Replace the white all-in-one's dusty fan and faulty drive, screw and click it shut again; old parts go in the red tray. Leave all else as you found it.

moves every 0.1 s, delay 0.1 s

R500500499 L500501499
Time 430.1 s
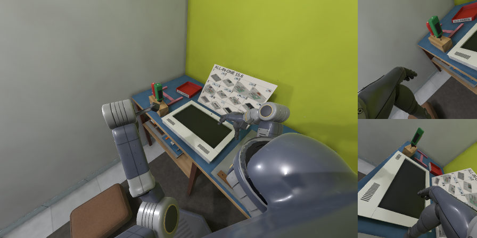C546 R564620343500600500452500588096t515488623i521606624m504606625r487607622l472604602e571627271 L451603328500600500548500412096t515512623i521394624m504394625r487393622l472396602e484607254 E470546

E491501
L499500498 E467504
R499501498 L499500498 E434507
E402511
E379513
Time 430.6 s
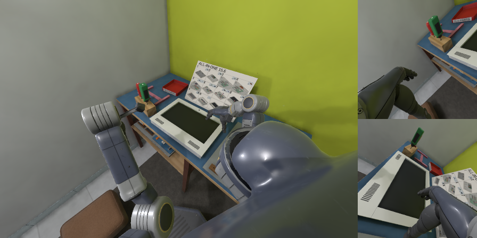C547 R535620355500600500433500574096t515488623i521606624m504606625r487607622l472604602e558626287 L428603315500600500567500426096t515512623i521394624m504394625r487393622l472396602e478606251 E457547

E368515
E373514
E392512
E424509
hold
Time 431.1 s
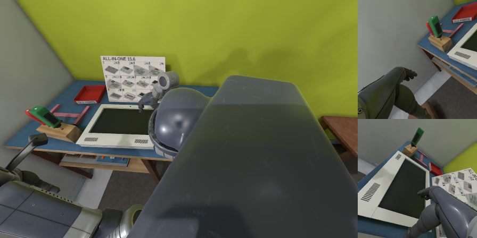C551 R451618353500600500402500520096t515488623i521606624m504606625r487607622l472604602e510624312 L389601257500600500598500480096t515512623i521394624m504394625r487393622l472396602e466604235 E420551

hold
hold
hold
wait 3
E505500
E522500
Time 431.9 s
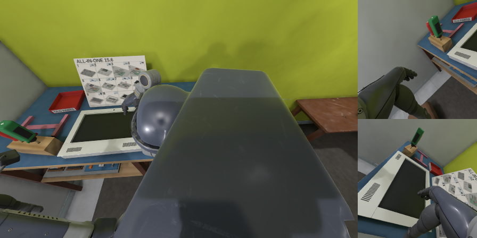C552 R444618350500600500401500514096t515488623i521606624m504606625r487607622l472604602e505624313 L387601251500600500599500486096t515512623i521394624m504394625r487393622l472396602e466604233 E417552

E550500
E582500
E611500
E633500
E648500
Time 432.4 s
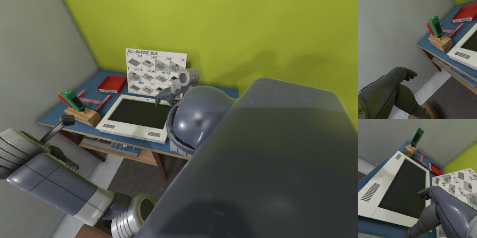C552 R503618361500600500417500556096t515488623i521606624m504606625r487607622l472604602e542624301 L409601297500600500583500444096t515512623i521394624m504394625r487393622l472396602e472604246 E443552

E655500
R500500499 E652500
E639500
E618500
E590500
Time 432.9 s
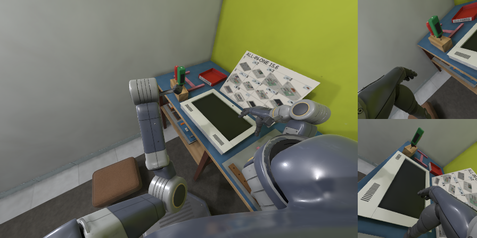C552 R598618317500600500482500598096t515488623i521606624m504606625r487607622l472604602e582624248 L486601339500600500518500402096t515512623i521394624m504394625r487393622l472396602e494604259 E489552

E557500
hold
hold
hold
hold
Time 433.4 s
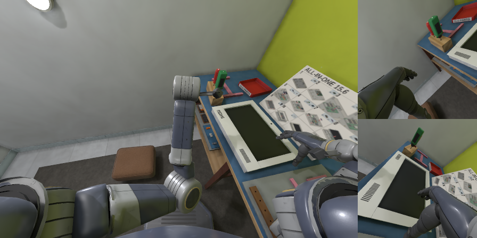C552 R614618296500600500502500600096t515488623i521606624m504606625r487607622l472604602e585624231 L509601340500600500498500400096t515512623i521394624m504394625r487393622l472396602e501604259 E500552

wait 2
R485495507502500500500
R470488515504500500500
R462485519505500500500
R460484521505500500500
R459484521506500500500
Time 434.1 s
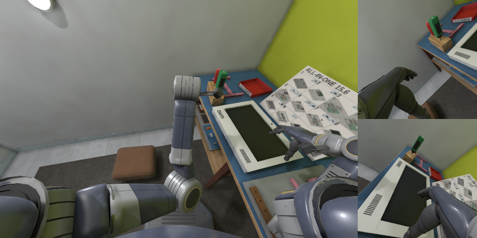C552 R602612303500600506502494600096t515488623i521606624m504606625r487607622l472604602e584625235 L509601340500600500498500400096t515512623i521394624m504394625r487393622l472396602e501604259 E500552

R459484521506500500500
R459484522506500500500e511494516
R459484522505500500500
R459484521505500500500
R459484521506500500500
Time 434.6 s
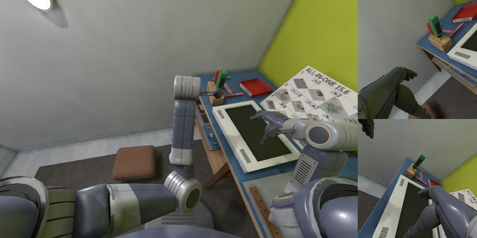C552 R579603316501599515502485599096t515488623i521606624m504606625r487607622l472604602e588622245 L509601339500600500498500400096t515512623i521394624m504394625r487393622l472396602e501604259 E500552

R458484521506500500500
R459484521506500500500
R460484521506500500500
R461485520505500501500e504481539
R468488516504500501500e501483533
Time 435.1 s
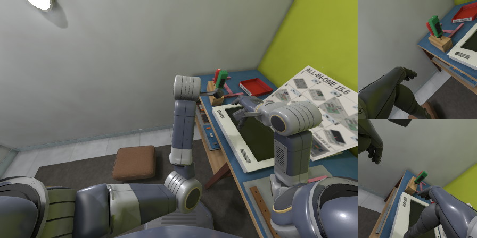C552 R557594329501597526502474597096t515488623i521606624m504606625r487607622l472604602e592614265 L509601339500600500498500400096t515512623i521394624m504394625r487393622l472396602e501604259 E500552

R477492511504500500500e498488524
R487496505
hold
hold
R500501499
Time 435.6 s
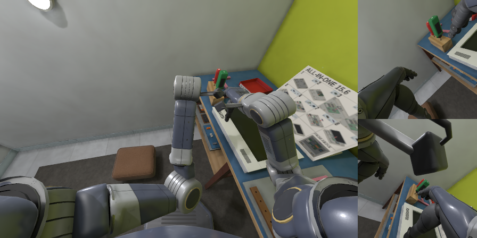C552 R549590334501596530502470595096t515488623i521606624m504606625r487607622l472604602e591611271 L509601339500600500498500400096t515512623i521394624m504394625r487393622l472396602e501604259 E500552

hold
hold
hold
R498502498
hold
R499501499
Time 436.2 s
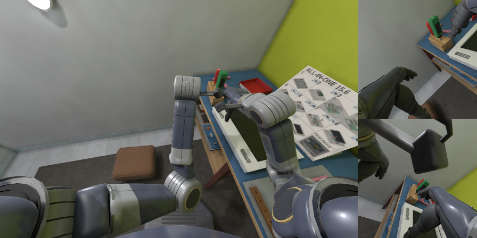C552 R549591334501595530502470595096t515488623i521606624m504606625r487607622l472604602e591611271 L509601339500600500498500400096t515512623i521394624m504394625r487393622l472396602e501604259 E500552

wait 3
L498499501501500499500
L496495503502499499500
L494492506503498498500e497499510
L492488508505498497500e493501514
L490485511506498497500e492501516
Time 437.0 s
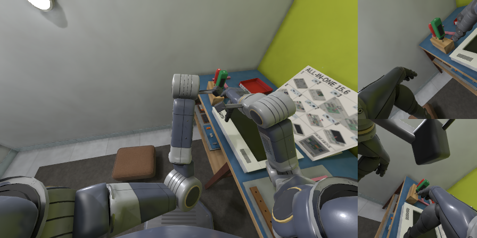C552 R549591334501595530502470595096t515488623i521606624m504606625r487607622l472604602e591611271 L507598342502600503500503400096t515512623i521394624m504394625r487393622l472396602e499604262 E500552

L488482513507498496500e491500518
L486480513509498496500e489500520
L484477513510498496500e486501521
L483475514510498496500e483500524
L481473513511498496500e480500526
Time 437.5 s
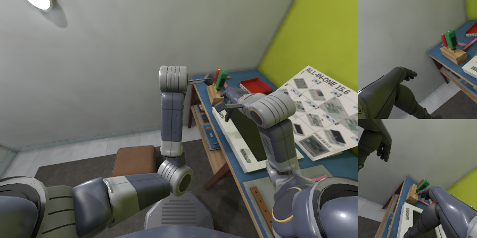C552 R549591334501595530502470595096t515488623i521606624m504606625r487607622l472604602e591611271 L501586350509598519505519402096t515512623i521394624m504394625r487393622l472396602e492606273 E500552

L480473512512499496500e476502526
L480473510512500497500e473501525
L481474507512500498500e470501524
L481475504511501499500e467501524
L482479502511502500500e464501522
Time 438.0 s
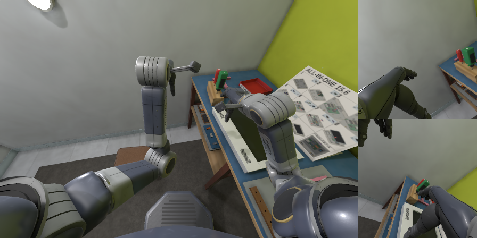C552 R549591334501595530502470595096t515488623i521606624m504606625r487607622l472604602e591612270 L491571357513590540507540409096t515512623i521394624m504394625r487393622l472396602e477607286 E500552

L483483500510502501500e461501519
L484487498509502501500e459500516
L483490497508502502500e457499514
L480494497506501503500e456499511
L478498497505500504500e455498507
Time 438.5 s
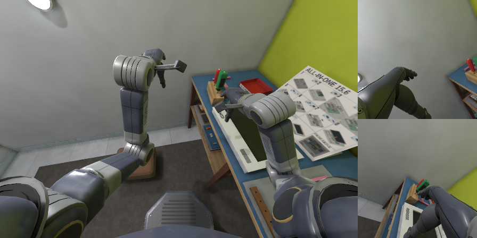C552 R549591334501595530502470595096t515488623i521606624m504606625r487607622l472604602e591611271 L482562358512583555503555416096t515512623i521394624m504394625r487393622l472396602e454608294 E500552

L478502496504500504500e454498503
L479507495502500504500e455497500
L480511494501500504500e456497496
L480515493499500504500e457497492
L481520491497500504500e459496489
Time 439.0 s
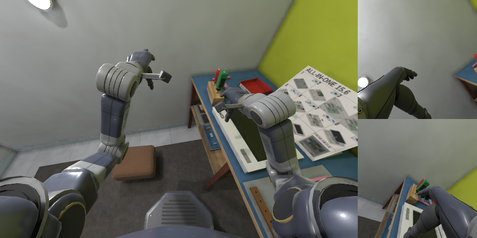C552 R549591334501595530502470595096t515488623i521606624m504606625r487607622l472604602e591611270 L470565356506581559498559419096t515512623i521394624m504394625r487393622l472396602e429608292 E500552

L482523490496500504500e461496486
L482525489495500503500e464496484
L482526488494500502500e467496482
L483527487493499502500e470495482
L485527486492499501500e473495482
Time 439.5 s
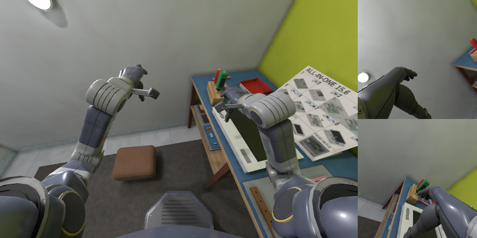C552 R549591334501596530502470595096t515488623i521606624m504606625r487607622l472604602e591611270 L460578350500586551495551414096t515512623i521394624m504394625r487393622l472396602e409608282 E500552

L486526485492499500500e476496482
L487525485493499500500e479496482
L489523485493499500500e482496483
L491521485493499499500e485496484
L492519486493499499500e487496486
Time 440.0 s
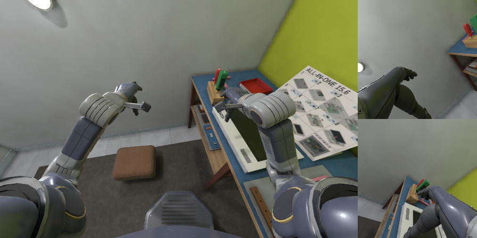C552 R549591334501595530502470595096t515488623i521606624m504606625r487607622l472604602e591611271 L453592342499592539497539408096t515512623i521394624m504394625r487393622l472396602e398607270 E500552

L493516488494500499500e490496489
L495513490495500499500e492497491
L496511492497499499500e494497494
L497508493498499500500e495497496
L498504495498500500500
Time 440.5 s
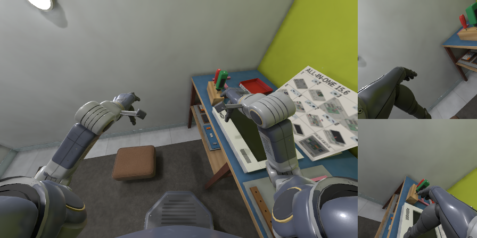C552 R549591334501595530502470595096t515488623i521606624m504606625r487607622l472604602e591611271 L450600337500595531498531405096t515512623i521394624m504394625r487393622l472396602e394606264 E500552

L500502498
hold
hold
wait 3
L500501498
hold
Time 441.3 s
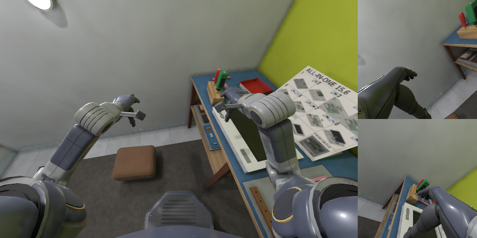C552 R549591334501595530502470595096t515488623i521606624m504606625r487607622l472604602e591612271 L450600336501596529498529404096t515512623i521394624m504394625r487393622l472396602e394607264 E500552

hold
hold
B500500499
B500500494
B500500486
B500500478
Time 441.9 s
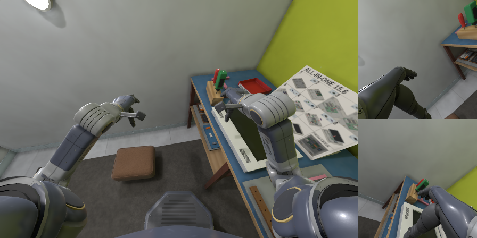C552 R549591334501596530502470595096t515488623i521606624m504606625r487607622l472604602e591612271 L450600336501596529498529404096t515512623i521394624m504394625r487393622l472396602e394607264 E500552

B500500472
B500500465
B500500458
B500500451
B500500446
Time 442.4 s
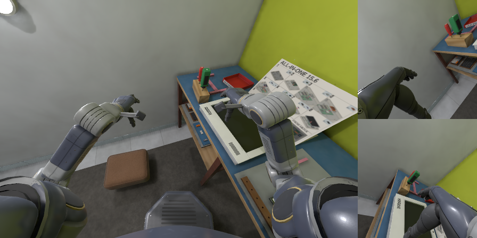C552 R549591334501595530502470595096t515488623i521606624m504606625r487607622l472604602e591612271 L450600336501596529498529404096t515512623i521394624m504394625r487393622l472396602e394607264 E500552

B500500440
B500500435
B500500431
B500500428
B500500424
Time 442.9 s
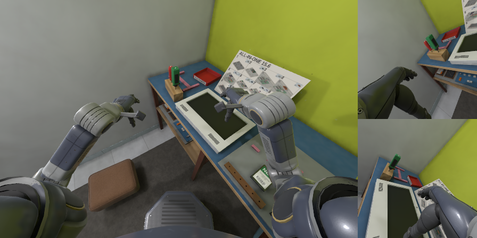C552 R549591334501595530502470595096t515488623i521606624m504606625r487607622l472604602e591612271 L450600336501596529498529404096t515512623i521394624m504394625r487393622l472396602e394607264 E500552

B500500422
B500500420
B500500419
B500500418
B500500418
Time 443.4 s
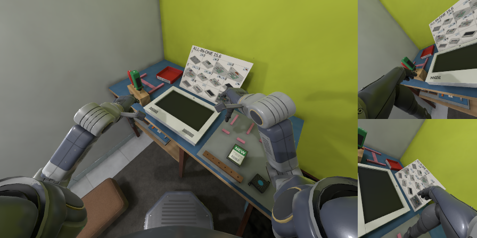C552 R549591334501596530502470595096t515488623i521606624m504606625r487607622l472604602e591612270 L450600336500596529498529404096t515512623i521394624m504394625r487393622l472396602e394607264 E500552

B500500419
B500500421
B500500424
B500500427
B500500430
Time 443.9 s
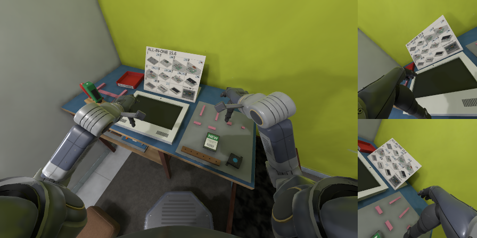C552 R549591334501595530502470595096t515488623i521606624m504606625r487607622l472604602e591612270 L450600336500596529498529404096t515512623i521394624m504394625r487393622l472396602e394607264 E500552

B500500434
B500500439
B500500444
B500500450
B500500457
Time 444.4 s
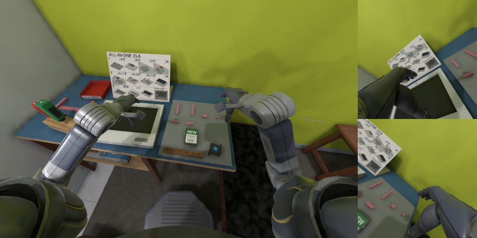C552 R549591334501595530502470595096t515488623i521606624m504606625r487607622l472604602e591612271 L450600336500596529498529404096t515512623i521394624m504394625r487393622l472396602e394607264 E500552

B500500463
B500500470
B500500477
B500500484
B500500492
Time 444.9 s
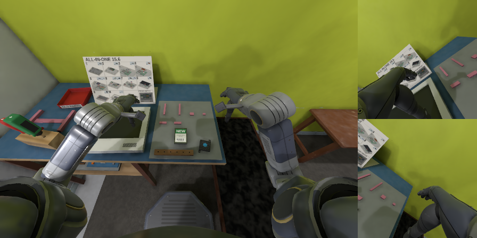C552 R549591334501595530502470595096t515488623i521606624m504606625r487607622l472604602e591612271 L450600336500596529498529404096t515512623i521394624m504394625r487393622l472396602e394607264 E500552

hold
hold
hold
Li499500500m500507500r500502500
Li497500500m500533494r500520501l501508504
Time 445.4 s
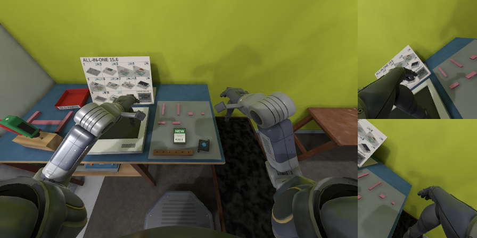C552 R549591334501595530502470595096t515488623i521606624m504606625r487607622l472604602e591612271 L450600336501596529498529404096t515512623i521394624m504395625r487394622l472396602e394607264 E500552

Li495500500m501555473r501552487l503537506
Li495500500m502551457r502562457l507561486
Lm502528460r502542447l506554460
Lr502515460l505527455
Lm500502492r501502487l501504473
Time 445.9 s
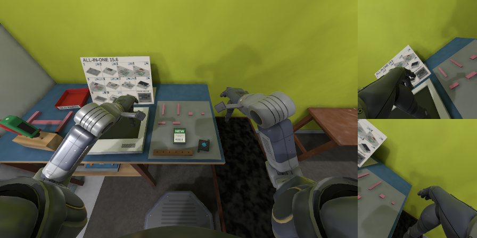C552 R549591334501595530502470595096t515488623i521606624m504606625r487607622l472604602e591612271 L450600336501596529498529404072t515512623i515395624m506456580r490460571l479462572e394607264 E500552

Lm500501495r500500498l500500491
Lr500500498
Lr500499497l500500498
Ri501500500r500492501l500499501 Lr500500498
Ri502500500m501500500r500462496l502480507 Lr500500498l500500498
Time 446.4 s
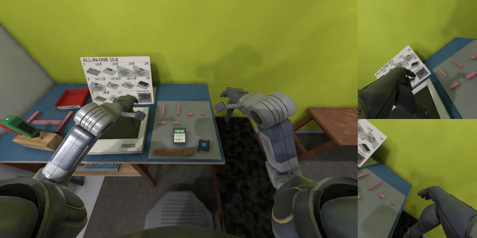C552 R549591334501595530502470595096t515488623i521606624m504606625r487605622l472604602e591612271 L450600336501596529498529404072t515512623i515395624m506457575r490460567l479461562e394607264 E500552

Ri502500500m502500500r502437471l505448498 Lr500500499l500500498
Rm502500500r502446450l507437471
Rr502473451l505458452
Rr501495472l502487461
Rl500500482
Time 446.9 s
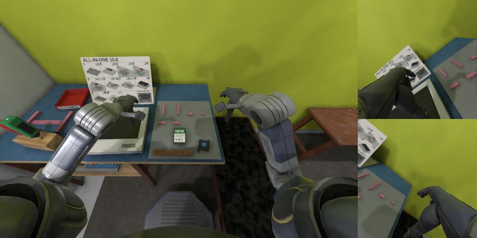C552 R549591334501595530502470595096t515488623i523606624m506606625r489540572l479537570e591612271 L450600336501596529498529404072t515512623i515395624m506457575r490460566l478461560e394607264 E500552

hold
Rr500500499l501500498
hold
R498505497499501500500t500505501i501491501m500494500 L495501499t500495502i500505502
R492519491496503501500t500512501i501487501m500488500 L479502499498500500500
R486532485494504501500t500508501i500493501m500488500 L463504499496499500500t500496501
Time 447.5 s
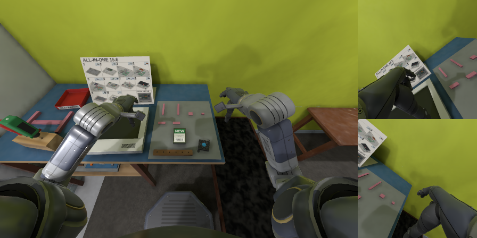C552 R548593333501596528503472596096t515491624i524600625m506603625r490540566l479539560e589613269 L448600336500596529498529404068t515510624i515397625m506457575r490460566l478461560e393607261 E500552

R483539481492506501500t500506500i500495500m500495500 L454505498496499501500t500498500e489497472
R482541480491507501500t500502500i500499500 L451505498496500501500e489495472
R482543480491506501500t500516501i500491500m500494500r500501498l500500498 L451505499495500501500e490494477
R482543480491506501500t500504501i500499500m500498500r500501500l500500499 L451504499495499500500e491493481
R483543480491507501500t500499500i500501500e483514480 L451504499496499500500e491492484
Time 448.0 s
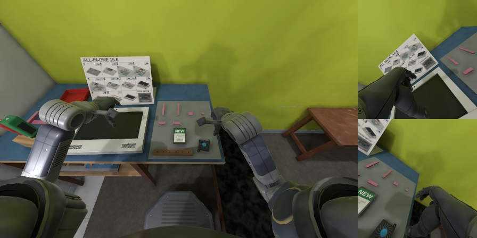C552 R539614323501599513514487598070t515505625i524590626m506592625r490540565l479539559e579624258 L422603336499598520499520402063t515507624i515400625m506457575r490460566l478461560e388606246 E500552

R484540482492506501500t500494499m500501500r500500501l500500501e484512480 L451504499496499501500e492491487
R487532485493504500500 L451504499496499501500e492489491
R491522489495503500500 L452504499495499501500e491488493
R497512494 L452505499495499501500e491487496
L452505499496499501500e491487498
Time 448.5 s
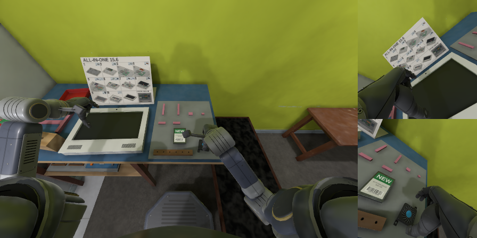C552 R531631315500600500523500597076t515501624i524592626m506592625r490540566l479539560e572629249 L395605336498599511500511401063t515507624i515400625m506457575r490460566l478461560e384600241 E500552

L452504499496499501500
L452504499496499501500
R501501499 L452504499496500501500
L456504499496500501500
L466503499496499501500e492484506
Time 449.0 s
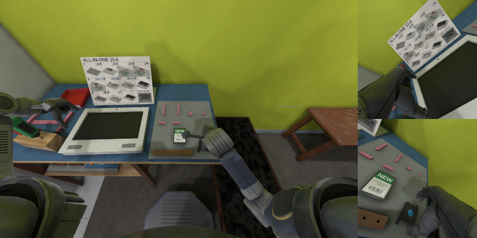C552 R531631315500600500523500597076t515501624i524592626m506592625r490540566l479539560e572629249 L367607336497600503501503400063t515507624i515400625m506457575r490460566l478461560e380593242 E500552

L477502499e493486504
L489500499e497494502
L498500499500500501500
hold
hold
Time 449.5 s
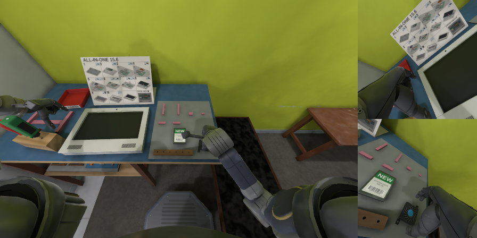C552 R531631315500600500523500597076t515501624i524592626m506592625r490540566l479539560e572629249 L359608336496600500502500400063t515507624i515400625m506457575r490460566l478461560e379590243 E500552

hold
hold
R503502498
R504502498 L502500499
hold
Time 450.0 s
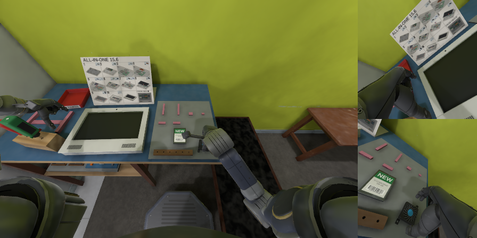C552 R532631315500600500523500597076t515501624i524592626m506592625r490540566l479539560e572629248 L359608336496600500502500400063t515507624i515400625m506457575r490460566l478461560e379591243 E500552

hold
hold
R500514501
R500525503
R500523502
R501516500
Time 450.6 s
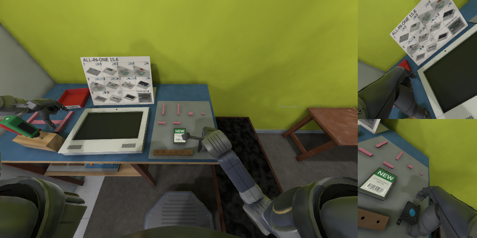C552 R532638316500600500523500597076t515501624i524592626m506592625r490540566l479539560e570630241 L359608336496600500502500400063t515507624i515400625m506457575r490460566l478461560e379591243 E500552

R501514499
R501512499500499501500e505499496
R501508499e501500497
R501503498500500500500e499500499
R501501498
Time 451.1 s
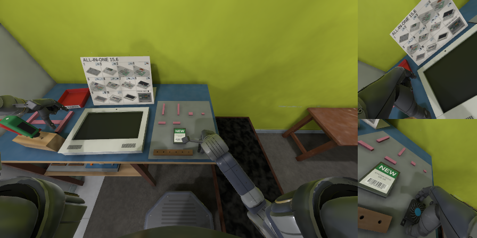C552 R531643316500600500522500597076t515501624i524592626m506592625r490540566l479539560e573630239 L359608336496600500502500400063t515507624i515400625m506457575r490460566l478461560e379590243 E500552

Rt500505500i500497500m500496500 L501500499
Rt500513500i500489500m500488500
Rt500513500m500488500
Rt500512500i500489500m500488500
Rt500505500i500489500
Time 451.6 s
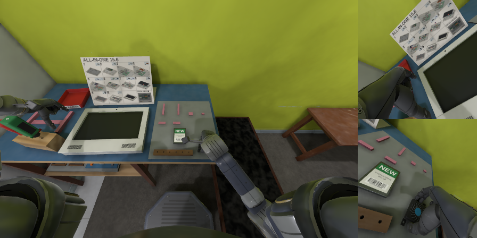C552 R531643316500600500523500597056t515512624i524583626m506582625r490540566l479539560e573630239 L359608336496600500502500400063t515507624i515400625m506457575r490460566l478461560e379591243 E500552

Rt500507500i500497500m500496499r500500499
Rt502525496i499491499m500490497r500500497l500501498
Rt503541489i498485497m500484495l501500497
Rt504543487i498481496m500481494r500500497l501501497
Rt504543486i498477495m499477493r500500497l501501497
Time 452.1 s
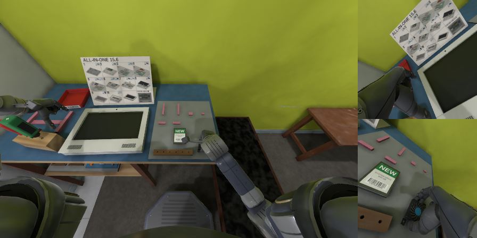C552 R531643316500600500523500597052t515514624i524581626m506581625r490540564l479539557e573630239 L359608336496600500502500400063t515507624i515400625m506457575r490460566l478461560e379591243 E500552

Rr500500497
Rr500500497l500500498
Rr500500497l500500498
hold
R501499499m500477493r500501497l500501498
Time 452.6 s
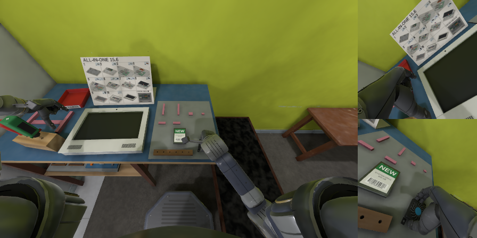C552 R531643316500600500523500597052t516514624i524581626m505581625r490540559l479540554e573630239 L359608336496600500502500400063t515507624i515400625m506457575r490460566l478461560e379591243 E500552

R501497499
R501493499
R501490498t503543486r500501499l500501498
R501487498
R502485498
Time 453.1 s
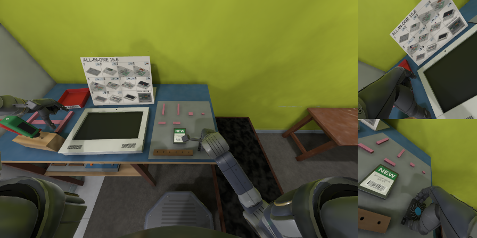C552 R531639316500600500523500597052t515514624i524581625m506581625r490542557l478542551e567631240 L359608336496600500502500400063t515507624i515400625m506457575r490460566l478461560e379591243 E500552

R501491498r499501499
hold
R502501499
hold
R501501501
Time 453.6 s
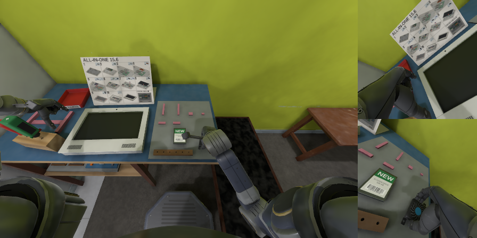C552 R532635316500600500523500597052t515514624i524581625m506581625r490543556l478542550e567631243 L359608336496600500502500400063t515507624i515400625m506457575r490460566l478461560e379591243 E500552

R497502515500499500500
R493502531500497500500
R490500543500496500500
R489499548500496500500
R488499549501496501500e507478548
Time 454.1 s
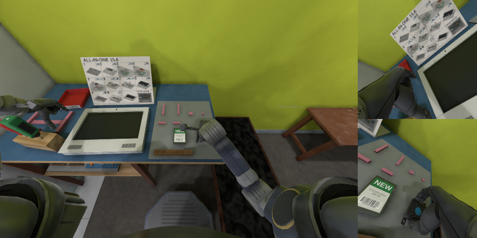C552 R529635329501600499519501598052t515514624i524581625m506581625r490543556l478542550e573626259 L359608336496600500502500400063t515507624i515400625m506457575r490460566l478461560e379591243 E500552

R488499549501496501500e503477543
R489499549501496501500e498477540
R489499550501496500500e494477536 L501500499
R489500550501496500500e490476534
R489500549501495500500e488475532
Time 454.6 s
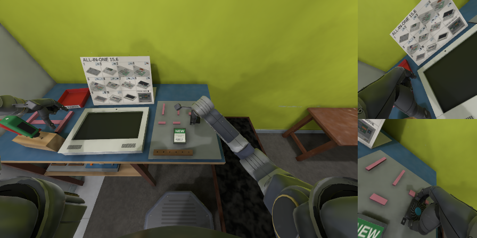C552 R521634360500600499511501599052t515514624i524581625m506581625r490543556l478542550e572611286 L359608336496600500502500400063t515507624i515400625m506457575r490460566l478461560e379591243 E500552

R490500549501495500500e485474530
R490500550501496500500e482472529
R491503548501496500500
R492506543501496500500
R496514527
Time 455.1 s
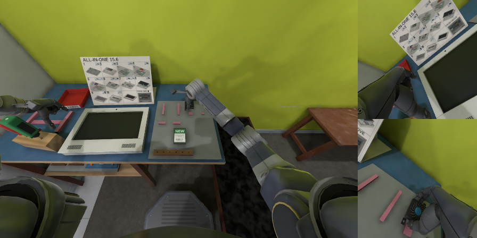C552 R515634387500600499502501600052t515514624i524581625m506581625r490543556l478542550e561597301 L359608336496600500502500400063t515507624i515400625m506457575r490460566l478461560e379591243 E500552

R501523510
R504522501
R504514499
R503507499
R501503499
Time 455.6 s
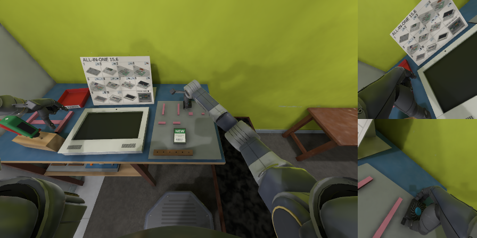C552 R514642392500600499501501600052t515514624i524581625m506581625r490543556l478542550e559598300 L359608336496600500502500400063t515507624i515400625m506457575r490460566l478461560e379591243 E500552

R501501499
hold
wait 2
R501500499
R501499499
hold
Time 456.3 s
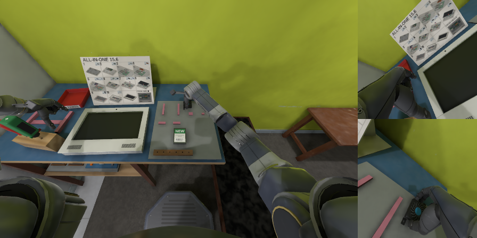C552 R514643392500600500501500600052t515514624i524581625m506581625r490543556l478542550e559598300 L359608336496600500502500400063t515507624i515400625m506457575r490460566l478461560e379591243 E500552

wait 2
Rt504548482i498474494m499474492
Rt503540488i498479496m500479494
Rt501514498i499493499m500493499
Rt500499500i500501500m500501500
Rt500498500i500502500m500502500
Rt500497500i500503500m500503500
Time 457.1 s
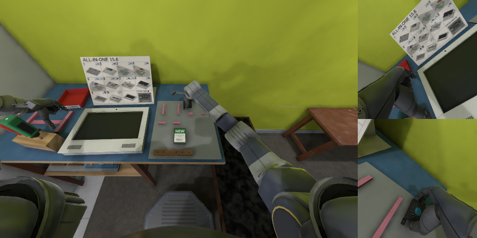C552 R514642392500600500501500600056t515511624i524582625m506582625r490543556l478542550e559598300 L359608336496600500502500400063t515507624i515400625m506457575r490460566l478461560e379591243 E500552

Rt500497500i500504500m500504500
Rt500490499i500509500m500509500r500500503l500498504
Rt500493500i500506500m500506500r500499504l500499503
Rt500497500i500502500m500502500r500498507l501498506
Ri500498500r500499504l501499502
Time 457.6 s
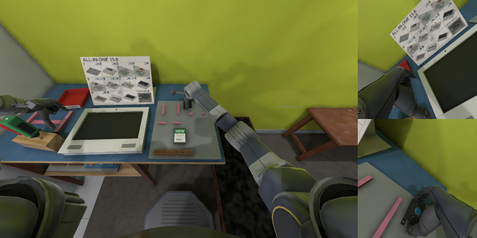C552 R514642392500600500501500600072t515503624i524590625m506590625r490541560l478540554e559598300 L359608336496600500502500400063t515507624i515400625m506457575r490460566l478461560e379591243 E500552

Rt500502500r500500504l501498503
Rr500500502l501499503
Rr500500502
Rr500500502
Rl500500501
R501497499t500496500i500504500m500504500r500499501
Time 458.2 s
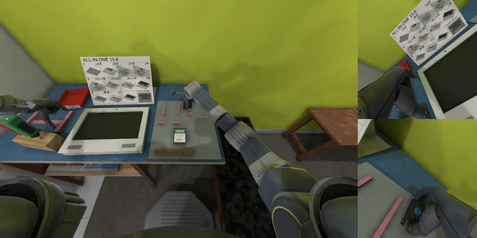C552 R514642392500600500501500600069t515505624i524588626m506589626r490541565l479539559e559598300 L359608336496600500502500400063t515507624i515400625m506457575r490460566l478461560e379591243 E500552

R500483496t500487500i500513500m500512500r500499501
R499471489t500483499i500513500m500517500
R496477473i500509499e513504495
R494491456i500506499e516515487
R493497449500500500500e514521482
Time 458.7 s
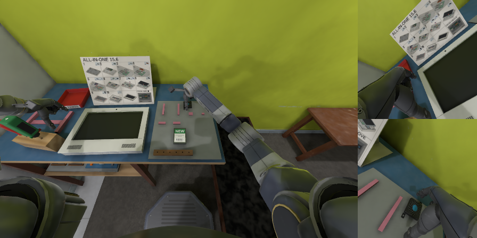C552 R512633381500600500501500600096t515488623i524603625m506606626r490540566l479538559e564601297 L359608336496600500502500400063t515507624i515400625m506457575r490460566l478461560e379591243 E500552

R492498448e509521481
R491499448500501500500e506519482
R491499448e504517483
R491499447e502516484
R492499448500500500500e500514484
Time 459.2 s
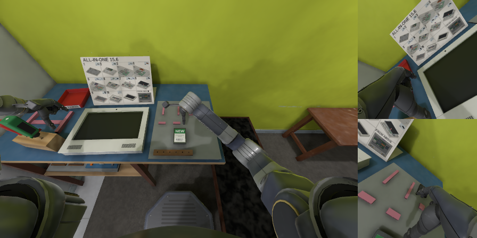C552 R506631353500600502502498600096t515488623i524606624m506606626r490540566l479538559e568612286 L359608336496600500502500400063t515507624i515400625m506457575r490460566l478461560e379591243 E500552

R492499448e498513485
R492499450e496511487
R494500459e495508490
R496500470e496505494
R498501483
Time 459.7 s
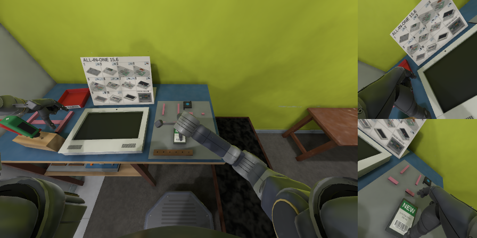C552 R502630330500600502502498600096t515488623i524606624m506606626r490540566l479538559e567618279 L359608336496600500502500400063t515507624i515400625m506457575r490460566l478461560e379591243 E500552

hold
hold
hold
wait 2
R500501499
R500502499
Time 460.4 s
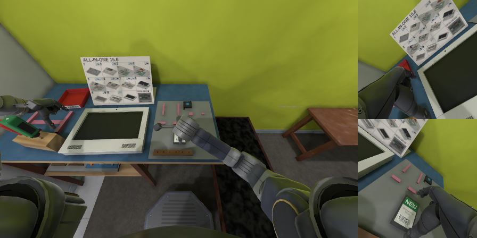C552 R502630328500600502502498600096t515488623i524606624m506606626r490540566l479538559e566619279 L359608336496600500502500400063t515507624i515400625m506457575r490460566l478461560e379591243 E500552

hold
hold
hold
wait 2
R501512501501501500500
R501523502
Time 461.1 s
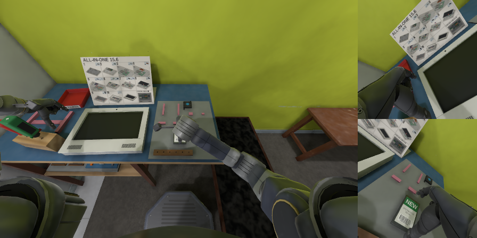C552 R501632329500600502503498600096t515488623i524606624m506606626r490540566l479538559e566619277 L359608336496600500502500400063t515507624i515400625m506457575r490460566l478461560e379591243 E500552

R501522502
R501516501
R501513499
R501512499
R501507499
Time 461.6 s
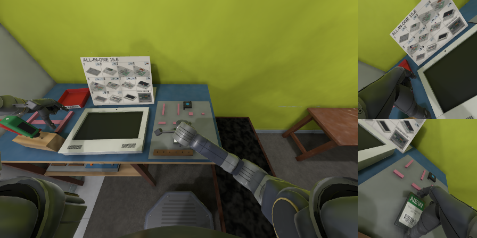C552 R501641330500600502503498600096t515488623i524606624m506606626r490540566l479538559e567623272 L359608336496600500502500400063t515507624i515400625m506457575r490460566l478461560e379591243 E500552

hold
R501501499
Rt500509502i500492502m500496500
Rt500510501i500491501m500488499
Ri500496501m500489500
Rt500508502i499496501m500500501l500501500
Rt500519503i499491502m500497501r500501498l500501498
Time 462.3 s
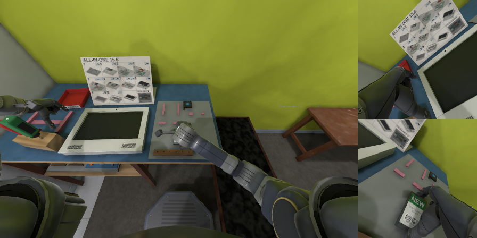C552 R501642329500600502503498600096t516491623i524603624m506602625r490540566l479538559e567623271 L359608336496600500502500400063t515507624i515400625m506457575r490460566l478461560e379591243 E500552

Rt500528503i499485503m500490501r500500497l501500497
Rt501531503i499483504m500486501l501501497
Rt501531502i499482503m500486500r500500497l501501497
Rt501530502r500500497
Rl500500498
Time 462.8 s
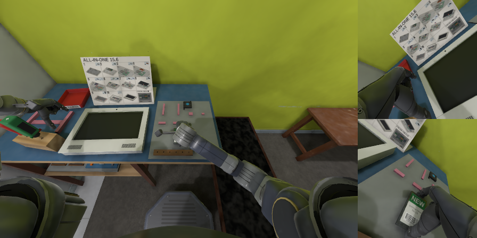C552 R501641330500600502503498600095t515493624i524603625m506603626r490540562l479540555e567623271 L359608336496600500502500400063t515507624i515400625m506457575r490460566l478461560e379591243 E500552

Rr500500497l500500498
hold
R501499499r500501497l500501498
R501496499
R501492499
R501489499r500501498l500501499e500493513
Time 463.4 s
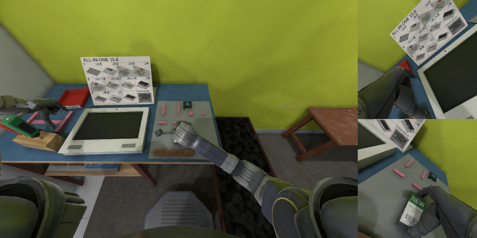C552 R502640329500600502503498600095t515493624i524602625m506603625r490541558l478541552e567622272 L359608336496600500502500400063t515507624i515400625m506457575r490460566l478461560e379591243 E500552

R500485499
R501484499
R501490499r500502499
hold
R501500499
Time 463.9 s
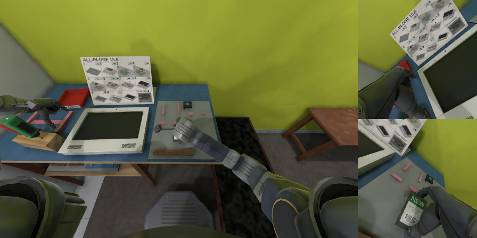C552 R501634329500600502503498600095t515493624i524602625m506603625r490542556l478542551e567620277 L359608336496600500502500400063t515507624i515400625m506457575r490460566l478461560e379590243 E500552

hold
R501500502
R497500517
R492501534
R490501544
R489501548500500500500e489478528
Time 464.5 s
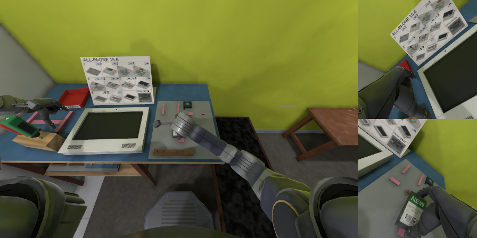C552 R499634340500600502503498600095t515493624i524602625m506603625r490543556l478542551e564615284 L359608336496600500502500400063t515507624i515400625m506457575r490460566l478461560e379591243 E500552

R489500549e487476528
R489500549e484476526
R489500549e482475524
R489500549
R489500549
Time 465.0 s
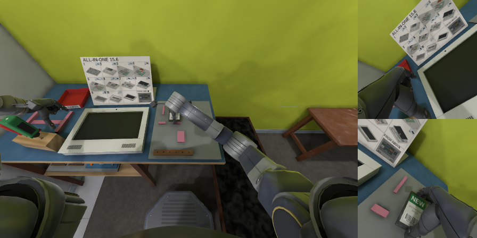C552 R493634367501600501503499600095t515493624i524602625m506603625r490543556l478542551e555602298 L359608336496600500502500400063t515507624i515400625m506457575r490460566l478461560e379591243 E500552

R489501549
R490503545
R491505539
R495512525
R499520510
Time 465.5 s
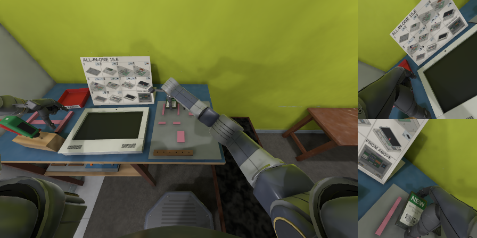C552 R488636392500600501503499600095t515493624i524602625m506603625r490543556l478542551e538588304 L359608336496600500502500400063t515507624i515400625m506457575r490460566l478461560e379591243 E500552

R501520501
R502514499
R501507499
hold
hold
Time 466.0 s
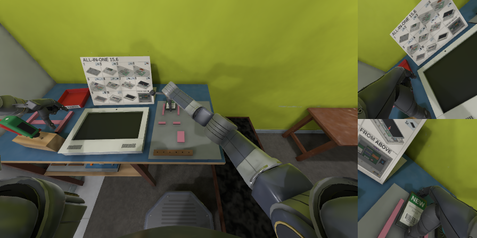C552 R487643393500600502503498600095t515493624i524602625m506603625r490543556l478542551e537589304 L359608336496600500502500400063t515507624i515400625m506457575r490460566l478461560e379591243 E500552

hold
hold
hold
R502500499
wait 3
Rt503537501i499480503m499483501
Rt502535502i499481503
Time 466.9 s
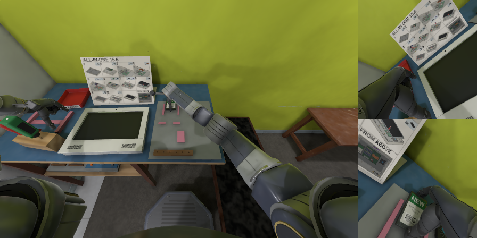C552 R488643393500600502503498600095t515493624i524602625m506603625r490543556l478542551e537590304 L359608336496600500502500400063t515507624i515400625m506457575r490460566l478461560e379591243 E500552

Rt500511502i500494502m500494501
Rt499499500i500501500m500501500
Rt499498500i500502500m500502500
Rt500498499i500503499m500503499
Rt500498499i500503499m500502500
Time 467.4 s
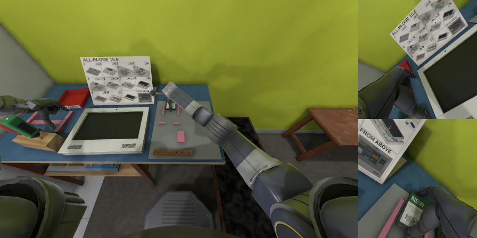C552 R488643393500600502503498600096t515489623i524606624m506605625r490543556l478542551e537590304 L359608336496600500502500400063t515507624i515400625m506457575r490460566l478461560e379591243 E500552

hold
hold
R501485499t500499500i500503499r500499501l500500501
R501471499i500502499r500498504l501498503
R501470498i500501500r500499503l500499503
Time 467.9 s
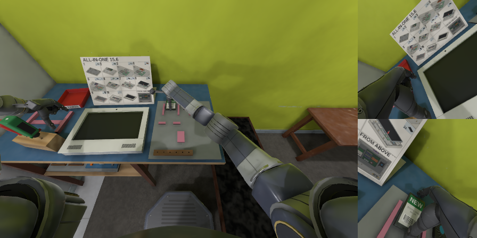C552 R487637393500600502503498600096t515488623i524607624m506606626r490542557l478541552e538588304 L359608336496600500502500400063t515507624i515400625m506457575r490460566l478461560e379591243 E500552

R501478498r500498506l501498505
R501488499r500499504l500499503
Rr500500504e501493503
Rt500501500i500499500r500500503l500500502
hold
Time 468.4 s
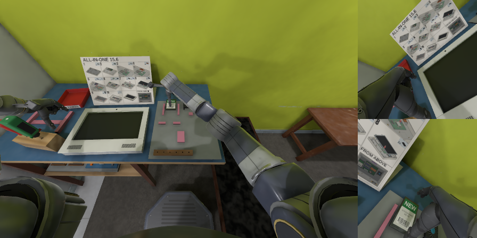C552 R488631393500600502503498600096t515487623i524606624m506606626r490541564l478539557e539586306 L359608336496600500502500400063t515507624i515400625m506457575r490460566l478461560e379591243 E500552

hold
Ri499501500m500493500
Ri496500500m499470495l501499501
Ri493500500m499446475r500500501
Ri493499500m500449458
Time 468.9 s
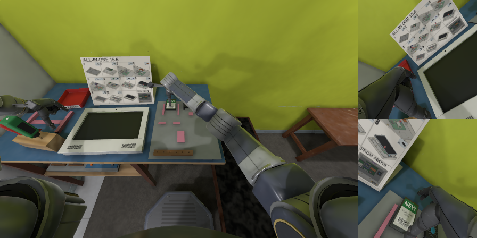C552 R487631393500600502503498600087t515488623i520606624m505574619r490541565l479539559e539586306 L359608336496600500502500400063t515507624i515400625m506457575r490460566l478461560e379591243 E500552

Rm501470456l500500501
Rm501490473
hold
Rm500499497
hold
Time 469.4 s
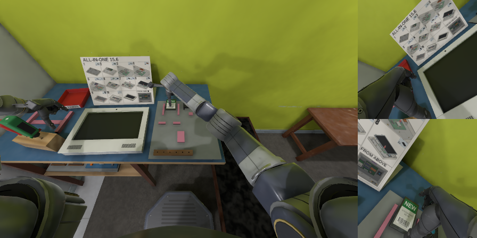C552 R487631393500600502503498600071t515488623i516605624m506543575r490541566l479539560e539586306 L359608336496600500502500400063t515507624i515400625m506457575r490460566l478461560e379591243 E500552

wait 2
R493498482500500503500t500505502i499499501 L494511499
R484495465500500507500i499496502 L486522498
R480494456499499508500i500495501 L482527497
R478494453499499508500 L482527498
R477494452499499508500 L486522499
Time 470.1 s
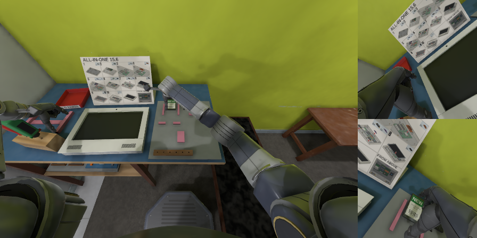C552 R479628378491600502502499600064t515493625i515599626m506543575r490541566l479539560e545596301 L353617336496600500502500400063t515507624i515400625m506457575r490460566l478461560e381594243 E500552

R477494452499499509500i500504499 L491515499
R478494452499499509500e503515489 L496507499
R478495452499498509500i499504499e501513490
R477495452499498509500i500501500 L501500499
R477495454499499508500
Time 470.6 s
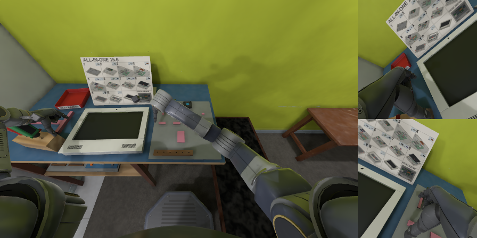C552 R465625352474597501500499600064t515493625i515601625m506543575r490541566l479539560e546606294 L349623336496600500502500400063t515507624i515400625m506457575r490460566l478461560e381595244 E500552

R482495462499499506500
R487497472499499505500
R494499485
hold
hold
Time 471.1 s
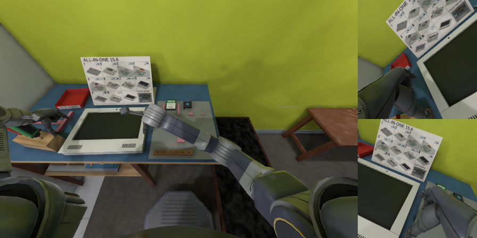C552 R457623338466594499499500600064t515493625i515600625m506543575r490541566l479539560e544610291 L349623336496600500502500400063t515507624i515400625m506457575r490460566l478461560e382595244 E500552

hold
hold
E502500
E519500
E547500
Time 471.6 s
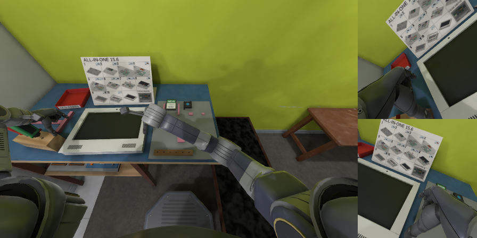C552 R459623338466594500501500600064t515493625i515600625m506543575r490541566l479539560e546610290 L351623339496600500500500400063t515507624i515400625m506457575r490460566l478461560e382595246 E501552

E575500
E589500
E580500
E553500
hold
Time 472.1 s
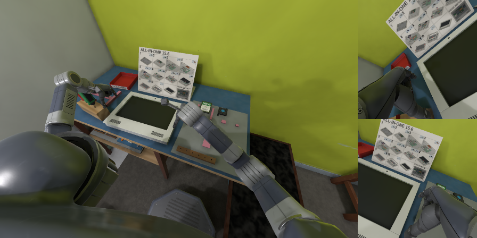C552 R506623345468594513539500592064t515493625i515600625m506543575r490541566l479539560e567610267 L406623387496600502461500408063t515507624i515400625m506457575r490460566l478461560e398595289 E524552

hold
hold
hold
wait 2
R500519499501500502500 L500515500e501502500
R500537500502499504500 L499529501e504507499
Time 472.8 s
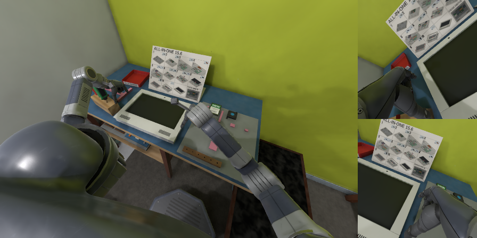C552 R510624345468594515542500591064t515493625i515600625m506543575r490541566l479539560e568611263 L411624390496600502458500409063t515507624i515400625m506457575r490460566l478461560e401596292 E526552

R500539500502499503500 L500532501e506510499
R499531500502500502500 L501526500e506509499
R496521501 L504519498e504507498
R494511502 L506512496
R491504503 L507506495
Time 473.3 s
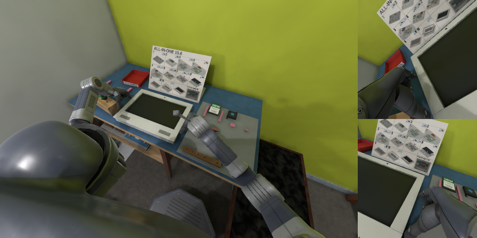C552 R508640346464592517542500591064t515493625i515600625m506543575r490541566l479539560e567616257 L412637390496600502458500409063t515507624i515400625m506457575r490460566l478461560e403601291 E526552

R491501503 L508502495
Ri501500500m500500499
R494501501r500500499l500501499 L506502498t505501501
R495501500i503500501m501500498 Lt507501501i504501501
Rt505502501i504500501 Lt508501501
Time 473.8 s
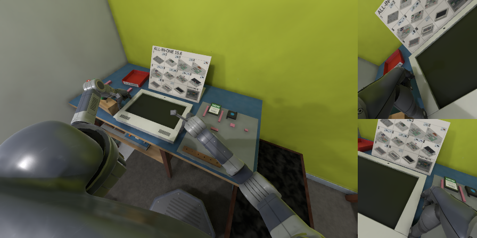C552 R506640347465592517543500590064t510492624i511599625m506543574r490541565l479539559e566616259 L413638390496600502459500409064t510507624i512399625m506457575r490460566l478461560e404602290 E526552

Lt507499501
R495499500 Lt505499501i503501501m500500499r500500499l500500499
R494497500 Lm500500498
R494496501
R493494501
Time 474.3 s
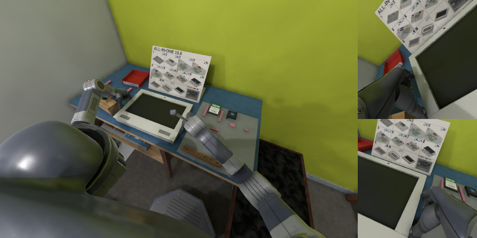C552 R506640347465592517543500590064t509493624i511600625m507543573r490541565l479540559e566615259 L413638390496600502459500409064t510507624i512399625m506457573r490460565l478461559e403601290 E526552

R493493501e500493508
R493492501
R493494500
hold
hold
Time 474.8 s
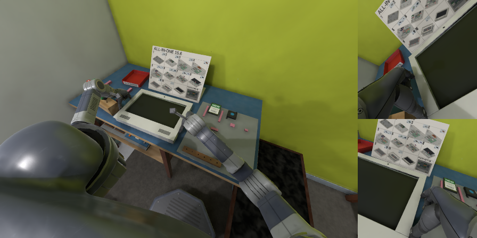C552 R506638347465592517543500590064t508493624i511600625m507543573r490541565l479540559e566614260 L413638390496600502459500409063t510506624i512399625m506457573r490460565l478461559e403602290 E526552

hold
R494492499500498499500 L505493497
R495485499499498498500 L505484497
R496484499499498497500 L505480498
R497487498 L507482498
R497491497500499499500 L507489497
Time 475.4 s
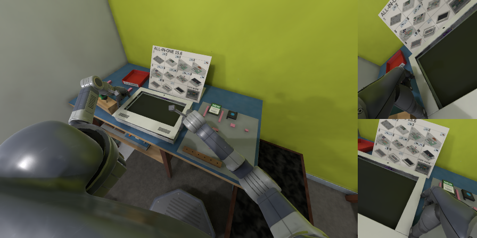C552 R506633347468594515543500590063t509493624i512600625m507543573r490541565l479540559e566612263 L413632389496600502459500409063t510506624i512399625m506457573r490460565l478461559e403599291 E526552

L506495498
hold
hold
R501488496 L510487495
R508478492 L518477491
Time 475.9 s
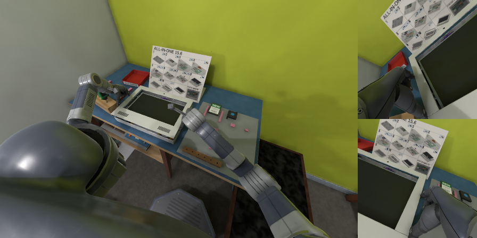C552 R507632346469594515543500590063t510494624i512600625m507543573r490541565l479540559e566611263 L413630389496600502459500409063t510506624i512399625m506457573r490460565l478461559e402599291 E526552

R520483485 L529483485e497499496
R530493480 L540494480e501507492
R535499477e521511477 L544499477e504511492
R535500476500499500500e519511474 L545499477e506511493
R535500476e515512473 L545500477500502499500e506510495
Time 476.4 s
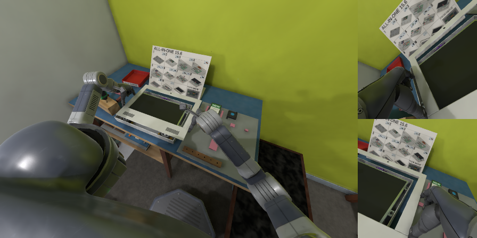C552 R522626337469594515543500590063t510494624i512600625m507543573r490541565l479540559e575617252 L429624381495600502459500409063t510506624i512399625m506457573r490460565l478461559e403603286 E526552

R535500476500499500500e513512472 L545500476
R535501476e510511471 L544500476
R535500476500499500500 L545500476499502499500
R535500476500500500500 L545500476
R535501476 L545500476
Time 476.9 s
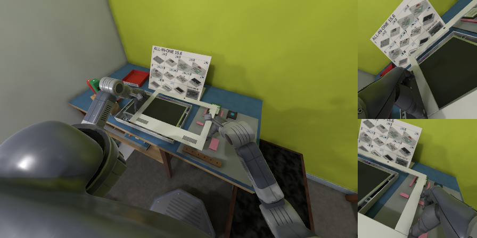C552 R543626325469594516544499590063t510494624i512600625m507543573r490541565l479540559e579624234 L450624369496600502458500409063t510506624i512399625m506457573r490460565l478461559e407608285 E526552

R535501477 L545500476
R535500477 L545500476e509504509
R535500476e497505477 L544500476500502500500e509502511
R535501476500499500500e496504479 L544500476e511503514
R535501477 L544500475e514503516
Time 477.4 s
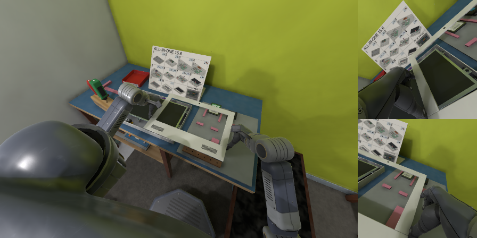C552 R564626312469594516545499589063t510494624i512600625m507543573r490541565l479540559e575629219 L472624358495600502457500410063t510506624i512399625m506457573r490460565l478461559e412612288 E526552

R535501477 L544500475499502499500e515502518
R535501476499500500500 L544500476e517501521
R534501476 L544500476e520500523
R534500477 L544501475e522500524
R534500477 L543500475e525499525
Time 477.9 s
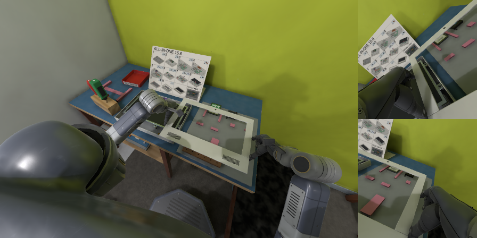C552 R585626300470594516546500589063t510494624i512601625m507543573r490541565l479540559e571630211 L493624346496600502456500410063t510506624i512399625m506457573r490460565l478461559e422613298 E526552

R534501478 L542500476500502499500e528498525
R531502480500499500500 L540501477e528498522
R521507485 L529507483
R509512491 L518512489
R500509497 L509509493
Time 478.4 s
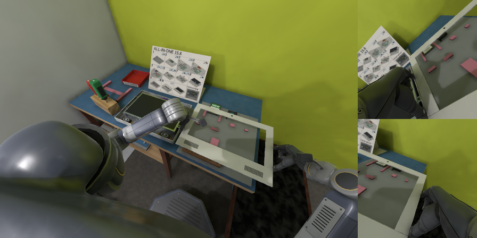C552 R602628290470594516547500588063t510494624i512601625m507543573r490541565l479540559e571630209 L510626337496600502455500411063t510506624i512400625m506457573r490460565l478461559e432614305 E526552

R496503500
hold
hold
R494512501500498501500 L502511496500501500500
R494523501 L501521496
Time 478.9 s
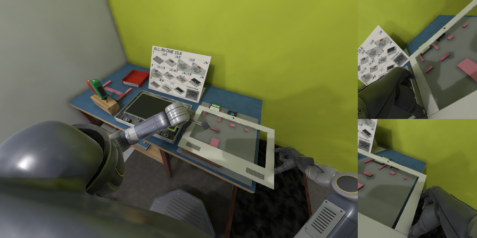C552 R603630289470594516547500588063t510494624i512601625m507543573r490541565l479540559e569630208 L512628336496600502455500411063t510506624i512400625m506457573r490460565l478461559e432615303 E526552

R494526501 L502523497499501500500
R494523501 L502521497e497504493
R494519501500499501500 L502519497e497503494
R495516500 L503516496e498503494
R495512500 L503511496
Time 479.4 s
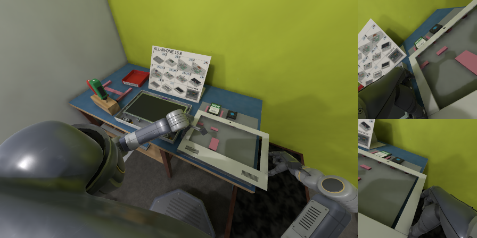C552 R603641289468594516547501588063t510494624i512601625m507543573r490541565l479540559e560632209 L511639336495600501455499410063t510506624i512400625m506457573r490460565l478461559e430618297 E526552

R495509501 L503508497
R495505501 L503505497
hold
hold
R498500500r500500499l500500499 L499500499r500500499l501499499
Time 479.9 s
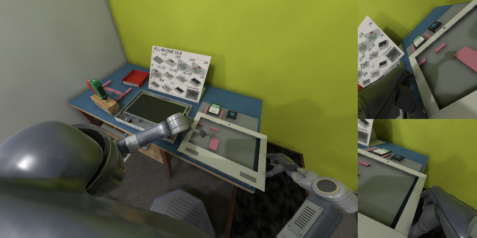C552 R603645289469594516547501588063t510494624i512601625m507543573r490541565l479540559e559632209 L511642336495600501455499411063t510506624i512400625m506457573r490460565l478461559e430618296 E526552

R502500498t505500500 L496498501t505501500i503500500
R505500496t504499500i502501500m500500501r500500501l500499500 L496489501t504502500i502499500m500500501r500500501l501500500
R507497496t502498500l500500501 L497479500i501498500l500500501
R505487497t501498500 L498475500t501502500
R501478498i500501500 L499477500m500500501l500500501
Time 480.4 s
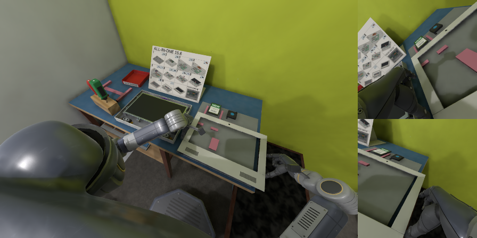C552 R605643288468593516546501589065t515492624i515601625m507543573r490541566l478539559e563632209 L510635337496600501455499411065t514508624i515398625m506457574r490460566l479461559e430616299 E526552

R500476499m500500501l501500501 L499487499
R499480499
R499488499
hold
hold
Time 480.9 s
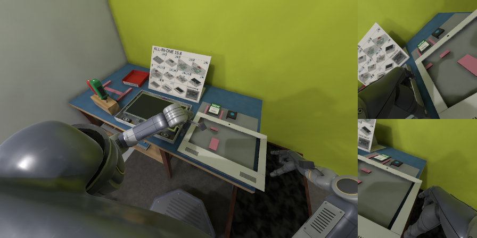C552 R605633288468593516546501589065t515492624i515601625m507543574r490541566l479539560e569630209 L510630337495600501454499411065t515508624i515400625m506457574r490460566l479461560e431615301 E526552

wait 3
R499501499 L498501500
hold
R499501500
hold
R499501499
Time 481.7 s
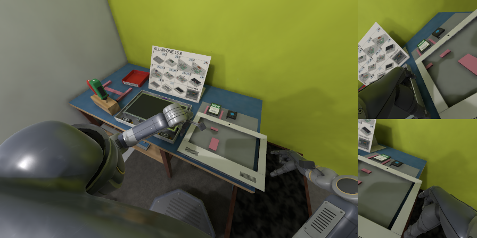C552 R605633288468593516546501589065t515492624i515601625m507543574r490541566l479539560e569630209 L509631337495600501455499411065t515508624i515400625m506457574r490460566l479461560e430615301 E526552

hold
L499501499t500501500i501497499m500500504r500500501
Lt500502499i503496499m499498520r500502512l500501504
Lt500503499i505495499m498478542r498488541l501500525
Li505495499m498445545r497454554l497477546
Lt500502500i503496499m499446529r496436541l492442540
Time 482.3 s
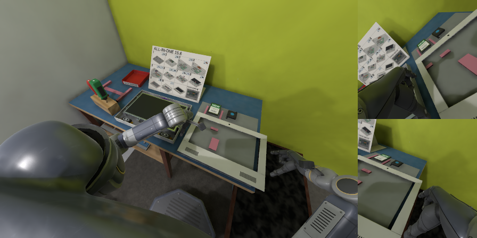C552 R605633288468593516546501589065t515492624i515601625m507543574r490541566l479539560e568630209 L509631337495600501455499411080t515511623i520396625m504436617r488449607l479461587e430615301 E526552

Lm500459509r499446515l492438517
Lm500482500r501475500l496463499
Lr501490498l500486495
L497500500t500496501i500504501m500504499r500501499l501507503
L484494504t500488501i500512501m500511499r500510499e488495498
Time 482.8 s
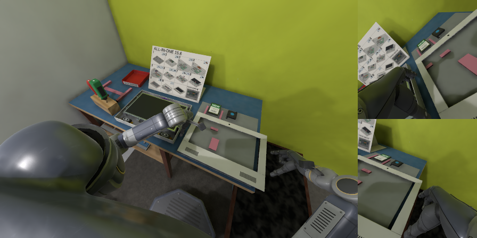C552 R605633288468593516546501589065t515492624i515601625m507543574r490541566l479539560e568630209 L509631337495600501455499411096t515511623i521395625m504396626r488396622l472402606e430615301 E526552

L469487509500501500500t500484501i500512501m500511500l500504502e477492494
L459482511500502499500t500487500i500512500m500511500r500511500l500501501e472492489
L455480512500502499500t500494501i500502500m500503500e472491486
L454480513500502500500t501476499i500513500m500509499e474490487
L455481513500502500500t500494500i500502500m500501500e476489488
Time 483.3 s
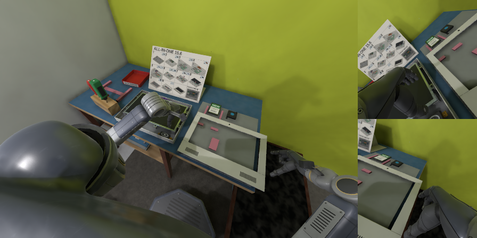C552 R605633288468593516546501589065t515492624i515601625m507543574r490541566l479539560e569630209 L488621344496600501452499412066t515491625i521411626m504410625r488410622l473409608e416612294 E526552

L455481513500502500500t501480498i500510500m500505500e477488489
L455480513500502500500t500512500i500496500m500499501e479486490
L455480513500502499500e482485492
L455480513500502499500e482485493
L455480513500502500500
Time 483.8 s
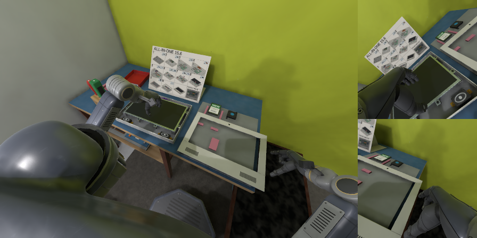C552 R605633288468593516546501589065t515492624i515601625m507543574r490541566l479539560e569630209 L463609352498600501448500414066t515493625i521412626m504412626r488410622l472409608e405605287 E526552

L455480513500502500500
L456481512499502500500
L456481512499502499500
L455480513500502499500e486479501
L455480513500502500500e486477502
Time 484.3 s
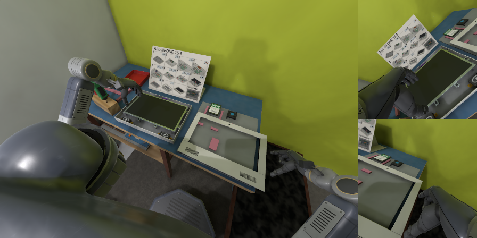C552 R605633288468593516546501589065t515492624i515601625m507543574r490541566l479539560e569630209 L438598360499600500445500417067t515494625i521412626m504412626r488410622l472409608e397596286 E526552

L456480513e488477504
L456481513500501500500e490477506
L455483515500502500500e492476508
L455486518e494476510
L456490521501501500500e496476513
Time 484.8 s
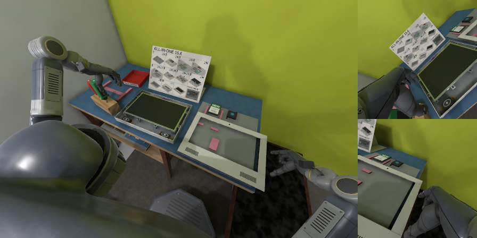C552 R605633288468593516546501589065t515492624i515601625m507543574r490541566l479539560e569630209 L414588369500600500442500418067t515494625i521412626m504412626r488410622l472409608e393584289 E526552

L457494523e498476515
L458497525500500500500e501474519
L459500526e504472523
L466502522e505474520
L475501516
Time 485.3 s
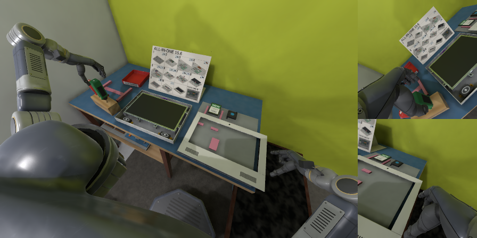C552 R605633288468593516546501589065t515492624i515601625m507543574r490541566l479539560e569630208 L392586383501600500441500419067t515494625i521412626m504412626r488410622l472409608e394570299 E526552

L487501508
hold
L500500499
hold
hold
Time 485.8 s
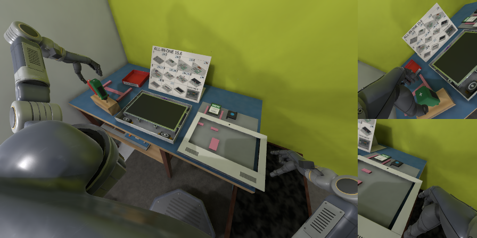C552 R605633288468593516546501589065t515492624i515601625m507543574r490541566l479539560e569630208 L388586386500600500442500419067t515494625i521412626m504412626r488410622l472409608e395567302 E526552

hold
hold
L501500498
hold
L501500498
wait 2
L500514498
L499528498
L499534499
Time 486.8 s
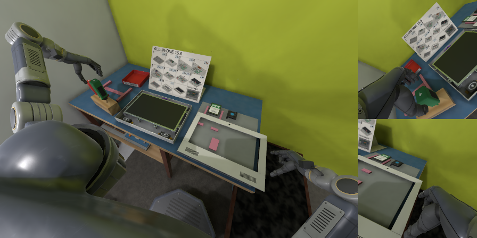C552 R605633288468593516546501589065t515492624i515601625m507543574r490541566l479539560e569630209 L388591386500600500442500419067t515494625i521412626m504412626r488410622l472409608e395572301 E526552

L500533499
L501530498
L501524498
L501514499
hold
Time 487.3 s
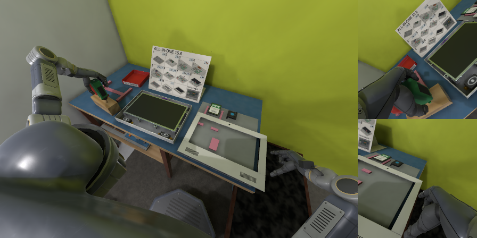C552 R605633288468593516546501589065t515492624i515601625m507543574r490541566l479539560e569630208 L388606386500600500442500419067t515494625i521412626m504412626r488411622l472409608e396580299 E526552

hold
hold
hold
Lt500497500i500503500m500504500r500504500l500505501
Lt500496500m500505500l500507501
Lt500496500i500503500m500505500r500504500
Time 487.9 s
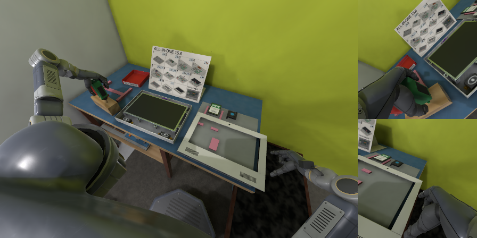C552 R605633288468593516546501589065t515492624i515601625m507543574r490541566l479539560e569630208 L388607386500600500442500419063t515492625i521414626m504415626r488413622l473414609e396580299 E526552

Lt500496500i500504500m500505500r500505500l500504500
Lt500496500m500505500r500505500l500504500
Li500504500m500506500r500505500l500504500
Lt500496500i500504500m500506500r500505500l500504500
Lt500496500i500504500m500506500r500505500l500504500
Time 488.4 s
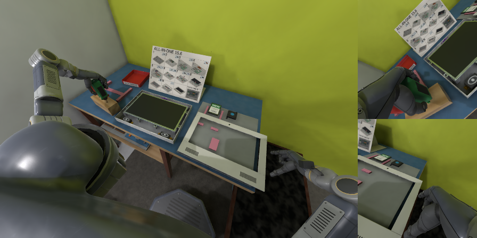C552 R605633288468593516546501589065t515492624i515601625m507543574r490541566l479539560e569630208 L388607386500600500442500419051t515487625i521419626m504423626r488420622l472420609e396580299 E526552

Lt500496500i500505500m500506500r500505500l500504500
Lt500496500i500505500m500506500r500505500l500504500
Lt499496500i500506500m500506500r500506500l500504500
Lt499500500i501506500m500501500r500506500l500504500
Li501506500r500506500l500504500
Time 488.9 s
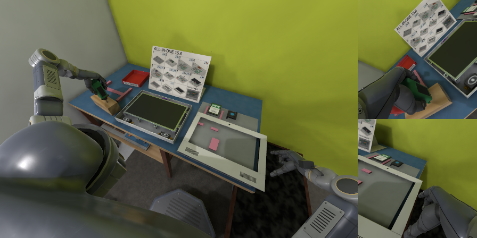C552 R605633288468593516546501589065t515492624i515601625m507543574r490541566l479539560e569630208 L388607386500600500442500419040t515484625i521428626m504429626r488429622l472427609e396580299 E526552

Li500506500m500500499r500506500l500504500
Lt500498499i500502499m500502499r500501499l500506500
Lt501483497i499507498m500505498r500503499
Lt502469492i499513496m500508497r500504499
Lt503460488i499519495m500511497
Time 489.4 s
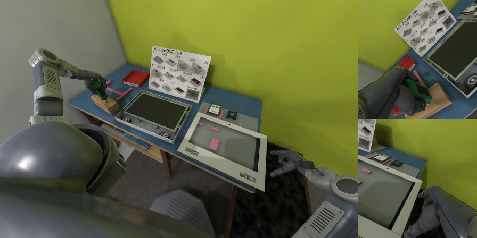C552 R605633288468593516546501589065t515492624i515601625m507543574r490541566l479539560e569630208 L388607386500600500442500419037t515483624i521431625m504431625r487431622l472434610e396580299 E526552

Lt503462488i500519494r501505499
Li500521494m501512497r501506498l500501500
Li500521493m501512496
Lt501463488
hold
L500497499
L500481499e496485501
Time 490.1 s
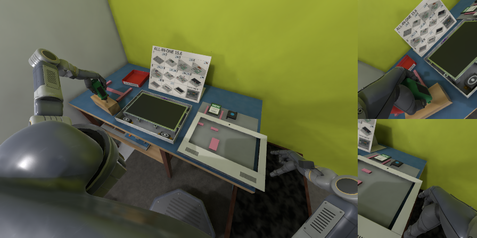C552 R605633288468593516546501589065t515492624i515601625m507543574r490541566l479539560e569630208 L388606386500600500442500419036t516482624i521431625m504431625r488432622l472435610e396580299 E526552

L501463499
L505450497
L511448496
L525458494500501500500
L539472492500502500500
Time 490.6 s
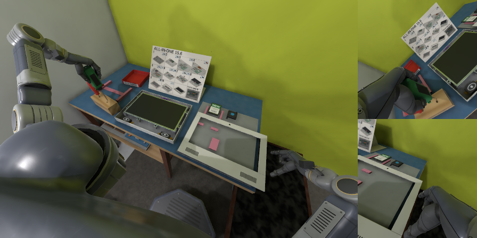C552 R605633288468593516546501589065t515492624i515601625m507543574r490541566l479539560e569630208 L393583385500600500441500419036t516482624i521431625m504431625r488432622l472435610e395569301 E526552

L548486490500503500500e500507498
R498500501t500504500i500497500 L552495489500504500500e501511497
R487495509502502503500t500505500 L553500489500504500500e503512500
R474489519505504505500i500498500 L553500489500503500500e505511503
R465486525506505507500t500504500i500502499 L552499489500503499500t500463488i499520494e506508506
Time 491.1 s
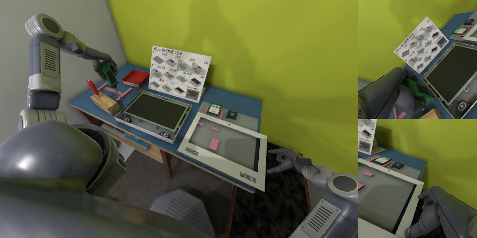C552 R599631293465592520548500587057t515497624i515594627m507543574r490541566l479539560e568631209 L421580379499600500436500423036t516482624i521431625m504431625r488432622l472435610e395576300 E526552

R462485527507505508500 L552499489500503499500e507506508
R462484527507505508500i500504498 L553499489500504500500e508504510
R462484527507505508500i500507498l500500499 L553499489500504500500e510502513
R462484528507506509500m500500499r500500499 L553499489500503500500e511500515
R461484528507506509500i500504498m499500500r499500500l500499500 L553500489500503500500e512499516
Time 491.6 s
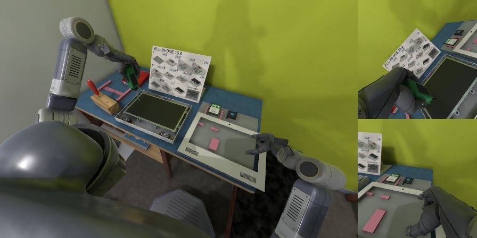C552 R578621310455582535557497582055t515499625i515595627m507543574r490541566l479539559e567631213 L450580373499600500431500427036t516482624i521431625m504431625r488432622l472435610e400579305 E526552

R461484527507506508500 L552500489500504500500e514497518
R462484527507506508500i500502499r500500501 L552499489500504499500e515495519
R462484528507505508500 L553499489500503499500
R461484528507505509500i500504498l500501500 L553499489500503500500
R462484527507506509500i500505498 L553499489500503500500
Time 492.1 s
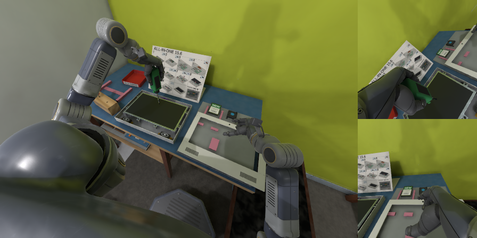C552 R556611327447569549566497575054t515499625i515593627m506543574r490540566l479539560e572629221 L479580367500600500427500432036t516482624i521431625m504431625r488432622l472435610e410577316 E526552

R462484527507506508500t500501500i500507498m500500499r500500499l500501499e511491530 L552499489501503500500e524490522
R461484527507506508500i500507498e509490533 L552499489501503500500e526488522
R461484527507506509500e502489536 L552499489500504500500t499463488r501505499e530488522
R462484528507506509500m501500499r500500499e497488537 L553499489500504499500e533489521
R463485526507505508500l500500499e493487536 L549502490500503500500e532491518
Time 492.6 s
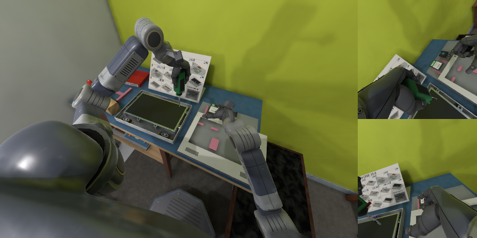C552 R534602344444554563574498567054t515500625i515596627m506543573r490540565l479540559e574624239 L508580362500600500422500437036t515482624i521431625m504431625r488431622l472435610e425572327 E526552

R469487521506504507500 L533512492500502500500e520501509
R477491515504504505500 L515520495e507509501
R488495507502502503500 L504514497
L500504498
hold
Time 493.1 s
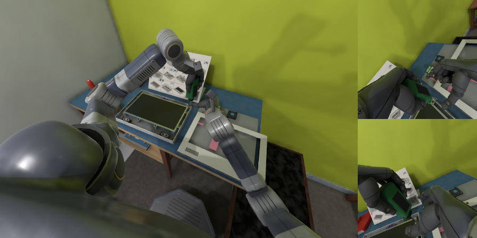C552 R524597352444546569577500563054t515500625i515596627m507543573r490540565l478540558e571621248 L518586359500600500421500438036t514482624i521431625m504431625r488431622l472435610e431574328 E526552

hold
hold
hold
hold
R501501499 L499499499t502463488m500513495r500507498
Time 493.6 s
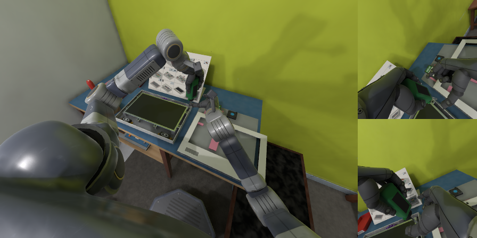C552 R524597351444546569577500563054t515500625i515596627m507543573r490540565l478540558e571621248 L517586360500600500421500438036t514482624i521431625m504431625r488431622l472435610e430575328 E526552

hold
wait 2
R501500498
hold
hold
R493505506
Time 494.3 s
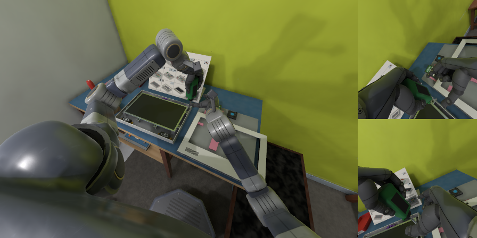C552 R524597352444546569577500563054t515500625i515596627m507543573r490540565l478540558e571621248 L517586360500600500421500438036t515482624i521431625m504431625r487431622l472435610e430575328 E526552

R485509514
R481509517
R481508514
R486505505
R491502496
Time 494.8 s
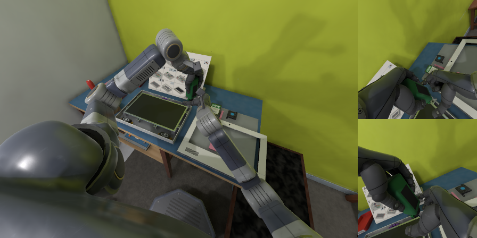C552 R515601359444546569577500563054t515500625i515596627m507543573r490540565l478540558e567618254 L517586360500600500421500438036t515482624i521431625m504431625r487431622l472435610e430575328 E526552

R494500492
R493500492
R494501493
R496501495 L501500499
R503500499
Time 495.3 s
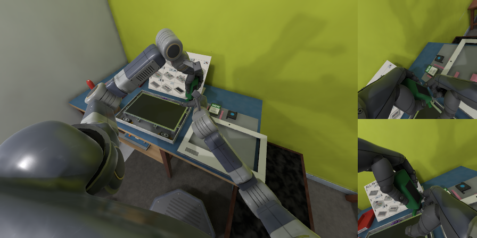C552 R513601357444546569578500563056t515500625i515599626m507543573r490540565l478540558e565619254 L517586359500600499421499438036t514482624i521432625m504431625r487431622l472435610e430574328 E526552

R510497500
R520490490e511500495
R526485480t500499500e513503490
R518490484e508503493
R506497493t500497500i500501499m499500502r500500502l501500502e503500499
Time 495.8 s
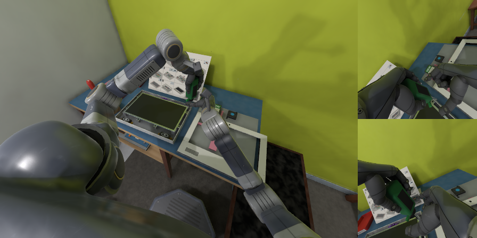C552 R521596352444545569577500563055t515500625i515596627m507543573r490540565l478540558e569620250 L517586360500600500421500438036t515482624i521431625m504431625r487431622l472435610e430575329 E526552

Ri500501499
Ri500502499
R500501499
Ri500504498
Ri500505498
Rt500501500i500507498m500500499r500500499l500500499
Rr500500498
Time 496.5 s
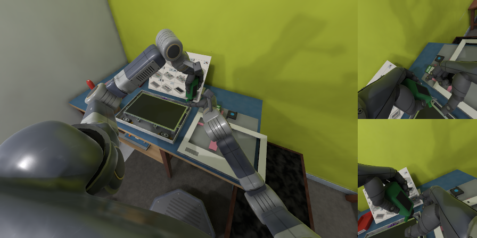C552 R521596351444546569577500563056t515498625i515596627m506543574r490540565l479539559e570620250 L517586360500600500421500438036t515482624i521431625m504431625r487431622l472435610e430575328 E526552

Rm500500498
Rl500500499
R508500495 L499502503501498500500
R525500487 L495507512501495500500
R538502480499499498500t500506500i500500499m500500502r500500501l500500501 L492511520500492500500
R541504477496497495500t500511500i500494499e515506476 L492514524500491500500
R535506479494494491500t500511500e518500485 L494515520501492501500
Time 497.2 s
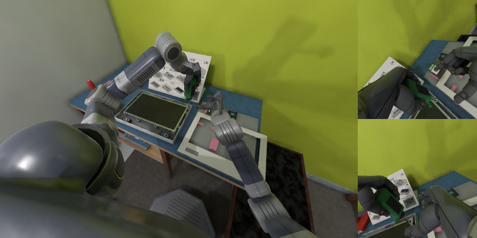C552 R531596347444547568577500564055t515499625i515595627m506543573r490540565l479539559e572623243 L515589365500600500426500433036t515482624i521431625m504431625r487431622l472435610e430576328 E526552

R525508485492492488500t500503500 L497515510
R517509488490491487500t500503500i500494499 L499512501
R514510489489491487500t500501500i500502500m500500499
R514510489490491487500t499500500i499499500m501500500 L500500498
R515510489490491486500i500499500
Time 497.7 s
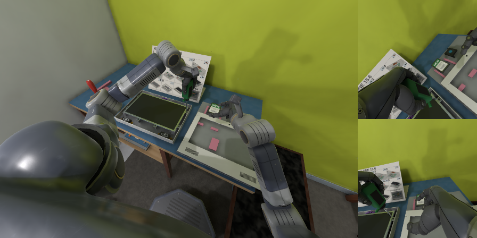C552 R545602337448570549565496576042t515509625i515588626m506543574r490540566l479539559e582620239 L513596371499600501431500428036t515482624i521431625m504431625r487431622l472435610e429579327 E526552

R515509489490492486500t500499500m500500499l500500499
R515509490490492487500i500498500r500500499
R514510490490491487500t500502500i500497500m500501500r500500501l500499500
R513510489490491487500t500499500i500500499r499500500e517484508
R513510490491492488500t500500499i500499500m500500501r500500501
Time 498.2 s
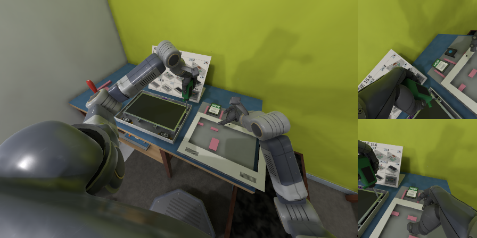C552 R553608331462589525550497586040t515509625i515585626m506544574r490540566l478539559e590614242 L513596371499600501431500428036t515482624i521431625m504431625r487431622l472435610e429579327 E526552

R510508492492494490500
R506505494495496493500t500501500i500499500m500500499r500500499l501501499
R503502497498498497500t500502500i500498500m500500499r499500500l501500500
R501501498r500500499
Rm500500501r500500501
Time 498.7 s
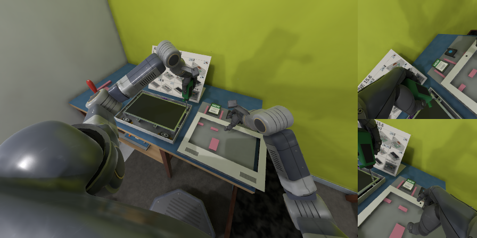C552 R557611328473595513543500590039t515510624i515584625m506544573r490540566l479539559e593611244 L513596371499600501431500428036t515482624i521431625m504431625r487431622l472435610e429579327 E526552

hold
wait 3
R499500499 Lt503463488i499519494r501506498
hold
hold
hold
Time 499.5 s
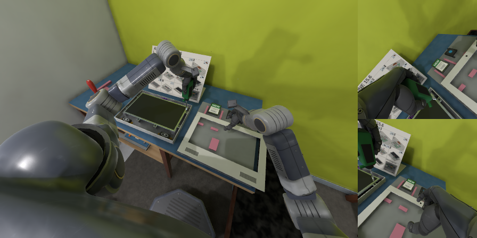C552 R557611328473595513543500590038t515511624i515583626m506544574r490540566l479539559e593611244 L513596371499600501431500428036t516482624i521431625m504431625r488432622l472435610e429579327 E526552

L501502497500499499500
L501504495500499498500
L500505495
L500506497
L500506499
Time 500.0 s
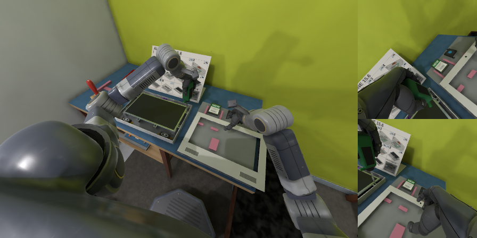C552 R557611328473595513543500590038t515511624i515583626m506544574r490540566l479539559e593611244 L514598370501600501431501427036t516482624i521431625m504431625r488432622l472435610e428581326 E526552

L500505499
L500506499
L500507498
L500507499
Lt501462488r501505499
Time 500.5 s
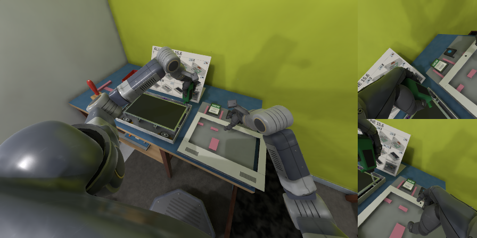C551 R557611328473595513543500590038t515511624i515583626m506544574r490540566l479539559e593611245 L514600370501600501431502427036t516482624i521431625m504431625r488432621l472435610e428583326 E526552

hold
L499506499
hold
L499507499
L499508499
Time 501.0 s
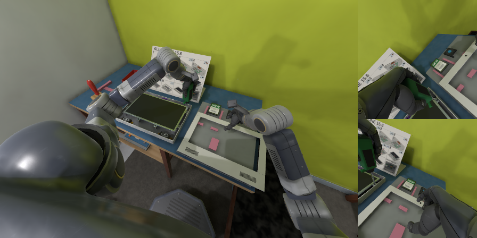C552 R557611328473595513543500590038t515511624i515583626m506544574r490540566l479539559e593611245 L514600370501600501431502427036t516482624i521431625m504431625r488432622l472435610e428583326 E526552

hold
hold
hold
hold
hold
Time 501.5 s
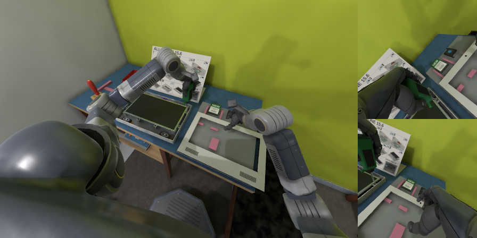C551 R557611328473595513543500590038t515511624i515583626m506544574r490540566l479539559e593611245 L514600370501600501431502427036t516482624i521431625m504431625r488432622l472435610e428583326 E526552

hold
hold
Lt500462487r500505499
hold
L499509500
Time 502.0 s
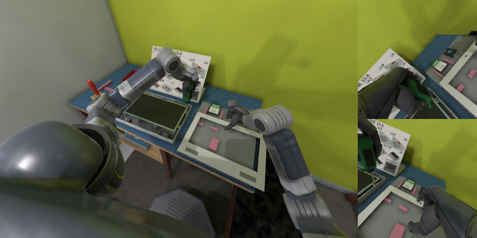C551 R557611328473595513543500590038t515511624i515583626m506544574r490540566l479539559e593611245 L514600370501600501431502427036t515482624i521431625m504431625r488432622l472435610e428583326 E526552

hold
L499509499
hold
L499509499
hold
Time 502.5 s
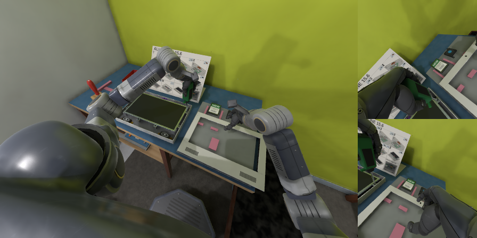C551 R557611328473595513543500590038t515511624i515583626m506544574r490540566l479539559e593611245 L514599371501600501431502427036t514482624i521431625m504431625r488432622l472435610e429583326 E526552

hold
hold
hold
hold
L499504499e499497501
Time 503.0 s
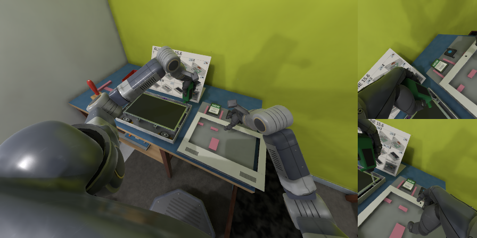C551 R557611328473595513543500590038t515511624i515583626m506544574r490540566l479539559e593611245 L514599371501600502431502427036t515482624i521431625m504431625r488432622l472435610e429583326 E526552

L499499499e499494502
L499496499500500500500e500494502
L500494499
L500493498
L500494497
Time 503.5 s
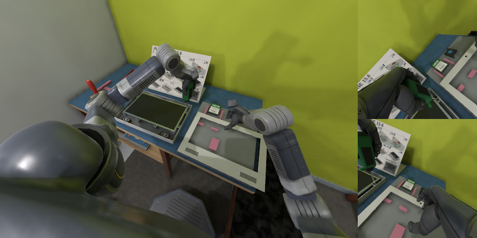C552 R557610328473595513543500590038t515511624i515583626m506544574r490540566l479539559e593611244 L513597370501600501431501427036t515482624i521431625m504431625r488431622l472435610e428581326 E526552

L500496498
hold
hold
hold
L492500481
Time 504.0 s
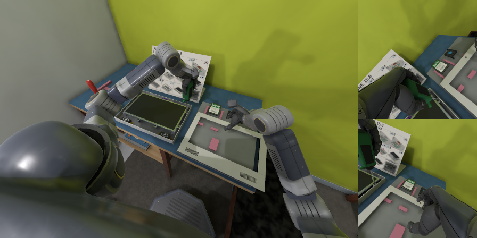C552 R557611328473595513543500590038t515511624i515583626m506544574r490540566l479539559e593611244 L513596370501600501431501427036t515482624i521431625m504431625r488431622l472435610e428580326 E526552

L483499462
L478499453e478506485
L478499453e477505484
L482500459500501501500e483505487
L486500469e487504490
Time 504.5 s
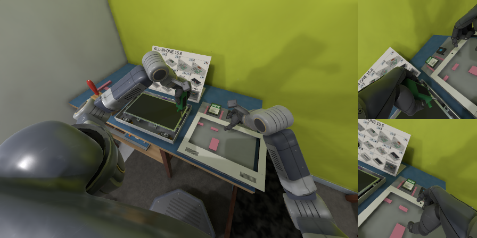C552 R557611328473595513543500590038t515511624i515583626m506544574r490540566l479539559e593611244 L503596348501600502431502428036t514482624i521431625m504431625r488431622l472435610e417585318 E526552

L493500483
L498500494
Lt502462488m500513495
hold
hold
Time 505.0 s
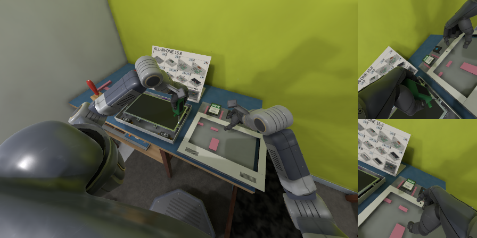C552 R557611328473595513543500590038t515511624i515583626m506544574r490540566l479539559e593611244 L501596344501600501431501428036t515482624i521431625m504431625r488431622l472435610e415586316 E526552

L500501496
L500504493
L500505494
L501505497
L501506499
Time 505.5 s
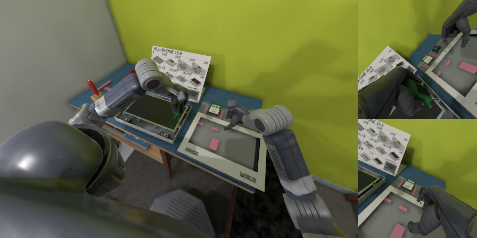C552 R557611328473595513543500590038t515511624i515583626m506544574r490540566l479539559e593611244 L501598343501600501431501428036t515482624i521431625m504431625r488431622l472435610e415588315 E526552

L500506499
L500506499
L500507498
hold
L499507499499500500500
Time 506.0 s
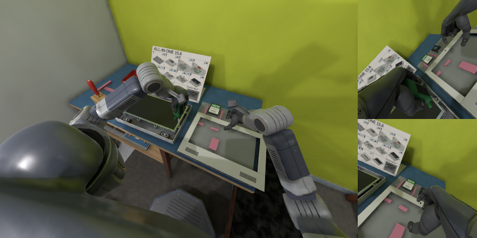C551 R557611328473595513543500590038t515511624i515583626m506544574r490540566l479539559e593611245 L501600343501600502431502428036t514482624i521432625m504431625r488431622l472435610e415589315 E526552

hold
L499507500
hold
hold
hold
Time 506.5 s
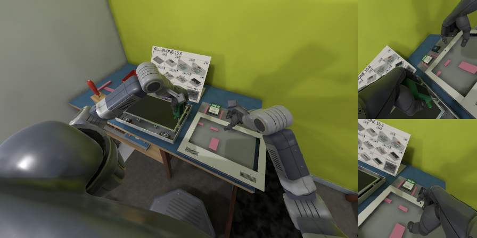C551 R557611328473595513543500590038t515511624i515583626m506544574r490540566l479539559e593611245 L501600343501600501431502428036t514482624i521432625m504431625r488432622l472435610e415589315 E526552

hold
hold
hold
hold
L499507499
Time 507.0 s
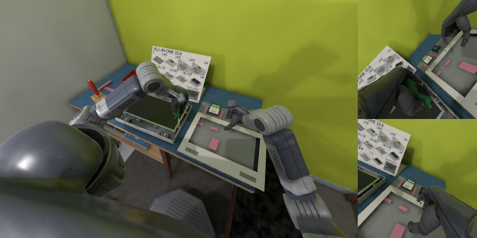C551 R557611328473595513543500590038t515511624i515583626m506544574r490540566l479539559e593611245 L501600343501600502431502428036t514482624i521432625m504431625r488432622l472435610e415589315 E526552

hold
hold
hold
hold
hold
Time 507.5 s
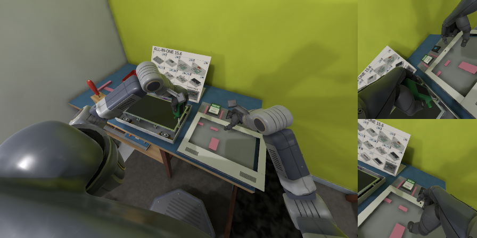C551 R557611328473595513543500590038t515511624i515583626m506544574r490540566l479539559e593611245 L501599343501600502431502428036t514482624i521432625m504431625r488432622l472435610e415589315 E526552

hold
hold
L499508499t504462488i499519494m501510497
hold
L500508499
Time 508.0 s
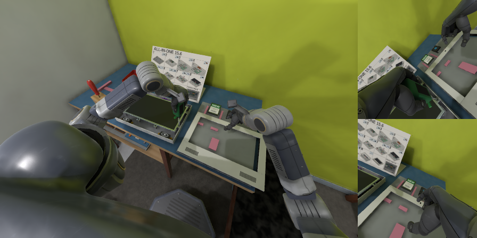C551 R557611328473595513543500590038t515511624i515583626m506544574r490540566l479539559e593611245 L501599343501600502431502428036t516482624i520431625m504431625r488432622l472435610e415589315 E526552

hold
hold
hold
hold
hold
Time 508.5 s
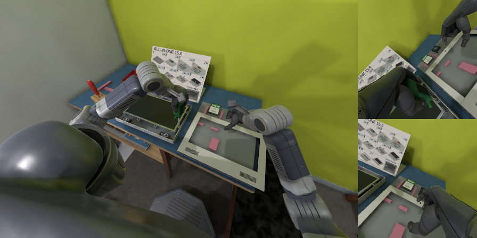C551 R557611328473595513543500590038t515511624i515583626m506544574r490540566l479539559e593611245 L501599343501600502431502428036t516482624i520431625m504432625r488432622l472435610e415589315 E526552

hold
L499503499
L499498499
L500496499
L500494498
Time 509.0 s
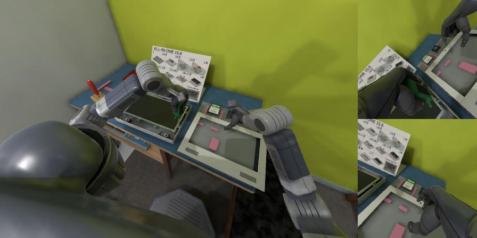C552 R557611328473595513543500590038t515511624i515583626m506544574r490540566l479539559e593611244 L501599343501600501431501428036t516482624i520431625m504431625r488432622l472435610e415588315 E526552

L500493498
L500494498
L500497499
hold
hold
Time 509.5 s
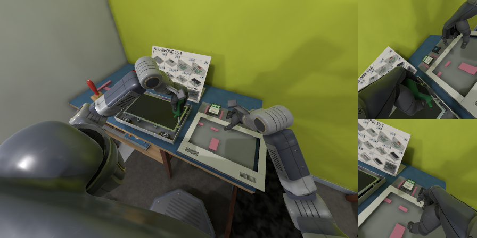C552 R557611328473595513543500590038t515511624i515583626m506544574r490540566l479539559e593611244 L501596343501600501431501428036t516482624i520431625m504431625r488432622l472435610e415587316 E526552

hold
L483499500e487499490
L466499501e476503478
L456499501e474508470
L454500501e476509468
L454500502e479507468
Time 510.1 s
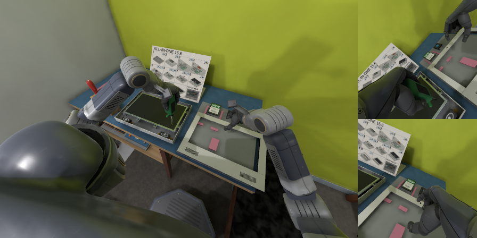C552 R557611328473595513543500590038t515511624i515583626m506544574r490540566l479539559e593611244 L486596344501600501431502428036t516482624i520431625m504431625r488432622l472435610e404591303 E526552

L456500502e483506470
L464499502e488504477
L474499501e492501486
L487499499
L497500499
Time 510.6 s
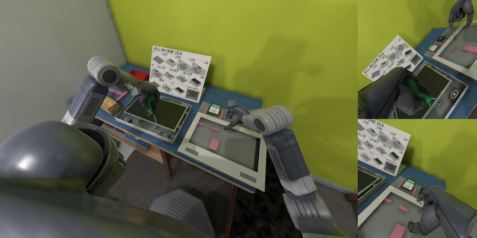C552 R557611328473595513543500590038t515511624i515583626m506544574r490540566l479539559e594611244 L467596346501600501431502428036t516482624i520431625m504431625r488432622l472435610e398594291 E526552

hold
hold
hold
hold
L501502496t501463487m500511496
L501504494
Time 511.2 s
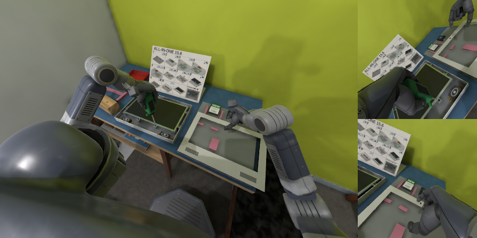C552 R557611328473595513543500590038t515511624i515583626m506544574r490540566l479539559e593611244 L467596345501600501431501428036t516482624i520431625m504431625r488432622l472435610e398594291 E526552

L501505495
L501505497
L500505498
L500506499
L501506499
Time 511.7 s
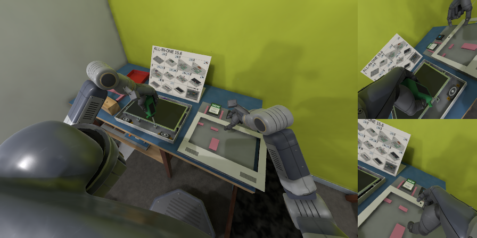C552 R557611328473595513543500590038t515511624i515583626m506544574r490540566l479539559e593611244 L467600344501600501431501428036t516482624i520431625m504431625r488432622l472435610e399597288 E526552

L501506498
L500506498
hold
hold
hold
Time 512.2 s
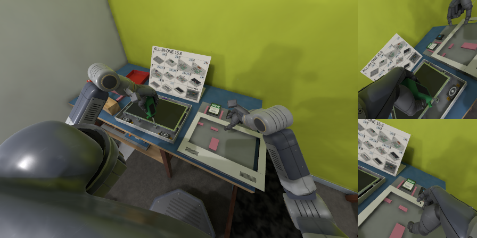C552 R557611328473595513543500590038t515511624i515583626m506544574r490540566l479539559e593611245 L467600345501600502431502428036t516482624i520431625m504431625r488432622l472435610e399598288 E526552

L500505499
L500506499
L500507499
L500508499
hold
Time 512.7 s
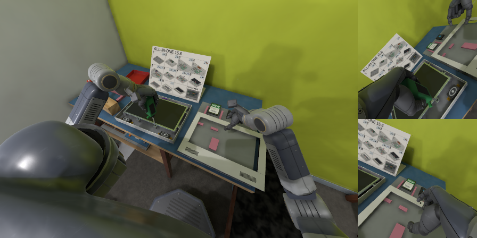C551 R557611328473595513543500590038t515511624i515583626m506544574r490540566l479539559e593611245 L467600345501600502431502428036t516482624i520431625m504431625r488432622l472435610e399598289 E526552

hold
L499507499t503462488
hold
hold
hold
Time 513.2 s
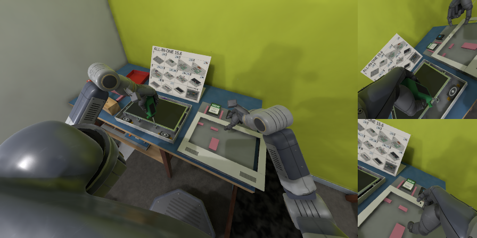C551 R557611328473595513543500590038t515511624i515583626m506544574r490540566l479539559e593611245 L467600345501600502431502428036t516482624i520431625m504431625r488432622l472435610e399597289 E526552

hold
hold
hold
hold
L499508499
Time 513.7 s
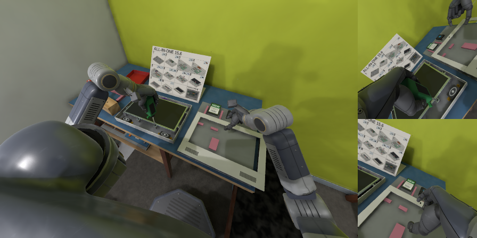C551 R557611328473595513543500590038t515511624i515583626m506544574r490540566l479539559e593611245 L467600345501600502431502428036t517482624i520431625m504431625r488432622l472435610e399597289 E526552

hold
hold
L500508499
hold
hold
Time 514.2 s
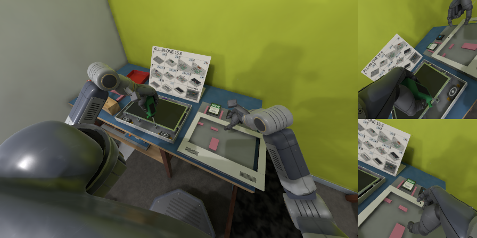C551 R557611328473595513543500590038t515511624i515583626m506544574r490540566l479539559e593611245 L467599345501600502431502428036t517482624i520431625m504432625r488432622l472435610e399597289 E526552

hold
hold
hold
hold
L499503499
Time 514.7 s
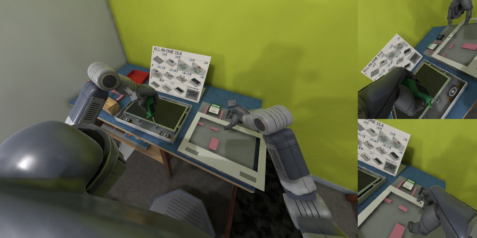C551 R557611328473595513543500590038t515511624i515583626m506544574r490540566l479539559e593611245 L467599345501600502431502428036t517482624i520431625m504432625r488432622l472435610e399597289 E526552

L499498499
L500496499
L500494498
L500493498
L500494498
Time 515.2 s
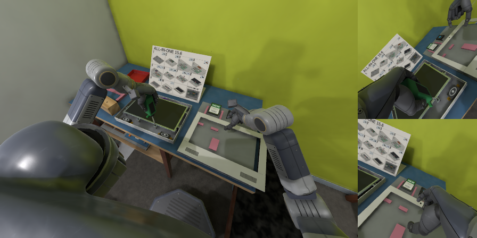C552 R557610328473595513543500590038t515511624i515583626m506544574r490540566l479539559e593611244 L467597344501600501431501428036t517482624i520431625m504431625r488432622l472435610e399595290 E526552

hold
hold
hold
L487500505e496495496
L473499512e493496491
L465499516e493496491
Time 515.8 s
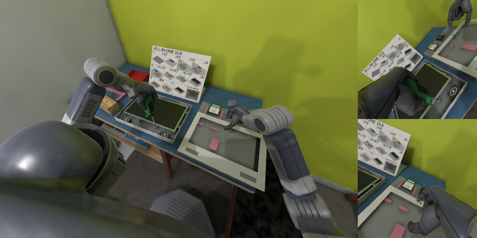C552 R557611328473595513543500590038t515511624i515583626m506544574r490540566l479539559e593611244 L462597346501600501431501428036t517482624i520431625m504431625r488432622l472435610e397595288 E526552

L463500517
L464499517
L466499516
L473499513
L480500508501499501500
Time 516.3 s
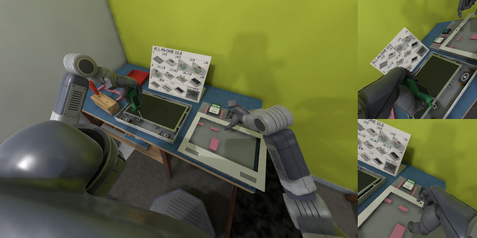C552 R557611328473595513543500590038t515511624i515583626m506544574r490540566l479539559e594611244 L443596356501600501431501428036t517482624i520431625m504431625r488432622l472435610e396593285 E526552

L490499503
L497499500
hold
hold
hold
hold
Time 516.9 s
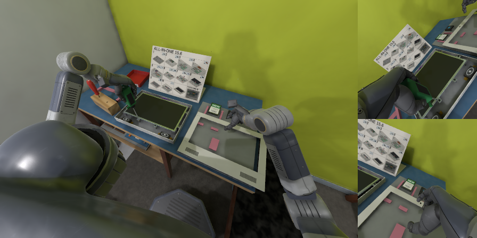C552 R557611328473595513543500590038t515511624i515583626m506544574r490540566l479539559e594611244 L439597358501600501431501427036t517482624i520431625m504431625r488432622l472435610e395593285 E526552

L502499498
hold
hold
hold
L501502496e498497498
L501504494500501499500
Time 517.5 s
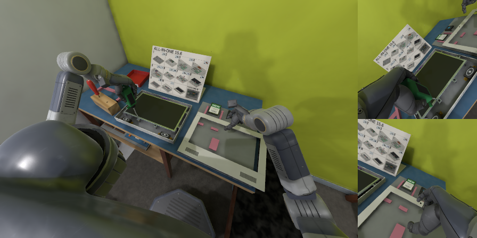C552 R557611328473595513543500590038t515511624i515583626m506544574r490540566l479539559e593611244 L440597358501600501431501427036t517482624i520431625m504431625r488432622l472435610e395593284 E526552

L500504495
L500504497500500500500
L501505498
L501506498
L500506499
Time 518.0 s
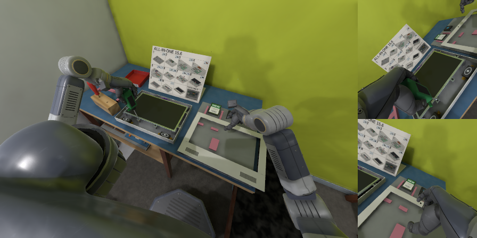C552 R557611328473595513543500590038t515511624i515583626m506544574r490540566l479539559e593611244 L440600357501600501431502428036t517482624i520431625m504431625r488432622l472435610e396596282 E526552

L500507499
hold
L500507499
Lt501463488
R500501500
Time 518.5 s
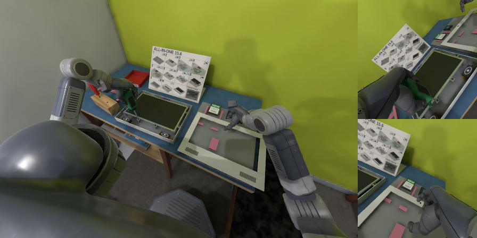C551 R557611328473595513543500590038t515511624i515583626m506544574r490540566l479539559e593611245 L440600358501600502431502428036t517482624i520431625m504431625r488432622l472435610e396596283 E526552

hold
hold
hold
hold
hold
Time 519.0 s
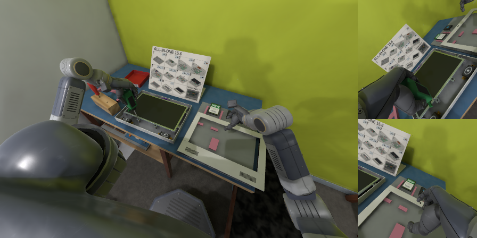C551 R557611328473595513543500590038t515511624i515583626m506544574r490540566l479539559e593611245 L440600358501600502431502428036t517482624i520431625m504431625r488432622l472435610e396596283 E526552

hold
hold
hold
hold
hold
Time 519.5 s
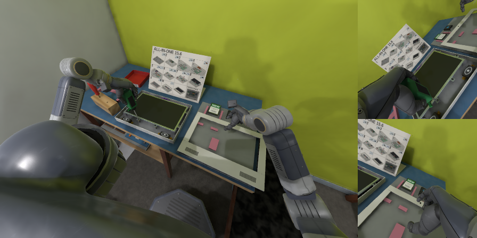C551 R557611328473595513543500590038t515511624i515583626m506544574r490540566l479539559e593611245 L440600358501600502431502428036t517482624i520431625m504431625r488432622l472435610e396596283 E526552

L500508499
hold
L499508499
hold
hold
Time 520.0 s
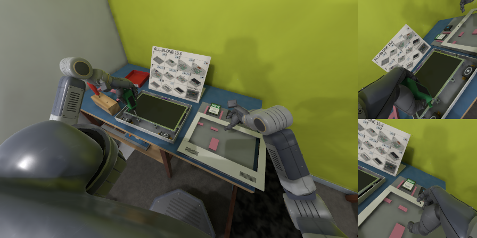C551 R557611328473595513543500590038t515511624i515583626m506544574r490540566l479539559e593611245 L440599358501600502431502428036t517482624i520431625m504431625r488432622l472435610e395596283 E526552

hold
hold
hold
L500507499
hold
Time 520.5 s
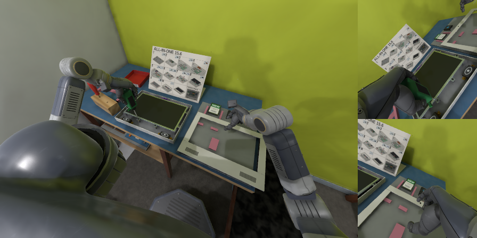C551 R557611328473595513543500590038t515511624i515583626m506544574r490540566l479539559e593611245 L440600358501600502431502428036t517482624i520431625m504431625r488432622l472435610e396596283 E526552

hold
hold
hold
hold
hold
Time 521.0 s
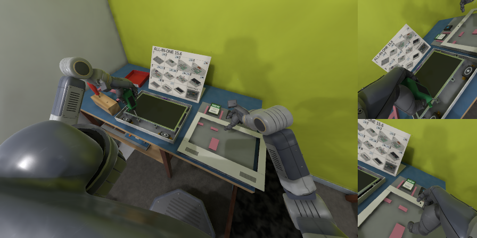C551 R557611328473595513543500590038t515511624i515583626m506544574r490540566l479539559e593611245 L440600358501600502431502428036t517482624i520431625m504431625r488432622l472435610e396596283 E526552

L499503499
L499498499
L500496499
L501495498
L501493498
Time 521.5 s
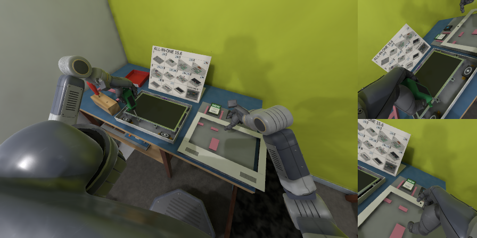C552 R557611328473595513543500590038t515511624i515583626m506544574r490540566l479539559e594611244 L440599357501600501431502428036t517482624i520431625m504431625r488432622l472435610e396595283 E526552

L501493498
hold
hold
hold
L488499511
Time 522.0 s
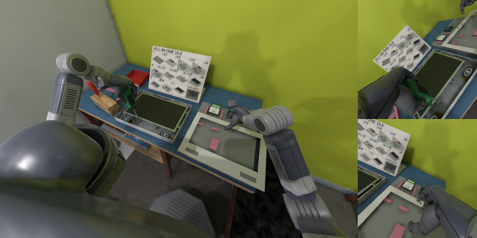C552 R557611328473595513543500590038t515511624i515583626m506544574r490540566l479539559e594611244 L440597357501600501431502428036t517482624i520431625m504431625r488432622l472435610e395594284 E526552

L476499525e497486513
L471499532e497482516
L469499533e499482518
L469499533e500481520
L470499532e502481522
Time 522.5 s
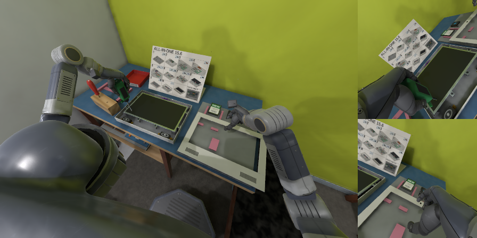C552 R557611328473595513543500590038t515511624i515583626m506544574r490540566l479539559e594611244 L424597374502600500431502428036t517482624i520431625m504431625r488432622l472435610e395586292 E526552

L476498526e503483519
L483498518e502485514
L491498508
L498499501
hold
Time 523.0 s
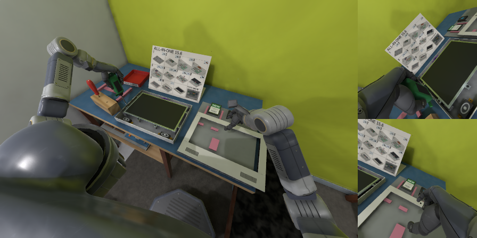C552 R557611328473595513543500590038t515511624i515583626m506544574r490540566l479539559e594611244 L416596384502600501431502428036t517482624i520431625m504431625r488432622l472435610e396580298 E526552

hold
L500501496
L499503494
L500504495
L501505497
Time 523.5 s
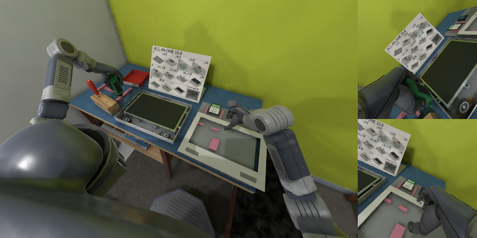C552 R557611328473595513543500590038t515511624i515583626m506544574r490540566l479539559e594611244 L416598382501600501431502428036t517482624i520431625m504431625r488432622l472435610e396582296 E526552

L501505499
L501505499
L501506498
L500506498500500501500
L500507499
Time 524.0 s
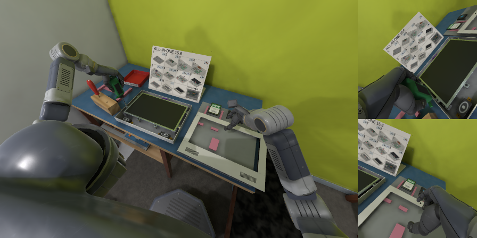C552 R557611328473595513543500590038t515511624i515583626m506544574r490540566l479539559e593611244 L416600383501600502431502428036t517482624i520431625m504431625r488432622l472435610e396583296 E526552

hold
hold
hold
hold
hold
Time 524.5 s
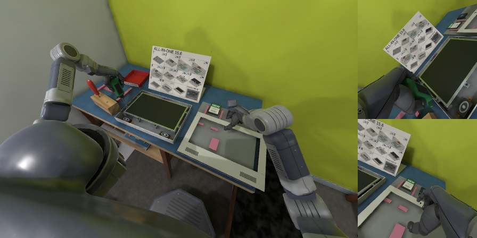C552 R557611328473595513543500590038t515511624i515583626m506544574r490540566l479539559e593611245 L416600383501600502431502428036t517482624i520431625m504431625r488432622l472435610e396583297 E526552

L499507498
hold
hold
hold
hold
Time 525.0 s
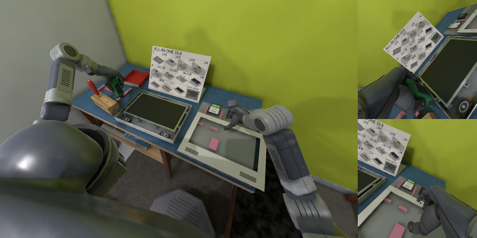C551 R557611328473595513543500590038t515511624i515583626m506544574r490540566l479539559e593611245 L416600383501600502431502428036t517482624i520431625m504431625r488432622l472435610e396583297 E526552

hold
hold
hold
L500507499
hold
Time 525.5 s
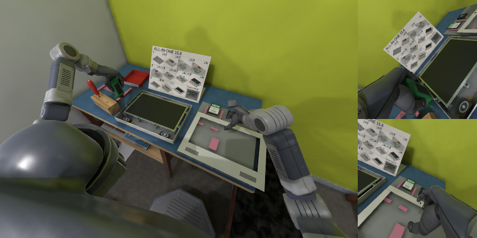C551 R557611328473595513543500590038t515511624i515583626m506544574r490540566l479539559e593611245 L416600383501600502431502428036t517482624i520431625m504431625r488432622l472435610e396583297 E526552

hold
hold
hold
hold
hold
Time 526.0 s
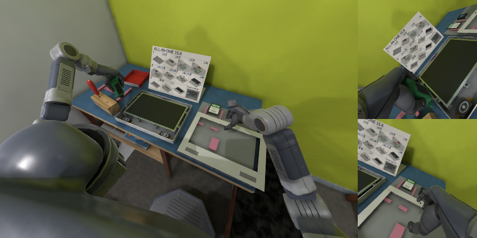C551 R557611328473595513543500590038t515511624i515583626m506544574r490540566l479539559e593611245 L416600383501600502431502428036t517482624i520431625m504431625r488432622l472435610e396583297 E526552

L499508499
hold
L499508499
hold
hold
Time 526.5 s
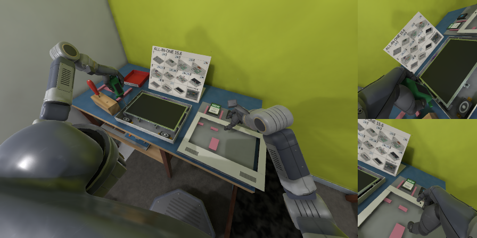C551 R557611328473595513543500590038t515511624i515583626m506544574r490540566l479539559e593611245 L416599383501600502431502428036t517482624i520431625m504431625r488432622l472435610e396583297 E526552

hold
hold
hold
L499503498
L499498498
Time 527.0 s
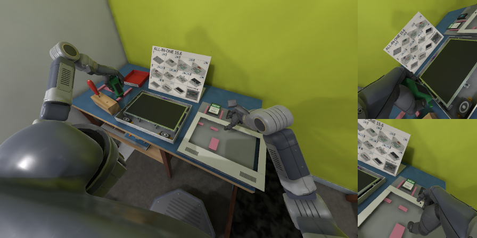C552 R557611328473595513543500590038t515511624i515583626m506544574r490540566l479539559e593611245 L416599383500600501431501428036t517482624i520431625m504431625r488432622l472435610e396583297 E526552

L500496499t502463488r500505498
L500494499
L501492498
L501493497
L501496498
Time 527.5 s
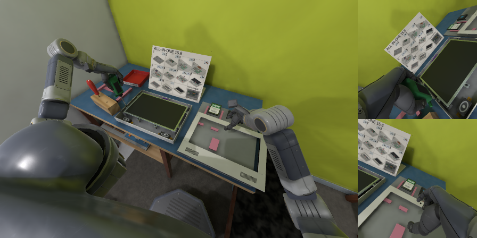C552 R557611328473595513543500590038t515511624i515583626m506544574r490540566l479539559e594611244 L416597382501600501431501428036t517482624i520431625m504431625r487433621l472435610e396581297 E526552

hold
hold
hold
L507499512
L513498527
L516498535e515482529
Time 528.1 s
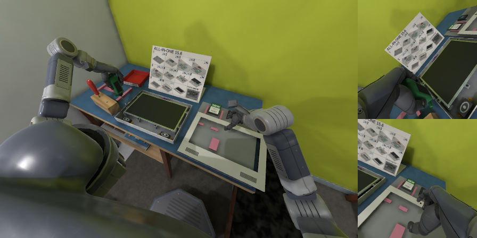C552 R557611328473595513543500590038t515511624i515583626m506544574r490540566l479539559e594611244 L418597387501600501431501428036t517482624i520431625m504431625r487433621l472435610e399579302 E526552

L516499537501500500500e517480530
L517498537
L516498535
L513498528
L510498519501499500500
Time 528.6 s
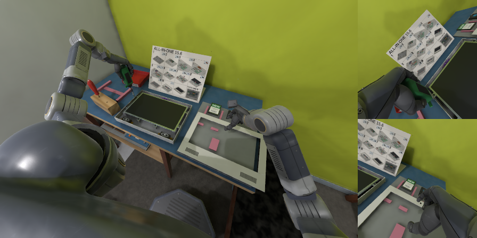C552 R557611328473595513543500590038t515511624i515583626m506544574r490540566l479539559e594611244 L427596407501600501431502428036t517482624i520431625m504431625r487433621l472435610e410570318 E526552

L505498509
hold
hold
hold
L502502495
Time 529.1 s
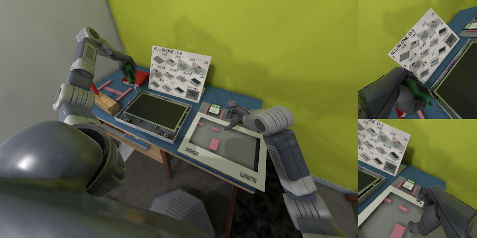C552 R557611328473595513543500590038t515511624i515583626m506544574r490540566l479539559e594611244 L428596411501600502431502427036t517482624i520431625m504431625r487433621l472435610e412568320 E526552

L502503492
L501504493
L501504496
L501505498
L500505498
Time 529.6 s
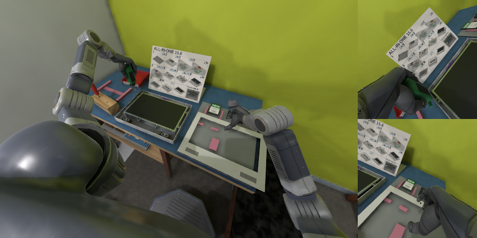C552 R557611328473595513543500590038t515511624i515583626m506544574r490540566l479539559e594611244 L429599409501600502431502427036t517482624i520431625m504431625r487433621l472435610e411571318 E526552

L500506498
L500506498500500500500
hold
L500506499499500500500t500463487r501504499
hold
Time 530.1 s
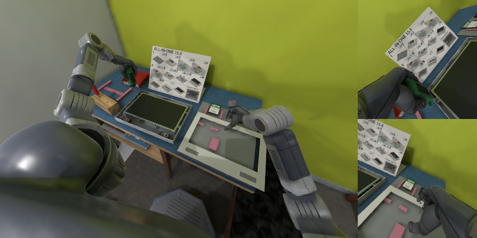C552 R557611328473595513543500590038t515511624i515583626m506544574r490540566l479539559e593611244 L429600410502600502431502427036t517482624i520431625m504431625r487433621l472435610e411572319 E526552

hold
hold
L500507498
L500508499
hold
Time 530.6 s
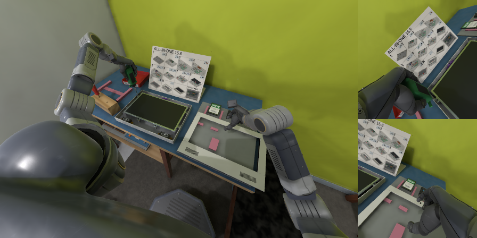C552 R557611328473595513543500590038t515511624i515583626m506544574r490540566l479539559e593611244 L429600410502600502431502427036t517482624i520431625m504431625r488432621l472435610e411572319 E526552

hold
hold
hold
L499508498
hold
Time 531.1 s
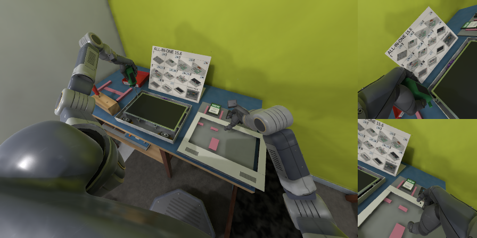C551 R557611328473595513543500590038t515511624i515583626m506544574r490540566l479539559e593611245 L429600410502600502431502427036t517482624i520431625m504431625r488432621l472435610e411572319 E526552

L499508499
hold
hold
L499508498
hold
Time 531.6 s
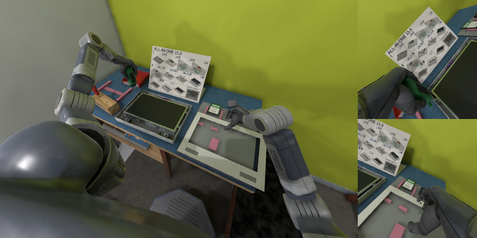C551 R557611328473595513543500590038t515511624i515583626m506544574r490540566l479539559e593611245 L429600410502600502431502427036t517482624i520431625m504431625r488432621l472435610e411572319 E526552

L499508499
hold
hold
L499508498
hold
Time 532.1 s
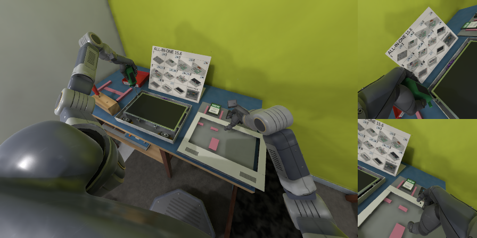C551 R557611328473595513543500590038t515511624i515583626m506544574r490540566l479539559e593611245 L429600410502600502431502427036t517482624i520431625m504431625r488432621l472435610e411572319 E526552

hold
L499508499
L499509499
L499510499
hold
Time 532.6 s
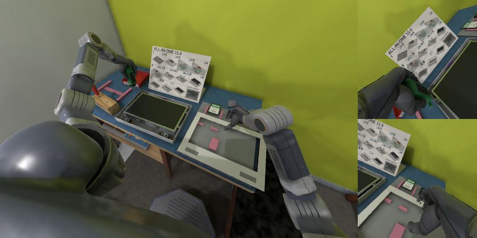C551 R557611328473595513543500590038t515511624i515583626m506544574r490540566l479539559e593611245 L429600410502600502431503427036t517482624i520431625m504431625r488432621l472435610e411572319 E526552

L499511498
hold
hold
hold
hold
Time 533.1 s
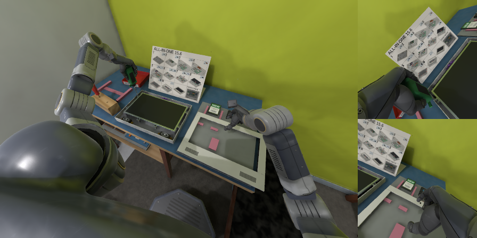C551 R557611328473595513543500590038t515511624i515583626m506544574r490540566l479539559e593611245 L429600410502600502431503427035t517482624i520431625m504431625r488432621l472435610e411572319 E526552

hold
hold
L499504499
L499498499
L499496499t502463488r500504499
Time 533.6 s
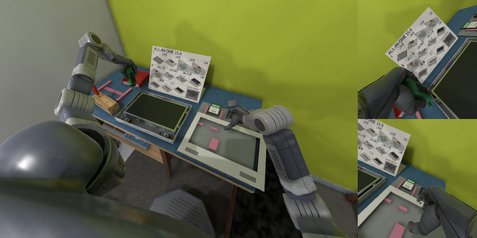C552 R557611328473595513543500590038t515511624i515583626m506544574r490540566l479539559e593611244 L429599410501600501431502427036t517482624i520431625m504431625r488432621l472435610e411571319 E526552

L500494498
L501492497
L501492497
L501495498
hold
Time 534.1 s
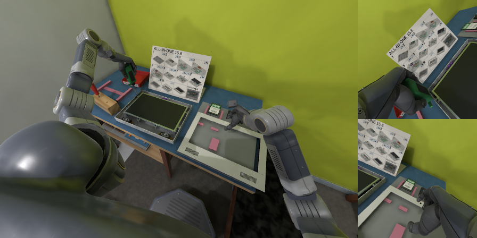C552 R557611328473595513543500590038t515511624i515583626m506544574r490540566l479539559e593611244 L429597409502600501431502427036t517482624i520431625m504431625r487432621l472435610e411570319 E526552

hold
hold
L501482498e500484503
L498467497
L488464490501499500500
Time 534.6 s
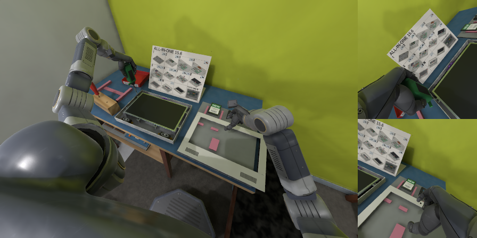C552 R557611328473595513543500590038t515511624i515583626m506544574r490540566l479539559e594611244 L429592409502600501431502427036t517482624i520431625m504431625r487432621l472435610e411565319 E526552

L478471483
L467483477500498500500
L462495474500498500500
L460500473500498500500
L461499473500497500500e482499480
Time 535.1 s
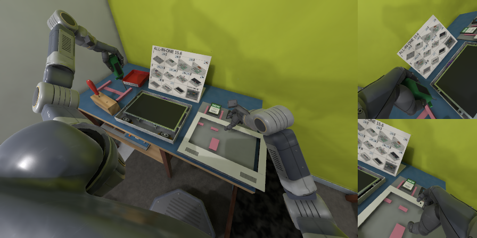C552 R557611328473595513543500590038t515511624i515583626m506544574r490540566l479539559e594611244 L412582399502600502434503425036t517482624i520431625m504431625r487432621l472435610e402564311 E526552

L462499472
L461499472500498500500
L461500473500498500500
L464501475499498501500
L476508482499498501500
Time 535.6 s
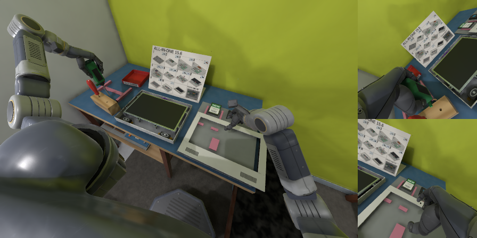C552 R557611328473595513543500590038t515511624i515583626m506544574r490540566l479539559e594611244 L390582386502600502437503422036t517482624i520431625m504431625r487432621l472435610e394564301 E526552

L489514491500499500500
L497511496
hold
hold
hold
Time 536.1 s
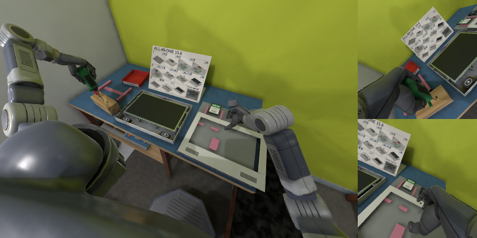C552 R558611328473595513543500590038t515511624i515583626m506544574r490540566l479539559e594611244 L385587382502600501438502422036t517482624i520431625m504431625r487432621l472435610e393567299 E526552

hold
L505502504
L509506509
L507508507
L503509501e500500500
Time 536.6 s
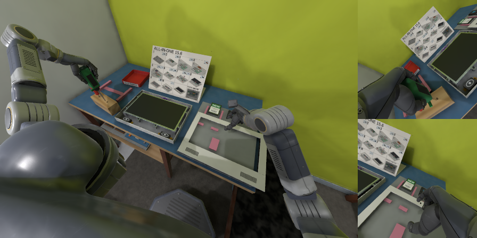C552 R557611328473595513543500590038t515511624i515583626m506544574r490540566l479539559e594611244 L387589385502600501438502422036t517482624i520431625m504431625r487432621l472435610e395568301 E526552

L501511498
L501513498501500501500
L501518498
L501522499
L500523499
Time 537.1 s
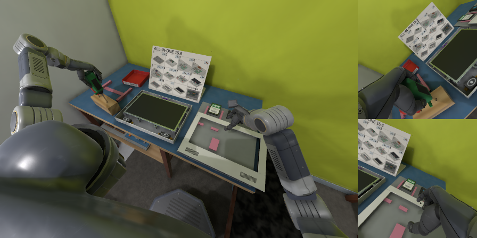C552 R557611328473595513543500590038t515511624i515583626m506544574r490540566l479539559e594611244 L388597385501600502438502422036t517482624i520431625m504431625r487432621l472435610e394573299 E526552

L500521498
L501515498
L501509498
hold
L500500498
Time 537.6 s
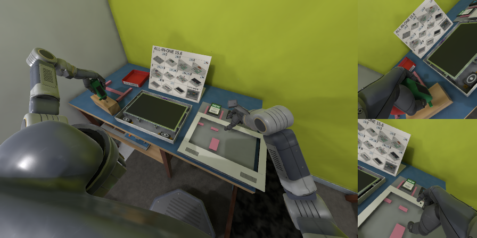C552 R557611328473595513543500590038t515511624i515583626m506544574r490540566l479539559e594611244 L388606385501600501438502422036t517482624i520431625m504431625r487432621l472435610e395578298 E526552

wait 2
L501500499t500480496i500511497m500506498r501502500
Lt500501500i500501500m500501500r500501500
Lt500501500i500499500m500499500r500499500l500498500
Lt500502500i500497500m500497500r500497500l500497500
L500500498t500502500i500496500m500496500r500495500l500495500
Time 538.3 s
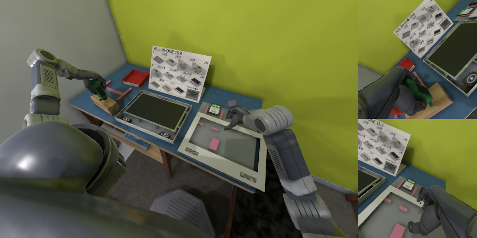C552 R557611328473595513543500590038t515511624i515583626m506544574r490540566l479539559e594611244 L388606386501600502438502422040t517485624i520429626m503430625r487431622l472433610e395578298 E526552

Lt499505500i500492500m500492500r500490500l500488500
Lt499509500i500487500m500486500r500486500l499480500
Lt499507500r500488500l500483499
Lt499503500i501494500l501491499
hold
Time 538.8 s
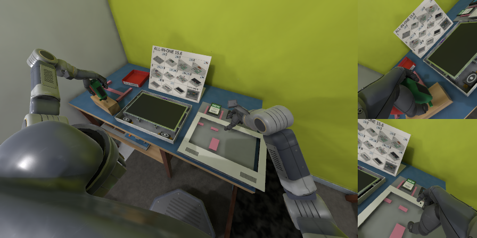C552 R557611328473595513543500590038t515511624i515583626m506544574r490540566l479539559e594611244 L387606385501600502438502422063t516493624i520415626m503415625r487415622l472412609e395578298 E526552

hold
Lm501500500
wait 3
R484501508500500499500 L501481499
R467501518 L501462499
R457501523499500498500e486482538 L505454498e497471506
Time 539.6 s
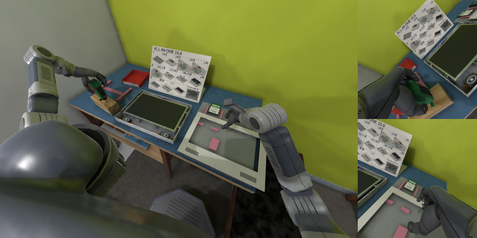C552 R550611332474596513543500590038t515511624i515583626m506544574r490540566l479539559e591609250 L387598386501600502438502422062t515492624i521415626m504414625r487414622l473412609e394573299 E526552

R455501525499500498500e482480540 L512456498e498474505
R454501526e476480538 L529471498e499491501
R454502525500500499500 L546489498
R455508524500499498500 L551502500500499499500
R457516523 L549510503499497498500
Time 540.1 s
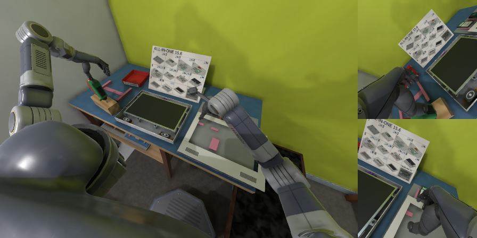C552 R525613347477597510542500591038t515511624i515583626m506544574r490540566l479539559e578600269 L405586385501600502438502421062t515492624i521415626m504414625r487414622l473412609e394572299 E526552

R461526520500500500500 L542523508498494498500
R467533516 L533535513498492498500e509519505
R474532512 L522542517498490498500e510518506
R482526508 L514544518498489497500e511518505
R491515503 L510538515499491498500
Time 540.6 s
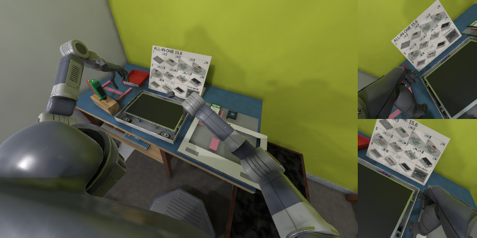C552 R508627356478597510542501591038t515511624i515583626m506544574r490540566l479539559e565599274 L421605393505600498452500412062t515492624i521415626m504414625r487414622l473412609e400583301 E526552

R498505500 L506529510499493499500
L504515504500496499500
L501504500
hold
L500500499
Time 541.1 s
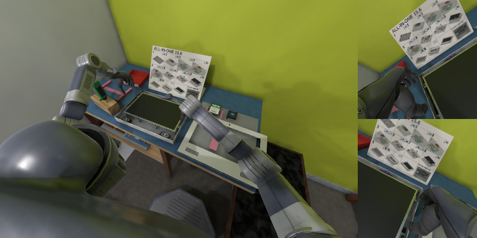C552 R508629356477597510542500591038t515511624i515583626m506544574r490540566l479539559e564600274 L423613396507600497458500409062t515492624i521415626m504414625r487414622l473412609e402587302 E526552

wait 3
R501500499
hold
hold
Li500499500m500501500
Lt499505501i498494501m500513496r500506499l500502500
Lt499512501i496486500m500533479r501528489l502519500
Lt500517499i495483498m501538461r502540469l506542487
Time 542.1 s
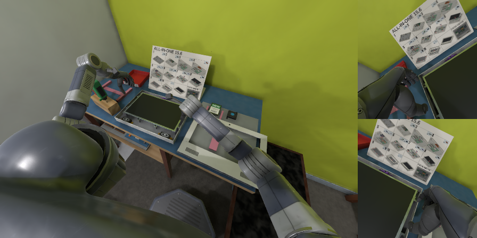C552 R508629357477597510542500591038t515511624i515583626m506544574r490540566l479539559e564600274 L423613396507600497458500409063t515493625i521413626m504418625r487416622l473413609e402587302 E526552

Lt501515498i496487497m502526457r502535453l506546463
Lm502510471r502518457l503527454
Lt500504499i499497499r501505476l501507468
Lm500501496l500499485
Lm500500498r500500498l501500498
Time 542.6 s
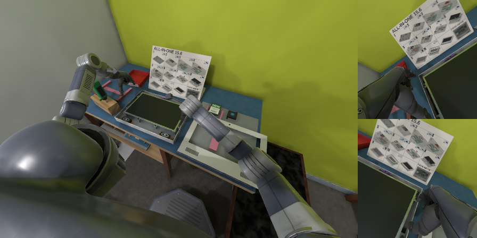C552 R508629357477597510542500591038t515511624i515583626m506544574r490540566l479539559e564600274 L423613396507600497458500409072t515512623i515394624m506456576r490460568l478461564e402587302 E526552

Lr500500499l501500498
Lt500498500i500504501l500499498
L498513499t500490502i500516502r500500499
L496531500t500487501i500517501
L495537501t500485501i500514501
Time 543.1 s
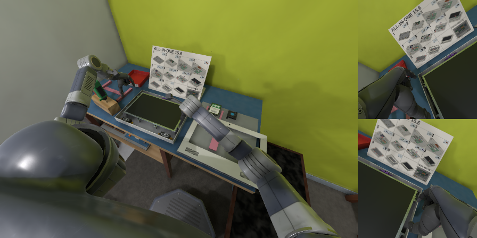C552 R508629357477597510542500591038t515511624i515583626m506544574r490540566l479539559e564600274 L422619397507600497458500409057t515504625i515408625m506456574r490460566l478461560e403590301 E526552

L496531501499500501500t500489500i500505500e504507499
L498519500t500499500i500503500
Lt500501500i500504500m500500499r500500499l501500499
L500501498t500496500m500501500r500499500
Lt500496500m500500501
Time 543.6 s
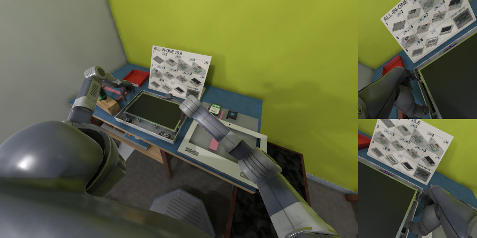C552 R508628357477597510542500591038t515511624i515583626m506544574r490540566l479539559e564600274 L421628397506600496458499409044t515496625i515416625m506456574r490460566l479461559e404593300 E526552

Lm500500501
Lt500497500
L501499499t500500499i500501500m500500499r500500499
Lt500501500i499500500r500501500
L500499499t500499500i500501500
Lt500498500i500499500
hold
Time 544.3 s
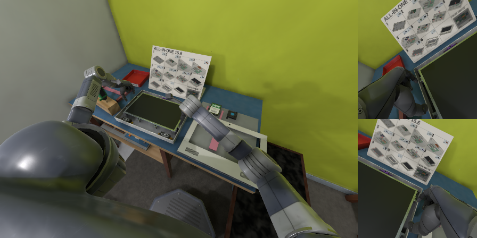C552 R508628357477597510542500591038t515511624i515583626m506544574r490540566l479539559e564600274 L421628397506600496458499409039t515491624i515417626m506457574r490460566l479461559e404592301 E526552

L501500499
R501503499 L501503499
R500512499 L501511499501500500500
R500519499e499502499 L501518498
R499521499 L501521498
R500519499 L502519498
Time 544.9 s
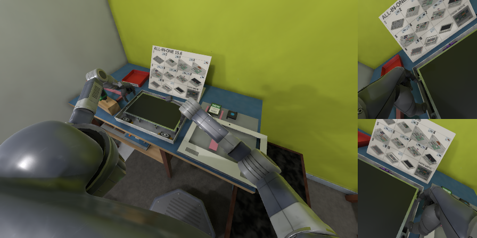C552 R508634357477597510542500591038t515511624i515583626m506544574r490540566l479539559e564601273 L421633397506600497458500409039t515490624i515416626m506457574r490460566l479461559e406596300 E526552

R499514499 L502515499501500500500
R499511499501500499500 L501512499
R500510499 L500510499
R500509499 L500508498
R500506499 L500505498
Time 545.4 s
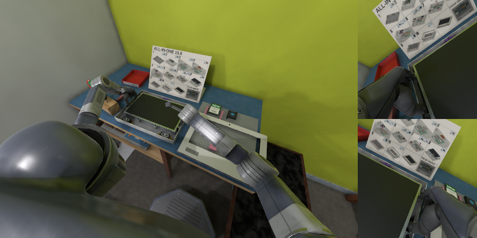C552 R507641357478597511542499591038t516511624i515583626m506544574r490540566l479539559e563603271 L421641397506600498458500409039t515490624i515416626m506457574r490460566l479461559e407599299 E526552

hold
hold
R498501500t499499501 L503499498
R495502502500500501500 L506499497
R493501502 L507500496
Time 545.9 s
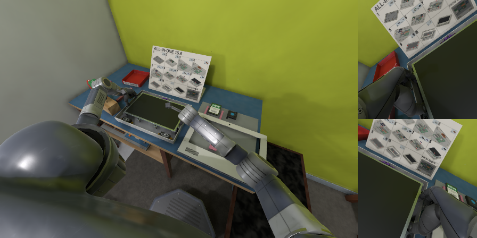C552 R506642357478597510542500591039t514510624i515583625m506544574r490540566l479539559e562603272 L422642397506600498458500409038t515490624i515416626m506457574r490460566l479461559e407599298 E526552

R493500502 L509500496
R493498502t503504500i502495500m500500499r500500499 L508498497499500499500i501501500
R494496501t504513499i503487499m500500497r500500497l500501498 L507496497t504500501i502501500
R494494500t505520498i504480498l501500497 L507494498
R494491499501499501500t505517498i503486498m500500497r500500497l501500497 L507492497t506500501i503501500
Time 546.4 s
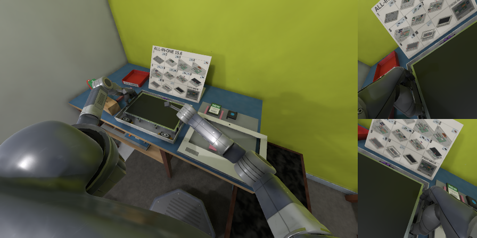C552 R506642358478597510543500590033t511513624i513578625m506544572r490540565l479539558e561602272 L423641396506600497460500409038t511490624i513416625m506457574r490460566l479461559e407599298 E526552

R493490498t504507499i502494499m500500497r500500497l501500497 L507491497e497494502
R492490498t504499500i502499500m500500497r500500497 L507492497t507500500e497494502
Rt504496501i502501501m500500497r500500497l500500498 L507495497t509500500i504501501
R493494499t504495501i502502501m500500497r500501497l500501498
Rt504494501i502502500r500501499l500501499 Lt510499500
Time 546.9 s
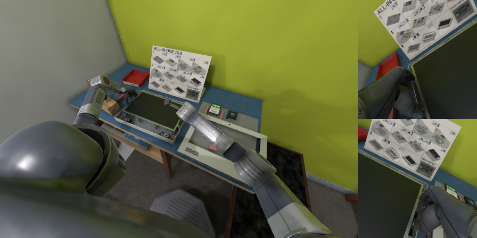C552 R506639358478597510544500590026t511520624i513577625m506544568r490540560l479539554e561602273 L423638396506600497460500409038t511490624i513417625m506457574r490460566l479461559e406598297 E526552

Ri502502500m500501500l500501500 L508499498t510499500i504501500
R493495499t504494501i502503500m500500502r499501502l500500502 L508497498t511499500
R493487499500498501500t504493501m500500503 L508491498i505501500
R494479499m500499503r500500502l500499503 L510484497499501499500t511499500
R501477496i502503500m500500503r500499502e505490506 L516483493
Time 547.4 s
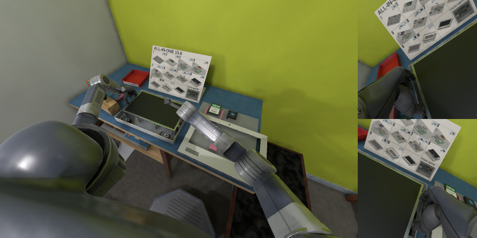C552 R506637358478597509544502590028t510518624i513579625m506544569r490541561l479540555e561600274 L422636396506600497460500409038t514490624i515417625m506457574r490460566l479461559e405597298 E526552

R509480491500498501500 L526485489498502499500i503501501
R520487485r500500502 L537491484t510499500
R528494481501498501500m500500501l501500501 L545496481t510499500
R532497479 L549499479i502501500e503509494
R532497479 L549499478t511498500e503508496
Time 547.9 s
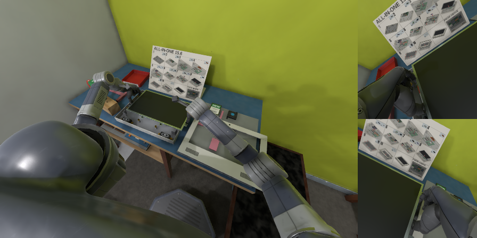C552 R519631351478597508545503589030t510517624i513580625m506544572r490541564l479539557e573605267 L436631390506600496459499409039t514490624i516417626m506457574r490460566l479461559e406600294 E526552

R532497479501499501500e525510480 L548500477499502499500e505509498
R532498479m500500501e523509478 L548500478e507508500
R532498480501498500500e520509476 L549499478500502499500e508507501
R533498480e518509475 L549499477i501500500
R533498479e516509474 L549499477499502499500t511498500
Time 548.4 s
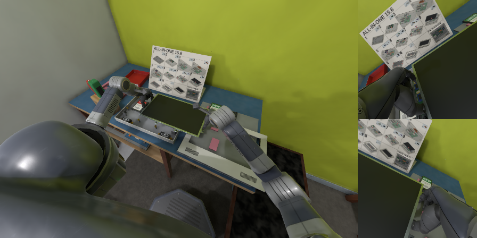C552 R540631340478597509545502589030t510517624i513580625m506544573r490541564l479539558e585612252 L457631380506600496458499409038t514490624i516417625m506457574r490460566l479461559e409605292 E526552

R533498479501499501500e514509473 L549500477
R532498479e512508473 L549500477
R532498479e510507473 L548499477t512498500
R532499479501498500500e508506473 L548499477499502499500
R532499479e507505474 L548499477
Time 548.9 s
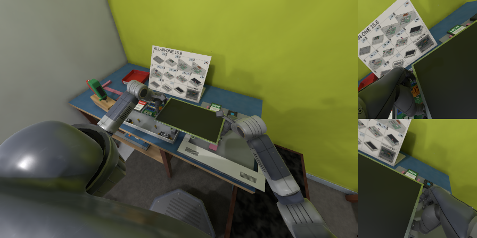C552 R561630329478597509547502588030t510517624i513581625m506544573r490541564l479539558e591617235 L479631369506600496457499410038t514490624i515417625m506457574r490460566l479461559e414608296 E526552

R533499480e505504475 L548499476
R533499480e504503476 L548499476500501499500t512497500
R532499480501499500500e503503477 L548499476
R532498480 L547500476
R531498481 L546500477499501499500
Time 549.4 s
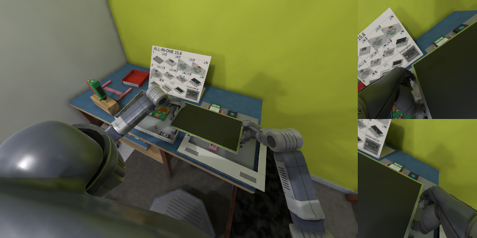C552 R583631318479597510548502588031t510517624i513581625m506544573r490541564l479539558e592620220 L501631359506600496456499410038t514490624i515417625m506457574r490460566l479461559e423610303 E526552

R528499482 L544499478t513498500
R522500485 L537499481
R514499489 L528499484500501499500
R504499495 L518499488t513497500
hold
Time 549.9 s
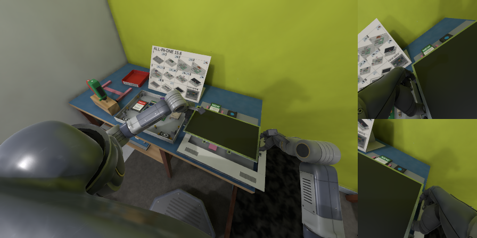C552 R598630309479597510548502588031t510517624i513581625m506544573r490541564l479539558e591621214 L516631352505600496455499411038t514490624i515417625m506457574r490460566l479461559e432610308 E526552

hold
R491499501501498501500
R491500501 L506501495
R491507501e499500499 L505508495
R490516500e494503496 L504515494e499503496
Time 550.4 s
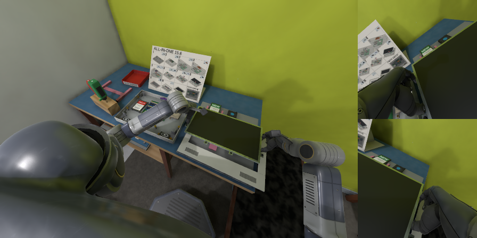C552 R599631309478597510548502588031t510517624i513581625m506544573r490541564l479539558e590621212 L517631351506600496455499411038t514490624i515417625m506457574r490460566l479461559e432611307 E526552

R489520500 L503518494
R489519500 L503518494
R490514501 L504515494
R491510501 L505510494
R491507501 L505507494i501500500
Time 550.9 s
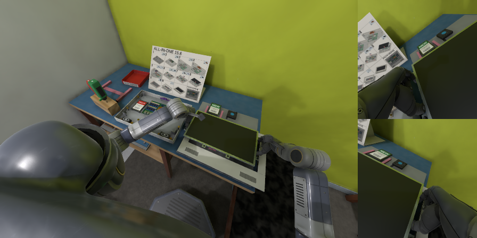C552 R598640308478597510548502588031t510517624i513581625m506544573r490541564l479539558e585624210 L516640351506600496455499411038t514490624i515417625m506457574r490460566l479461559e431614303 E526552

R491505502 L505505495
R491503502
L506501495
Li501500501
hold
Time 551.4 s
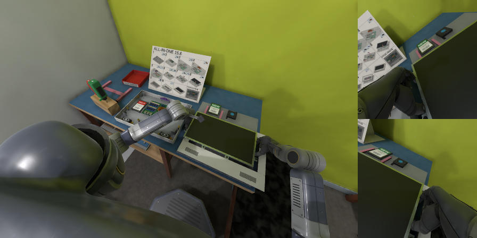C552 R598642309479597510548502588031t510517624i513581625m506544573r490541564l479539558e583625210 L516642351506600496455499411038t514490624i515416626m506457574r490460566l479461559e431615302 E526552

R492500501t505495500i502501501 L505501495t513499500i501498501
R496501500t505494500r500500501l500500501 L504500497t513500500
R500501500t505493500i502503500m500500501 L503500498
R502501499t504492500i502503500m500500502r500500502l500500502 L501500499t507499500i501497499
R502501498i502504500 L499500500t501499500i500497499r500499499
R502500498t503494500i501504500 L499500500t498499500m500500499
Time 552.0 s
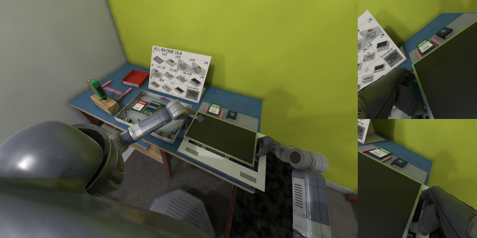C552 R599643308478597510547502588038t513510624i514583625m506544574r490541566l479539560e584625209 L516642351506600496454499411041t517491625i516413626m506457574r490460566l479461559e430615302 E526552

R502499498t503496500i501504500 L499499500t498501500i500502500m500500501r500499500
R502497498 L499497500t498502500m500500501r500500501
R501495498t501500500 L499495499
R500491499t499501500i500499500 L500491499t500501500
R500487499 L500487499i499500500e500491511
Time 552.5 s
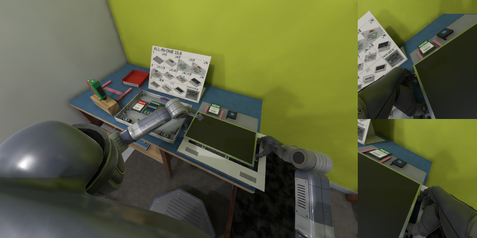C552 R600640308478597510546502589043t516507624i515587625m506544575r490541566l479539560e585624210 L516639352506600495455499411041t515492625i516415626m506457575r490460566l479461559e431614303 E526552

R502482498 L499482499
R503479498 L498479500
R502480498 L498480500
R502484498e515491504 L498484500
R500491498e511493502 L498492500
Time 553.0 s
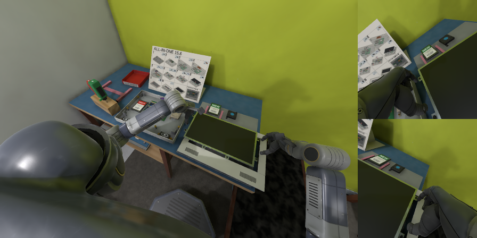C552 R601630307478597510546502589042t515508624i515586625m506544575r490541566l479539560e592620211 L515629352506600496455499411041t515492625i515415625m506457575r490460566l479461559e431610308 E526552

hold
hold
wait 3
R499501499 L498502499
hold
R499501499
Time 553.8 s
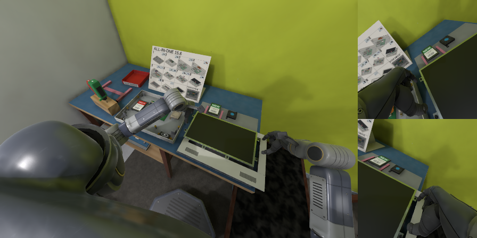C552 R601629307478597510546502589042t515508624i515586625m506544575r490541566l479539560e592620211 L515629352506600495455499411041t515492625i515415625m506457575r490460566l479461559e430610308 E526552

hold
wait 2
Rt500498501i500503501m500500504
Rt500492501i503510501m499504522
Rt500485500i506516500m498528543
Rt500483498i506515498m499552543
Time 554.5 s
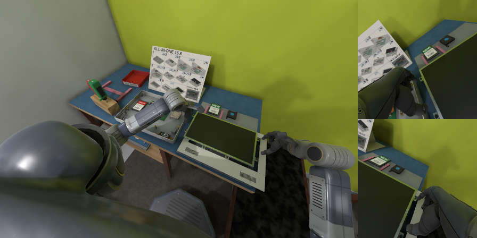C552 R601629307478597510546502589057t515500625i518596626m505548599r490541566l479539560e592620211 L515629352506600495455499411041t515492625i515415625m506457575r490460566l479461559e430610308 E526552

Ri506510498m500555527
Rm502537508
Rm502517501
hold
hold
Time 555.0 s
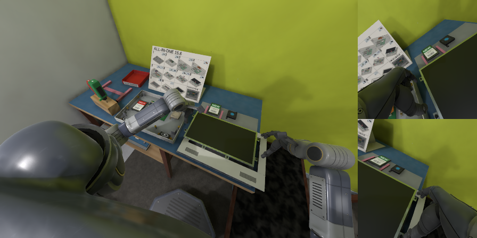C552 R601629307478597510546502589096t515488623i524606624m506606626r490541566l479539560e592620211 L515629352506600495455499411041t515492625i515415625m506457575r490460566l479461559e430610308 E526552

B500504495
B499514483
B498529466
B498542451
B498551441
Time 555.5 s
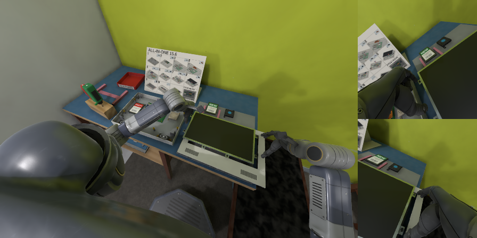C551 R600629307477597510546502589096t515488623i524606624m507606626r490541566l479539560e591620212 L514629352506600496455499411041t515492625i515415625m506457575r490460566l479461559e429610309 E526552

B498555437
B498554438
B499548444
B499538456
B499524471
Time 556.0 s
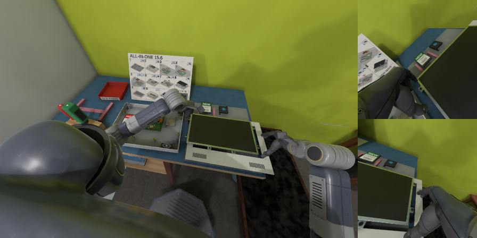C552 R601629307478597510546501589096t515488623i524606624m507606626r490541566l479539560e594620211 L515629352507600495455499411041t515492625i515415625m506457575r490460566l479461559e432610308 E526552

B499509488
hold
hold
hold
hold
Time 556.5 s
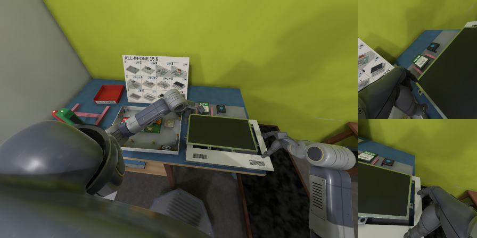C551 R601629307477597510546502589096t515488623i524606624m507606626r490541566l479539560e592620212 L514629352506600496455499411041t515492625i515415625m506457575r490460566l479461559e430610309 E526552

hold
hold
R500501499
hold
hold
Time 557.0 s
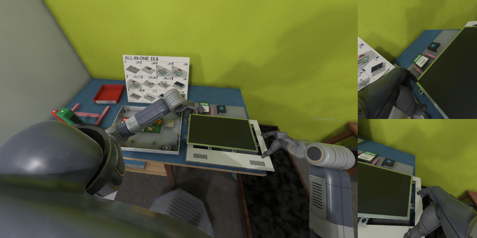C552 R601629307478597510546502589096t515488623i524606624m507606626r490541566l479539560e592620211 L515629352506600495455499411041t515492625i515415625m506457575r490460566l479461559e430610308 E526552

hold
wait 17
R486495504500499499500t500510501i500495501m500495499 L484495495500501500500t500497500i500505500
R472490509500497498500i500488501m500488499 L467489491501502501500t500490500i500512500
R460492514500496498500t500509501i500488501m500489500 L457485488t500490500
R453498517499496497500t500506501i500496500m500494501 L454484487501502501500t500490500i501512500e472498479
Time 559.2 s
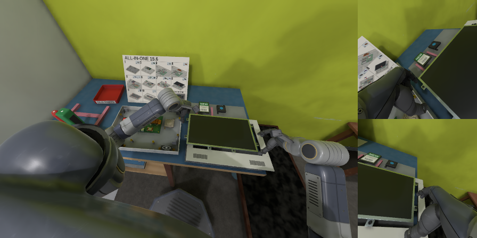C552 R593626310479597509544501590085t515497624i524597626m507598625r490541566l479539560e593619216 L505625350506600496453499412032t515486625i515422626m506457575r490460566l479461559e422611302 E526552

R450501518499496497500m500499500 L454484487500503501500t500491500i501511500e471496477
R450500518500496497500t500511501i500497501m500496500r500500499l500500499 L454486487500503501500t500491500i500506500e474496474
R450500518500495497500t500501500i500497500m500498500r500499500l501500500 L453491485501502502500t500494500i500503500
R451501518500495497500t501510500i499495500m500495500r500500499l500500499e500489537 L453497482501502502500t501488497i502514496m500500498r500500499
R451501518500495498500t500496499i500500499m499500500r500500501l500500501e498487539 L455505480500503502500t500497500i500503500m500500499r499500500
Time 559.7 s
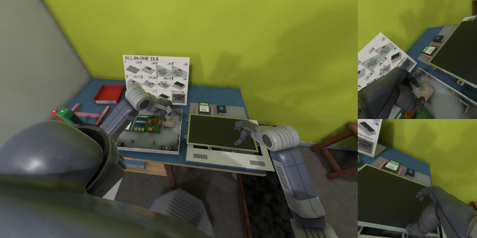C552 R566626321484599506536500593072t515505625i524592626m506592625r490540566l479539559e594616233 L480618343503600498450500414014t515474625i515433626m506457575r490460566l479461559e409612283 E526552

R453501517500496498500m500501500e493488538 L459512480500503502500t501489497i501510497r500500499
R464501512500497498500 L470513484501502501500t502477491i503520491m500500497r500500497l500500498
R477500507500498499500t500497500 L481509490501502501500t499502501i499496501m500500501r500500501l500500501e521519474
R484500505500498499500l500500499 L486508491r500500501e550534487
R484501506 L487510491e562535492
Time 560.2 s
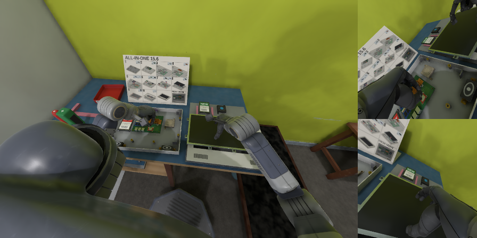C552 R546626329488599504530500595076t515502624i524592625m506593625r490541567l478539560e591611248 L463622335502600500445501416000t516462622i516445623m506457573r490460565l479461559e420623262 E526552

R484501506500498499500 L487510490500501501500t500505501e554524494
R478500507500498499500 L485511489e546515495
R464500512500497498500 L482513488500501502500e544511496
R454501516500496498500 L483512489500502502500e534506498
R450501518500495497500 L491508493e514502499
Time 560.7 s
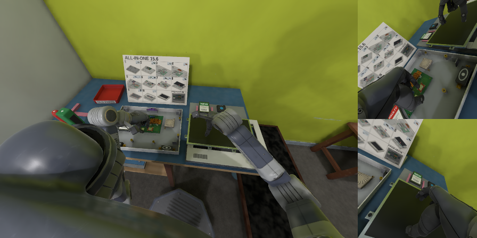C552 R532626335491600503525499597076t515501624i524592625m506593625r490541567l478539559e583606261 L454628330501600500444500417009t515470624i515437625m506456574r490460566l479461560e448632258 E526552

R450500518500495497500 L497503497
R450500517500495498500 L500501498500500500500
R451500517500495498500
R451500517500496497500e461477524
R451500517500496497500e459476521
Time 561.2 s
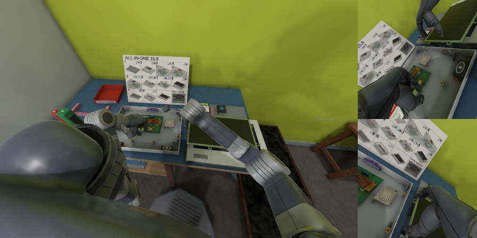C552 R504626345496600501516500599076t515501624i524592625m506593625r490541567l478539559e563596277 L452629329500600500443500418009t515470624i515437625m506456574r490460566l479461560e450632257 E526552

R452501517500495498500e456477517
R458506515500496498500
R475516509
R491520502501499500500
R500513500
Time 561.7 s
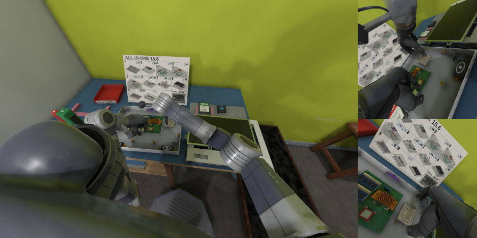C552 R484631353500600500511500599076t515501624i524592625m506593625r490541567l478539559e546590281 L453629329500600500443500418009t515470624i515437625m506456574r490460566l479461560e450632257 E526552

L501500499
R501501499500500500500
hold
hold
hold
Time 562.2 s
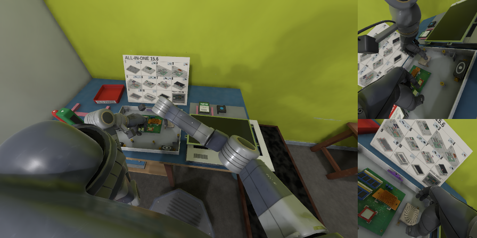C552 R484633353500600500510500599076t515501624i524592625m506593625r490541567l478539559e546590281 L453629329500600500443500418009t515470624i515437625m506456574r490460566l479461560e449632257 E526552

hold
R502499499 L501501498
L501501497
hold
hold
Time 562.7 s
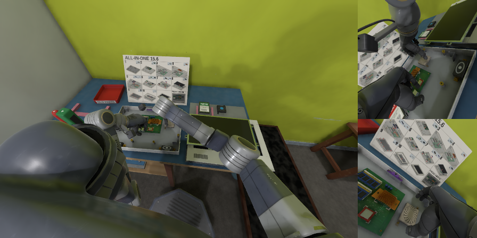C552 R484632353500600500510500599076t515501624i524592625m506593625r490541567l478539559e546590281 L453629329500600500443500418009t515470624i515437625m506456574r490460566l479461560e450632257 E526552

L501514500
R500503499 L501528500
R501513500 L501531499
R502522500 L501527499e527497493
R501521499 L500520499e513498493
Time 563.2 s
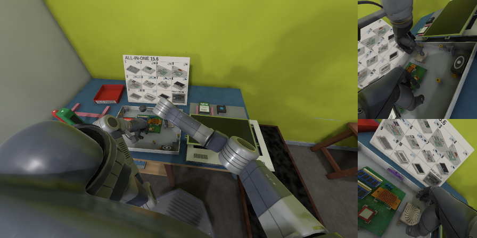C552 R484637354500600500510500599076t515501624i524592625m506593625r490541567l478539559e545592280 L453641329501600500444500417009t515470624i515437625m506456574r490460566l479461560e466632254 E526552

R500516499 L500513499e506499495
R500513499 L500510499500499501500e504499497
R500511499 L501509499e503500497
R500508499 Li500498500
L500509499
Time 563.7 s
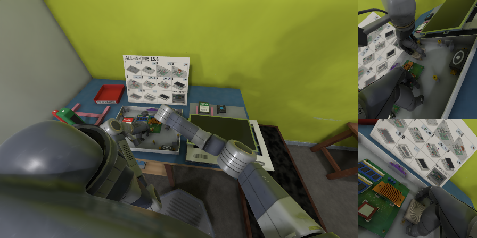C551 R484644354500600500510500599076t515501624i524592625m506593625r490541567l478539559e544594279 L453644330499600501444500417009t515471624i515437625m506456574r490460566l479461560e468632253 E526552

R500501500
Rt500504500i500495500m500496500
Rt500512500i500487500m500488500 Lt500496499i500503499l500500499
Rt500512500i500487500m500488500 Lt501489497i501509497m500500497r500500497l500500497
Rt500511500i500487500m500488500 Lt502482495i503516495
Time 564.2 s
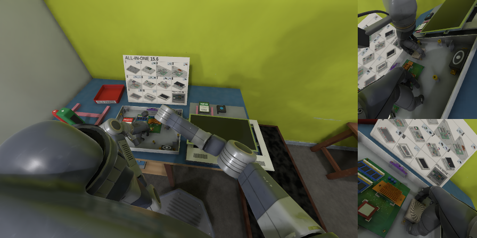C551 R484644354500600500510500599057t515511624i524582625m506583626r490541567l478539559e545594279 L453644330499600500444500417008t515470624i515438624m506456574r490460565l479461559e468632253 E526552

Rt500510500i499500500 Lt502478493i503519494m500500497r500500497
Rt500507500i499496500m500496499r500500499 Lm500500497r500500497l501499498
Rt502526495i499487498m499488496r500500497l501500498 Lt500507502i497485505m500500502r500500502l500500502
Rt504542487i498477496m499478493 Lt499510503m500500502r500500502l500500502
Rt505546484i498475495m499476492r500500497l501501497 Lt500512503m500501503
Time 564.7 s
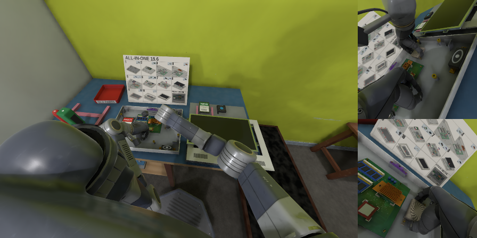C551 R484644354500600500510500599052t515514624i524581625m506581625r490540564l479539558e545594279 L453644330499600500444499417000t515465623i516444623m507456572r490460564l478460558e468632253 E526552

Rt505547483i498473494m500474492r500500497 Lt500511503i498491502m500500502r500500502l500500501
Rr500500497l501500498 Lt500511502i498491502
Rr500500497l500500498 Lt501512503i499490503
Rr500500497l500500498 Lt501512503i499490503
Lt501513503i498489503
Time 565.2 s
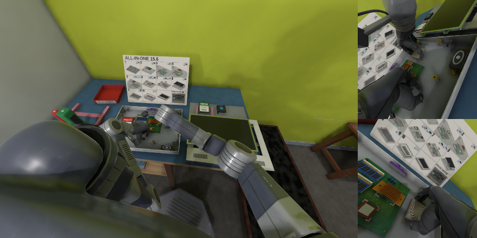C551 R484644354500600500510500599051t515514625i524580625m507581625r490540560l479540554e545594279 L453644330499600500444500417003t515467624i516441624m507456574r490460566l478460559e468632253 E526552

Rr500501497l500501498 Li498487502
R499501500 Lt501514502i498487502
R499501501 Lt501515502i498486502
Rr499501498l500501498 Li498487502
R499501500 Lt501516502i497486502
hold
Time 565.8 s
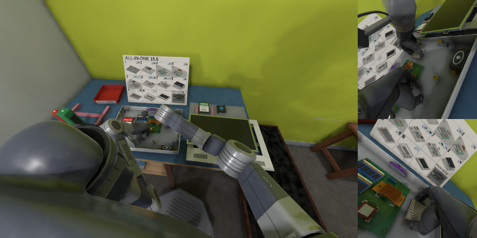C551 R484644354500600500510500599051t515514624i524580625m507580625r490542557l478541551e544594279 L453644330499600501444500417008t514470624i516438625m507456574r490460566l478460559e468632253 E526552

Lt502513502i498487502
R499499500 Li498487502
R499496500 Li498487502
R499493500 Lt503508502
R499491500 Lt503505502
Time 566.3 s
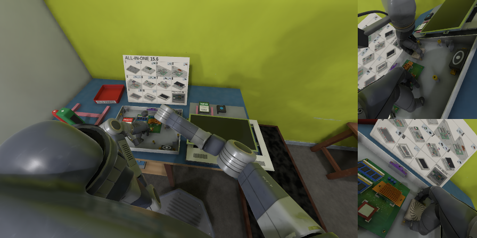C551 R484643354500600500510500599051t515513625i524580625m507580625r490542556l478542551e544594279 L453644330499600500444500417016t514477625i515435625m507456574r490460566l478460559e468632253 E526552

R499488500 Lt503503501
R500485500 L500510499500500499500t503501501i498491501
R500482500 Lt503499500i498492501
R500482499m498476493r500501500 Lt503498500i498493501
R500488500 Lt503497500i499495501
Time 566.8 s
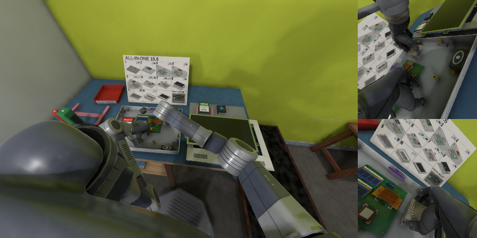C551 R484635354500600501510499599051t515513625i524579625m507580625r490542556l478542551e545591281 L453644330499600500444500417018t514477626i514431626m507456574r490460566l478460559e468632254 E526552

R501495500 Lt503496500
Lt503495499i499496500
Lt503493499i499497500
Lt503492499i499498500
Lt504491499i500499501
Lt504490498i499500500
R500502501 L501510500t504489498i500501500
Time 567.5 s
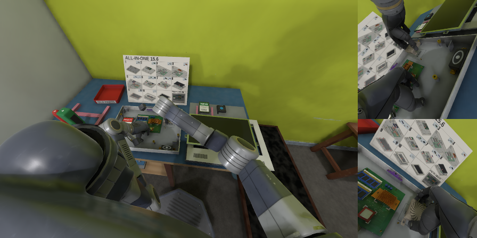C551 R484633354500600500510500599051t515513625i524580625m506580625r490543556l478542551e545591281 L453644330499600500444500417018t515477626i514431626m507456574r490460566l478460559e468632253 E526552

Lt504488498i500501500
Lt503489498i500502500
Li500503500
Lt501493498
L500508498t498505500i500499500
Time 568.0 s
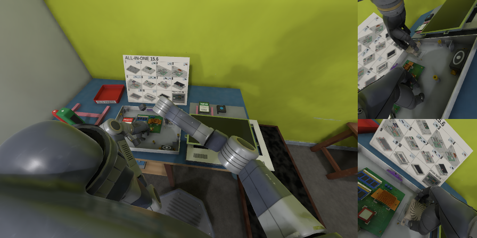C551 R484633354500600500510500599051t515513625i524580625m506580625r490543556l478542551e545591281 L453644330500600502444502417004t518464623i515434626m507456574r490460566l478460559e469631253 E526552

L500503497t497508501i500499500
L500498497t497508501
L500497498
L501498499
hold
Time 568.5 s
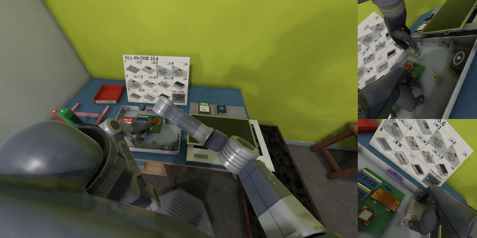C552 R484633354500600500510500599051t515513625i524580625m506580625r490543556l478542551e545591280 L453643329500600500444500417012t515472624i515434626m507456574r490460566l478460559e467632253 E526552

hold
L500486498
L498470500t500505501i500496500
L491466505500496500500t500513501i500488500
L482470512500492500500t500521500i500480500e452499524
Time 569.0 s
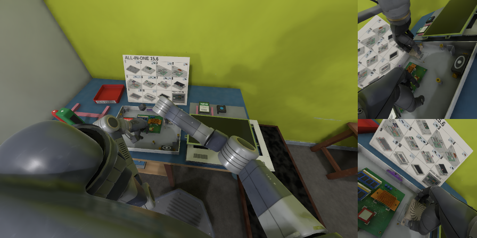C552 R484633354500600500510500599051t515513625i524580625m506580625r490543556l478542551e545591280 L452634330500600500445500417015t515474624i515432626m507456574r490460566l478460559e455633258 E526552

L473481519501488500500t500525500i500475500e460496523
R500501497 L466493524501485499500t500527499i500474499
R498501486e505501500 L463498525501484499500t500521498i500481498
R496501475 L463498524501484500500
R496502470 L463498524501484501500t500504499
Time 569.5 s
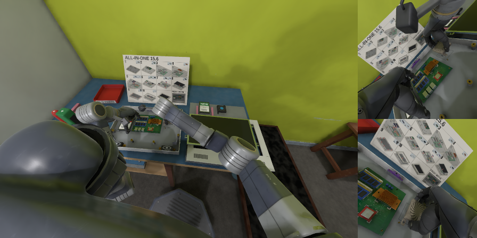C552 R483633350500600500510500599051t515513625i524580625m506580625r490543556l478542551e547592280 L435627342501600501468501405069t515510624i515396624m507456574r490460566l478460559e438630267 E526552

R495503469 L465498523501485500500
R495502470499500500500 L472499519501488500500
R495502471 L480500513501491501500
R496507474 L490500506
R496512478
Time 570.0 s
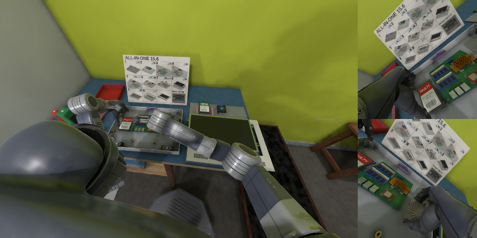C552 R481634336500600500510500600051t515513625i524580625m506580625r490543556l478542551e549597277 L421626353500600501489501401072t515512623i515395624m507456574r490460566l478460559e432627273 E526552

R498518486e502506496
R499521494 L501501498500500500500
R501518499 L500501499
R500511499500500501500
R500505499
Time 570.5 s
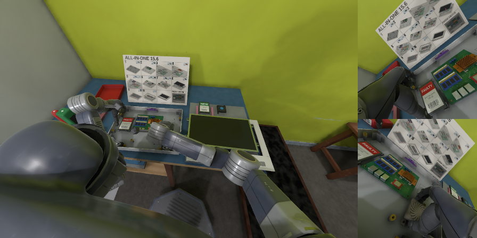C552 R479643330500600499510501599051t515513625i524580625m506580625r490543556l478542551e550602274 L420626354500600501490501401072t515512623i515395624m507456574r490460566l478460559e432627273 E526552

hold
hold
hold
Rt504547483i498475494m500477493
hold
R501500498
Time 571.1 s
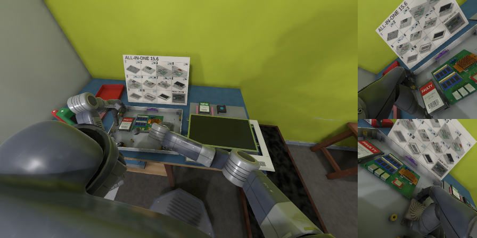C552 R479644330499600499510501599051t515513625i524580625m507580625r490543556l478542551e550602274 L420626354500600502490502401072t515512623i515395624m507456574r490460566l478460559e432627273 E526552

hold
hold
R501500499
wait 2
R500500499
R500499499t503536491i498481497m499482496
Rt501513498i499494499m500494499
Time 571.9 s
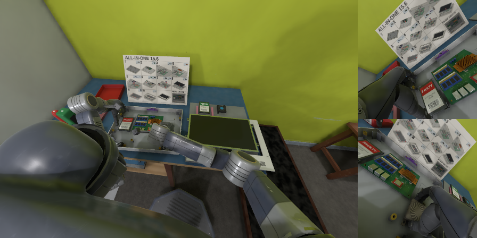C552 R479643330499600499510501599052t514513625i524579625m507580625r490543556l478542551e550602274 L420626354500600502490502401072t515512623i515395624m507456574r490460566l478460559e432627273 E526552

Rt500499500i500501500m500501500
Rt500498500i500502500m500502500
Rt500497500i500503500m500503500
Rt500497500i500504500m500504500
Rt501490499i500510500m500510500r500500503l500499504
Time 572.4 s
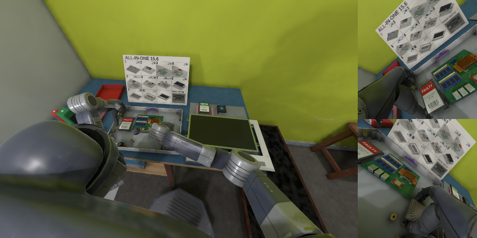C552 R479643330499600499510501599059t514509624i524583625m507584626r490543556l478542551e550602274 L420626354500600502490502401072t515512623i515395624m507456574r490460566l478460559e432627273 E526552

Rt501493500i500507500m499507500r500499504l500499503
Rt500497500i500502500m499502500r500498507l501498506
Rt500502500r500499504l500499503
Rr500501503l500500503
Rr500500502l500500502
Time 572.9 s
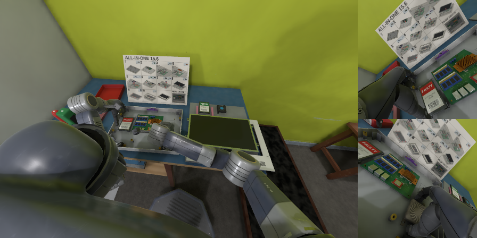C552 R479643330499600499510501599069t515505624i524588625m506589626r490542563l478540557e550602274 L420626354500600502490502401072t515512623i515395624m507456574r490460566l478460559e432627273 E526552

Rr500500502
hold
Rr500499501l501500501
Rr500499501
Li502500500m499500504
Rr500500501 Li504499500m499496522
Li507499500m498473543
Li507498499m500448544
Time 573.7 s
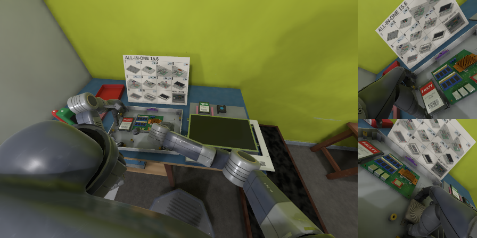C552 R479643330499600499510501599069t515505624i524588625m506589626r490540566l479540559e550602274 L420626354500600502490502401071t515512623i518396625m506456589r490460566l478460559e432627273 E526552

Lm499444527
Lm502464507
Lm501483500
hold
R501497499 L501501498
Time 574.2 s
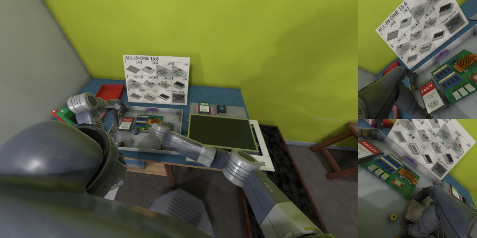C552 R479643330499600499510501599069t515505624i524588625m506589626r490540566l479540559e550602274 L420626354500600502490502401096t515512623i523399626m506395625r490460566l478460559e432627273 E526552

R501482499 L501509498
R502466500t500497500i499504500m500504499 L500517499
R512462505t500496500 L500517499
R523466512m500503500e514484510 L501513498
R535480519500501500500i500501500e523489506 L501507499
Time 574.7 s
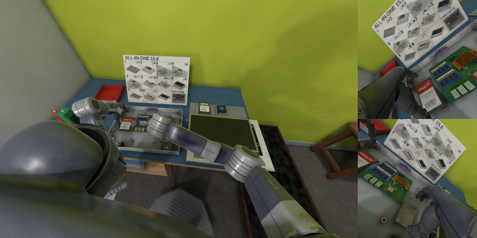C552 R485627333499600500510501599075t515502624i523592625m506592625r490540566l479540559e554597277 L420633353500600502490502401096t515512623i523399626m506394625r490460566l478460559e436629270 E526552

R543494523e527496500
R545500525
R545500525
R546501525500501499500
R546501525
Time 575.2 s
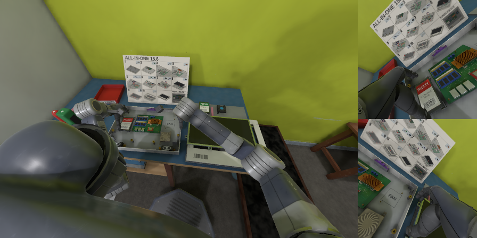C552 R509626346500600499511501599076t515501624i523592625m506592626r490540566l479540559e568597275 L420633353500600502490502401096t515512623i523399626m506394625r490460566l478460559e436629270 E526552

R545500525501501500500e521494497
R545500525e520493498
R546501525e517493498
R546500525500501500500e514492499
R545500525e512491500
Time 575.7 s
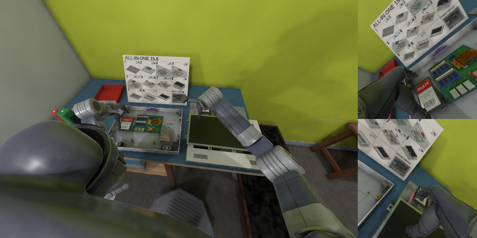C552 R534626361500600499513501599076t515501624i523592625m506592626r490540566l479540559e578594273 L420633353500600502490502401096t515512623i523399626m506394625r490460566l478460559e436629270 E526552

R545501524501501499500e510490501
R545500525
R546500525501501500500
R545500525
R543501523
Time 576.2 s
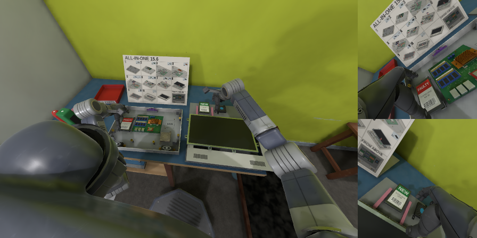C552 R560626375500600499514501599076t515501624i523592625m506592626r490540566l479540559e581588275 L420633353500600502490502401096t515512623i523399626m506394625r490460566l478460559e436629270 E526552

R533504518
R522507511
R511506505501501499500l500499501
hold
hold
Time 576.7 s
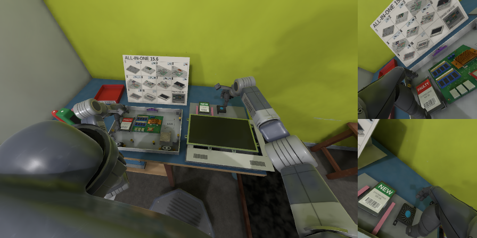C552 R571628381501600500515500599076t515501624i523592625m506592626r490540566l479539560e579584277 L420633353500600502490502401096t515512623i523399626m506394625r490460566l478460559e436629270 E526552

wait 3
L500500499
hold
L500500499
hold
hold
L500512498
L500523497
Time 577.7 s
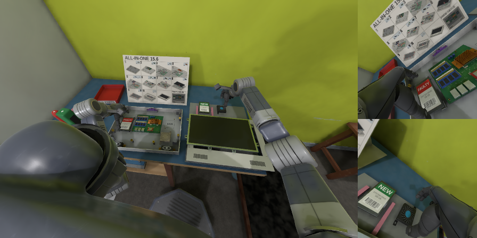C552 R571628381501600500515500599076t515501624i523592625m506592626r490540566l479539560e579584277 L419635353500600502490502401096t515512623i523399626m506394625r490460566l478460559e437630269 E526552

L500522498
L501516499
L501513499501499500500
L500511498
L500507498500500500500i500495499
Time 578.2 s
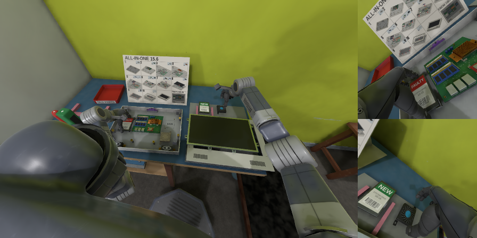C552 R571628381501600500515500599076t515501624i523592625m506592626r490540566l479539560e579584277 L419644353500600502491502400096t515512623i523397625m506394625r490460566l478460559e442631265 E526552

hold
Li500498499
Lt500496501i500506501m501504500
Lt500488501i500509501m500512500
Li500506501m500512500
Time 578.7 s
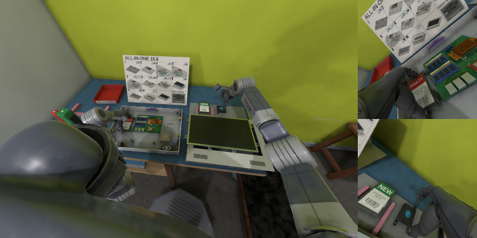C552 R571628381501600500515500599076t515501624i523592625m506592626r490540566l479539560e579584277 L419645353500600502491502400096t515509624i523396624m506396625r490460566l478460559e443631265 E526552

Lt500496501m500501500
Lt500489503i500509502m500505501r500500499
Lt500478503i500515503m500511501r500500497l501500498
Lt501470503i499518504m500516501
Li499518503r500500497l501500497
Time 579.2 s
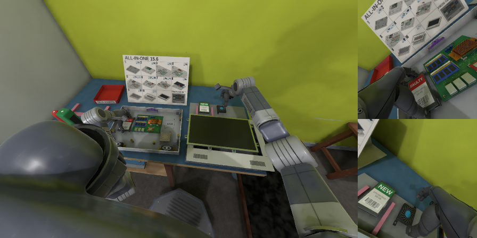C552 R571628381501600500515500599076t515501624i523592625m506592626r490540566l479539560e579584277 L419645353500600502491502400095t515507624i524397624m506397625r490460564l479460558e443631265 E526552

Lr500500497
Lr500500497l500500498
Lr500500497l500500498
hold
L500498498r500499497l500499498
L500495498
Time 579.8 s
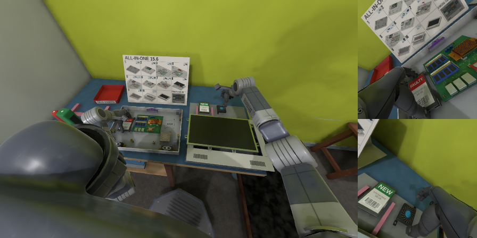C552 R571628381501600500515500599076t515501624i523592625m506592626r490540566l479539560e579584277 L419644353500600502491502400095t515507624i524398625m506397625r490460560l479460554e442631266 E526552

L500493498l500499498
L500491498r499499498l500499498
L500489499
L500486499e486497505
L501482499r500498499
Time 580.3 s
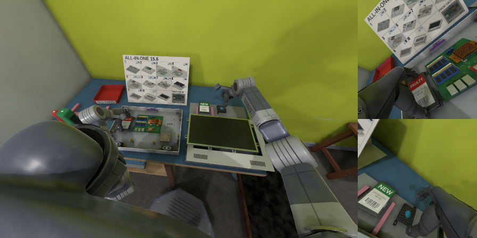C552 R571628381501600500515500599076t515501624i523592625m506592626r490540566l479539560e579584277 L419640353500600502491502400095t515507624i524398625m506398625r490459556l478458551e439631267 E526552

L500481499
L501488499
hold
L500499499
hold
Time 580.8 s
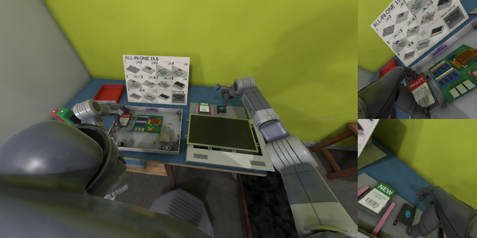C552 R571628381501600500515500599076t515501624i523592625m506592626r490540566l479539560e579584277 L419633353500600502490502400095t515507624i524398625m506398625r490457556l478458551e436629269 E526552

L500498500
L496490507501499500500
L491482516
L486484528502498500500
L481490537503496500500
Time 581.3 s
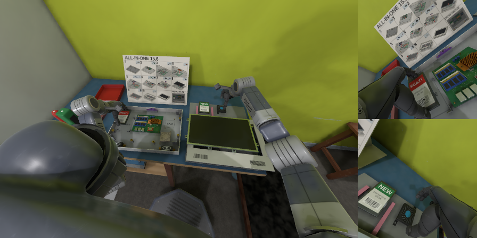C552 R571628381501600500515500599076t515501624i523592625m506592626r490540566l479539560e579584277 L416628359500600503492503400095t515507624i524398625m506398625r490457556l478458551e428626276 E526552

L479493541503496500500
L478493541503496500500
L478495541503496500500
L477498541503496501500e484478525
L476501541503496501500e486478524
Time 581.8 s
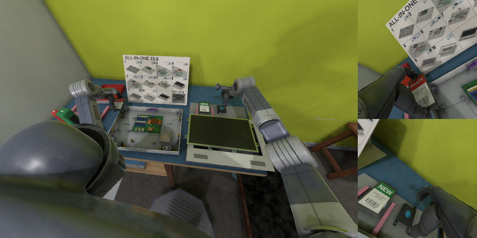C552 R571628381501600500515500599076t515501624i523592625m506592626r490540566l479539560e580584277 L405625382501600507499507400095t515507624i524398625m506398625r490457556l478458551e419615290 E526552

L476503540504496500500e490478525
L476506540504496500500
L475508539504496501500
L474509538503496501500
L475510537503496501500
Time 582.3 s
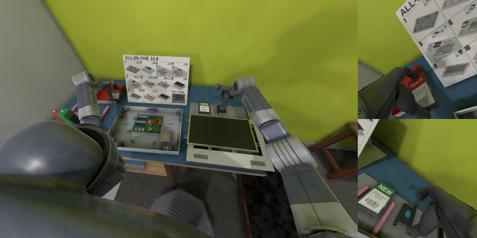C552 R571628381501600500515500599076t515501624i523592625m506592626r490540566l479539560e580584277 L392628405500599512506512401095t515507624i524398625m506398625r490457556l478458551e415601305 E526552

L480508531503496501500
L485506522503497501500
L492503511
hold
hold
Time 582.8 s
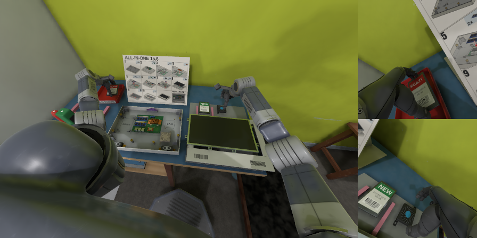C552 R571628380501600500515500599076t515501624i523592625m506592626r490540566l479539560e580584276 L384631418499599515511515402095t515507624i524398625m506398625r490457556l478458551e416590314 E526552

hold
hold
hold
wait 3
L498510499500500501500
L496520500
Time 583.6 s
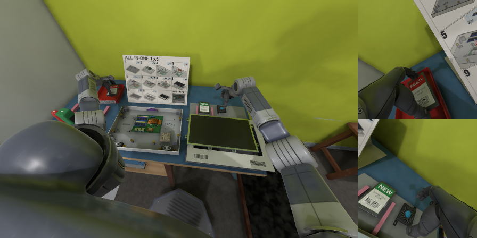C552 R571628381501600500515500599076t515501624i523592625m506592626r490540566l479539560e580584277 L383632418499599516511516402095t515507624i524398625m506398625r490457556l478458551e416591314 E526552

L498522500
L500519499501500500500t499470502
L501514498
L501509498
hold
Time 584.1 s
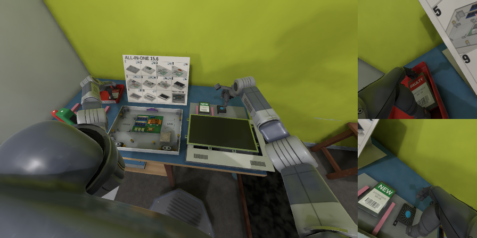C552 R571628380501600500515500599076t515501624i523592625m506592626r490540566l479539560e580584277 L382642419498599516511516402095t514508624i524398625m506398625r490457556l478458551e418590315 E526552

L501501498t502470503
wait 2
Lt503454500i498524503m500522500r500500501
Lt503458501i499522503m500521500
Lt501486503i500507502m500507501r500500499
Lt500501500i500499500m500499500r500500499
Lt500502500i500498500m500498500
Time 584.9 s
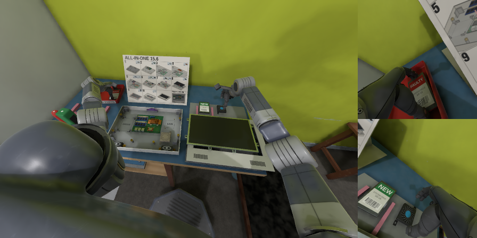C552 R571628381501600500515500599076t515501624i523592625m506592626r490540566l479539560e580584277 L382643419498599516511516402096t514508624i524398625m507397625r490457556l478458551e418590316 E526552

Lt500503499i500497500m500497500
Lt500503499i500497499
Lm500498500
Lt500503499
Lt501503499
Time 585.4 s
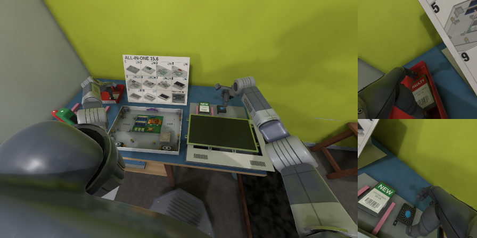C552 R571628381501600500515500599076t515501624i523592625m506592626r490540566l479539560e580584277 L382643419498599516511516402096t513511623i524397625m507394625r490457556l478458551e418590316 E526552

Lt501503499
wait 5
Lt500500499
Lt500499500
hold
Lt501497502
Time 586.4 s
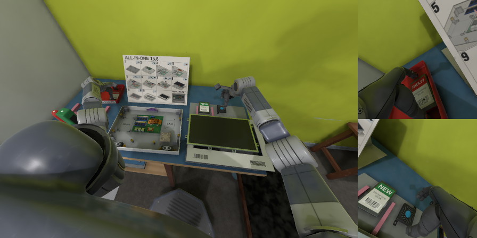C552 R571628381501600500515500599076t515501624i523592625m506592626r490540566l479539560e580584277 L382643419498599516511516402096t514513622i524397625m507394625r490457556l478458551e418590316 E526552

Lt501496502
Lt501495502
Lt501495501
hold
hold
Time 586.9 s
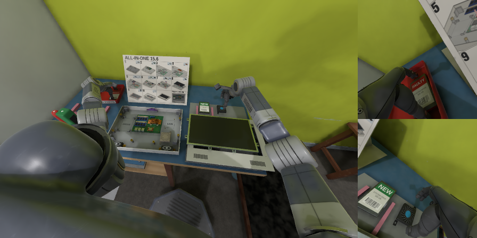C552 R571628381501600500515500599076t515501624i523592625m506592626r490540566l479539560e580584277 L382643419498599515511516402096t514510623i524397625m507394625r490457556l478458551e418590316 E526552

Lt500497501
hold
hold
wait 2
Lt500498500
hold
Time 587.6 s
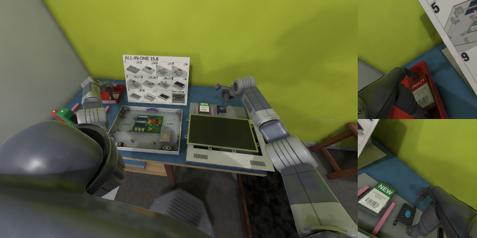C552 R571628381501600500515500599076t515501624i523592625m506592626r490540566l479539560e580584277 L382643419498599515511516402096t514509624i524397625m507394625r490457556l478458551e418590316 E526552

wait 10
Lt500497501
hold
hold
hold
hold
hold
Lt500498500
hold
hold
Lt500498500
Lt499499500
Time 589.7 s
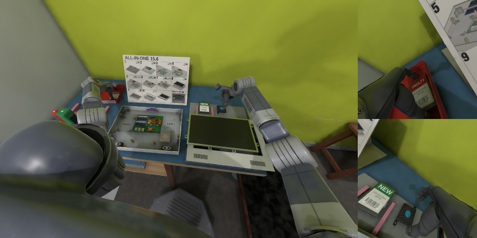C552 R571628381501600500515500599076t515501624i523592625m506592626r490540566l479539560e580584277 L382643419498599515511516402096t514509623i524397625m507394625r490457556l478458551e418590316 E526552

hold
hold
hold
Lt500499500
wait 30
Lt501499501
L500499499
L500485499t501499500
L501466499t501496502i500502501m500503500r500502507l501502506
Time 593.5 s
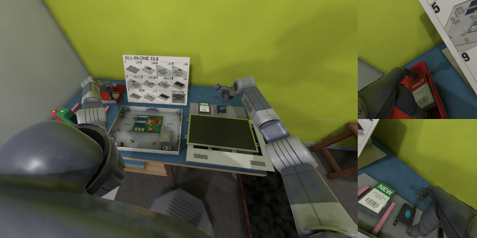C552 R571628381501600500515500599076t515501624i523592625m506592626r490540566l479539560e580584277 L382640419498599515511516402096t515508624i524396625m507394625r490457556l478458551e417590315 E526552

L504453494i500505500m500505500r500503510l501502509
L508450488t500498501i500504500r500502509
L516462477499501500500i500501500m499500500e491513483
L525479466498503500500t500493501i500501501m500503500r500500501l500501500
L530491458498503500500t500501500i500501500m500501500
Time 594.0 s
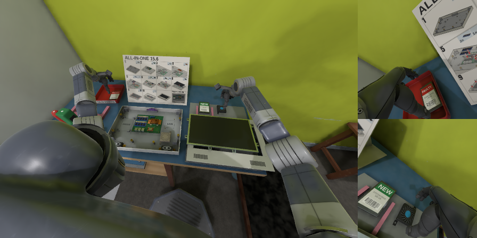C552 R571628381501600500515500599076t515501624i523592625m506592626r490540566l479539560e580584277 L389619410498599515509515402090t515504625i524400626m506398625r490460566l479461560e413598306 E526552

L532497456498503499500t500491502i500507501m500506501r500500499l500500499
L534499455497503499500t500481501i500511501m500511500r500500497l501500497
L535500456497503500500t500505499i500498500m500500499r500500499l501500499
L536501458497503500500t500507498i500500499m500504500r500500501l500500501
L537501459497503499500t500510498m500501500e511519479
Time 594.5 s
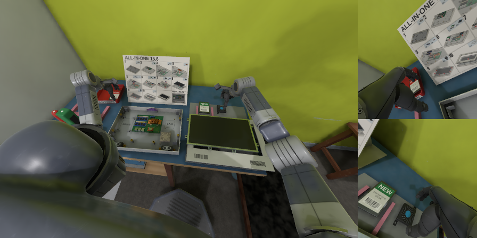C552 R571628381501600500515500599076t515501624i523592625m506592626r490540566l479539560e580584277 L407618386498599512505512401081t515501626i524405626m506404625r490460564l479461558e419615291 E526552

L540501461497503499500t500502498i500501499e512517481
L541502463498503499500t500499499i500501500e515516483
L543503464498503499500t500498500i500501500e517515485
L544503466497503500500t500495501i500503500m500503500e517513487
L545503468497503500500t500481501i500509500m500510499r500499498l500499498e517510489
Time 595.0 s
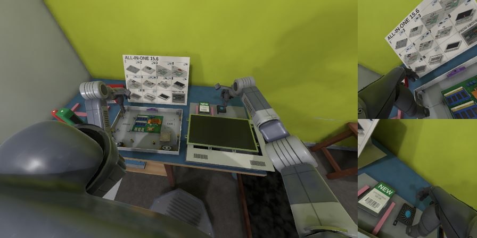C552 R571628381501600500515500599076t515501624i523592625m506592626r490540566l479539560e579584277 L429618365499600508500508400077t515500625i523408626m506408625r490460566l479461559e428624280 E526552

L546503469497503500500t500500499i500499500m500501500r500500501l501500500
L546503469498503499500t500503499i500497500m500497500r500500501l500500501
L546503469498503499500
L546503469497503500500
L546503469
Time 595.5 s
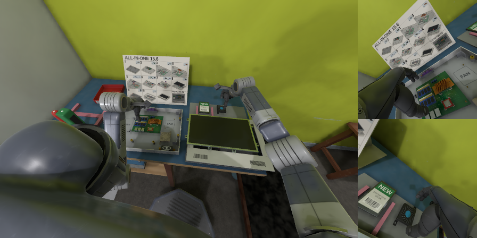C552 R570628381501600500515500599076t515501624i523592625m506592626r490540566l479539560e579584277 L454620348499600504495504400075t515498625i523408626m506408625r490460566l478461560e440630273 E526552

L546504469498502500500t500501500
L545504469498503500500e510503494
L543509470498503500500
L539516473498502499500
L526524482
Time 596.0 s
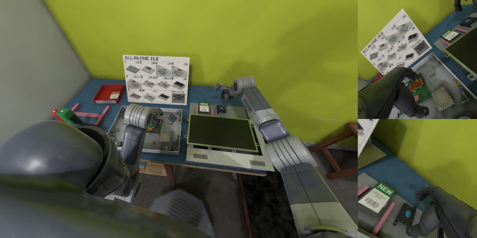C552 R570628381501600500515500599076t515501624i523592625m506592626r490540566l479539560e579584277 L478623332500600501491501400076t515499625i523408626m506408625r490460566l478461560e450633262 E526552

L510530492499501500500
L502524497
hold
hold
hold
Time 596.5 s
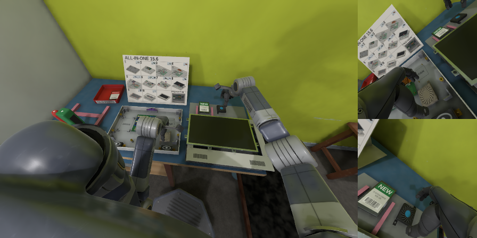C552 R570628381501600500515500599076t515501624i523592625m506592626r490540566l479539560e579584277 L481632330499600500490500400076t515499625i523408626m506408625r490460566l478461560e460632247 E526552

L499501499
hold
R500504499 L500505498
R498518500500499501500 L499515498500499499500
R497529500 L499523497
R499527499 L499521497e519491477
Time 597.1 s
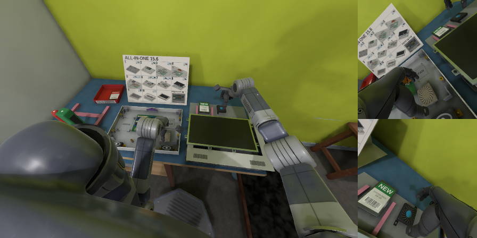C552 R570633381500600500514500599076t515501624i523592625m506592626r490540566l479539560e577586277 L480636330501600500491500400076t515499625i523408626m506408625r490460566l478461560e466629240 E526552

R499521499 L499516498
R500517499 L499514499
R500512499500499500500 L500511499
R499506499 L500506499
R499502499
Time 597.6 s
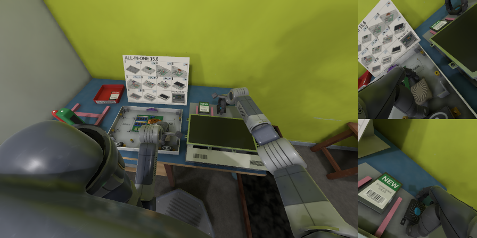C552 R570643381500600500513500599076t515501624i523592625m506592626r490540566l479539560e575588277 L480644329500600500491500400076t515499625i523408626m506408625r490460566l478461560e470627234 E526552

hold
Rt500507500i500494500m500494500 Lt500495500i500505500m500506500
Rt500513500i500488500m500488500 Lt500489500i500511500m500512500
Rt500513500i500488500m500496500 Lt500489500m500512500
Rt500512500i500488500m500501499 Lt500489500i500510500m500512500
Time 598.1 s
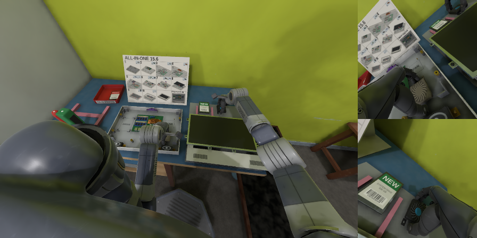C552 R570643381500600500513500599060t515511624i524582625m506590626r490540566l479539560e575588277 L480644329500600500491500400058t515490625i523417626m506418625r490460566l478461560e470627234 E526552

Rt500501500i500499500m500499499 L500501498t500490500i500511500m500505500
Rt501517498i499492499m500490499r500500498l500501498 Lt500491499i500504499m500504498r500500499l501500499
Rt503533493i498484498m500482498r500500497l501500497 Lt502473495i499509498m500511496r500500497l501500497
Rt504541488i498478496m500480496l501500497 Lt504458489i498517497m499519494
Ri498476496m500485497r500500497l501501497 Lt504459488i498519496m499520494r500500497l501500497
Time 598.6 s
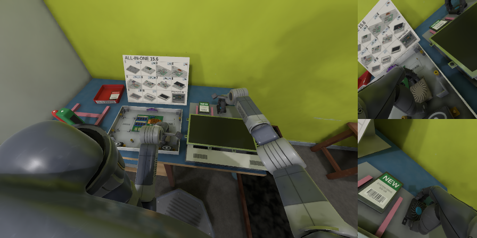C552 R570643381500600500513500599052t514516624i524582625m506583625r490540564l479539557e575588277 L480644329500600500491500400052t515487624i523420625m506420625r490460564l479461557e470626234 E526552

Rt505541486i498472494m499481495r500500497l501501497 Lt503457487i498523496m499524494r500500497l501500497
Lr500500497
Rr500500497l500500498 Lm500524493r500500497l500500498
Rl500500498 L499501499r500500497l500500498
hold
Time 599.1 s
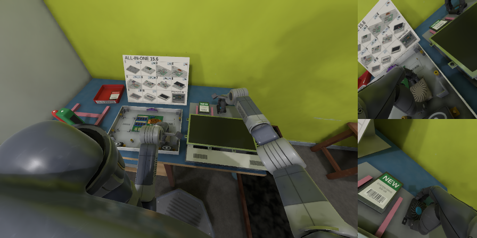C552 R570643381500600500513500599052t515516624i524582625m506583625r490540559l479540553e575588277 L480644329500600500491500400051t515487625i523420625m506421625r491460559l479461554e470627234 E526552

Rr500501498l500501498 Lr499499498l500499498
R499500499 L499502500
hold
Rr499501498l500501499 Lr500499499l500499499
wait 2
R500498499m500482496r500502499 L499500499r500499499l500499499
R500496499 L499497499
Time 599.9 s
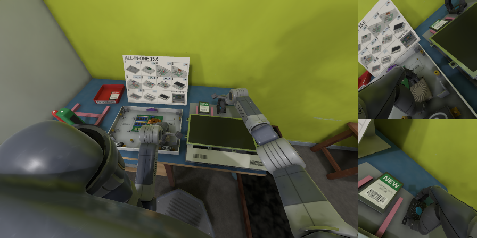C552 R569643381500600500513500599052t515516624i524582625m506583625r490542556l478542551e575588277 L480644330500600500491500400051t515487625i523420625m506421625r490459557l478459551e470627234 E526552

R500492499 L500493499
R499488499 L500489499
R499484499 L499486499
R500483499 L499484498
R500489499 L500490498
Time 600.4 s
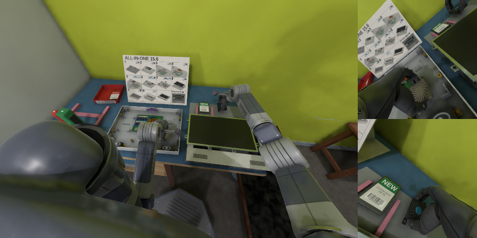C552 R569636381500600500513500599052t515516624i524582625m507583625r490543556l478542551e577586277 L480637330500600500491500400051t515487625i523420625m506421625r490458556l478458551e466629240 E526552

R500497499
hold
R500500499
L499498500
Rt506541486 L499484503
L499471507500499500500
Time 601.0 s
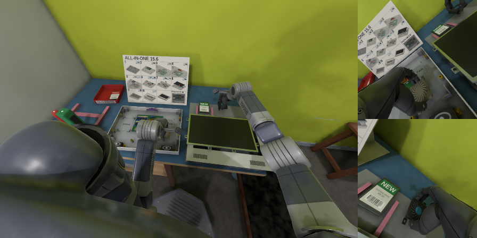C552 R569635381500600500513500599052t515516624i524582625m507583625r490543556l478542551e577586278 L480635330500600500491500400051t515487625i523421625m506421625r490458556l478458551e462631246 E526552

L487473514501498500500
L472480523502496500500
L463488528502495500500
L459494530502495501500
L458497530502495501500
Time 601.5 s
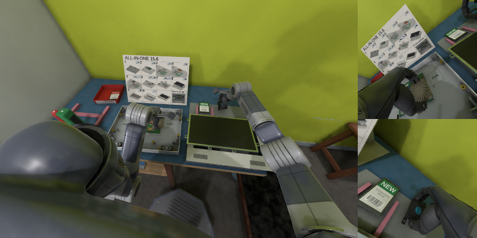C552 R569635381500600500513500599052t516516624i524582625m507583625r490543556l478542551e577586277 L468623342500600503497503400051t515487625i523421625m506421625r490458556l478458551e444631269 E526552

L457498530503494501500
L457499531503494501500
L458499531503494501500
R494492496e504496500 L458499530503494501500
R485480493e507494500 L458499529503495500500
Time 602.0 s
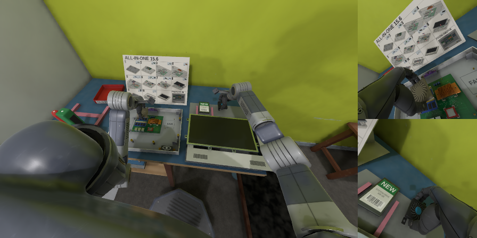C552 R569635381500600500513500599052t516516624i524582625m507583625r490543556l478542551e578586277 L444622360498600506508507401051t515487625i523421625m506421625r490458556l478458551e435627278 E526552

R471481488 L457499529503495501500
R457492483 L457500529503494501500
R450499481 L457501529503494501500
R449500481 L457501529504494501500t502457486i499522496r500499499
R449501481 L457501528504493501500e483485514
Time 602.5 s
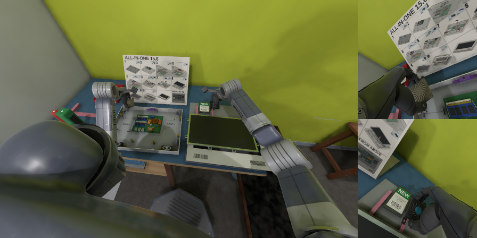C552 R548628374500600500513500599052t516516624i524582625m507583625r490543556l478542551e576589276 L420622378497599511519511402051t515487625i523421625m506421625r490458556l478458551e426621286 E526552

R450501481 L458501528503493501500
R449501480 L457502528503494502500
R449500481 L457503528503494502500
R449500481e478497507 L457503527503494501500
R449500481 L457503527504494501500
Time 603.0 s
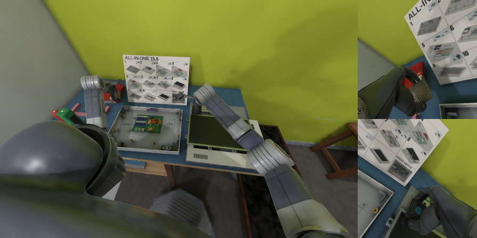C552 R520629365500600500513500599052t516516624i524582625m507583625r490543556l478542551e566591278 L396623395494599515530516406051t514487624i524421626m506421625r490457555l478458551e418612295 E526552

R450500481 L457503528504493502500
R450500481 L458503528503493502500
R451501481 L458503527503494501500e489467523
R452503481 L458503527503494501500t505456487
R464511486 L467508521503495502500
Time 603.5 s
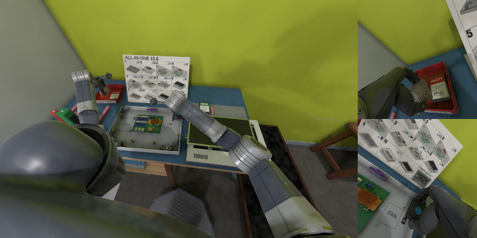C552 R492629355500600500513500599052t516516624i524582625m507583625r490543556l478542551e549590281 L371624411491598519541521411051t514487624i524421626m506421625r490457555l478458551e413595308 E526552

R483522493500499500500 L482516512502497502500
R497522497 L493516505
R501510498 L500508501
hold
hold
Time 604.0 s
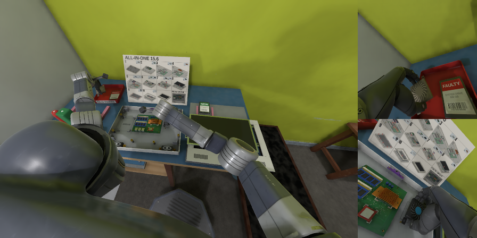C552 R484637352500600500512500599052t516516624i524582625m507583625r490543556l478542551e546592279 L364630416489597521544523413051t514487624i524421626m506421625r490457555l478458551e414590312 E526552

hold
Rt503541486
Lt506456486
L503499498
R501500499
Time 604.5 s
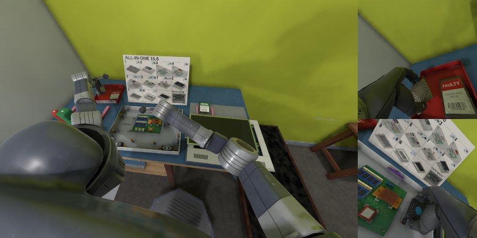C552 R484636352500600500512500599052t515516624i524582625m507583625r490543556l478542551e546592279 L364630416489597521544524413051t516487625i524421626m506421625r490457555l478458551e414591312 E526552

L501499497
hold
hold
L499510499499500499500
L497521499498500498500
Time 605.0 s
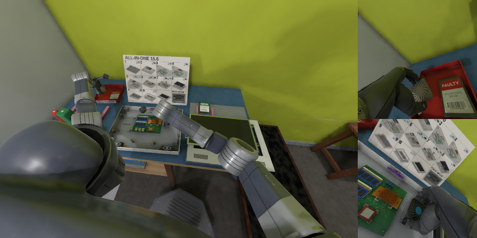C552 R484636353500600500512500599052t515516624i524582625m507583625r490543556l478542551e546592279 L364631416489597520544523413051t516487625i524421626m506421625r490457555l478458551e414590312 E526552

L498523498498500499500
L499520498
L501515498
L501509498
hold
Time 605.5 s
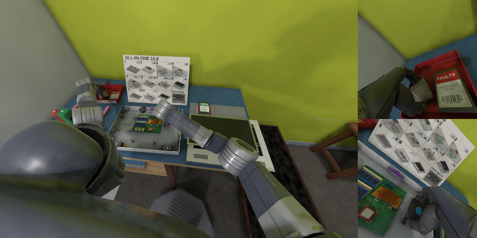C552 R484636352500600500512500599052t515516624i524582625m507583625r490543556l478542551e546592279 L363641416490598518545520413051t516487625i524421626m506421625r490457555l478458551e416587315 E526552

L501500498t503456486
hold
hold
Rt505541486i497472494
hold
hold
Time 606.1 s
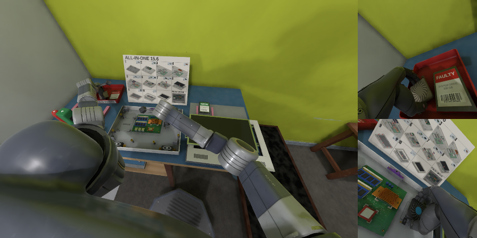C552 R484636352500600500512500599052t515516624i524582625m506583625r490543556l478542551e546592279 L363642416490598518545521413051t516487624i524421626m506421625r490457555l478458551e416587315 E526552

L501499498
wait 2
Lt504448480i497526493m499527490
Lt502458488i498521496m499521494
Lt500485498i500507499m500508498
Lt501501500i501499500m500499500
Lt501502500i500498500m500498500
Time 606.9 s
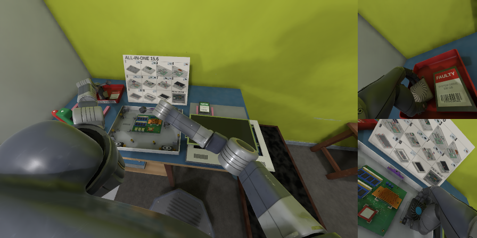C552 R484636352500600500512500599052t515516624i524582625m506583625r490543556l478542551e546592279 L363642416490598518545521413054t516489624i524420625m506420625r490457555l478458551e416587315 E526552

Lt501503500i500496500m500497500
Lt500503500i500496500m500496500
Lt499508499i500491500m500491500r500502504l500502504
L501500498t499505500i500495500m500494500r500501503l500501503
Lt499502500i500498500m500498500r500502507l501502506
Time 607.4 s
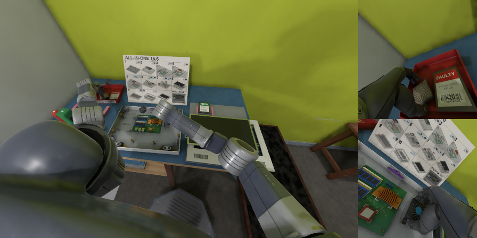C552 R484636352500600500512500599052t515516624i524582625m506583625r490543556l478542551e546592279 L363642416490598518545521413070t516496624i524411626m506412625r490459558l478460553e416587315 E526552

Lt500498500m500501500r500501504l500501502
Ll500500502
Lt500498500r500500502l500500502
hold
Lr500500502
Lr500500502l500500502
L501496498r500500502
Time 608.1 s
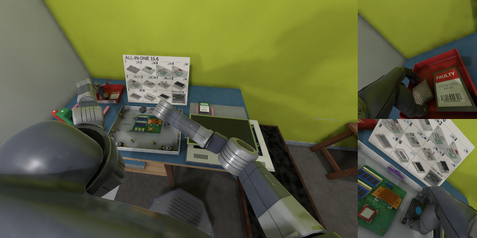C552 R484636352500600500512500599052t515516624i524582625m506583625r490543556l478542551e546592279 L363642416490598518545521413067t515494624i524412626m506413625r490460564l478460558e416587315 E526552

L501480498l501500501
L502464497t500504500i500496500m500496500
L510460492500501500500t500513500i500488500m500487500
L521464486499502499500t500518499i499485500m500482500
L532477479498502499500
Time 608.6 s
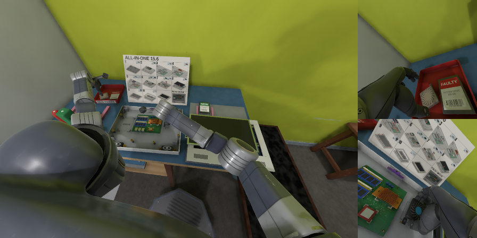C552 R484636352500600500512500599052t515516624i524582625m506583625r490543556l478542551e546592279 L368625413491598518544520412090t515506624i524401626m506401626r490460566l479460559e414594310 E526552

L542490474498503499500i500493499e503530477
L547498471497504499500
L547499470497505499500
L545498469496506498500
L544497467495506498500
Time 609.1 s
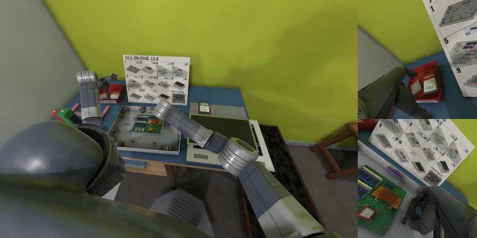C552 R484636353500600500512500599052t515516624i524582625m506583625r490543556l478542551e546592279 L391622398493599514537515408096t515512623i524396625m506394625r490460566l479460559e418610297 E526552

L543496465495507498500
L541496464495508497500e505512486
L539496463494510497500
L538496462493510497500
L533496467493509498500
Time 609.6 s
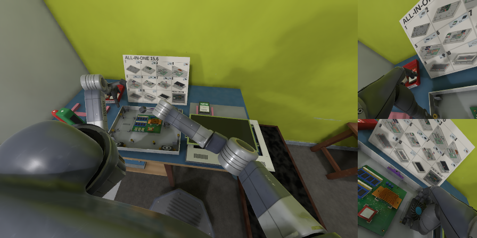C552 R484636353500600500512500599052t515516624i524582625m506583625r490543556l478542551e545592280 L413619377498600505523505403096t515512623i524396625m506394625r490460566l479460559e422618288 E526552

L527496474495507498500
L516498485497505498500
L506500494
hold
hold
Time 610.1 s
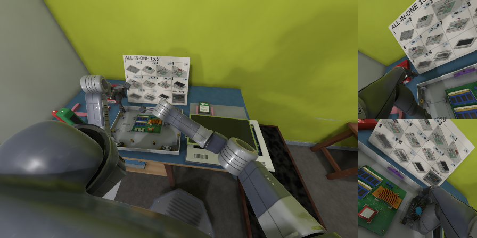C552 R484636353500600500512500599052t515516624i524582625m506583625r490543556l478542551e545592280 L421618370500600500516500401096t515512623i524396625m506394625r490460566l479460559e424620287 E526552

hold
hold
L500501499
L500501500
hold
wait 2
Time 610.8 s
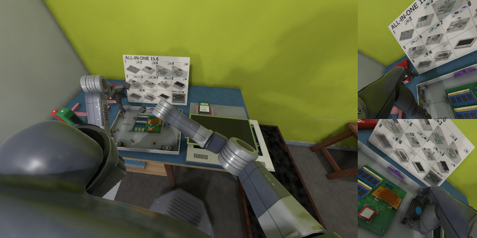C552 R484636353500600500512500599052t515516624i524582625m506583625r490543556l478542551e545592279 L420618370501600500516500401096t515512623i524396625m506394625r490460566l479460559e424619287 E526552

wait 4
R501507499
R501513499500499500500e502501499
R501513498500498500500e502501500
R501508499
R501506499
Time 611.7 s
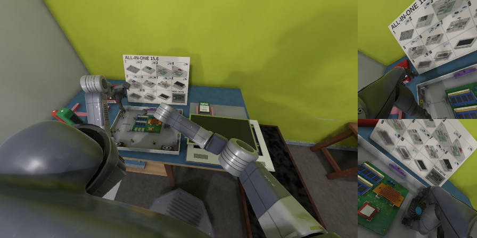C552 R485641353500600500511500599052t515516624i524582625m506583625r490543556l478542551e546593279 L420618370501600500516500401096t515512623i524396625m506394625r490460566l479460559e424619287 E526552

R500506499
R500506498
R500506498
L500501499
hold
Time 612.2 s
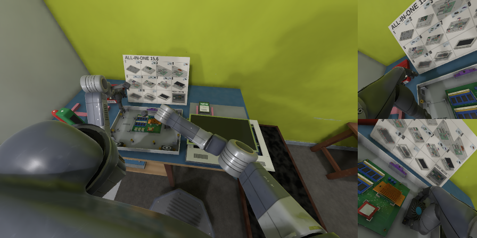C552 R484643353500600500511500599052t515516624i524582625m506583625r490543556l478542551e546594279 L420618370500600500516500401096t515512623i524396625m506394625r490460566l479460559e424619287 E526552

hold
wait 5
R501501498t507547482i498469493m499479495
R501499498t506539487i498475495m499482496
Rt501514498i499491499m500494499
Rt499499500i499501500m500501500
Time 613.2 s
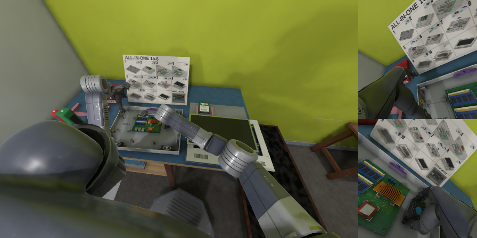C552 R485642353500600499511501599052t515516624i524582625m506583625r490543556l478542551e546594279 L420618370501600500516500401096t515512623i524396625m506394625r490460566l479460559e424619287 E526552

Rt499498500i500502500m500502500
Rt499497500i500503500m500503500
R500500499500500501500t500496500i500503500m500504500
Rt500486500i500512500m500512500r500498504l500498504
Rt500488500i500509500m500509500r500499503l500499503
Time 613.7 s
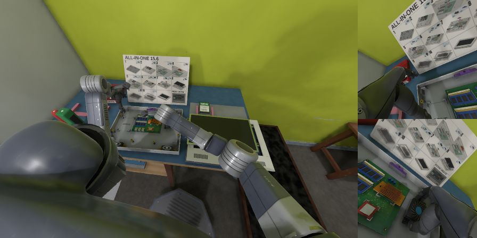C552 R484642353499600499511501599061t515511624i523587625m506588625r490543556l478542551e546594279 L420618370501600500516500401096t515512623i524396625m506394625r490460566l479460559e424619287 E526552

Rt500493500i500504500m500504500r500498507l501498506
Ri500497500m500497500r500499504l500500503
Rr500500504l500500503
Rr500500502l500500502
Rr500500502
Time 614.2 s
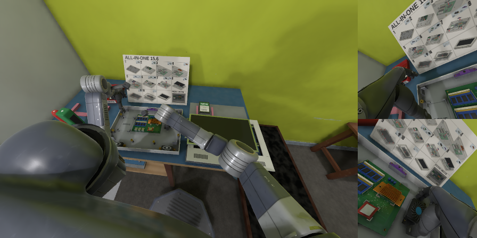C552 R484642353499600499511501599075t515502624i523592626m506592625r490541564l478540558e546594279 L420618370501600500516500401096t515512623i524396625m506394625r490460566l479460559e424619287 E526552

Rr500500502
Rr500500502l501500501
Rr500499501
Rr500499501
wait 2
R501494499501500499500
R501488499
R500486499
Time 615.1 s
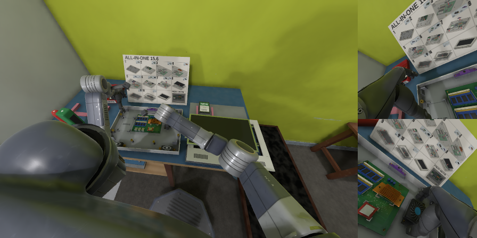C552 R485640353500600500511500599075t515502624i523592626m506592625r490540566l479540559e546593279 L420618370501600500516500401096t515512623i524396625m506394625r490460566l479460559e424619287 E526552

R500488500
R499491506
R497495512
R496500515
R497503513
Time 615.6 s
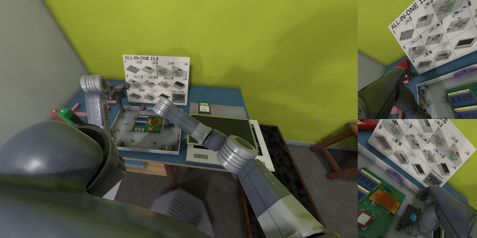C552 R483636358500600500511500599075t515502624i523592626m506592625r490540566l479540559e542589281 L420618370500600500516500401096t515512623i524396625m506394625r490460566l479460559e424619287 E526552

R499506507
R500508501501499500500
R500510498
R501509499
R501508499
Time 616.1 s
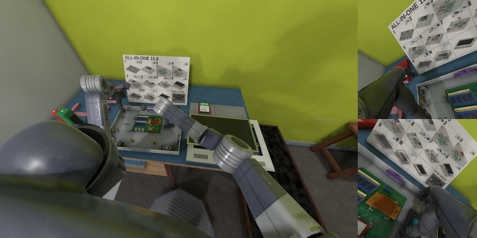C552 R483639360500600501510499600076t515501624i523592626m506592625r490540566l479540559e540589280 L420618370500600500516500401096t515512623i524396625m506394625r490460566l479460559e424619287 E526552

R501511498t501501500
R501514498t501502500
R501517497
R501519497
R502519497t501504501
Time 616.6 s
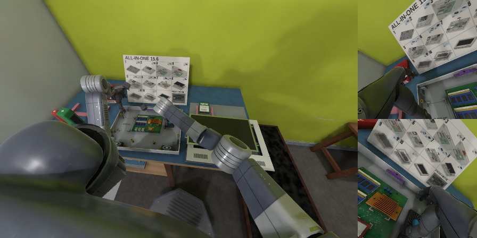C551 R482641361499600499509501600077t514500624i523592626m506592625r490540566l479540559e539589281 L420618371500600500516500401096t515512623i524396625m506394625r490460566l479460559e424620288 E526552

R502517497
Rt502505501
hold
Rt503506501
hold
R503517497t503507502
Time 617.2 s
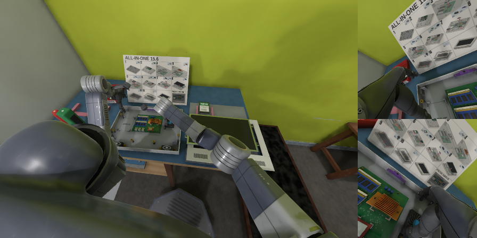C551 R482641361499600498509502600077t514500624i523592626m506592625r490540566l479540559e538589281 L420618371500600500516500401096t515512623i524396625m506394625r490460566l479460559e424620288 E526552

R503519497t504507502
R502520497t504508502
hold
Rt504509501
R503520496t505510501
hold
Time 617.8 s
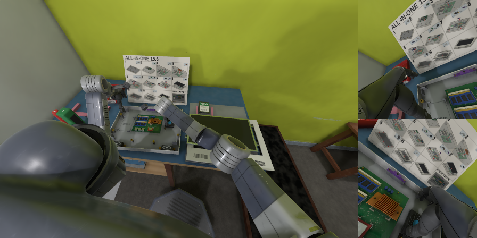C551 R482641361498600497509503600077t514500624i523592626m506592625r490540566l479540559e538589281 L420618371500600500516500401096t515512623i524396625m506394625r490460566l479460559e424620288 E526552

Rt505510501
Rt505510501
R502522497t505511501
R502524497
Rt506512501
hold
Rt507513501
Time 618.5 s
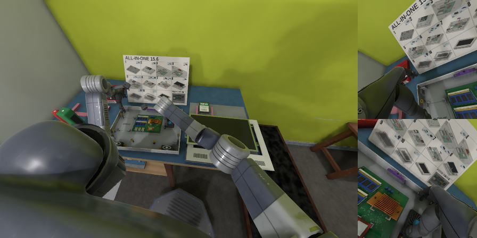C551 R482641361498600497508503600076t514501624i523592626m506592625r490540566l479540559e537588281 L420618371500600500516500401096t515512623i524396625m506394625r490460566l479460559e423620288 E526552

hold
hold
Rt507513501
Rt507514501
Rt508514501
hold
Rt508515501
hold
hold
Rt509515501
Rt509516501
hold
hold
hold
Rt509517501
hold
hold
hold
Rt510518501
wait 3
Rt510518500
R502522498t510517501i500501500
R502507498504502498500e506503499
R501488499503502499500t510517501e508496503
R501466501504501500500e510490506
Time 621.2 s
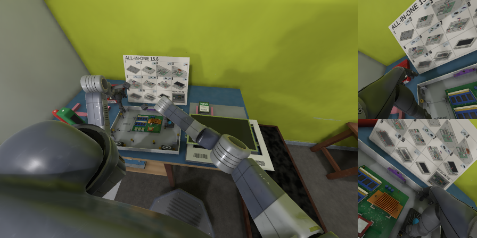C551 R483641360499600496509504600072t518506625i524592626m506592625r490540566l479540559e538588282 L420618371500600500516500401096t515512623i524396625m506394625r490460566l479460559e423619288 E526552

R504451498503500501500t495493500e512485508
R518455490501501501500t492486499
R533468484500503502500t492485499 L503500497
R544483481500504503500 L518501496500501501500
R549495479501504502500 L536501495500502501500e506502502
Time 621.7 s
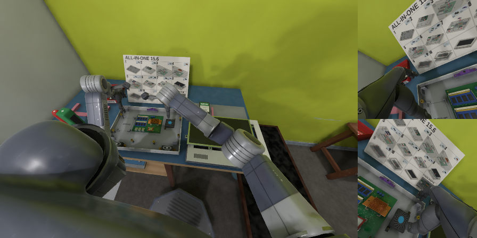C552 R492620356496600499512502599074t517504625i524593626m506592625r490540566l479540559e555588282 L422618370500600500516500401096t515512623i524396625m506394625r490460566l479460559e425620287 E526552

R550499478501504502500 L548500493500503500500
R550500477500504503500e542517482 L553499491500504500500
R550500477500504502500e540515479 L554499491500505500500
R550500477500504502500e537515476 L554500492500504500500
R550500478500505502500e534515474 L554500492500504500500
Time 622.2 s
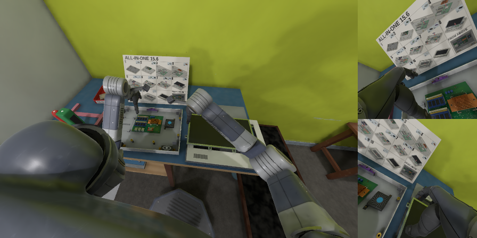C552 R519618344492600501520500598076t516502624i524593626m506592625r490540566l479540559e578599270 L448617366500600500509500400096t515512623i524396625m506394625r490460566l479460559e431622289 E526552

R550500478500505502500e531515471 L554500493500504500500
R549500478501504502500e528515469 L554500495500504500500
R549500478501504502500e525514467 L554500497501504499500
R549500478500504503500e522512466 L554501501501504499500
R549499478500504503500e519511465 L554501504500504500500
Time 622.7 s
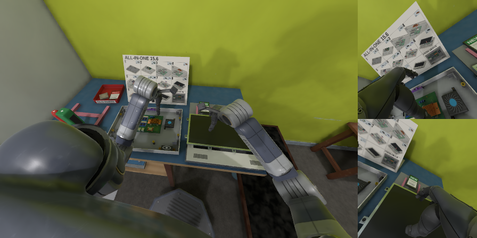C552 R546617332487599504528499596076t516502624i524593626m506592625r490540566l479540559e592607251 L478617364500600501501501400096t515512623i524396625m506394625r490460566l479460559e439620299 E526552

R550499478501505502500e515510465 L554502507500504500500
R549499478501505502500e512509465 L553502510500504500500
R549499478501504502500e510508467 L551503514501504500500
R549499478501504502500e507507469 L550503517501504499500
R548499478500504502500e505505471 L550503519500503499500
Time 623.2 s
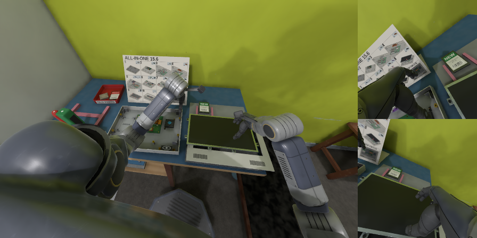C552 R573616320483598508536499593076t516502624i524593626m506592625r490540566l479540559e598613231 L508618369499600501494501400096t515512623i524396625m506394625r490460566l479460559e452611313 E526552

R548499478500504502500e504503473 L549503521501503499500
R548499479501505502500e504502475 L548504523501503499500
R548499479501505503500e504500478 L547506523501503500500
R540499482501504502500 L543513520501503500500
R529500487 L536522517501503499500
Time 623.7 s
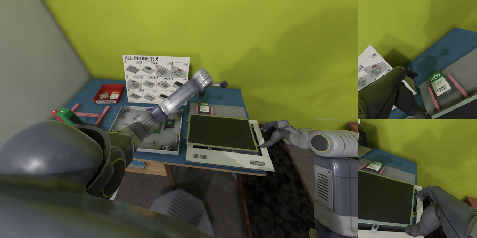C552 R599615308479597511544500590076t516502624i524593626m506592625r490540566l479540559e598615217 L535620381499600501488501401096t515512623i524396625m506394625r490460566l479460559e469600321 E526552

R515500493500501500500 L520529511
R504500497 L505531504
L497522500
hold
hold
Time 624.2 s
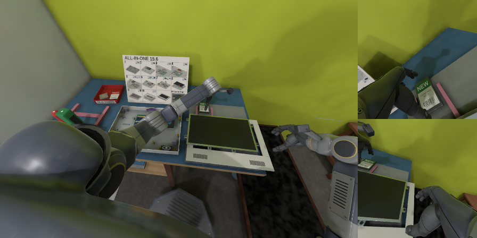C552 R605615305478597512546499589076t516502624i524593626m506592625r490540566l479540559e598615215 L543633384500600502486502401096t515512623i524396625m506394625r490460566l479460559e472602319 E526552

hold
hold
hold
L498501500
R498501500 L498501500
L498501500
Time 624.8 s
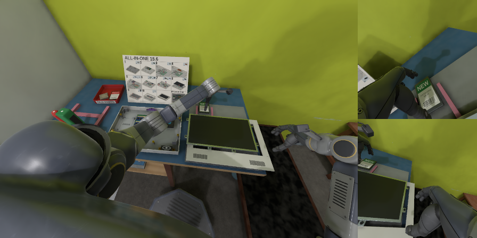C552 R605615306478597512546499589076t516502624i524593626m506592625r490540566l479540559e598615215 L543633385500600502486502401096t515512623i524396625m506394625r490460566l479460559e472602319 E526552

hold
hold
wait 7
L499511501
L500522501
L500522500500499500500
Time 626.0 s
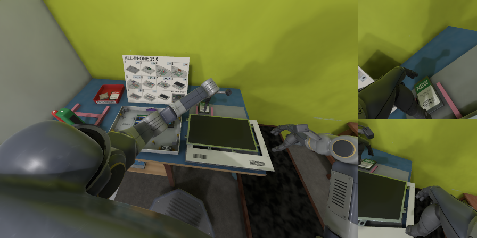C552 R605615306478597512546499589076t516502624i524593626m506592625r490540566l479540559e598615215 L543637385500600502486502401096t515512623i524396625m506394625r490460566l479460559e472603318 E526552

L499516500
L499512500
L499511499
hold
L499503499
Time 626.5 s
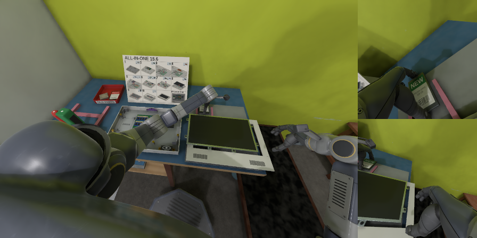C552 R605615306478597512546499589076t516502624i524593626m506592625r490540566l479540559e598615215 L543644385500600502487502401096t515512623i524395625m506394625r490460566l479460559e472605317 E526552

hold
Lt500490502i500501500m500508500
Lm500512500
Lt500491501m500511500
Lt500487503i500504501m500502500r500500499
Lt500476504i500508502m500506501r500500497l500500498
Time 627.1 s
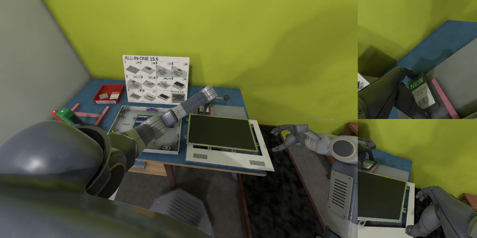C552 R605615306478597512546499589076t516502624i524593626m506592625r490540566l479540559e598615215 L543644386500600502487502401096t515510623i524397625m506399625r490460566l479460559e472605317 E526552

Lt500467504i499512503m500511501
Lr500500497l500500497
Lr500500497
Lt501469503l501499498
Li500512503r500500497l501499498
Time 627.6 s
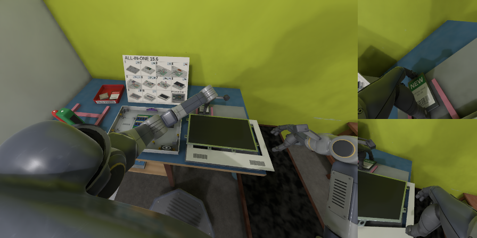C552 R605615306478597512546499589076t516502624i524593626m506592625r490540566l479540559e598615216 L543644386500600502487502401096t515509624i523398625m506399626r491460561l479460556e472605317 E526552

hold
L499500500r499500497l500500498
L499499500
L499495500r500499498l500500498
L499490500
L499485500
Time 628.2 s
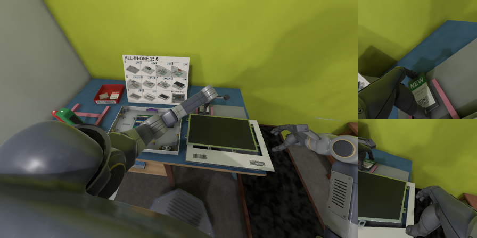C552 R605615306478597512546500589076t516502624i524593626m506592625r490540566l479540559e598615215 L543642385500600502487501401095t515508624i524398625m507398626r490459558l479459552e472604317 E526552

L499482499m499512501r499499499l500499499e499491507
L499486499
L500493500
Lt502470503m500513500r500498499
hold
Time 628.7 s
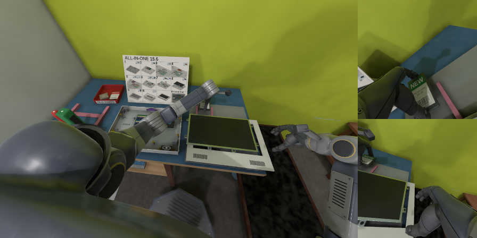C552 R605615306478597512546499589076t516502624i524593626m506592625r490540566l479540559e598615215 L543636386500600502487502401095t515508624i524398625m506398626r490458556l478458551e472602319 E526552

hold
hold
L499481499
L497463498
L488458492
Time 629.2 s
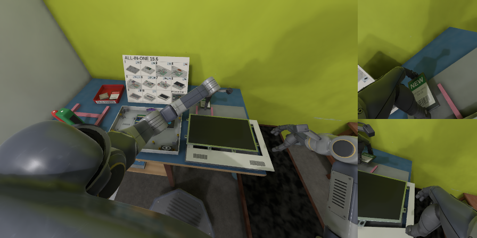C552 R604615306478597512546500589076t516502624i524593626m506592625r490540566l479540559e598615215 L542628385500600502487502401095t515508624i524398625m506398626r490457556l478458551e472600320 E526552

L476464485
L464477479
L456491474e468517492
L453499472499499500500e466520487
L453500472e469521483
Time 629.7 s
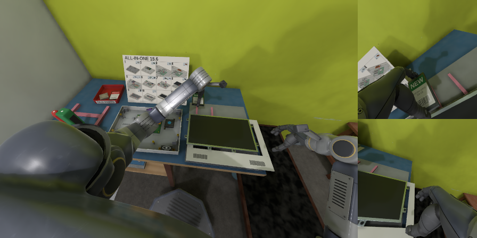C552 R605615306478597512546500589076t516502624i524593626m506592625r490540566l479540559e598615215 L523616374500600502488502401095t516508624i524398625m506398626r490457556l478458551e458607317 E526552

L453500473e471520480
L451500474e472518478
L450501477e473517476
R499501499 L449502480500499500500e475516474
L448502483
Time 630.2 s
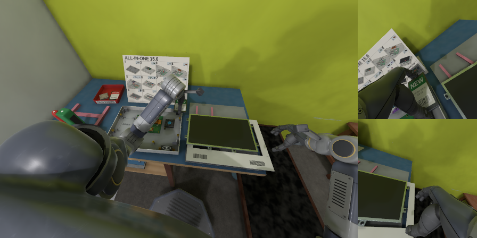C552 R605615306478597512546500589076t516502624i524593626m506592625r490540566l479540559e598615215 L497616362501600502489502401095t516508624i524398625m506398626r490457556l478458551e443618304 E526552

L448503485
L447503488
L447503491
L447504493499499500500
L447504495
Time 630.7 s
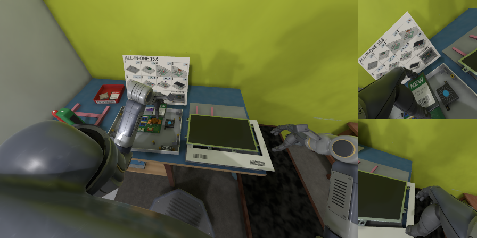C552 R605615306478597512546500589076t516502624i524593626m506592625r490540566l479540559e598615216 L468617357501600502489502401095t516508624i524398625m506398626r490457556l478458551e435625286 E526552

L446504496e489502482
L446504495e488501484
L447504495
L447504496500499500500
L447504496
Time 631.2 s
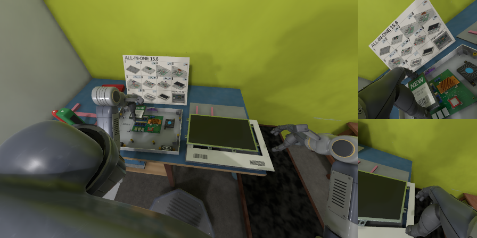C552 R605615306478597512546499589076t516502624i524593626m506592625r490540566l479540559e598615216 L438619355501600502490502401095t516508624i524398625m506398626r490457556l478458551e431626277 E526552

L449507495
L459521496
L472535497
L487537498
L497531499
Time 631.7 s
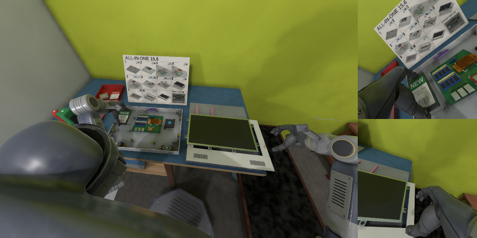C552 R605615306479597512546499589076t516502624i524593626m506592625r490540566l479540559e599615216 L419632354502600502490502400095t516508624i524398625m506398626r490457556l478458551e434629271 E526552

L500518499t500470503i499512503
L500506499
hold
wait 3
L501500499
hold
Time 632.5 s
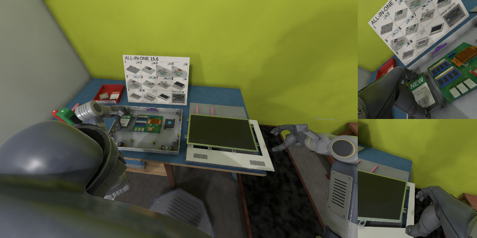C552 R605615306479597512546499589076t516502624i524593626m506592625r490540566l479540559e598615216 L419637354501600502490502400095t515508624i524398625m506398626r490457556l478458551e437630269 E526552

L501500499
hold
hold
hold
L499509499501499500500
L499516499
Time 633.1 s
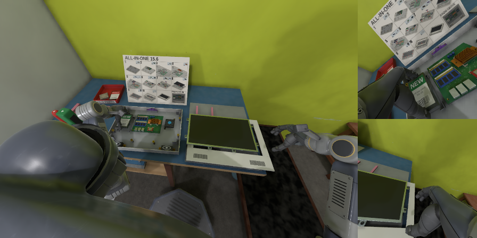C552 R605615306479597512546500589076t516502624i524593626m506592625r490540566l479540559e598615216 L419637354501600502491502400095t515508624i524398625m506398626r490457556l478458551e438630268 E526552

L499514499501500500500
L499509499
L500507499
L500507499
L500507499
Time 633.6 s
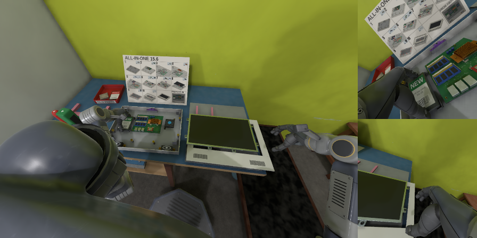C552 R605615306479597512546499589076t516502624i524593626m506592625r490540566l479540559e598615216 L419643354501600503491503400095t515508624i524398625m506398626r490457556l478458551e441631266 E526552

L500506499
hold
hold
Lt502454500i499520504m499521500
L500502499t502458501i499519504m500520500
Lt500486503i500506502m500507501
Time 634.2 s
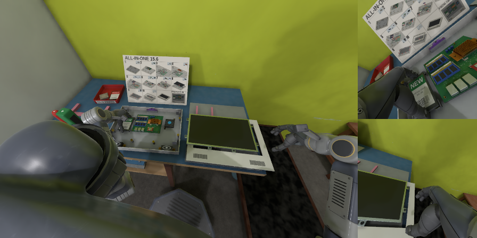C552 R605615306479597512546499589076t516502624i524593626m506592625r490540566l479540559e598615216 L419644354501600503491503400095t515508624i524398625m506398626r490457556l478458551e442631266 E526552

Lt500501500i500499500m500499500
Lt500502499i500498499m500498500
Lt500502499m500497500
L499501499
Lm500498500
hold
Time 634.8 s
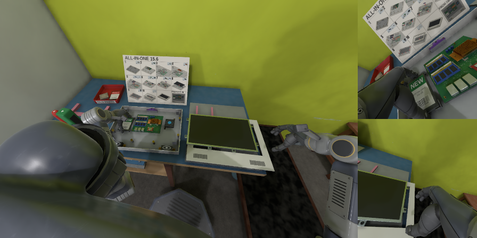C552 R605615306479597512546499589076t516502624i524593626m506592625r490540566l479540559e598615216 L419644354501600503491503400096t515512623i524397625m506395626r490457556l478458551e442631266 E526552

hold
Li500497499
hold
Li500497499
L500501499
Lt501499500
Li500499500
Lt501498500
Li500501500
Lt500497501i500501500
Lt500497501
Lt500496501
hold
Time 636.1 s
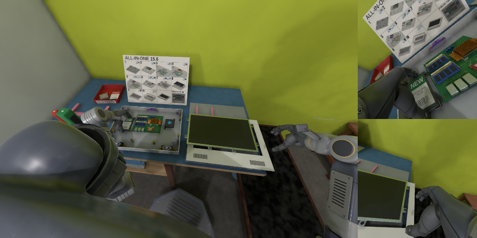C552 R605615306479597512546499589076t516502624i524593626m506592625r490540566l479540559e598615216 L419644354501600503491503400096t515509623i524396624m506395626r490457556l478458551e442631266 E526552

hold
Lt500498500
Lt500499500
hold
Li500501500
Lt500498501i500503501
Li500504501
Li500506501
Lt500498500i500507501
Li499507502
Li499508502
Li499510502
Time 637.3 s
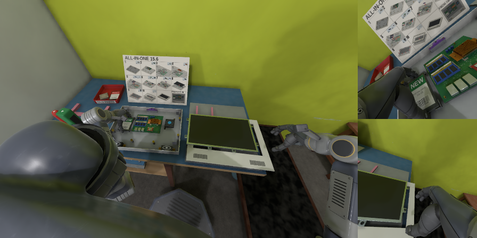C552 R605615306479597512546499589076t516502624i524593626m506592625r490540566l479540559e598615216 L419644354501600503491503400096t515510623i523399625m506395626r490457556l478458551e442631266 E526552

Li499512503
hold
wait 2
Li500511502
hold
hold
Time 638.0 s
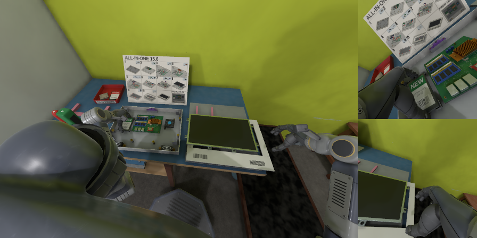C552 R605615306479597512546500589076t516502624i524593626m506592625r490540566l479540559e598615216 L419644354501600503491503400096t515510623i523400626m506396626r490457556l478458551e442631266 E526552

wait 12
Lt500495501i499512502m500502500
L500500498t499496501
Lt499497501i499511502m500499500
Lm500499500
hold
hold
hold
Lt500497500
hold
hold
Lt500497501i500511502
hold
hold
hold
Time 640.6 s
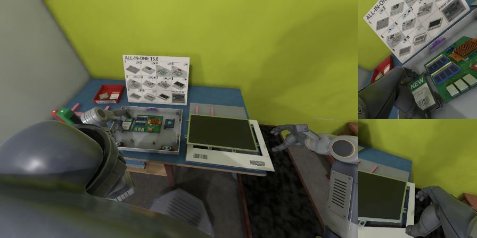C552 R605615306479597512546500589076t516502624i524593626m506592625r490540566l479540559e598615215 L419644354501600503491503400096t515511623i523400626m506395626r490457556l478458551e442631265 E526552

hold
hold
hold
Lt501497500
hold
hold
L500500499t500497501
Lt500498501
Lt500497501
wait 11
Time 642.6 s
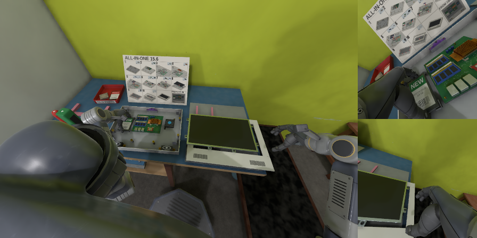C552 R605615306479597512546500589076t516502624i524593626m506592625r490540566l479540559e598615216 L419644354501600503491503400096t515510622i523400626m506395626r490457556l478458551e442631266 E526552

hold
Lt499497500
hold
hold
hold
Lt500497501
hold
hold
Li499510502
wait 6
Lt500497500
hold
Li500511502
hold
hold
hold
L500499498t500495501i500512502m500502500
hold
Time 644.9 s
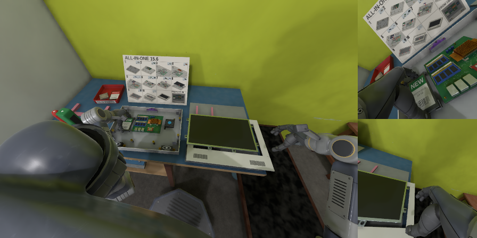C552 R605615306479597512546500589076t516502624i524593626m506592625r490540566l479540559e598615216 L419644354501600503491503400096t515510622i523400626m506395626r490457556l478458551e442631266 E526552

L500499499t500497501i500511502m500499500
hold
Li499510502
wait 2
Lt499497500
hold
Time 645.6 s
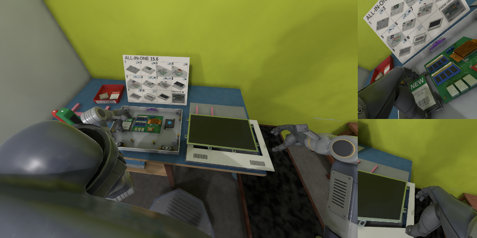C552 R605615306479597512546500589076t516502624i524593626m506592625r490540566l479540559e598615216 L419644354501600503491503400096t515511622i523400626m506395626r490457556l478458551e442631266 E526552

hold
hold
hold
hold
hold
hold
Lt500497501
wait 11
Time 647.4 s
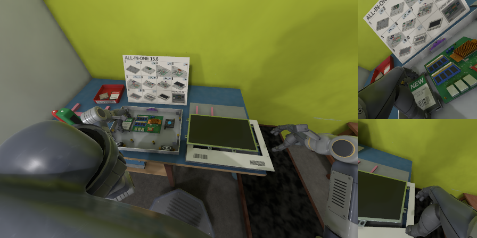C552 R605615306479597512546500589076t516502624i524593626m506592625r490540566l479540559e598615216 L419644354501600503491503400096t515511623i523400626m506395626r490457556l478458551e441631266 E526552

hold
hold
hold
hold
hold
hold
Lt499497500
hold
hold
hold
Lt500496501
hold
hold
hold
hold
Lt499496501
hold
Lt499497500
hold
hold
Lt500496501
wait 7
L499499498t499495501i500512502m500502500
Le494499500
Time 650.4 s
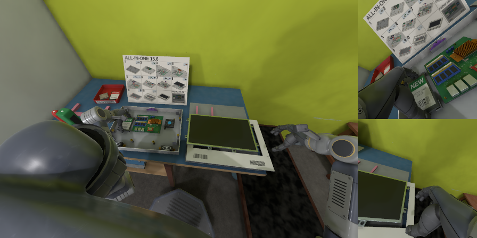C552 R605615306479597512546500589076t516502624i524593626m506592625r490540566l479540559e598615216 L419644354501600503491503400096t515511622i523400626m506395626r490457556l478458551e442631266 E526552

L500499498t499497501i499510502m500499500
Li499510502m500499500
Lt499497500
hold
hold
Lt500496501
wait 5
Lt500497501
hold
hold
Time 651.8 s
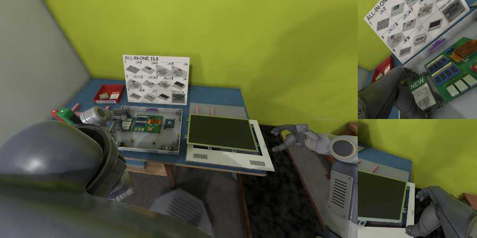C552 R605615306479597512546500589076t516502624i524593626m506592625r490540566l479540559e598615215 L419643354501600503491503400096t515511622i523400626m506395626r490457556l478458551e441631265 E526552

Lt500497500
hold
hold
hold
hold
hold
hold
hold
Lt500497501
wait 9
Lt501497500
hold
hold
Lt500497501
hold
hold
Lt500496501
hold
hold
Lt500497500
hold
hold
hold
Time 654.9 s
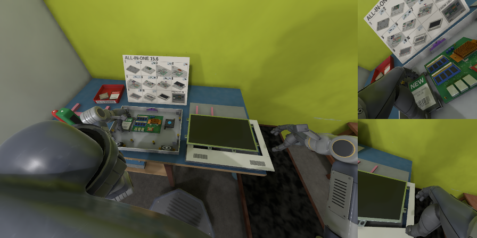C552 R605615306479597512546500589076t516502624i524593626m506592625r490540566l479540559e598615216 L419643354501600503491503400096t515510622i523400626m506395626r490457556l478458551e441631265 E526552

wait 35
Lt500501501i500494498m500499499r500503507l501502506
Li501493498
Lt500501501i501493498
Lt500501500i500497499m500499500r500500502l500500502
Li500501500r500500502l500500502
Lr500500502
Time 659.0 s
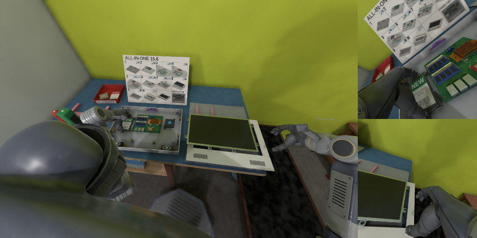C552 R605615306479597512546499589076t516502624i524593626m506592625r490540566l479540559e598615216 L419643354501600503491503400096t515512623i524393624m506394625r490459563l479460558e441631266 E526552

Lr500500502
Lr500500502l500500501
hold
L499498500
L499483500
L500466499
L503456499
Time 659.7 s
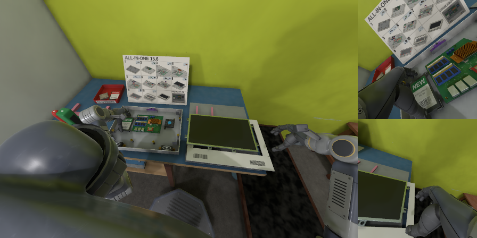C552 R605615306479597512546500589076t516502624i524593626m506592625r490540566l479540559e598615216 L419638354501600503491503400096t515513623i524394624m506394625r490460566l478461559e436630268 E526552

L508454499500501500500
L521461499499502499500
L535471499499504499500e485490517
L545484499499505499500e495495512
L549495499500506499500e503499510
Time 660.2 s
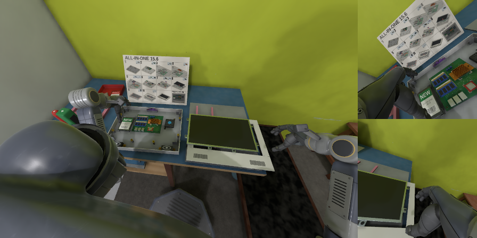C552 R605615306479597512546499589076t516502624i524593626m506592625r490540566l479540559e598615216 L431617354501600502487502401096t515513623i524394624m506394625r490460566l478461559e428625277 E526552

L551500498499506499500e506501510
L551500498499506499500e506499512
L550499499500506499500
L550500499500506498500
L551500499499506498500
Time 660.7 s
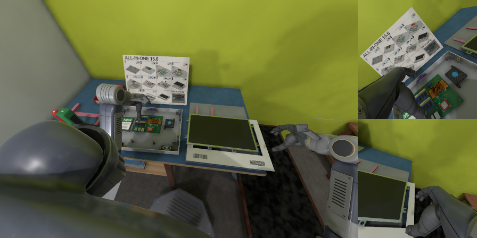C552 R605615306479597512546499589076t516502624i524593626m506592625r490540566l479540559e598615216 L459616353503600501476501403096t515513623i524394624m506394625r490460566l478461559e432625283 E526552

L551499499499506499500
L550500499500506499500
L550500499500506499500e507491524
L550499499499506499500e508489527
L550499499499506499500e512489528
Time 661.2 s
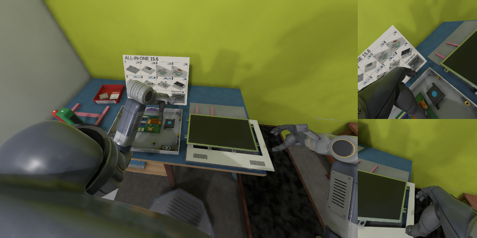C552 R605615306479597512546499589076t516502624i524593626m506592625r490540566l479540559e598615216 L488615352504600499464500407096t515513623i524394624m506394625r490460566l478461559e437622295 E526552

L550500498500506498500e515489526
L548500498500505498500
L539499499500504499500
L529500499500503499500
L515500499500502499500
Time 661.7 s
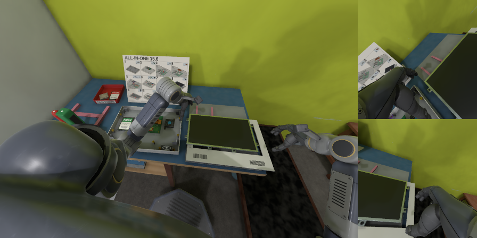C552 R605615306479597512546500589076t516502624i524593626m506592625r490540566l479540559e598615216 L511615351506600497456500410096t515513623i524394624m506394625r490460566l478461559e444617305 E526552

hold
hold
hold
hold
hold
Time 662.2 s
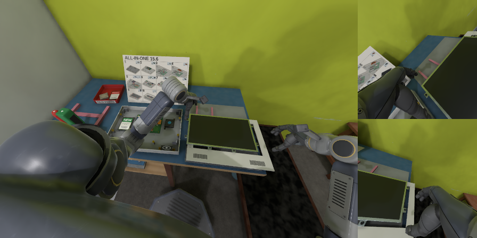C552 R605615306479597512546499589076t516502624i524593626m506592625r490540566l479540559e598615216 L515615351506600497455500411096t515513623i524394624m506394625r490460566l478461559e446616306 E526552

L499502500
L498502500
hold
hold
hold
B500497504
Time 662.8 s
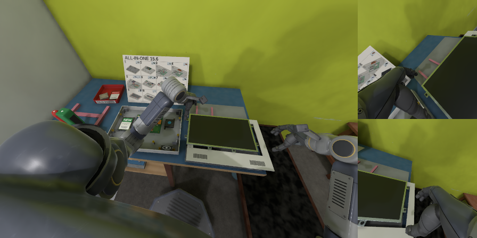C552 R605615306478597512546499589076t516502624i524593626m506592625r490540566l479540559e598615216 L515615352506600497455500411096t515513623i524394624m506394625r490460566l478461559e446617306 E526552

B501487517
B502474534
B504463549
B505455558
B506451563
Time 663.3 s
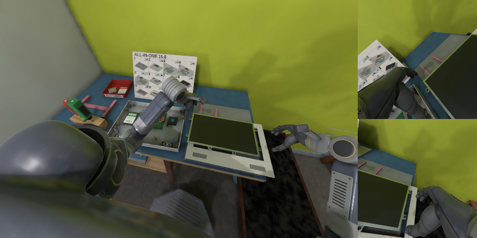C552 R605615306479597512546499589076t516502624i524593626m506592625r490540566l479540559e599615216 L515615352506600497455500411096t515513623i524394624m506394625r490460566l478461559e447616306 E526552

B506453562
B505459555
B503468542
B502480527
B501492511
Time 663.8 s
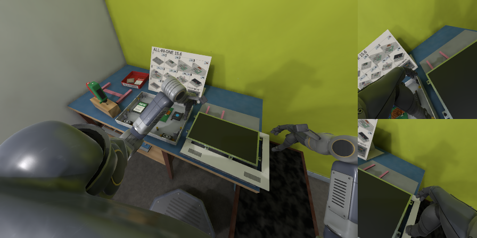C551 R604615306478597512546500589076t516502624i524593626m506592625r490540566l479540559e597615216 L514615352506600497455500411096t515513623i524394624m506394625r490460566l478461559e445617306 E526552

hold
hold
hold
hold
hold
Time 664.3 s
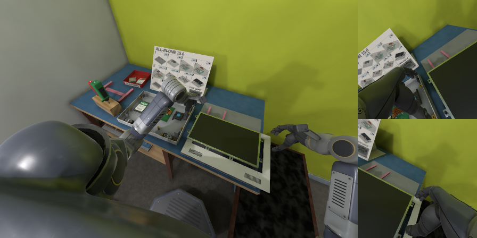C552 R605615306479597512546499589076t516502624i524593626m506592625r490540566l479540559e598615215 L515615352506600497455500411096t515513623i524394624m506394625r490460566l478461559e446617306 E526552

hold
hold
hold
Li499500500m500502500
Li497500500m499520499
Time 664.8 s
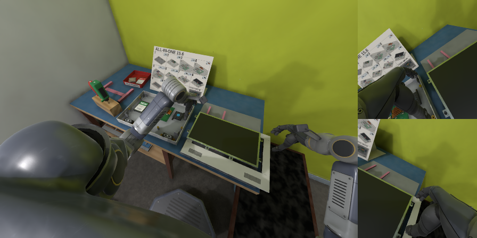C552 R605615306479597512546499589076t516502624i524593626m506592625r490540566l479540559e598615216 L515615352506600497455500411096t515513623i524394624m506394625r490460566l478461559e446617306 E526552

Li494500500m498544486
Li493501500m499555463
Li494501500m501541456
hold
Lm501505486
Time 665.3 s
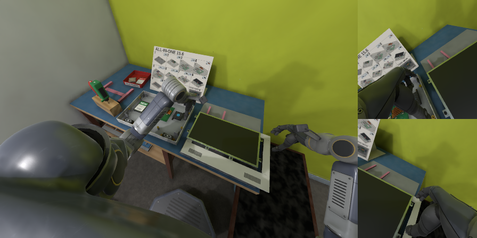C552 R605615306478597512546499589076t516502624i524593626m506592625r490540566l479540559e598615216 L515615352506600497455500411073t515512623i515394624m506456582r490460566l478461559e446617306 E526552

Lm500501493
Lm500500495
Ri500501500m500499500
Rt500496500i498504500m499484495
Rt499491500i494509500m499461479
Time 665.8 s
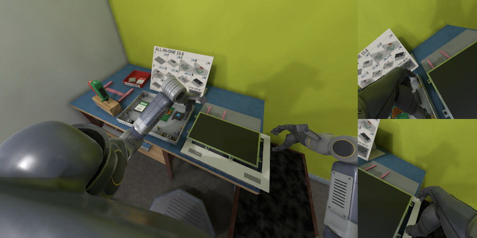C552 R605615306478597512546499589075t516501624i523594626m506588624r490540566l479540559e598615216 L515615352506600497455500411072t515513623i515394624m506456574r490460566l478461559e446617306 E526552

Rt500488499i493511498m500457461
Rt500491498i494508498m501470459
hold
hold
Rm500499494
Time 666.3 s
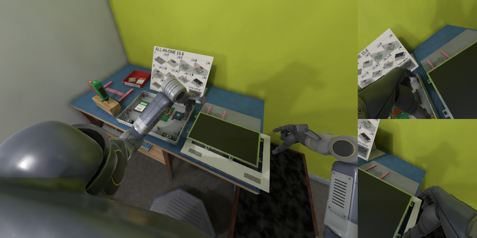C552 R605615306478597512546499589071t515489623i515605624m506543578r490540566l479540559e598615216 L515615352506600497455500411072t515513623i515394624m506456574r490460566l478461559e446617306 E526552

Rt500499500m500500496
hold
hold
hold
R499517499t500512502i500494502 L505517496t500493502i500511502
R498533498t500517502i500489502 L509533493t500488502i500516502
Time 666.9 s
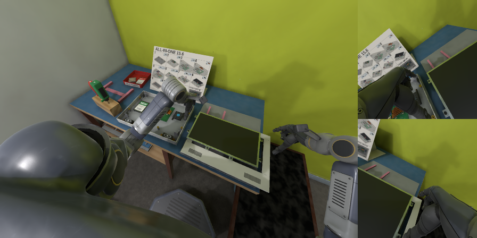C552 R605616306479597512546499589072t515488623i515606624m506543575r490540566l479540559e596617215 L515616352506600497455500411072t515512623i515395624m506456574r490460566l478461559e446618304 E526552

R498535498t500516501i500488501 L509534493t500489501i500515501
R499526498t500511500i500489500 L507526495t500489500i500511500
R498515499500500500500t500504500i500490500 L504515497t500491500i500504500
R499505499t500504500i500499500 Lt500490500i500504500
Rt500504500i499500500m500500499r500500499 Lt500500499i500501500
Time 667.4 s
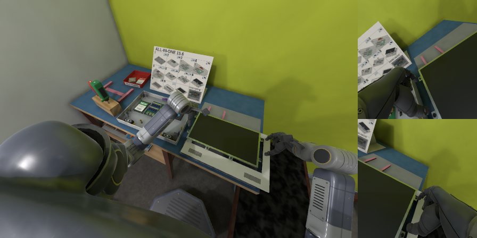C552 R604629305478597512546500589044t515507625i515587626m506543575r490540566l479540559e588622212 L519629349506600497455500411045t515495625i515414626m506456574r490460566l478461559e447623297 E526552

Rt500502500i500498500r499500500 Lt500502500i500502500m500500499r500500499l501500499
Rt500502500r500500501 Lt500501500i500499500m501500500r500501500l501500500
Ri500496500r500500501 Lt500498500i500501500m500500499r500500499
Rt500499500i500501500m500500501 Lt500496500i500501500m500500501r500500501
Rt499500500i500500499m500501500r500500499 Lt500496500
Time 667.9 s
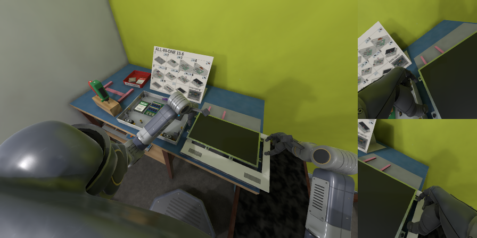C552 R604629305478597512546500589040t515510625i515586626m506543574r490540566l479540559e588622212 L519629349506600497455500411041t515492624i515416626m506456574r490460566l479461559e447623297 E526552

Ri500499500 Lt500499500i500501500m500501500r499500500
R499504500i500499500m500500499 L499504500t500501500i500499500m500500499r499500500
R499513501i500498500m500500501 L499513500t499500500i500501500r500500499
R499519502m500499500 L500519501500501500500t500499500m500499500r501500500
R499520502m500500499r500500499 L500521501t500499500i500501500
R499519501m500499500r500500501e496502498 L500519501t500499500i500501500m500500499r500500499l500500499
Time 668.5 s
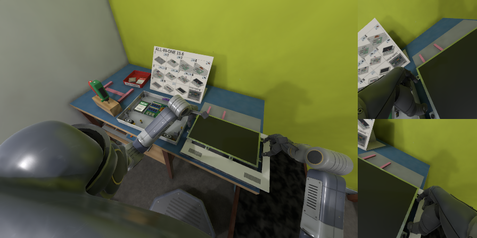C552 R604636306478597511545500589039t515510625i515584625m506543574r490540566l479540559e584625211 L519636350506600497454500411040t515491624i515417626m506456574r490460566l479461559e446625292 E526552

R499515501m500500501r500500501 L500515500m500500501r499500500l500501500
R498511500m500500501 L500511499t500499500m500501500r500500499
R498510499 L499510499t500499500i500499500m500500501r500500501l500500501
R499509499 L499509499e497500499
R499505500 Le498498501
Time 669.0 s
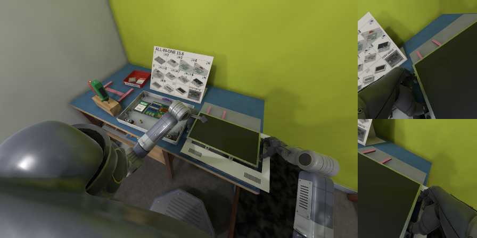C552 R603642307478597512546500589038t514510625i515584625m506543574r490540566l479540559e581626210 L519642350506600497454500411039t515490624i515417626m506456574r490460566l479461560e446627289 E526552

R499502500
hold
hold
R497500500 L502501498
R494500501499500501500 L505501497
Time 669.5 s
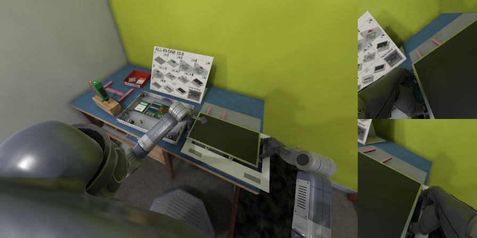C552 R603643307478597512546500589038t514510625i515584625m506543574r490540566l479540559e581626210 L520642350506600497454500411039t515490624i515416626m506456574r490460566l479461560e446627288 E526552

R492500502t501500500 L506501496500499500500
R492500503 L507500496
R492498503 L507499496i501500500
R493496502t505500500i502499501 L506497496t505499500i502500500
R493494501t506500500 L505494495
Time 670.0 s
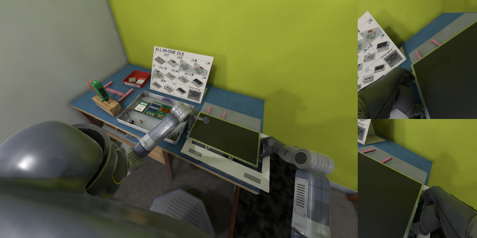C552 R602642307478597510547501588038t511510624i513584625m506543574r490540566l479540559e582626210 L521642349506600497456500410038t510490624i513416625m506456574r490460566l479461560e447626290 E526552

R493493501t507500500 L504492495
R493493501t506501500i503499500 L504492495t507500500i503501500
R493493501t505501500m500500499r500500499 L504493496t508500500
Rt504501500r500500498l500500499 Li504501500
R493498502i502498500m500500498 Lt509500501
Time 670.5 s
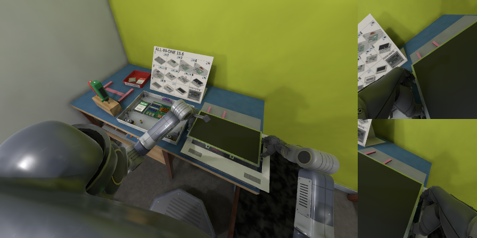C552 R602639307478597510547501588038t511511624i513584625m506543574r490540566l479540559e583625211 L521639349506600497456500410038t511489624i513417625m506456574r490460566l479461560e447626291 E526552

L505499495t510500501i505501501
Lt510500501
Lt510500501
Lt510499500
R492496502 L505496495t509500500
R492488502502498500500 L505487495501502499500t504500500i501501500m500500499r500500499l500500499
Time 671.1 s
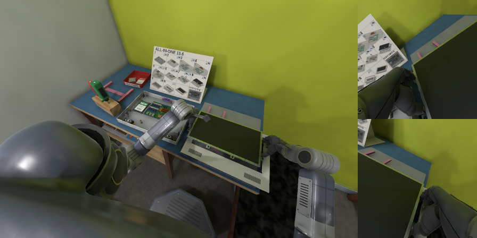C552 R602638307478597510547501588038t510511624i513584625m506543572r490540565l479540558e584625211 L521638349505600497456500410039t514490624i516417626m506456574r490460566l479461560e447625292 E526552

R488482504 L501481497t502499500i500501500
R477485510 L490484502501501499500r500500498
R466491516501498501500 L478491509t503499500i501501500m500500499l501500499
R459496520e506496516 L471496513e487498500
R456498522e507496519 L467498515
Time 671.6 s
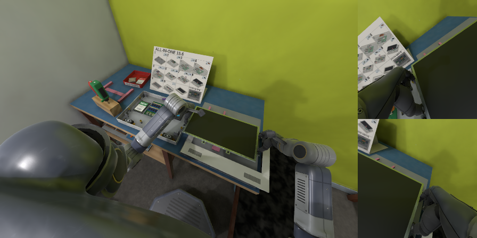C552 R594633312478597512547500588038t510511624i513584625m506543572r490540565l479540558e586624215 L513632353506600498456501410038t511490624i513417625m506456573r490460565l479461559e445625293 E526552

R456499523e505495522 L466499516500501499500
R456499522501497500500e504495524 L467499516
R456499522e503494526 L467499516500501500500
R456500522e502493528 L467499516
R456499522501498501500e501491530 L467499516
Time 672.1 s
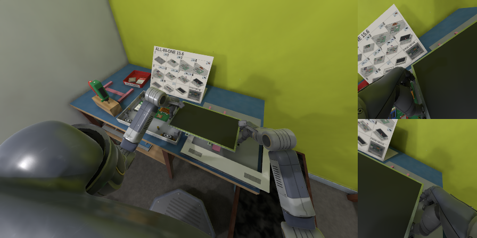C552 R573633325479597511546500589038t510511624i513584625m506543572r490540565l479540558e588621228 L491632365506600498457501410038t511490624i513417625m506456573r490460564l479461558e437624290 E526552

R456499521e499491531 L467499516
R457499521e497490533 L468499516500501500500
R457499521501498501500e495489534 L468499516
R457498522 L468499516501501499500
R457498522 L468499516
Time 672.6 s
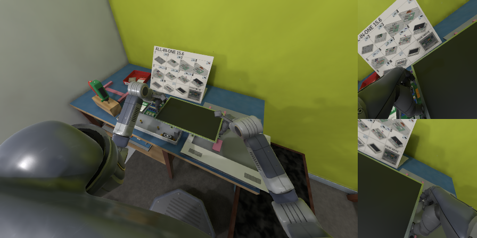C552 R553633337478597511545500589038t510511624i513584625m506543572r490540565l479540558e586616244 L470632376506600498458501409038t511490624i513417625m506456573r490460564l479461558e431621292 E526552

R456498521 L468498516500501500500
R457498521501498501500 L468499516
R457498521501497501500e484483532 L468499516
R457498521e482482532 L468498516
R457497521e478483530 L469498517501501500500
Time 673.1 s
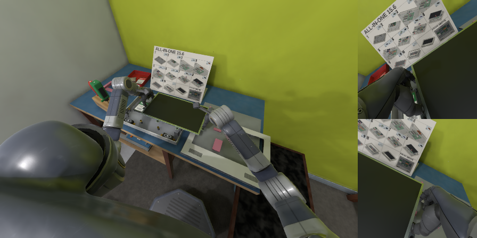C552 R533633349478597510544500590038t510511624i513584625m506543572r490540565l479540558e578609260 L450632387506600498459501409038t511490624i513417625m506456573r490460564l479461558e425615296 E526552

R457497521e475483529 L469499517
R457497520e473482527 L469498516
R459497519502498501500e472482524 L471499515
R465498516 L477501513500501499500
R473502512 L486503509
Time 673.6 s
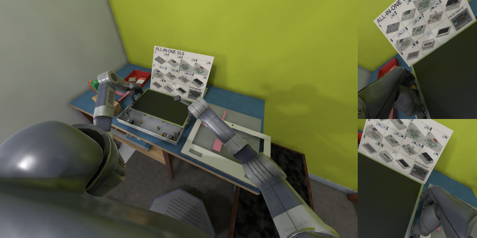C552 R514633360478597510543500590038t510511624i513584625m506543572r490540565l479540558e566601272 L431633397507600498460501408038t511490624i513417625m506456573r490460564l479461558e420607302 E526552

R484506506 L496507503501501500500
R491506501 L504509499
R494503499501498501500 L507505497
hold
hold
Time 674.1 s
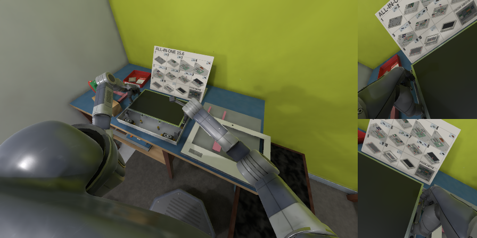C552 R512637361478597510543500590038t510511624i513584625m506543572r490540565l479540558e563601272 L429636399506600499460501408038t511490624i513417625m506456573r490460564l479461558e420607303 E526552

R496495499 L509497497500502500500
R500493497500499501500 L513496496499502500500
R502492496 L515495495
R501493497 L514495495499502500500
R498494498 L511496496
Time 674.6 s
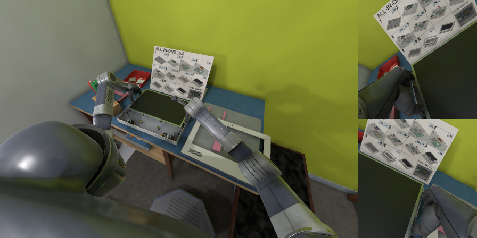C552 R514635360478597510544501590038t510511624i513584625m506543572r490540565l479540558e565602272 L431635398506600497460500408038t511490624i513417625m506456573r490460564l479461558e420607303 E526552

hold
hold
hold
R490498497 L503501495
R486500494500499501500 L498502493
R483501493 L496503492499502500500
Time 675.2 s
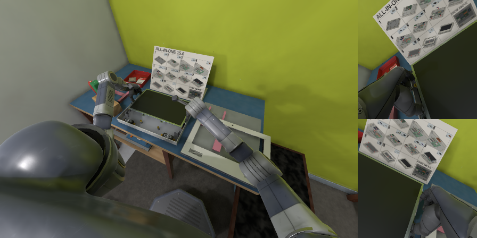C552 R513635359478597509544501590038t510511624i513584625m506543572r490540565l479540558e564602271 L430635397506600497460500408038t511490624i513417625m506456573r490460564l479461558e420607302 E526552

R484501493 L497504492
R487502493 L500505491
R490503494 L502505491500502499500
R491503495 L504505493
R492502496 L505504494
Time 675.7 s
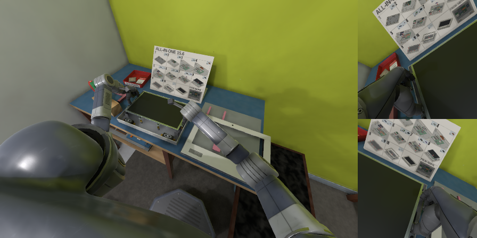C552 R509638356478597509544502590038t510511624i513584625m506543572r490540565l479540558e563604270 L427638394506600496459499409038t511490624i513417625m506456573r490460564l479461558e419609300 E526552

hold
L506500496
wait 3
L507498497
R494498499 L507499497
R494500499 L507501497e498498500
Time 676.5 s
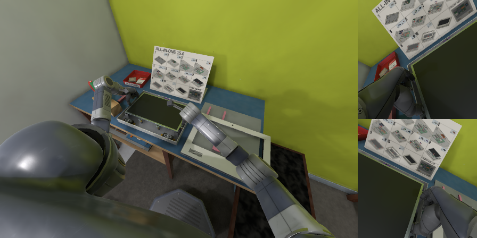C552 R509639356478597509544502590038t510511624i513584625m506543572r490540565l479540558e563605270 L426639394506600496459499409038t511490624i513417625m506456573r490460564l479461558e419610299 E526552

R494500500 L507503497
R494499500 L506502498
L507501498
R494498500
hold
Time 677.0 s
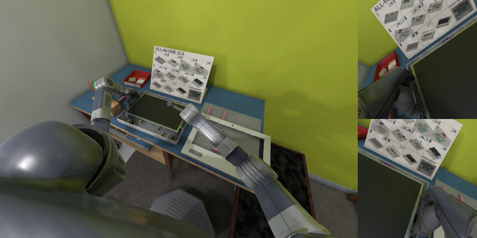C552 R509641356478597509544502590038t510511624i513584625m506543572r490540565l479540558e563605270 L426640394506600496459499409038t511490624i513417625m506456573r490460564l479461558e419609299 E526552

hold
R494497499502498501500 L506499497501502499500
R494498499 L506501497
R494499499 L506502497501501499500
R494500499501499500500 L507502497
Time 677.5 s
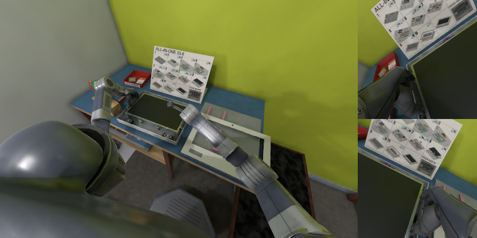C552 R509641356478597509544501590038t510511624i513584625m506543572r490540565l479540558e563605269 L426641394506600497459500409038t511490624i513417625m506456573r490460564l479461558e419610298 E526552

R494500500
hold
hold
R496499499 L503500499500502501500
R499500499t505499501i502499501m500500501 L499501500501502501500t504500500i502500500r500500501
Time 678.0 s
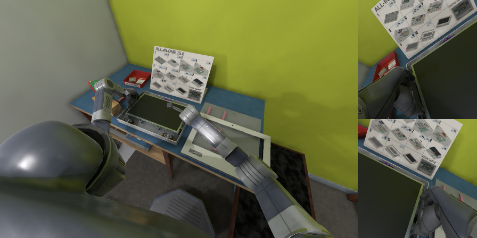C552 R509642356479597510544501590038t510511624i513584625m506543572r490540565l479540558e563606269 L426641394506600497459500409038t511490624i513417625m506456573r490460564l479461558e419610298 E526552

R501500498t505498501i502500501r500500501l500500501 L497500500501501502500t504501500i502499500m500500501l500500501
R503500497t504497501i502501501m500500502 L497500500501501502500t502502500i501498500r500500502
Rt504497500i502501500e505498501 L497500500i501498500l500500501
R502500498 L498500500m500500501
R502497498 L499497500t500501500
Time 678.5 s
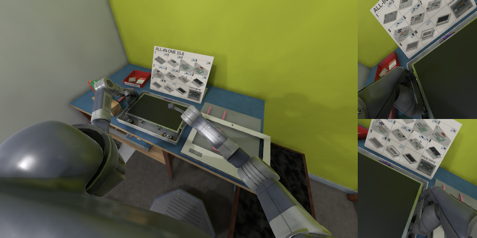C552 R510642355478597510543500590040t514509624i515585626m506543574r490540566l478540559e564606269 L425641395504600499458500409041t516491624i515415625m506456574r490460566l479461559e419610299 E526552

R501494498t502498500 L500493499
R502490499 L500489498
R502487498 L500486498t498500500
R502482498 L501482499
R502478498 L500478499
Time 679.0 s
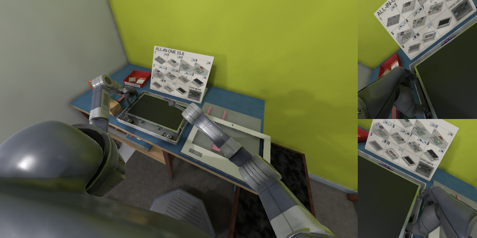C552 R511635355478597510543500590042t516507624i515585625m506543574r490540566l478540559e565604270 L425635395504600499458501409041t515492624i515415625m506456574r490460566l479461559e418608300 E526552

R503479498t499501500 L500479499
R502484498 L500483499t501500500
R501492499 L501491499
R500498499
hold
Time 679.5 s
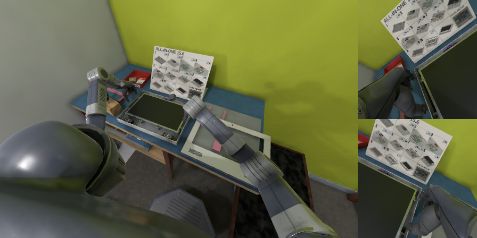C552 R511628355478597510543501590041t515508624i515585625m506543574r490540566l478540559e566602272 L424628395504600499458500409041t515492624i515415625m506456574r490460566l479461559e417605302 E526552

hold
hold
hold
R501500498
R502500498 L501500498
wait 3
Li500499500
Lt500505501i501494501m499499512r500500504l500501501
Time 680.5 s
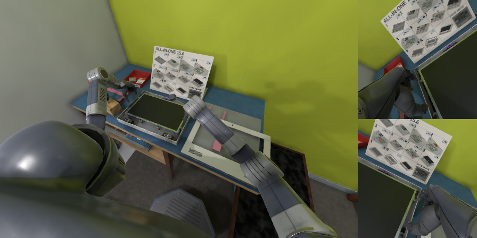C552 R512628354478597510543501590041t515508624i515585625m506543574r490540566l478540559e566602271 L425628395504600499458500409041t515492624i515415625m506456574r490460566l479461559e417606302 E526552

Lt500512501i503486501m498490532r499498525l501503513
Lt500517499i505484499m498462546r497473550l499491538
Lt500515498i505487498m498441537r496445550l495458547
Lm500455518r498437528l492435528
Lm500474502r500462506l494445505
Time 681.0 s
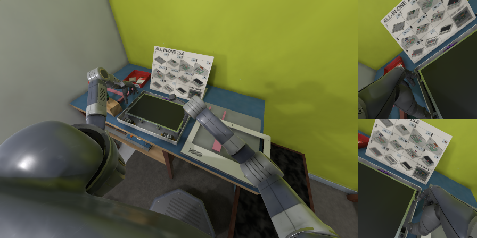C552 R512628354478597510543501590041t515508624i515585625m506543574r490540566l478540559e566602271 L425628395504600499458500409096t515511623i521396625m504405626r487412624l474425610e417606302 E526552

Lm500489500r501481498l499476495
Ll500493497
L501498498t500493501i500503501m500505500r500502499l500499500
L501485493500501501500t500484501i500512501m500512500r500511500l500505502
L500469486501504501500t500485501r500511500l500508504e490490501
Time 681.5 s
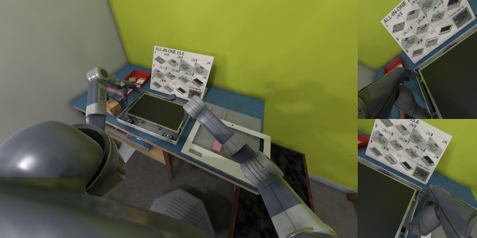C552 R512628354478597510543501590041t515508624i515585625m506543574r490540566l478540559e566602271 L425625394503600499457500410089t515505624i521399626m504402625r487400622l472401605e416605301 E526552

L500458482501505501500t500493500i500511500m500510500r500511500e487486502
L501454480500505501500t500496500i500503500m500505500r500504500l500504501e487483504
L501453480500506501500i500504500m500504500r500504500
L499454481500506501500t500491500m500501500r500502500l500502501
L492455482500506501500t500499500i500501500m500501500
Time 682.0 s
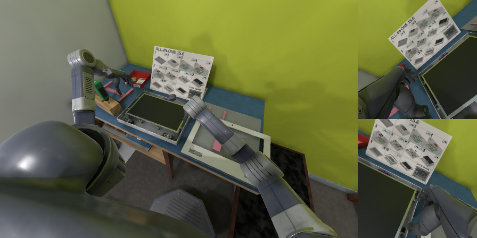C552 R512628355478597510543501590041t515508624i515585625m506543574r490540566l478540559e566602271 L424600384501600500448500415068t515494624i521411626m504411625r488410622l473409608e409597303 E526552

L483458484500505501500i500501500m500501500l500501501
L470469489500504501500l500501500
L458481495
L452492501500501500500l500499500
L451498504l500499500e488475499
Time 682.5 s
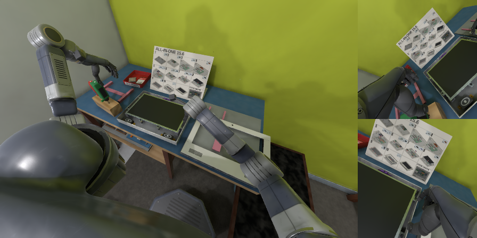C552 R512628355478597510543501590041t515508624i515585625m506543574r490540566l478540559e566602272 L406586380500600500443500418068t515494624i521411626m504412625r488411622l472410609e402584304 E526552

L459501503e490477499
L469501502
L483500501
hold
hold
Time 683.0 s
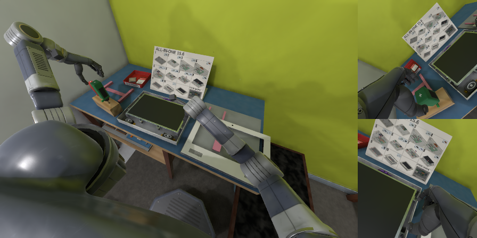C552 R512628355478597510543501590041t515508624i515585625m506543574r490540566l478540559e566602271 L392586382500600500443500418068t515494624i521411626m504412625r488411622l472409609e399577304 E526552

hold
L499516498500498500500
L497530499500497500500
L498535499
L500533499
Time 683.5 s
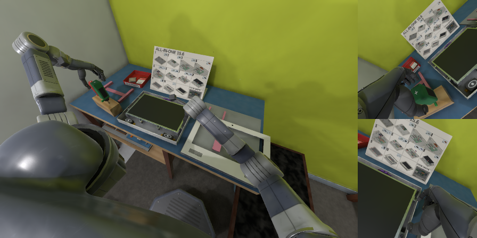C552 R512628355478597510543501590041t515508624i515585625m506543574r490540566l478540559e566602271 L391596382500600500445500417068t515494624i521411626m504412625r488411622l472409609e400584302 E526552

L500530498
L501525498
L501515498
hold
hold
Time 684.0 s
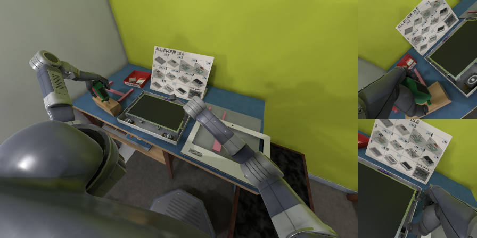C552 R512628355478597510543501590041t515508624i515585625m506543574r490540566l478540559e566602271 L391607382500600500445500417068t515494624i521411626m504412625r488411622l472409609e402590300 E526552

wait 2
Lt500496500i500504500m500504500r500504500l500504500
Lt500495500m500505500r500505500l500505500
Lt500495500i500504500m500505500r500505500l500505500
Lt500495500i500505500m500505500r500505500l500505500
Lt500496500m500505500r500505500l500506500
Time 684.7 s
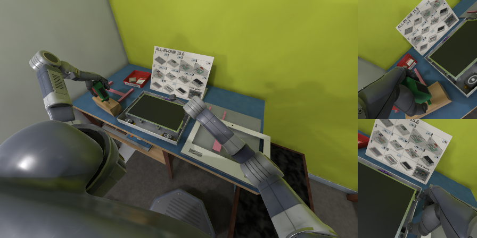C552 R512628355478597510543501590041t515508624i515585625m506543574r490540566l478540559e566602271 L391607382500600500445500417057t515489624i521416626m504417625r488417622l473416609e402590300 E526552

Lt500496500i500505500m500505500r500505500l500505500
Lt500496500i500505500m500505500r500505500l500505500
Lt500496500i500505500m500505500r500505500l500506500
Lt500496500i500505500m500505500r500505500
Lt500496500i500505500m500505500r500505500l500505500
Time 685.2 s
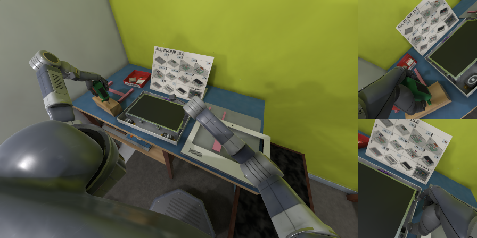C552 R512628355478597510543501590041t515508624i515585625m506543574r490540566l478540559e566602271 L391607382500600500445500417044t515483624i521424626m504425626r488425622l473425609e402590300 E526552

Lt500496500i500505500m500501500r500505500l500505500
Lt500496500i500503500r500505500l500505500
Lt500494499i500504499m500503499r500501500l500502500
Lt501480495i500511497m500507498r500503499
Lt502468490i500518495m500510497r500506498
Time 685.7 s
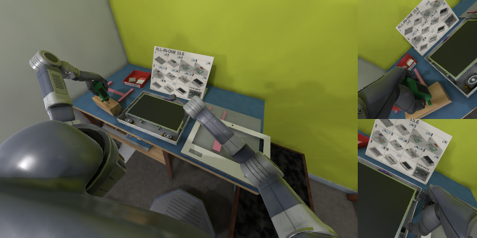C552 R512628354478597510543501590041t515508624i515585625m506543574r490540566l478540559e566602271 L391607382500600500445500417038t516480624i521427625m504426625r487428622l472430609e402590300 E526552

Lt503465488i499520495m500511497
Lt503465488i499521495m501512497l500501500
Lr501505499
hold
Li500521494l500501500
hold
L500497498
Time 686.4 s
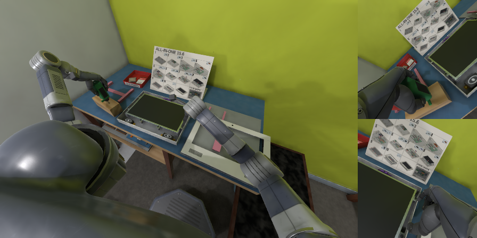C552 R512628354478597510543501590041t515508624i515585625m506543574r490540566l478540559e566602271 L391607382500600500445500417036t517478624i521427626m504427625r487429622l472431609e402590300 E526552

L500482499
L501463499
L504451497e492471508
L510449496t501465487e493470508
L524458495500501500500
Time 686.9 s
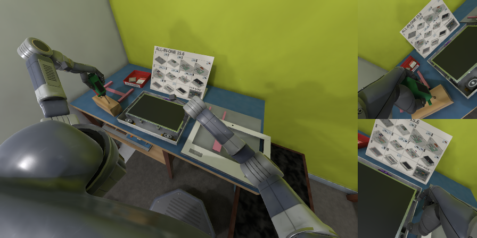C552 R512628354478597510543501590041t515508624i515585625m506543574r490540566l478540559e566602271 L392591382500600500445500417036t517478624i521428625m504427626r487429622l472432609e399579303 E526552

L539471493500503500500
L547486491500504500500
L551495490500503500500
L552499490500503499500e509514503
L552499490500504499500e503506500
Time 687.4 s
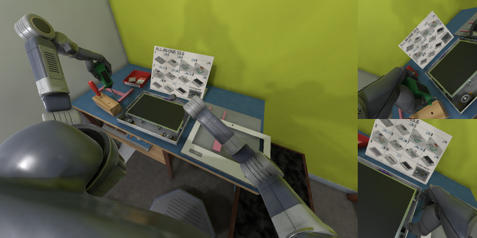C552 R512628354478597510543501590041t515508624i515585625m506543574r490540566l478540559e566602271 L415580378499600500441500420036t516478624i521428625m504427626r487429622l472432609e403584305 E526552

L552499489500504500500e499501498
R501499498501500501500t500495500i500504500 L552499489500504500500e500499501
R504494497504502505500t500491500i500509500 L552500490500504499500e505500506
R508488496507505508500 L552500490500503499500
R509484496508507511500 L552499490500503500500
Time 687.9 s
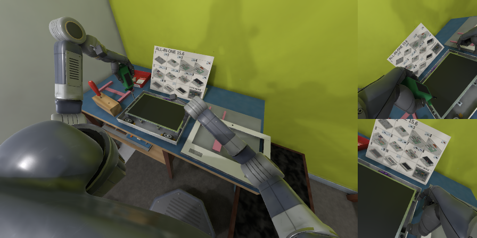C552 R513626354474595514545499589050t515502624i515592626m506543574r490540566l478540559e568605269 L443580373500600500435500424036t516478624i521428625m504427626r487429622l472432609e406586307 E526552

R509482495509507512500e511509488 L552499490500504500500
R509482495510507512500 L552499490500504500500
R510482495509508512500 L552499490500504500500
R509482495509508512500 L552499490500503499500e518495518
R509482495510507512500 L552500489500503499500e519493518
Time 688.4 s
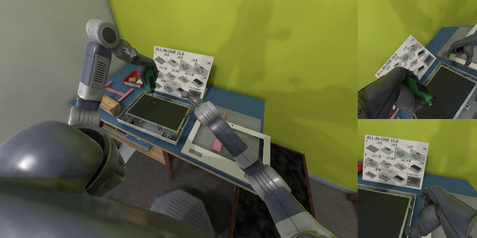C552 R517616353457583535558496581054t515500624i515594626m506543574r490540566l478540559e572612260 L472580367500600500430500429036t516478624i521428625m504427626r487429622l472432609e415586316 E526552

R509483495510507512500 L551499489501504500500e522493519
R509483495509507512500 L551499490501504500500e526492520
R508483495509507512500 L552499490500504500500t500465487r501505499e528490520
R509483495509508512500 L552499490500503500500e529489519
R508483495509508512500 L552500490500503500500e530490517
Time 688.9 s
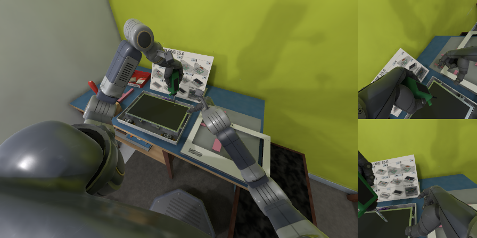C552 R521605352447564556570496571054t515500624i515594626m506543574r490540566l478540559e572618252 L500580362500600500425500434036t516478624i521428625m504427626r488428622l472432609e429582326 E526552

R507484495509507512500 L548502490500503499500e530492514
R506487496508505510500 L532511493501502500500
R505491497506504507500 L515519496501501500500
R502495498 L504515498
hold
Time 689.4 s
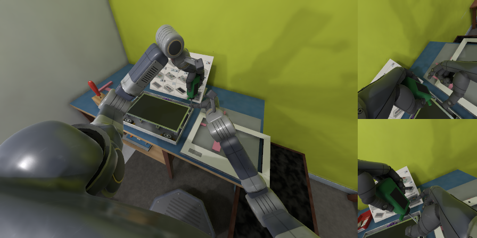C552 R524596351444545569577500563054t515500624i515594626m506543574r490540566l478540559e569621248 L518586359500600500423500437036t516478624i521428625m504427626r488428622l472432609e438583328 E526552

hold
hold
R494506507
R488510515
R486511519500499501500
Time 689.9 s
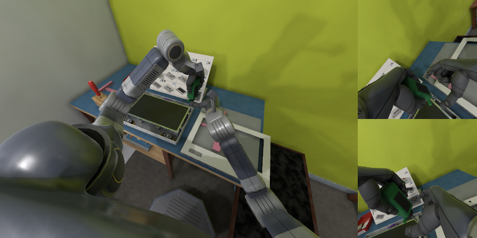C552 R522598354444545569577500563054t515499624i515594626m506543574r490540566l478540559e568620250 L518586359500600500423500437036t516478624i521428625m504427626r488428622l472432609e437584328 E526552

R488510518
R496506512
R505502507
R508501504e506495504
R508500504
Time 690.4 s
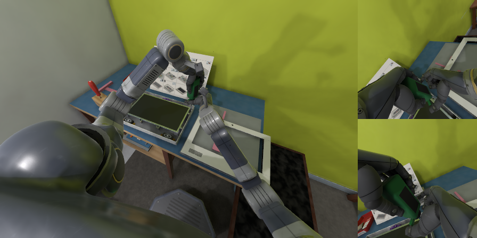C552 R520601361443545568577500564055t515499624i515594626m506543574r490540566l478540559e569618253 L518586359500600500423500437036t516478624i521428625m504427626r488428622l472432609e438584328 E526552

R507500504
Rt500502501i500502500
R500500495
R496497487
R504490477
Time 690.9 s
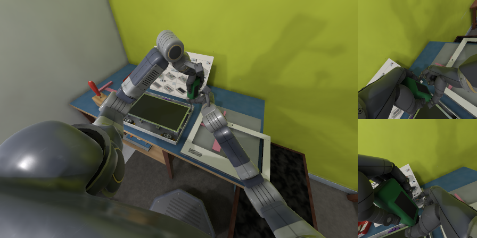C552 R521601361443545569577501564057t515498625i515596625m506543574r490540566l478540559e569619253 L518587359500600500423500437036t515478624i521428625m504427626r488428622l472432609e438584328 E526552

R514485471
R513490480t500499500
R505497493
hold
hold
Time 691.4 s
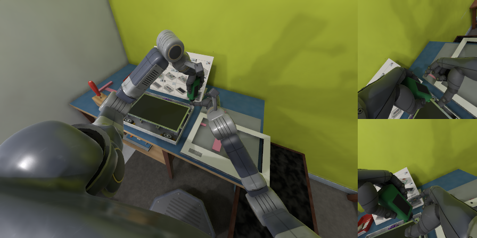C552 R525596353443545569577500564058t515497625i515596625m506543574r490540566l478540559e570621249 L518586359500600500423500437036t515478624i521428625m504427626r488428622l472432609e437584328 E526552

hold
hold
R516500490 L499508515500494500500
R531501483500500499500t500503500i500496500e511507480 L498517531500488500500
R539502480498499497500t500511500i500488500e514506477 L499522527500489500500
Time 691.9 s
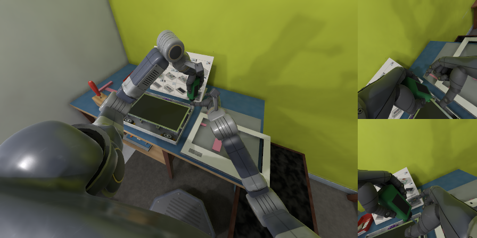C552 R530596351443545569577500564058t515497625i515596625m506543574r490540566l478540559e572623244 L517589364500600500427500432036t515478624i521428625m504427626r488428622l472432609e438585328 E526552

R539504479496497495500e514504480 L500521515500493500500
R530506481494494492500t500510500i500496500 L500512505
R519507485492492489500t500502500i500497500
R514507488491492487500t500502500 Lt502465488m500512496r501506498
R513508489491492487500t500498500i500499500 L500500499
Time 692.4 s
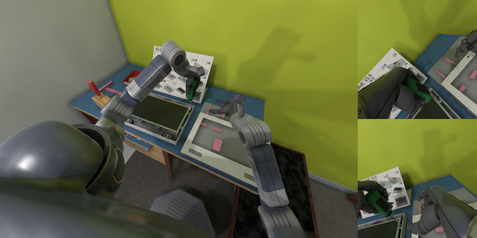C552 R545600341445560558570497571041t515509625i515585626m506543574r490540566l478540559e579622238 L517596370500600500433500426036t515478624i521428625m504427626r488428622l472432609e438587327 E526552

R514508490491492488500t500499500i500499500m500500499
R514508489491492488500t500498500m500501500
R513508489491492488500t500500499m500500499
R513508489491492488500r500500499l501500499e518486506
R513508489491492488500i500499500m500500499e518486506
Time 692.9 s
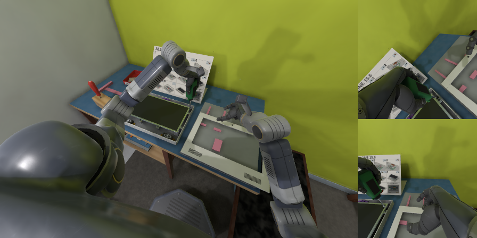C552 R553605335454581537557495582041t515508624i515583626m506544574r490540566l478540559e588617240 L517596370500600500433500426036t516478624i521428625m504427626r488428621l472432609e438587327 E526552

R513509489491492488500t500501500m500500501r500500501l500499501e515487506
R512509490491492488500t500502501i499500500e514487506
R511508490492493489500
R510506491494494491500t500502500
R507505493495495493500
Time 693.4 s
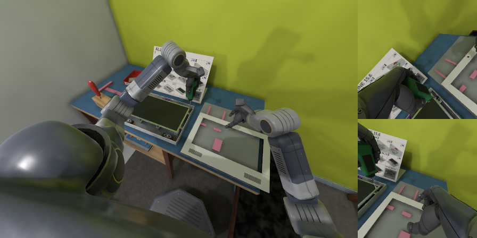C552 R560610328469594517544498590039t515510625i515583626m506544574r490540566l478539560e594612241 L517596370500600500433500426036t516478624i521428625m504427626r488428621l472432609e438588326 E526552

R504503496497498496500
hold
hold
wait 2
R499501499
hold
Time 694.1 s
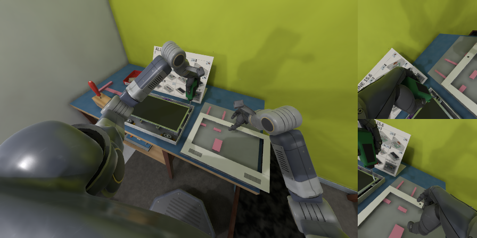C552 R562611327473596513542500591038t515511624i515583626m506544574r490540566l478539560e595611242 L517596370500600500433500426036t516478624i521428625m504427626r488428621l472432609e438588327 E526552

R499501499
hold
hold
L500501494500499501500
L500502491500497502500
L500503493
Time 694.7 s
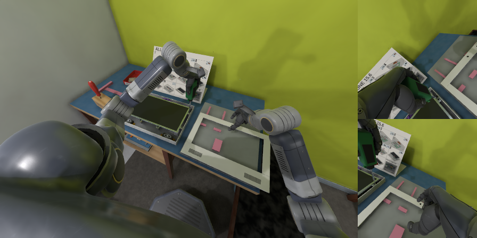C552 R561611327473596513542500591038t515511624i515583626m506544574r490540566l478539560e595611242 L517597369499600499435499424036t516478624i521428625m504427626r488428621l472432609e438588326 E526552

L500503496
R500500499 L500504498
L500505499
L500506499
L500506499
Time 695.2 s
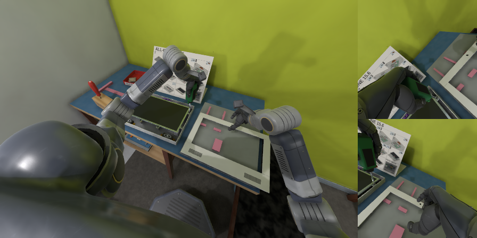C552 R562611327473595513542500591038t515511624i515583626m506544574r490540566l478539560e595611242 L517599368499600500435499424036t516479624i521428625m504427625r488429621l472432609e438590326 E526552

L499506499t502465487r500504499
L499506499
hold
hold
hold
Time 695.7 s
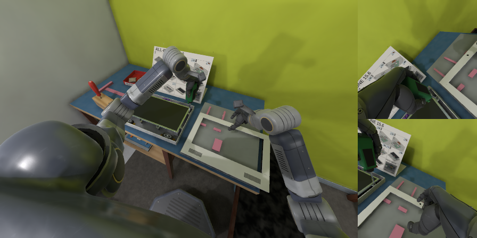C552 R562611328473595513542500591038t515511624i515583626m506544574r490540566l478539560e595611242 L517599368499600500435499424036t516478624i521428625m504428625r488429621l472432609e438590326 E526552

hold
L500507499
L500509499
hold
hold
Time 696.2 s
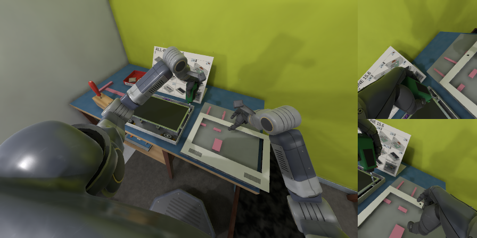C551 R562611328473595513542500591038t515511624i515583626m506544574r490540566l478539560e595611243 L517600369499600500435500424036t516478624i521428625m504428625r488429621l472432609e438590326 E526552

hold
hold
L499509498
hold
hold
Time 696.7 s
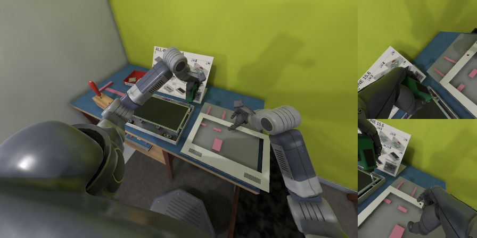C551 R562611328473595513542500591038t515511624i515583626m506544574r490540566l478539560e595611243 L517600369499600500435500424036t516478624i521428625m504428625r488429621l472432609e438590326 E526552

L499509499
hold
hold
hold
hold
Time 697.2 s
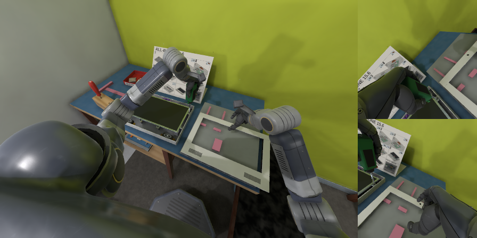C552 R562611328473595513542500591038t515511624i515583626m506544574r490540566l478539560e595611243 L517600369499600500435500424036t516479624i521428625m504428625r488429621l472432609e438590326 E526552

hold
L500509499
L500510499
L499510498
hold
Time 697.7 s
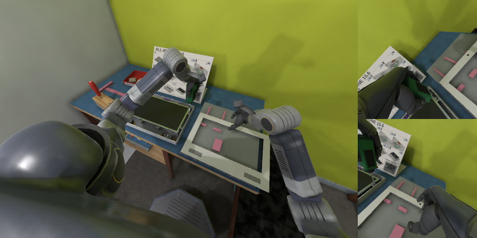C551 R562611328473595513542500591038t515511624i515583626m506544574r490540566l478539560e595611243 L517600369499600500435500424036t516479624i521428625m504428625r488429621l472432609e438591326 E526552

L499510499
hold
hold
Lt493466488i500523494r501502500
Lm501507498r500502500
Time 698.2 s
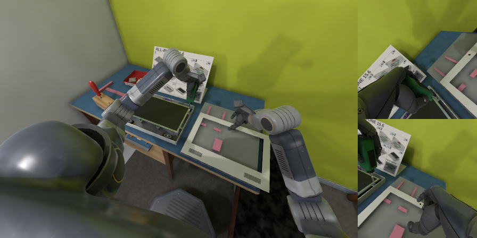C552 R562611328473596513542500591038t515511624i515583626m506544574r490540566l478539560e595611242 L517601369499600500436500423032t529476623i518426625m503432624r488433620l472432609e438591325 E526552

R500501499 Lt484467488i502524493
Lt483467488r499502500
L501509497t482467488r500502500
Lt481467488r500502500
L501510497t480467487r500502500
hold
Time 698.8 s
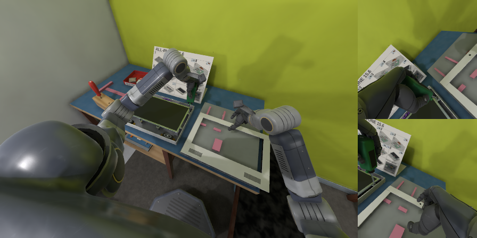C551 R562611328473595513542500591038t515511624i515583626m506544574r490540566l478539560e595611243 L517601369499600501437500422033t528476623i518426625m503431624r488436620l472432609e438591326 E526552

hold
L500505498499497501500
L500500498499490501500e504493505
L500499499499487501500t481467487i503526493m502508498r500502500
L500500499500486501500i503525493r501504499
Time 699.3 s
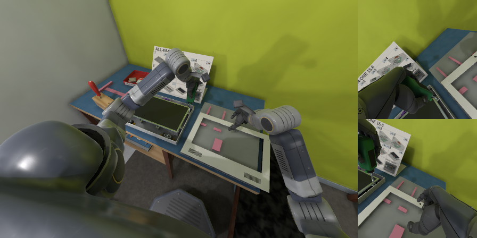C552 R562611328473595513542500591038t515511624i515583626m506544574r490540566l478539560e595611242 L517600368498600500449499414034t522477624i519426625m503430625r487434621l472432609e439589326 E526552

L500499499500486500500
L500499499500486500500t486466487i500522494m501509497r501507498
L500499499500486500500
L500499499500486500500t489464486i499519495m500509497
L499499500500486500500e510493505
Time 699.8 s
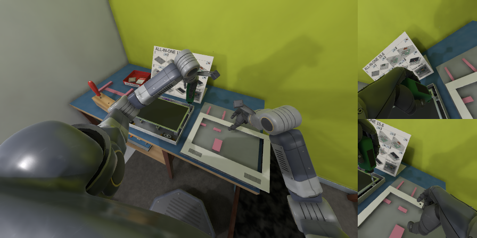C552 R561610327473595513542500591038t515511624i515583626m506544574r490540566l478539560e595611242 L517600368498600499477499403036t512480624i521429625m505428625r488429623l472432609e445588328 E526552

L499498499500487500500t495464487i500517495r501510497
L500498499500492500500t499464488r501511496
hold
L500498498t503464488i499514496
Lt505464488r501510497
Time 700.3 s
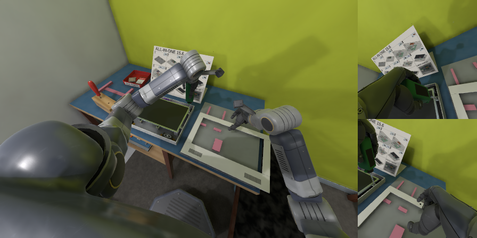C552 R561610327473596513542500591038t515511624i515583626m506544574r490540566l478539560e595611242 L517600369499600499490499401036t507480624i522431625m505428625r488427622l472432609e448587329 E526552

hold
L499497499t506463488
L500497499
L500496499
L500496499t506463487i499515496r500509497
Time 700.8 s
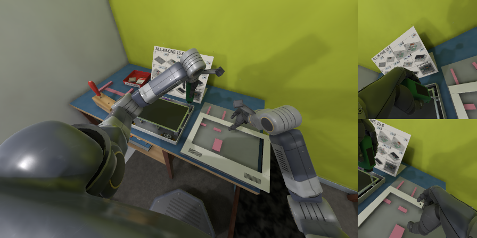C552 R561610327473595513542500591038t515511624i515583626m506544574r490540566l478539560e595611242 L517599369499600499490499401036t509480624i522430625m505428625r488428622l472432609e448586329 E526552

L499497499
Lt507463488
L500499499500499500500
L500500499
hold
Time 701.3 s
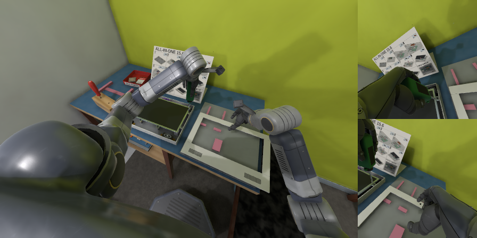C552 R561610327473595513542500591038t515511624i515583626m506544574r490540566l478539560e595611242 L517598369499600499490499400036t514480624i522429625m505428625r487429621l472432609e448586329 E526552

Li499518495
hold
hold
L499500498
hold
Lt505464487
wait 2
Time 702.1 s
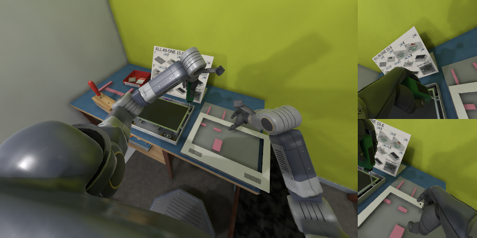C552 R561610327473595513542500591038t515511624i515583626m506544574r490540566l478539560e595611242 L517598369499600499490499400036t515480624i522429625m505428625r487430621l472432609e448586329 E526552

L495498489500507500500
L490498478500514500500
L487498473500517500500e479506493
L487498472500517500500e478506492
L488498472500518500500e480507491
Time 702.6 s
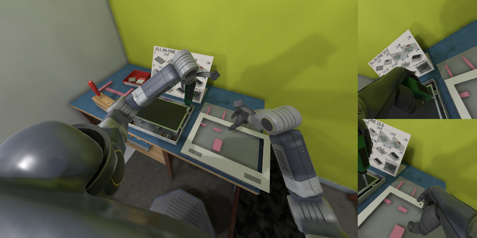C552 R561610327473595513542500591038t515511624i515583626m506544574r490540566l478539560e595611242 L513597360499600499470499404036t517479624i522428626m505428625r487430621l472432609e439590326 E526552

L488499472499518500500e482508490
L488498472499518500500e483507490
L488498473500517500500e484507490
L490498477500514500500e487505492
L492499482499511500500
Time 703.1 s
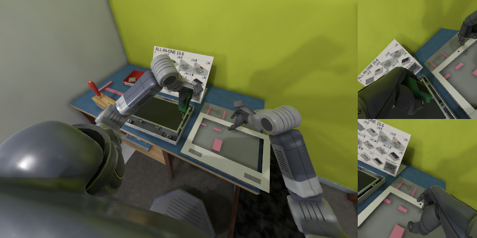C552 R561611327473595513542500591038t515511624i515583626m506544574r490540566l478539560e595611242 L506597345499600500441499420036t517479624i522428626m505428625r487430621l472432609e429595320 E526552

L496499490499506500500
L499500497t501464488
hold
hold
L501501496500497499500
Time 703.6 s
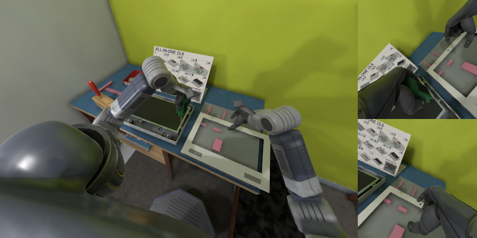C552 R561611327473595513542500591038t515511624i515583626m506544574r490540566l478539560e595611242 L504597342499600499435498424036t516479624i522428626m505428625r487430621l472432609e428596318 E526552

L502502494500494499500
L502503495500495499500
L501504497
L499505499
L499505499
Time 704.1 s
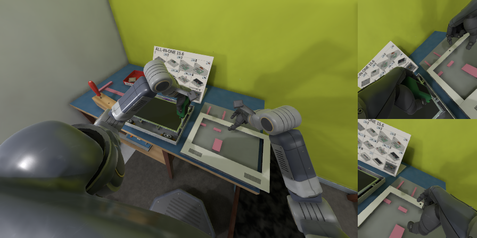C552 R561611327473595513542500591038t515511624i515583626m506544574r490540566l478539560e595611242 L505598341500600499439499420036t516479624i522428626m505428625r487430621l472432609e429598317 E526552

L500506499
L500507499
L500507499m499509498r501507498
L500507499499500501500
hold
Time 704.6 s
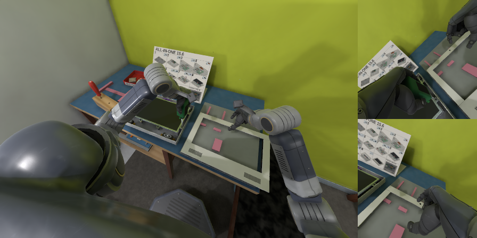C551 R562611328473595513542499591038t515511624i515583626m506544574r490540566l478539560e595611243 L505600341501600499440500420036t517479624i522428625m504428625r487431620l472432609e429599317 E526552

hold
L499506499
hold
Lt500464487i499519494
hold
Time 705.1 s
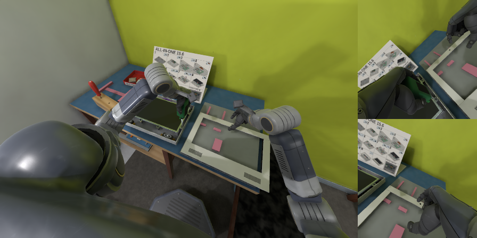C552 R562611328473595513542500591038t515511624i515583626m506544574r490540566l478539560e595611243 L505600341501600499440499420036t517479624i522428625m504428625r488431620l472432609e429599317 E526552

L499507499
hold
hold
hold
L500507499
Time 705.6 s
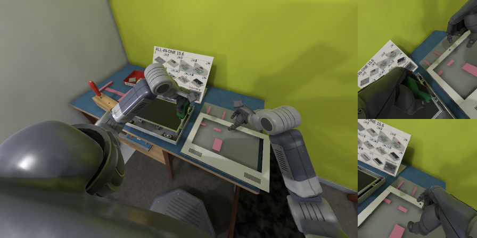C551 R562611328473595513542500591038t515511624i515583626m506544574r490540566l478539560e595611243 L505600341501600499440499420036t516479624i521428625m504428625r487431620l472432609e429599317 E526552

hold
hold
hold
hold
L499507499t499465487m501508498
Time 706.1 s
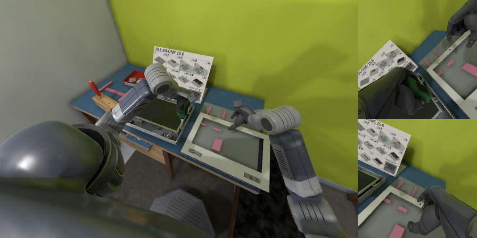C552 R562611328473595513542500591038t515511624i515583626m506544574r490540566l478539560e595611243 L505600341500600499440499420036t516479624i521428625m504428625r487430620l472432609e429599317 E526552

hold
hold
hold
hold
hold
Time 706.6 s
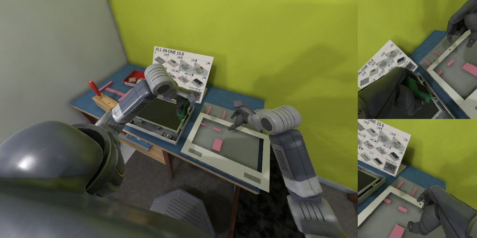C552 R562611328473595513542500591038t515511624i515583626m506544574r490540566l478539560e595611243 L505600341500600499440499420036t516479624i521428625m504428625r487430620l472432609e429599317 E526552

L500507499
L500508499
hold
hold
hold
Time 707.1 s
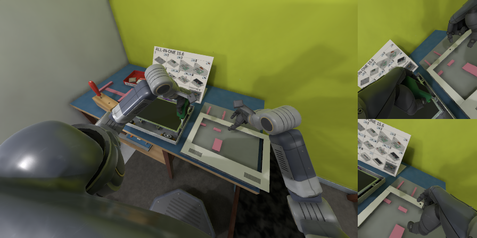C551 R562611328473595513542500591038t515511624i515583626m506544574r490540566l478539560e595611243 L505601342501600499440500420035t520478624i520427625m504429625r488432620l472432609e429600317 E526552

Lt493465488i500522495r501505499
hold
Lt487466488i501524494
Lt484467488r501503500
L501505497499498501500
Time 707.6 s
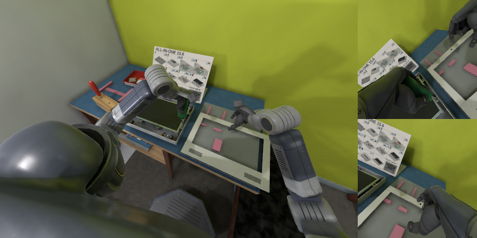C552 R562611328473595513542500591038t515511624i515583626m506544574r490540566l478539560e595611243 L505601342501600499441500419034t526477623i518425625m504430625r488436619l472432609e429600317 E526552

L501501498499490501500t482467488
L501499498499486500500e506488511
L501499499500484500500e502482513
L500499499500483500500e502479514
L499499499500483500500t490464486i501521494r500507497e504478514
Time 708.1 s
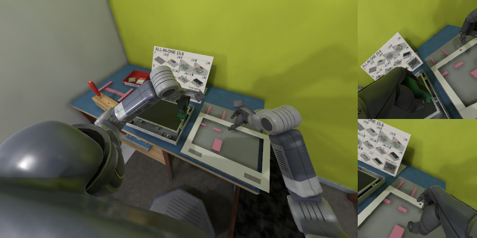C552 R561611328473595513542500591038t515511624i515583626m506544574r490540566l478539560e595611242 L505600341501600499463499407036t516479624i520428625m504429625r489431621l472432609e431593321 E526552

L500499500500484500500e506478514
L500499500500483500500t496465487i501518495e508477514
L500498499500487500500t500464488r501509497
L500498499t503464488i500516496e504491505
Lt505464488i499515496e500493503
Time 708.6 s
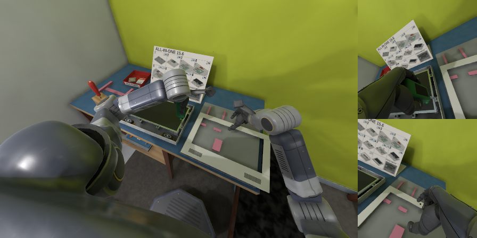C552 R561611327473595513542500591038t515511624i515583626m506544574r490540566l478539560e595611242 L505600341501600499491499400036t506480624i522431625m505428626r489426621l472432609e434585326 E526552

hold
Lt507464489r500509497
hold
L500499499499499501500t507464488e500492504
L500497499e499488505
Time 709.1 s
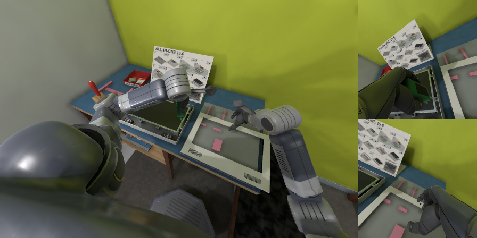C552 R561610327473595513542500591038t515511624i515583626m506544574r490540566l478539560e595611242 L505600342501600499491499400036t509480624i522430625m505428626r489427620l472432609e433583327 E526552

L500496499t507464488i499516495r499508498e499488504
L500497498e498491503
Le500495502
hold
Lt504464488i499519495
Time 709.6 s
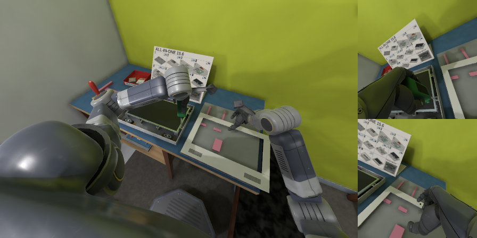C552 R561611327473596513542500591038t515511624i515583626m506544574r490540566l478539560e595611242 L505599342501600498492498400036t513479624i521428625m504428626r488428620l472432609e433580328 E526552

hold
L491499499500504500500e485493497
L478498500500510500500e461485488
L468498500501514500500e447482477
L465498500500516500500e448492469
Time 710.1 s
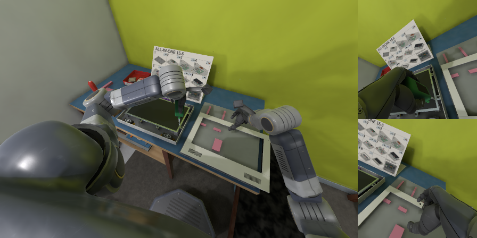C552 R561611327473595513542500591038t515511624i515583626m506544574r490540566l478539560e595611242 L499598342500600498482498402036t514479624i520428626m504428626r488429620l472432609e418576322 E526552

L464498500500516500500t504465488e455505463
L465498500500516500500e461512460
L465498501500517500500e467513458
L465498500500517500500e476518460
L469499500500514500500e485518468
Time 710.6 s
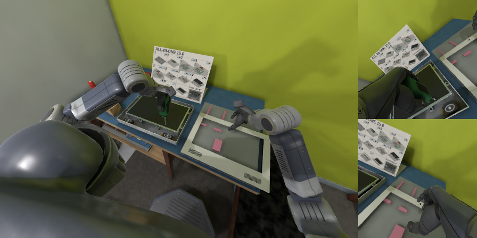C552 R562611328473595513542500591038t515511624i515583626m506544574r490540566l478539560e595611242 L480597343500600498452498412036t516479624i520428626m504428625r488429620l472432609e398583300 E526552

L476499500500511500500
L485499500500507501500
hold
hold
L501500498
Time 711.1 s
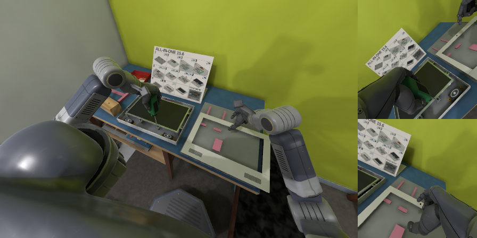C552 R562611328473596513542500591038t515511624i515583626m506544574r490540566l478539560e595611242 L470597344500600498440498420036t516479624i520428626m504428625r488429620l472432609e395586293 E526552

hold
hold
L501500498
hold
hold
L500500498500502500500
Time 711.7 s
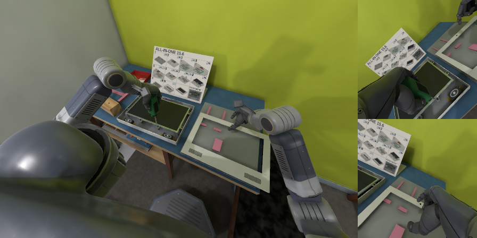C552 R562611328473596513542500591038t515511624i515583626m506544574r490540566l478539560e595611242 L471597343500600498440498420036t516479624i520428626m504428625r488429620l472432609e395586293 E526552

L501501496500508499500
L501501494501513498500
L501502495500510498500
L500503497
L501504498500500500500
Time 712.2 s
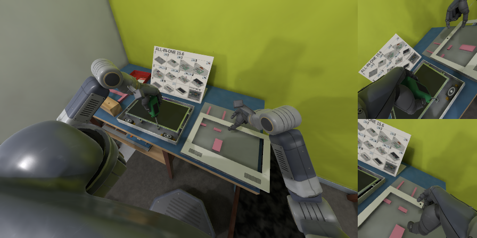C552 R562611328473596513542500591038t515511624i515583626m506544574r490540566l478539560e595611242 L471598342502600498429500429036t516479624i520428626m504428625r488429620l472432609e396590291 E526552

L501505499
L500506499
L500507499
L500507499
L500507499
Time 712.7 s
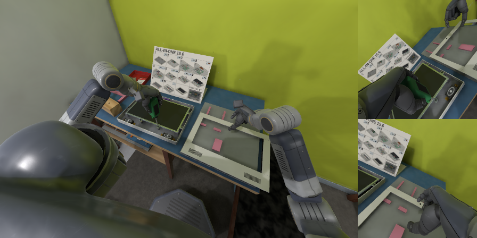C551 R562610328473595513542500591038t515511624i515583626m506544574r490540566l478539560e595611243 L471600343502600498430500429036t516479624i520428626m504428625r488430620l472432609e396591290 E526552

hold
Lt500465487i500520494r500505499
hold
hold
L499507499
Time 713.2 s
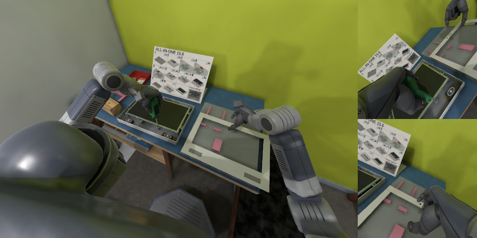C551 R562611328473595513542500591038t515511624i515583626m506544574r490540566l478539560e595611243 L471600343502600499430500429036t517479624i520427625m504428625r488430620l472432609e396591290 E526552

hold
hold
L500507499
hold
L500507498
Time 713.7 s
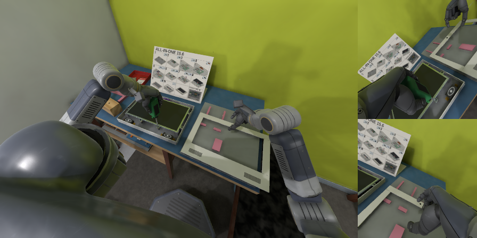C551 R562611328473595513542500591038t515511624i515583626m506544574r490540566l478539560e595611243 L471600343502600499430500429036t517479624i520427625m504428625r488430620l472432609e396591290 E526552

hold
L499507499
L499507499
hold
hold
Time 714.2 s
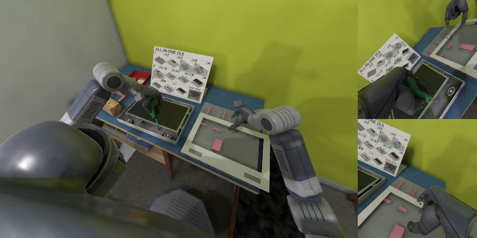C551 R562611328473595513542500591038t515511624i515583626m506544574r490540566l478539560e595611243 L471600343502600499430500429036t517479624i520427625m504428625r488430620l472432609e396591290 E526552

L500507498
Lt499465488
hold
L499506499
hold
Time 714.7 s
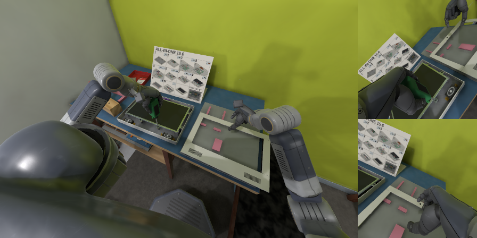C551 R562611328473595513542500591038t515511624i515583626m506544574r490540566l478539560e595611243 L471600343502600499430500429036t516479624i520428625m504428625r488429620l472432609e396592290 E526552

hold
hold
L500507499
L500508498
L499508498
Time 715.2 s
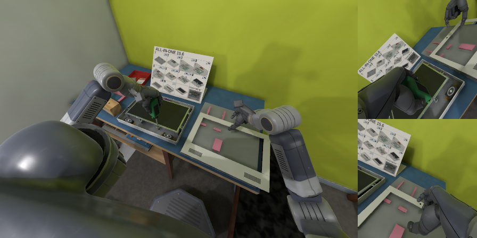C551 R562611328473595513542500591038t515511624i515583626m506544574r490540566l478539560e595611243 L471601343502600499430500429036t516478624i520427625m504428625r488430620l472432609e396592290 E526552

hold
L500508498t495466488i501523494m500507499r500504500
Lt490467488i502524493
L502508497t485467488i503526493r500499502
Lr500500501e499499499
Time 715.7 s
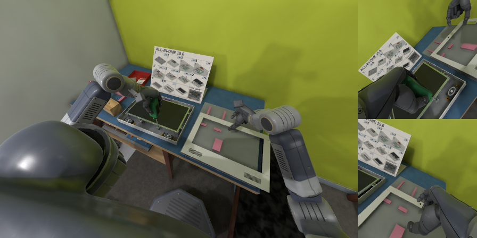C551 R562611328473596513542500591038t515511624i515583626m506544574r490540566l478539560e595611243 L471601343502600499431501427034t526477624i519425625m503431625r488435619l472432609e396592289 E526552

Lt484467487
Lt483467487i502524494m501505499r500502500
L501507497499502501500t482467487i502523494r500502500
L502504497499496501500
L502500498499489500500t482467487i501526493m501506499r500503500
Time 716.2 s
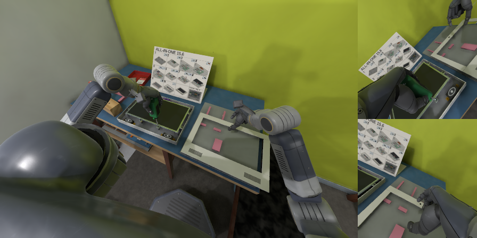C551 R562611328473595513542500591038t515511624i515583626m506544574r490540566l478539560e595611243 L471601343502600499433501426034t525477624i520425625m503430625r488435621l472432609e396591290 E526552

L501499499499485500500
L501499499500484500500i501524493m501507498r500505499
L501499499500484500500e500491510
L500499500500483500500t489465487i501521494r501508497
L500499500500484500500i500519495
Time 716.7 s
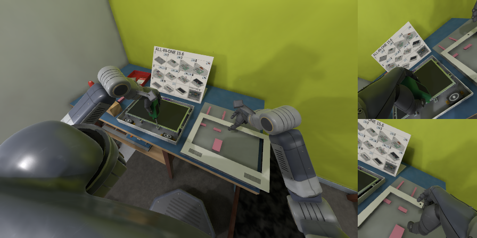C552 R562611328473596513542500591038t515511624i515583626m506544574r490540566l478539560e595611242 L471600343502600499460500408036t513480624i522428625m504429626r487430622l472432609e396589293 E526552

L501498499500485500500t495464487i499517495
L501498499500491500500t499464488i499515496r501510497
Lt502464488
Lt505464488
hold
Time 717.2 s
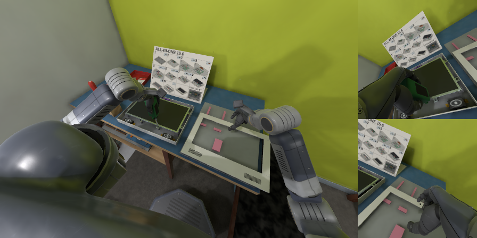C552 R562611327473596513542500591038t515511624i515583626m506544574r490540566l478539560e595611242 L471600343503600499478500403036t506480624i523430625m505428626r487427622l472432609e398587296 E526552

Lt506464489r501511497
L500499498
L500498499t507464488
L500496499500499501500
L501495498t507464488i498516496
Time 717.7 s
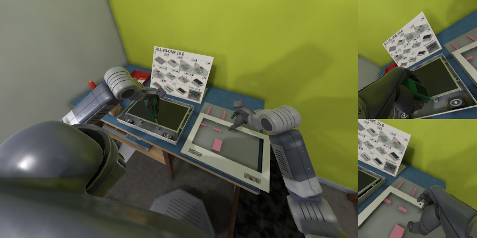C552 R562611328473596513542500591038t515511624i515583626m506544574r490540566l478539560e595611242 L471599343503600499477500403036t509480624i523430625m505428626r488428622l472432609e398586297 E526552

L501497498500500500500
hold
hold
L489499504500506500500t505464488i499518495r500509497
L478499509500512500500e488503477
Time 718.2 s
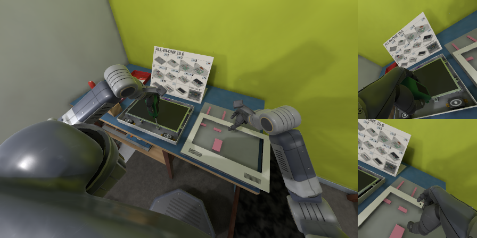C552 R562611328473596513542500591038t515511624i515583626m506544574r490540566l478539560e595611242 L471598343502600499476500403036t513480624i522429626m504428626r488429622l472432609e397587296 E526552

L472498511500515500500e487503474
L471498511500516500500e491504477
L471498512500516500500e493503482
L471498512500516500500e496502489
L472498511501516500500e497499493
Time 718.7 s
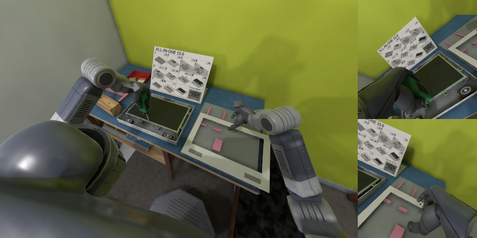C552 R562611328473596513542500591038t515511624i515583626m506544574r490540566l478539560e595611242 L456597350502600498450499414036t514480624i521429626m504428626r487430621l472432609e393589284 E526552

L473499511501516501500e497496497
L477499509500513501500e497494501
L483498506500510500500
L492499502t504464487i499519494
L499499499501502501500
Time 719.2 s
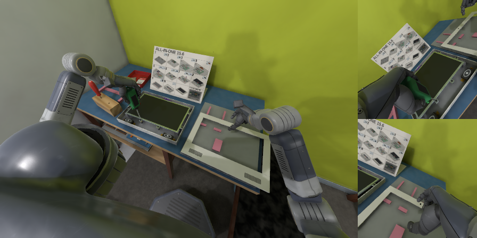C552 R562611328473596513542500591038t515511624i515583626m506544574r490540566l478539560e595611242 L443597356502600497431500428036t514480624i521429626m504428626r487430621l472432609e392588283 E526552

L501499498
hold
hold
hold
L501501497499500499500
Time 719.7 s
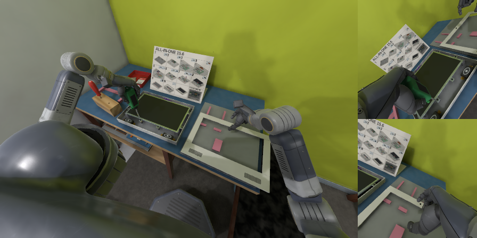C552 R562611328473596513542500591038t515511624i515583626m506544574r490540566l478539560e595611242 L443597356501600498430500429036t516479624i521428626m504428626r487430621l472432609e392588283 E526552

L502502495498501498500
L501503495
L500503497
L500504498
L501505499
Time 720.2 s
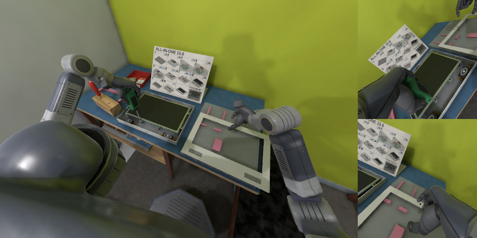C552 R562611328473596513542500591038t515511624i515583626m506544574r490540566l478539560e595611242 L443599355503600496429499429036t516479624i521428626m504428626r487430621l472432609e392590282 E526552

L501506499
L501507498
L500507498
hold
Lt500465488m500507499r501507498
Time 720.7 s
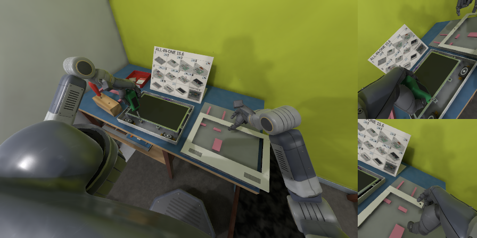C551 R562611328473595513542500591038t515511624i515583626m506544574r490540566l478539560e595611243 L444600355503600497429500429036t517479624i521428625m504429625r487431621l472432609e393591282 E526552

hold
hold
hold
hold
L500507499
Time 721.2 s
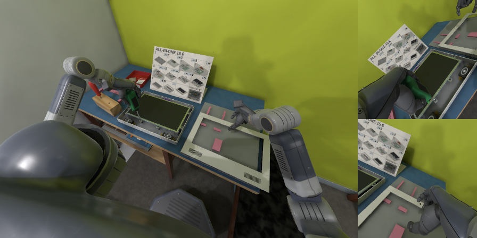C551 R562611328473595513542500591038t515511624i515583626m506544574r490540566l478539560e595611243 L444600355503600497429500429036t517479624i521428625m504429626r488431621l472432609e393591282 E526552

L500508499
hold
hold
L499508499t499465488
hold
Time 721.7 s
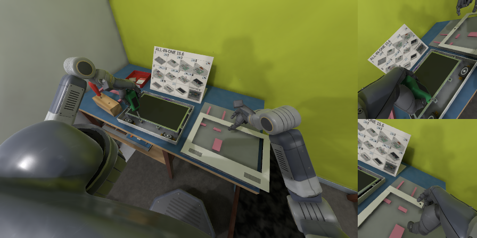C551 R562611328473595513542500591038t515511624i515583626m506544574r490540566l478539560e595611243 L444600355503600497429500429036t517479624i521428625m504429626r488431621l472432609e393591282 E526552

hold
hold
L500508499
hold
Lt498465488r501507498
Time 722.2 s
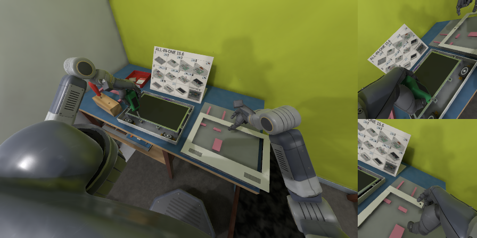C551 R562611328473595513542500591038t515511624i515583626m506544574r490540566l478539560e595611243 L444600355503600497429500429036t517479624i521428625m504429626r488431621l472432609e393591282 E526552

L499508499
hold
hold
hold
hold
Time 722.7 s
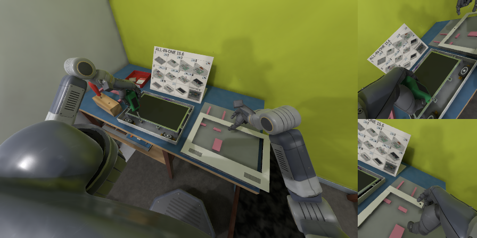C551 R562611328473595513542500591038t515511624i515583626m506544574r490540566l478539560e595611243 L443601355503600497429500429036t516479624i521427625m504429626r488431621l472432609e393591282 E526552

hold
L501507498
Lt490466488i501524494
Lt485467488i502525493
L502508497
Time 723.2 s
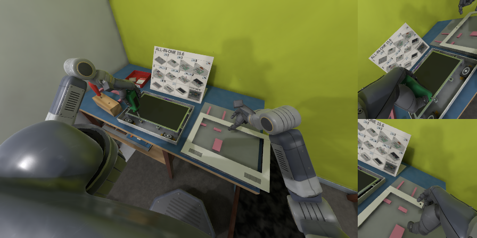C552 R562611328473596513542500591038t515511624i515583626m506544574r490540566l478539560e595611243 L443601356503600497431500428034t525477624i519425625m503430625r488436619l472432609e393592282 E526552

Lt484467488
Lt483467487
hold
hold
L501503498499495500500
L501500498499488500500
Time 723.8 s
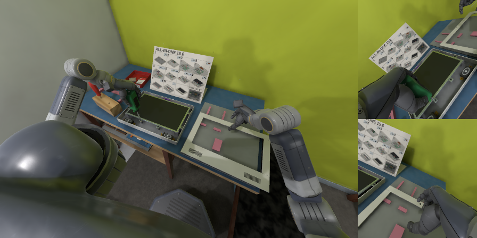C552 R562611328473595513542500591038t515511624i515583626m506544574r490540566l478539560e595611243 L444601355504600497434500424035t523477624i519425625m503430625r488435619l472432609e393592281 E526552

L501500499500485500500e497496497
L500499500500484500500
L500499500500483500500t488465487i501522494m501507498
L500499500500483500500
L501499499500484500500t494465488i501519495r501507498
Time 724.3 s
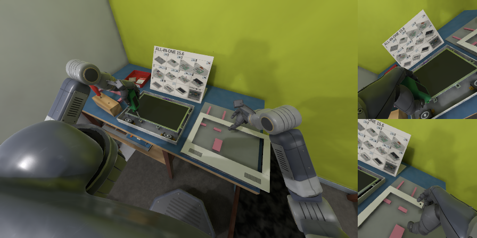C552 R562610328473596513542500591038t515511624i515583626m506544574r490540566l478539560e595611242 L444600355505600498463500407036t510479624i521429625m504428626r488429621l472432609e392591279 E526552

L501498499500485500500
L501498499500491500500t501465488i500516495r501509497
hold
Lt506464488i499514496r500509498
Lt507464488
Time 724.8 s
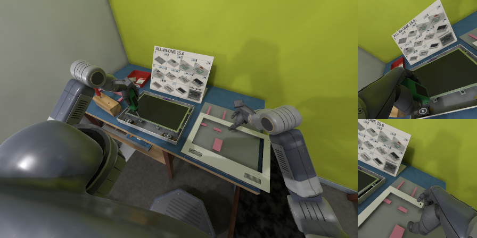C552 R562610328473596513542500591038t515511624i515583626m506544574r490540566l478539560e595611242 L444600356505600498477500403036t506480624i523431625m505428626r489426621l472432609e392591280 E526552

Lt508464488
L500498498
L500497498t508464489i499515496
L500496498500499501500
L501495499t508464488m499509497
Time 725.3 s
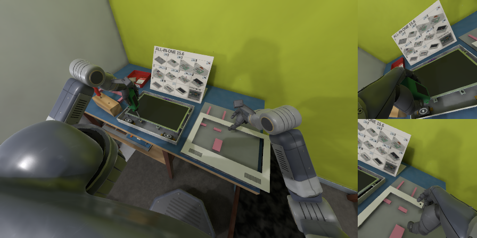C552 R562610328473596513542500591038t515511624i515583626m506544574r490540566l478539560e595611242 L444599355504600498477499403036t511479624i522429625m505428626r489427621l472432609e392590281 E526552

hold
Lt506464488i499518495
hold
hold
L490499508500506500500e497495500
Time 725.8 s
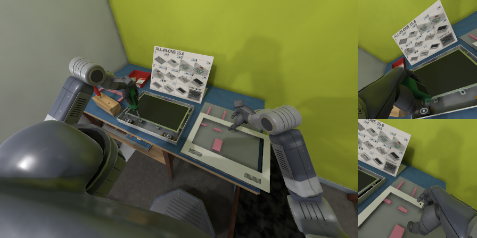C552 R562610328473596513542500591038t515511624i515583626m506544574r490540566l478539560e595611242 L444598356504600498477499403036t514479624i522428626m504428626r489429621l472432609e392590281 E526552

L481498518500512500500t505464488m500508498r499507498e497492503
L476498522500515500500e499492508
L476498524501516500500e500491512
L475498525501516500500e500489515
L476498524501517500500e502487520
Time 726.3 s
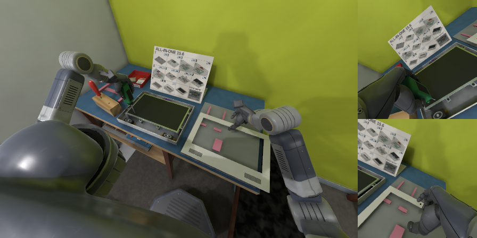C552 R562611328473596513542500591038t515511624i515583626m506544574r490540566l478539560e595611242 L432598368504600497452500412036t515479625i522428626m504428626r488430620l472432609e392586285 E526552

L476497524501517500500e503485522
L476497523501516500500e504483523
L480498518500513501500e504483521
L486499513500509501500e504486517
L493499506501505500500
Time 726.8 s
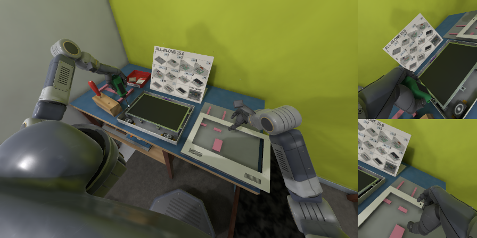C552 R562610327473596513542500591038t515511624i515583626m506544574r490540566l478539560e595611242 L420597380503600496430500428036t515479625i522428626m504428626r488430620l472432609e394578296 E526552

L498498501
hold
hold
hold
L500500498500500501500
L501500497
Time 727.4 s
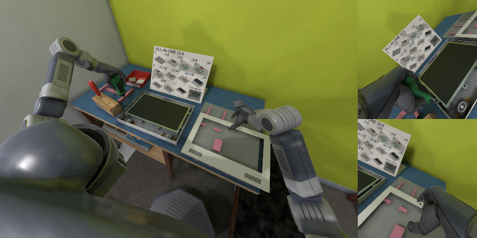C552 R562610327473596513542500591038t515511624i515583626m506544574r490540566l478539560e595611242 L420597381504600497429500429036t515479625i522428626m504428626r488430620l472432609e394578296 E526552

L502501495501500501500
L502503495
L501503497500500501500
L500503498t504464487i498520494
L500504498
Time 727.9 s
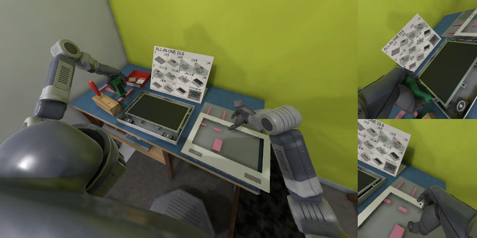C552 R562610327473596513542500591038t515511624i515583626m506544574r490540566l478539560e595611242 L420598380502600497429499429036t516479625i522428626m504428626r488430620l472432609e394579295 E526552

L500506498
L500506498
L500507498
hold
Lt501466488
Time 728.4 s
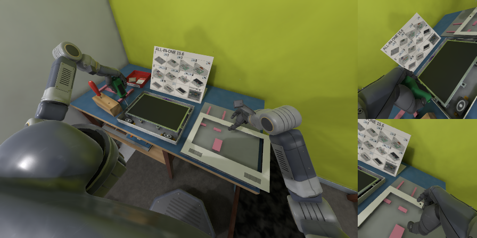C551 R562610328473595513542500591038t515511624i515583626m506544574r490540566l478539560e595611243 L420600380502600498429500429036t518478624i521427625m504429626r488431620l472432609e394581295 E526552

hold
hold
hold
Lt500466488
hold
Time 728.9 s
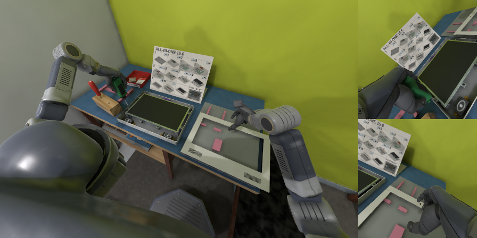C552 R562610328473595513542500591038t515511624i515583626m506544574r490540566l478539560e595611243 L420600380502600498429500429036t518478624i521427625m504429626r488431620l472432609e394581295 E526552

L500508499
L500509499
Lt499466488
hold
L499509499
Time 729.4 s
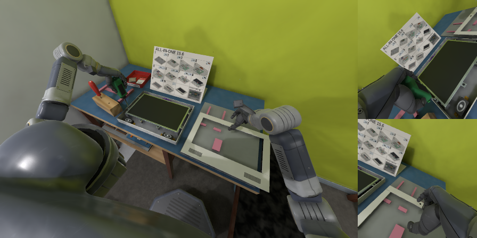C551 R562610328473595513542500591038t515511624i515583626m506544574r490540566l478539560e595611243 L420600381502600498429500429036t517478624i521427625m504429626r488431620l472432609e394581296 E526552

hold
hold
L499509498t498466488
hold
hold
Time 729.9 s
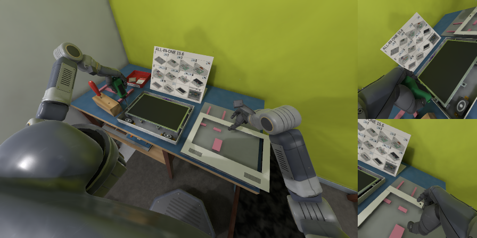C551 R562610328473595513542500591038t515511624i515583626m506544574r490540566l478539560e595611243 L420600381502600498429500429036t516479624i521427625m504429626r488431620l472432609e394581296 E526552

L500509499
hold
hold
hold
hold
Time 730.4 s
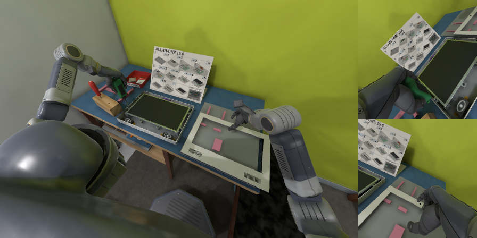C551 R562610328473595513542500591038t515511624i515583626m506544574r490540566l478539560e595611243 L420601381502600498429500429036t516479624i521427625m503429626r488430620l472432609e394581296 E526552

hold
L499509498
L499510498
hold
L500510498t495466488i501523494m501508497
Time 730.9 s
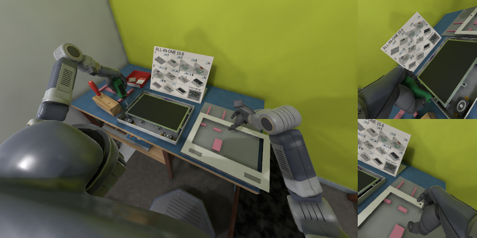C551 R562610328473595513542500591038t515511624i515583626m506544574r490540566l478539560e595611243 L420601381502600498430500429035t519478624i520426625m503429626r488432620l472432609e394581295 E526552

hold
Lt491467488r501503500
hold
Lt487466488m501506499
L501509497499501500500
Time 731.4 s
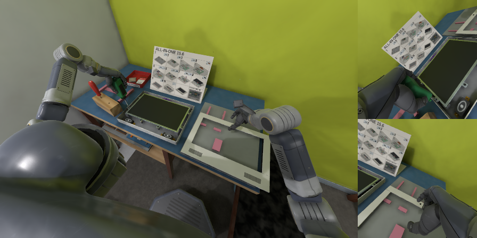C551 R562610328473595513542500591038t515511624i515583626m506544574r490540566l478539560e595611243 L419601381502600498431500428035t523478624i519426625m503430625r489435620l472432609e394582295 E526552

L501505498499495500500t486466488r500503499
L501501498499488500500
L501500499499484500500t486466487m501507498e496499493
L501500499499483501500
L500499499500483501500
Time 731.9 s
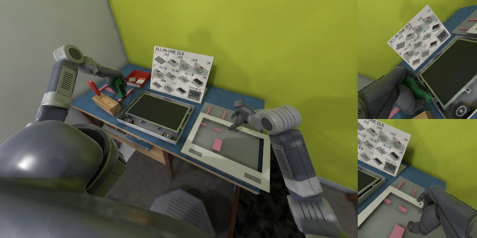C552 R562610328473596513542500591038t515511624i515583626m506544574r490540566l478539560e595611242 L420600380503600498448500415036t515479624i521427625m504429626r488431620l472432609e393582291 E526552

L500499499500483500500t495465488i500520495r501506498
L500499499500483500500
L501499499500485500500t502465488i499517495
L501498499500491500500t505464488i499515495r500508498e498495499
Lt507464489i499515496
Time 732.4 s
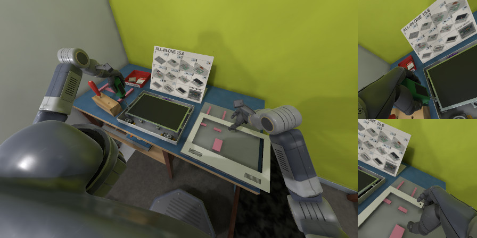C552 R562610327473596513542500591038t515511624i515583626m506544574r490540566l478539560e595610242 L420600381504600499476500403036t506480624i522430625m505428626r489427621l472432609e392583289 E526552

hold
L501500498500500501500t508464488
hold
hold
L500497498500500500500t507464488i499517495
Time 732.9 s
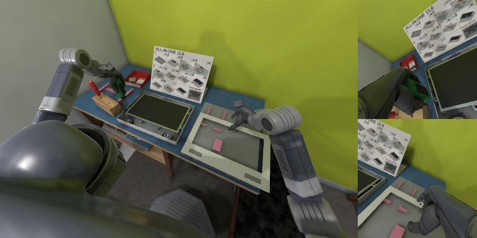C552 R562610328473596513542500591038t515511624i515583626m506544574r490540566l478539560e595611242 L420600381503600499477499403036t510480624i522429626m505428626r489428621l472432609e392583289 E526552

L500496498
L500495498
L501494499501500500500
hold
Lt505465488i499519495
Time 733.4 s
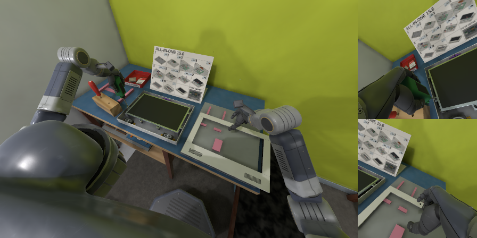C552 R562610328473596513542500591038t515511624i515583626m506544574r490540566l478539560e595611242 L420598381503600499478500403036t513479624i522428626m504428626r489429620l472432609e392582289 E526552

L501499498500500500500
hold
hold
hold
Lt505465487i499520494r499506499
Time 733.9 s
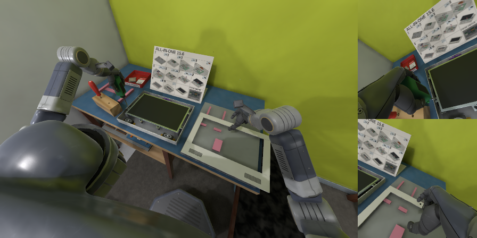C552 R562610328473596513542500591038t515511624i515583626m506544574r490540566l478539560e595611242 L420598380504600499478500403036t515479624i521428626m504428626r489430620l472432609e392582289 E526552

L500498499
hold
hold
Lt501466488i500522494m500509497r500506498
hold
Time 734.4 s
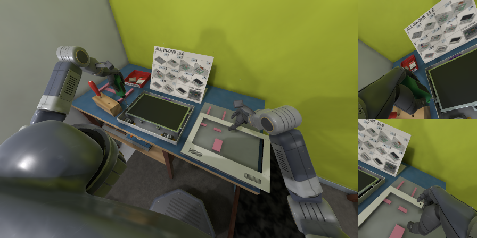C552 R562611328473596513542500591038t515511624i515583626m506544574r490540566l478539560e595611242 L420598381504600499477500403036t518478624i520427626m504428626r488431621l472432609e392582289 E526552

L503499504500503500500
L508498514500509500500
L511498523500514500500
L512498527500516500500
L512498527501516500500
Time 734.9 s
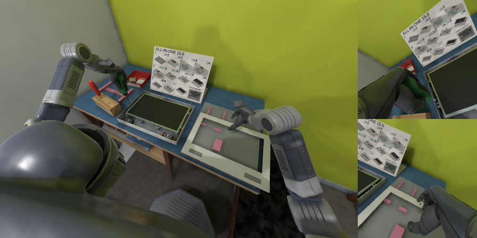C552 R562611328473596513542500591038t515511624i515583626m506544574r490540566l478539560e595611242 L424598388504600498463499407036t518478624i521427626m504428626r488431620l472432609e396579299 E526552

L512498527501516500500t499466489e516484530
L512497527501516500500e519481532
L512497527501516500500e524480534
L511498524501515500500e526481531
L509498518501512501500e524483526
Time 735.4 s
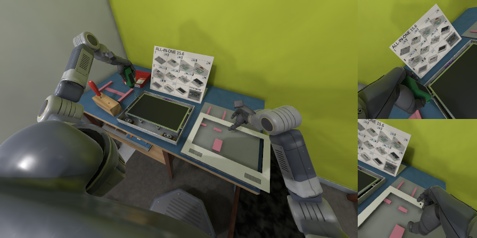C552 R562611327473596513542500591038t515511624i515583626m506544574r490540566l478539560e595611242 L430597404504600497436500423036t516479624i521427626m504429626r488431620l472432609e408570316 E526552

L506498510500507501500e517486517
L502499503500503500500
L500499499
hold
hold
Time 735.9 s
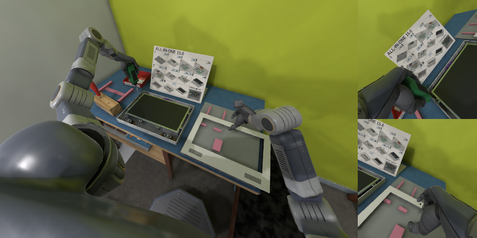C552 R562610327473596513542500591038t515511624i515583626m506544574r490540566l478539560e595611242 L432597409503600497429500430036t516479624i521427626m504429626r488431620l472432609e412567320 E526552

L501500495501502501500
L502502492501504501500
L501502493
L501502497
L501503499
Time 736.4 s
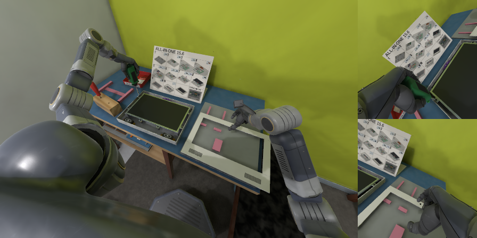C552 R562610327473596513542500591038t515511624i515583626m506544574r490540566l478539560e595611242 L432598407502600498426500432036t516479624i521427626m504429626r488431620l472432609e411568319 E526552

L501505498
L500506498
L500506498
L500507498
hold
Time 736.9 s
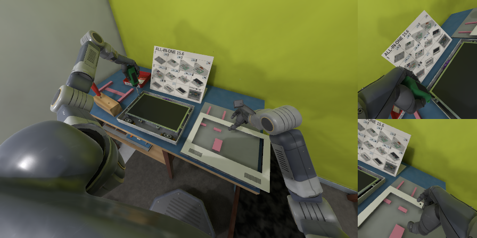C552 R562610328473595513542500591038t515511624i515583626m506544574r490540566l478539560e595611243 L432599407502600498426501432036t516479624i521427626m504429625r488431620l472432609e411569319 E526552

hold
Lt500465488i500521494r501506499
hold
hold
L500508499
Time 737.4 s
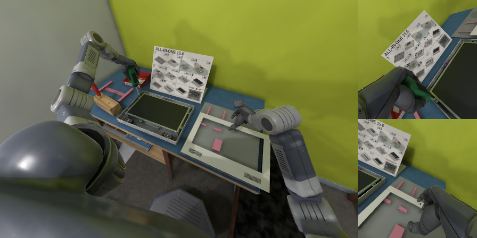C552 R562610328473595513542500591038t515511624i515583626m506544574r490540566l478539560e595611243 L432599407502600498426501432036t516479624i521428626m504429625r488431620l472432609e411569319 E526552

L500509499
hold
L499509499
hold
hold
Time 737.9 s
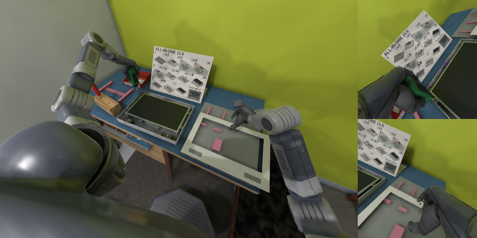C551 R562610328473595513542500591038t515511624i515583626m506544574r490540566l478539560e595611243 L432600408502600499426501432036t516479624i521428625m504429625r488431621l472432609e411570319 E526552

hold
hold
L500509498
hold
hold
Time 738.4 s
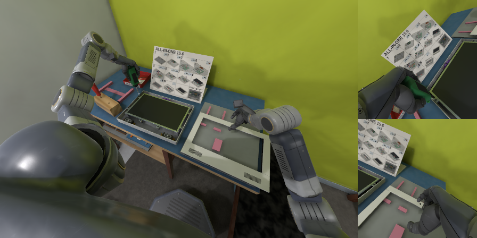C552 R562610328473595513542500591038t515511624i515583626m506544574r490540566l478539560e595611243 L433600408502600499426501432036t516479624i521428625m504429625r488431621l472432609e411570319 E526552

L499509499
L499509499
hold
hold
hold
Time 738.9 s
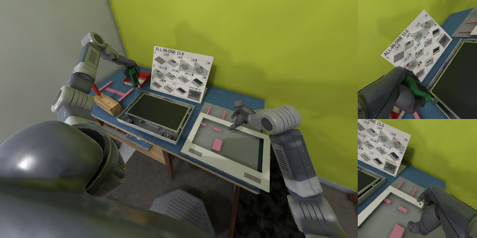C552 R562610328473595513542500591038t515511624i515583626m506544574r490540566l478539560e595611243 L432600408502600499426501432036t516479624i521428625m504429625r488431621l472432609e411570319 E526552

hold
L499509498
L499510498
L499510499
L499510499
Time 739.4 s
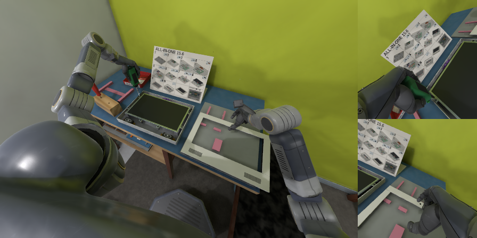C551 R562610328473595513542500591038t515511624i515583626m506544574r490540566l478539560e595611243 L432600408502600499426501432036t516479624i521428625m504429625r488431621l472432609e411570319 E526552

hold
hold
hold
Lt494465488i500523494m501506499r500504499
Lt488466487i501525493r499500501
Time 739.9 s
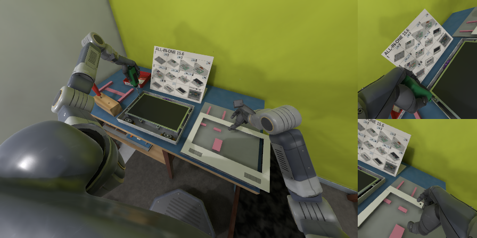C552 R562610328473596513542500591038t515511624i515583626m506544574r490540566l478539560e595611243 L432601408503600499428501431034t526478624i519425625m504431625r488436619l472432609e411570319 E526552

L501510497t486466487i502525493
L501511497t485466487r500501501
hold
Lt484467487r500502500
Lt483466487m501506498
hold
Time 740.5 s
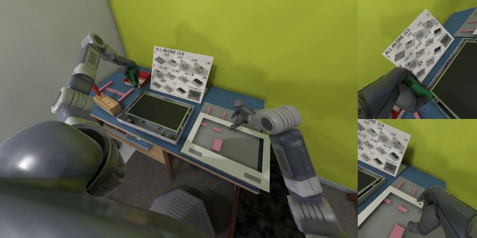C551 R562610328473595513542500591038t515511624i515583626m506544574r490540566l478539560e595611243 L432601408503600499428501430034t525477624i519425625m504431625r488437621l472432609e410571319 E526552

Lt483466487r501500500
hold
L500509498499501500500
L500504498499494500500t483466487r500503499
L500499498499487500500
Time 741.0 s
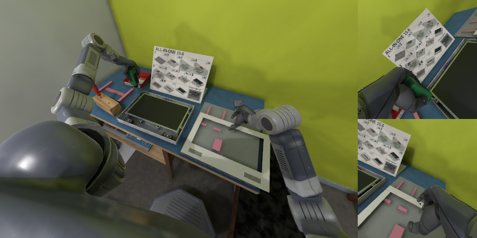C552 R562610328473595513542500591038t515511624i515583626m506544574r490540566l478539560e595611243 L432601408503600499432501427035t522478624i520425625m504430625r488435621l472432609e409571318 E526552

L500498499499484500500
L500498499500484500500i501524494e492500492
L501498498500484500500
L500498498500483500500t491465487i500521494r501508497
L501498499501483500500t494465487i499519495
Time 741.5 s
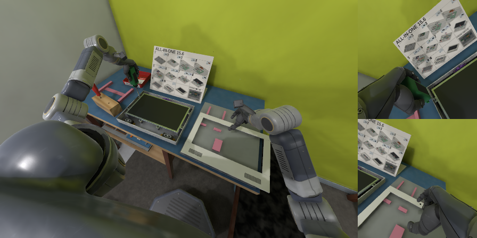C552 R562610327473596513542500591038t515511624i515583626m506544574r490540566l478539560e595611242 L433600407504600498461500408036t510480624i523429625m505428626r488429622l472432609e405574312 E526552

L501497499501486500500t498465488i499517495m500508498
L501497499500492500500t502465488i499515496r500510497
Lt505465489
Lt507465489
hold
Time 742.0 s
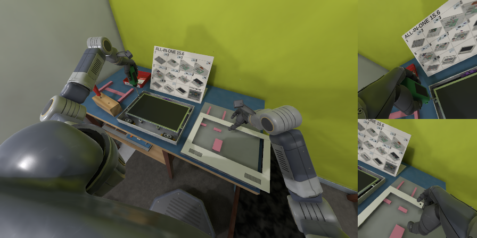C552 R562610327473596513542500591038t515511624i515583626m506544574r490540566l478539560e595611242 L433600408504600499474501403036t506480624i523430625m505428626r488427622l472432609e404574311 E526552

L501500498500501501500t508464489r500510497
L501499498
L501497498t508464488i498516495
L501495498500501500500
L501495498
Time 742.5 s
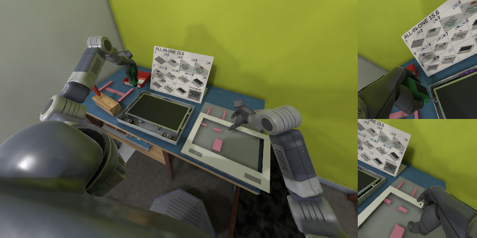C552 R562610327473596513542500591038t515511624i515583626m506544574r490540566l478539560e595611242 L433599407504600499473500404036t511479624i522429625m505428626r487428621l472432609e404573312 E526552

Lt506464488i499518495
L500498498
hold
Lt506464488
L500494499
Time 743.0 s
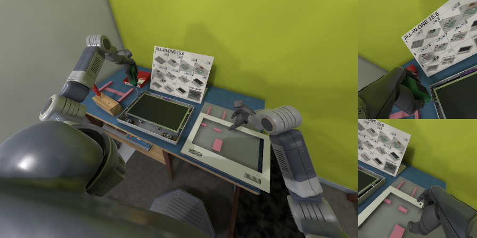C552 R562610327473596513542500591038t515511624i515583626m506544574r490540566l478539560e595611242 L433599407504600499472500404036t513479624i521428625m505428626r487430621l472432609e404573312 E526552

L500479499e500483504
L497467496
L487466488500503500500
L475474481500506500500
L466486476500508500500
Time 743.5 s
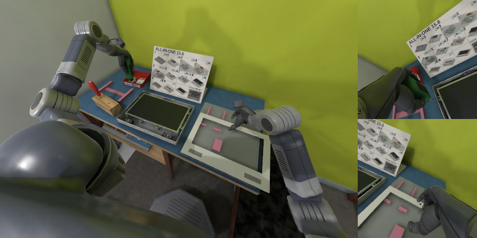C552 R562611327473595513542500591038t515511624i515583626m506544574r490540566l478539560e595611242 L427585404503600499468500405036t515479624i521428626m505428626r487430621l472432609e401566310 E526552

L462496473500509500500
L461500472500509500500e485500480
L461500472500509500500
L461499472500509500500
L461499472500509500500
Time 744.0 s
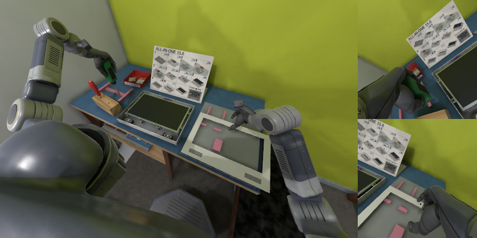C552 R562610327473596513542500591038t515511624i515583626m506544574r490540566l478539560e595611242 L405584390503600499452500412036t515479624i521428626m505428626r487430621l472432609e394567300 E526552

L461499472500509500500
L465501475500509500500
L477507483500506500500
L489511490e497500495
L497507495499501500500
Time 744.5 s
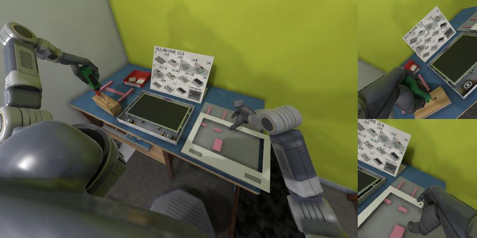C552 R562610328473596513542500591038t515511624i515583626m506544574r490540566l478539560e596611242 L389587379504600498442501419036t515479624i521428626m505428626r487430621l472432609e391568294 E526552

L500501498
L501499499500500501500
hold
hold
L504502505500500499500
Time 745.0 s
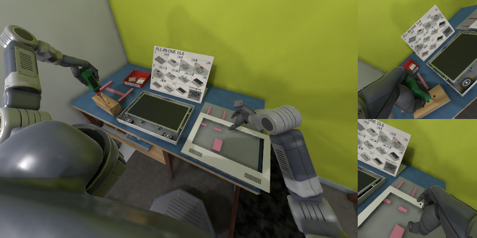C552 R562610327473596513542500591038t515511624i515583626m506544574r490540566l478539560e595611242 L389587379503600498441500419036t515479624i521428626m505428626r487430621l472432609e391567294 E526552

L508505510
L507507508
L503509503500500500500
L501510499t504464488i499520495m499508498r501507498
L501512498
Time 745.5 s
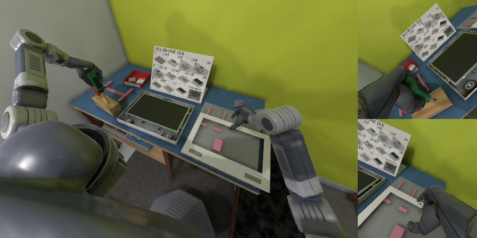C552 R562610327473596513542500591038t515511624i515583626m506544574r490540566l478539560e595611242 L391592383504600497441500419036t516479624i521427626m504428626r487431621l472432609e392569297 E526552

L500517498
L500524498500500500500
L499533498t502464487i500521494m501510496r500502500
L497541499
L498526502r500502500e501509497
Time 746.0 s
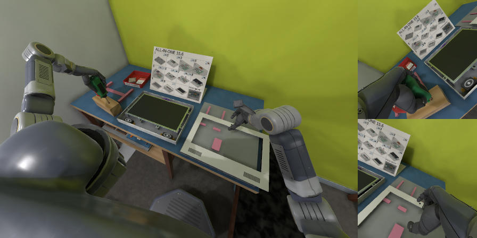C552 R562610328473596513542500591038t515511624i515583626m506544574r490540566l478539560e595611242 L391604383505600497441500419036t519478624i521426626m504429625r488431621l472432609e393577296 E526552

L499508498e499499498
L502499496t502465487r500505499
L502499497
hold
hold
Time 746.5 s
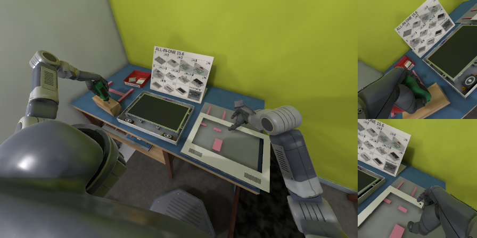C552 R562611328473595513542500591038t515511624i515583626m506544574r490540566l478539560e595611242 L391607383505600497441501419036t519478624i521426626m504429625r488432621l472432609e393578295 E526552

hold
hold
L501500498t501481496i499511498m500505499r500502499
Lt499500500i500501500m500501500r500501500
Lt500501500i500499500m500498500r500498500l500498500
Lt500502500i501497500m500497500r500497500l500497500
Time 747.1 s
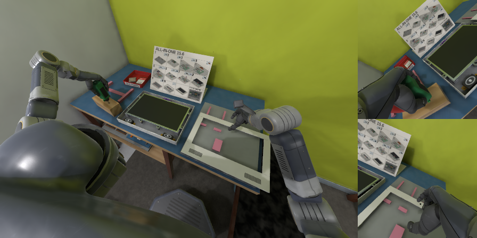C552 R562611328473596513542500591038t515511624i515583626m506544574r490540566l478539560e595611242 L391607383505600497441501419038t519480625i521426626m504428626r488432621l472432609e393578295 E526552

Lt500502500i500496500m500496500r500495500l500495500
Lt499508500i500493500m500493500r500490500l500488500
Lt497512500i500489500m500489500r500486500l501486500
Lt497509500i500493500l501489500
Lr500493500
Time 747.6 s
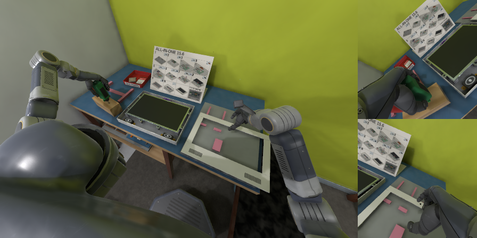C552 R562611328473596513542500591038t515511624i515583626m506544574r490540566l478539560e595611242 L391607383505600497441501419058t518490625i521415626m504418626r488419621l473417609e393578295 E526552

Lt498501500l500498500
Ll500498500
hold
Ll500499500
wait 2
L500481498t500502500i500498500m500497500r500497500l500499500
L500462499
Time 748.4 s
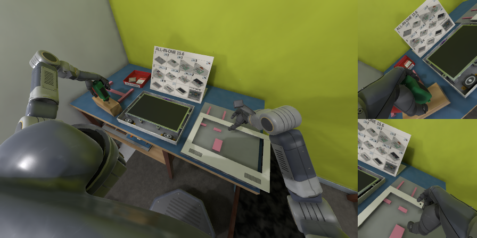C552 R562611328473596513542500591038t515511624i515583626m506544574r490540566l478539560e595611242 L391607383505600497441500419063t515492625i521414626m504415626r488414621l473412609e393576295 E526552

L501452499
L505453497l500498500
L521469490e495488495
L539488483500499501500
L547500479500498501500
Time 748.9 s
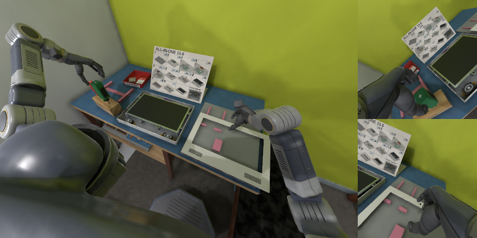C552 R562611328473596513542500591038t515511624i515583626m506544574r490540566l478539560e595611242 L397585380504600497441500419067t515494625i521412626m504412625r488412621l473411609e391570294 E526552

L549502479501498500500t500506500i500494500m500494500r500495500l499494498
L549506479501498500500t500513500i500487500m500487500r500489500l500492497e498515487
L549509480m500489500r500489500l500492497
L548512481500499501500l500493497
R502501497t500495500i501504500 L547515481500498501500r500497500
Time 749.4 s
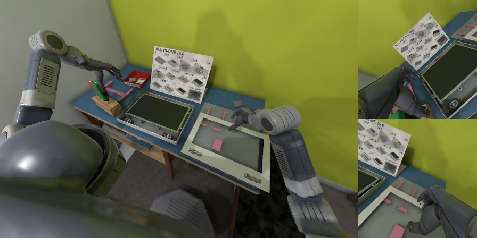C552 R562611328473596513542500591038t515511624i515583626m506544574r490540566l478539560e595611242 L424588369502600499444500417091t515506625i521399626m504401626r487401621l473403606e390580287 E526552

R513504487500500499500t500487500i501513500 L547516481e504513498
R526508476499500498500t500483500i500516500 L547516481501499500500e504510499
R533510470499501497500 L547516480501498501500e505510503
R536511468499501497500 L547516481e507509508
R537511467498501497500 L546517482500498500500e508507511
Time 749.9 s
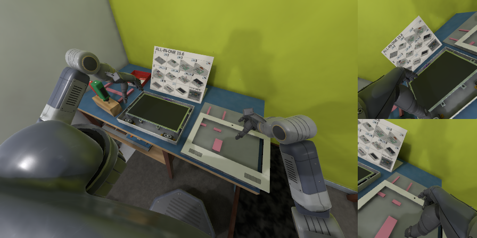C552 R573614317477597512542499591063t515494624i515600625m506544574r490540566l478539560e595616228 L449597359500600500447500415092t515507625i521399626m504400626r487399621l472400605e393587287 E526552

R537511467498501497500 L546517482500498500500e509506514
R536511467498501497500 L546517482501498501500e511505518
R536511467498501497500 L547517481e514504523
R537511466498501497500 L547517481500499501500e517504527
R536512467498501497500 L546517482500498501500e521503530
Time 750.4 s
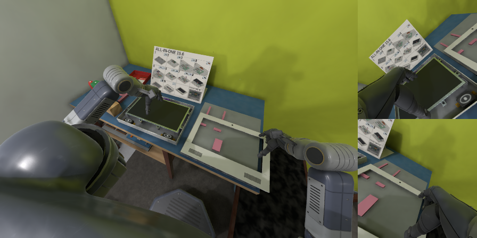C552 R593619299482598509544500590064t515493624i515600626m506544574r490540566l478539560e589622210 L475606349499600501450500414092t515507625i521399626m504400626r487399621l472400605e400591297 E526552

R536512468498501497500 L546517482e525503531
R533514470499501497500 L546517481501498500500e530503533
R521519480499501498500 L546517482501498501500e535503534
R509523491 L545518482e540505531
R502516497 L542523483500498500500e539507524
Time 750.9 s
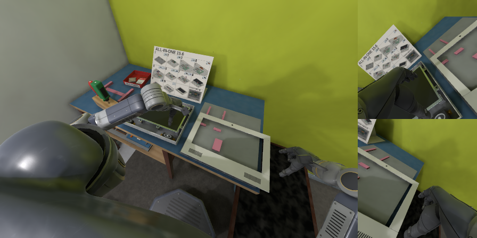C552 R609628285486599507546500589064t515493624i515600626m506544574r490540566l478539560e578627202 L500615339497600502453500412092t515507625i521399626m504400626r487399621l472400605e418594314 E526552

L535527486500498500500
R499501499 L520529491
L506528496
L499518499
hold
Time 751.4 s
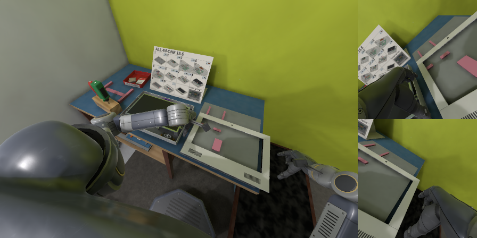C552 R609630285486599507546500589064t515493624i515600626m506544574r490540566l478539560e577627202 L513630334496600501454500411092t515507625i521399626m504400626r487399621l472400605e426600315 E526552

hold
hold
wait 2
L499501500
L498501500
hold
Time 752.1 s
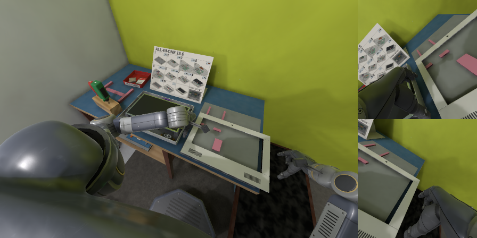C552 R609630285486599507546500589064t515493624i515600626m506544574r490540566l478539560e577627202 L512630334497600501454500411092t515507625i521399626m504400626r487399621l472400605e425600314 E526552

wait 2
Lm500501500
Lt500501499i498499499m500514499r500508501l500501501
Lt500503499i496497499m500542484r500530495l502520505
Lt500505499i495495498m502552460r502557470l506550495
Li496496498m502538454r502550451l507559469
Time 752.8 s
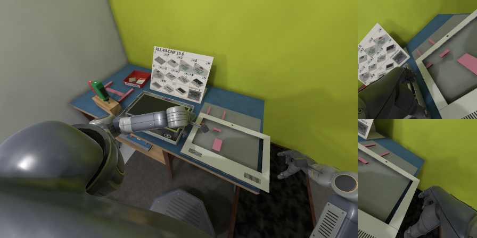C552 R609630285486599507546500589064t515493624i515600626m506544574r490540566l478539560e577627202 L512630334497600501454500411080t515509624i518397625m504430617r487420620l473412609e425600314 E526552

Lm502515466r502527455l504538452
Lt500501500r501506476l502512464
Lm500501495l500499483
Lr501500498l500499496
L500501500t500496501i500501500r500499496l500499496
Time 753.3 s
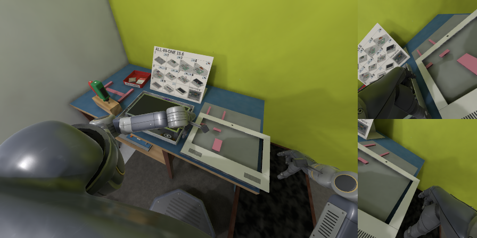C552 R609630285486599507546500589064t515493624i515600626m506544574r490540566l478539560e577627202 L512630334497600501454500411070t515512623i515399625m506457575r490461570l479462562e425600314 E526552

L501501503501499500500t500495501
L502500504501499501500t500495501r500500497
L501500503t500497501m500500499r500500498
Lt500499500i500495498m500499500r500500499
hold
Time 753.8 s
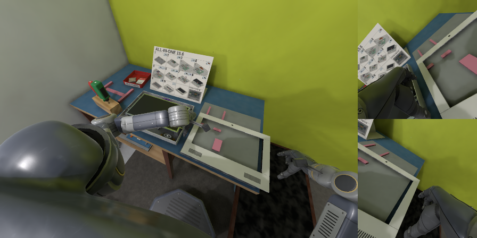C552 R609630285486599507546500589064t515493624i515600626m506544574r490540566l478539560e577627202 L513630336496600502455500411061t515507624i516404627m506457574r490460566l478461559e426600315 E526552

Lm500500501r500500501
hold
hold
L500501499
L500502499
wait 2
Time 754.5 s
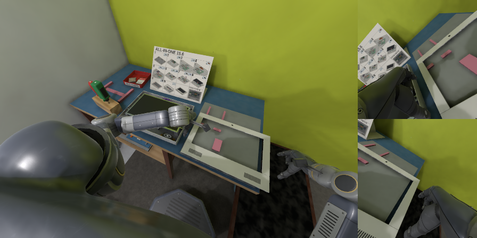C552 R609630285486599507546500589064t515493624i515600626m506544574r490540566l478539560e577627202 L513630336496600502455500411062t515506624i516403626m506456575r490460566l478461559e427600315 E526552

hold
R501515503500500499500 L499515499500500499500e496502497
R501528506500499499500 L499529498e493507491
R500528505 L499529498
R499522502 L501522499
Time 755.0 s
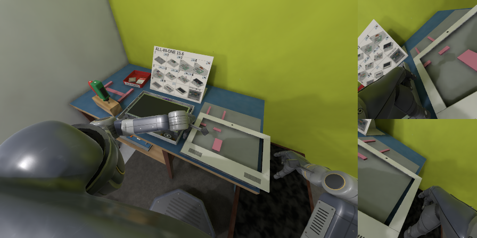C552 R610639287487599507545500589064t515493624i515600626m506544574r490540566l478539560e571629203 L513639335497600502455500411062t515506624i516403626m506456575r490460566l478461559e425602312 E526552

R496515501 L503514498
R494508502 L505508496
R493504503 L507503495
R491501503 L507501495i500496499
R491496503 L507497496
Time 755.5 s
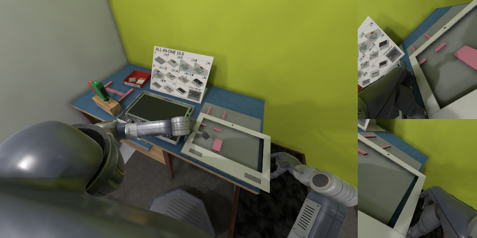C552 R608643288488599507546500589064t511493624i512600625m506544574r490540566l478539560e566631204 L515643335496600502456501410062t512506624i513403626m506456575r490460566l478461559e427604312 E526552

R492492503i503500500 L506492496t504500501i502496499
R493488502t506501501i505500501 L504488495t507501501
R493487502t508501501 L504487495
R493492502t507502501i505502500 L504491495
Rt506501501i504500501m500500499r500501499l501501499 Lt506500501m500500499r500500499
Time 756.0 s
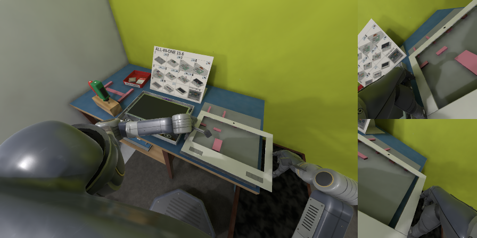C552 R607638288488599506546500589063t510494624i512601625m506544574r490540566l478539560e570629204 L516638335496600502456500410062t509506624i512401625m506457575r490460566l478461559e428603313 E526552

Rt505501501 Li503498500m500500498
Rm500500498r500500498 Lr500500498l500500499
R493498502i504499501l500500499e507497498 L504497496
R492487503e520493499 L502486498499501499500e503491509
R488478506500498501500 L498476500498501500500
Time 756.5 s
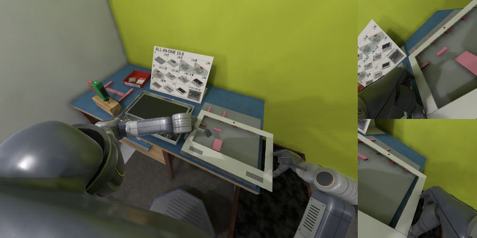C552 R607635288488599507546500589063t509494624i511601625m506544572r490540565l479539558e574628203 L515635335496600502456500410061t509505624i512401625m506457573r490460565l478461558e428602314 E526552

R475483513 L485482506
R463493519500498501500 L472493512
R456498522 L465498516e466493482
R455499523 L464499516500501499500e467491481
R456500523500498501500 L465500516e470491479
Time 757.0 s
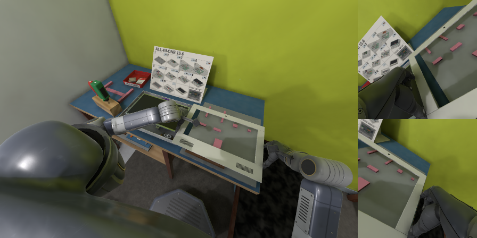C552 R592631298488599505546501589063t509494624i511601625m506544572r490540564l479539558e579627209 L500630343496600501457499410061t509505625i512400625m506457573r490460564l478461558e414598308 E526552

R457500522 L466500516e473491479
R457501522501498501500 L466500516e476491479
R456501522 L466499516500500499500e479491480
R456500522501498501500 L466499516e482490481
R457500522 L466499516
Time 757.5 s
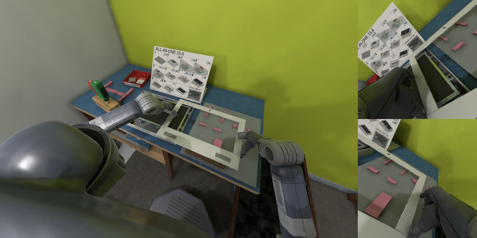C552 R571631310487599505545501589063t509495624i511601625m506544572r490540564l479539558e584625221 L479631355496600501458499409061t509505625i512400625m506457573r490460564l478461558e400594295 E526552

R457500522501497501500 L467499516
R457500522 L467500516
R457500521e502487538 L467500516500500500500
R457499521 L467499516
R458499521501498501500 L467499516500501499500e492489493
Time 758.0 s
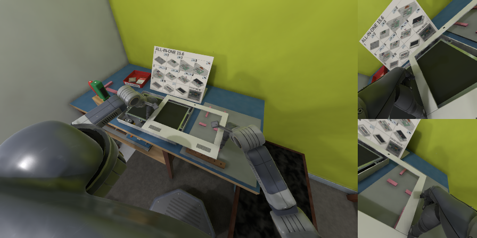C552 R551631322487599505544501590063t509495624i511601625m506544572r490540564l479539558e585620238 L458631365495600501459498409061t509505625i511400625m506457573r490460564l478461558e394590286 E526552

R457499521 L467499516e493489495
R457499521 L468499517e495492498
R458499521501498501500 L468499517e497493500
R458499521 L468499517500500499500e498493502
R459499520 L469499516
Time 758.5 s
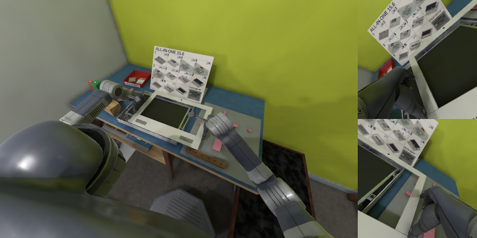C552 R533631333487599504543502590063t509495624i511601625m506544572r490540564l479539558e580614253 L439631375496600500459499409061t510505625i511400625m506457573r490460564l478461558e392587284 E526552

R463500517501498501500 L474500513
R468501514 L479501511
R472502510 L484502508
R477502508 L489503505
R485501504 L496502502
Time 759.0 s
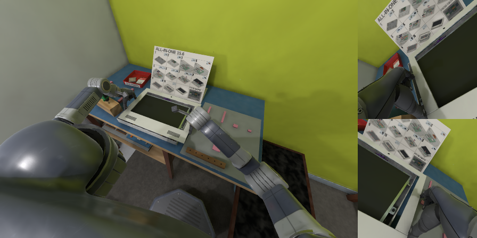C552 R517633342487599504542502591063t509495624i511601625m506544572r490540564l479539558e569608265 L423632383496600500460499408061t510505625i511400625m506457573r490460564l478461558e392586285 E526552

hold
hold
R495498499
R494498500 L506500498
R489499502 L501501500
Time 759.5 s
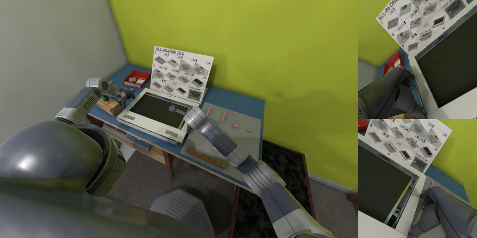C552 R516633342487599505542501591063t509495624i511601625m506544572r490540564l479539558e568608266 L422633384496600501460499408061t510505625i512400625m506457573r490460564l478461558e392586286 E526552

R484500503 L496502502e500496505
R482501504 L494503503
R483502504 L495503503
R487503502e493493508 L499505502
R492504501 L504506500
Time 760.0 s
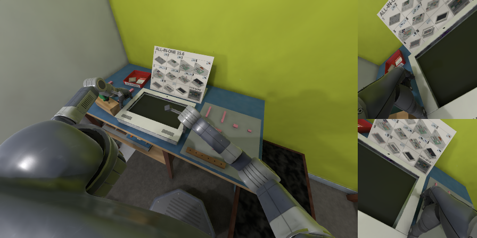C552 R511635344487599504542501591063t509495624i511601625m506544572r490540564l479539558e565606269 L417635386496600500460499408061t510505625i512400625m506457573r490460564l478461558e393586287 E526552

R495502500 L507504498
R495500499500499501500
hold
hold
L506501498499502499500
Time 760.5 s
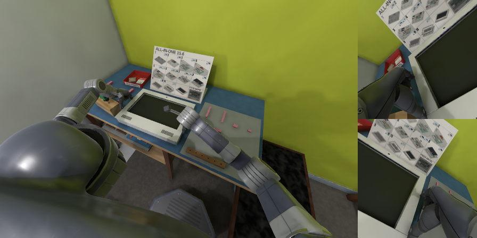C552 R510636344487599504543502590063t509495624i511601625m506544572r490540564l479539558e565606269 L417636386496600500460499408061t509505625i512400625m506457573r490460564l478461558e393587287 E526552

R495499500501499500500 L506502499
R495501500 L507502499
R495502500 L507503498
R495502499 L507504497
R495502499 L506504497
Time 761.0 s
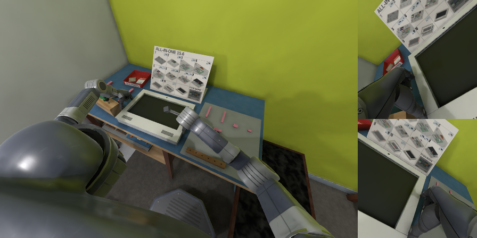C552 R510637344488599504543502590063t509495624i511601625m506544572r490540564l479539558e564606268 L417638387496600500459498409061t510505625i512400625m506457573r490460564l478461558e394587287 E526552

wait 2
L507501498
hold
R496499499 L505501498t505501500
R500500498t506499500 L501501499501501500500t505502500
R505499497502499501500t506498500i504501500m500500501r500500501l500500501 L496499501502501502500t505503500i503498500m500500501r500500501l501500501
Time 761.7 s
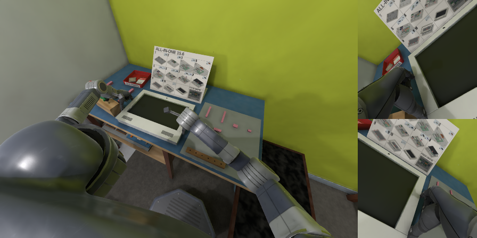C552 R511638344488599504543501590063t511495625i513601625m506544572r490540564l479539558e565607268 L416638387496600501459499409062t511505625i513400625m506457573r490460564l478461558e394588287 E526552

R507493499501499499500t504497500m500500502r500500502 L496492504502500502500t504504500r500500502
R506488503499499496500 L501485507501500500500
R498489512498499495500i500503499 L510487506499500496500m500500501e500490510
R489494518498500495500 L518494504497500493500
R489500515499500496500 L517501502497500493500
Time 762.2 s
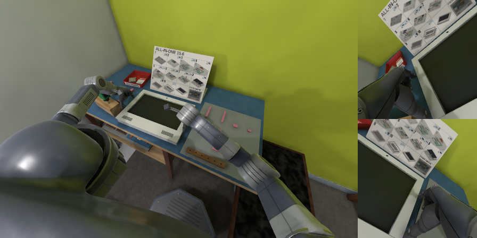C552 R511634349494600502541500591064t515492624i515598626m506544574r490540566l479539559e562602273 L419633390500600500459500409066t515509624i515398625m506457574r490460566l479461559e394585291 E526552

R493505508500500498500 L512505501498500495500
R498507503 L506507499
R500507500i500504499 L503506499
R500510499i501505498 L502508499
R500511499t502501500i501506498 L501510499i502500500
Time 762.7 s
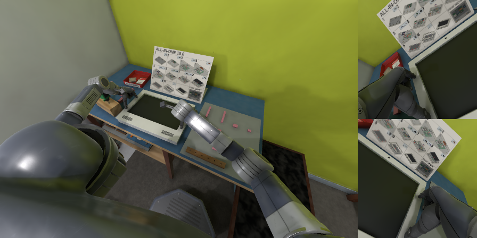C551 R509635352496600503541499591066t514491624i514599626m506544574r490540566l479539559e559601275 L423635391504600498459500409067t514509624i514398625m506457574r490460566l479461559e396587293 E526552

R500511499 L501510499
Ri502506498 Li502499500
Rt503502501i502507498 Lt502498501
Li503498500
Rt504502501i502508498 Lt502497501
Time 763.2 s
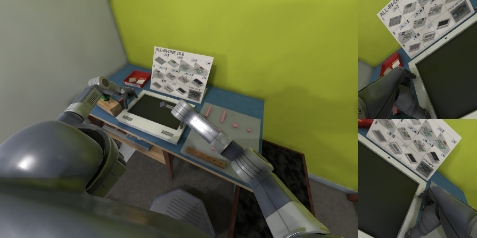C551 R509636353495600503541499591066t513491624i514600625m506544574r490540566l479539559e558600276 L423636392504600498459500409067t514510624i514398625m506457574r490460566l479461559e396587294 E526552

R501502499t504502501 L501501499
R501488498i501505498 L502487498
R503472494t504502500e505489506 L504472494501501501500t502498500e492485496
R506462484t500501500i499497501e509488506 L505461485502500502500t500501500i499500500e488480490
R508462475t498499500i499496502 L507461475e487482485
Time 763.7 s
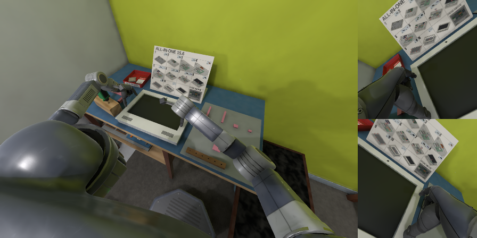C552 R510625348496600502542500591067t518493624i516607623m506544574r490540566l479539559e561598275 L424625388503600499459500409065t516507624i517397625m506457574r490460566l479461559e393582289 E526552

R509467469 L508466470501500501500
R510471468i500497501 L508470468t499500500
R510473468 L509472469500500501500
R509477471 L508476472
R508482477 L506482478500501501500
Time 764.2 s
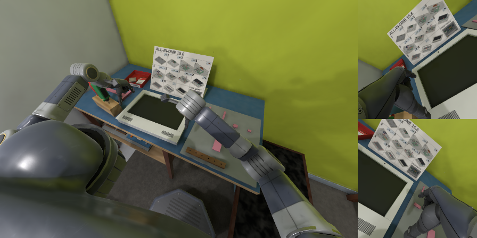C552 R515609333495600503541499591066t515492624i515601625m506544574r490540566l479539559e567598275 L428609372501600500459500409067t515509624i516397625m506457574r490460566l479461559e387577279 E526552

R505489486 L504489486e496490494
R502496494 L502496494
L501500498
hold
hold
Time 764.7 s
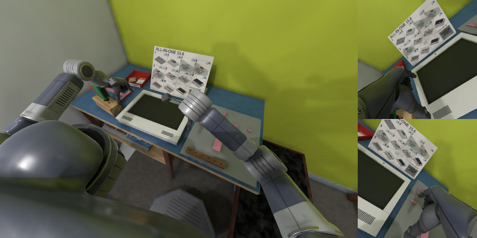C552 R516606329496600502541500591066t515492624i515601625m506544574r490540566l479539559e567597275 L429605369500600500458500409067t515509624i516397625m506457574r490460566l479461559e386574277 E526552

hold
hold
R501501498 L501500499
hold
hold
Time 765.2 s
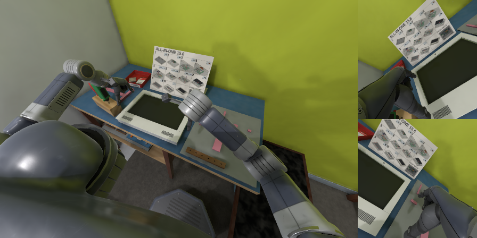C552 R516606329496600502541500591066t515492624i515601625m506544574r490540566l479539559e567597275 L429605369500600500458500409067t515509624i516397625m506457574r490460566l479461559e386574277 E526552

hold
hold
hold
hold
hold
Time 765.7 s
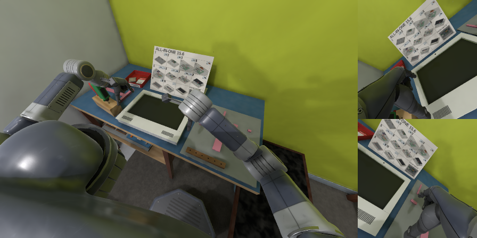C552 R516606329496600502541500591066t515492624i515601625m506544574r490540566l479539559e567597275 L429605369500600500458500409067t515509624i516397625m506457574r490460566l479461559e386574277 E526552

done
